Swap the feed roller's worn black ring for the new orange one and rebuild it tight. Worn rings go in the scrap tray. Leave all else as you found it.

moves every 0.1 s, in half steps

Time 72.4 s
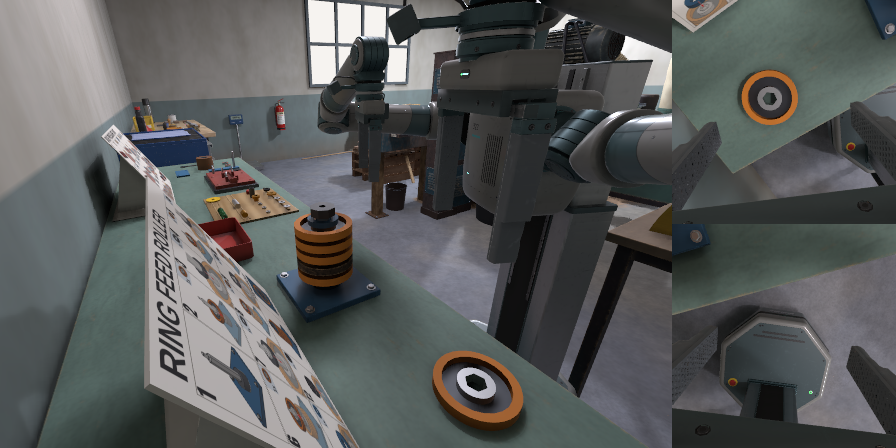C523 R517553446500600500491500600128e496523520 L534540330500600500490500600128e601511295

R502498502 L502498502
B501500505
B503501517
B505502534
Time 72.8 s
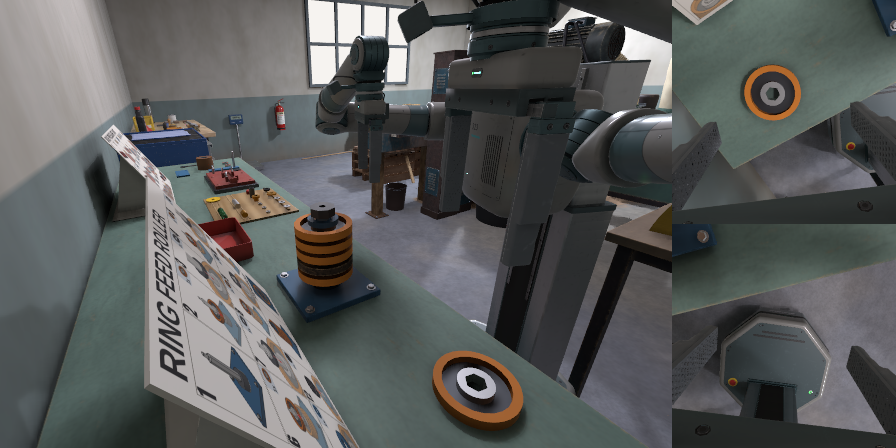C523 R517553443500600500487500599128e495523517 L538540328500600500487500599128e604511294

B507504549
B509504561
B510505569
B510505572
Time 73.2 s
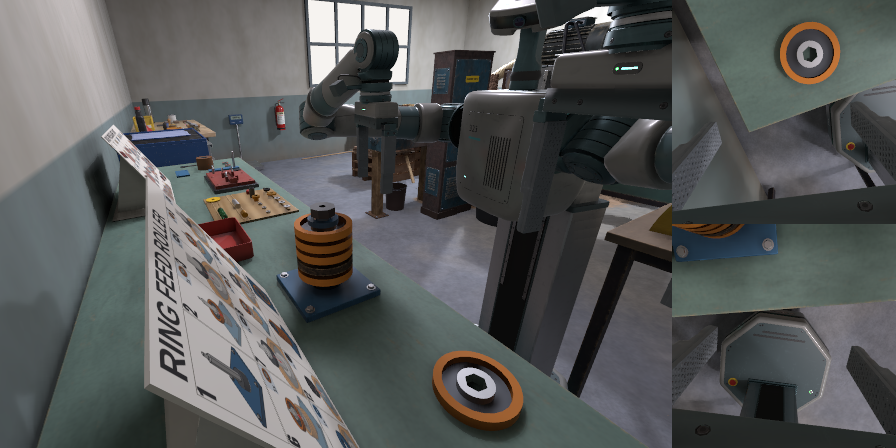C523 R518553421500600500470500595128e484523492 L560540311500600500470500595128e628511291

B510505569
B509504562
B508503551
B505502536
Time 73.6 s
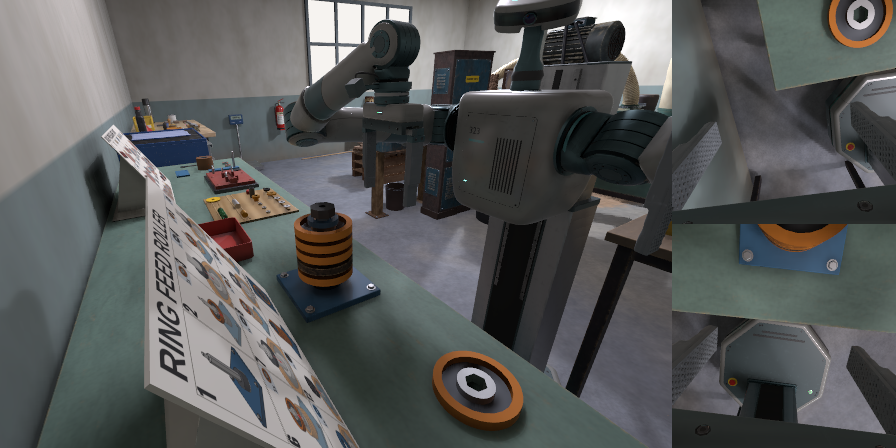C523 R523553401500600500454500589128e477523464 L582540300500600500454500589128e655511292

B503501519
hold
hold
hold
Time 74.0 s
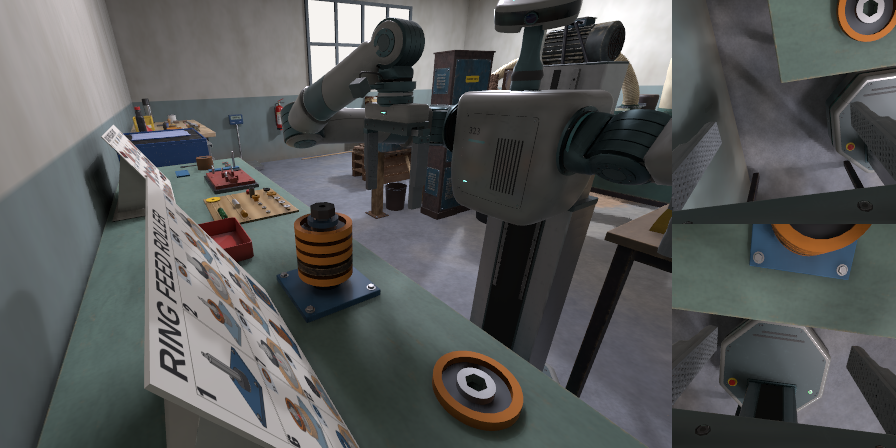C523 R524553399500600500453500588128e476523459 L585540299500600500452500588128e660511292

hold
R494492508e498488510 L494498510500504500460
R483484517e491474530 L481498521500510500460
R460480538e481456565 L458496544500524500460
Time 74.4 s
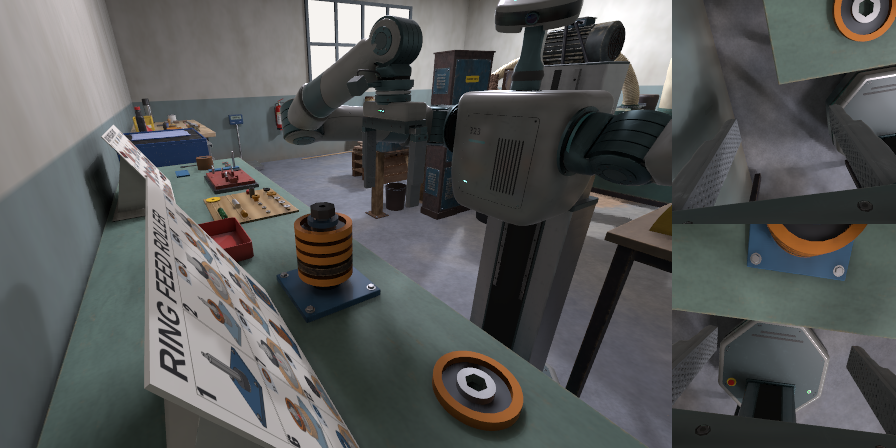C523 R522552400500600500453500588128e476521460 L583540301500600500456500590084e659510292

R437480557e475442599 L437496563500538500480
R416486572e474434631 L418498578500554500500
R404488582e481428647 L408498588500568500500
R400492585e491428652 L404498592500578502500
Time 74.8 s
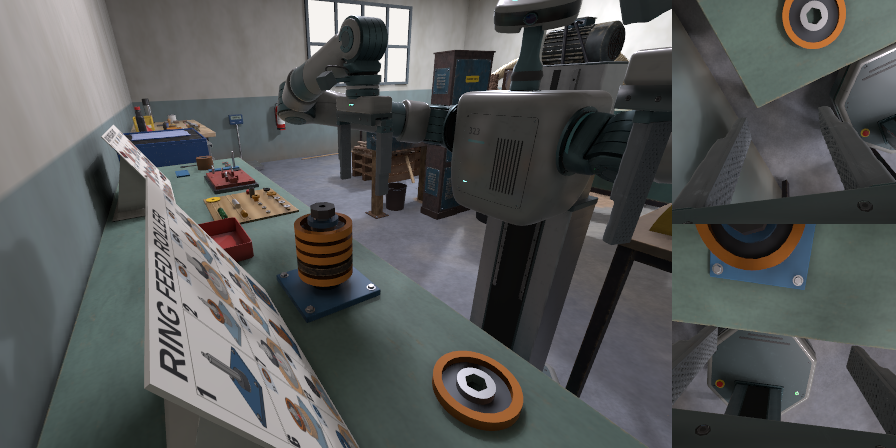C523 R508550412500600500453500588128e472511480 L569540313501600500487500599068e647503292

R400492587e503428648 L401498593500588502500
R400494587e509442641 L401496593500594502500
R400496587e510470625 L401498593500600502500
R398498587e507500608 L401498593502604500500
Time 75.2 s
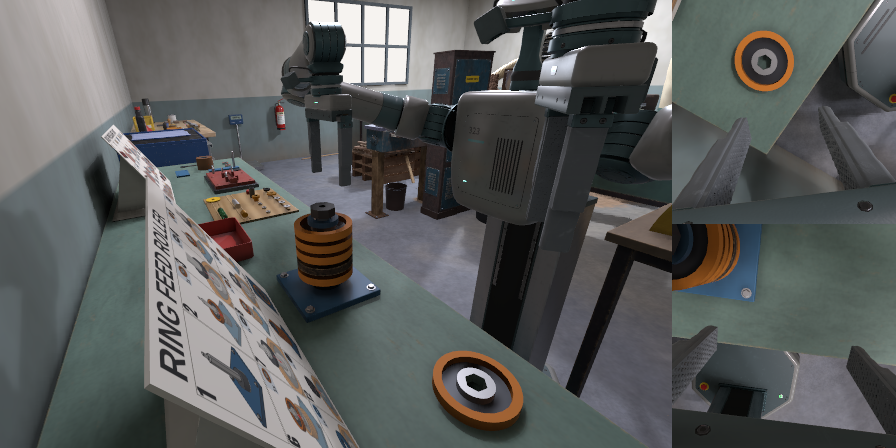C523 R491549426500600500452500588128e472500505 L552540329500600499542500591068e628496293

R398498585e506518594 L401498593502608500500
R404498582e508516584 L401498593502610500500
R414500574e514500575 L401498593502610502500
R435498559e513492555 L401498593502610502500
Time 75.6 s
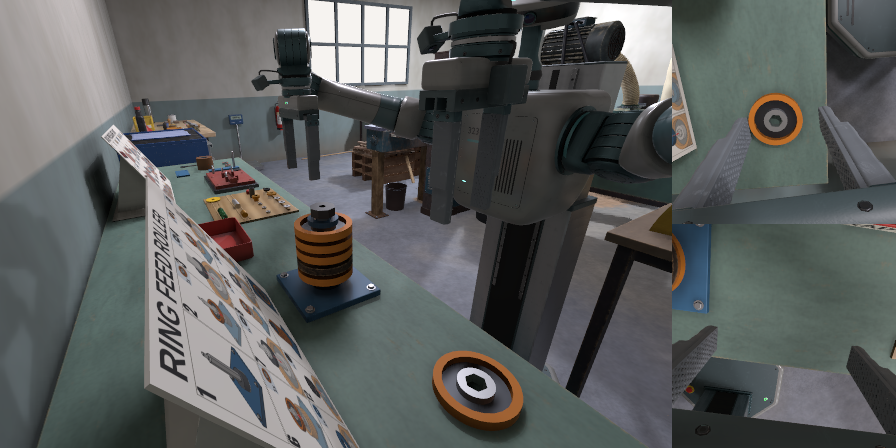C523 R474550440501600500453501588128e474502521 L535540345501600500588499547068e606492298

R456496540 L403498594500610502500
R477498521 L404500592500608502500
L402500591500606502500
L402500591502600502500e381512566
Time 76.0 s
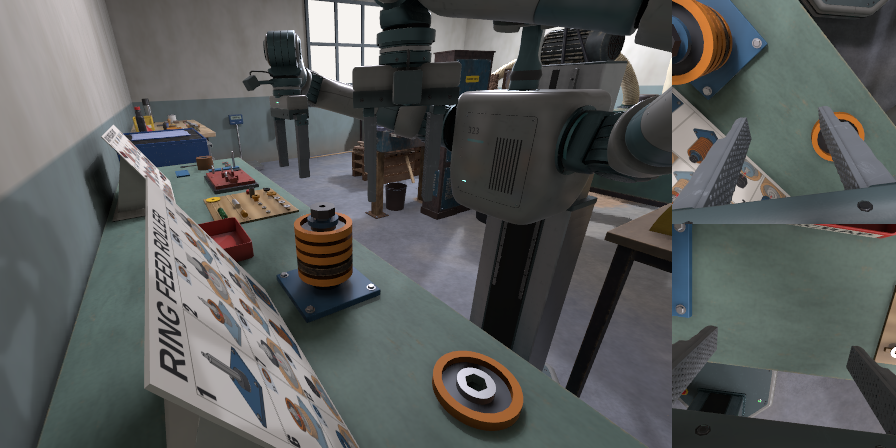C523 R470550444500600500453500588128e475502526 L518540360501600500599499485068e583492307

L402500591502596502500e386510573
L404500592502588502500e398494581
R504496500 L406500592500582502500e406488586
L410502586500570504500e416486586
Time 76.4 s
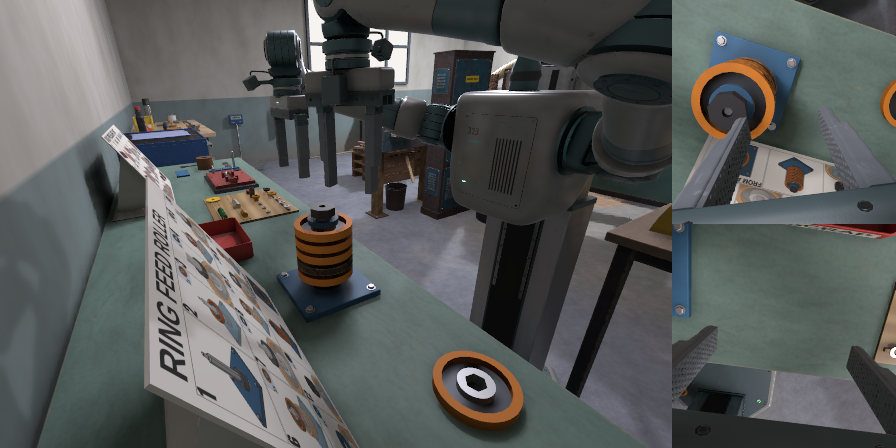C523 R470549444500600500453500588128e475502526 L501540376501600500578499437068e565492320

L418502576500556504500
L437504557500538502500
L458504538500524502500
L479502517500512502500
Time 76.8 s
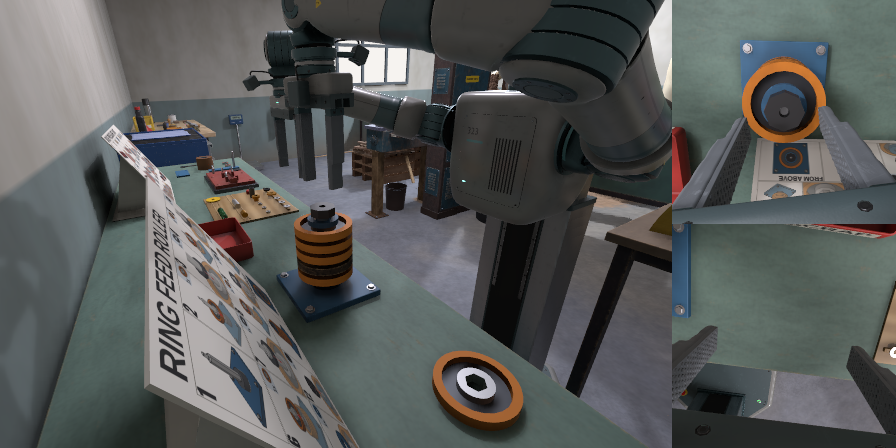C523 R470550444500600500453500588128e475502526 L490541386501600500562499421068e554492332

hold
hold
L504498500
hold
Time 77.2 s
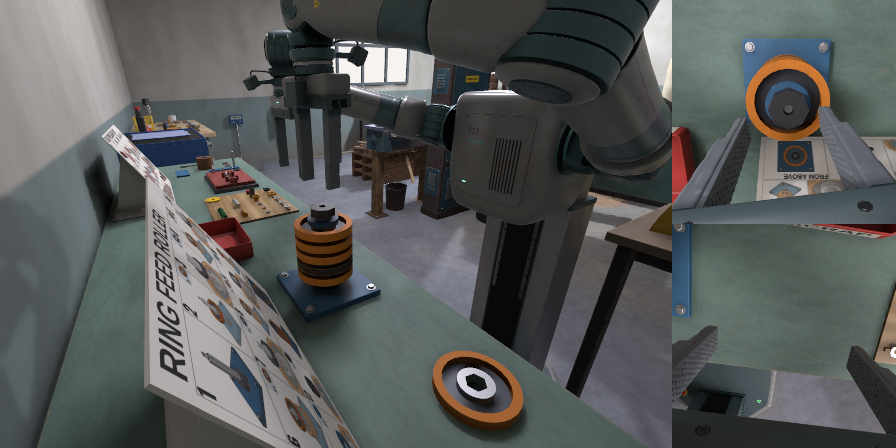C523 R470549444500600500453500588128e475502526 L489541386500600500561499421068e553492333

hold
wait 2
R506496498 L506496496
hold
hold
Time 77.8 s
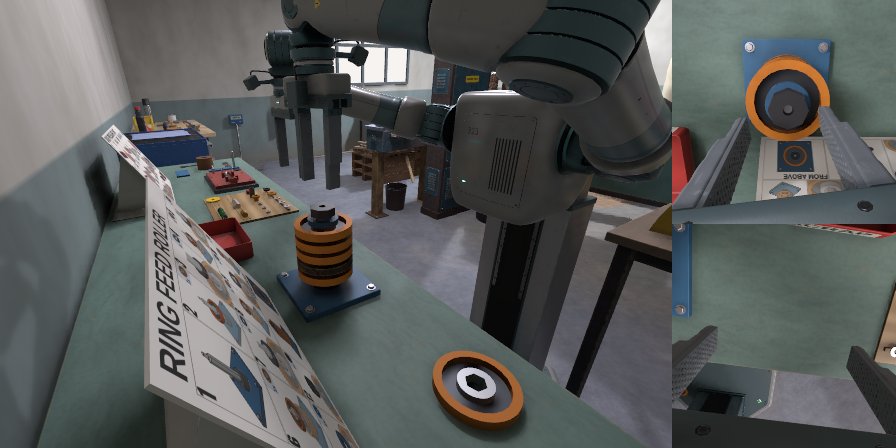C523 R470549444500600500453500588128e475502526 L490541386500600500561500421068e553492333

R504496498
hold
hold
L504502496500488500500
L506510494500474500500
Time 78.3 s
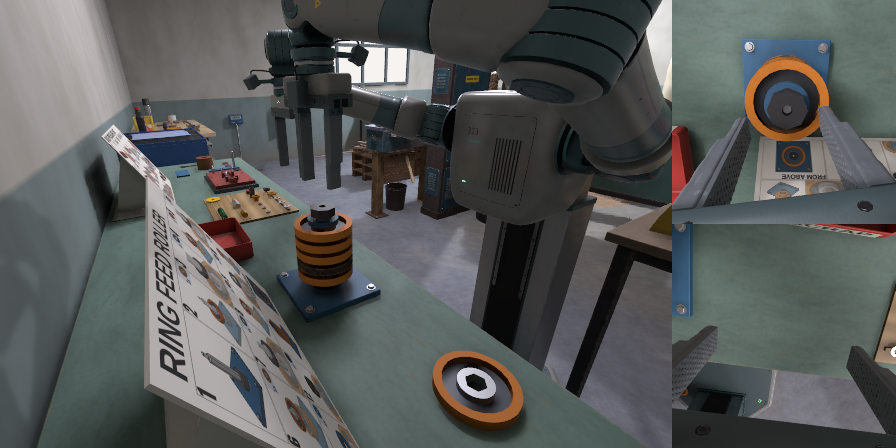C523 R470549444500600500453500588128e475502526 L490541386500600500563499423068e553492333

L506532494500462500500
L506554494502462500500e503522484
L504568494500472500500
L504566496
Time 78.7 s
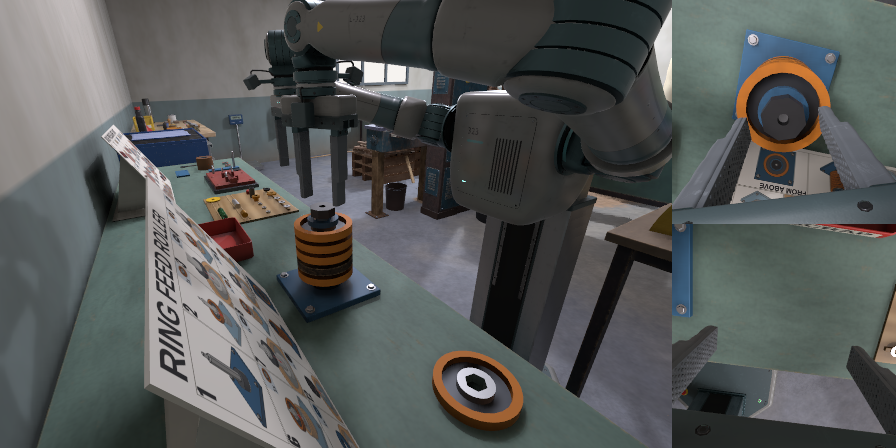C523 R470549444500600500453500588128e475502526 L490550385501600500577500437068e554494330

L502550498
L504532500
hold
hold
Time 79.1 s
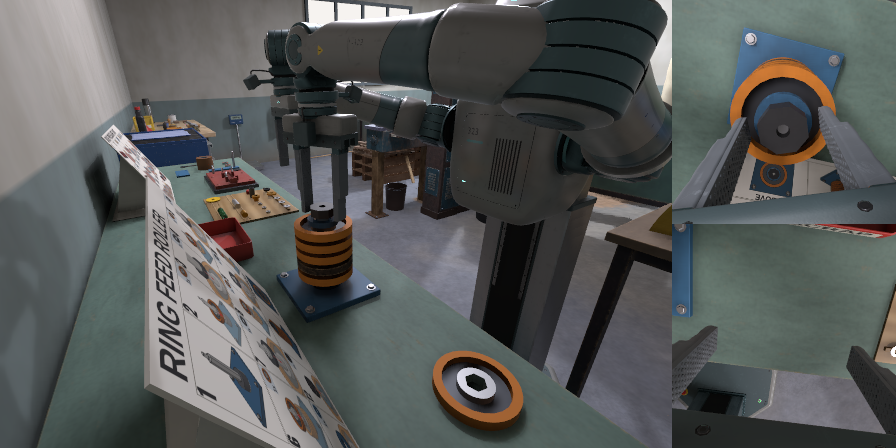C523 R470549444500600500453500588128e475502526 L490556385501600500578499437068e553498329

hold
L502498498502500502460
L502498498502500502460
L502498498500500500460
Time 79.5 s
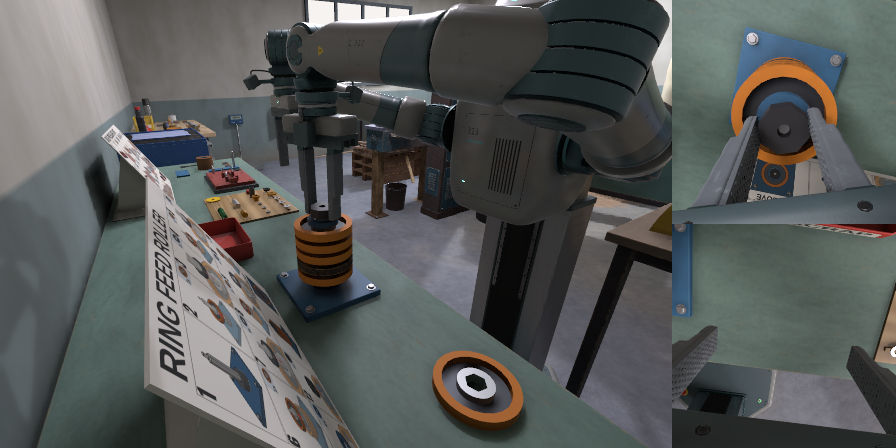C523 R470549444500600500453500588128e475502526 L490556385500600500578500437047e554498329

L504498498500500500490
L504498498500500500490
L504498498500500500490
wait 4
L504498498500470500500
L504498498500436500500e502488504
L504498498500400500500
L504498498500378500500e504474508
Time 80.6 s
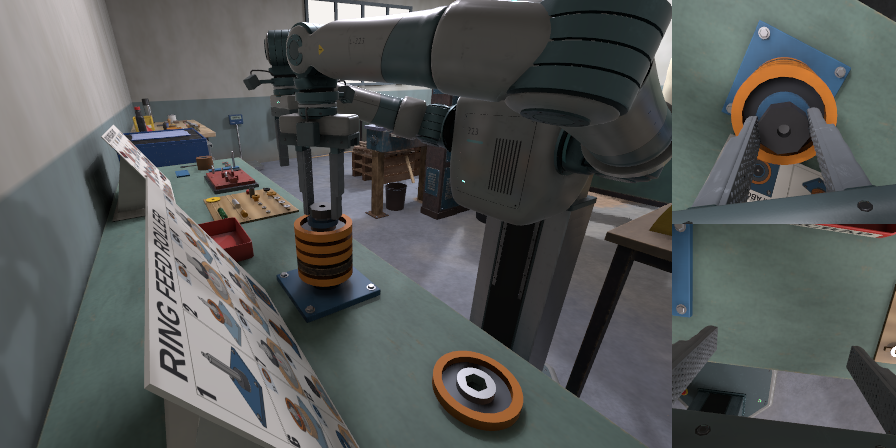C523 R470549444500600500453500588128e475502526 L490556385500600500593500463047e554497329

L504498498500366500500
L504498498500362500500e506468510
L504498498500360500500
L504498498500360498500e507466512
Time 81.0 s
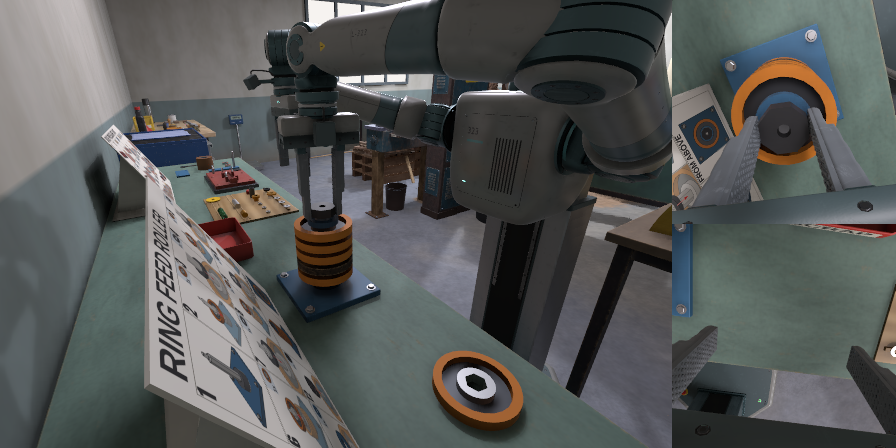C523 R470549444500600500453500588128e475501526 L490556385500600500592500540047e556491330

L504498498500360498500
L504498498500362498500
L504498498500362498500e507466516
L506498498500362498500
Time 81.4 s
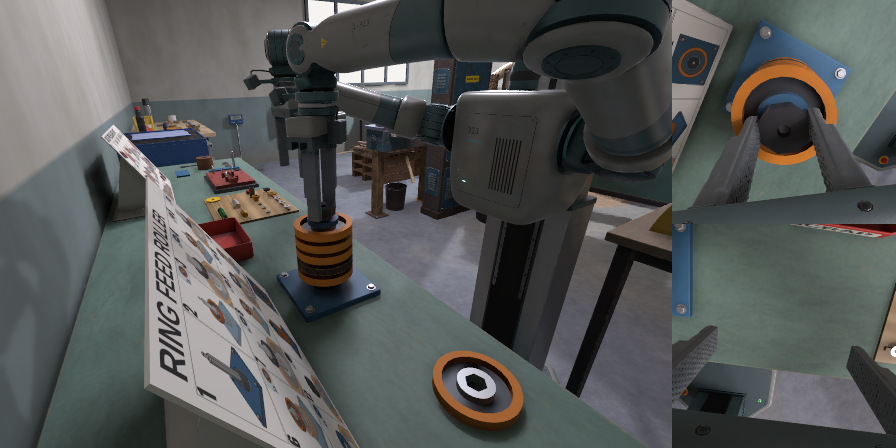C523 R470549444500600500453500588128e475501526 L490556385500600500533500594047e557485332

L506498498500360500500
L506498498500360500500e507464520
L506498498502360500500
L506498498502362500500e509458528
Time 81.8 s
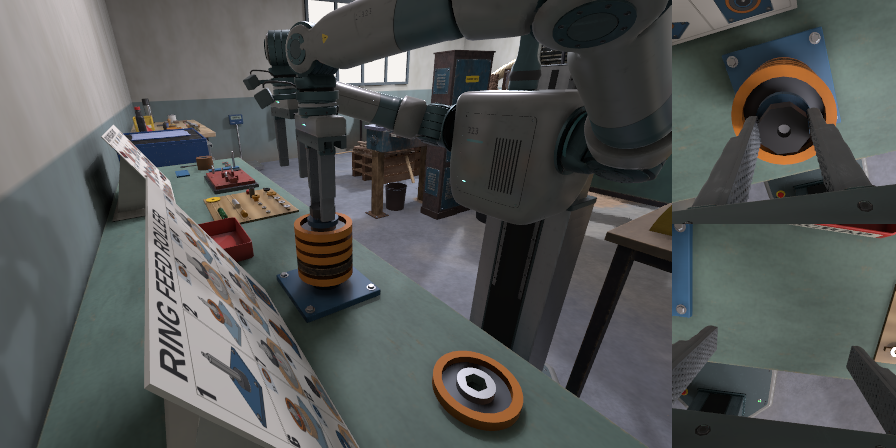C523 R470549444500600500453500588128e475501526 L490556385500600500453500589047e559479335

L504498500502362500500
L504498500502362500500
L504498500500362500500e506460534
L504498500500364500500
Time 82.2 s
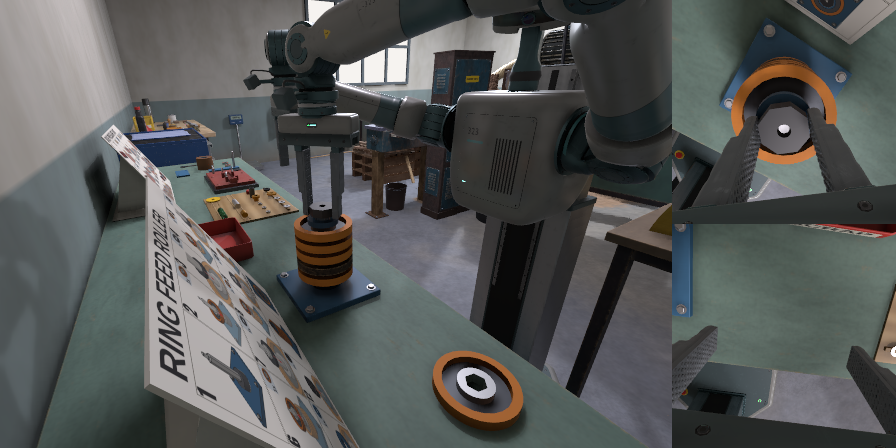C523 R470549444500600500453500588128e475502526 L490556385500600500404500527047e561471340

L504498500500376500500e506460538
L504498500500394500500
L504498498500432500500
L504498498500466500500
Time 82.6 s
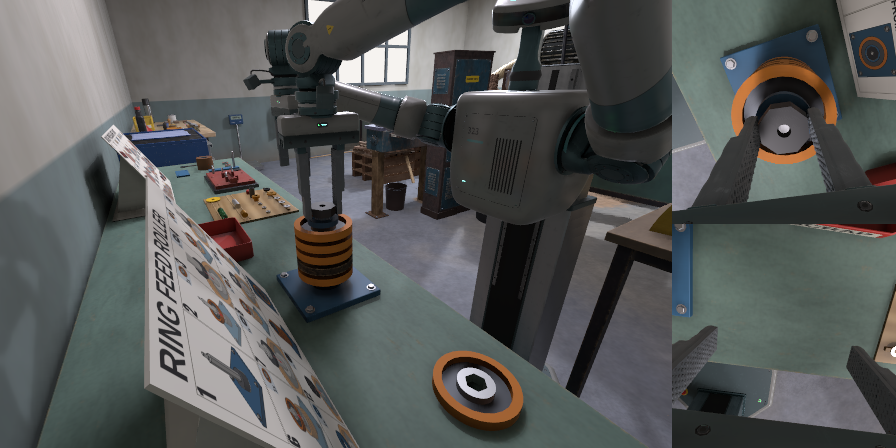C523 R470549444500600500453500588128e475502526 L490556385500600500407500463047e563465346

hold
hold
hold
L504498500500534500514
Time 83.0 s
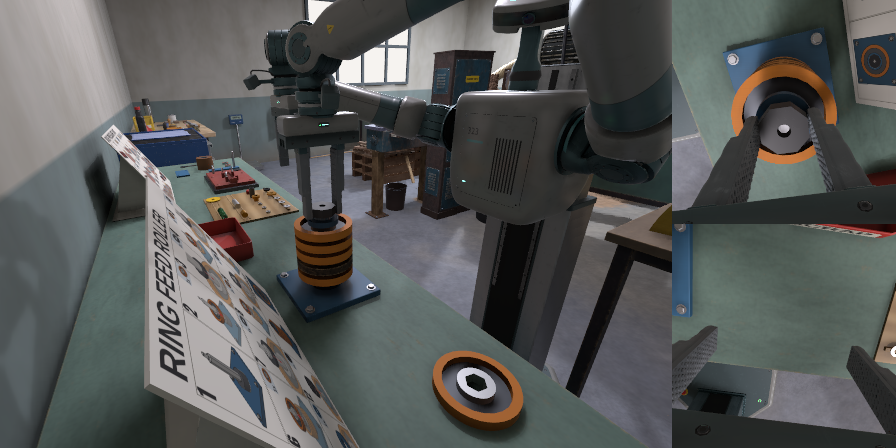C523 R470549444500600500453500588128e475502526 L490556385500600500409500459047e563465346

L504498500500570500500e489526481
L504498500500608500500
L504500498500630500500e484546467
L502498498500644500500
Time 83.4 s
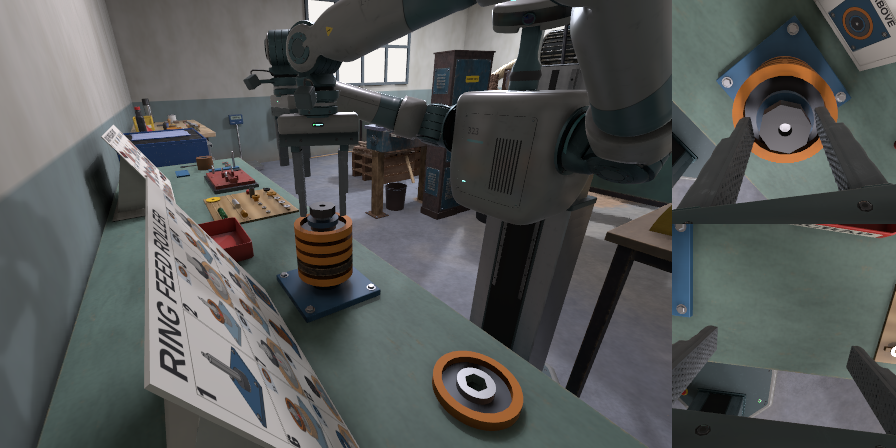C523 R470549444500600500453500588128e475502526 L490556385500600500401500510061e562469342

L502498498500648500500e484552467
L502498500500650500500
L502500500500650500500e483550473
L504500500500650500500
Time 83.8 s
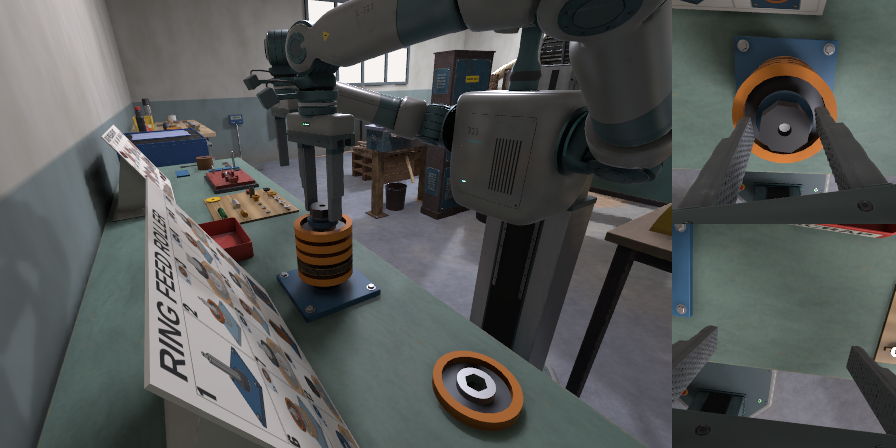C523 R470549444500600500453500588128e475502526 L490556385500600500445500584061e559478336

L504498498500650500500e485546479
L504498498500650500500
L502498498500650500500e487544485
L502500500500650500500
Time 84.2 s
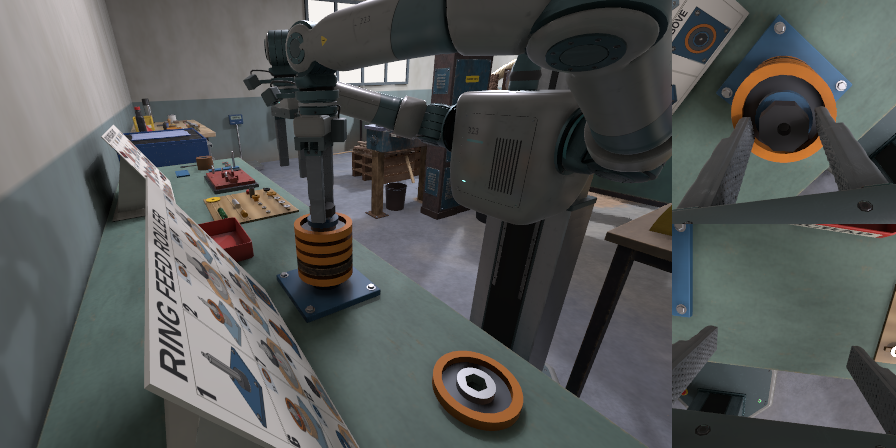C523 R470549444500600500453500588128e475502526 L490556385500600500530500595061e557485332

L502498500500650500500e486540489
L502498500500650500500
L502498500500650502500e488536491
L504500498500648502500
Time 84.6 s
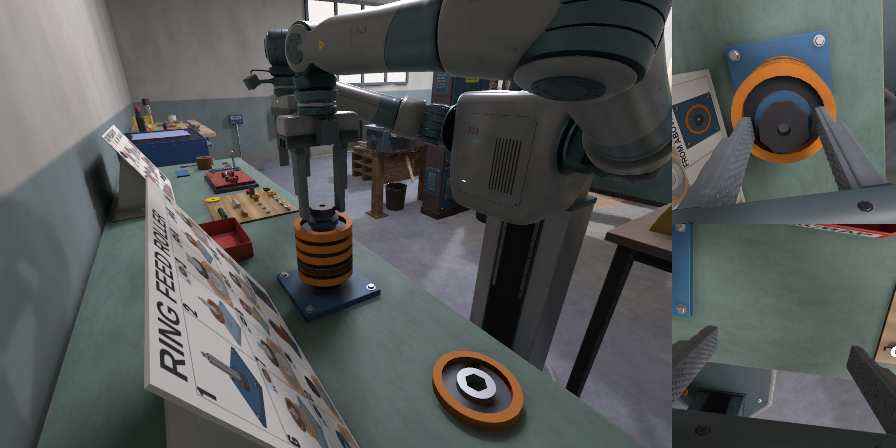C523 R470549444500600500453500588128e475501526 L490556385500600500593500536061e555492330

L504500498500646500500e490534494
L504498498500644500500
L502498500500644500500e488530497
L502498500500644500500
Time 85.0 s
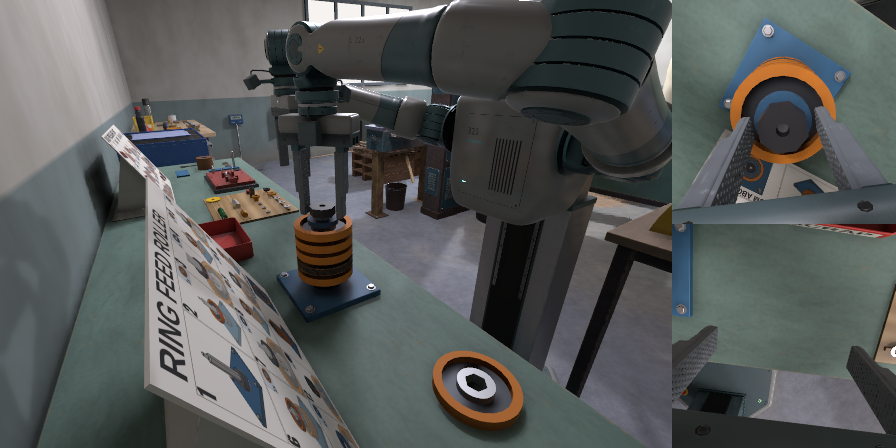C523 R470549444500600500453500588128e475502526 L490556385500600500588500453061e554497329

L504498500500644500500
L504500500500642500500e492528498
L504500500500642500500
L502498498500634502500
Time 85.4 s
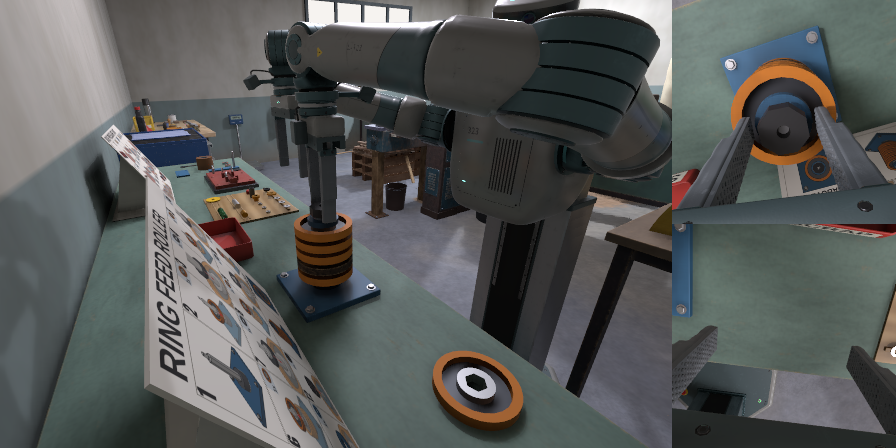C523 R470549444500600500453500588128e475502526 L490556385500600500523500403061e552502329

L502498500500622502500
L502498500502588500500e494518500
L502498498500550500460
L504498498500498500460
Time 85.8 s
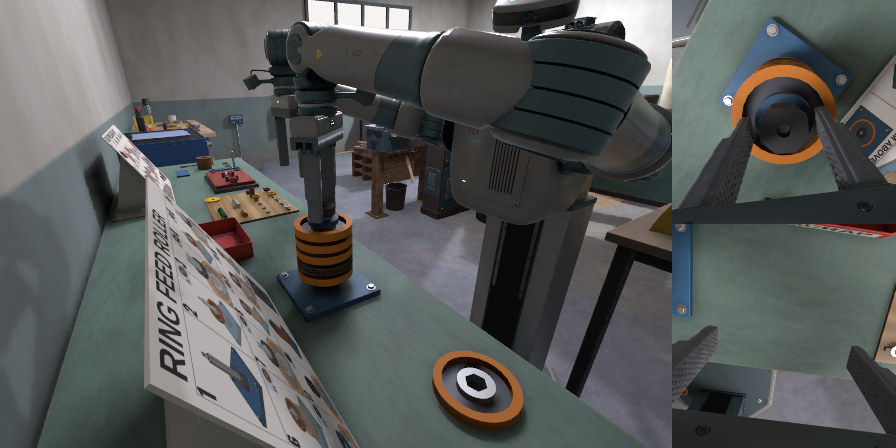C523 R470549444500600500453500588128e475501526 L490556385500600500466500406059e551505328

L504498500500452500460
L504498498500410500490e504484502
L504498498500382500490
L504498498500364500490
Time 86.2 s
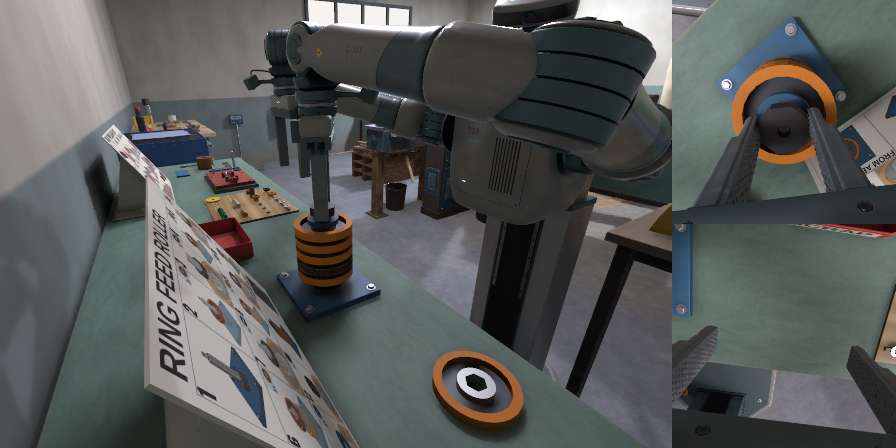C523 R470549444500600500453500588128e475502526 L490556385500600500506500400047e552503328

L504498498500356500500e506478502
L504498498500354500500
L504498498500354500500e506472506
L504498498500354500500
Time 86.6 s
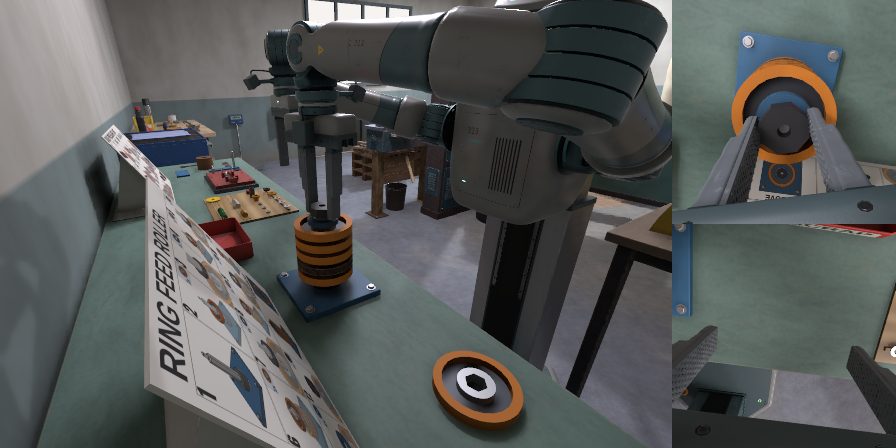C523 R470549444500600500453500588128e475501526 L490556385500600500579500439047e553499329

L504498498500354500500e508468508
L504498498500354500500
L504498498500354500500e508466510
L504498498500354500500
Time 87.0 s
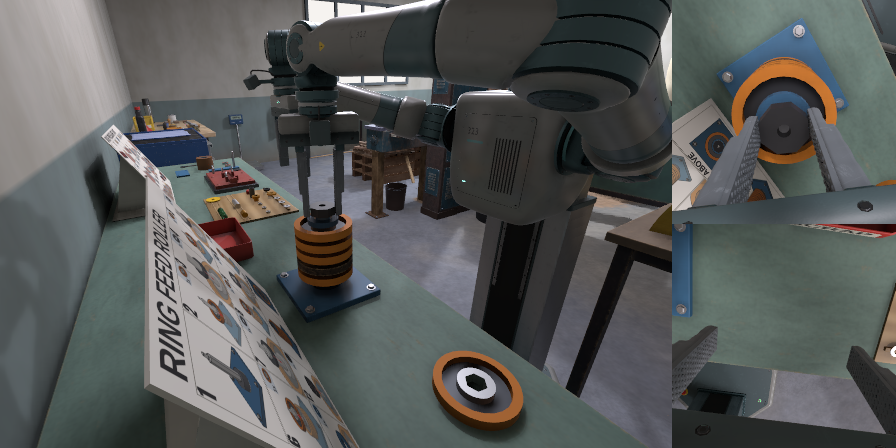C523 R470549444500600500453500588128e475502526 L490556385500600500599500510047e555493330

L504498498500354500500e507466512
L504498498500356500500
L504498498500356500500e507464514
L504498498500354500500
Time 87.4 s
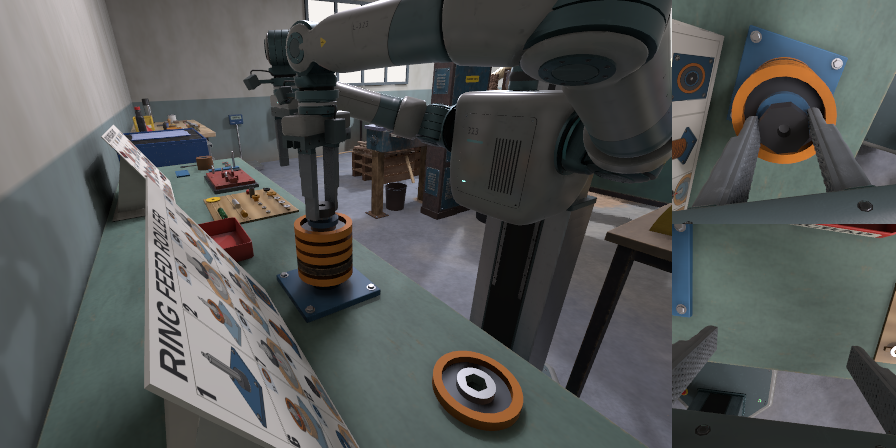C523 R470549444500600500453500588128e475501526 L490556385500600500548500587047e557487332

L506498498500354500500e509462518
L506498498500354500500
L506498498500354500500e509460522
L506498498502354500500
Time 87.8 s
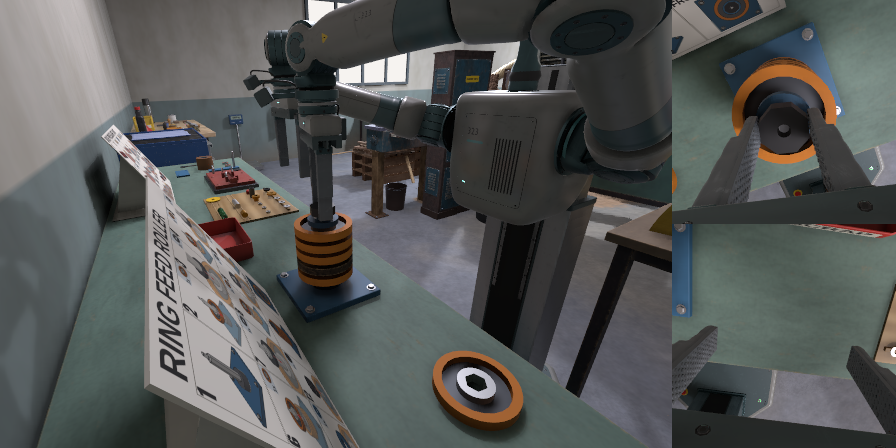C523 R470549444500600500453500588128e475502526 L490556385500600500465500594047e559480335

L506498498502354500500e509456528
L504498500502354500500
L504498500500354500500e508456534
L504498500500354500500
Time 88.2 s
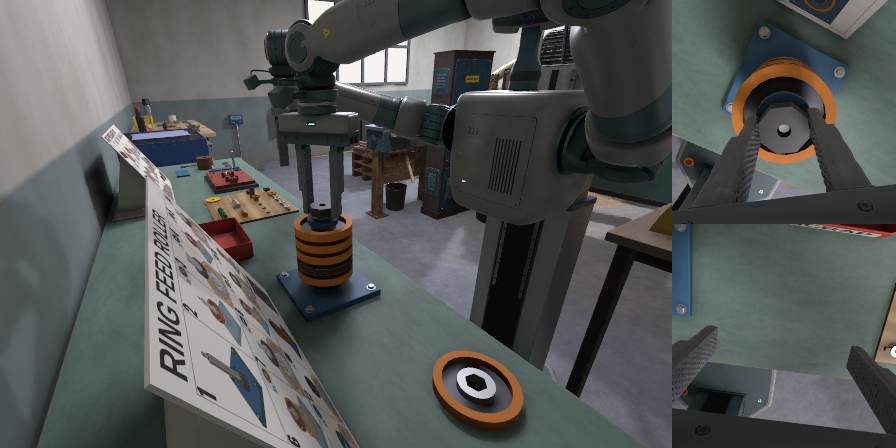C523 R470549444500600500453500588128e475502526 L490556385500600500406500534047e561472339

L504498500500354500500e508456540
L504498500500364500500
L504498500500380500500e506462542
L504498498500414500500
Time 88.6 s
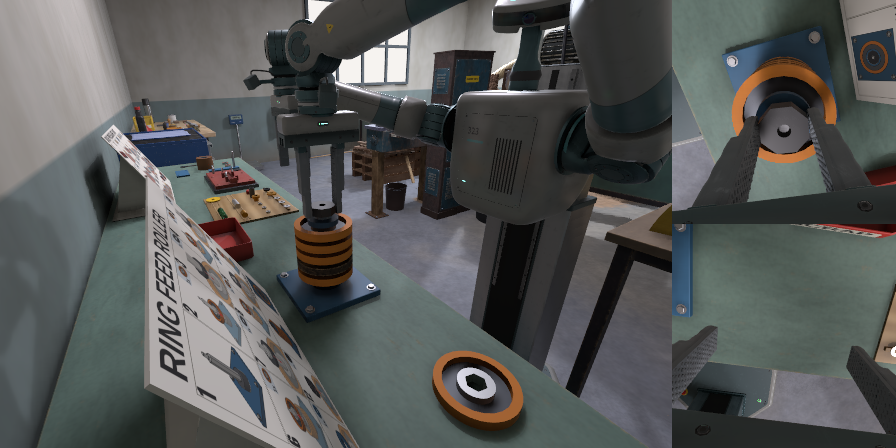C523 R470549444500600500453500588128e475502526 L490556385500600500407500463047e563465346

L504498498500452500500
hold
hold
hold
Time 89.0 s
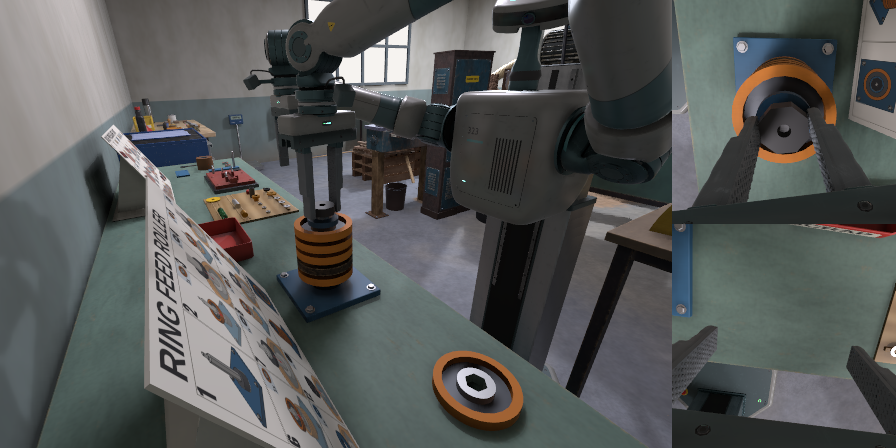C523 R470549444500600500453500588128e475501526 L490556385500600500422500438047e563462348

L504498500500504500515
L504498500500532500513
L504498500500568500500e489526479
L502500498500606500500
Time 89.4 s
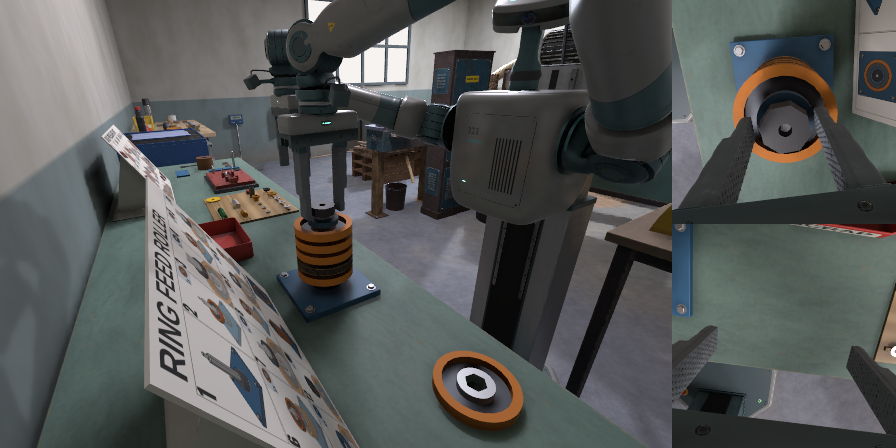C523 R470549444500600500453500588128e475501526 L490555385500600500413500451060e563464346

L502500498500630500500e484546463
L502500498500644500500
L502498500500648500500e484552463
L504498500500650500500
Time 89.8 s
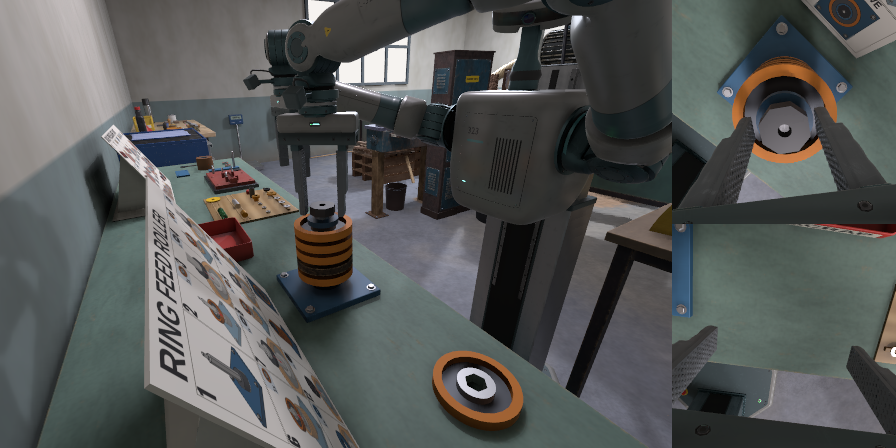C523 R470549444500600500453500588128e475501526 L490556385500600500404500528060e561472340

L504498500500650500500e483552471
L504498498500650500500
L502498498500650500500e485548477
L502498498500650500500
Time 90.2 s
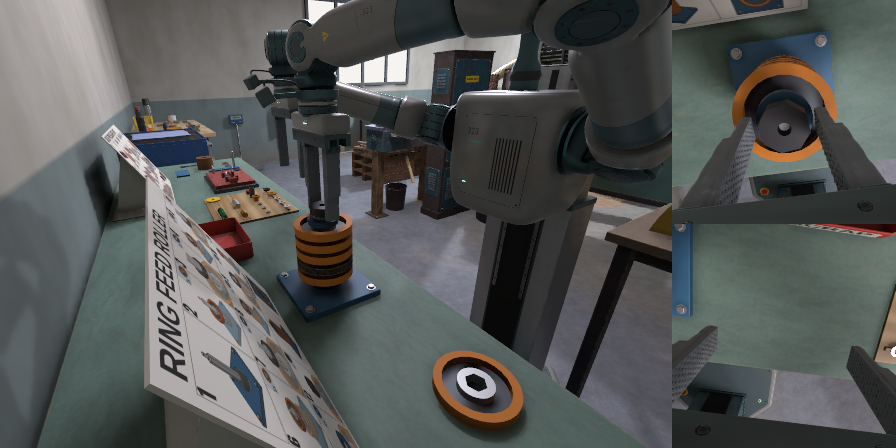C523 R470549444500600500453500588128e475502526 L490555385500600500462500592060e559480335

L502498500500650500500e485544483
L502500500500650500500
L502500500500650500500e487542487
L504500500500650500500
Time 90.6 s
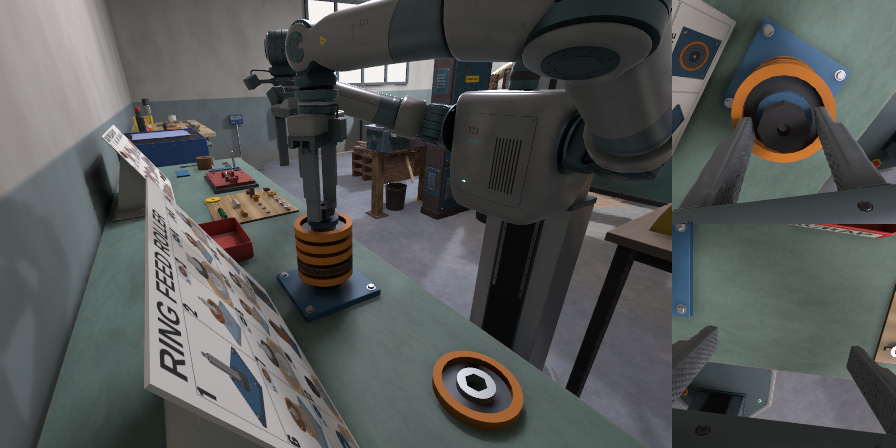C523 R470549444500600500453500588128e475501526 L490556385500600500548500588060e557487331

L504498498500650500500e488538489
L504498500500648500500
L502498500500646500500e488536493
L502500500500644500500
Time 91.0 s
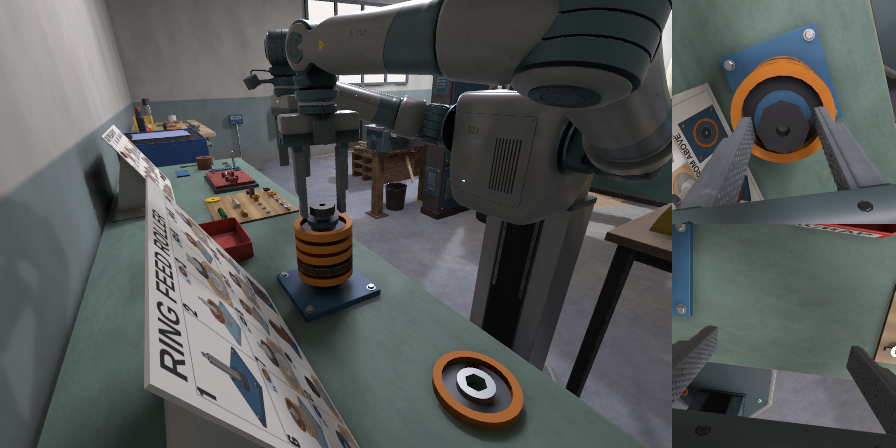C523 R470549444500600500453500588128e475501526 L490556385500600500598500519060e555494330

L502498498500644500500e490532496
L504498498500644502500
L504498498500644502500e492528496
L504500500500642500500
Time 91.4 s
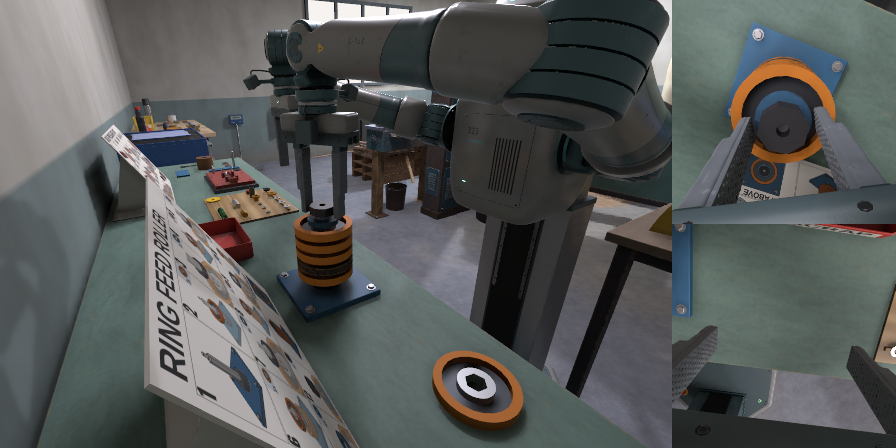C523 R470549444500600500453500588128e475501526 L490556385500600500579500439060e553499329

L502498500500642500500e490528500
L502498500500634500500
L502498498500622500500
L504498498500588500500
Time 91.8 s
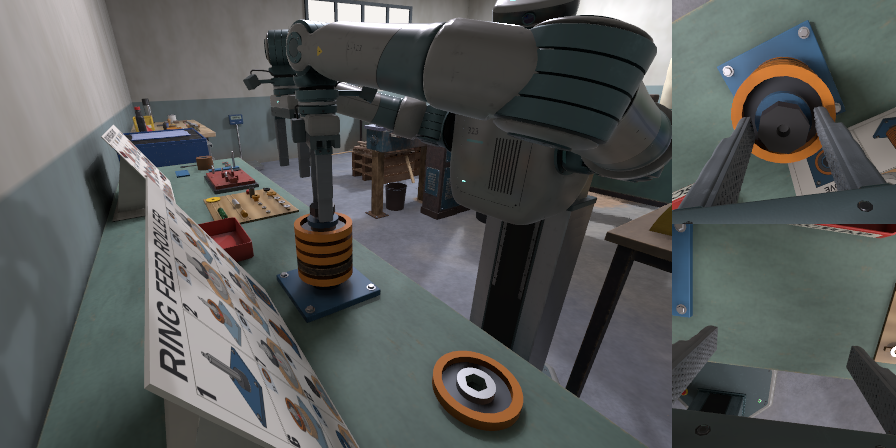C523 R470549444500600500453500588128e475501526 L490555385500600500511500401060e552503328

L504498500500550500460e496508502
L502498500500500500460
L502498498500454500460
L502498498500414500490e504486502
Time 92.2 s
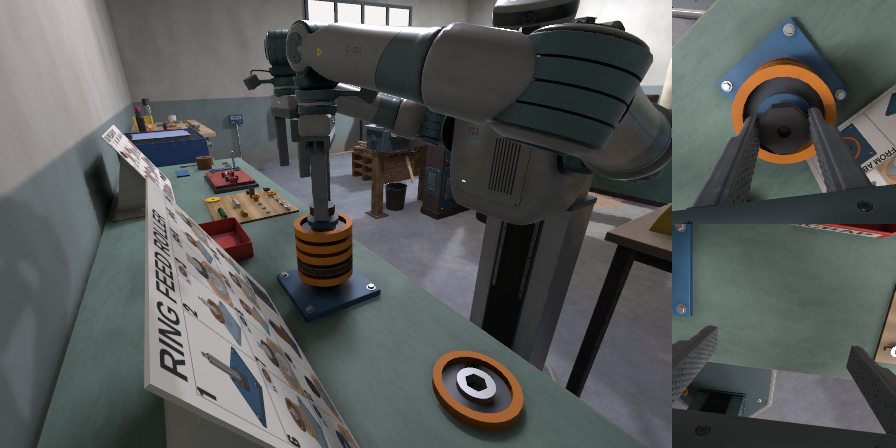C523 R470549444500600500453500588128e475502526 L490556385500600500499500400047e552504328

L502498498500386500490
L502498498500370500490
L502498498500362500500e508474502
L502498498500360500500
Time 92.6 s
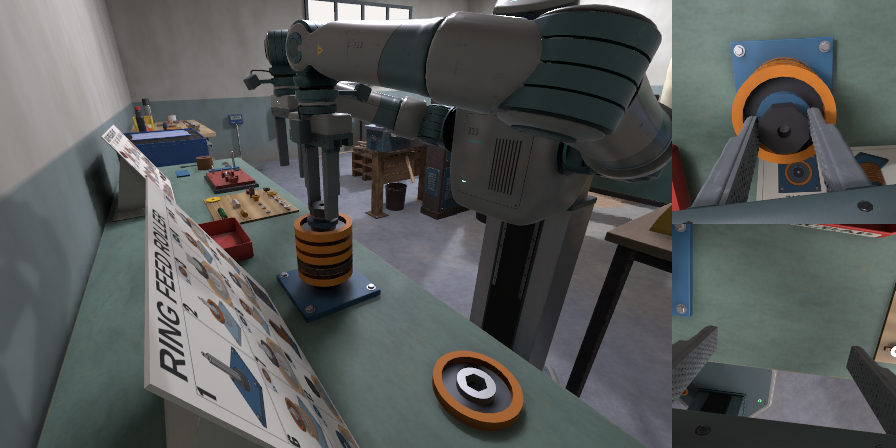C523 R470549444500600500453500588128e475502526 L490555385500600500565500424047e553500329

L504498498500360500500
L504498498500360500500e508474504
L504498498500360500500
L504498498500360500500e508468508
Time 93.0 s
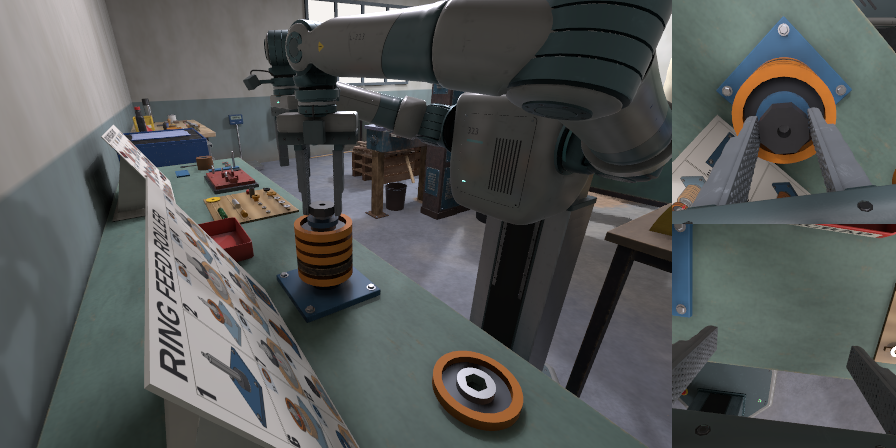C523 R470549444500600500453500588128e475502526 L490555385500600500600500496047e554495329

L504498498500360500500
L504498498500360500500e508468510
L504498498500360500500
L504498498500360500500e507466514
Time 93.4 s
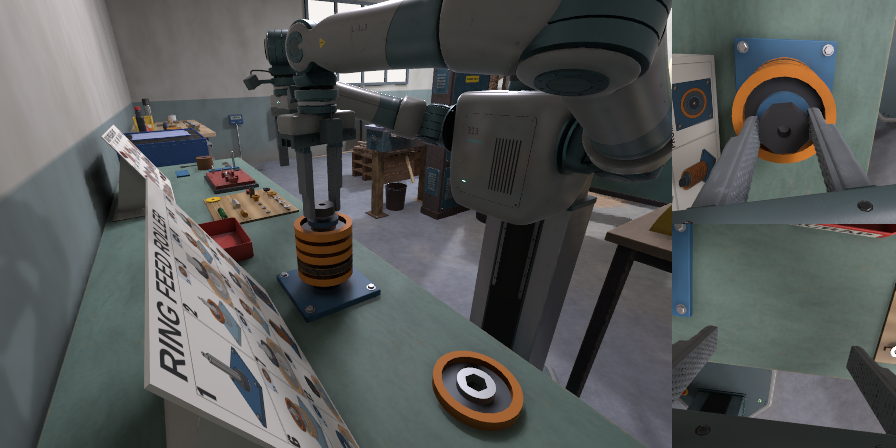C523 R470549444500600500453500588128e475501526 L490555385500600500570500571047e556489331

L506498498500360500500
L506498498500360500500e509462516
L506498498500360500500
L506498498500360500500e507462520
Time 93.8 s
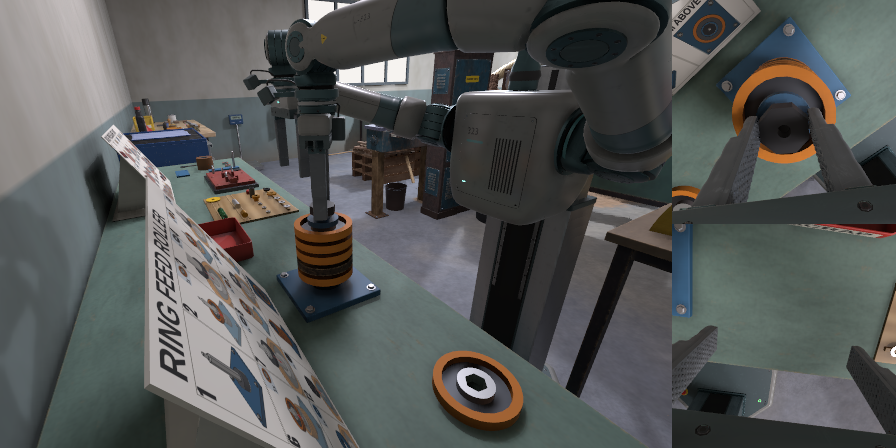C523 R470549444500600500453500588128e475501526 L490555385500600500495500600047e558483333

L506498498500360500500
L506498498500360500500e507460526
L506498500500360500500
L506498500500360500500e508458532
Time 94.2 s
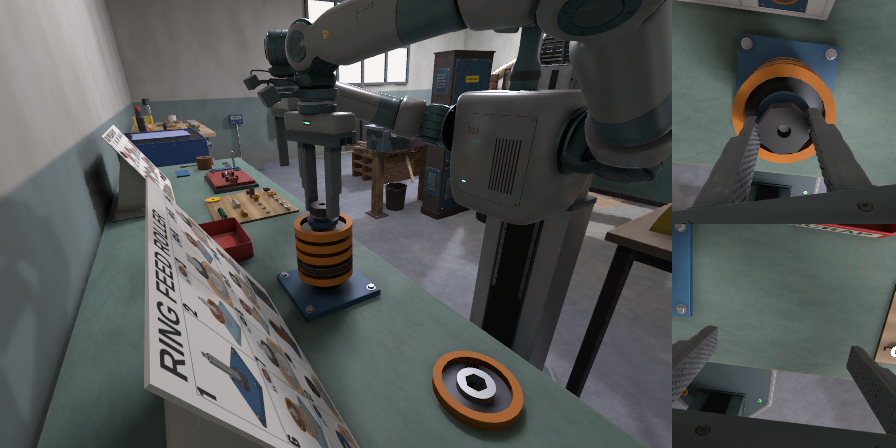C523 R470549444500600500453500588128e475501526 L490555385500600500423500564047e560476337

L506498500500360500500
L506498500500360500500e508456536
L504498500500360500500
L504498500500370500500e506458540
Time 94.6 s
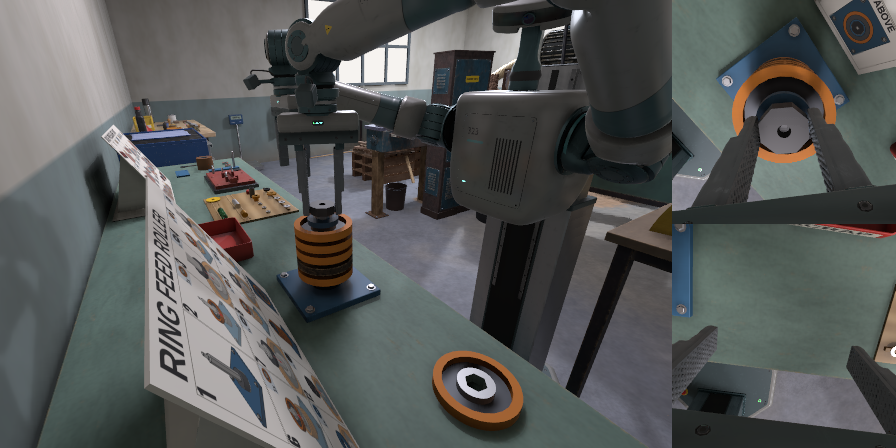C523 R470549444500600500453500588128e475501526 L490555385500600500401500487047e562468343

L504498500500384500500
L504498500500416500500
L504498500500452500500
hold
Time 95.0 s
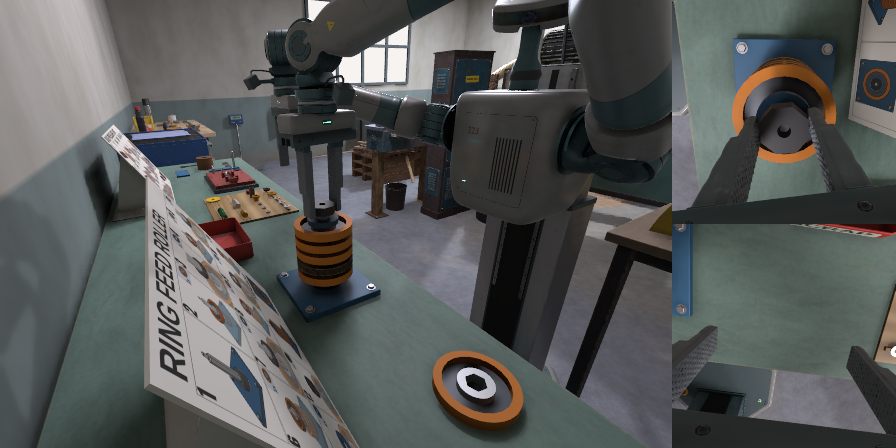C523 R470549444500600500453500588128e475501526 L490555385500600500423500436047e563463348

hold
hold
L504498500500506500515
L504498500500534500513e494514492
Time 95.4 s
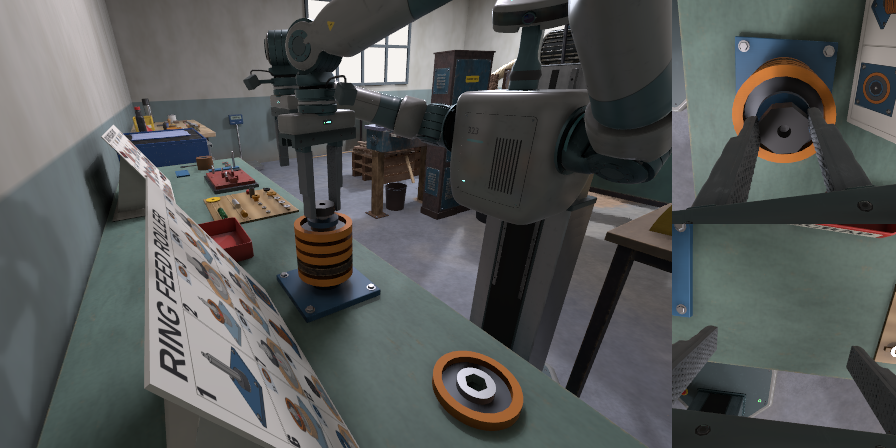C523 R470549444500600500453500588128e475501526 L490555385500600500424500435047e563463348

L504498498500568500500
L502500498500606500500e488540467
L502498498502630500500
L502500498502644500500e484550461
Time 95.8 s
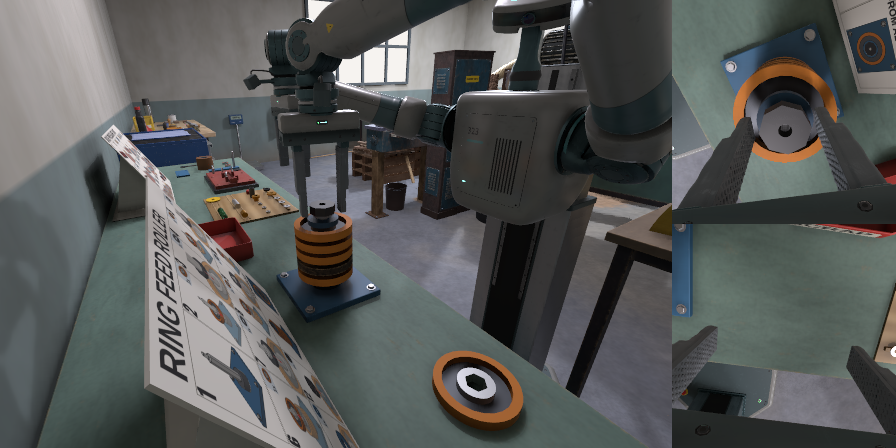C523 R470549444500600500453500588128e475502526 L490555385500600500402500482060e562468343

L502498498500648500500
L502498500500650500500
L504498500500650500500e481554469
L504500500500650500500
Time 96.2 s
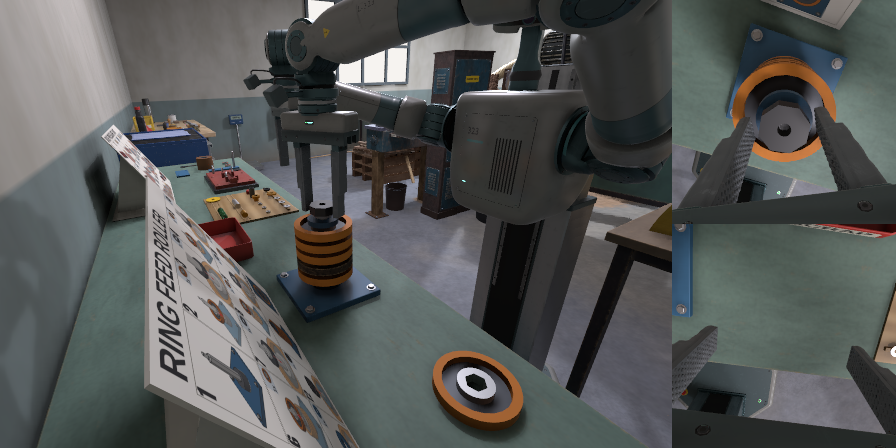C523 R470549444500600500453500588128e475501526 L490555385500600500417500556060e560476337

L504500500500650500500e485548477
L504498500500650500500
L502498498500650500500e487544483
L502498498500650500500
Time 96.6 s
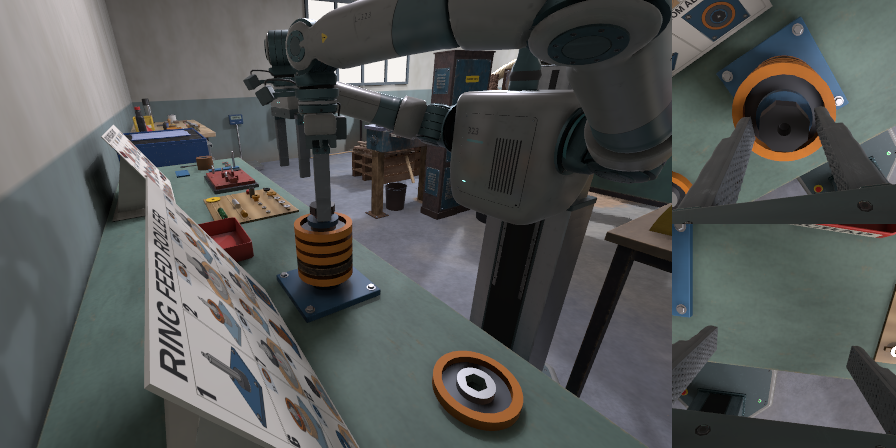C523 R470549444500600500453500588128e475502526 L490555385500600500491500600060e558484333

L502500498500650500500e487542487
L502498500500650500500
L502498500500650500500e486538491
L504498500500648500500
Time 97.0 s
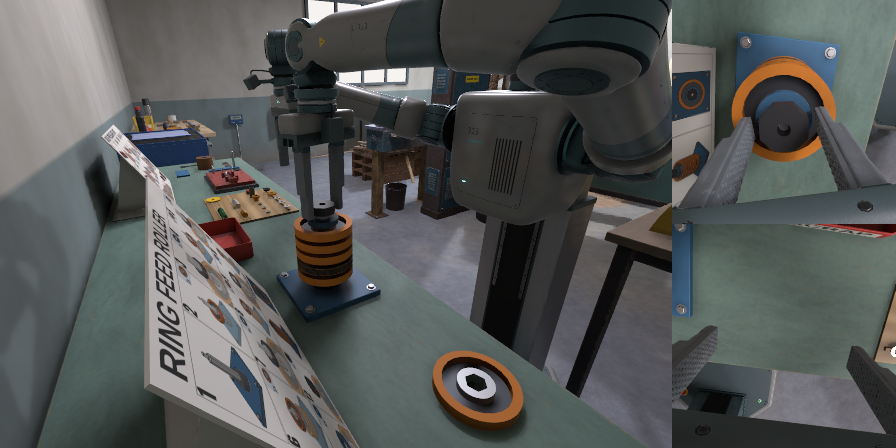C523 R470549444500600500453500588128e475502526 L490555385500600500579500561060e556491331

L504498500500646502500e488534493
L504500498500644502500
L502498498500644502500e490532496
L502500498500642500500
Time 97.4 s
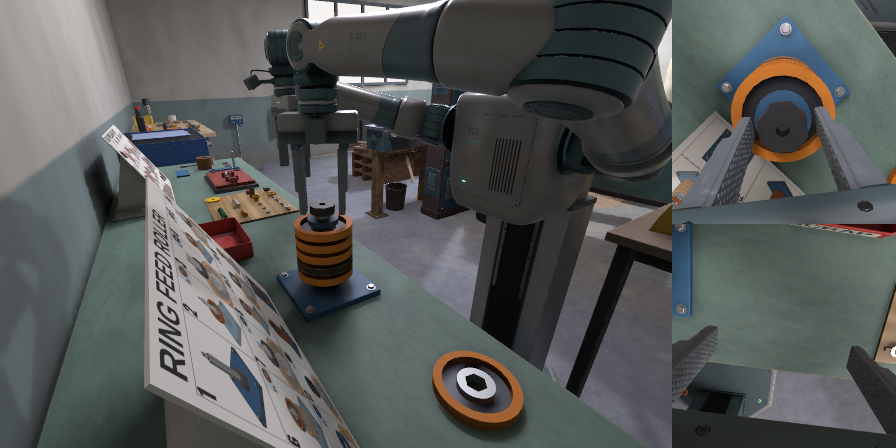C523 R470549444500600500453500588128e475502526 L490555385500600500598500480060e554496329

L502498500500642500500e488528499
L504500500500642500500
L504498500500644500500
L504498500500636500500e492526500
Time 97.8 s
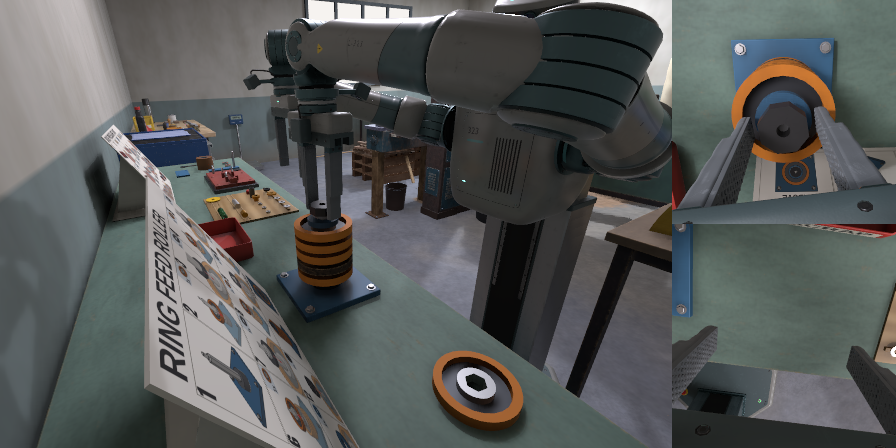C523 R470549444500600500453500588128e475501526 L490555385500600500550500413060e552501328

L502498498500622500500
L502498500500588500500
L504498500500550500460
L504498500500498502460
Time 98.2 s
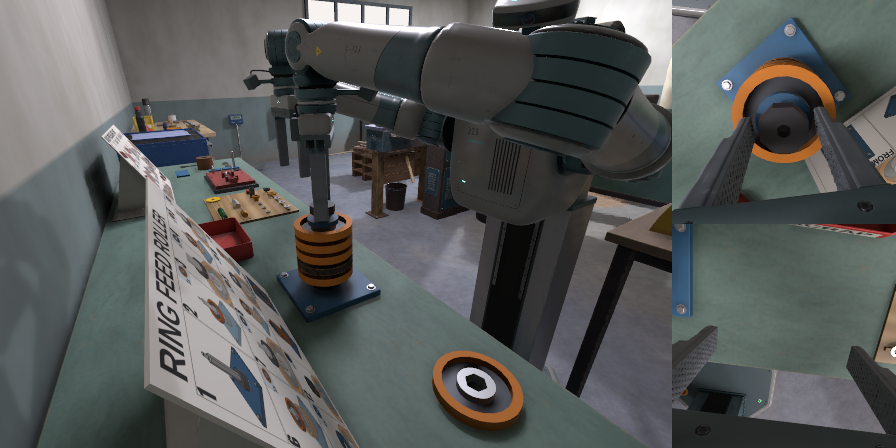C523 R470549444500600500453500588128e475502526 L490555385501600500494500400046e552504329

L502498498500452502460e502492500
L502498498500410500490e512462503
L502498498500382500490e514448507
L502498498500364500490
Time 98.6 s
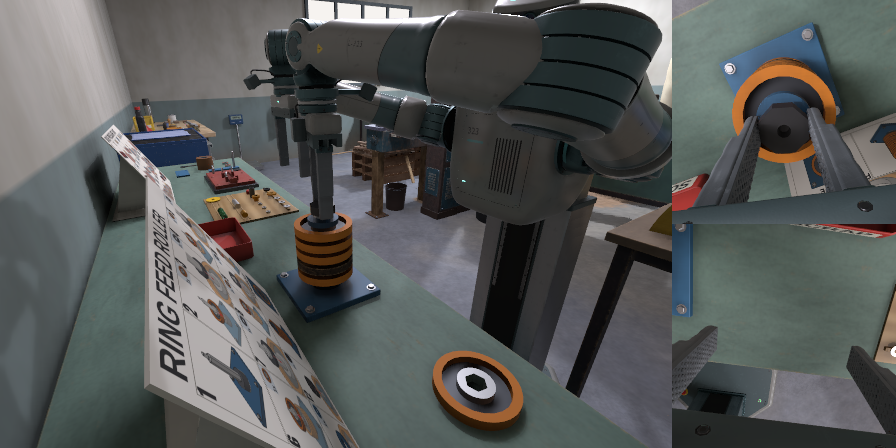C523 R470549444500600500453500588128e475501526 L490555385500600500534500406046e553499329

L502498498500358500500e510464506
L504498498500356500500
L504498498500354500500e510466508
L504498498500354500500
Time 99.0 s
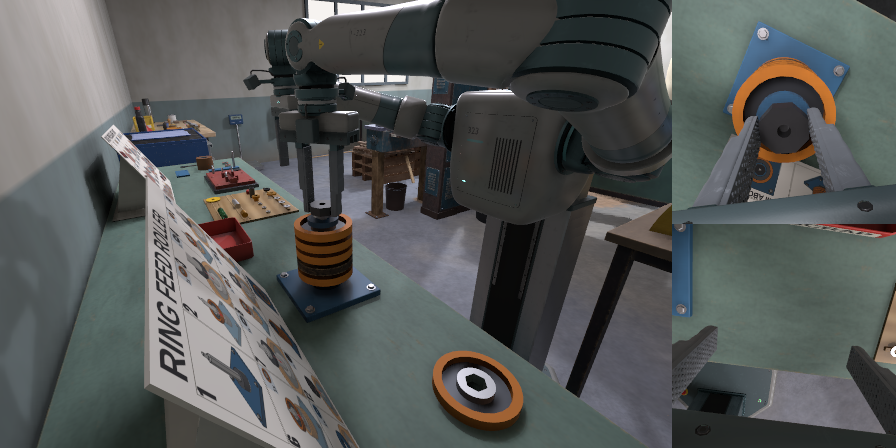C523 R470549444500600500453500588128e475501526 L490555385500600500593500463046e555493330

L504498498500362500500
L504498498500368500500
L504498498500366500500
L504498498500358500500
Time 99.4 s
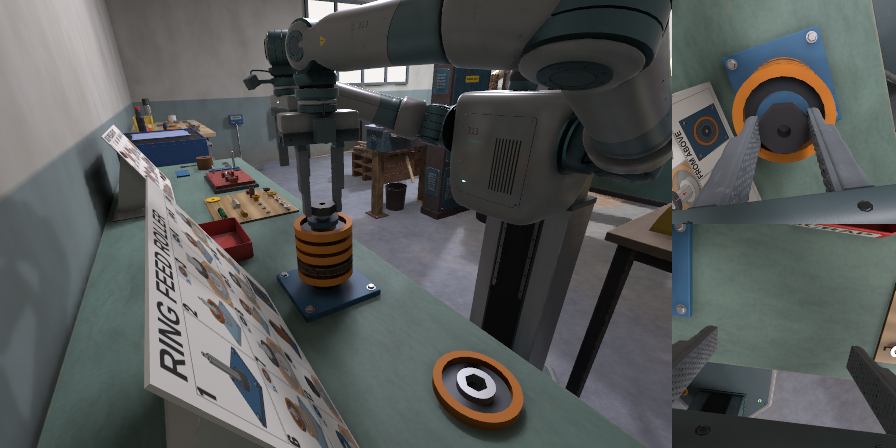C523 R470549444500600500453500588128e475502526 L490555385500600500591500542046e556488331

L504498498500352500500e505468514
L504498498500350498500
L506498498500350498500e509460520
L506498498500350498500
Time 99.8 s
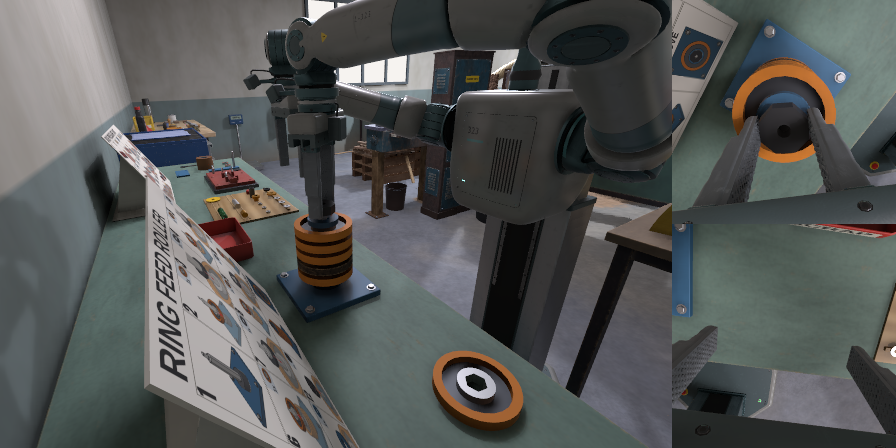C523 R470549444500600500453500588128e475501526 L490555385500600500526500597046e558482333

L506498498500350498500e509458526
L506498498500350498500
L506498498500350498500e508456532
L506498500500350500500
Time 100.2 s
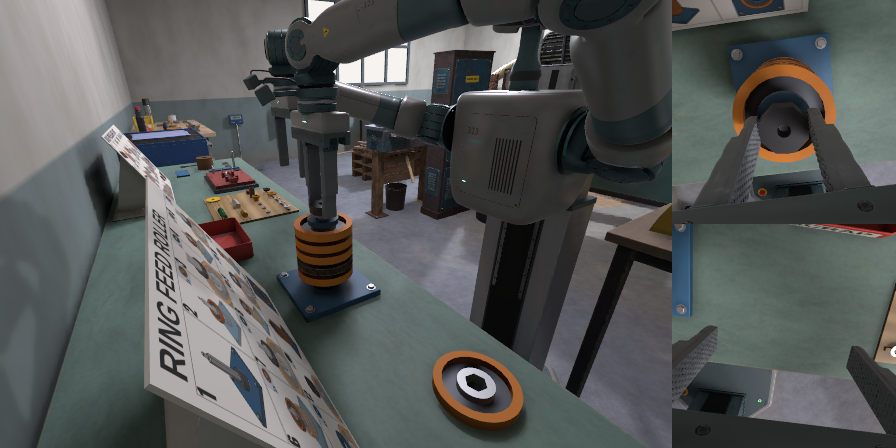C523 R470549444500600500453500588128e475501526 L490555385500600500450500587046e560474338

L506498500500350500500e508454538
L506498500500350500500
L506498500500350500500e508452546
L504498500500352500500
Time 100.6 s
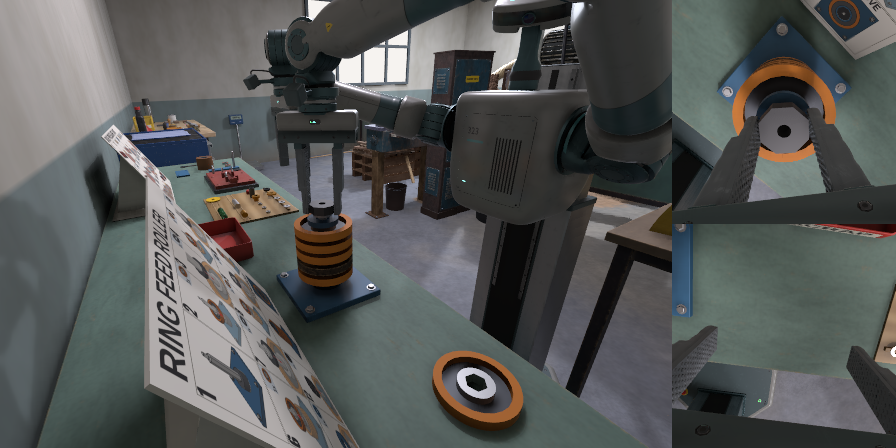C523 R470549444500600500453500588128e475501526 L490555385500600500400500505046e562466344

L504498500500366500500
L504498500500386500500
L504498500500426500500
hold
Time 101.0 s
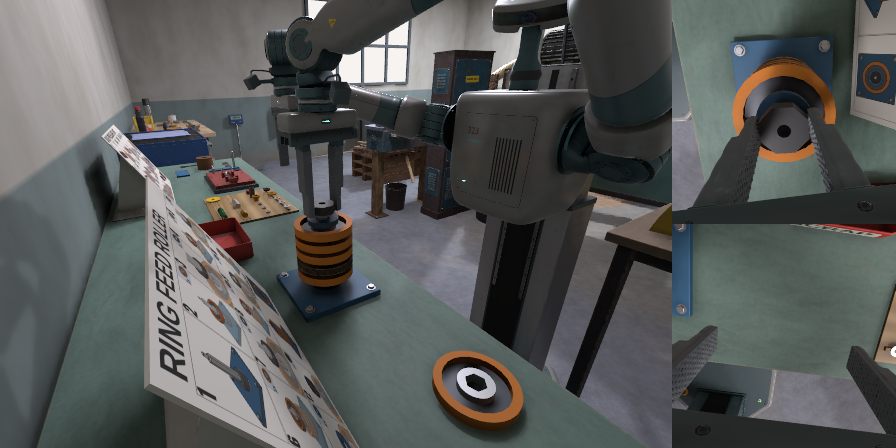C523 R470549444500600500453500588128e475501526 L490555385500600500420500440046e564460351

L504498500500488500500
hold
hold
hold
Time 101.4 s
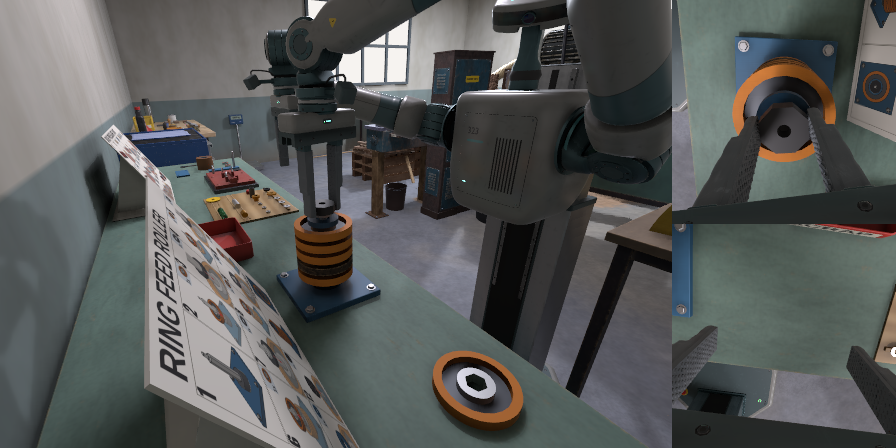C523 R470549444500600500453500588128e475501526 L490555385500600500423500436046e564460351

L504498500500534500515
L504500500500570500514
L502500498500610500500e486544457
L502500498500632500500
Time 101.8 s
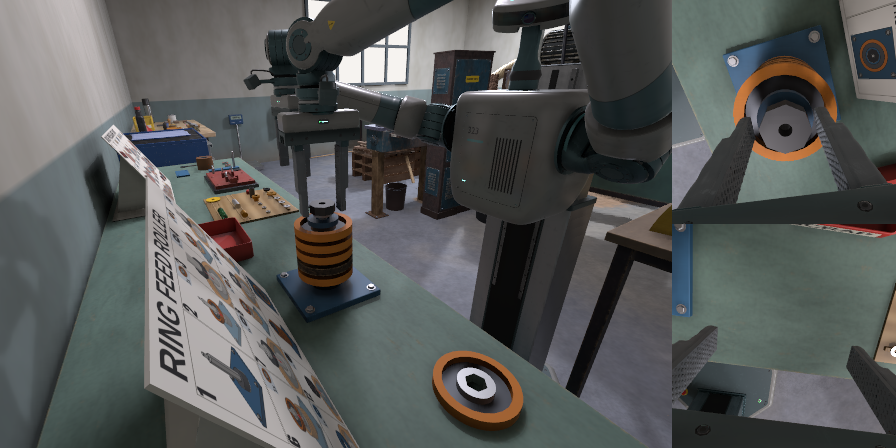C523 R470549444500600500453500588128e475501526 L490555385500600500404500473060e563463347

L502498498500644500500e484554455
L502498498500648500500
L504498498500650500500e484554463
L504498498500650500500
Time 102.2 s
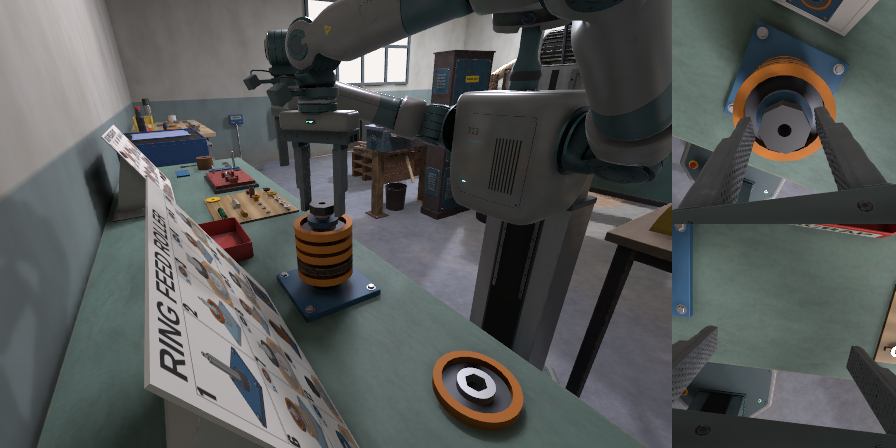C523 R470549444500600500453500588128e475502526 L490555385500600500418500557060e561472339

L504498498500650500500e483550471
L502500500500650500500
L502500500500650500500e483548479
L502500500500650500500
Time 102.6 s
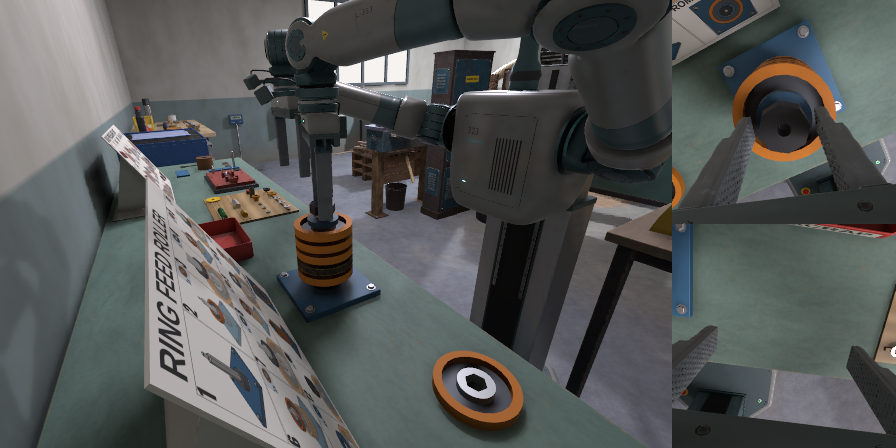C523 R470549444500600500453500588128e475501526 L490555385500600500482500598060e559480334

L504498498500650500500e485544483
L504498498500650500500
L504498500500650500500e487540487
L502498500500650500500
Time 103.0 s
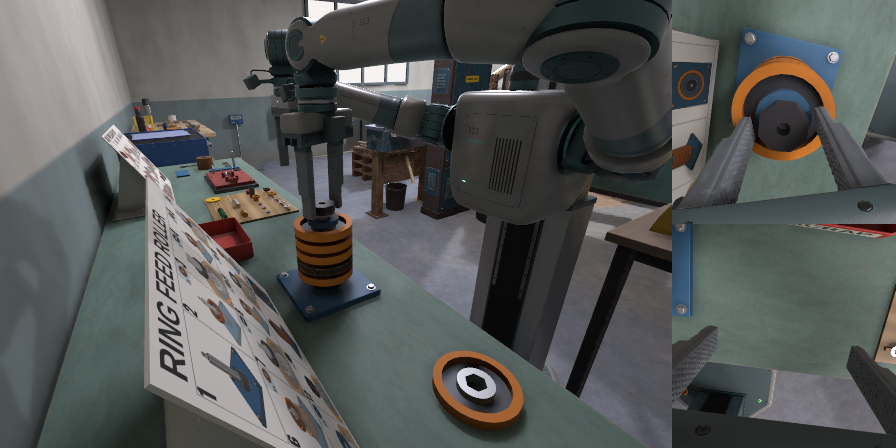C523 R470549444500600500453500588128e475501526 L490555385500600500573500569060e557487331

L502498500500650502500e486538491
L502498500500650500500
L504500500500648502500e488536493
L504500498500646500500
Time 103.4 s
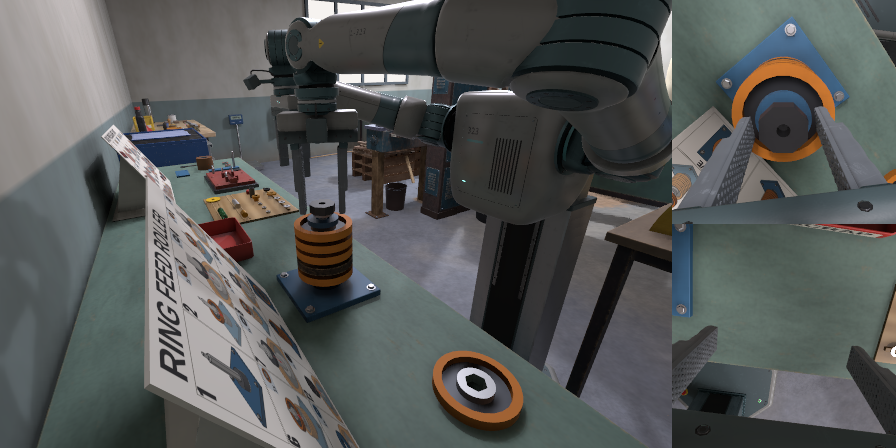C523 R470549444500600500453500588128e475501526 L490555385500600500599500487060e555494330

L504498498500644500500e490532496
L502498498500642500500
L502498500500642502500e490528498
L502500500500642502500
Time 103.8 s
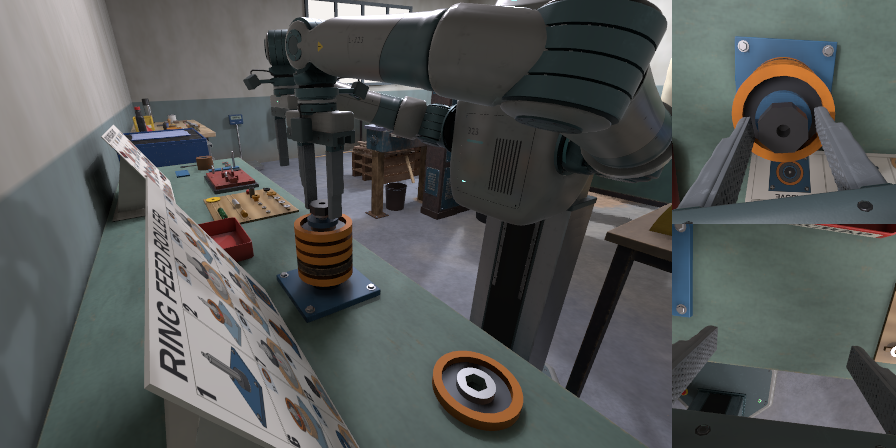C523 R470549444500600500453500588128e475502526 L490555385500600500565500424060e553499329

L502498498500634500500
L504498500500620500500e490526500
L504498500500584500500
L504498500500546500460
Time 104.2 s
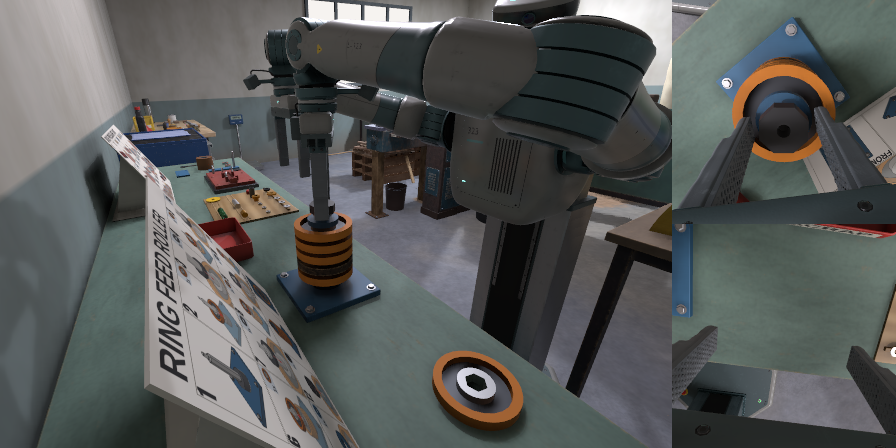C523 R470549444500600500453500588128e475501526 L490555385500600500495500400060e552503329

L504498500500494500460
L502498498500450500460e502492502
L502498498500410500490
L502498498500382500490e506478502
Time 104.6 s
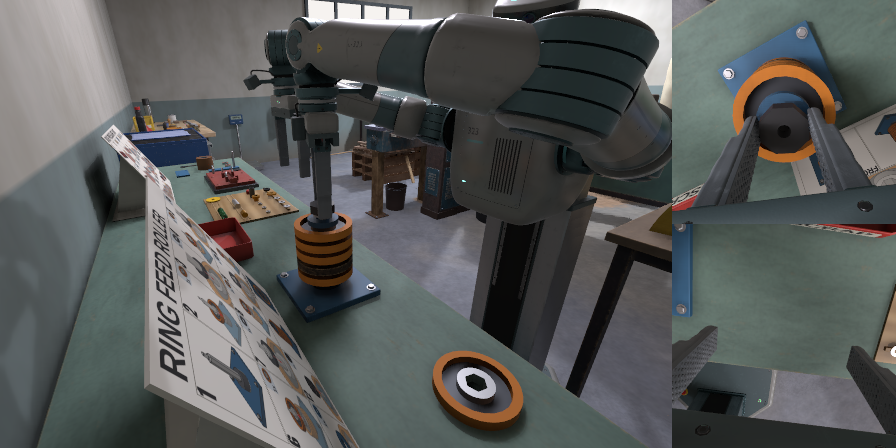C523 R470549444500600500453500588128e475502526 L490555385500600500524500403047e552502329

L502498498500366500490
L502498498500360500500e508472504
L502498498500358500500
L502498498500358500500
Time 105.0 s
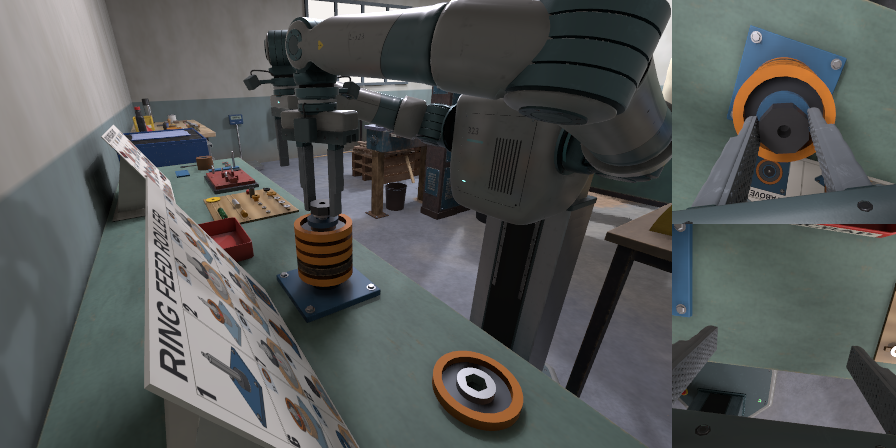C523 R470549444500600500453500588128e475502526 L490555385500600500582500443047e554497329

L502498498500358500500e508472506
L504498496500358500500
L504498496500358500500e510466508
L504498496500358500500
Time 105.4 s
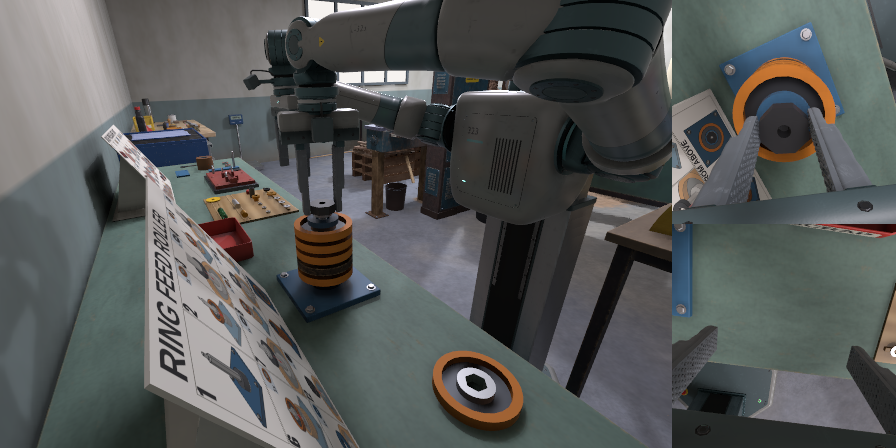C523 R470549444500600500453500588128e475501526 L490555385500600500594500533047e555492330

L504498496500358500500e507466512
L504498496500358500500
L506498498500360500500e507464516
L506498498500360500500
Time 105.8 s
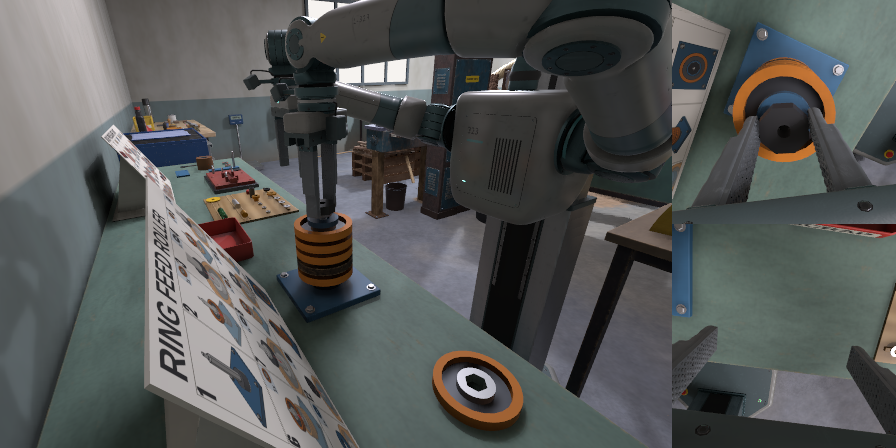C523 R470549444500600500453500588128e475501526 L490555385500600500548500588047e557486332

L506498498500358500500e509462520
L506498498500358500500
L506498498500358500500e509460524
L506498498500358500500
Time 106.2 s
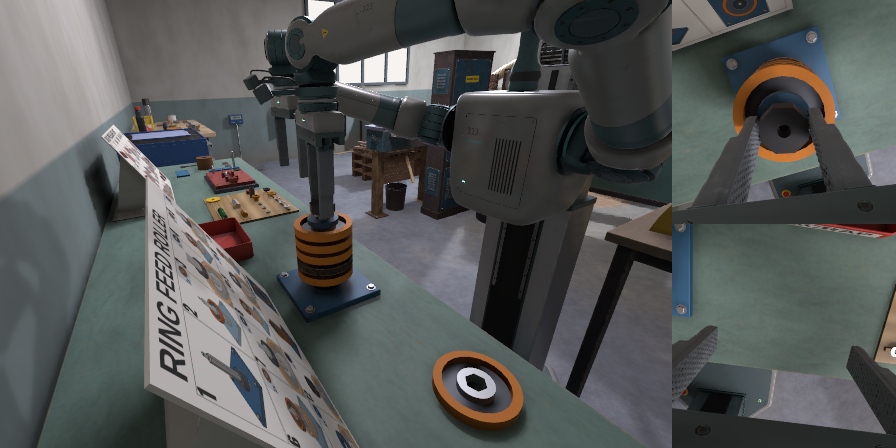C523 R470549444500600500453500588128e475502526 L490554385500600500467500594047e559479335

L506498498500358500500e507458528
L506498500500358500500
L506498500500360500500e508456534
L506496500502360500500
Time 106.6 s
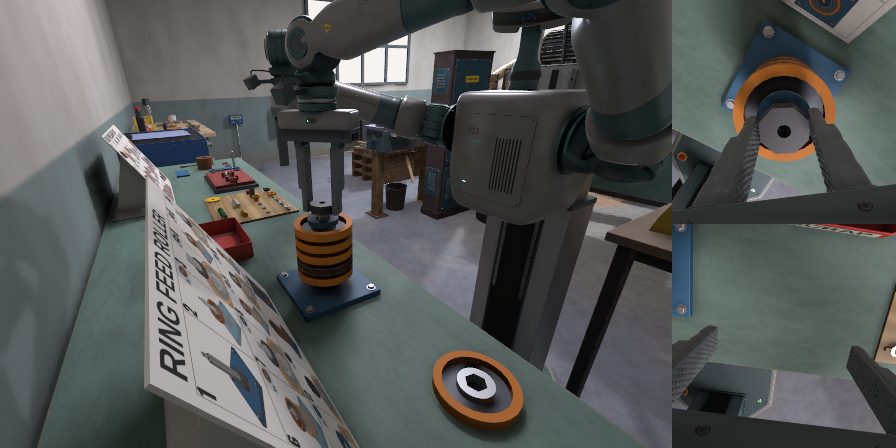C523 R470549443500600500453500588128e475501526 L490554385500600500404500529047e561471340

L504492500500370500500e508458540
L504490500500384500500e508462538
L504490500500420500500e505472530
L504492500500456500500
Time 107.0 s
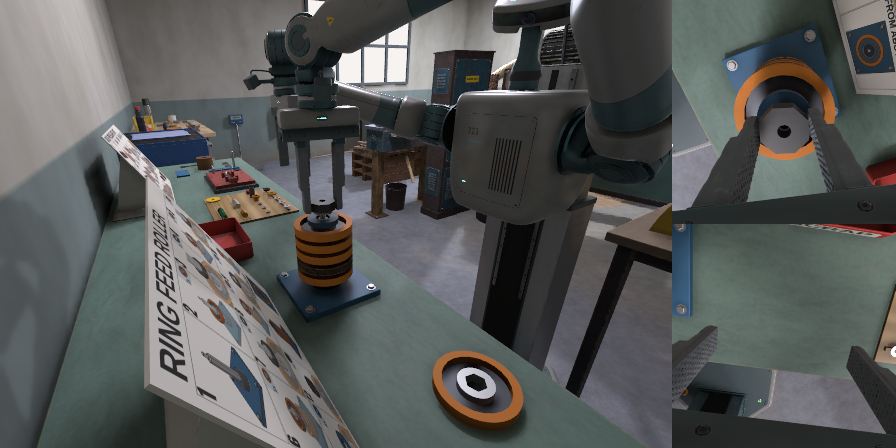C523 R470549444500600500453500588128e475502526 L490553385500600500406500467047e563464346

hold
hold
hold
hold
L502486500
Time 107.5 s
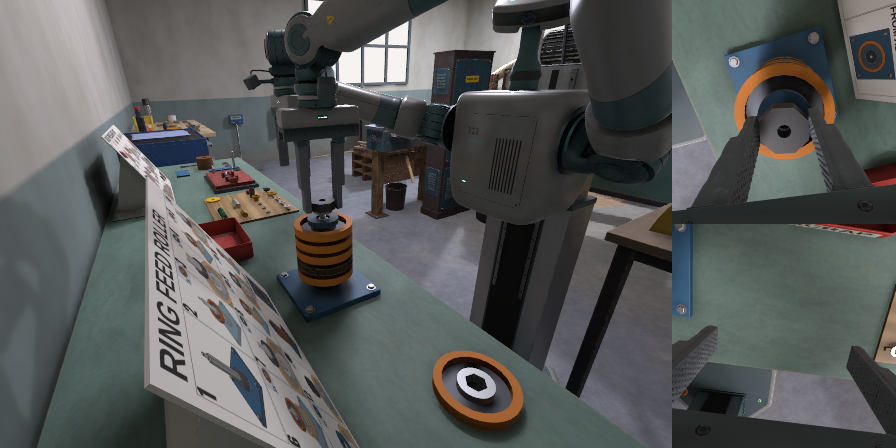C523 R470549444500600500453500588128e475501526 L490553385500600500407500464047e563463347

R504498498 L504474496
R507498486 L509460480500508500500
R513498471 L518454459500518502500
R523498441 L530458425500534500500
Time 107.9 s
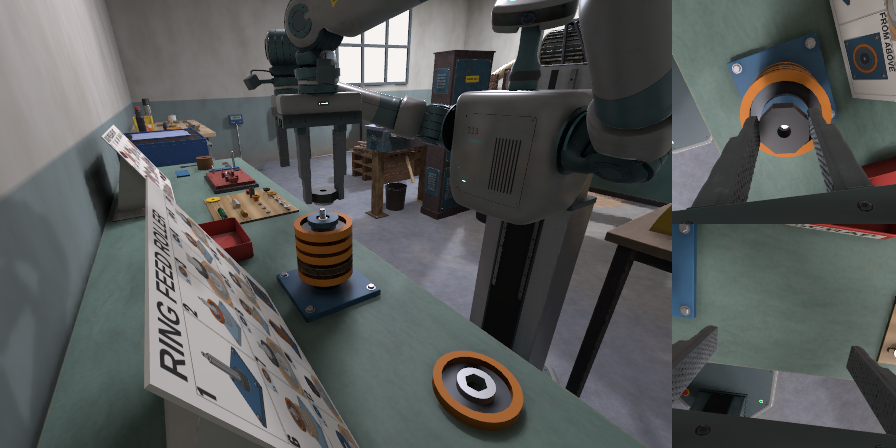C523 R471549441500600500453500588128e475501524 L491547381500600500405500470047e566462345

R532498411 L539468400502546500500e550514426
R541498388e489480391 L546482384502556500500e554524414
R546498374e494478380 L546494378500564500500e554532412
R548498372e500480374 L546508380498570500500e550544412
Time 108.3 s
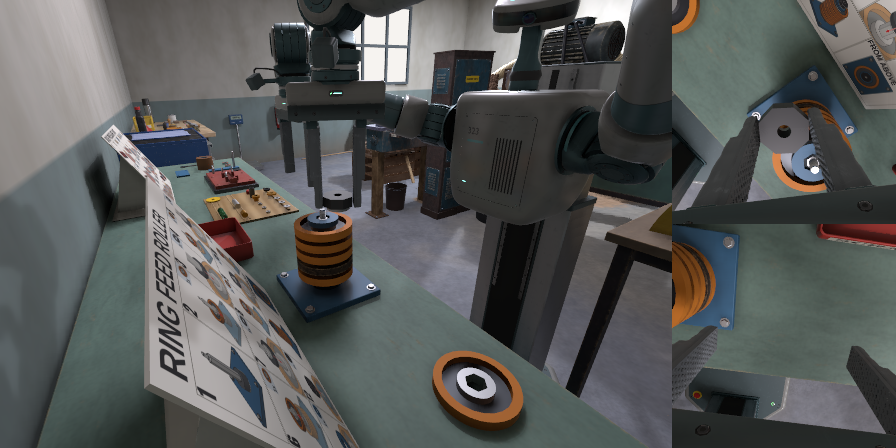C523 R477549422500600501453500588128e473498508 L498544362499600501400499503047e576465331

R548498372e504486370 L544528384498576500500e546554416
R546500370e510490368 L539554398498578500500
R546500372e516494369 L534576412500578500500
R544500376e522494375 L529598431498576498500
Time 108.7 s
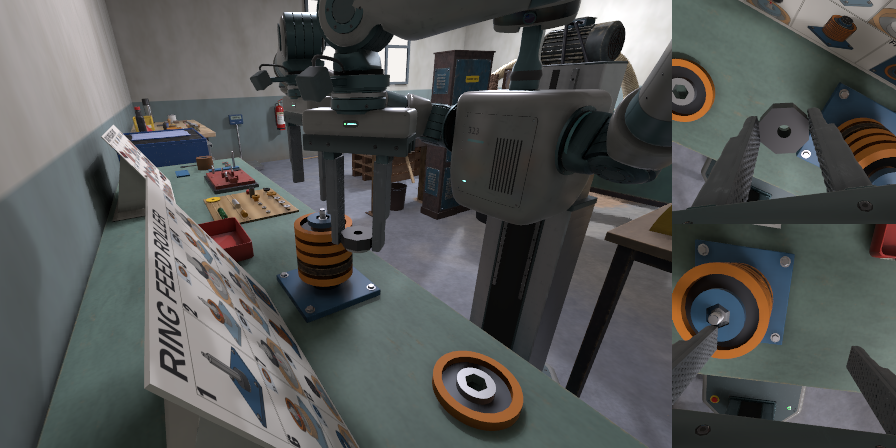C523 R485549400500600501453499588128e475495486 L504554344500600501412499547047e584474317

R541500388 L523610447500574500500
R532500413 L516620465498570500500
R523500443 L511622477500566500500
R511500473 L507624488498556500500e481574475
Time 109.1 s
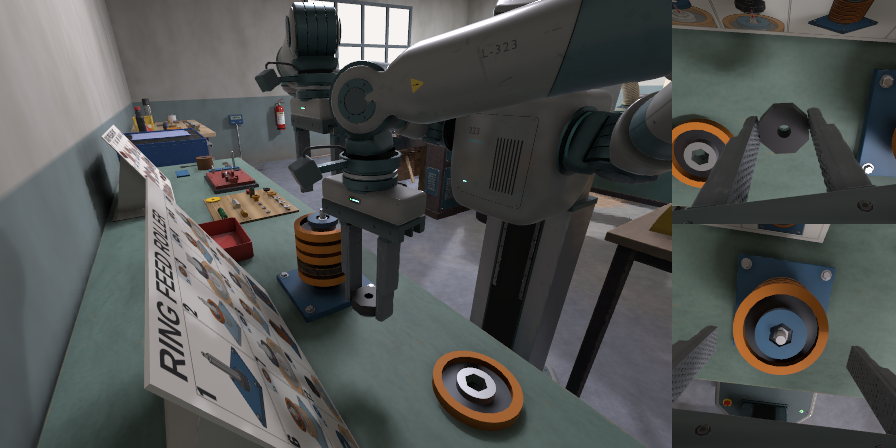C523 R490549385500600501453499588128e479494469 L507575337500600500438500579047e585488308

L504618496500546500500e481568481
R502498500 L502602500500530502500e479556489
L502582502
L502556502
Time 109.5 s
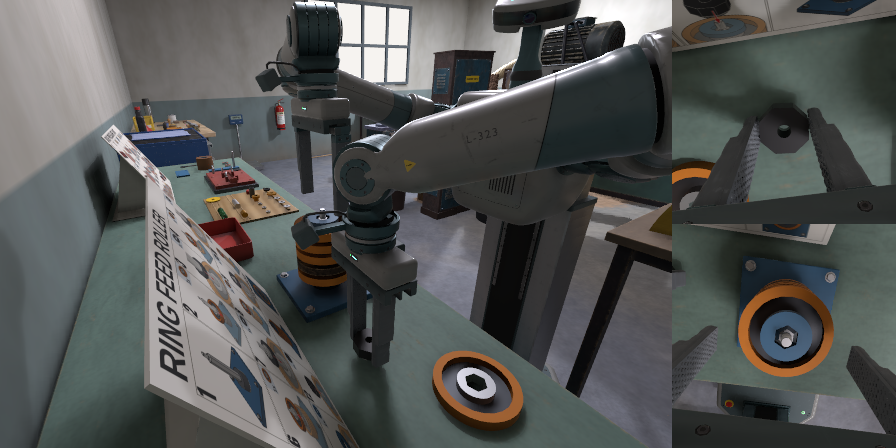C523 R490550384500600500453500588128e479495468 L507592337500600500453500588047e582497305

L502536502
hold
R500498504
hold
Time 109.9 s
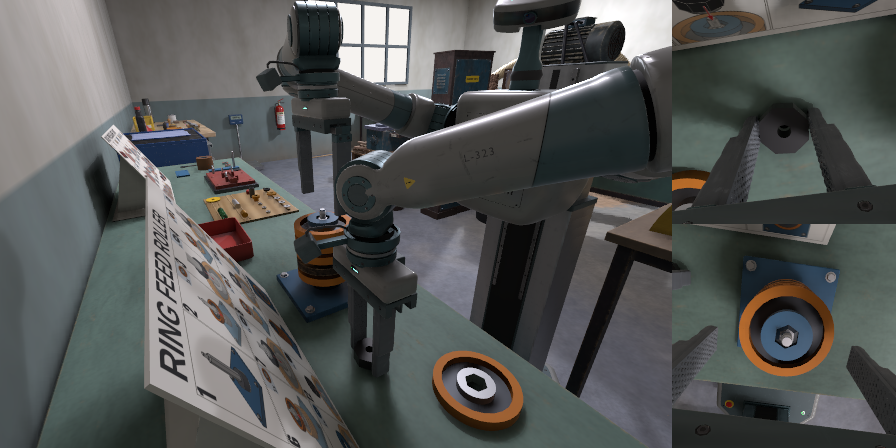C523 R490549384500600500453500588128e479495468 L507595337500600500453500588047e582500305

hold
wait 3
R500498506
hold
hold
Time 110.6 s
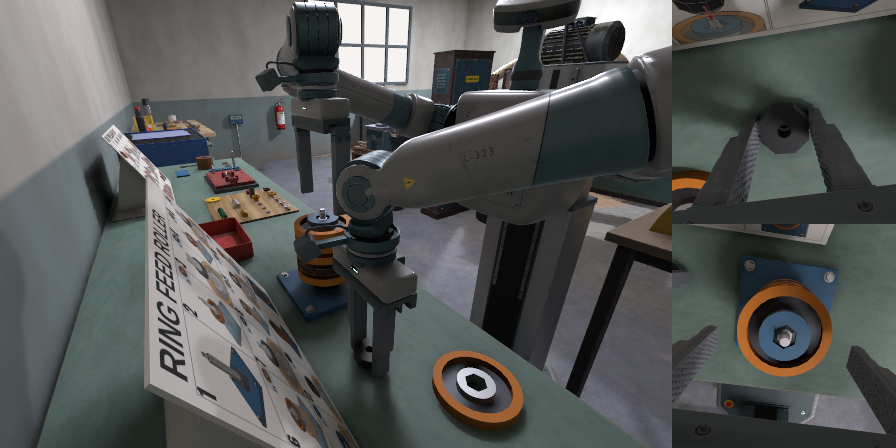C523 R490549385500600500453500588128e479495468 L507595337500600500452500588047e582500305

hold
hold
R500508502 L502500502500500500521
R500520502
R500542504
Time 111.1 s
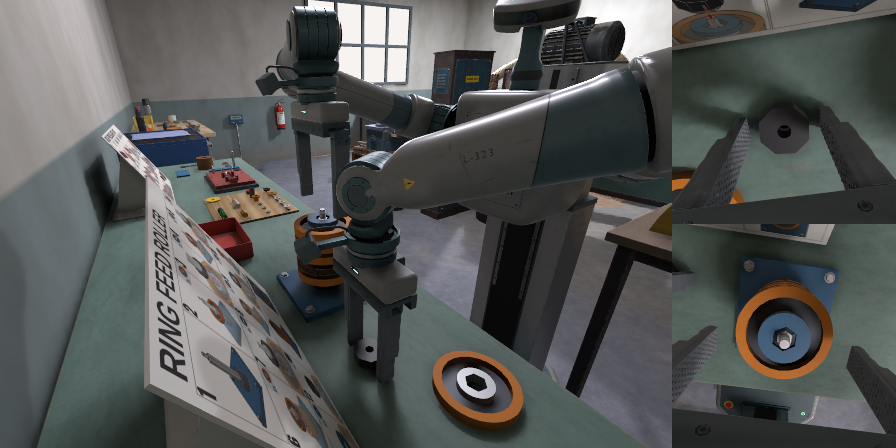C523 R490552385500600500453500588128e479495468 L507596337500600500452500588068e582500305

R500562504
R500582504 L500496502
R500594502
R502586502e488546499
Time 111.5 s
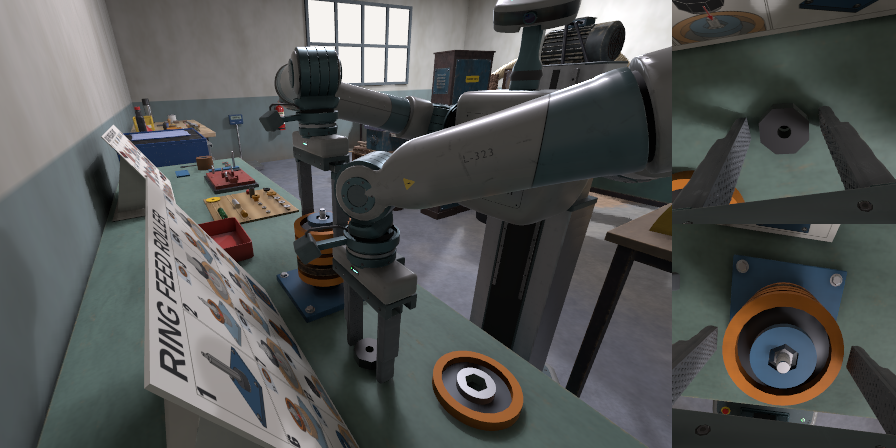C523 R490566385500600500453500588128e476503469 L507596337500600500452500588068e582500305

R502570502
R502546502
R502528504
hold
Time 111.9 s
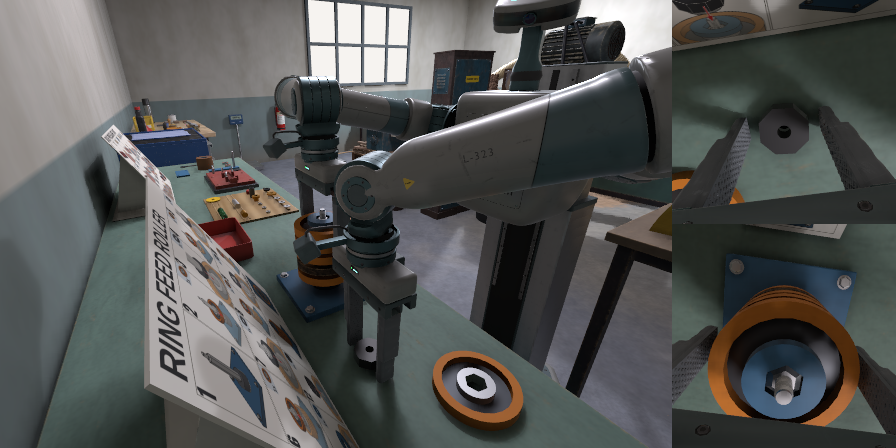C523 R490574385500600500453500588128e475507469 L507595337500600500452500588068e582500305

hold
hold
R502498502500500500460
R502498502500500500460
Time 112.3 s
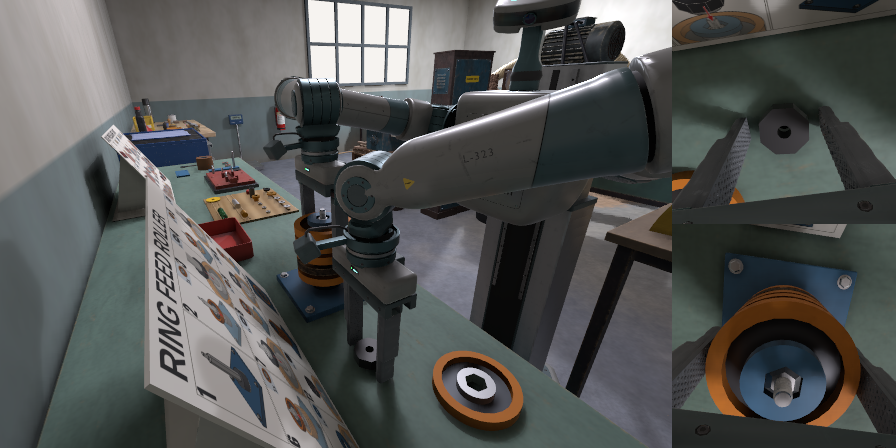C523 R490574385500600500453500588110e475508469 L507596337500600500452500588068e582500305

R502498502500500500460
R500498502500500500490
R500498502500500500490
R500498502500500500490
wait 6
L500498506
hold
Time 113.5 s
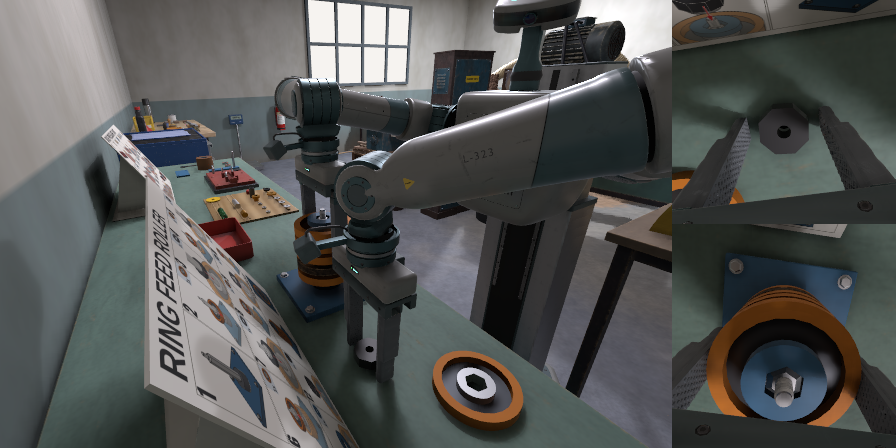C523 R490574385500600500453500588110e475508469 L507596337500600500452500588068e582500305

hold
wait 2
R500486502 L500498502
R500470502 L500496502
R500442502 L500486502
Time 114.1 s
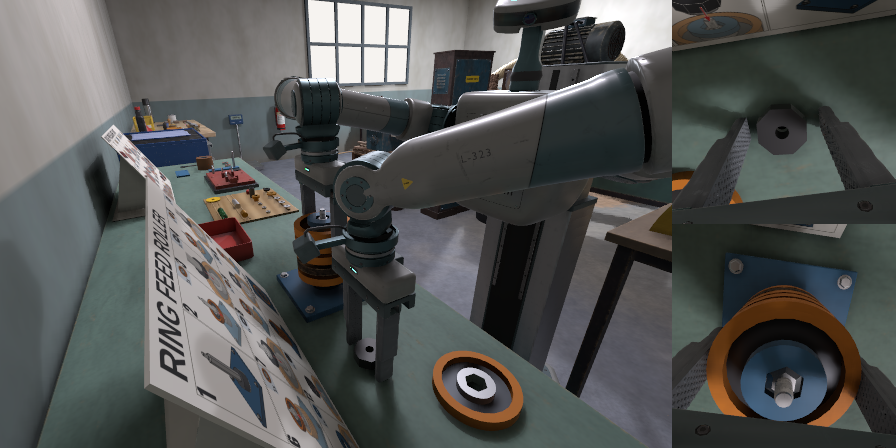C523 R490574385500600500453500588110e475508469 L507596337500600500452500588068e581500305

R502414502 L502468504
R502394502 L504436504e504470508
R500390502 L502406506e507456512
R500394504 L500382510e509444516
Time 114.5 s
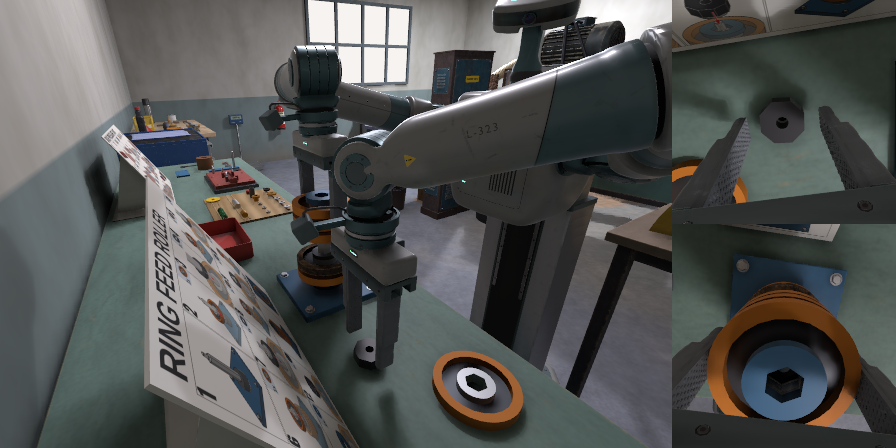C523 R490563385500600501453500588110e477501469 L507590337500600500452500588068e583496306

R497396512 L497370518500500500497e505444522
R490410540 L493368530500500500497e497442530
R482430573 L488370541e486444537
R471454607 L481380563e472446547
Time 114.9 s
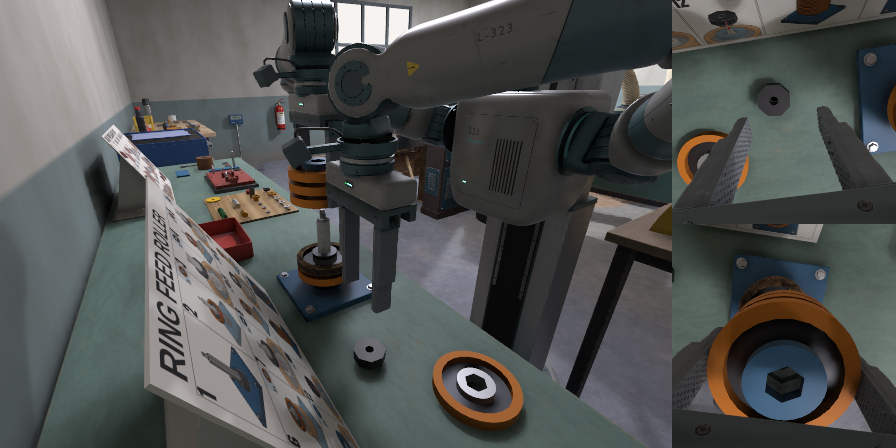C523 R488547390500600500453499588110e478493473 L506565341499600501452499588065e585485310

R466470625 L474396583e457450556
R464486632 L465422602e443456565
R464502630 L460450616
R468530619 L458474624
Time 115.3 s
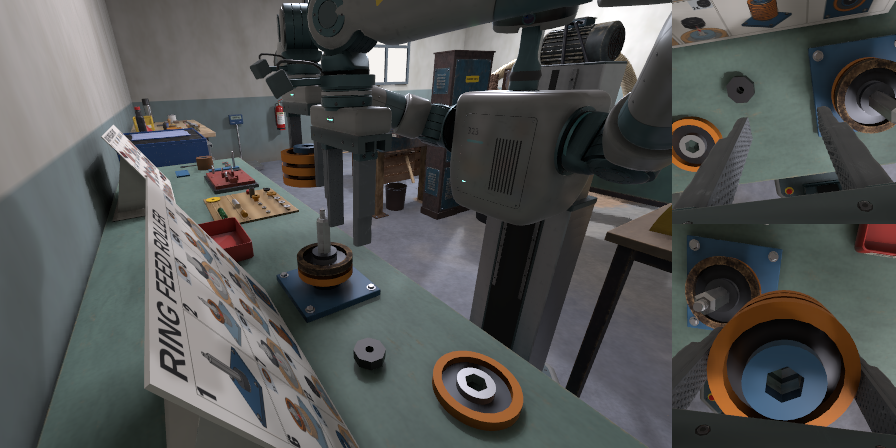C523 R482545411500600500453500588110e474494494 L500551356500600500452500588065e577476320

R471558605e485550605 L458490628
R478586585e486560585 L460496622500502500500
R485602565e487568569 L465498612
R492612546e488568549 L474498587
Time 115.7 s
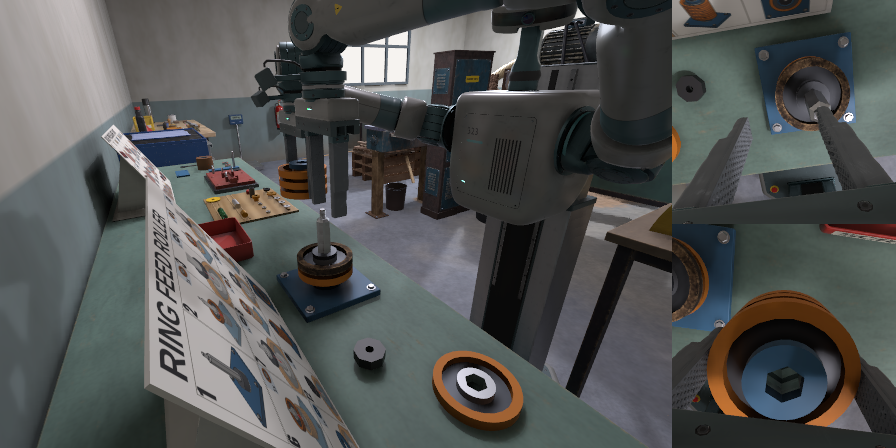C523 R477559427500600500453500588110e472504511 L492549377500600500453500588065e565474333

R496618532e488572531 L483498559
R499622518e491566524 L493498530
R502618510e491566512
R504602504e494556506
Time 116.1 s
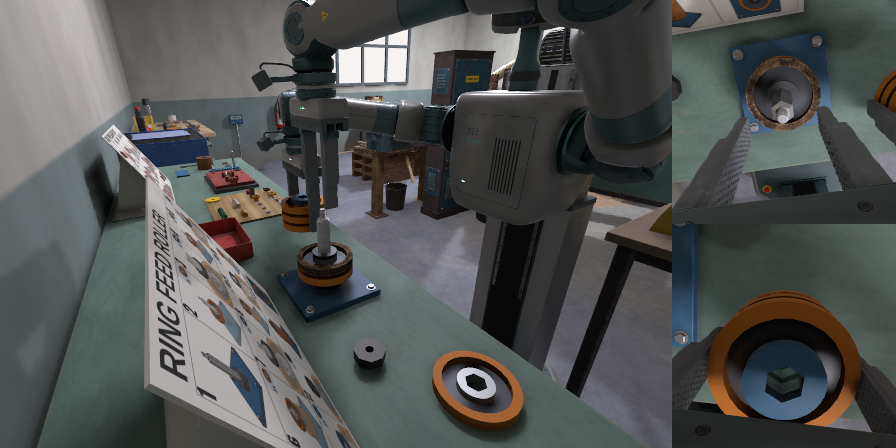C523 R476582431500600500453500588110e470516516 L490550385500600500453500588065e561474338

R504580502e494548500 Le496500502
R504552500e496532498
R504530500e498520500
Re498512496
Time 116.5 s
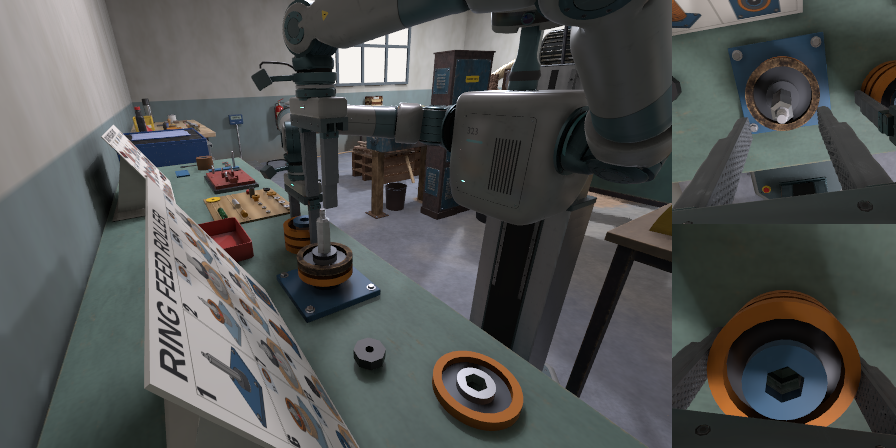C523 R476595432500600500453500588110e469523516 L490550385500600500453500588065e561473338

hold
hold
R504494500
hold
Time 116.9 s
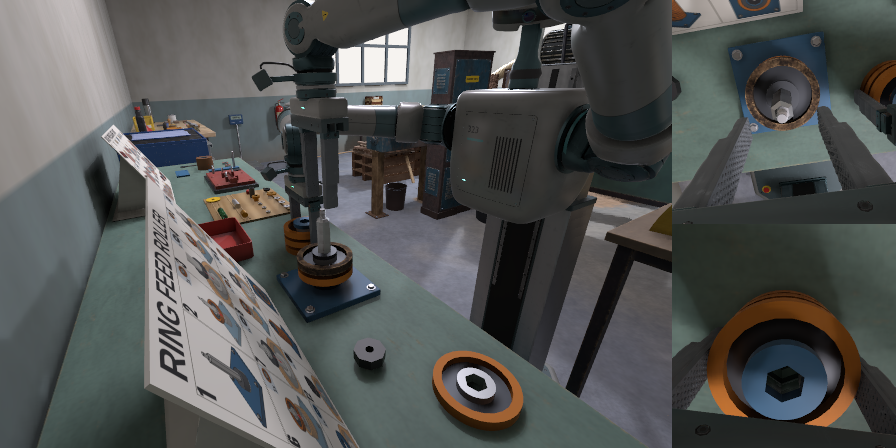C523 R476595432500600501453499588110e469524516 L490550385500600500453500588065e561473338

hold
hold
hold
L506496496
hold
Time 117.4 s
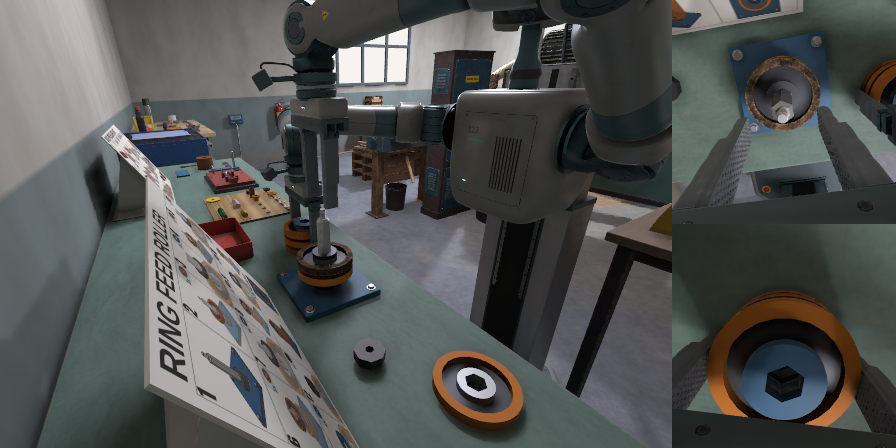C523 R476596432500600501452499588110e469524516 L490550385500600500453500588065e561473338

hold
hold
hold
R504502500498500500518 L504508500500498500500
L504522500
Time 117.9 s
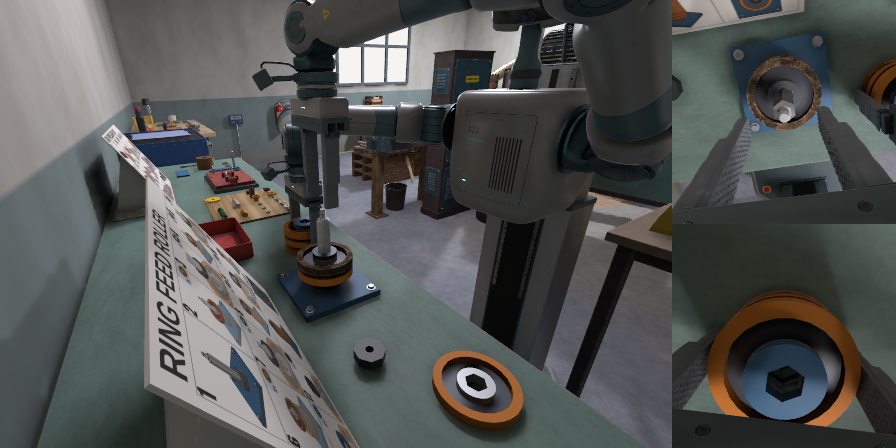C523 R476595432500600501452499588128e469524516 L490550385500600500453500588065e561473338

R504502500 L504548500
L502572498
L502594498e480546489
Re500496496 L502602498e476550491
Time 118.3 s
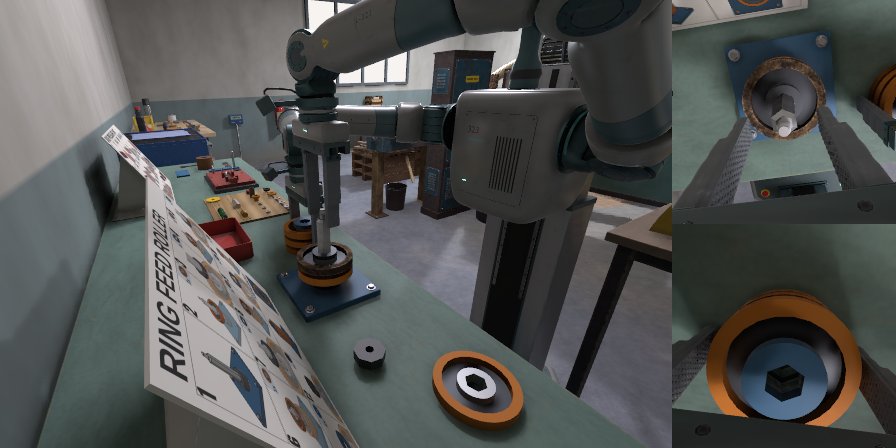C523 R476596432500600500452500588128e469524516 L490561385500600500452500588065e559478336

L504592500e478546493
L504572500e480538495
L504550500
L502530500
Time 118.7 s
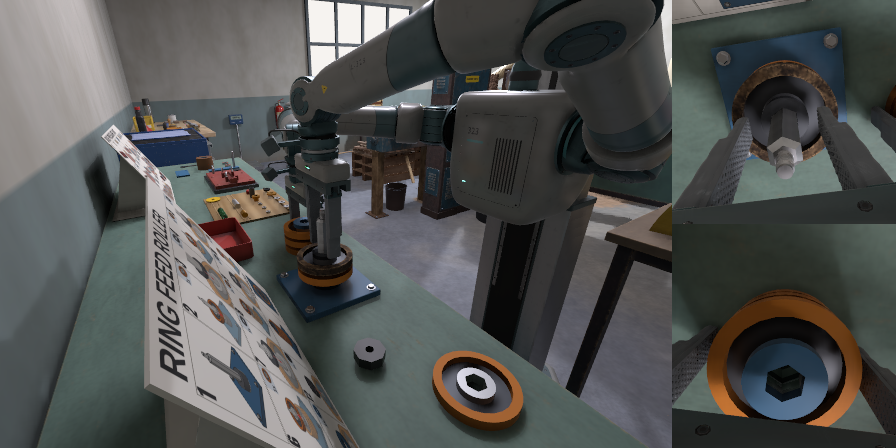C523 R476596432500600500452500588128e469523516 L490575385500600500452500588065e556484335

hold
L504504500
hold
L504498498500500500460
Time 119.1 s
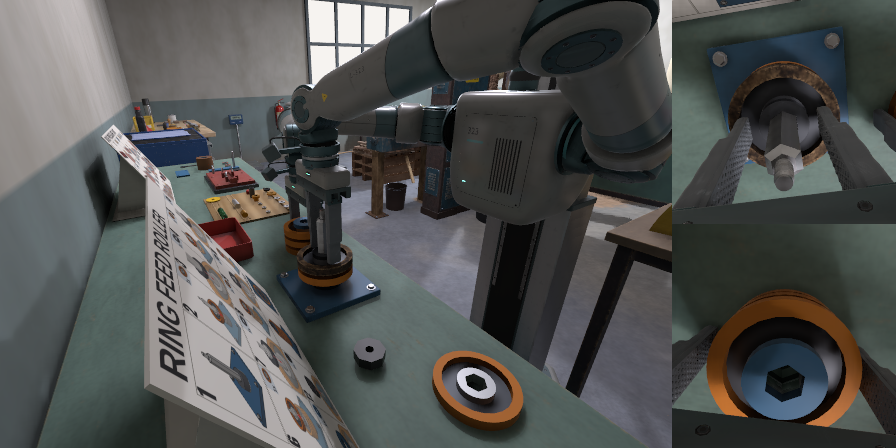C523 R476596432500600500452500588128e469523516 L490577385500600500452500588065e555485335

L502498498500500500460
L502498500500500500460
L502498498500500500490
L502498498500500500490
L502498498500500500490
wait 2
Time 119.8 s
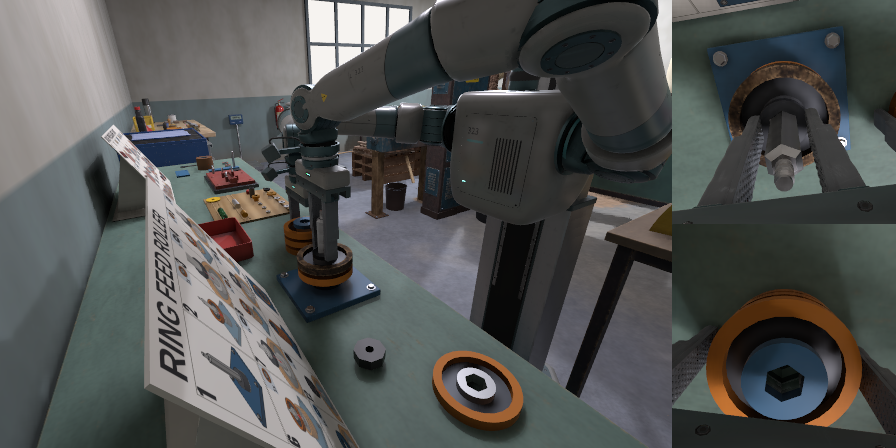C523 R476596432500600500452500588128e469523516 L490577385501600500452500588042e555485335

hold
hold
hold
R502498498
R502498496
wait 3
L502486498
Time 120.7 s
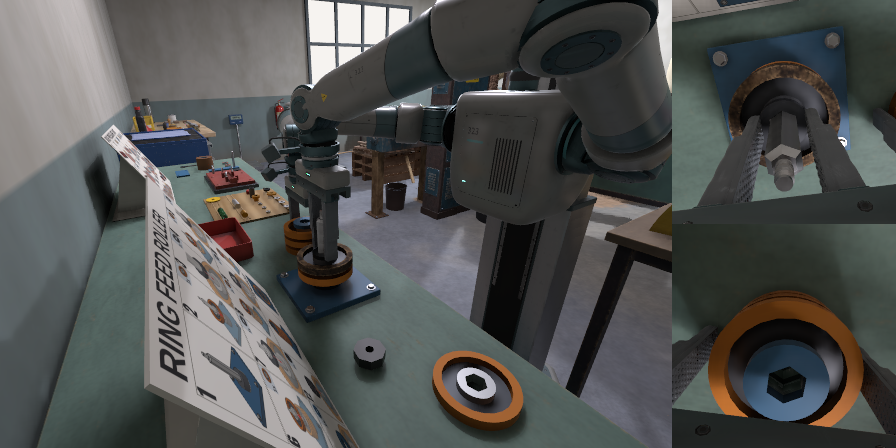C523 R476596431500600500452500588128e469523516 L490577385501600500452500588042e555485335

R504496498 L502470498
R504484498 L502444498
R504466498 L502424498
R502436498 L502410498e518462511
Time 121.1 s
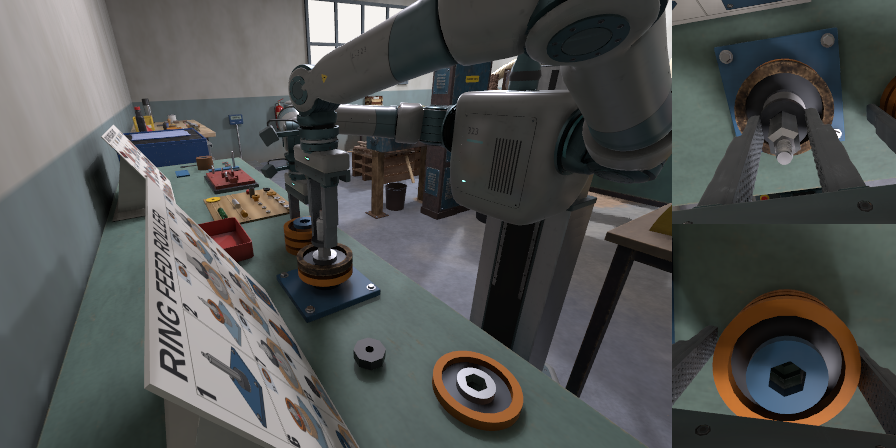C523 R476593431500600500452500588128e469522516 L490568385500600500452500588042e557482335

R502408498 L502406498e517460513
R502382498 L502404498e517460515
R504370494 L506408496e518464511
R509366484 L527420487e530466495
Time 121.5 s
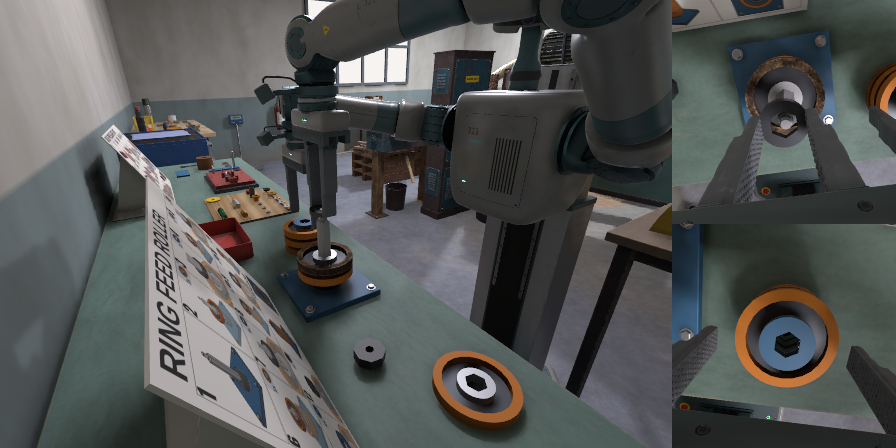C523 R476577431500600499452500588128e471513516 L490554385500600500452500588042e560475337

R511368471 L553434477e547468476
R521380445 L584452458e572472449
R528396421 L607470445e587480432
R535424398 L619490438e596490422
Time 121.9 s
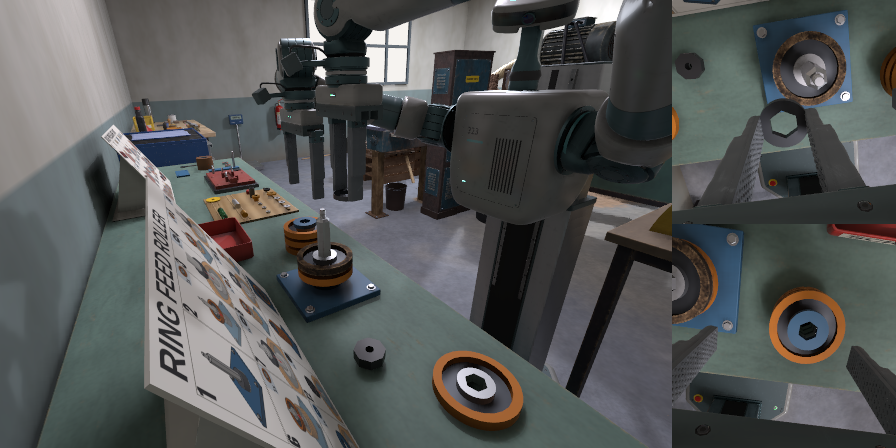C523 R479554421500600500452500588128e472501507 L504545378499600500452500588042e572469330

R538450384 L621508438e596502422
R540474374 L613538443e586518426
R540488372 L598566451e569532431
R540496376 L580594460e545544440
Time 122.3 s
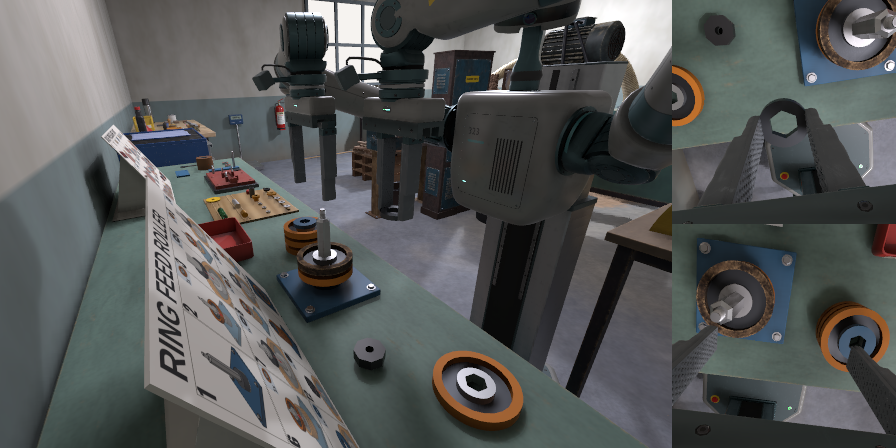C523 R486549400500600501453500588128e475496486 L522552368500600500452500588042e587471317

R535500388 L561612471e522552451
R528500413 L543624482e500558462
R519500443 L529628489e485560469
R509498470 L518630495e473564475
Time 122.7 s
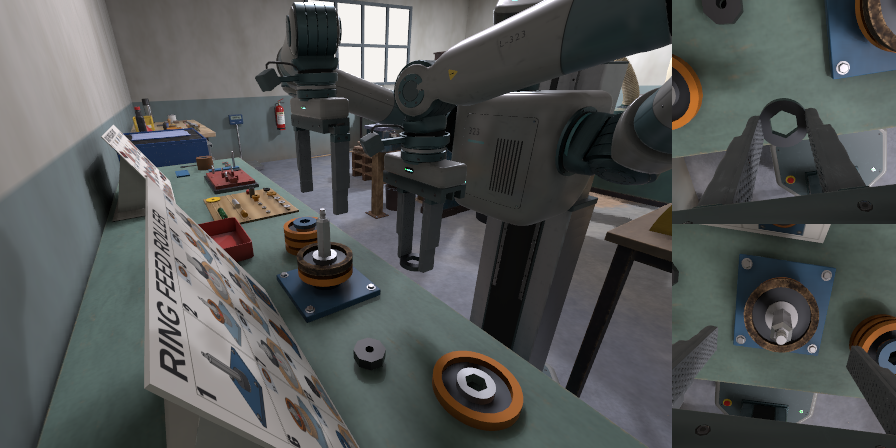C523 R490549385500600501453499588128e479495469 L529574364501600500452500588042e590480310

R504498490 L512626499e465564482
L508612502e465560486
L504592502e468550492
L502562502
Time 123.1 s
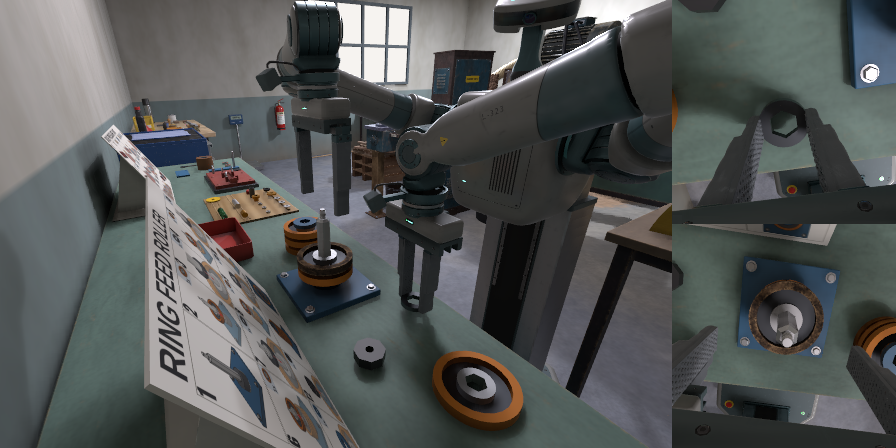C523 R490549384500600500452500588128e479495468 L530593364501600500452500588042e584489308

L502538502
L500518502
hold
hold
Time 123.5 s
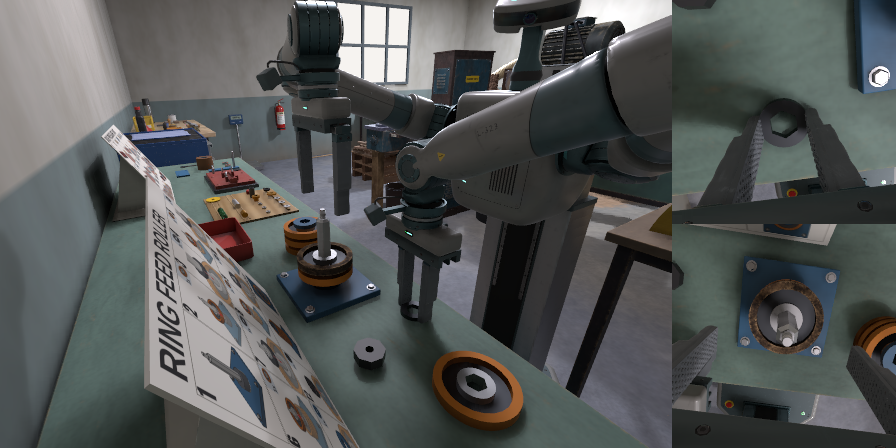C523 R490549384500600500452500588128e479495468 L531596364500600500452500588042e582492307

hold
hold
hold
R500500504
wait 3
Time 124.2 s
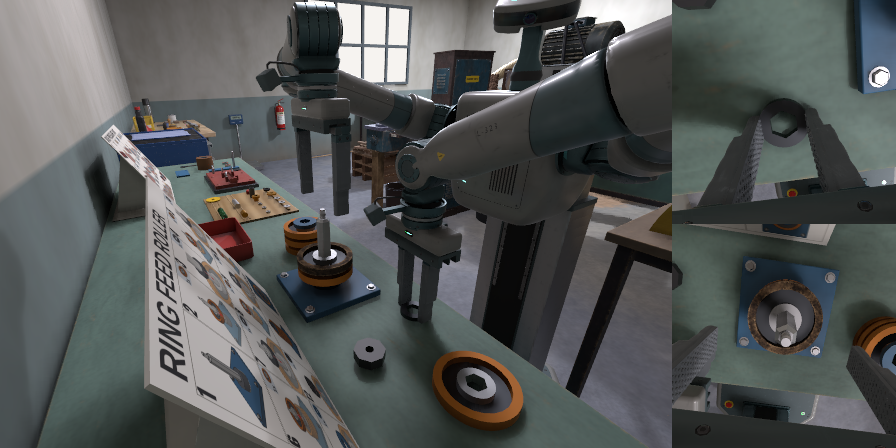C523 R490550385500600500452500588128e479495468 L530596364500600500452500588042e582492307

hold
R500508504 L502500502500500500524
R498524506 L502498502
R498552506 L502486502
R500578504 L502470500
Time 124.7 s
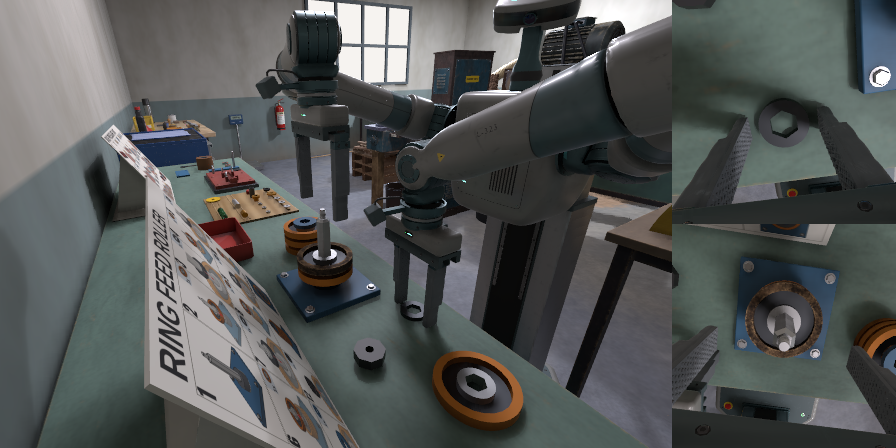C523 R490553385500600500453500588128e478497469 L531596364501600500452500588066e582492307

R502600502 L505454484
R502612502e484558497 L512446461
R502604502e486554499 L522452425
R502588502 L531464397500500500540
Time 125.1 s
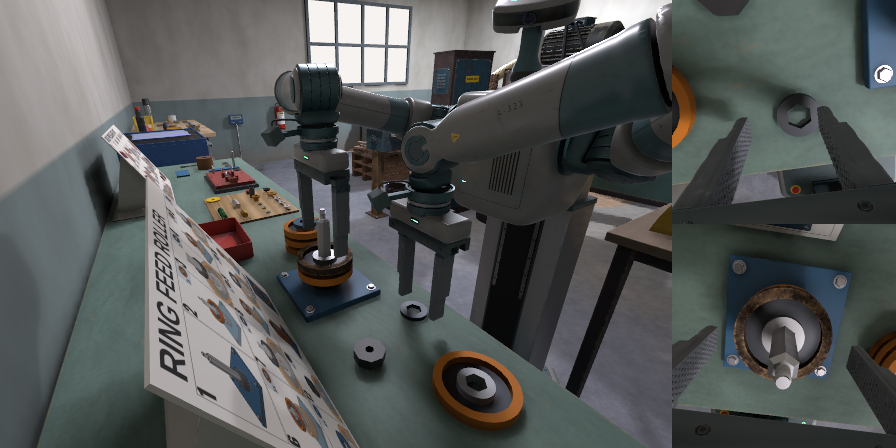C523 R490571385500600500452500588128e475506469 L532588358500600500452500588066e590489304

R502560502 L536480378500500500540e606518451
R502536502 L538490372500500500540e604528455
R502516502 L536496376500500500533
R502504502500498500460 L533498385e586552462
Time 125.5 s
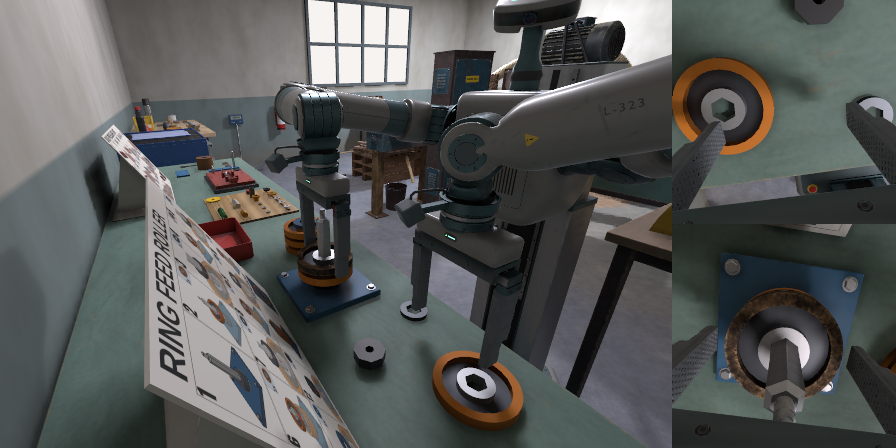C523 R490580385500600500452500588128e474511469 L538586336500600501453499588128e609493296

R500500504500498500460 L526498411e563548471
R500498504500500500460 L519500439
R500498502500500500490 L510498468
R500498504500500500490
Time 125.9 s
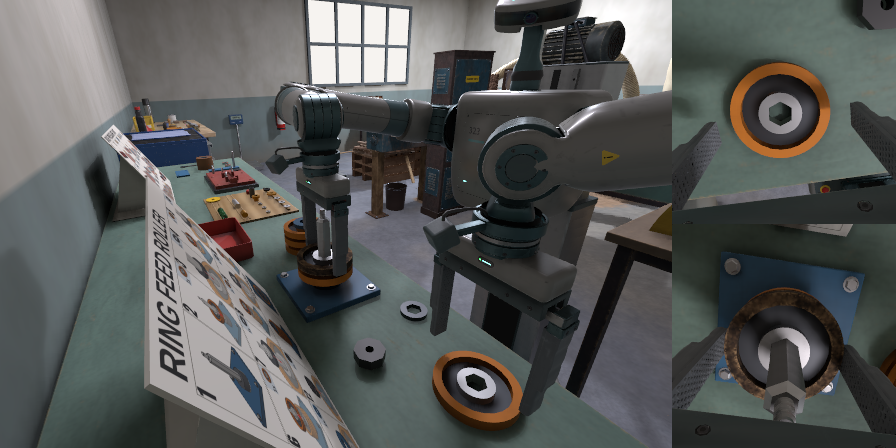C523 R490580385500600500452500588110e474511469 L541586323500600501453499588128e619500292

R500498502500500500490
hold
hold
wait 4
L498498506
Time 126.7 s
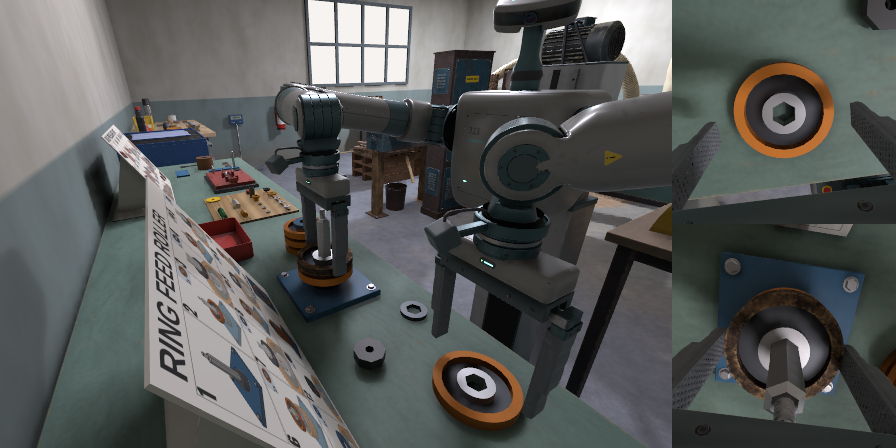C523 R490580385500600500452500588110e474511468 L542586323500600500452500588128e619500292

hold
hold
hold
hold
R500486502 L502506502500512500500
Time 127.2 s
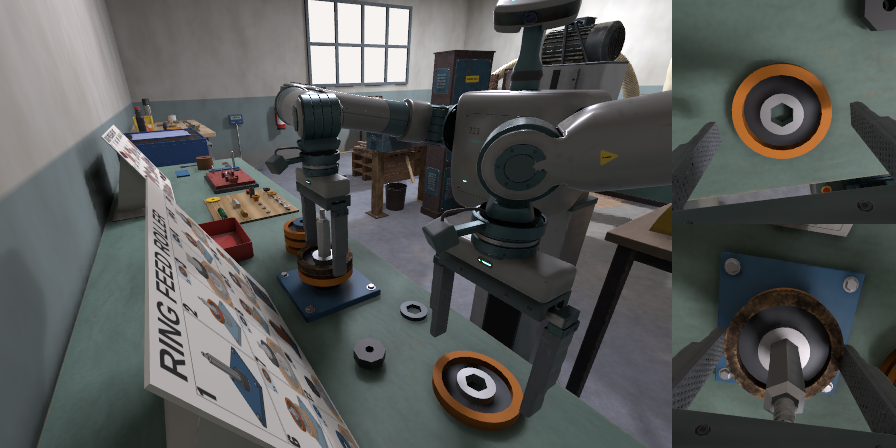C523 R490580385500600500452500588110e474511468 L541586324500600501453500588128e618500292

R500472502 L502518500500522500500
R500446502 L504536500500524500500
R500422502 L504548500498518500500
R500408502 L502546502
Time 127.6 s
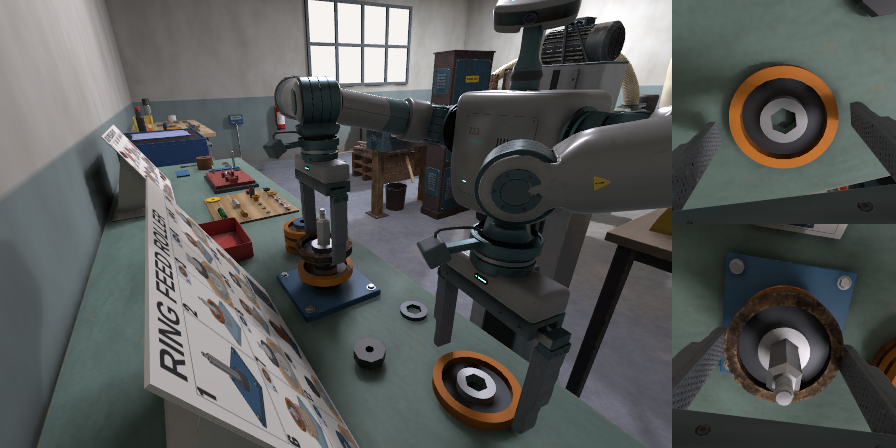C523 R490572385500600500452500588110e475508469 L542592323500600500464500593128e618503292

R500402502 L502534502
R500402502
R500404504 L500506502500500502460
R496410506 L500498504500500502460
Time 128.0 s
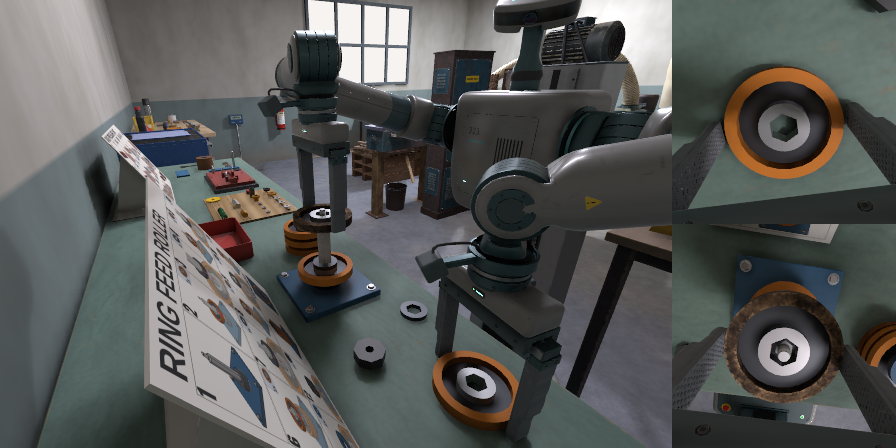C523 R490556385500600500452500588110e477500469 L542596323500600500465500594109e617505291

R488420509500502500500 L500498504500500500460
R465440524500506500500 L500498504500500500490
R438456541500510500500e496484534 L500498502500500500490
R409468556498514500500e490490552 L500498502500500500490
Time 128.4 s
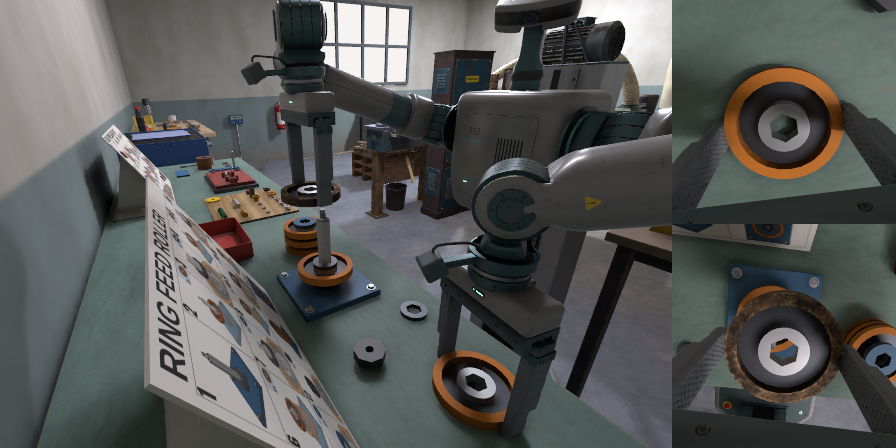C523 R483546389500600500455500589110e478495471 L542596323500600500465500594110e617505291

R395476565500516500500
R389484569500520500500
R387488569500522502500
R385492571500524502500
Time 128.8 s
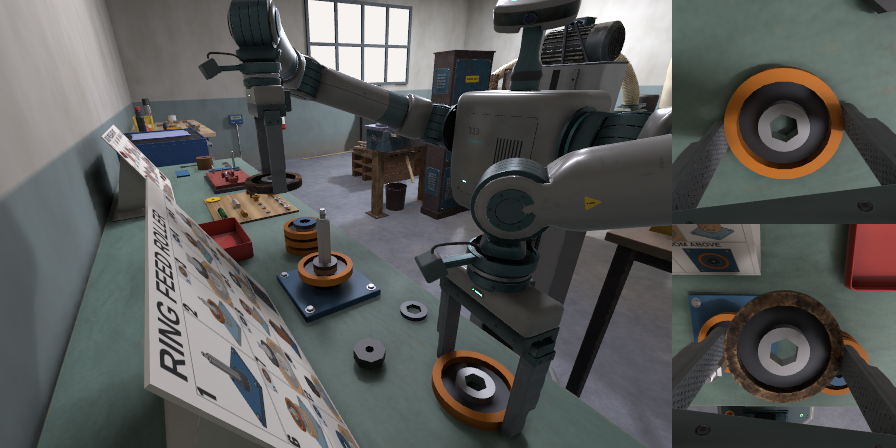C523 R463544400500600500466500594110e476495481 L541596323500600500465500594110e617505291

R387494571500524502500
R387500571500526502500
R387506569500526500500
R387516569500526500500
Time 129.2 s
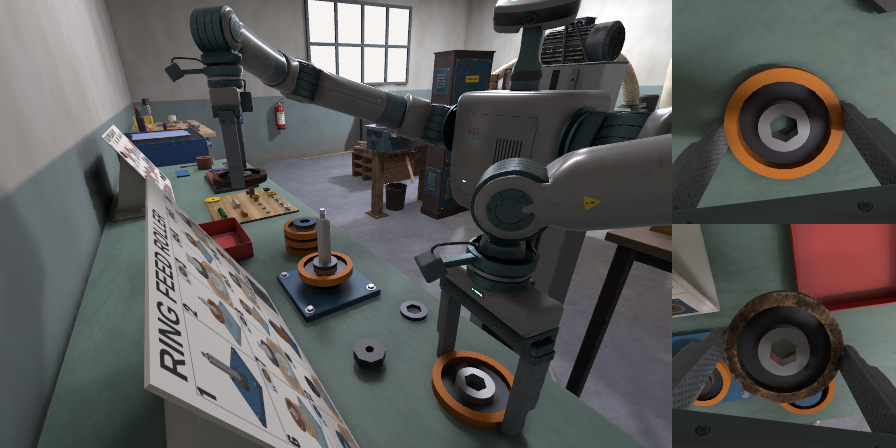C523 R444545412501600500481500598110e474497489 L541596323500600500465500594110e617505291

R391526567500526502500
R397542565500526502500
R403558561500524502500
R415578554500524502500
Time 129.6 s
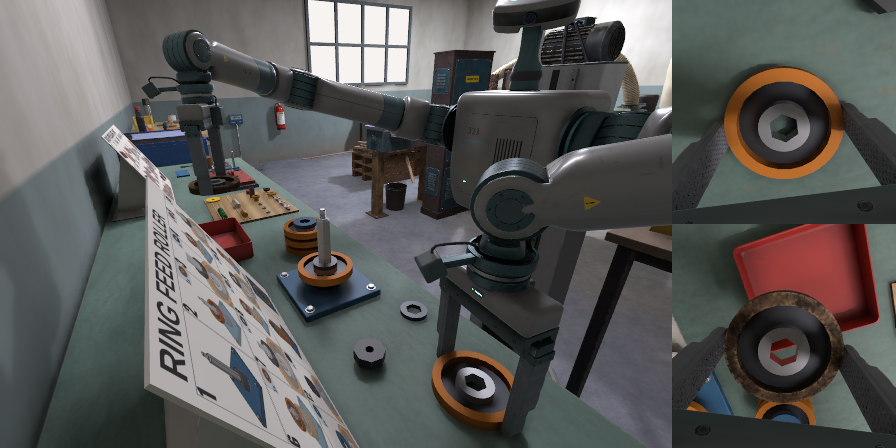C523 R426553422501600500495500600110e472502492 L541596323500600500465500594110e617505291

R428594545500522502500e486548501
R446610533500520502500
R461618524500518502500
R477624515500514502500
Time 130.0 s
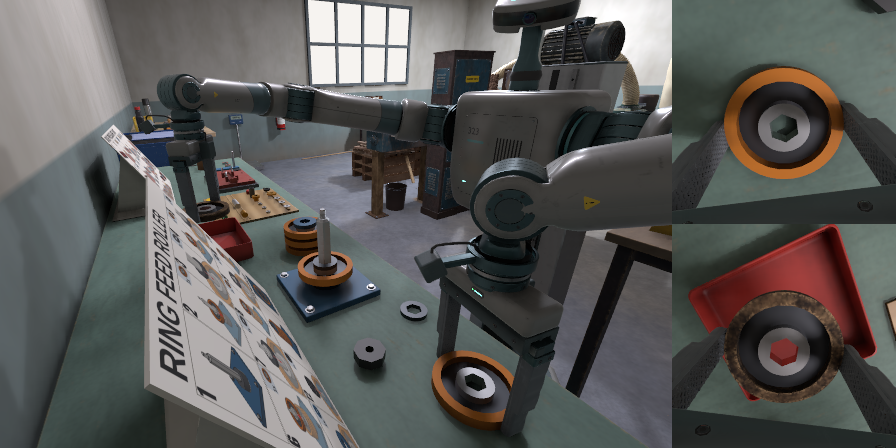C523 R416572428500600500507500600110e470511494 L541596323500600500465500594110e617505291

R490624508500510500500
R498610504500506500500
R502590502
R504560502
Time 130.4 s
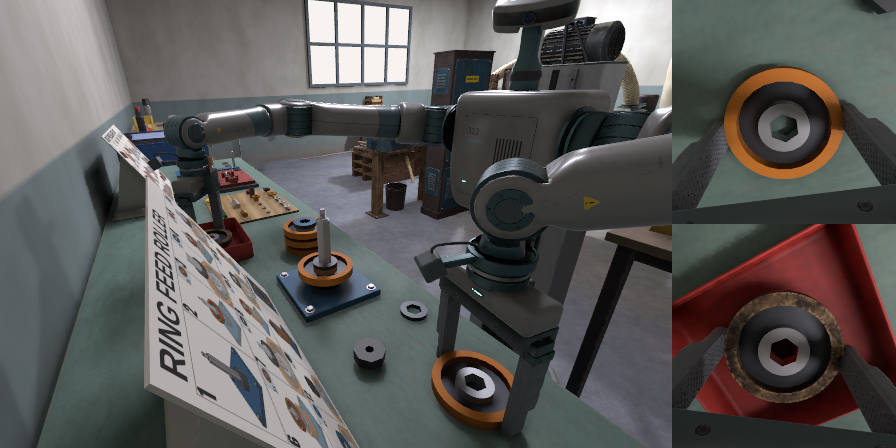C523 R415591428500600500511500599110e468522495 L541596323500600500465500594110e617505291

R504536502
R504516500
hold
hold
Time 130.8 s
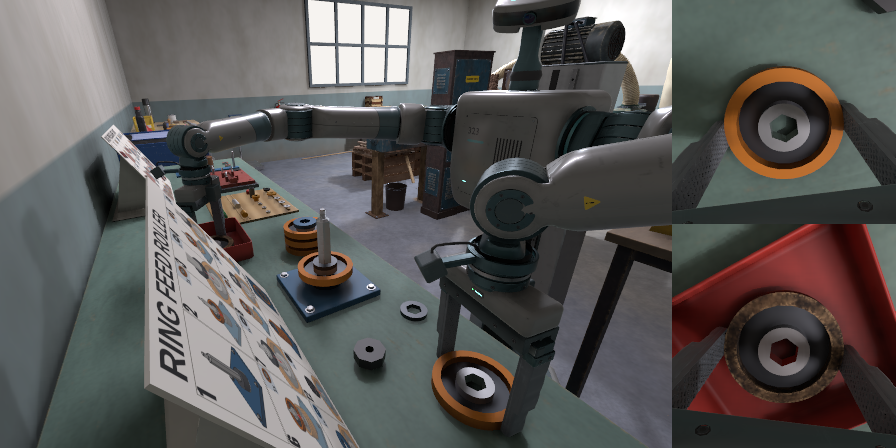C523 R415595428500600500511500599110e468524495 L541596323500600500465500594110e617505291

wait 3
L504498500
hold
R502498502
hold
hold
R502500502500500500514 L502484502
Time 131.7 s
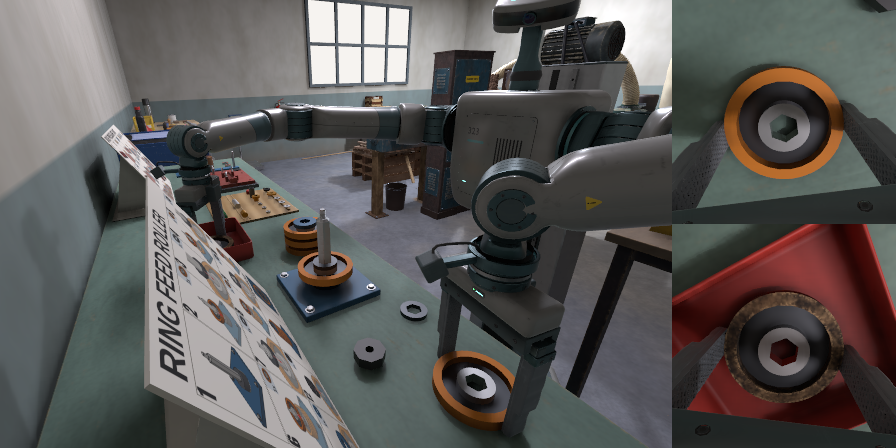C523 R415595428500600500511500599110e468524495 L542596323500600500465500594110e617505291

R502498502 L502468502
R502488502 L500436502e506472506
R502472502 L498408504e508456510
R502444502 L494382510500498500500e501446516
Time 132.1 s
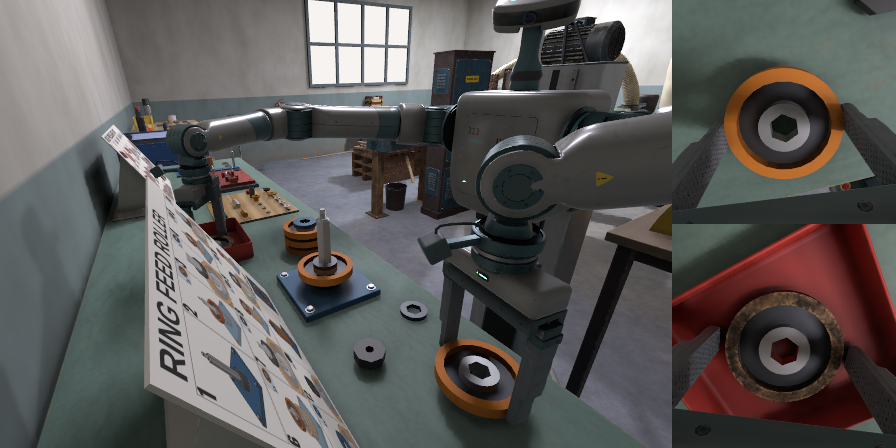C523 R415593428500600500511500599124e468524495 L542588323500600500465500594110e619502292

R506422502500498502500 L489368516500496500500e495442520
R524408503500492500500 L483364525e487438523
R546410504500484500504 L476366533500496500500e475436529
R578426508500476500500 L468374545500496500500e460434534
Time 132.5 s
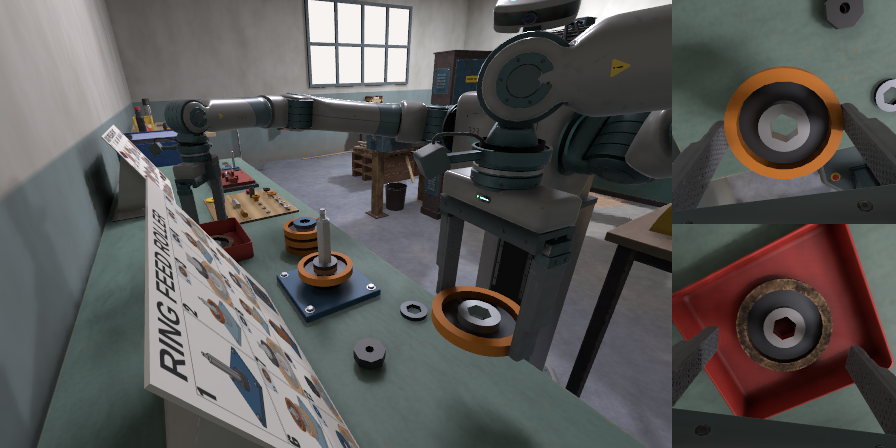C523 R417581428500600500509500600126e469516497 L539569325500600501463500593110e618491295

R602446509500470500500 L457382556500494500500e446434539
R620464512500464498500 L445398569498494500500e430434547
R626478510500460498500 L434412581498494500500e417438552
R630488510500460498500 L426434591500494500500e407446558
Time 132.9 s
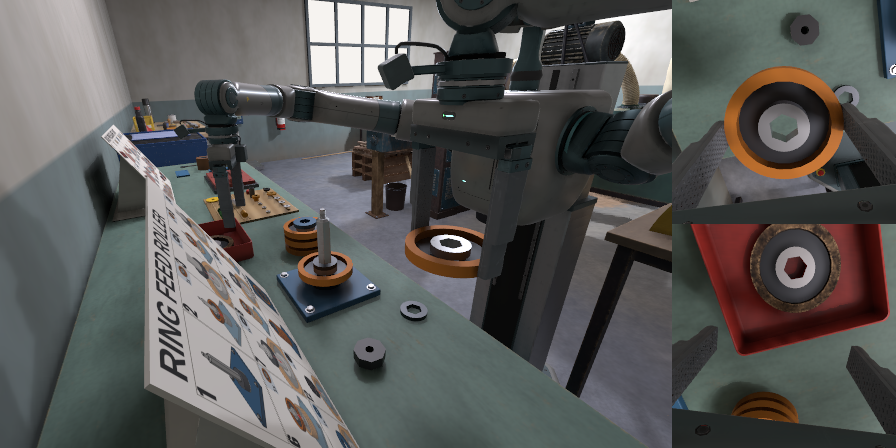C523 R434572429499600500490500600128e470512508 L532550335500600500460500592110e608480303

R632496510500460498500 L421450596500494502500e401454561
R632498510500460498500 L417470600500494502500e397464565
R630500508500462496500 L417482604500494502500e395472569
R624498508500468496500 L415494604e394480573
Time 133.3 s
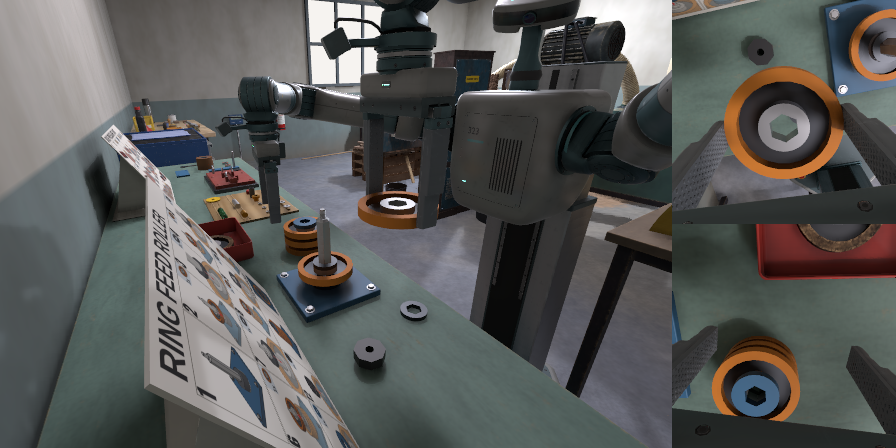C523 R458572431499600500464499593128e471511515 L516542353501600500456500590110e591472314

R612500507500474496500 L415498604500496502500e394486577
R586498506500482498500 L415502604500496502500e396494579
R560500505 L417506604500496502500e400500581
R534498502500496498500 L419514600502496502500e404506582
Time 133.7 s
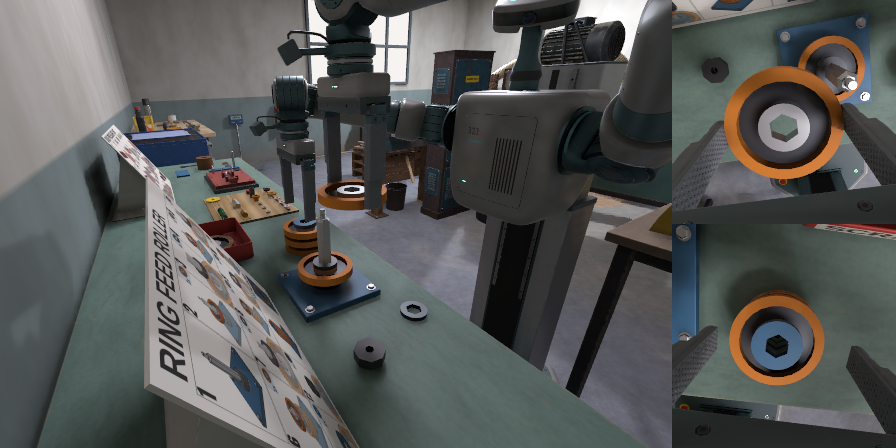C523 R474572432499600500453500588128e471510517 L501542371500600500454501589110e574470327

L428522591e412514576
L447534566500496502500e433520555
L468544541500498502500e453526530
L487546515e472526509
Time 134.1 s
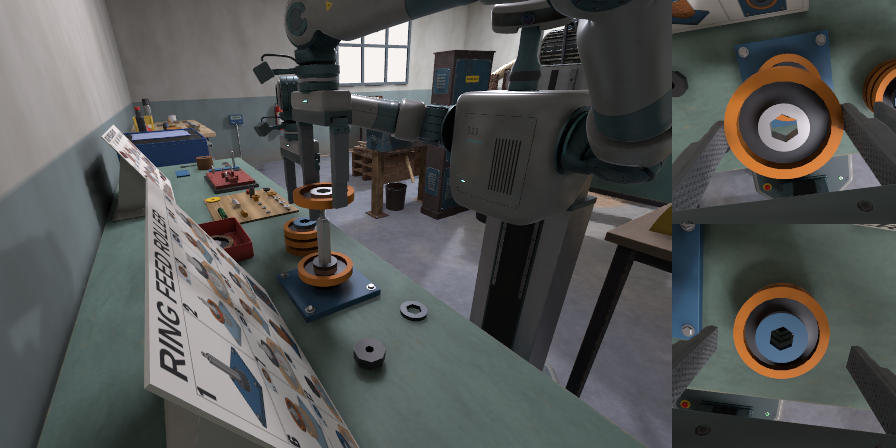C523 R475572432500600500453500588128e471510517 L490548384500600500452501588110e562472338

L498542504e482524497
L502534498e488520495
L504524498e490516498
L504512500e492510500
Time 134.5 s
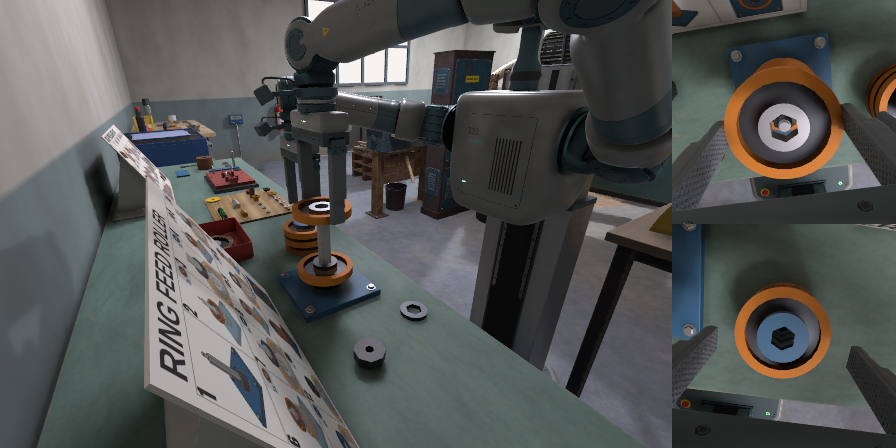C523 R475572432500600500453500588128e471510516 L490555385500600500452500588110e560475337

L504504500e494508500
R502498500 Le494504502
hold
hold
hold
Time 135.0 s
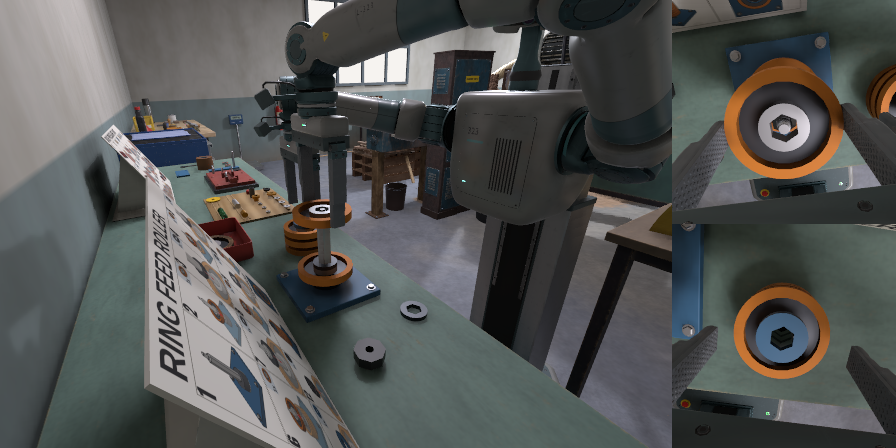C523 R475572432500600500453500588128e471510517 L490556385500600500452500588110e560476337

hold
hold
R506496496 L504496498
hold
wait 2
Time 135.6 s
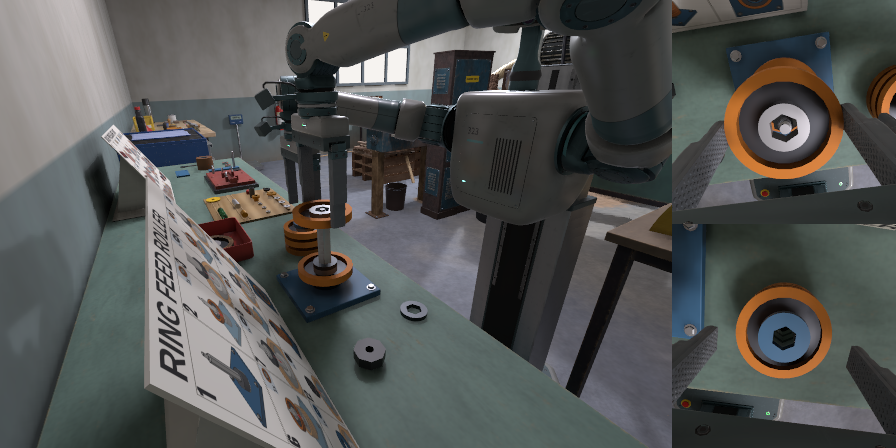C523 R476572432500600500453500588128e471510516 L490556385500600500452500588110e560476337

hold
L504496500
L504498500500498500500
L504502500
L504506500
L504508500
L504510500
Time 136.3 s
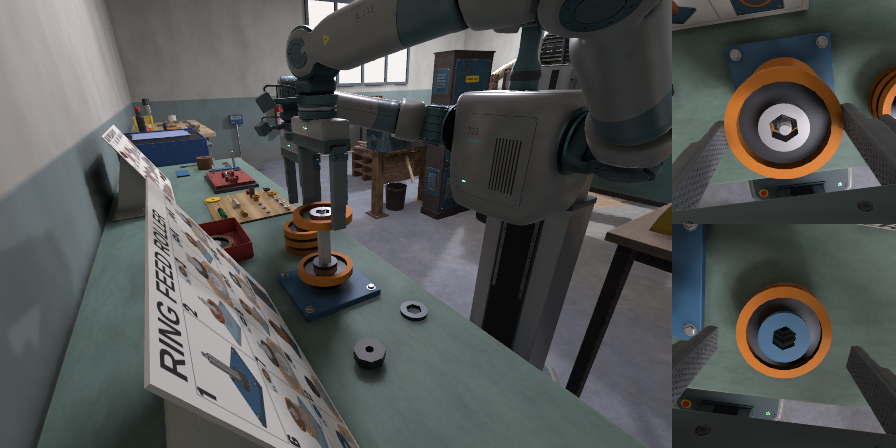C523 R476572432500600500453500588128e471510516 L490558385500600500451500587110e560476337

L504510500
L504510500
hold
hold
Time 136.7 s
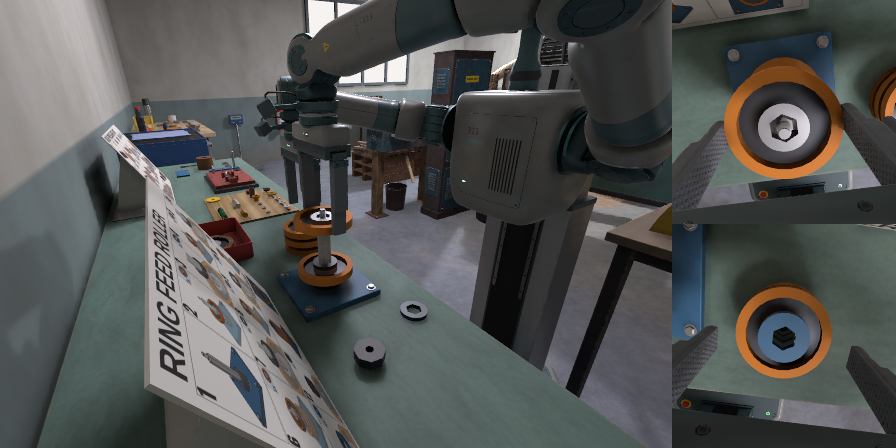C523 R476572432500600500453500588128e471510516 L490560385500600500451500587110e559477337

hold
L502510500
L502526500
L504552498
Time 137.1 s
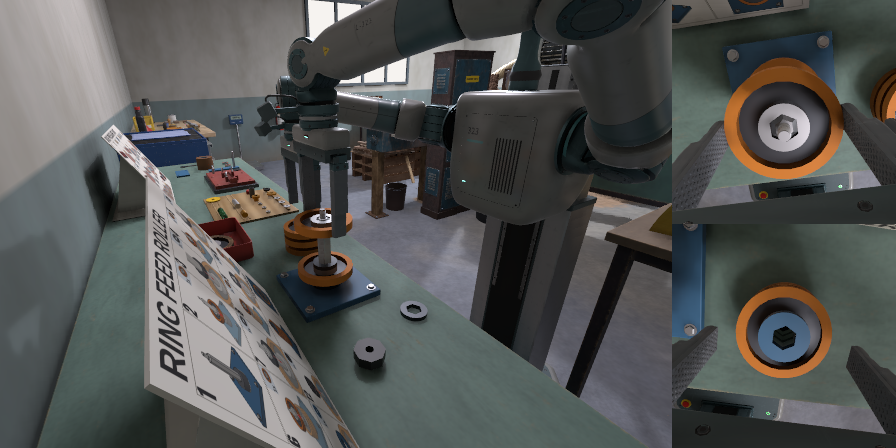C523 R476572432500600500453500588128e471510516 L490562385500600500451500587110e559478336

L504570498e480534495
L504580500e478540495
L504578498e478538497
L504560500e482534497
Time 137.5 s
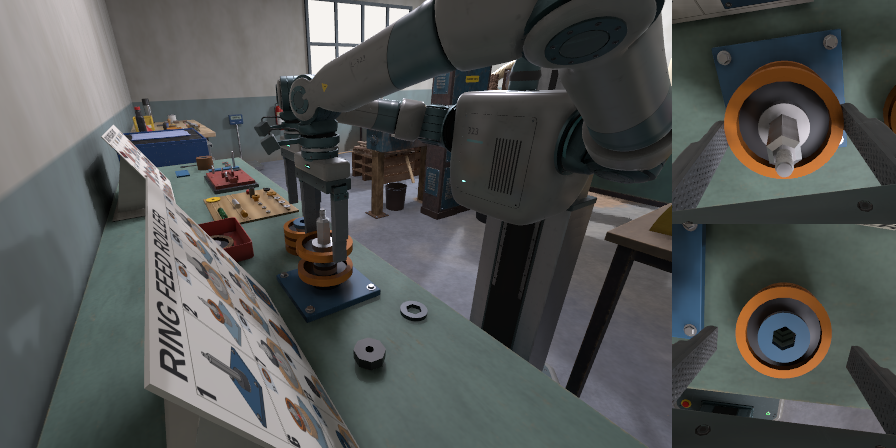C523 R476572432500600500453500588128e471510516 L490575385500600500451500587110e556484335

L504538500e488524497
Le492514500
hold
hold
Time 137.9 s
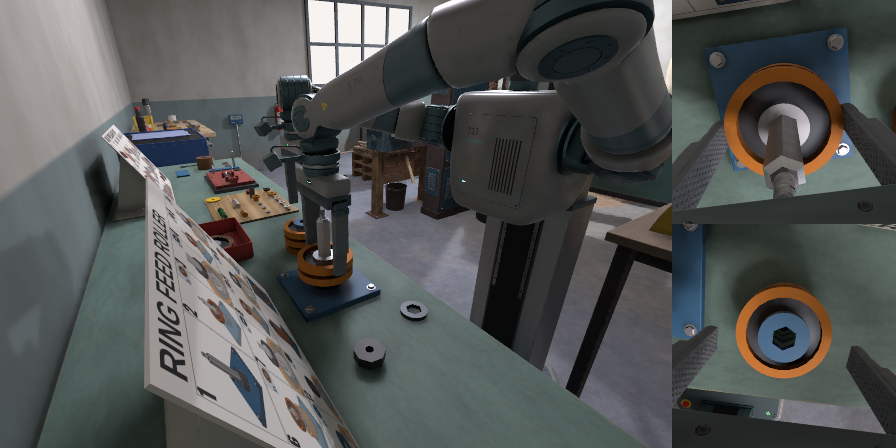C523 R476572432500600500453500588128e471510516 L490580385500600500451500587110e554486335

hold
L504500498500500500518
hold
hold
hold
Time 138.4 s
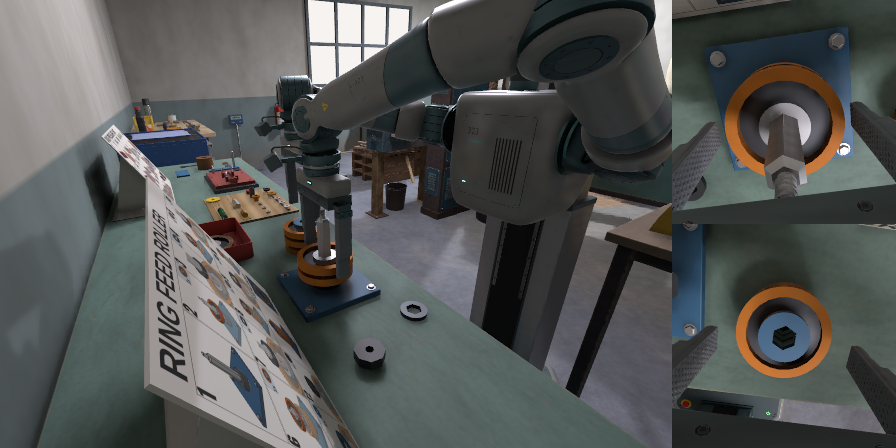C523 R476572432500600500453500588128e471510516 L490580385500600500451500587128e554486335

L502496500
L502484500
L502468500
L502444500
L502424500
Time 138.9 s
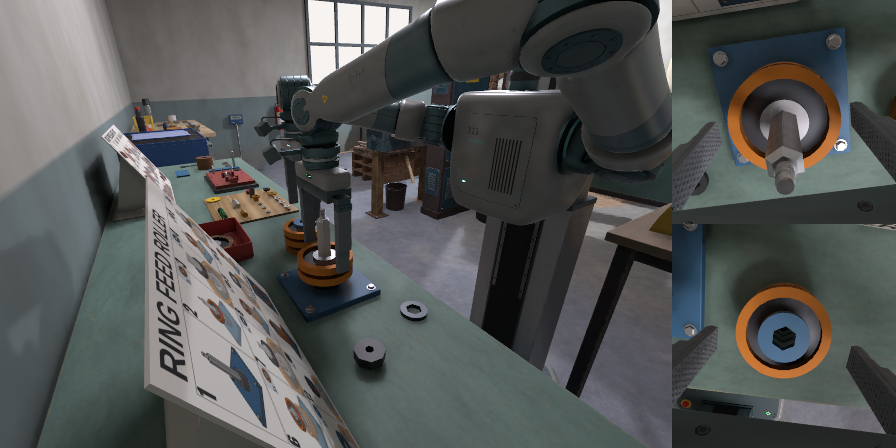C523 R476572432500600500453500588128e471510516 L490576385500600500451500587128e555484335

L502412500e516464509
L502406500e517460513
L502406500e517460515
L506406498e517464513
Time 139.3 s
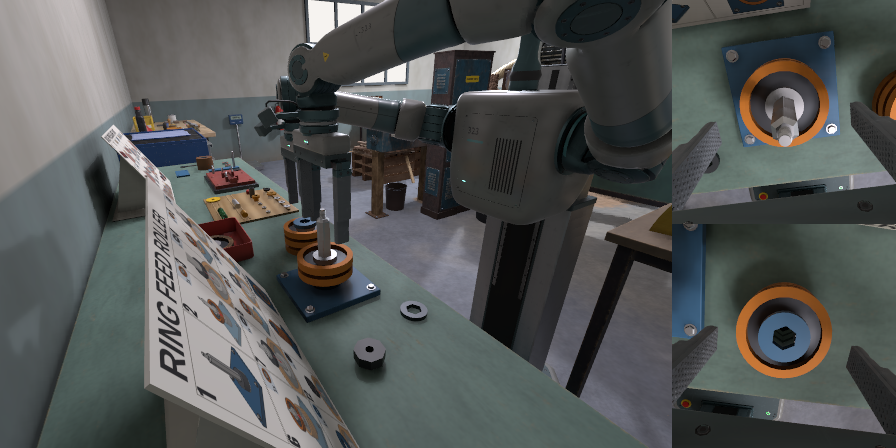C523 R476572432500600500453500588128e471510516 L490561385500600500451500587128e559477337

L516414493e522468503
L533424484e533470490
L564442467e556472465
L592460450500500500460e577476442
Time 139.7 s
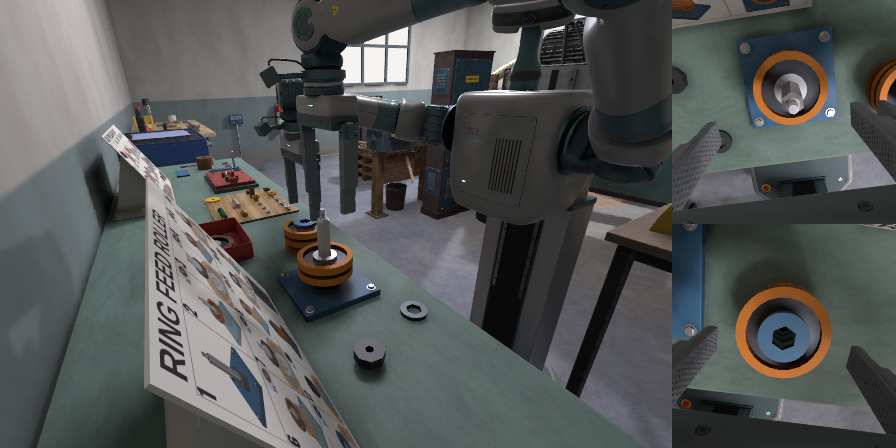C523 R476572432500600500453500588128e471510516 L493549383500600500451500587128e565471335

L615478439500500500460e594482426
L623496436500500500460e600494421
L619522438500500498479e594508422
L611550443e582524426
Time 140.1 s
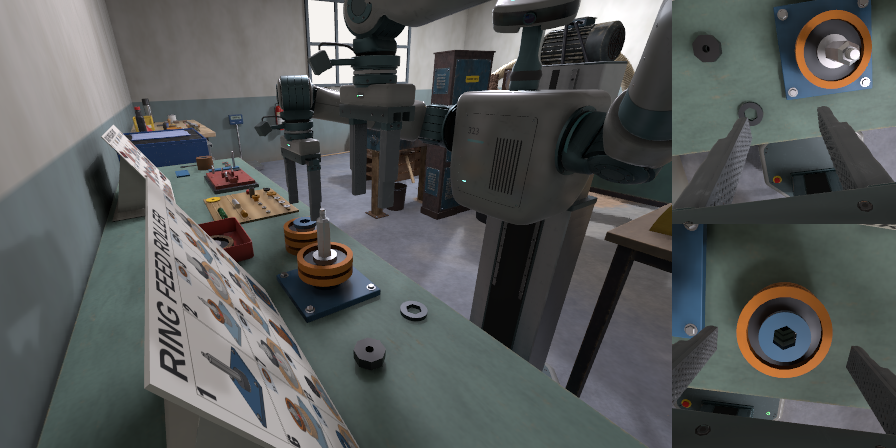C523 R476572432500600500453500588128e471510516 L514546372499600500451500587066e583469322

L592582452e559538435
L574606463e537548444
L553622475e510556456
L537628482e492560464
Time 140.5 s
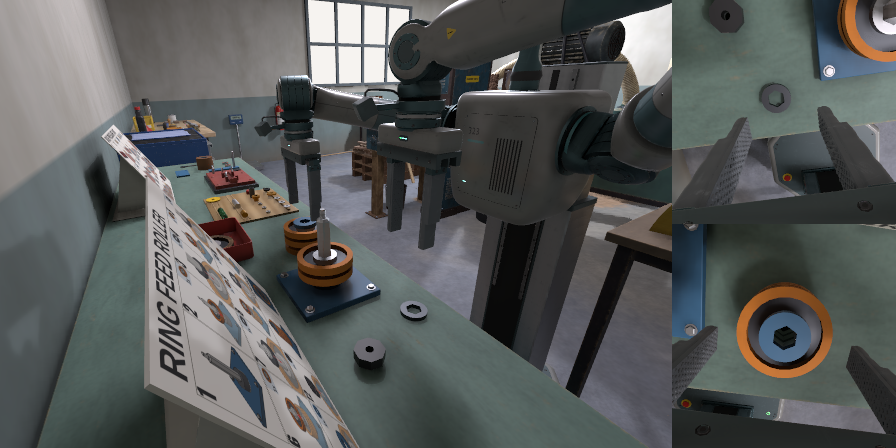C523 R476572431500600500453500588128e471510516 L527562365500600500451500587066e591475312

L525626489e479560473
L516618495e471558481
L510594498e473548487
L506564500e478534493
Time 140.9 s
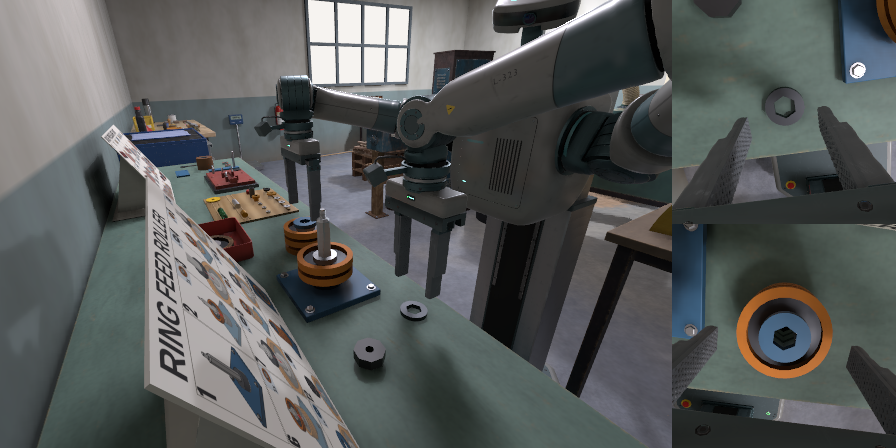C523 R476572431500600500453500588128e471510516 L530583363501600500451500587066e587485308

L502532500
hold
hold
hold
hold
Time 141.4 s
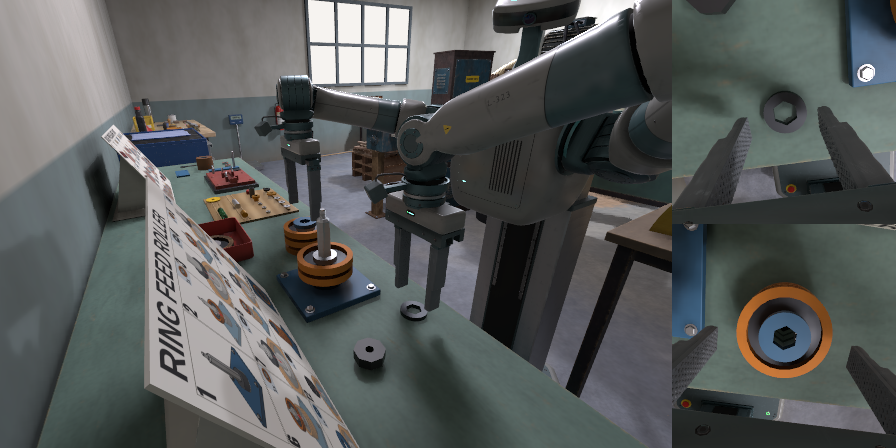C523 R476572432500600500453500588128e471510516 L530587363500600500451500587066e586487308

hold
L502498502
L500498502
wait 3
L502510502
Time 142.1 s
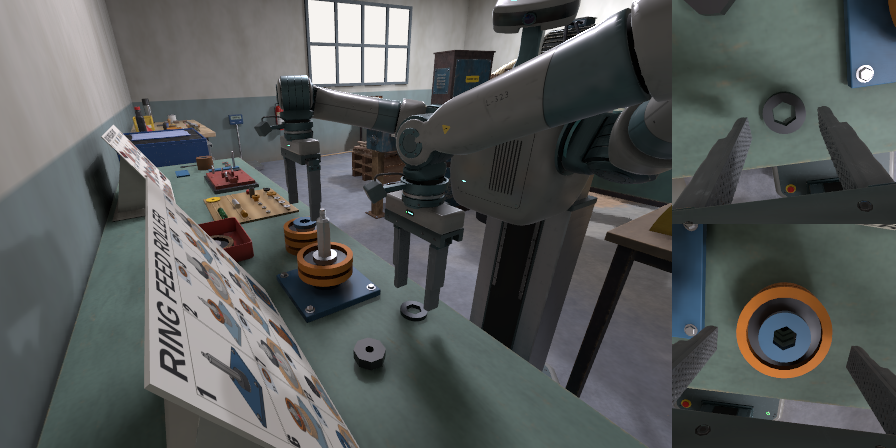C523 R476572432500600500453500588128e471510516 L530587363500600500451500587066e586487308

L502520502
L504536502
L502542500
L502540500
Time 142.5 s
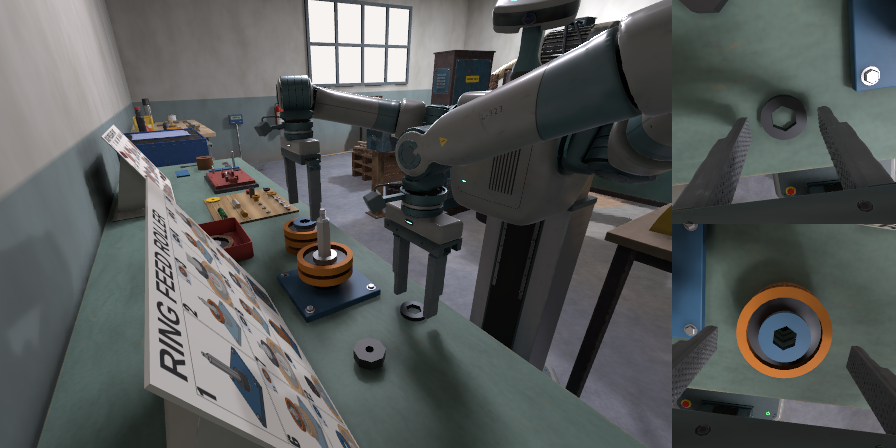C523 R476572432500600500453500588128e471510516 L530592364500600500451500587066e584490308

L502528500
L502514500
hold
hold
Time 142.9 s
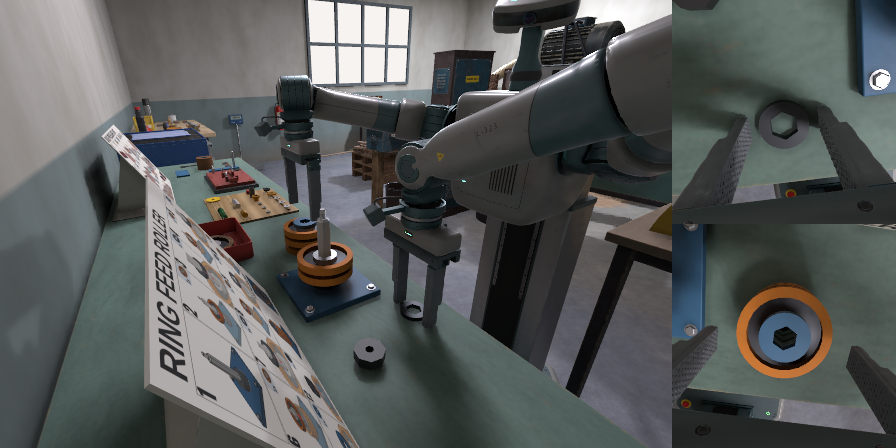C523 R476572431500600500453500588128e471510516 L530596363500600500451500587066e582492307

hold
L502498502500500500460
L502498502500500500460
L502498502500500500460
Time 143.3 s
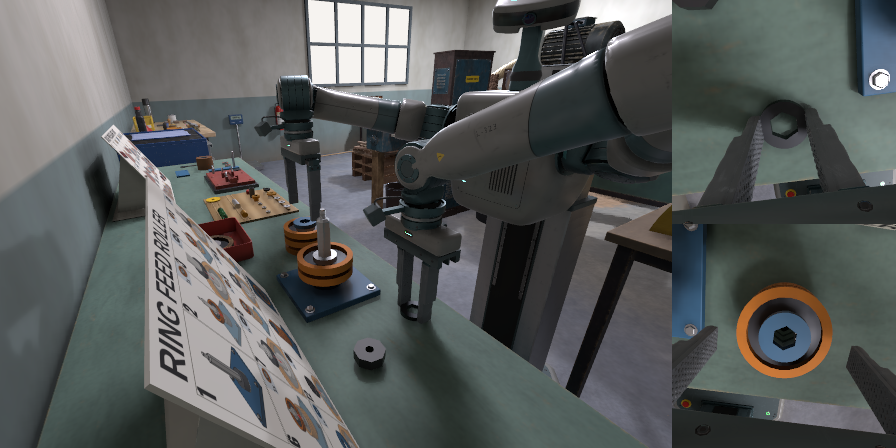C523 R476572432500600500453500588128e471510516 L530596364500600500451500587042e582492307

L502498500500500500490
L502498500500500500490
L502498500500500500490
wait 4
L502484500
L502468500e508484502
L500434500e520464505
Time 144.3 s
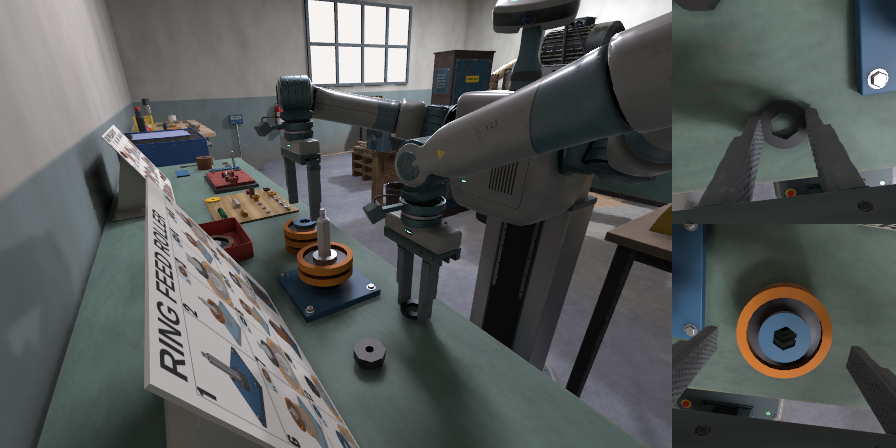C523 R476572431500600500453500588128e471510516 L530595364500600500451500587042e583491307

L500406502e528452507
L496380504e533442512
L494368508e533438516
L486364509500502500500e525440523
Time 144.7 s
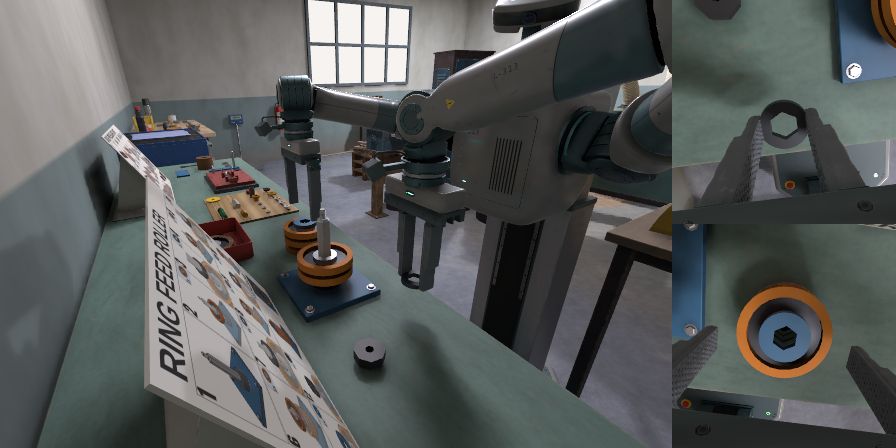C523 R476572432500600500453500588128e471510516 L529577364500600500451500587042e589482309

L479364513e515442529
L467366520e498446538
L455372528e482450545
L434392537e455458556
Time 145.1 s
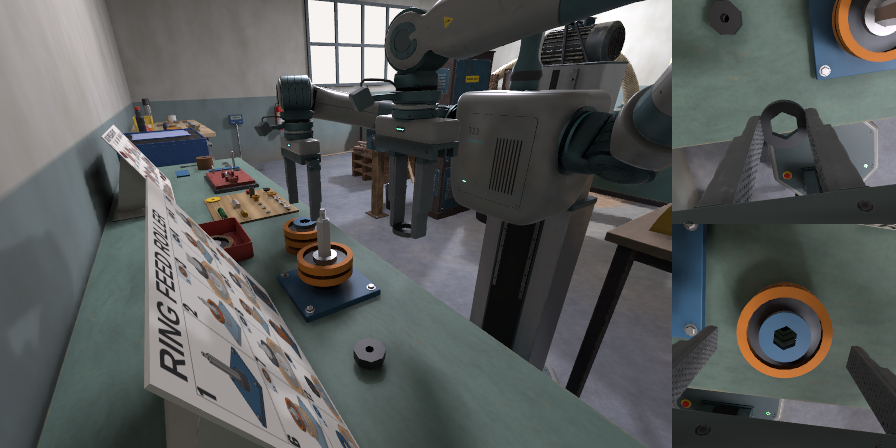C523 R476572431500600500453500588128e471510516 L524554367500600500452500588042e590472315

L414414548e433468567
L397446557e410484576
L387476563e398500579
L383500564e394514579
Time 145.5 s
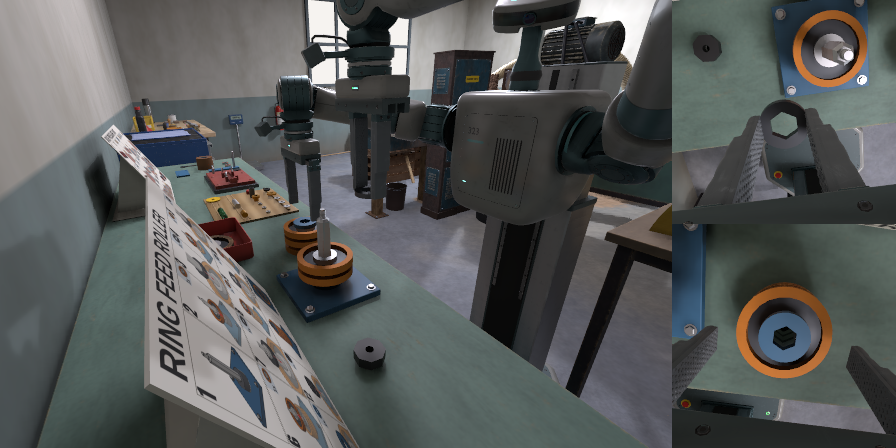C523 R476572432500600500453500588128e471510516 L508543375501600500452500588042e577468327

L389518561e398524575
L414538546e419532556
L445554529e442536531
L473558513e465532510
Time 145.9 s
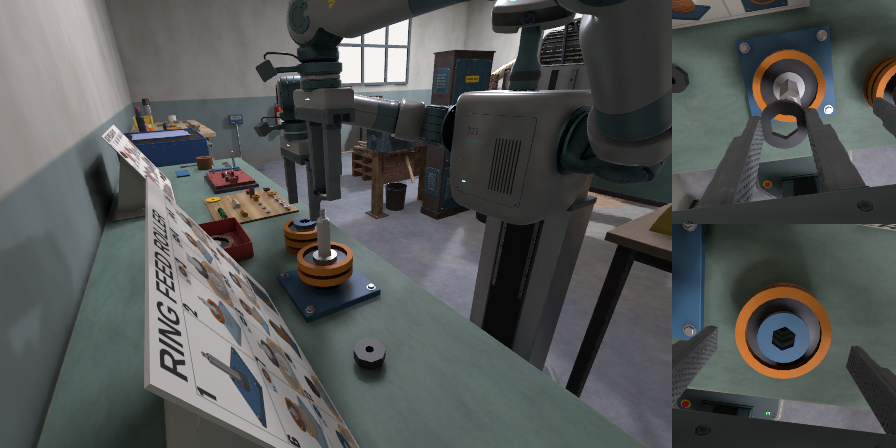C523 R476572432500600500453500588128e471510516 L491548384501600500452501588042e562472338

L492552504
L502540500
L504528500
L502516500
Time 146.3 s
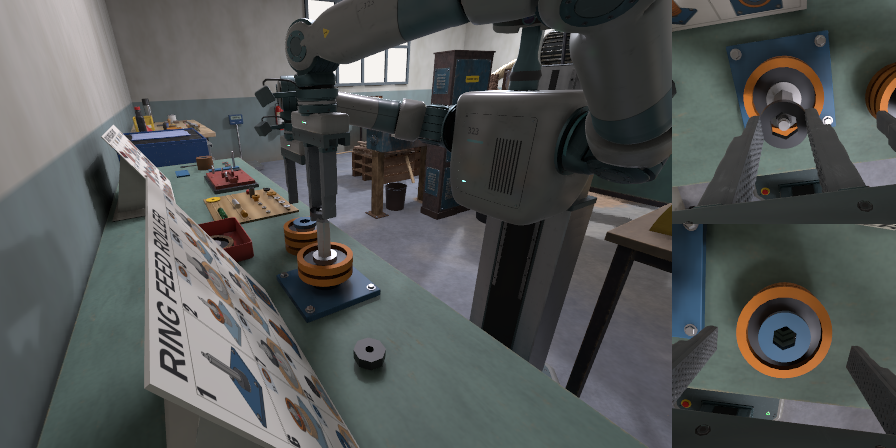C523 R476572432500600500453500588128e471510516 L490556385500600500452500588042e560475338

hold
hold
L504498498
hold
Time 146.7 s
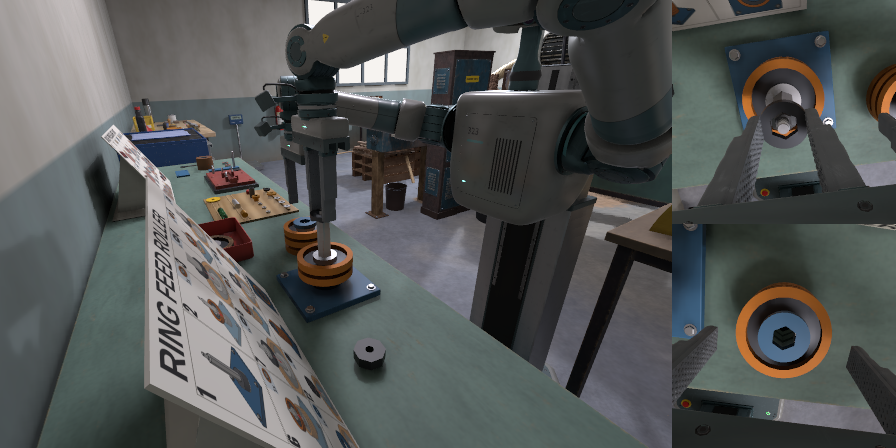C523 R476572432500600500453500588128e471510516 L490557385500600500452500588042e560476338

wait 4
L504498498
hold
hold
hold
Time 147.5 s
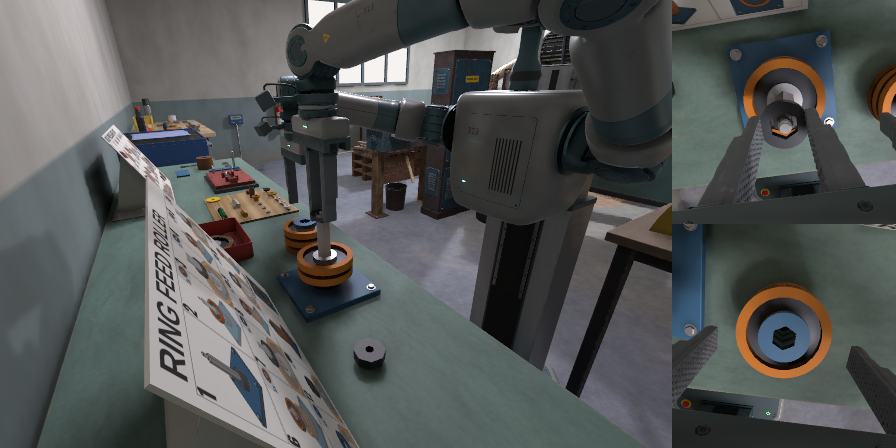C523 R476572432500600500453500588128e471510516 L490557385500600500452500588042e560476337

L502500500
L502504500500502500500
L502508500
L504510500
L504512500
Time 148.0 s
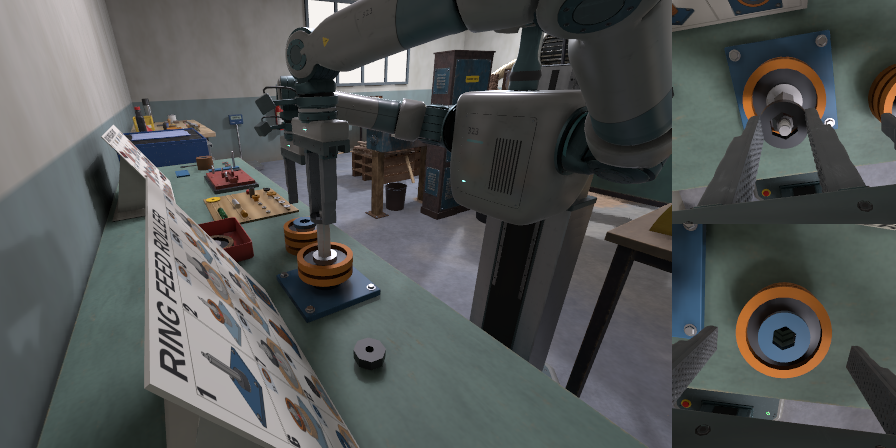C523 R476572432500600500453500588128e471510516 L490558385500600500453500588042e559476337

L504512500
L504512500
hold
L504502498
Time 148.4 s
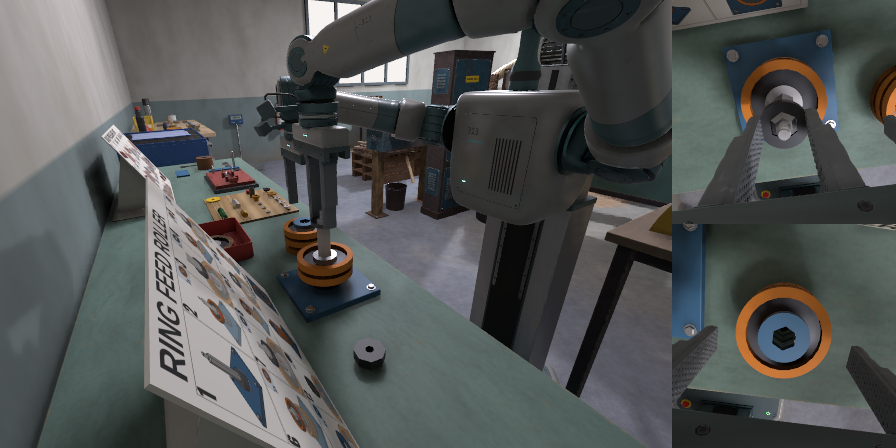C523 R476572432500600500453500588128e471510516 L490560385500600500453500588042e559477337

hold
hold
R502512500 L504508498
R504530500500498500500e498510500 L504522500
R504562500e494530498 L504544500
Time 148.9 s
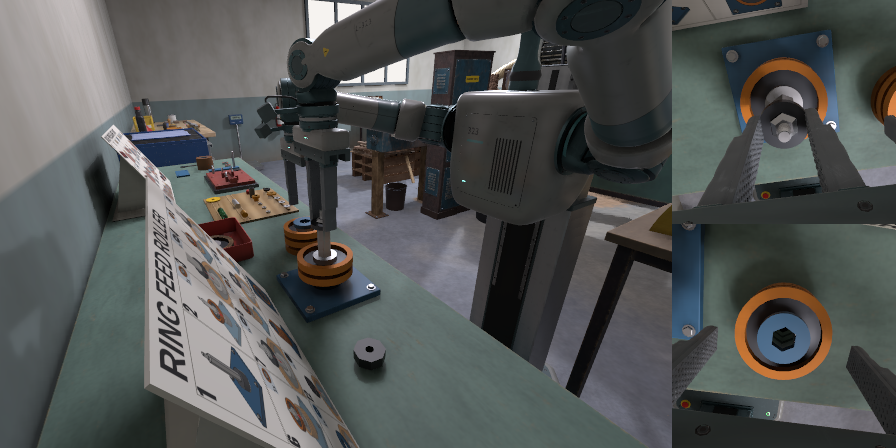C523 R476574432500600500453500588128e471511516 L490562385500600500453500588042e559478336

R502588498e492544498 L504562500
R502602498 L504568500
R502598500 L504564498
R504572500 L504548500e486524499
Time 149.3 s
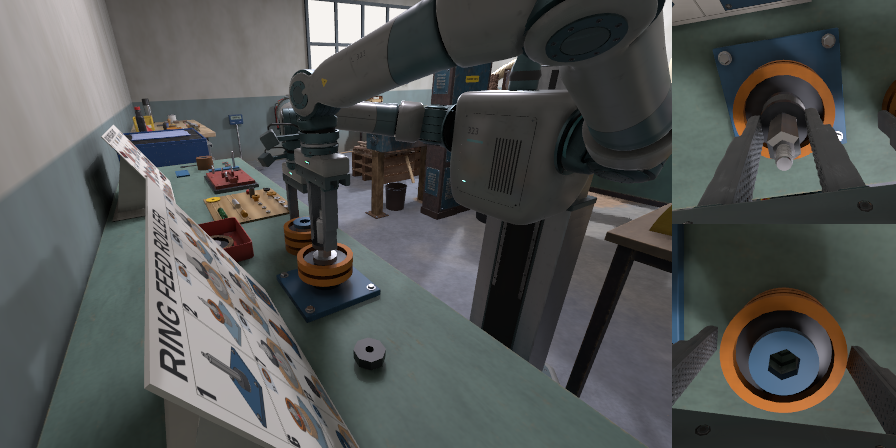C523 R476590432501600500452500588128e470519516 L490573385500600500453500588042e556483335

R504546500 L504530500
L504514500
hold
hold
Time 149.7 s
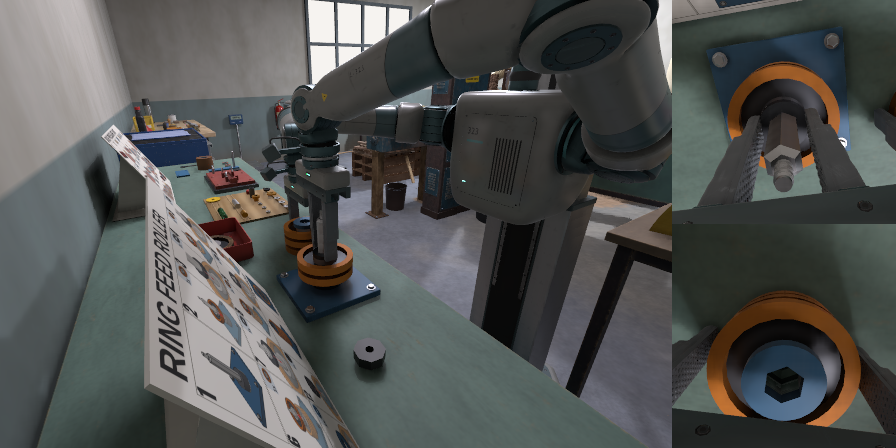C523 R476596432500600500452500588128e470522516 L490577385500600500453500588042e555484336

R502498500500500500460
R502498500500500500460
R502498500500500500460
R502498500500500500490
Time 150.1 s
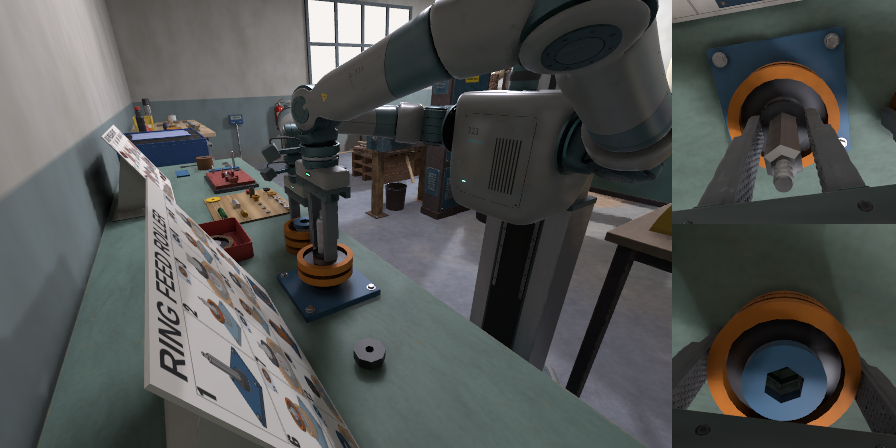C523 R476596432500600500452500588110e470522516 L490577385500600500453500588042e555484336

R502498500500500500490
R502498500500500500490
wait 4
L504502498500500500524
hold
hold
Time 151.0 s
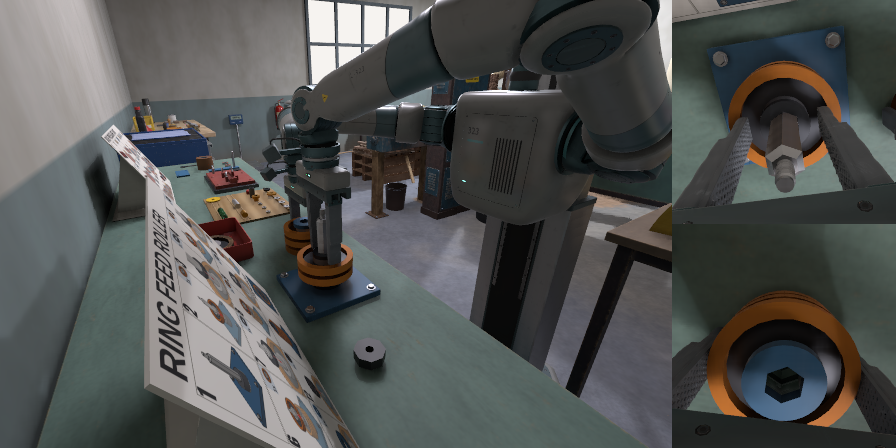C523 R476596432500600500452500588110e470522516 L490577385500600500453500588066e555484335

hold
L502492500
L502480500
R502492500 L502458500
R502480500 L502434500
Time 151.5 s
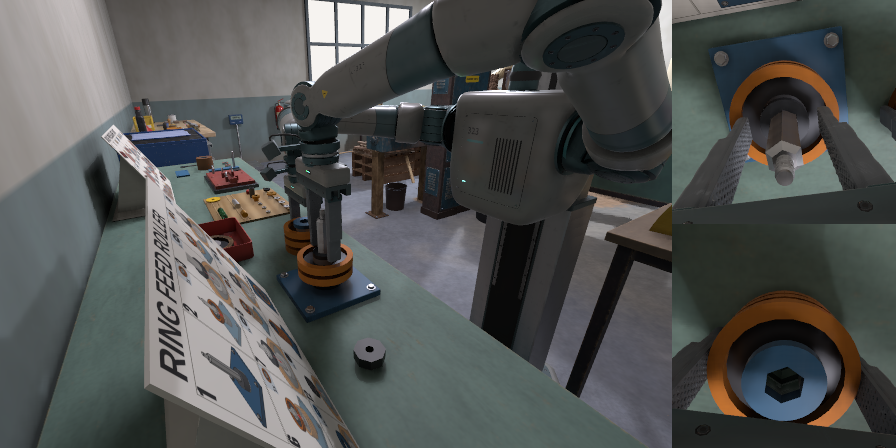C523 R476596432500600500452500588110e470522516 L490575385500600500453500588066e556483336

R504456498 L502416500
R504422498 L502408500e518462511
R504390494 L506406500e517462513
R506362492500500502500 L506408498e515464513
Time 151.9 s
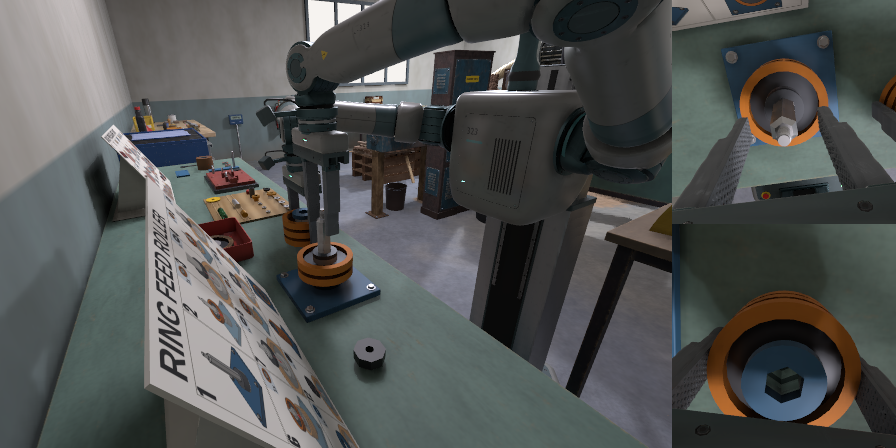C523 R476587432501600500452500588110e470518516 L490560385500600500453500588066e559477337

R507354486 L511416486e518472503
R507354480 L516430463e527480485
R509362470 L527448431500502500503e542490462
R514366461 L539464400e555502441
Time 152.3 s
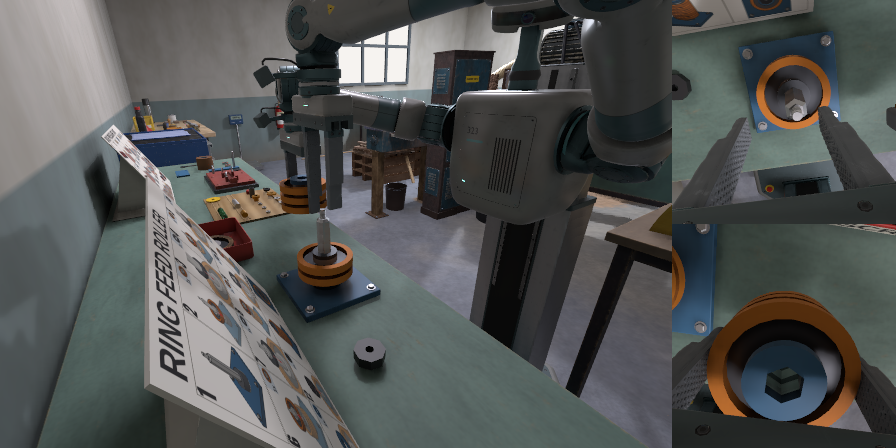C523 R476564429500600500452500588110e472505513 L492548380500600500453500588069e565472335

R521372445 L548480382500504500500e563510429
R525384429 L550490372500504500500e568518425
R530404413 L550506374500506500500e566526425
R535432398 L548526376500506500500e562536427
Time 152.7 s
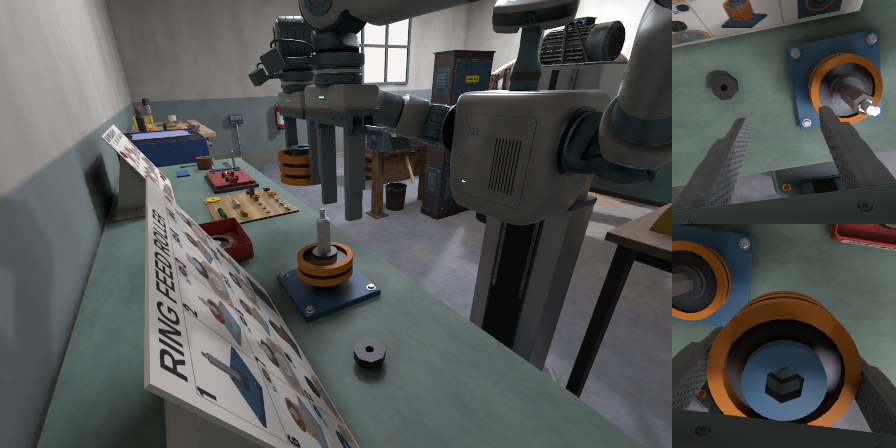C523 R480546418500600500452500588110e474494501 L499545359500600500455500589069e577474322

R537460386 L543554388500506500500e551546432
R540480378 L539580404498506500500e539554440
R540496380 L532602425498506500500e524560449
R539510386 L524618449e510564458
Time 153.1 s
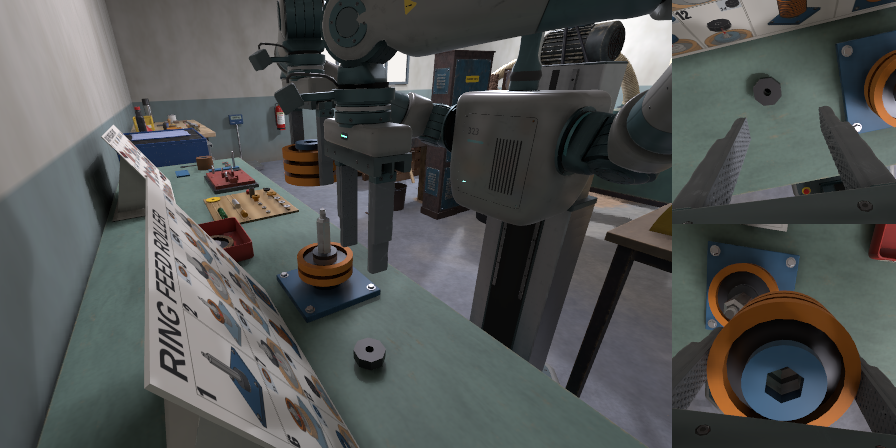C523 R486542398500600501452499588110e478490481 L506558342500600500459500591069e585482311

R532526407 L516622467500504500500e498564468
R521540441 L511620482500504500500e487562475
R511546473 L506600492
R502542494 L504574500
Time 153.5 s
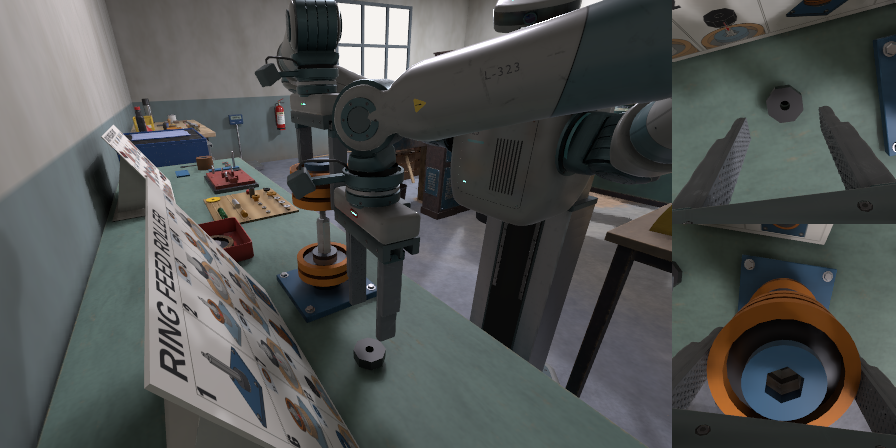C523 R490549385500600501452499588110e480493468 L508578336500600501461500592069e585492306

R502532502 L502542502
R502520504 L504518502
R504510504 L502504502
R502500504
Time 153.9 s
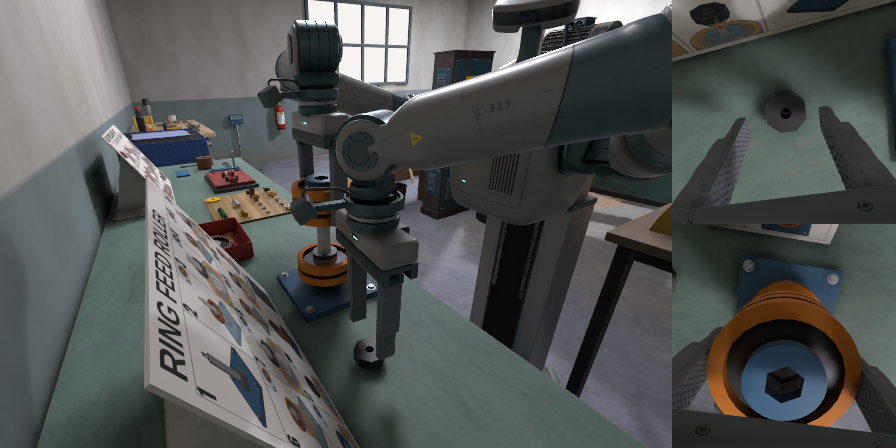C523 R490555384500600500452500588110e478497468 L508584336500600500461500592069e585495305

hold
hold
hold
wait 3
R502490506 L502496506
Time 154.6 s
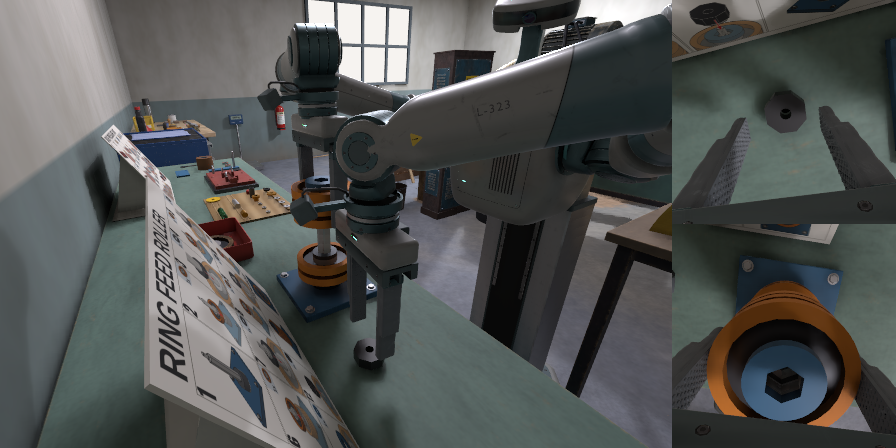C523 R490556385500600500452500588110e478497468 L508584336500600500461500592069e584495305

hold
hold
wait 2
R502490502500498500500
hold
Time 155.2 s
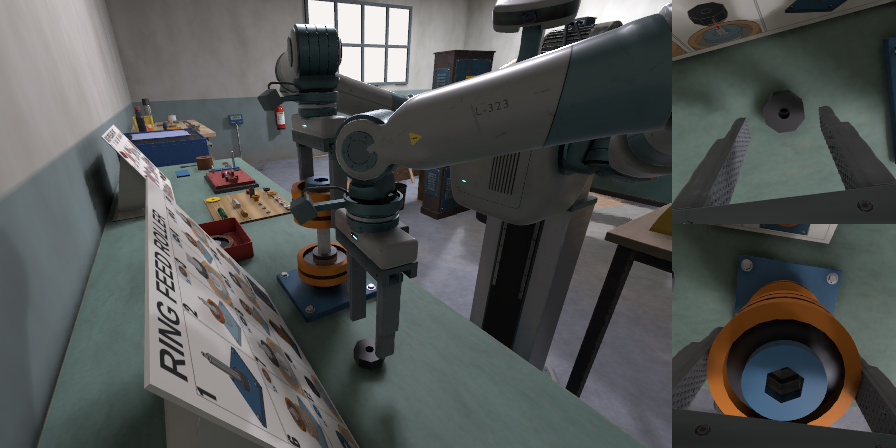C523 R490556385500600500452500588110e478497469 L508584337500600500461500592069e584495305

R502494502
R504498502
R504502504
R504504504
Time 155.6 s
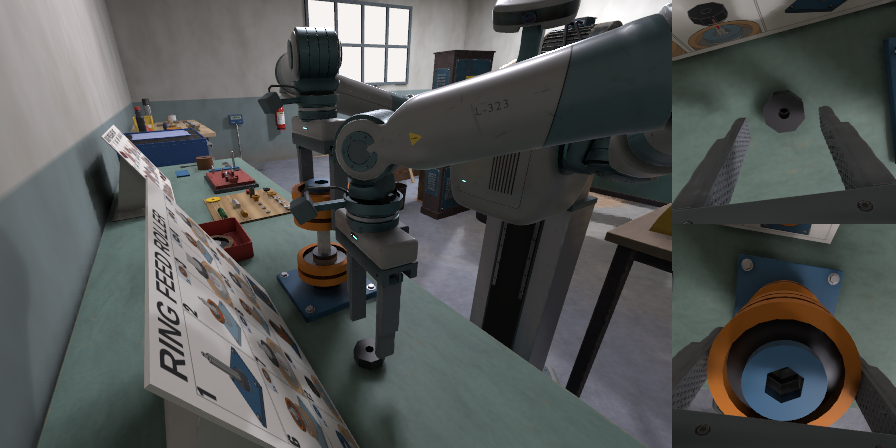C523 R490557385500600500451500587110e478498469 L508584337500600500461500592069e584495305

R502504504
R502504502
hold
R502504502
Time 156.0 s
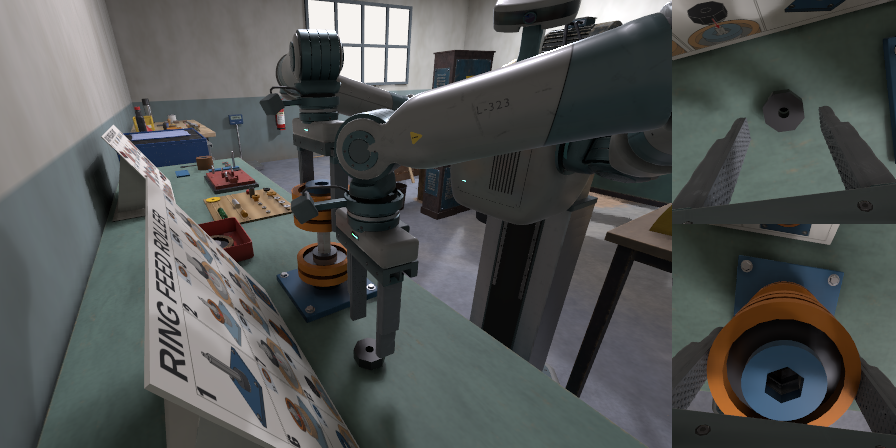C523 R490558385499600500451500587110e478498469 L508584337500600500461500592069e584495305

hold
hold
hold
R504484504
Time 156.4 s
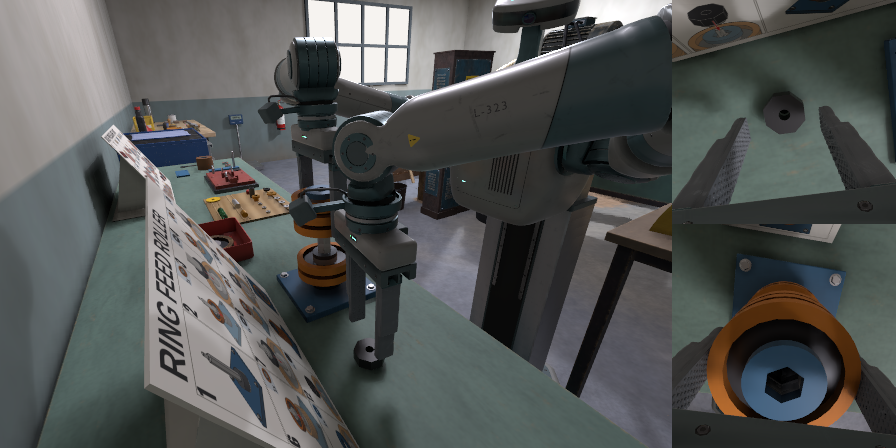C523 R490560385500600501451500587110e477499469 L508584337500600500461500592069e584495305

R504492504 L504502504
R504506504 L502516502500502500500
R504522502e496516498 L502534502
R504536502e494524498 L502552502
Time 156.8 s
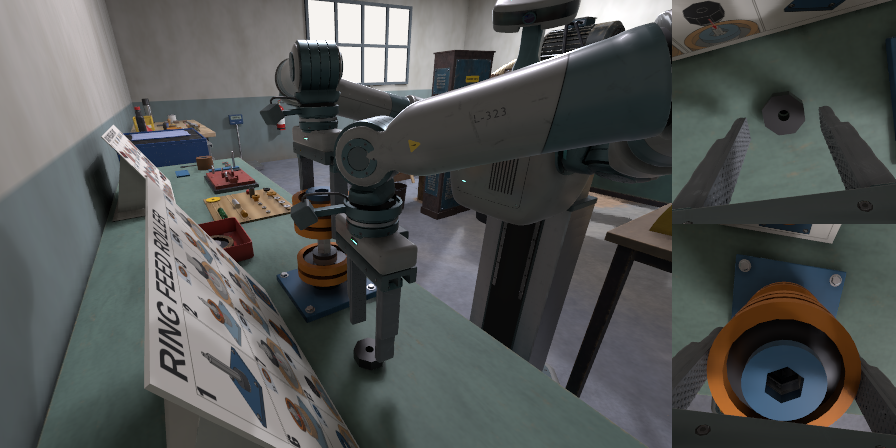C523 R490562385500600500451500587110e477500469 L508587337500600501462500592069e584496305

R504544502e494526498 L502554502
R504546504e492532498 L502544502
R504538504e494526496 L502524504
R504526502e494524500
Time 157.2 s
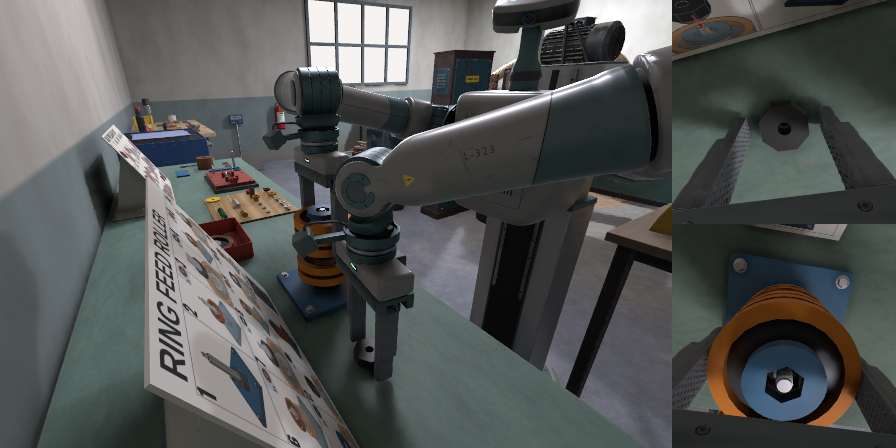C523 R490571385500600500451500587110e476505469 L508595337500600501462500592069e582500304

R504514502e498514496
Re498510498
L502496502500500500460
L502496502500500500460
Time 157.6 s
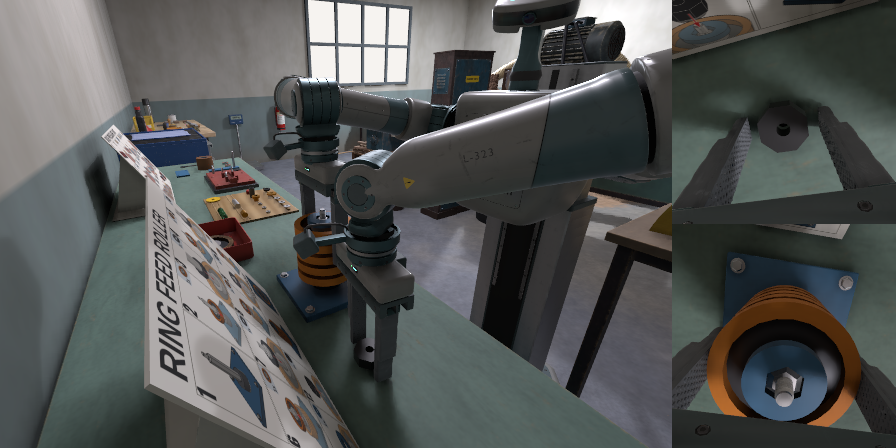C523 R490574385500600500451500587110e475507469 L508595337500600501462500592051e582500304

L502498502500500500460
L502498502498500500490
L502498502498500500490
L502498502500500500490
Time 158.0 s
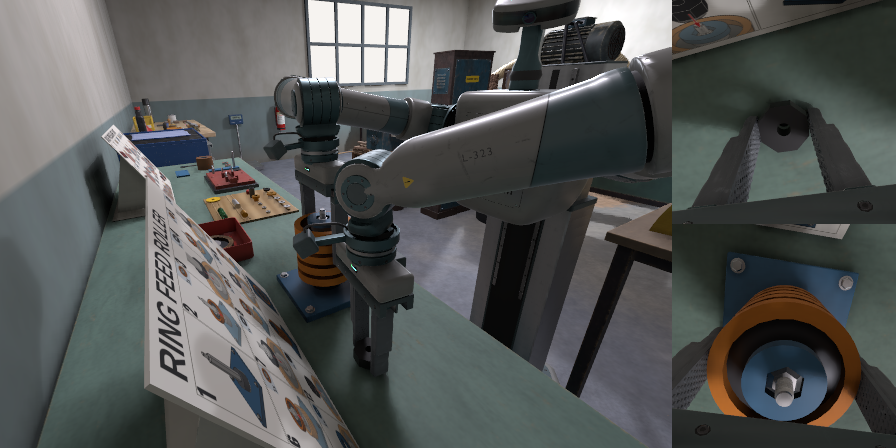C523 R490574385500600500451500587110e475507469 L508595337500600500462500592047e582500305

hold
hold
hold
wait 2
R504500504500500500518
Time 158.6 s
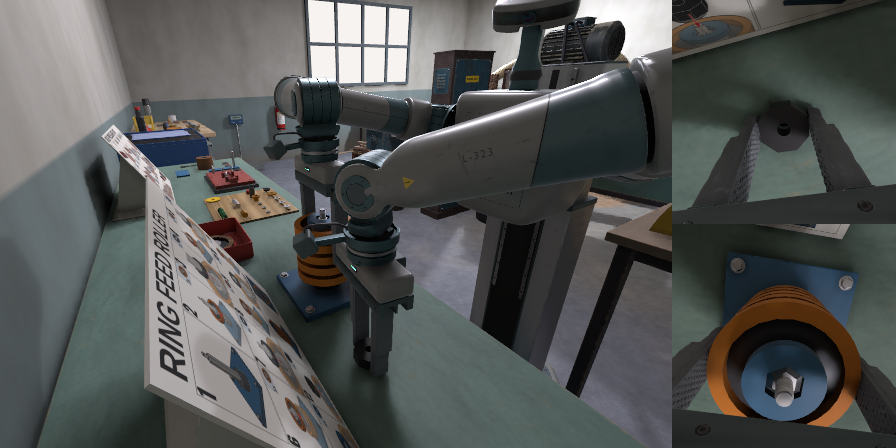C523 R490574385500600500451500587110e475507469 L508595337500600500462500592047e582500304

hold
hold
hold
R500494502 L500492502
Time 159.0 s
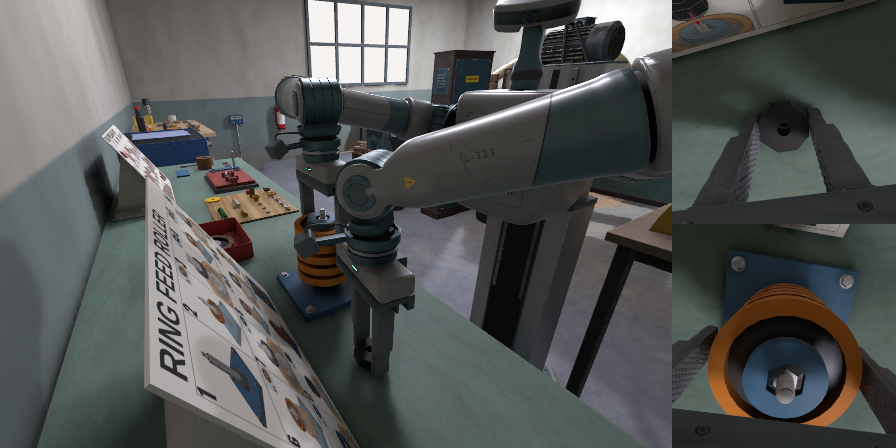C523 R490574385500600500451500587128e475507469 L508595337500600501462500592047e582500304

R500482502 L500480502
R500460502e508474496 L502454502500496502500
R502438502 L502424502498486502500e510460510
R502420502 L502398506498474500500e511444517
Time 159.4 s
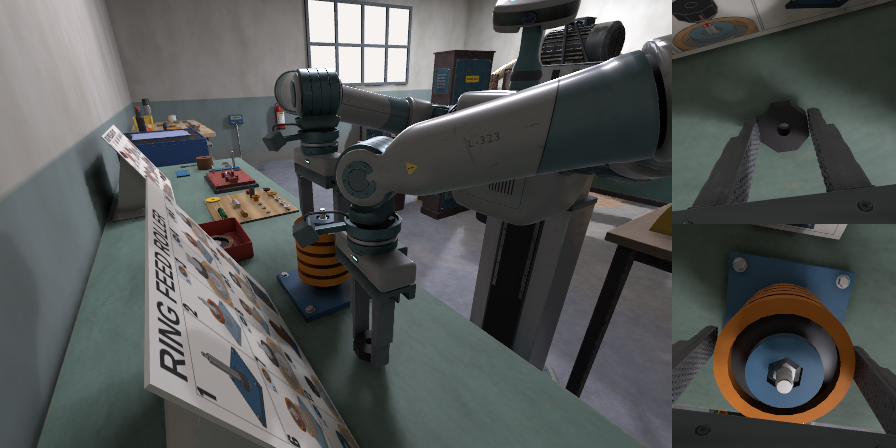C523 R490569385500600500451500587128e476504469 L508590337500600500459500591047e583498305

R502410502 L500378510500462500500e509434522
R500410504 L495370516500452498500e507434526
R500412506 L493368524500444500500e502430534
R497420522 L490370534500438498500e494430542
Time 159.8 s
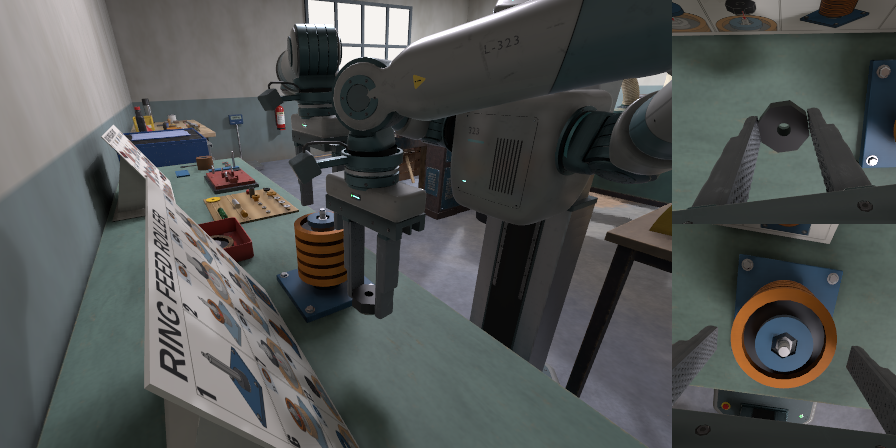C523 R490556385500600500451500587128e479495469 L507571338500600500441500581047e586486309

R488428551 L486374545500434500500e490428550
R478444585 L481384561500432500500e477430559
R471458611 L474398581500430500500e467432570
R468474625 L467422599500430500500e454438580
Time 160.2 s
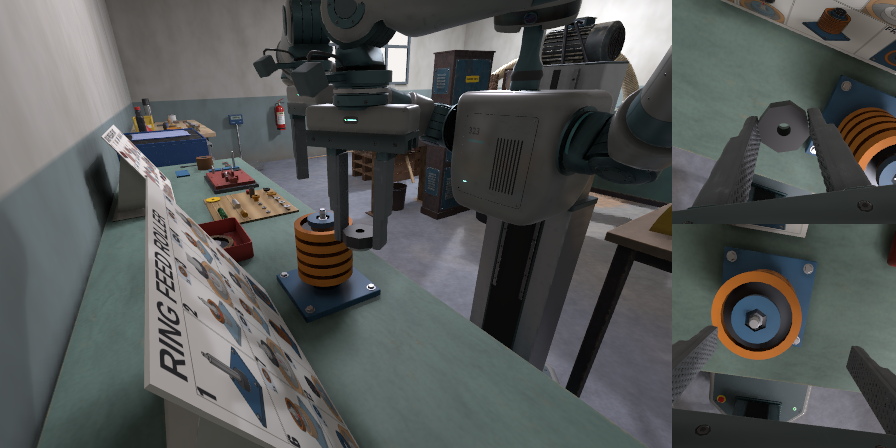C523 R488545394500600500451500587128e478491480 L505551346500600500414500552047e584473318

R466484629500502500500 L461448612500432500500e444450585
R466492631 L458474620500434500500e438460589
R466496631 L458492624500438500500e434470591
R466498629 L460506620500446500500e436478587
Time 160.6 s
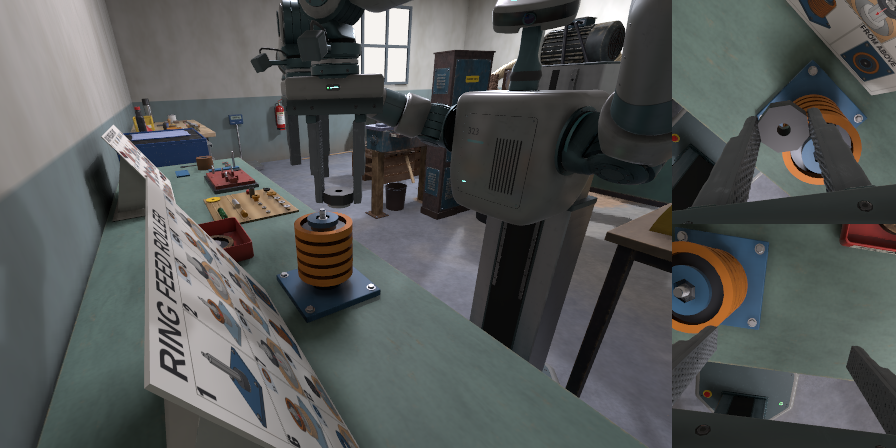C523 R481542418500600499452501588128e475492502 L497542367501600500400501509047e574464333

R466498629 L463516612500454502500e438488581
R468496625 L470524591502466502500e449498564
R470496617 L481528561502476502500
R477496595 L492528532502486500500
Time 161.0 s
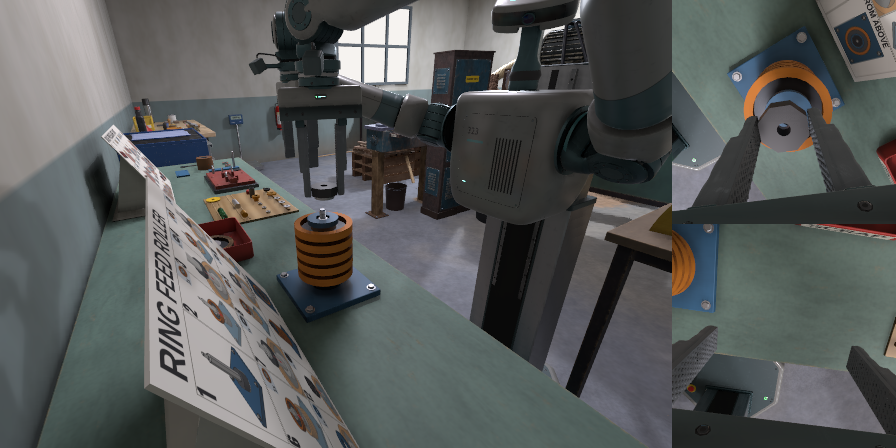C523 R475542440500600499452501588128e476496522 L491546384500600500401500486047e565462346

R485498569 L500526510
R492498542 L502520500
hold
hold
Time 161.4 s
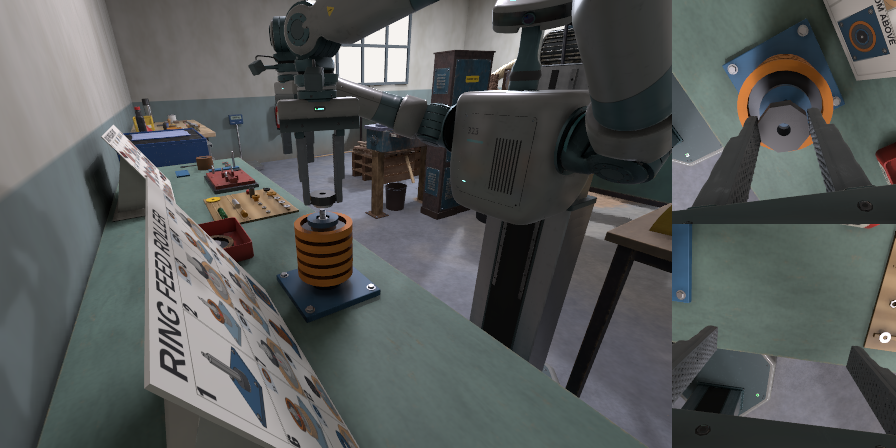C523 R472542449500600499452501588128e478498531 L490550385501600500401501483047e564464346

hold
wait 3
R502498496 L504498496
R502498494
hold
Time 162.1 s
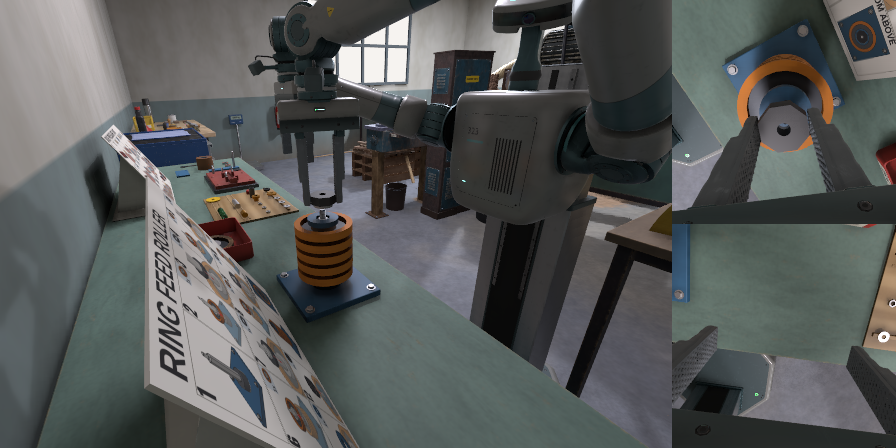C523 R472542449500600500452500588128e478498531 L490550385501600500401501483047e564464346

hold
hold
R504498500
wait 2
L500500498
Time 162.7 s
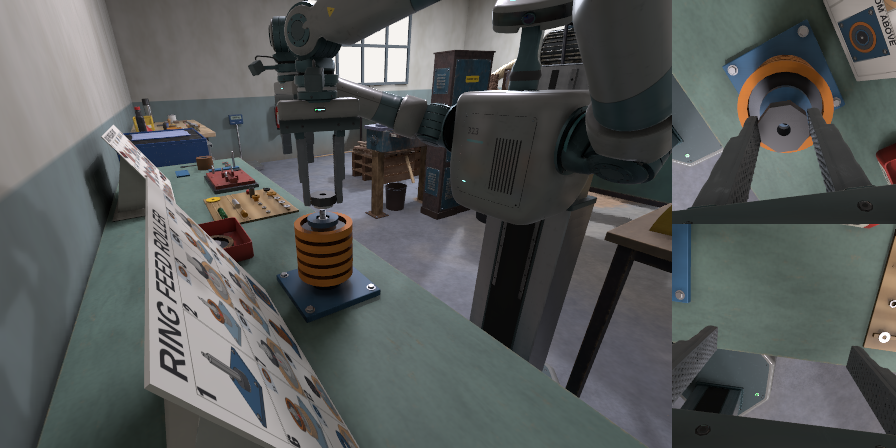C523 R472542449500600500452500588128e478498530 L490550385501600500401501483047e564464346

L500502498
L500508498
L502510500
L504514500
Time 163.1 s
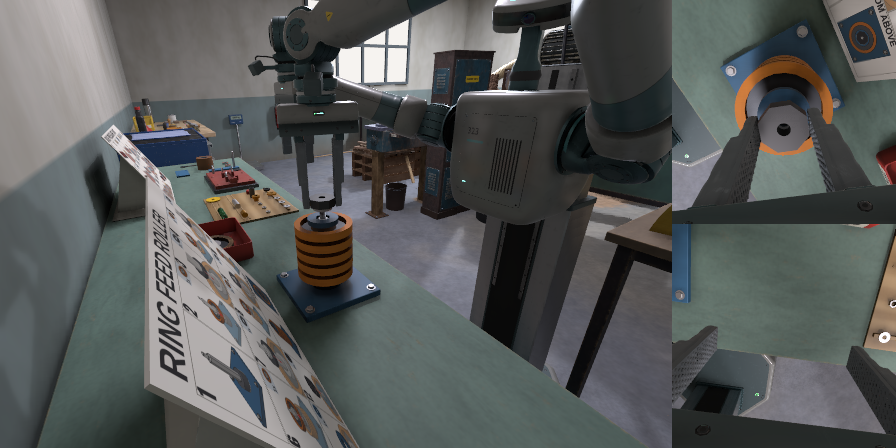C523 R472542449500600500452500588128e478498530 L490552385501600500401501483047e563464346

L504514500
L504516498
L502512498
hold
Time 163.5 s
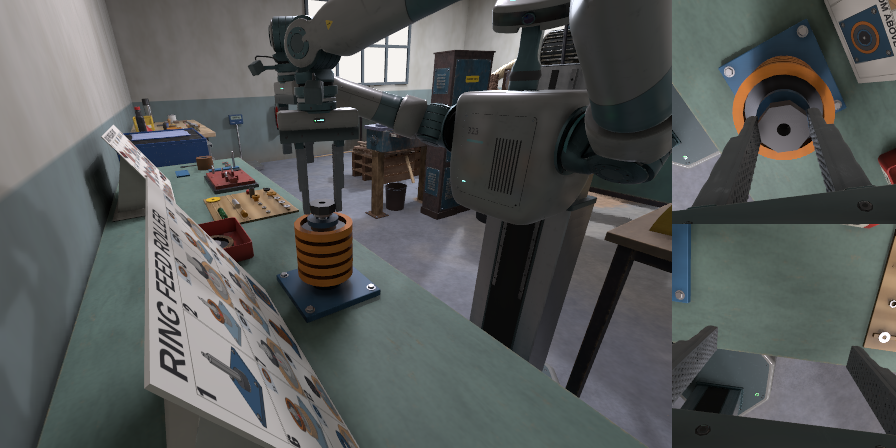C523 R472542449500600500452500588128e478498530 L490554385500600500401500483047e563465345

hold
L504502500500532500500
L504504500500564500500e491524484
L504504500500602500500
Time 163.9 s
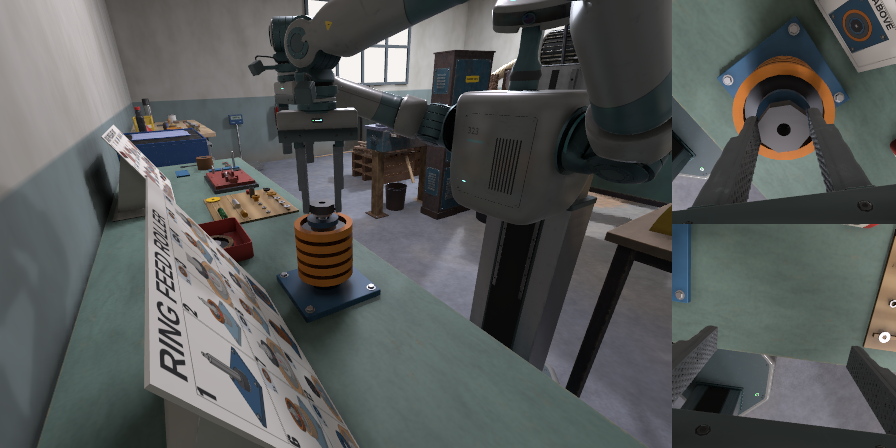C523 R472542449500600500452500588128e478498530 L490554385500600500400500505047e562467344

L504504500500624500500e485544469
L504504500500636500500
L504504500502640500500e484550467
L502504500502642500500
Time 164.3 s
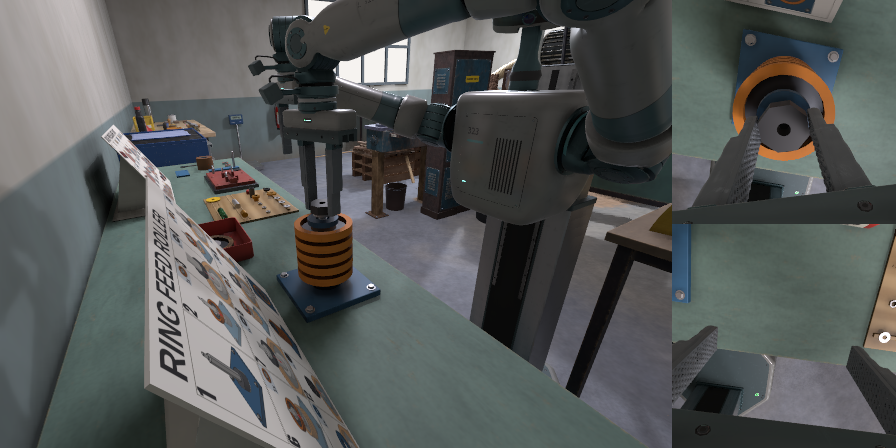C523 R472542449500600500452500588128e478498530 L490554385500600500433500574047e560474339

L502504500502642500500
L502504500502642500500e485550475
L502502500502642500500
L502504500502642500500
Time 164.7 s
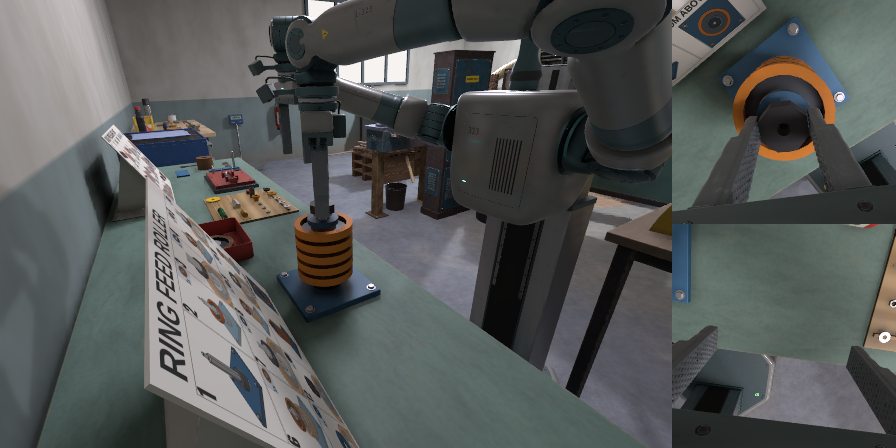C523 R472542449500600500452500588128e478498530 L490554385500600500509500600047e558481334

L502504500502642500500e485548481
L502504500502642500500
L502504500500644500500e487542487
L502504502500644500500
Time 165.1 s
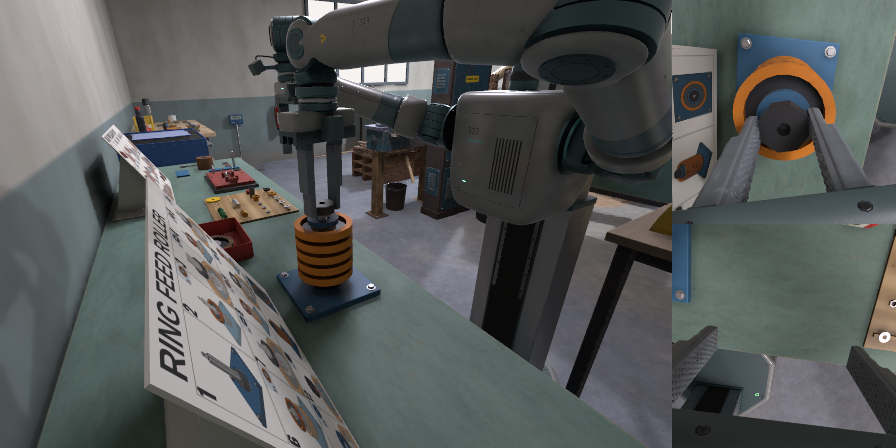C523 R472542449500600500452500588128e478498530 L490554385500600500580500560047e557488331

L502504502500642500500e486540491
L504504502500642500500
L504504502500642500500e486536493
L504504502500642500500
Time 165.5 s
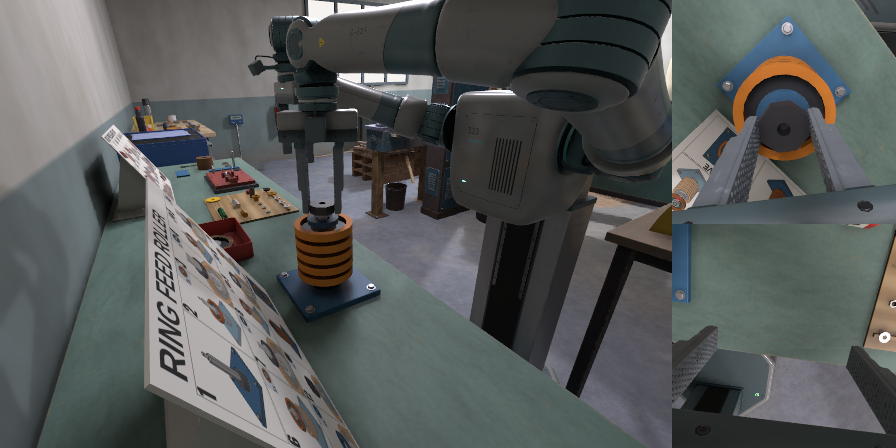C523 R472542449500600500452500588128e478498530 L490554385500600500600500491047e555494330

L504502502500642500500e488534495
L504502502500644500500
L504502502500644500500e488532499
L504504502500644500500
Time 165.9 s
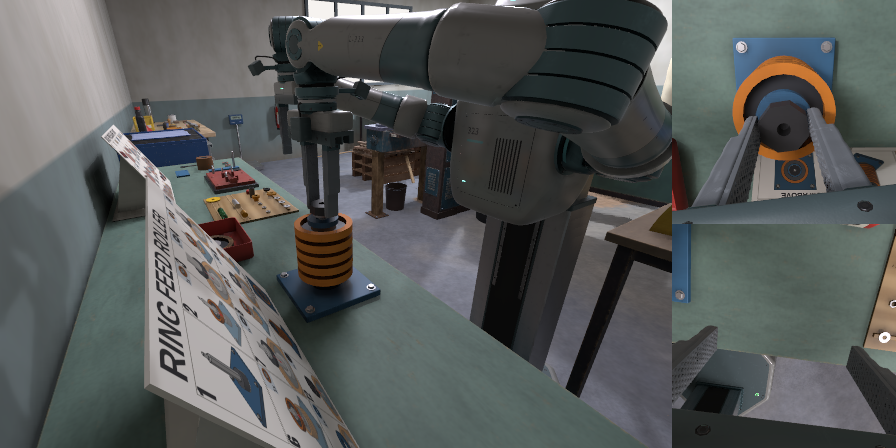C523 R472542449500600500452500588128e478498530 L490555385500600500552500414047e553499329

L504504500500640500500
L504504500500626500500e490528500
L504502500500608500500
L504502500500570500500
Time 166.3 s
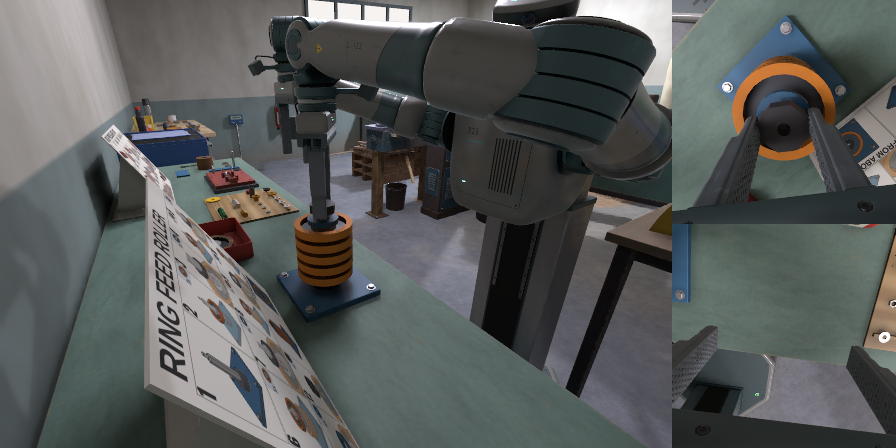C523 R472542449500600500452500588128e478498530 L490555385500600500483500401047e552503329

L504502500500536500500
hold
L504502500500504500500
hold
hold
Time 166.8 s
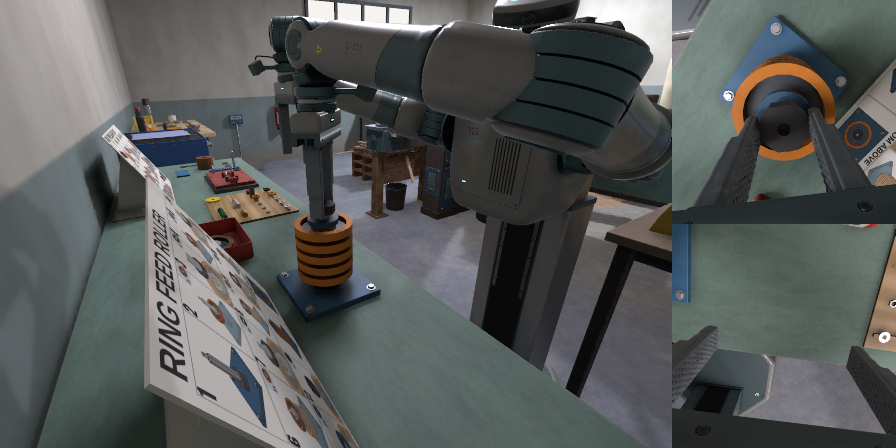C523 R472542449500600500452500588128e478498530 L490555385500600500474500403047e552504329

L504504500500468500514
L504504500500432500500e504482502
L504502500500394500500e510458506
L504496498500372500500e514446509
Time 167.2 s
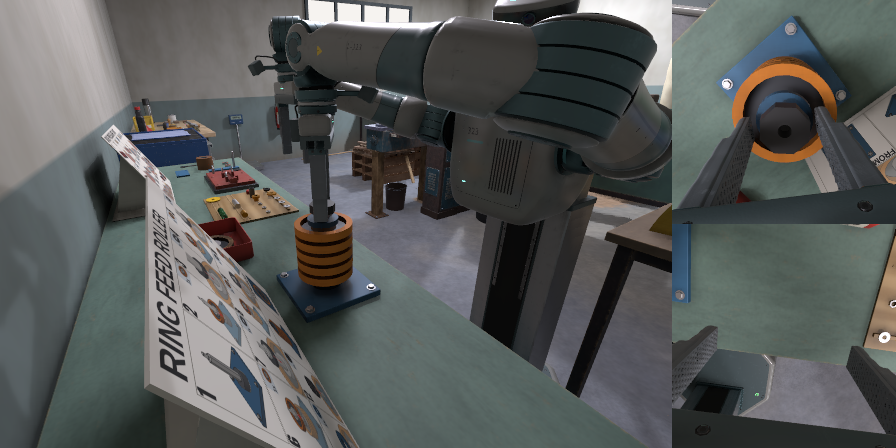C523 R472542449500600500452500588128e478498530 L490555385500600500505500400061e553501329

L504496498500362500500
L504498498500358500500e510464508
L502498498500356500500
L502498500500352500500
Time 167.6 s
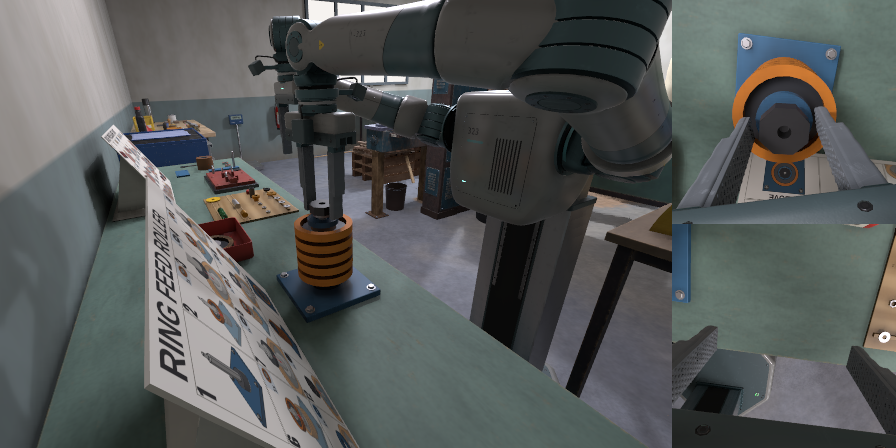C523 R472542449500600500452500588128e478498530 L490555385500600500577500436061e555493330

L504498500500358500500
L504498500500364500500
L504498498500368500500
L502498500500362500500e506472510
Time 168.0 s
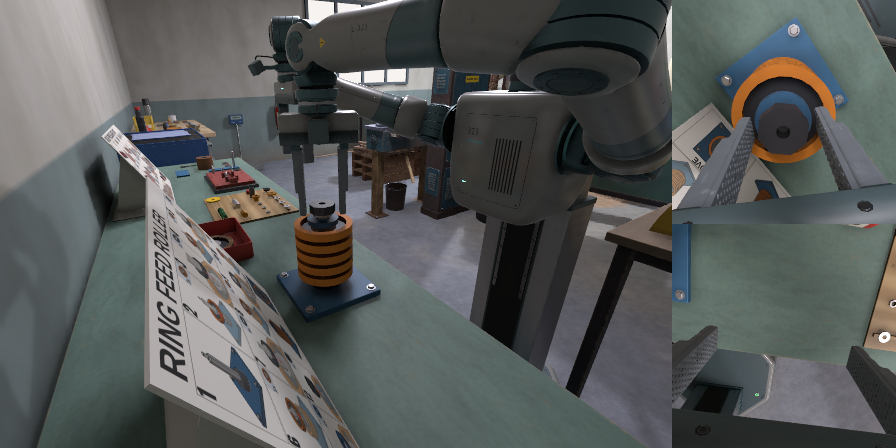C523 R472542449500600500452500588128e478498530 L490555385500600500599500513061e556489331

L502498500500356500500
L502498500500352500500e509460518
L504498498500350500500
L504498498500350500500e511458523
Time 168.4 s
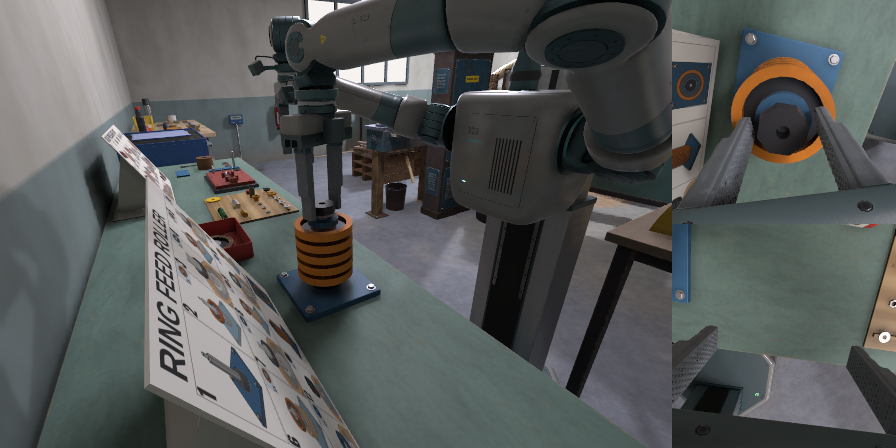C523 R472542449500600500452500588128e478498530 L490555385500600500554500584061e558483334

L504498498500350500500
L502498498500350500500e509458526
L502498500500350500500
L502496500500350500500e508456532
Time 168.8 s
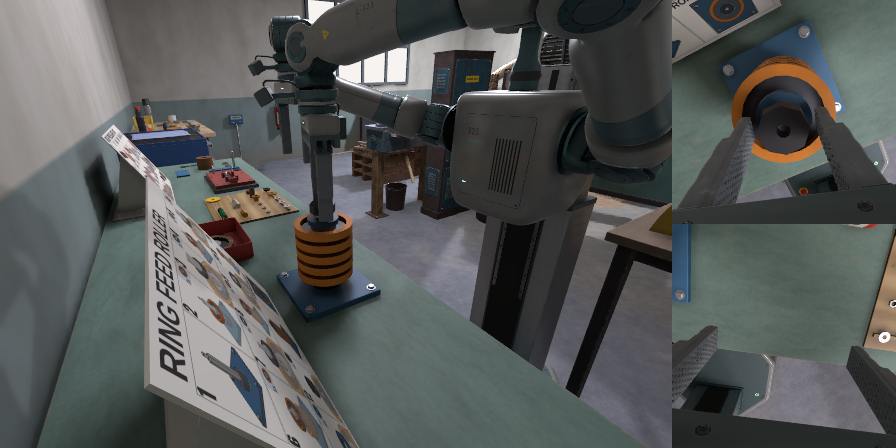C523 R472542449500600500452500588128e478498530 L490555385500600500469500595061e560475338

L502496500500350500500
L502496498500350502500e510452539
L504498500500350500500
L504498500500350500500e510452549
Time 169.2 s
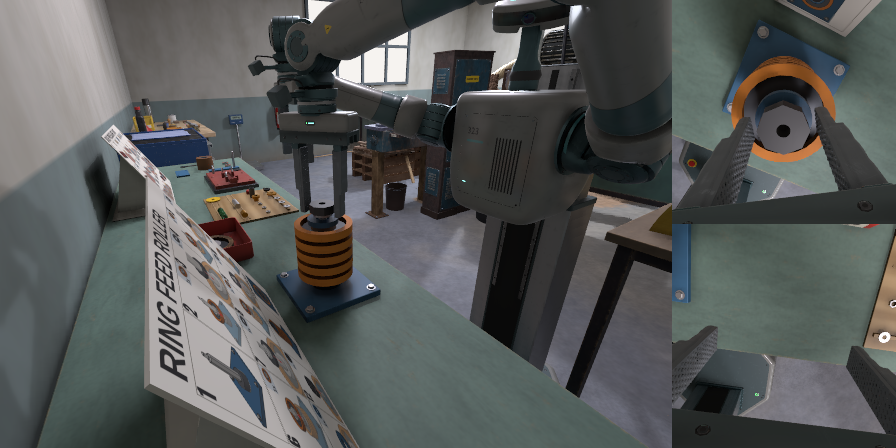C523 R472542449500600500452500588128e478498530 L490555385500600500407500536061e562467344

L504498500500356500500e506468536
L502498498500372502500e501488516
L502498498500402502500
L504498498500442500500
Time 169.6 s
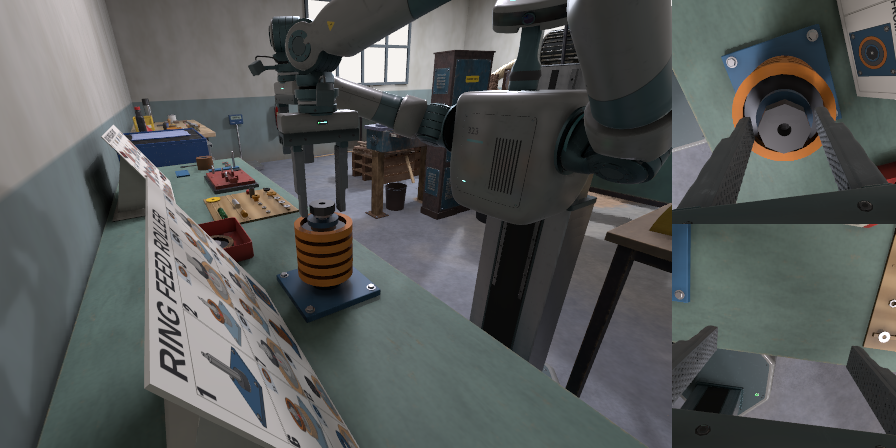C523 R472542449500600500452500588128e478498530 L490555385500600500408500460061e563462348

L504498498500490500460
L504498500500538500460
L504500500500580500460
L504500500500614500490e486544461
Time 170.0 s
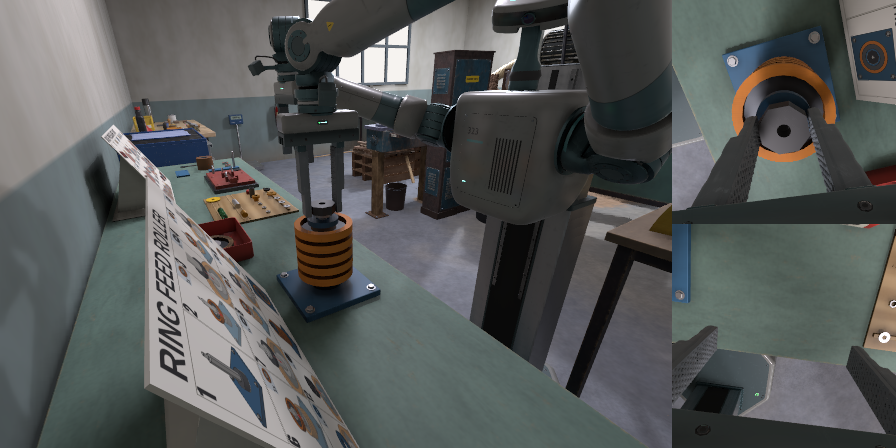C523 R472542449500600500452500588128e478498530 L490555385500600500405500469047e563464346

L504500500500634500490
L504500500500644500490e484552461
L504500500502648500500
L504500500502648500500e484552467
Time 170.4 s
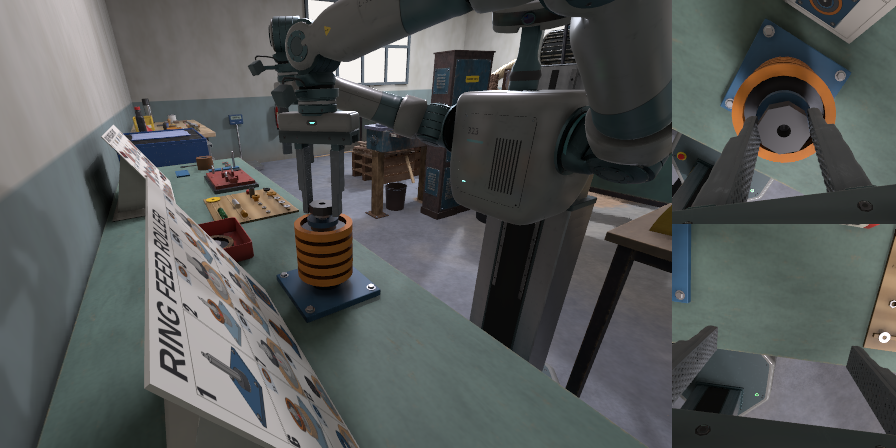C523 R472542449500600500452500588128e478498530 L490555385500600500407500538047e561472340

L504500500502648500500
L504500500500646500500e483550475
L504500500500646500500
L504500500500646500500e483548479
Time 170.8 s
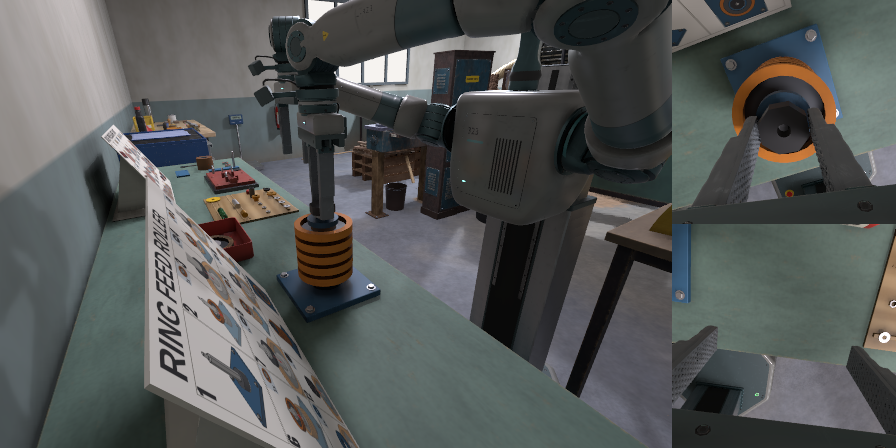C523 R472542449500600500452500588128e478498530 L490555385500600500469500595047e559480335

L504500500500646500500
L504500500500646500500e485542485
L504500500500646500500
L504500500500646500500e486540491
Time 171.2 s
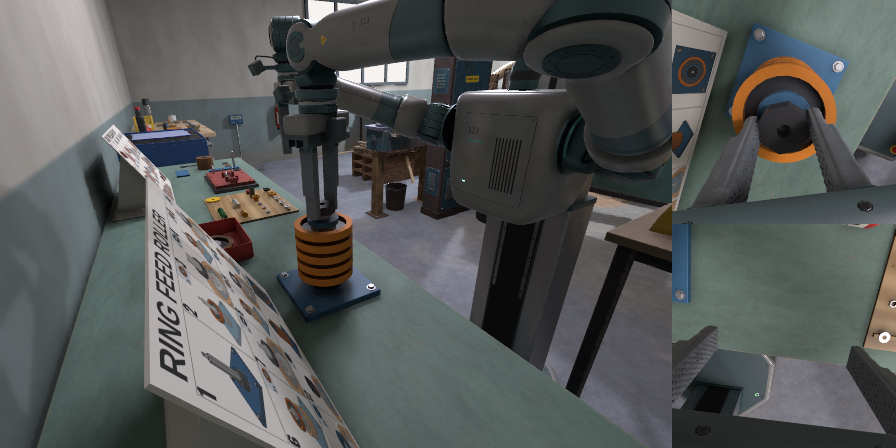C523 R472542449500600500452500588128e478498530 L490555385500600500561500579047e557487331

L504498500500646500500
L504498500500646500500e486538493
L504498500500646500500
L504500500500646500500e486536495
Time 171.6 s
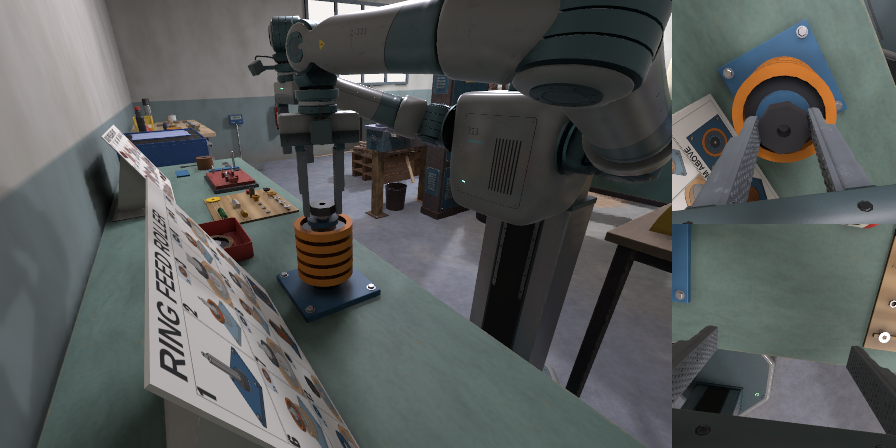C523 R472542449500600500452500588128e478498530 L490555385500600500600500505047e555493330

L504500500500646500500
L504500500500646500500e488532497
L504500500500646500500
L504500500500646500500
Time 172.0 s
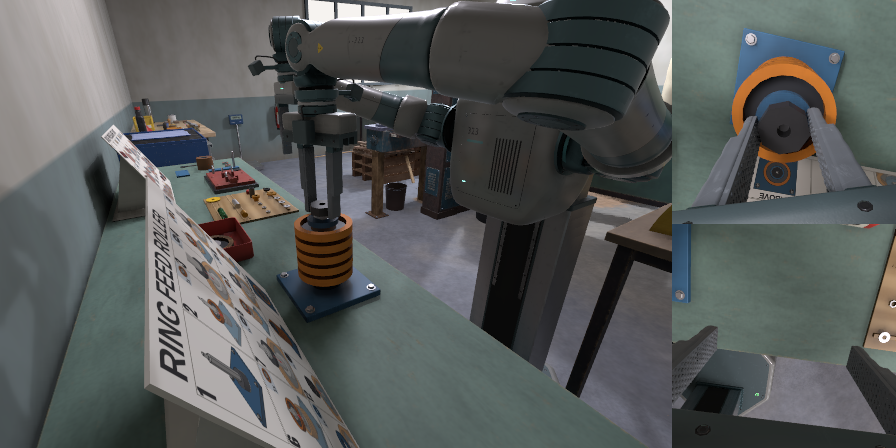C523 R472542449500600500452500588128e478498530 L490555385500600500569500427047e553499329

L504500500500646500500e488532499
L504498500500646500500
L504498500500640500500e490526502
L504498500500624500500
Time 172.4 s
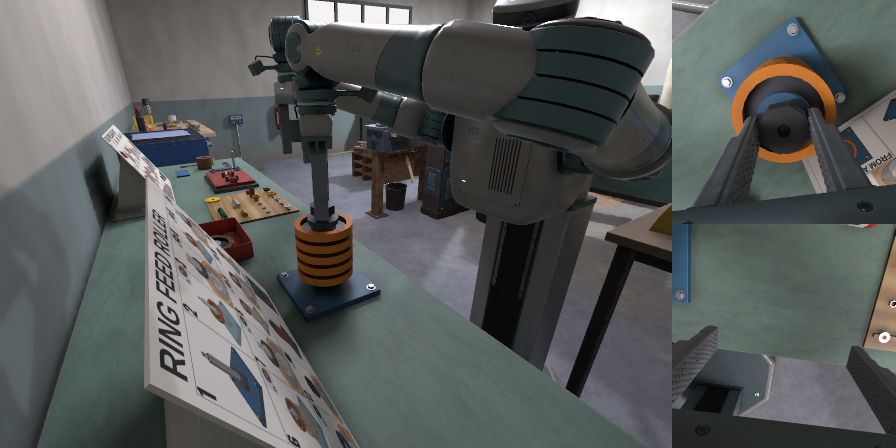C523 R472542449500600500452500588128e478498530 L490555385500600500500500400047e552504329

L504498500500596500500
L504498500500556500500
hold
hold
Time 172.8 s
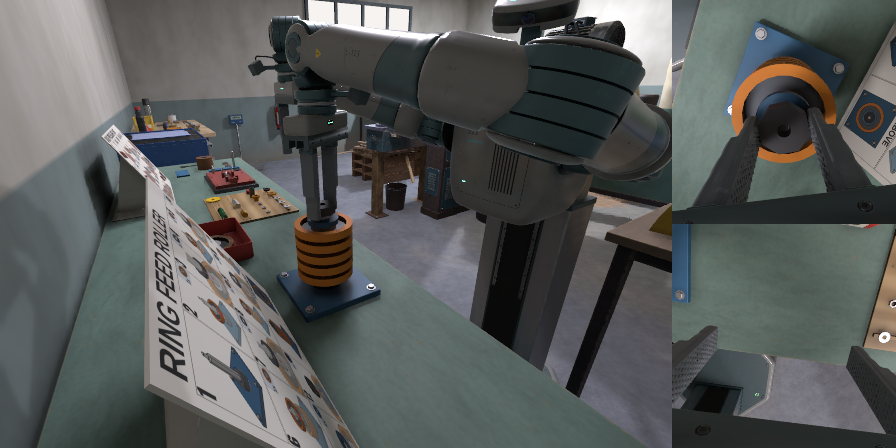C523 R472542449500600500452500588128e478498530 L490556385500600500450500413047e551506329

L504498500500502500500
hold
hold
L504498500500466500515e504488500
L504498500500430500513e506476502
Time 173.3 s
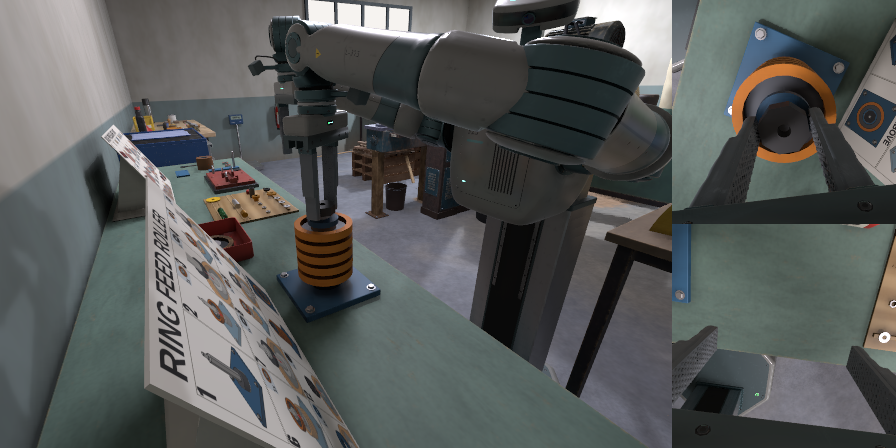C523 R472542449500600500452500588128e478498530 L490556385500600500452500412062e551506329

L504498500500394500500e514450505
L502498498500374500500
L502498498500362502500e512460505
L502498498500358502500
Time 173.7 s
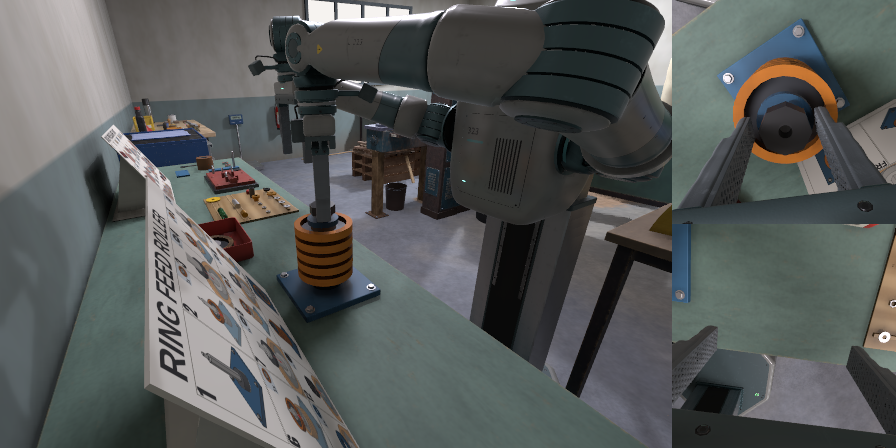C523 R472542449500600500452500588128e478498530 L490556385501600500519500402060e553498329

L502498498500356502500e508468506
L504498498500358500500
L504496500500362500500e508468510
L504498500500368500500
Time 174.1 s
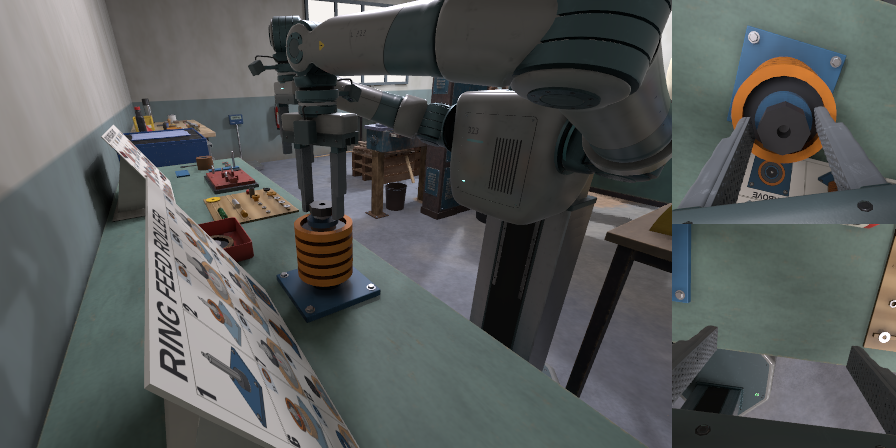C523 R472542449500600500452500588128e478498530 L490556385500600500586500449060e555493330

L502498500500368500500
L502498500500362500500
L502498500500356500500
L504498498500352500500e506474510
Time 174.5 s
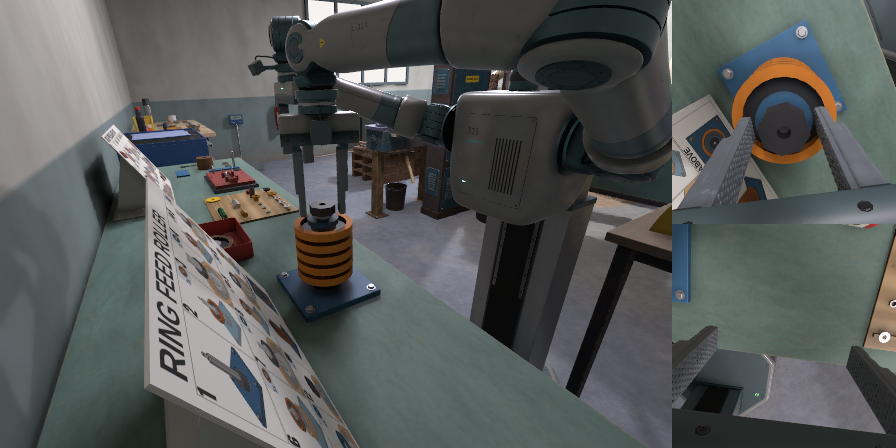C523 R472542449500600500452500588128e478498530 L490556385500600500596500527060e556488332

L504498500500350500500
L504498498500350500500e509462516
L502498500500350500500
L502496498500350500500e511456523
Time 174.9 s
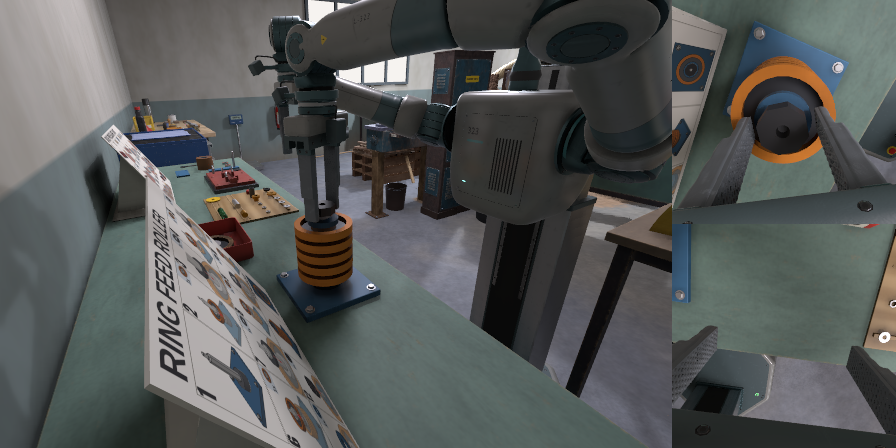C523 R472542449500600500452500588128e478498530 L490556385500600500540500591060e558482334

L502496498500350500500
L504498498500350500500e511456529
L504498500500350500500
L502498500500350502500e510454535
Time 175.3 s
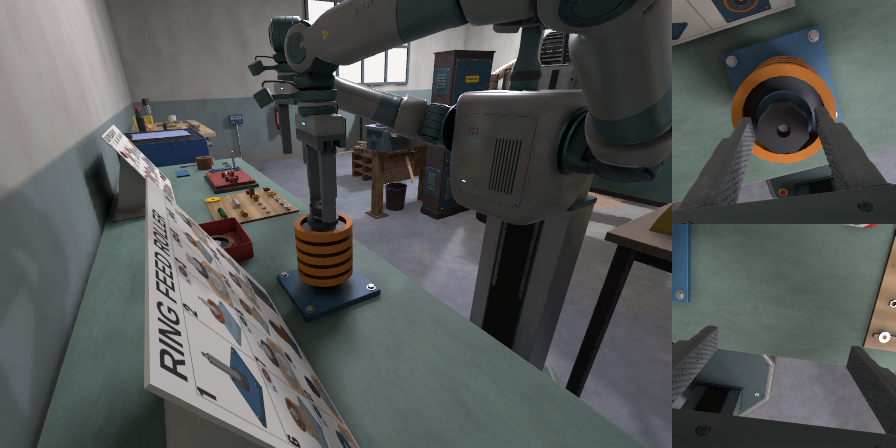C523 R472542449500600500452500588128e478498530 L490556385501600500454500589060e560474339

L502498500500350502500
L502498498500350500500e510454543
L504498498500356500500e506466534
L502496498500370500500e501488514
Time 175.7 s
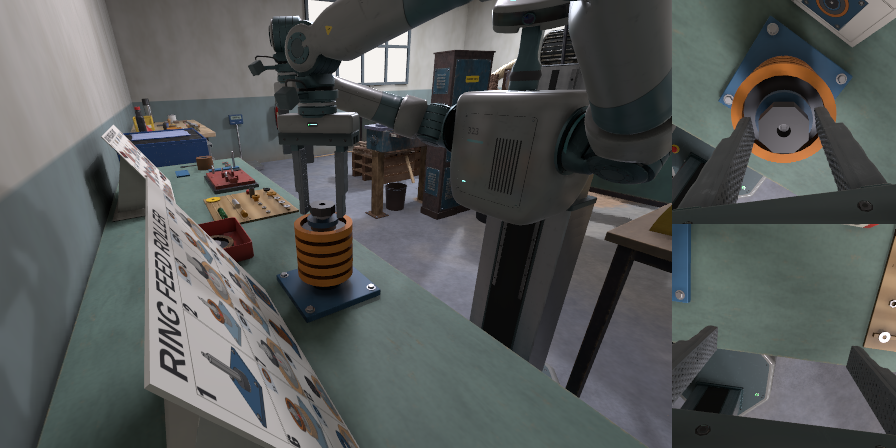C523 R472542449500600500452500588128e478498530 L490556385500600500405500531060e562466345

L504496500500398500500
L504500498500438500500
L502500498500484500460
L502498500500536502460
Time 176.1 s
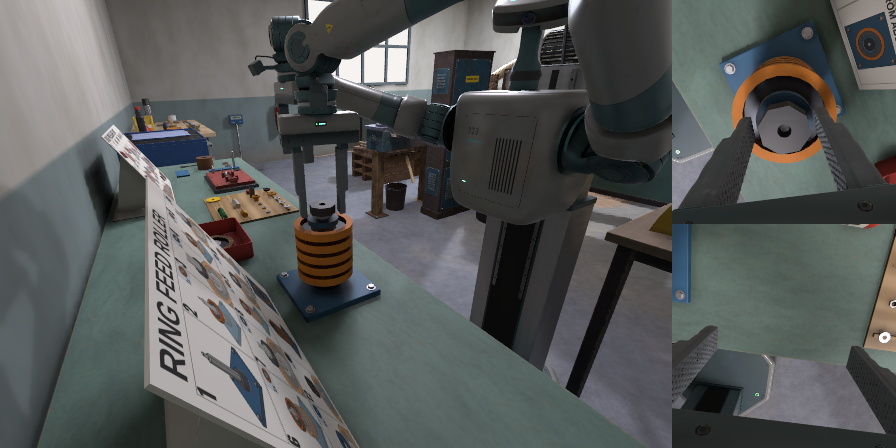C523 R472542449500600500452500588128e478498530 L490556385500600500403500476047e562465346

L504498500500580500460
L504498500500616500490e488544463
L504498500502636500490
L504498500502648500490e486552463
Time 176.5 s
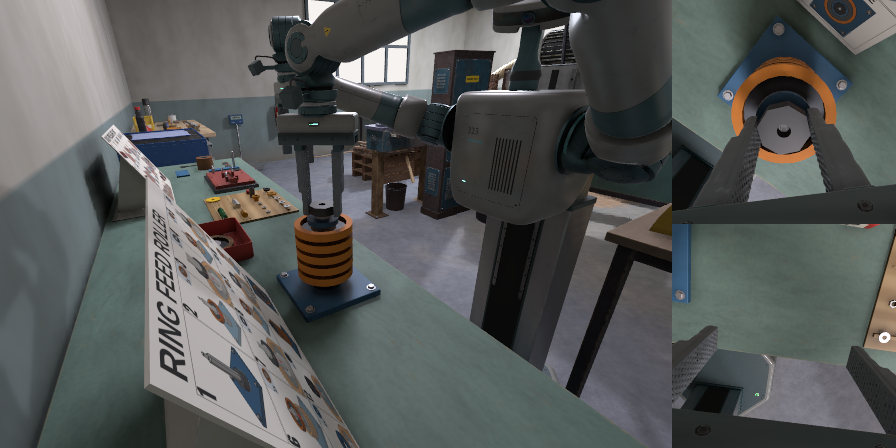C523 R472542449500600500452500588128e478498530 L490556385500600500406500533046e561471341

L504498500502650500500
L504498500502650500500e485552471
L504498500502650500500
L502498500500650500500e485548477
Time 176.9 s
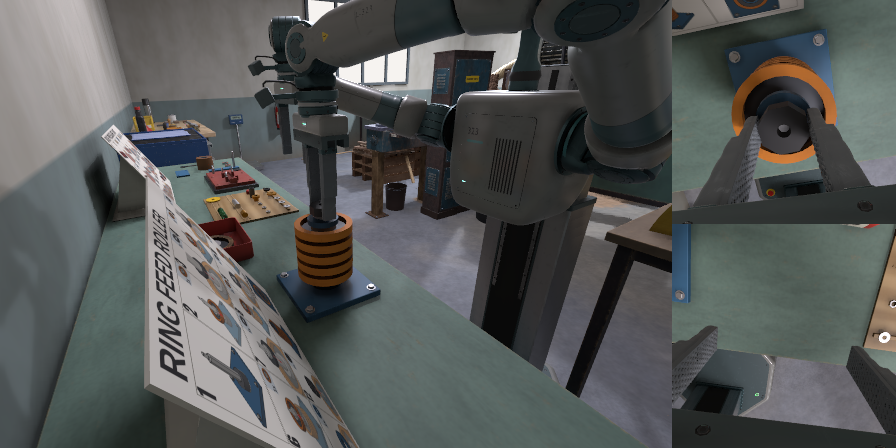C523 R472542449500600500452500588128e478498530 L490556385500600500466500594046e559479335

L502498500502652500500
L502498500502652500500e485544483
L504498500502650500500
L504498500502650500500
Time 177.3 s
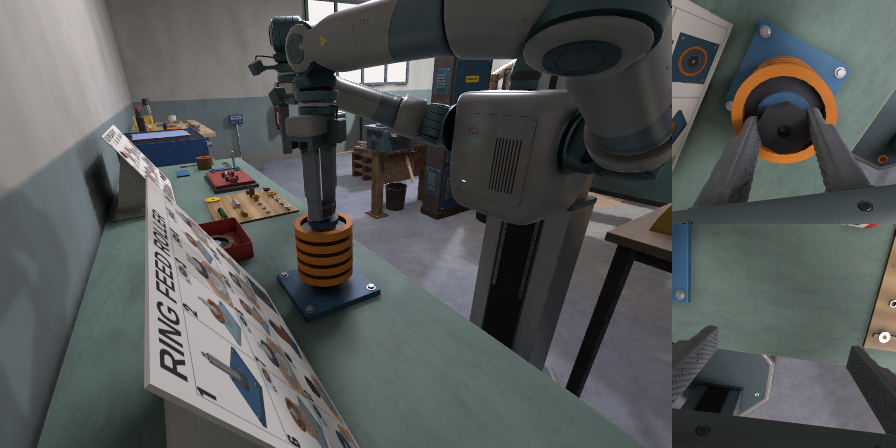C523 R472542449500600500452500588128e478498530 L490556385500600500552500585046e557486332

L504498500500650500500e486542489
L504498500500648500500
L504498502500646500500e488536493
L504498502500644500500
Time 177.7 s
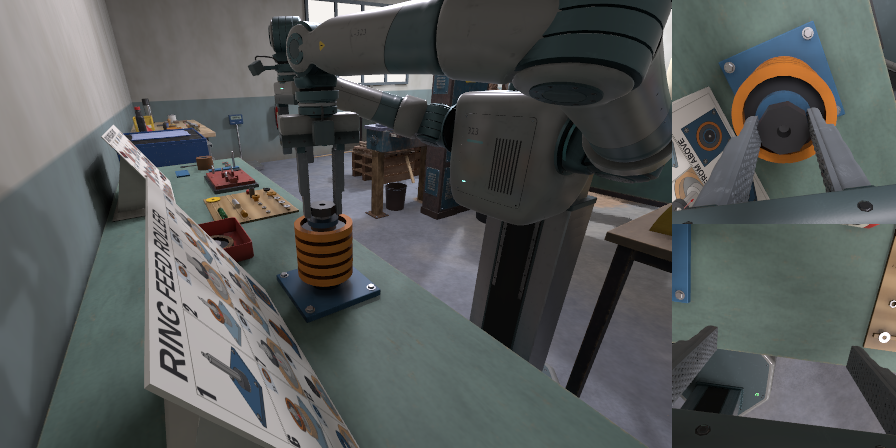C523 R472542449500600500452500588128e478498530 L490556385500600500599500515046e555493330

L504498502500644500500e488534495
L504498500500644500500
L504498500500644500500e488530497
L504498500500644500500
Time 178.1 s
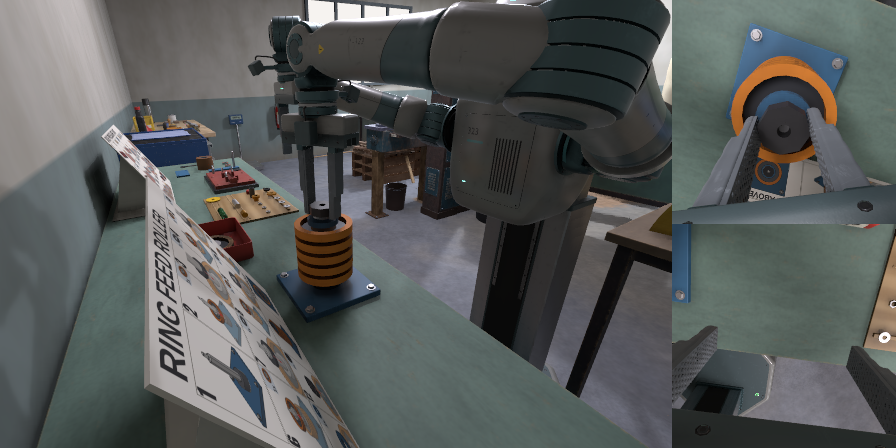C523 R472542449500600500452500588128e478498530 L490556385500600500576500435046e553498329

L504498500500644498500e490528500
L504498500500644498500
L504498500500642500500
L504498500500632500500e490524502
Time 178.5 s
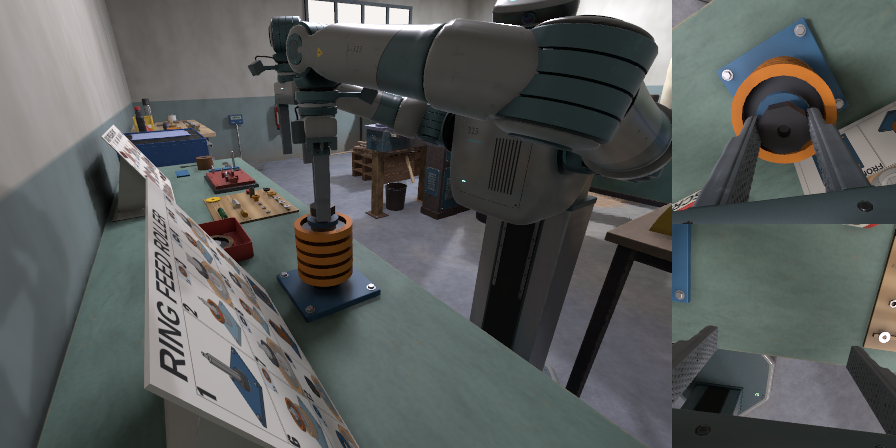C523 R472542449500600500452500588128e478498531 L490556385500600500502500400046e552503328

L504498500500616500500
L504498500500582500500
hold
hold
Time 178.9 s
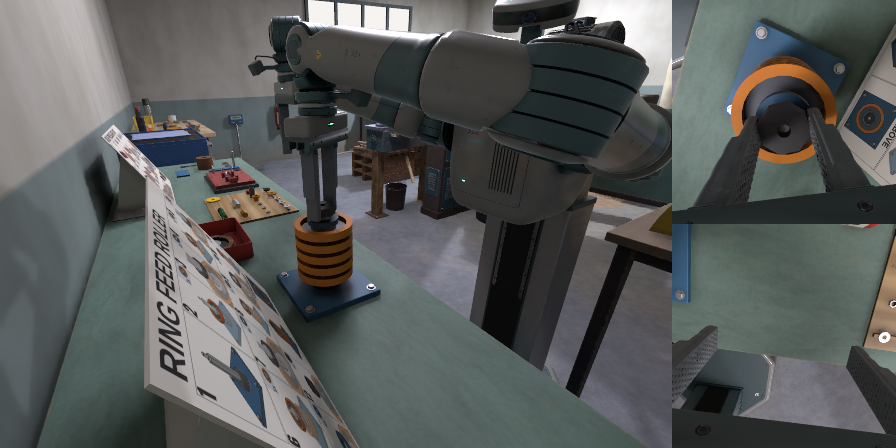C523 R472542449500600500452500588128e478498530 L490556385500600500450500414046e551506328

hold
hold
L504498500500468500514
L504498500500432500500e504480504
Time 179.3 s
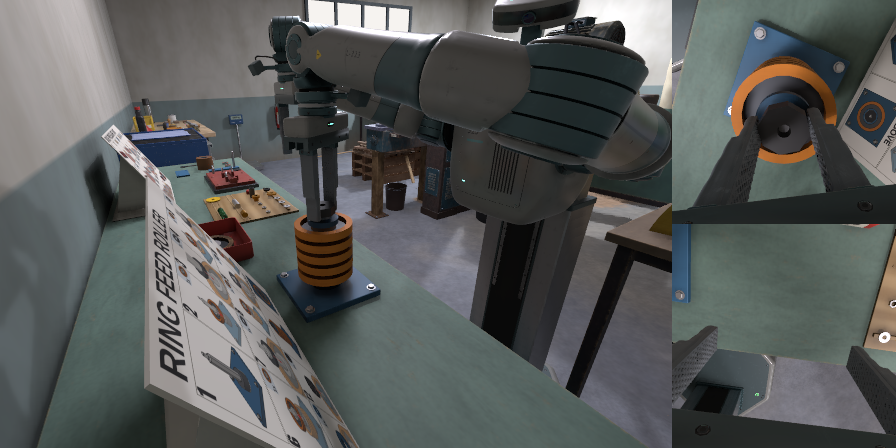C523 R472542449500600500452500588128e478498530 L490556385500600500452500412046e551506328

L504498500500394500500e512454507
L504496498500372500500
L502496498500362500500e512454507
L502498498500358500500
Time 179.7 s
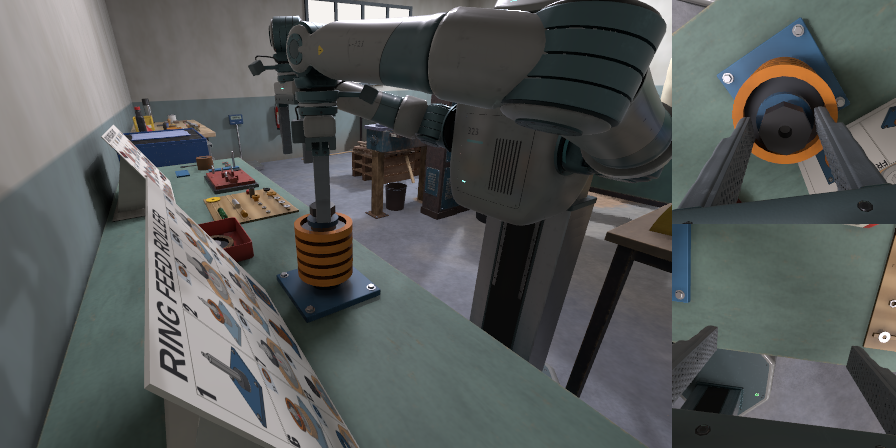C523 R472542449500600500452500588128e478498530 L490556385500600500508500400060e553499329

L502498498500356500500e508466508
L504498500500356500500
L502496500500362500500e508468510
L504498500500368500500e504482506
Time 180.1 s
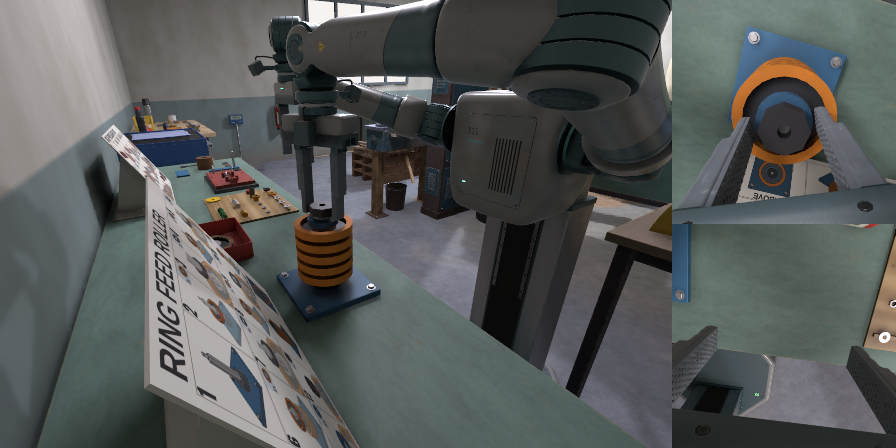C523 R472542449500600500452500588128e478498530 L490556385500600500586500448060e555493330

L502498498500368500500
L504500498500364500500
L502498498500356500500e506474510
L504498500500352500500
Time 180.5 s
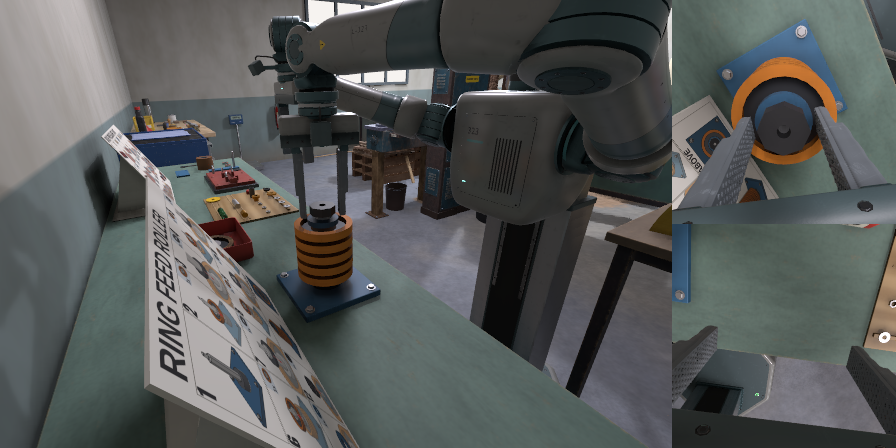C523 R472542449500600500452500588128e478498530 L490556385500600500597500525060e556489331

L504498500500350500500e507462516
L504498500500350500500
L502498500500350500500e509460520
L502498500500350500500
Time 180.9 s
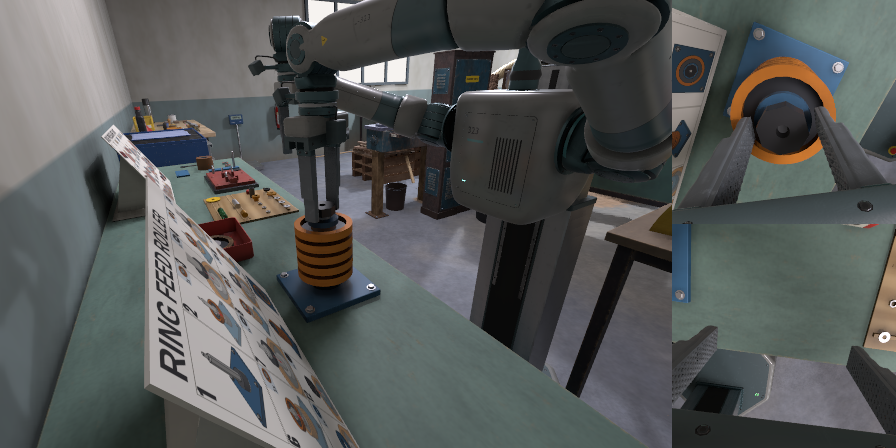C523 R472542449500600500452500588128e478498530 L490556385500600500541500591060e558482334

L502496498500350500500e509458526
L504496498500350500500
L502496498500350500500e511454531
L504498500500350500500
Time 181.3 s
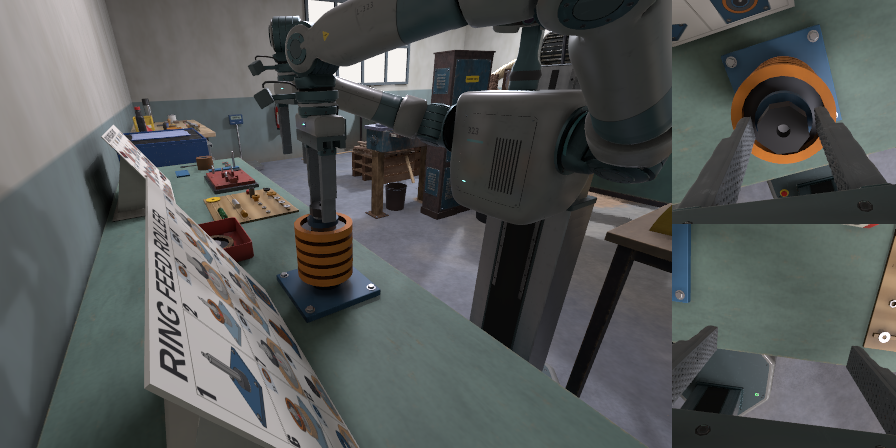C523 R472542449500600500452500588128e478498530 L490556385500600500455500589060e560474338

L502498498500350500500e510454539
L502498500500350500500
L502498498500356502500
L502498498500370502500e503484516
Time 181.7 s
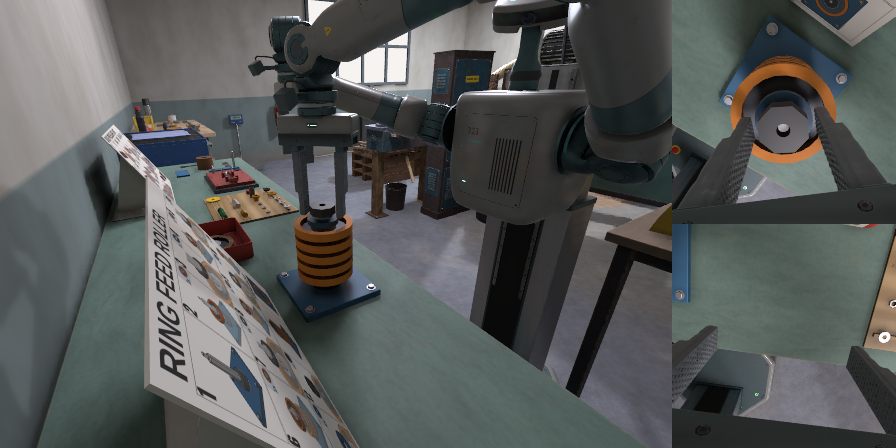C523 R472542449500600500452500588128e478498530 L490556385501600500405501532060e562466345

L504498498500398502500e498498504
L504498498500438500500
L504498498500484500460
L502498500500536500460
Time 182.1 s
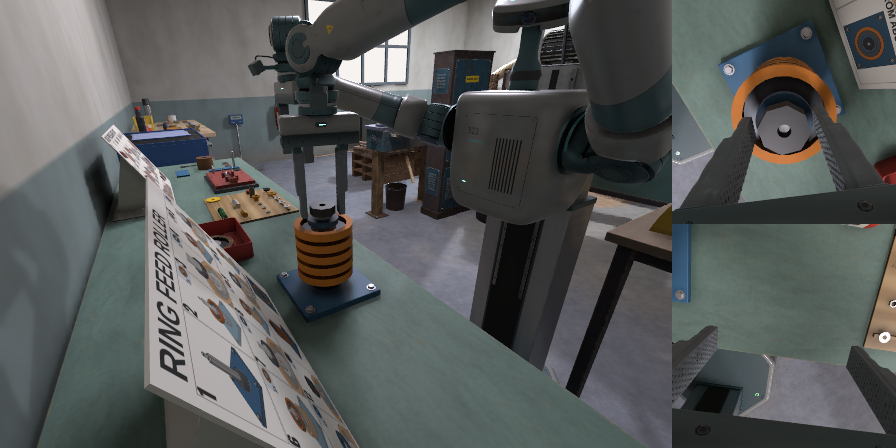C523 R472542449500600500452500588128e478498530 L490556385500600500403500477047e562465345

L504498500500580500490
L504498500500616500490e486544467
L504498500500636500490
L504498500500646500500e484552467
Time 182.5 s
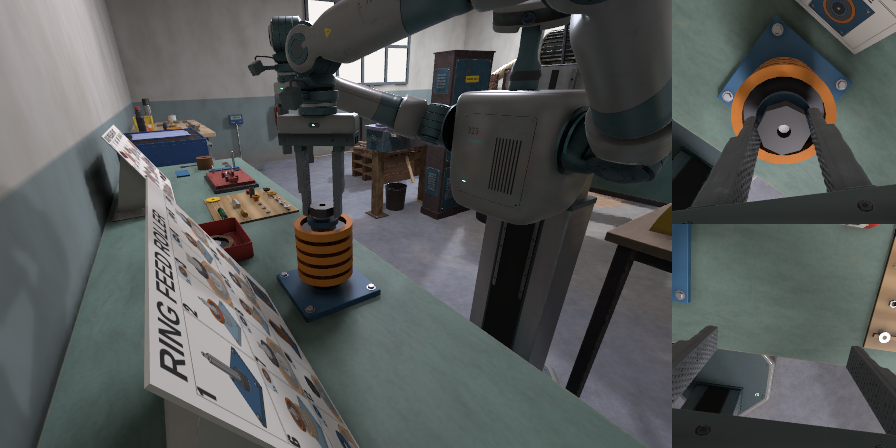C523 R472542449500600500452500588128e478498530 L490556385500600500406500534047e561471340

L504498500500650500500
L504498500502650500500e483552473
L504498500500650500500
L504498500500650498500e483548481
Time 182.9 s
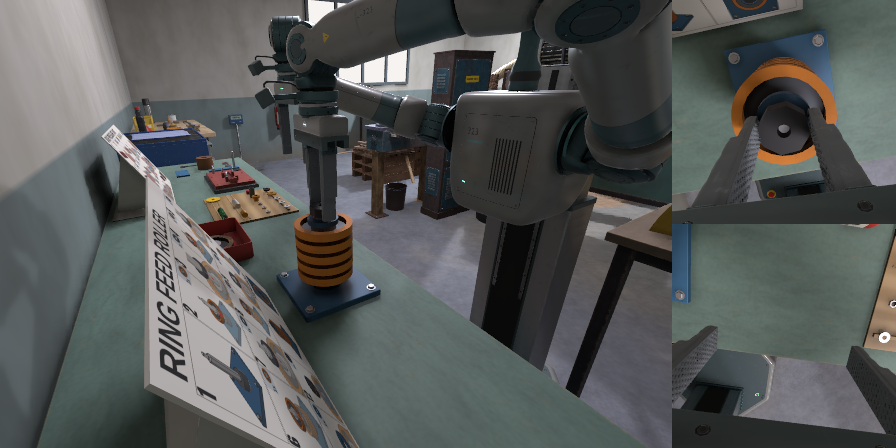C523 R472542449500600500452500588128e478498530 L490556385500600500467500594047e559479335

L504498500500650498500
L504498500500650498500e483546485
L504498500500650500500
L504498500500652500500e484540489
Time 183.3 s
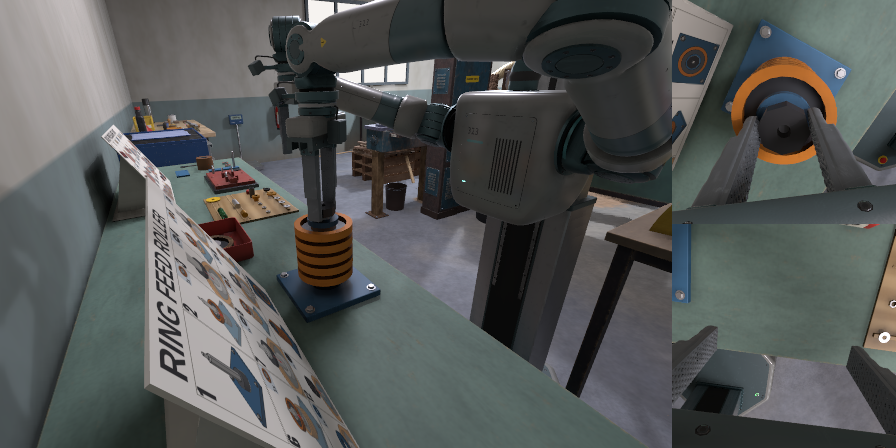C523 R472542449500600500452500588128e478498530 L490556385500600500552500585047e557487332

L504498500500652500500
L504498500500650500500e486538493
L504498500500650500500
L504498500500648500500e488536495
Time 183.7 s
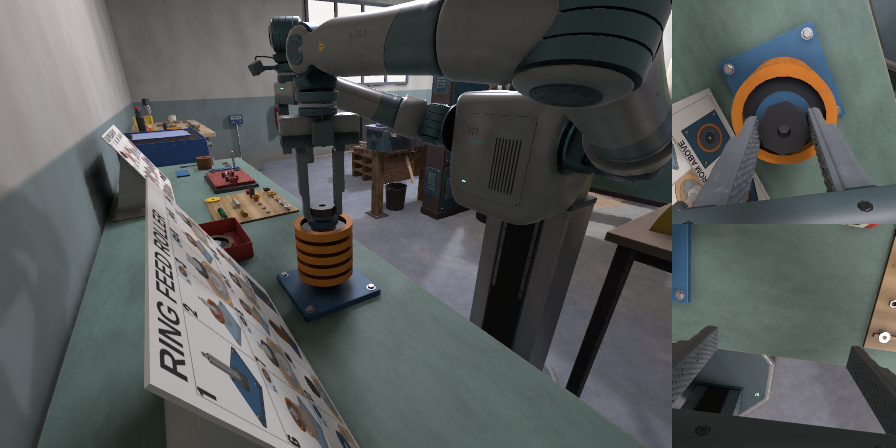C523 R472542449500600500452500588128e478498530 L490556385500600500599500513047e555493330

L504498500500646500500
L504498500500644500500e488530497
L504498500500642500500
L504498500500642500500
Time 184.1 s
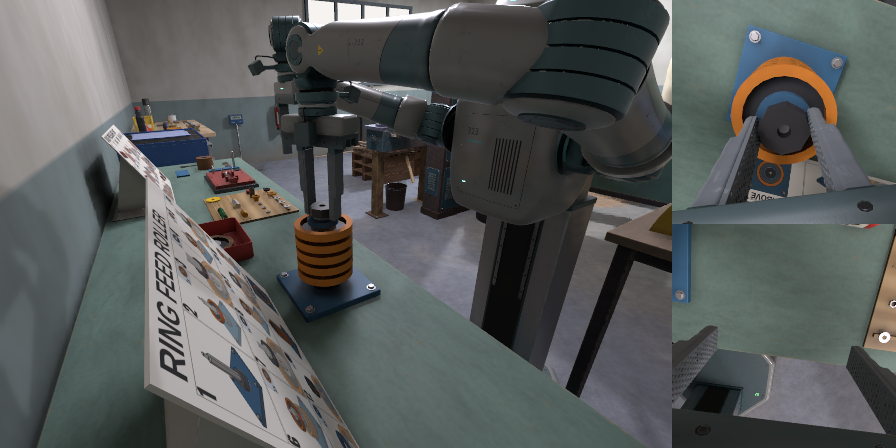C523 R472542449500600500452500588128e478498530 L490556385500600500575500434047e553499329

L504498500500644500500e490528500
L504498500500644500500
L504498500500642500500
L504498500500630500500e490526502
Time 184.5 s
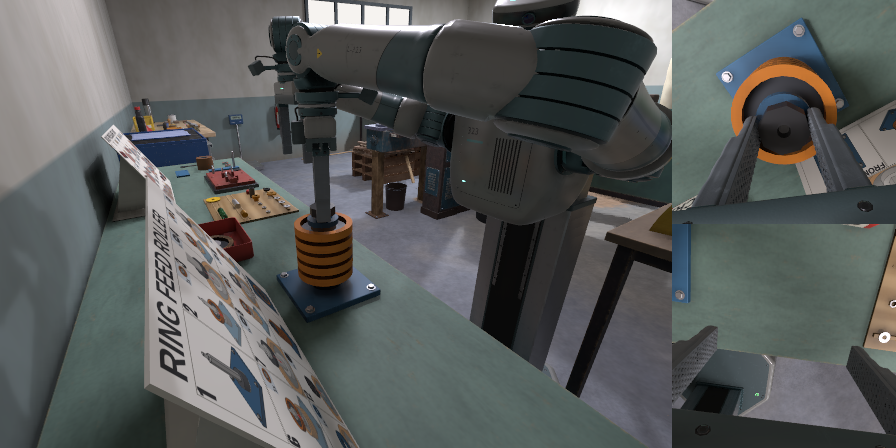C523 R472542449500600500452500588128e478498530 L490556385500600500500500400047e552503328

L504498500500614500500
L504498500500578500500
hold
L504498500500514500500
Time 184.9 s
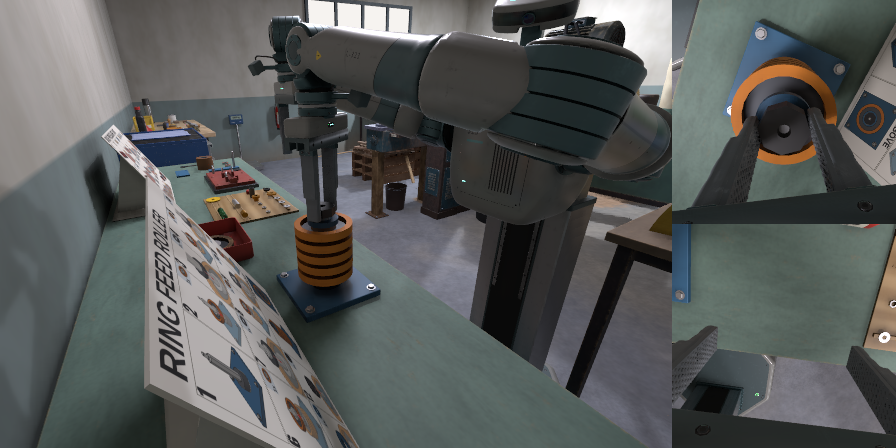C523 R472542449500600500452500588128e478498530 L490556385500600500450500414047e551506328

hold
hold
hold
L504498500500466500514e500494502
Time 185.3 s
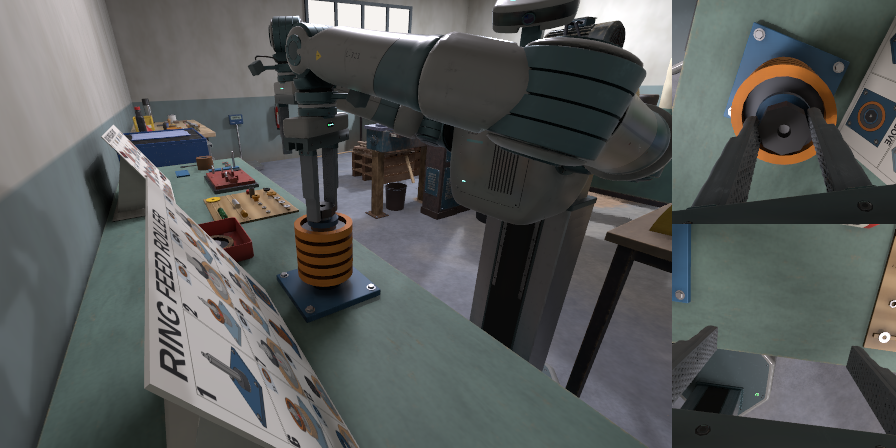C523 R472542449500600500452500588128e478498530 L490556385500600500449500414048e551506328

L504498500500430500513e504482502
L502498500500394500500e512454505
L502498498500374500500
L502498498500362500500e512456507
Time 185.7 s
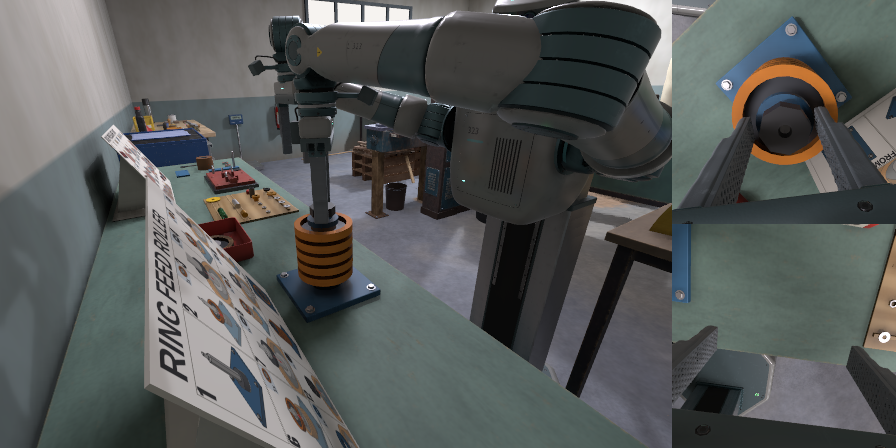C523 R472542449500600500452500588128e478498530 L490556385500600500507500400060e553500329

L502498498500358500500
L502498498500356500500e510468506
L502498500500356502500
L504496500500360502500e508468508
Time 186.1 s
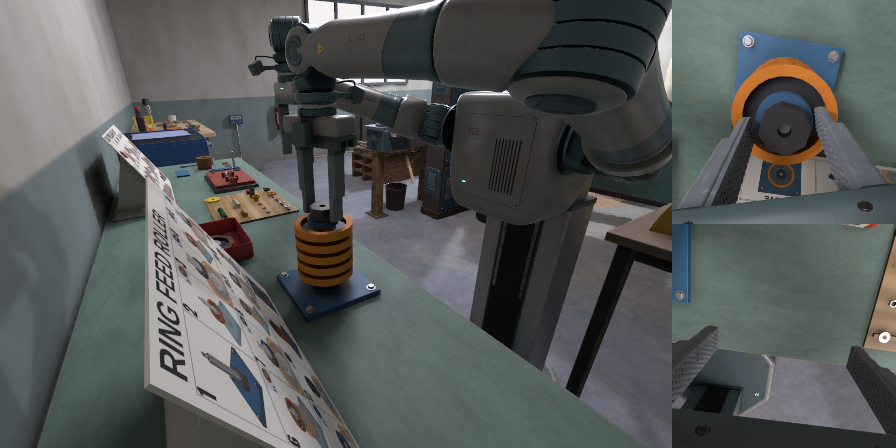C523 R472542449500600500452500588128e478498530 L490556385500600500580500440060e554494330

L504498500500368500500
L504498498500370500500
L502498498500364500500
L502498500500356500500
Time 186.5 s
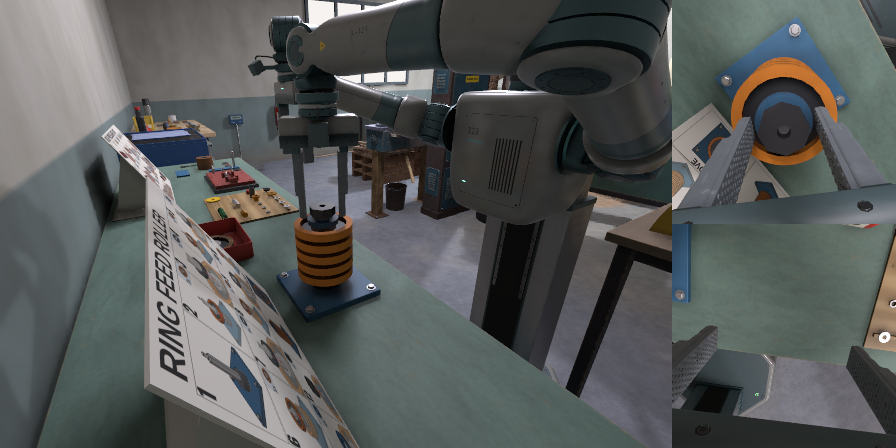C523 R472542449500600500452500588128e478498530 L490556385500600500599500515060e556490331

L504498500500352500500
L504498500500350500500e507468514
L504498498500350500500
L502496500500350500500e509458522
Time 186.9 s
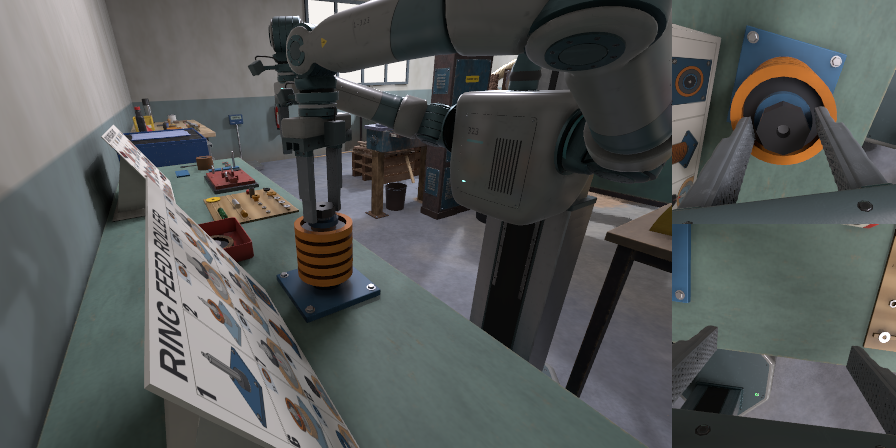C523 R472542449500600500452500588128e478498530 L490556385500600500551500586060e557484333

L502498500500350500500
L502498500500350500500e509456526
L504498498500350500500
L502496498500350500500e511454531
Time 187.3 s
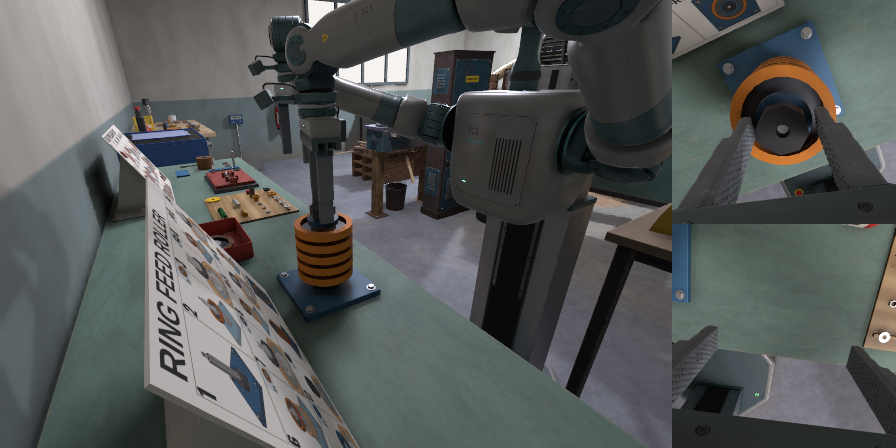C523 R472542449500600500452500588128e478498530 L490556385500600500466500594060e559477337

L504498498500350500500
L502498498500350500500e510454537
L504498500500350502500
L502496500500356502500
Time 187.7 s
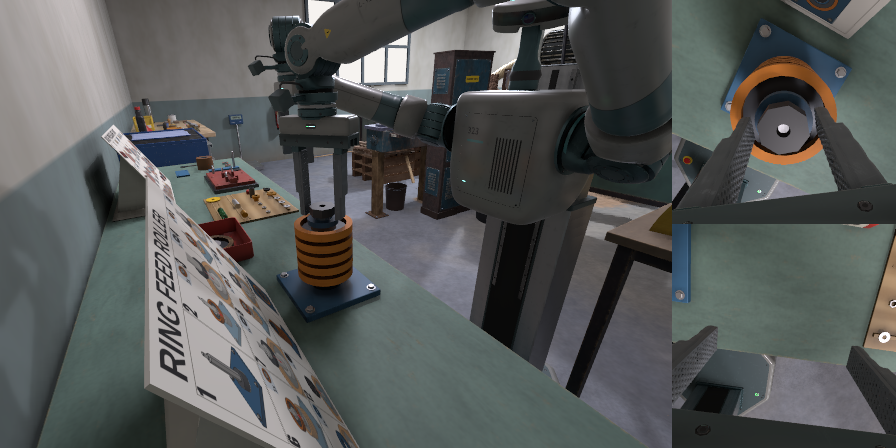C523 R472542449500600500452500588128e478498530 L490556385500600500405500532060e561468343

L504496498500370502500e503484518
L502498498500398500500e498500504
L502500498500438500500
L502500498500484500460
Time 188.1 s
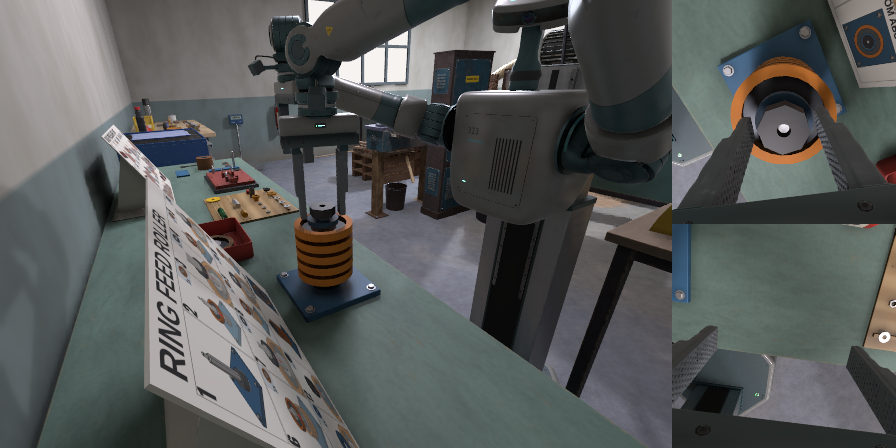C523 R472542449500600500452500588128e478498530 L490556385500600500403500478060e562466345

L504498500500532500460
L504498500500572500460
L504498500502606500490e488542467
L504498500502626500490
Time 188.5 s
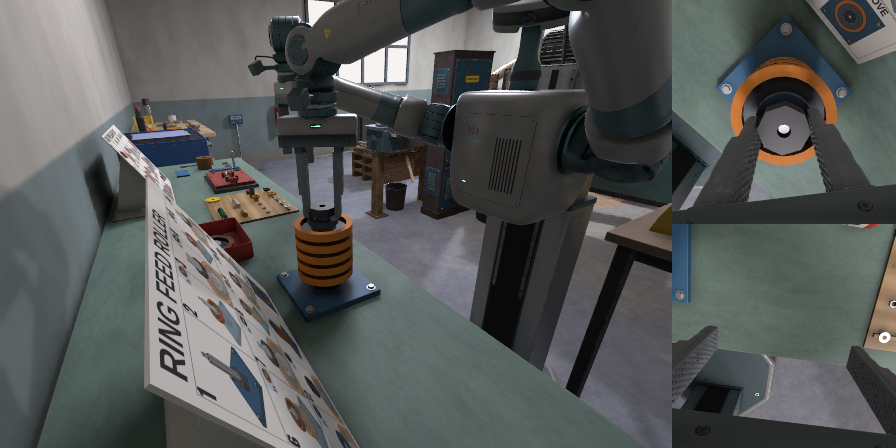C523 R472542449500600500452500588128e478498530 L490556385500600500402500520046e561469342

L504498500502636500490
L504498500500638500500e485550469
L504498500502638500500
L504498500502638500500e485544479
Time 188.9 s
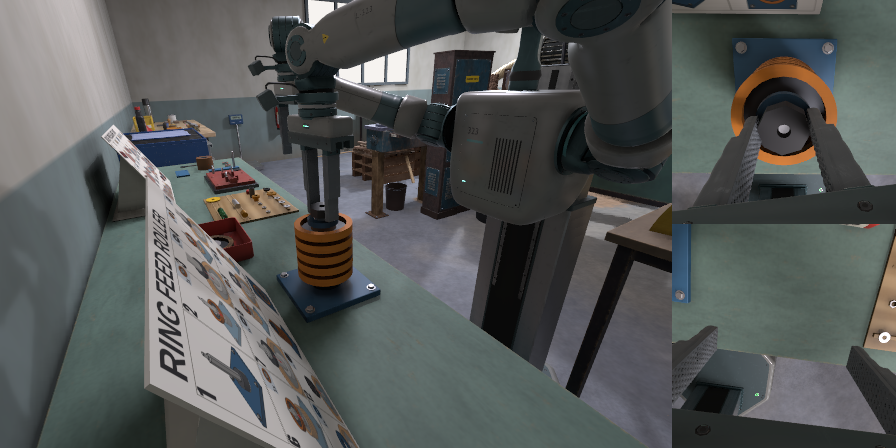C523 R472542449500600500452500588128e478498530 L490557385500600500447500585046e559477336

L504498500502638500500
L504498500500638500500
L504498500502638500500e485544483
L504498500500638500500
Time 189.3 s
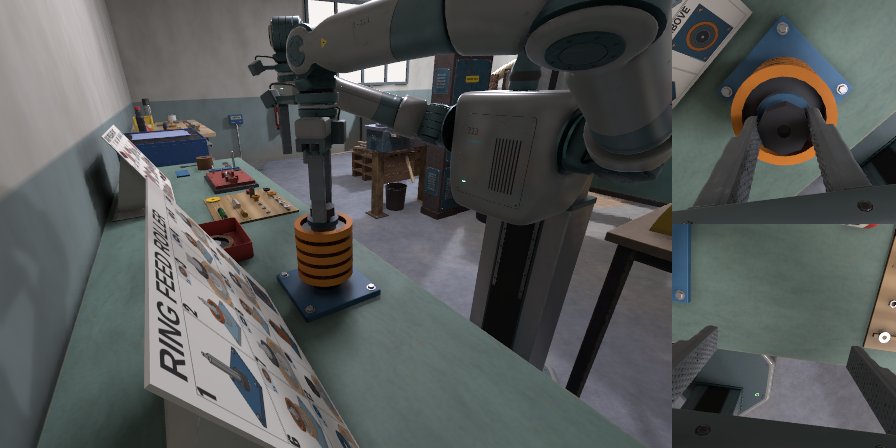C523 R472542449500600500452500588128e478498530 L490557385500600500526500597046e557484333

L504498500500638500500
L504498500500638500500e486540489
L504498500500638500500
L504498500500638500500e488534493
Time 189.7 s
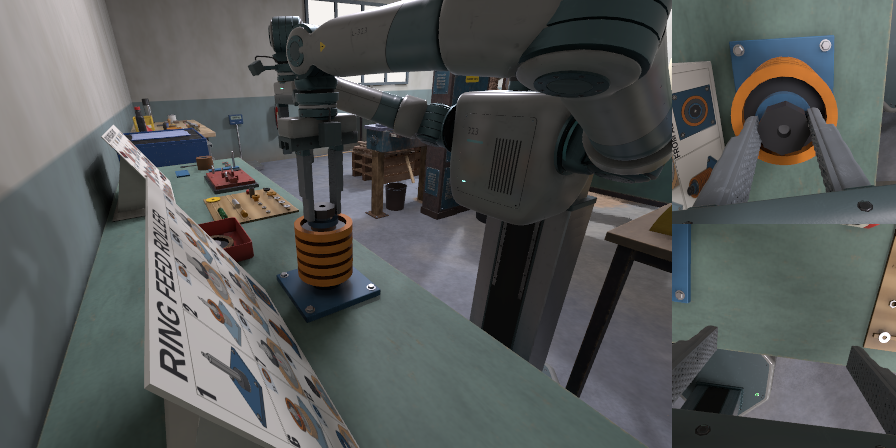C523 R472542449500600500452500588128e478498530 L490557385500600500588500547046e556490331

L504498500500638500500
L504498500500634500500
L504498500500620500500e488530497
L504496500500600500500
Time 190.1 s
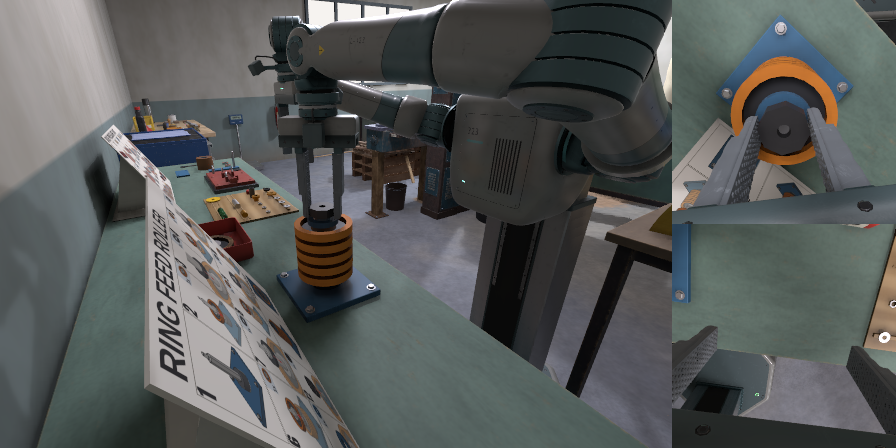C523 R472542449500600500452500588128e478498530 L490557385500600500596500474046e554496329

L504496500500578500500
L504496500500562500500
L504496500500552500500
L504496500500550500500e494508502
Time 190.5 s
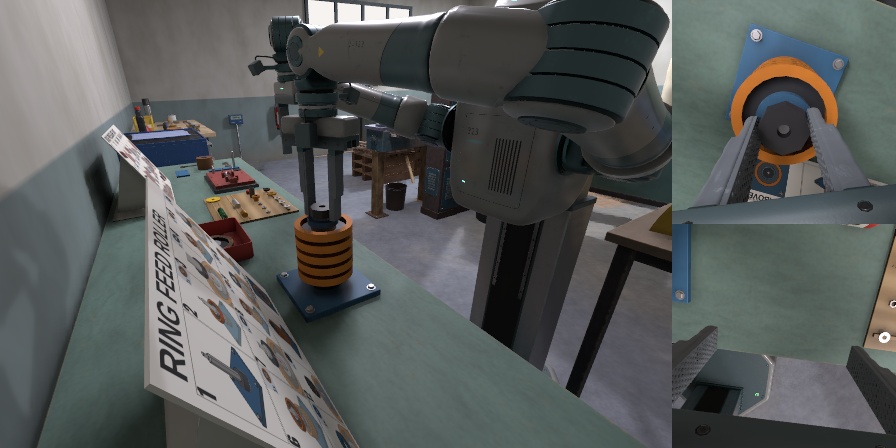C523 R472542449500600500452500588128e478498530 L490557385500600500581500441046e554499329

L504496500500548500500
L504496500500550500500
L504496500500550500500
L504496500500550500500
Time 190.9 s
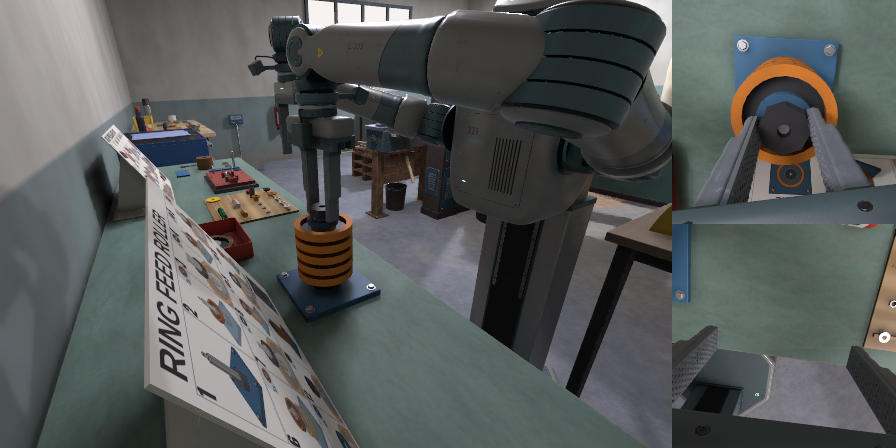C523 R472542449500600500452500588128e478498530 L490557385500600500562500421046e553500328

L504496500500550500500
L504496500500544500500
L504496500500532500500
hold
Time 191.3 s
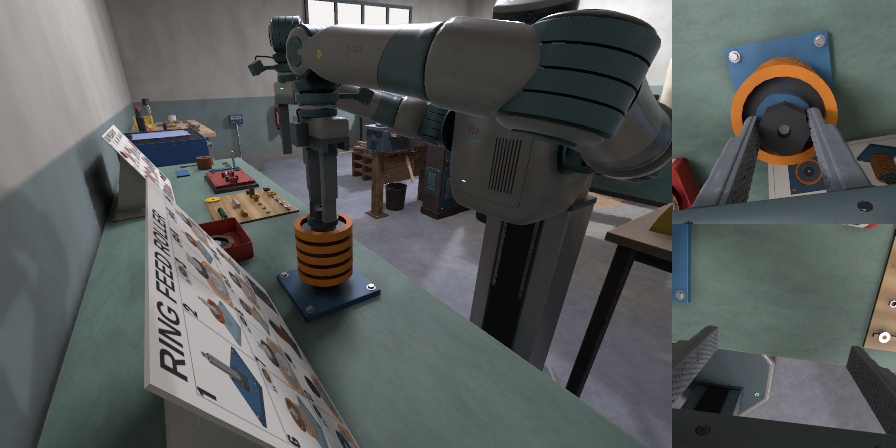C523 R472542449500600500452500588128e478498530 L490557385500600500545500411047e553502328

hold
hold
L502498500500506500521
hold
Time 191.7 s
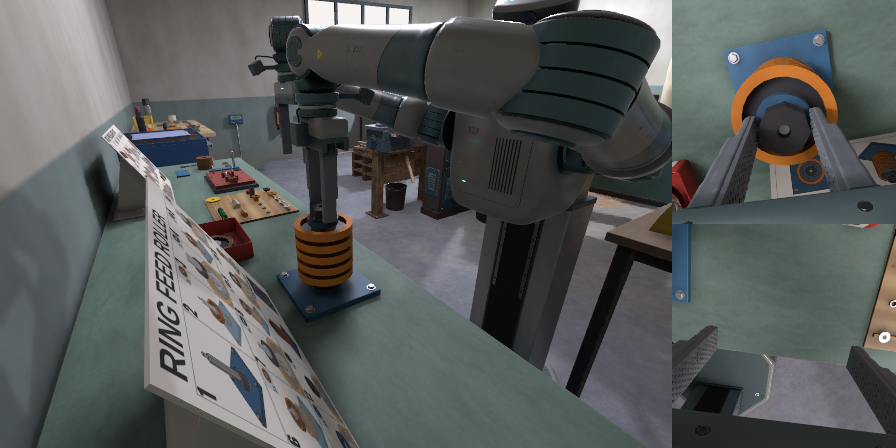C523 R472542449500600500452500588128e478498530 L490557385500600500543500410066e552502328

hold
hold
L504498498
L504488498
L504474498e502484506
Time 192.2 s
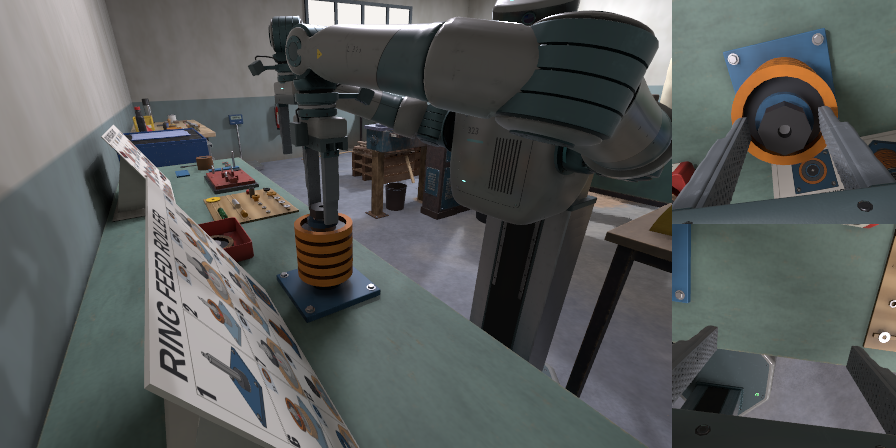C523 R472542449500600500452500588128e478498530 L490556385500600500542500409068e552502328

L506452496500494500500e506470508
L510436492500484500500
L531434475500458500500
L554442455500430500500
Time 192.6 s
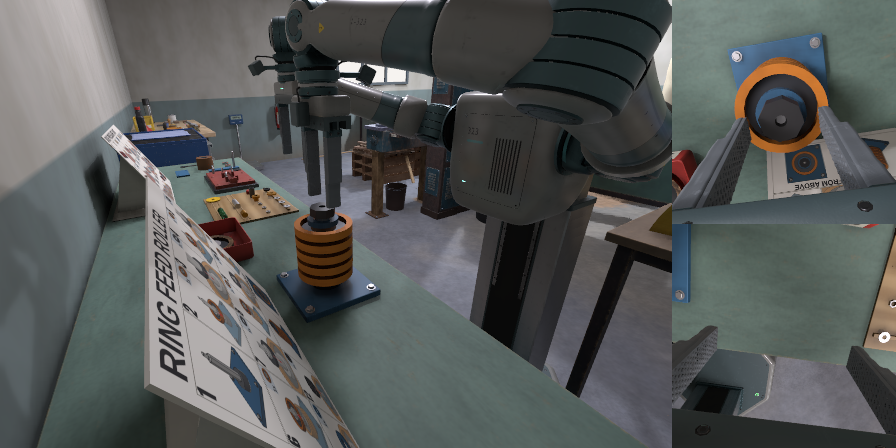C523 R472542449500600500452500588128e478498530 L491549384500600500546500411068e555496329

L577460434500400500500e575462442
L590476422500378500500e589464432
L596488418500366500500e599468431
L596494420500364498500e603476433
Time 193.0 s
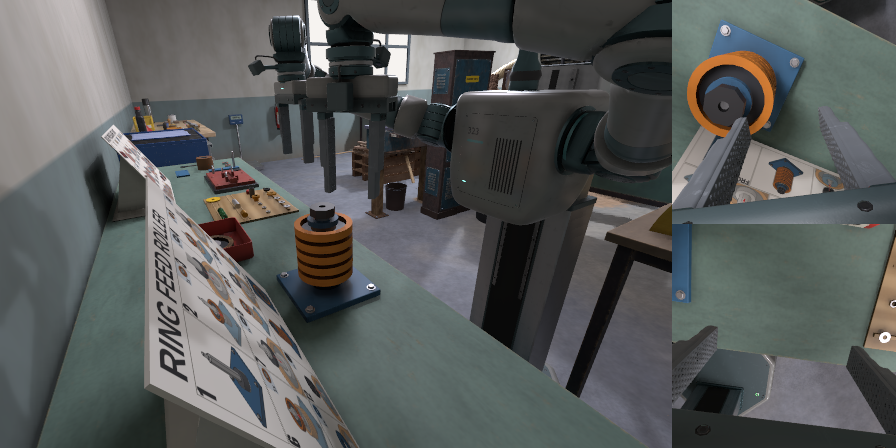C523 R472542449500600500452500588128e478498530 L505542372499600500592501461068e569489318

L592498424500376498500e599482441
L583498430500396498500e593486448
L567498443500426498500
L548498460500454498500
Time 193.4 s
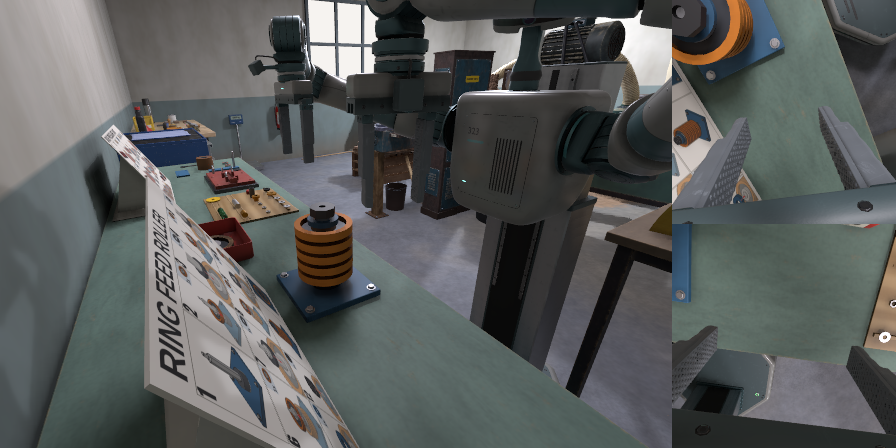C523 R472542449500600500452500588128e478498530 L519542359500600500597500525068e586486308

L529498479500476498500
L514500491
hold
L502498500
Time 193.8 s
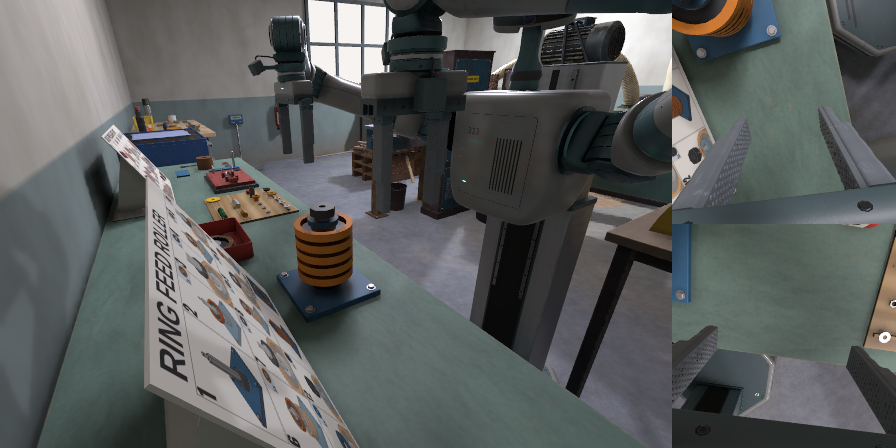C523 R472542449500600500452500588128e478498530 L523542357500600500594500535068e590486306

hold
hold
hold
hold
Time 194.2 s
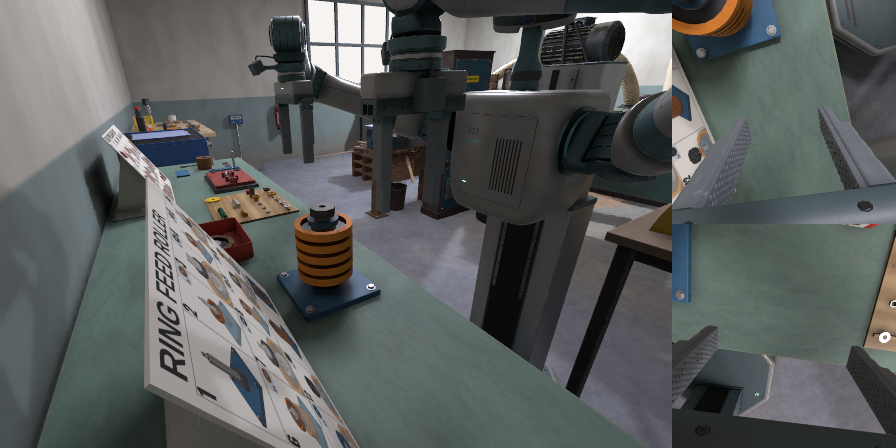C523 R472542449500600500452500588128e478498530 L522542357501600500594499535068e590486306

hold
hold
hold
hold
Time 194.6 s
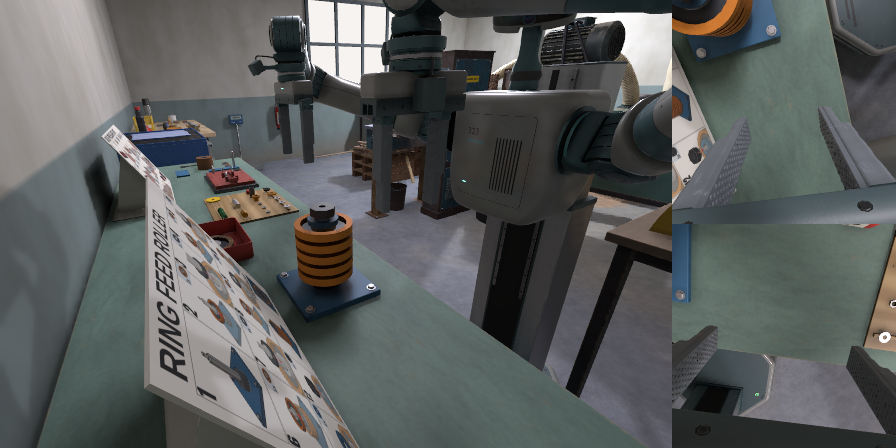C523 R472542449500600500452500588128e478498530 L522542357501600500594499535068e590486306

done
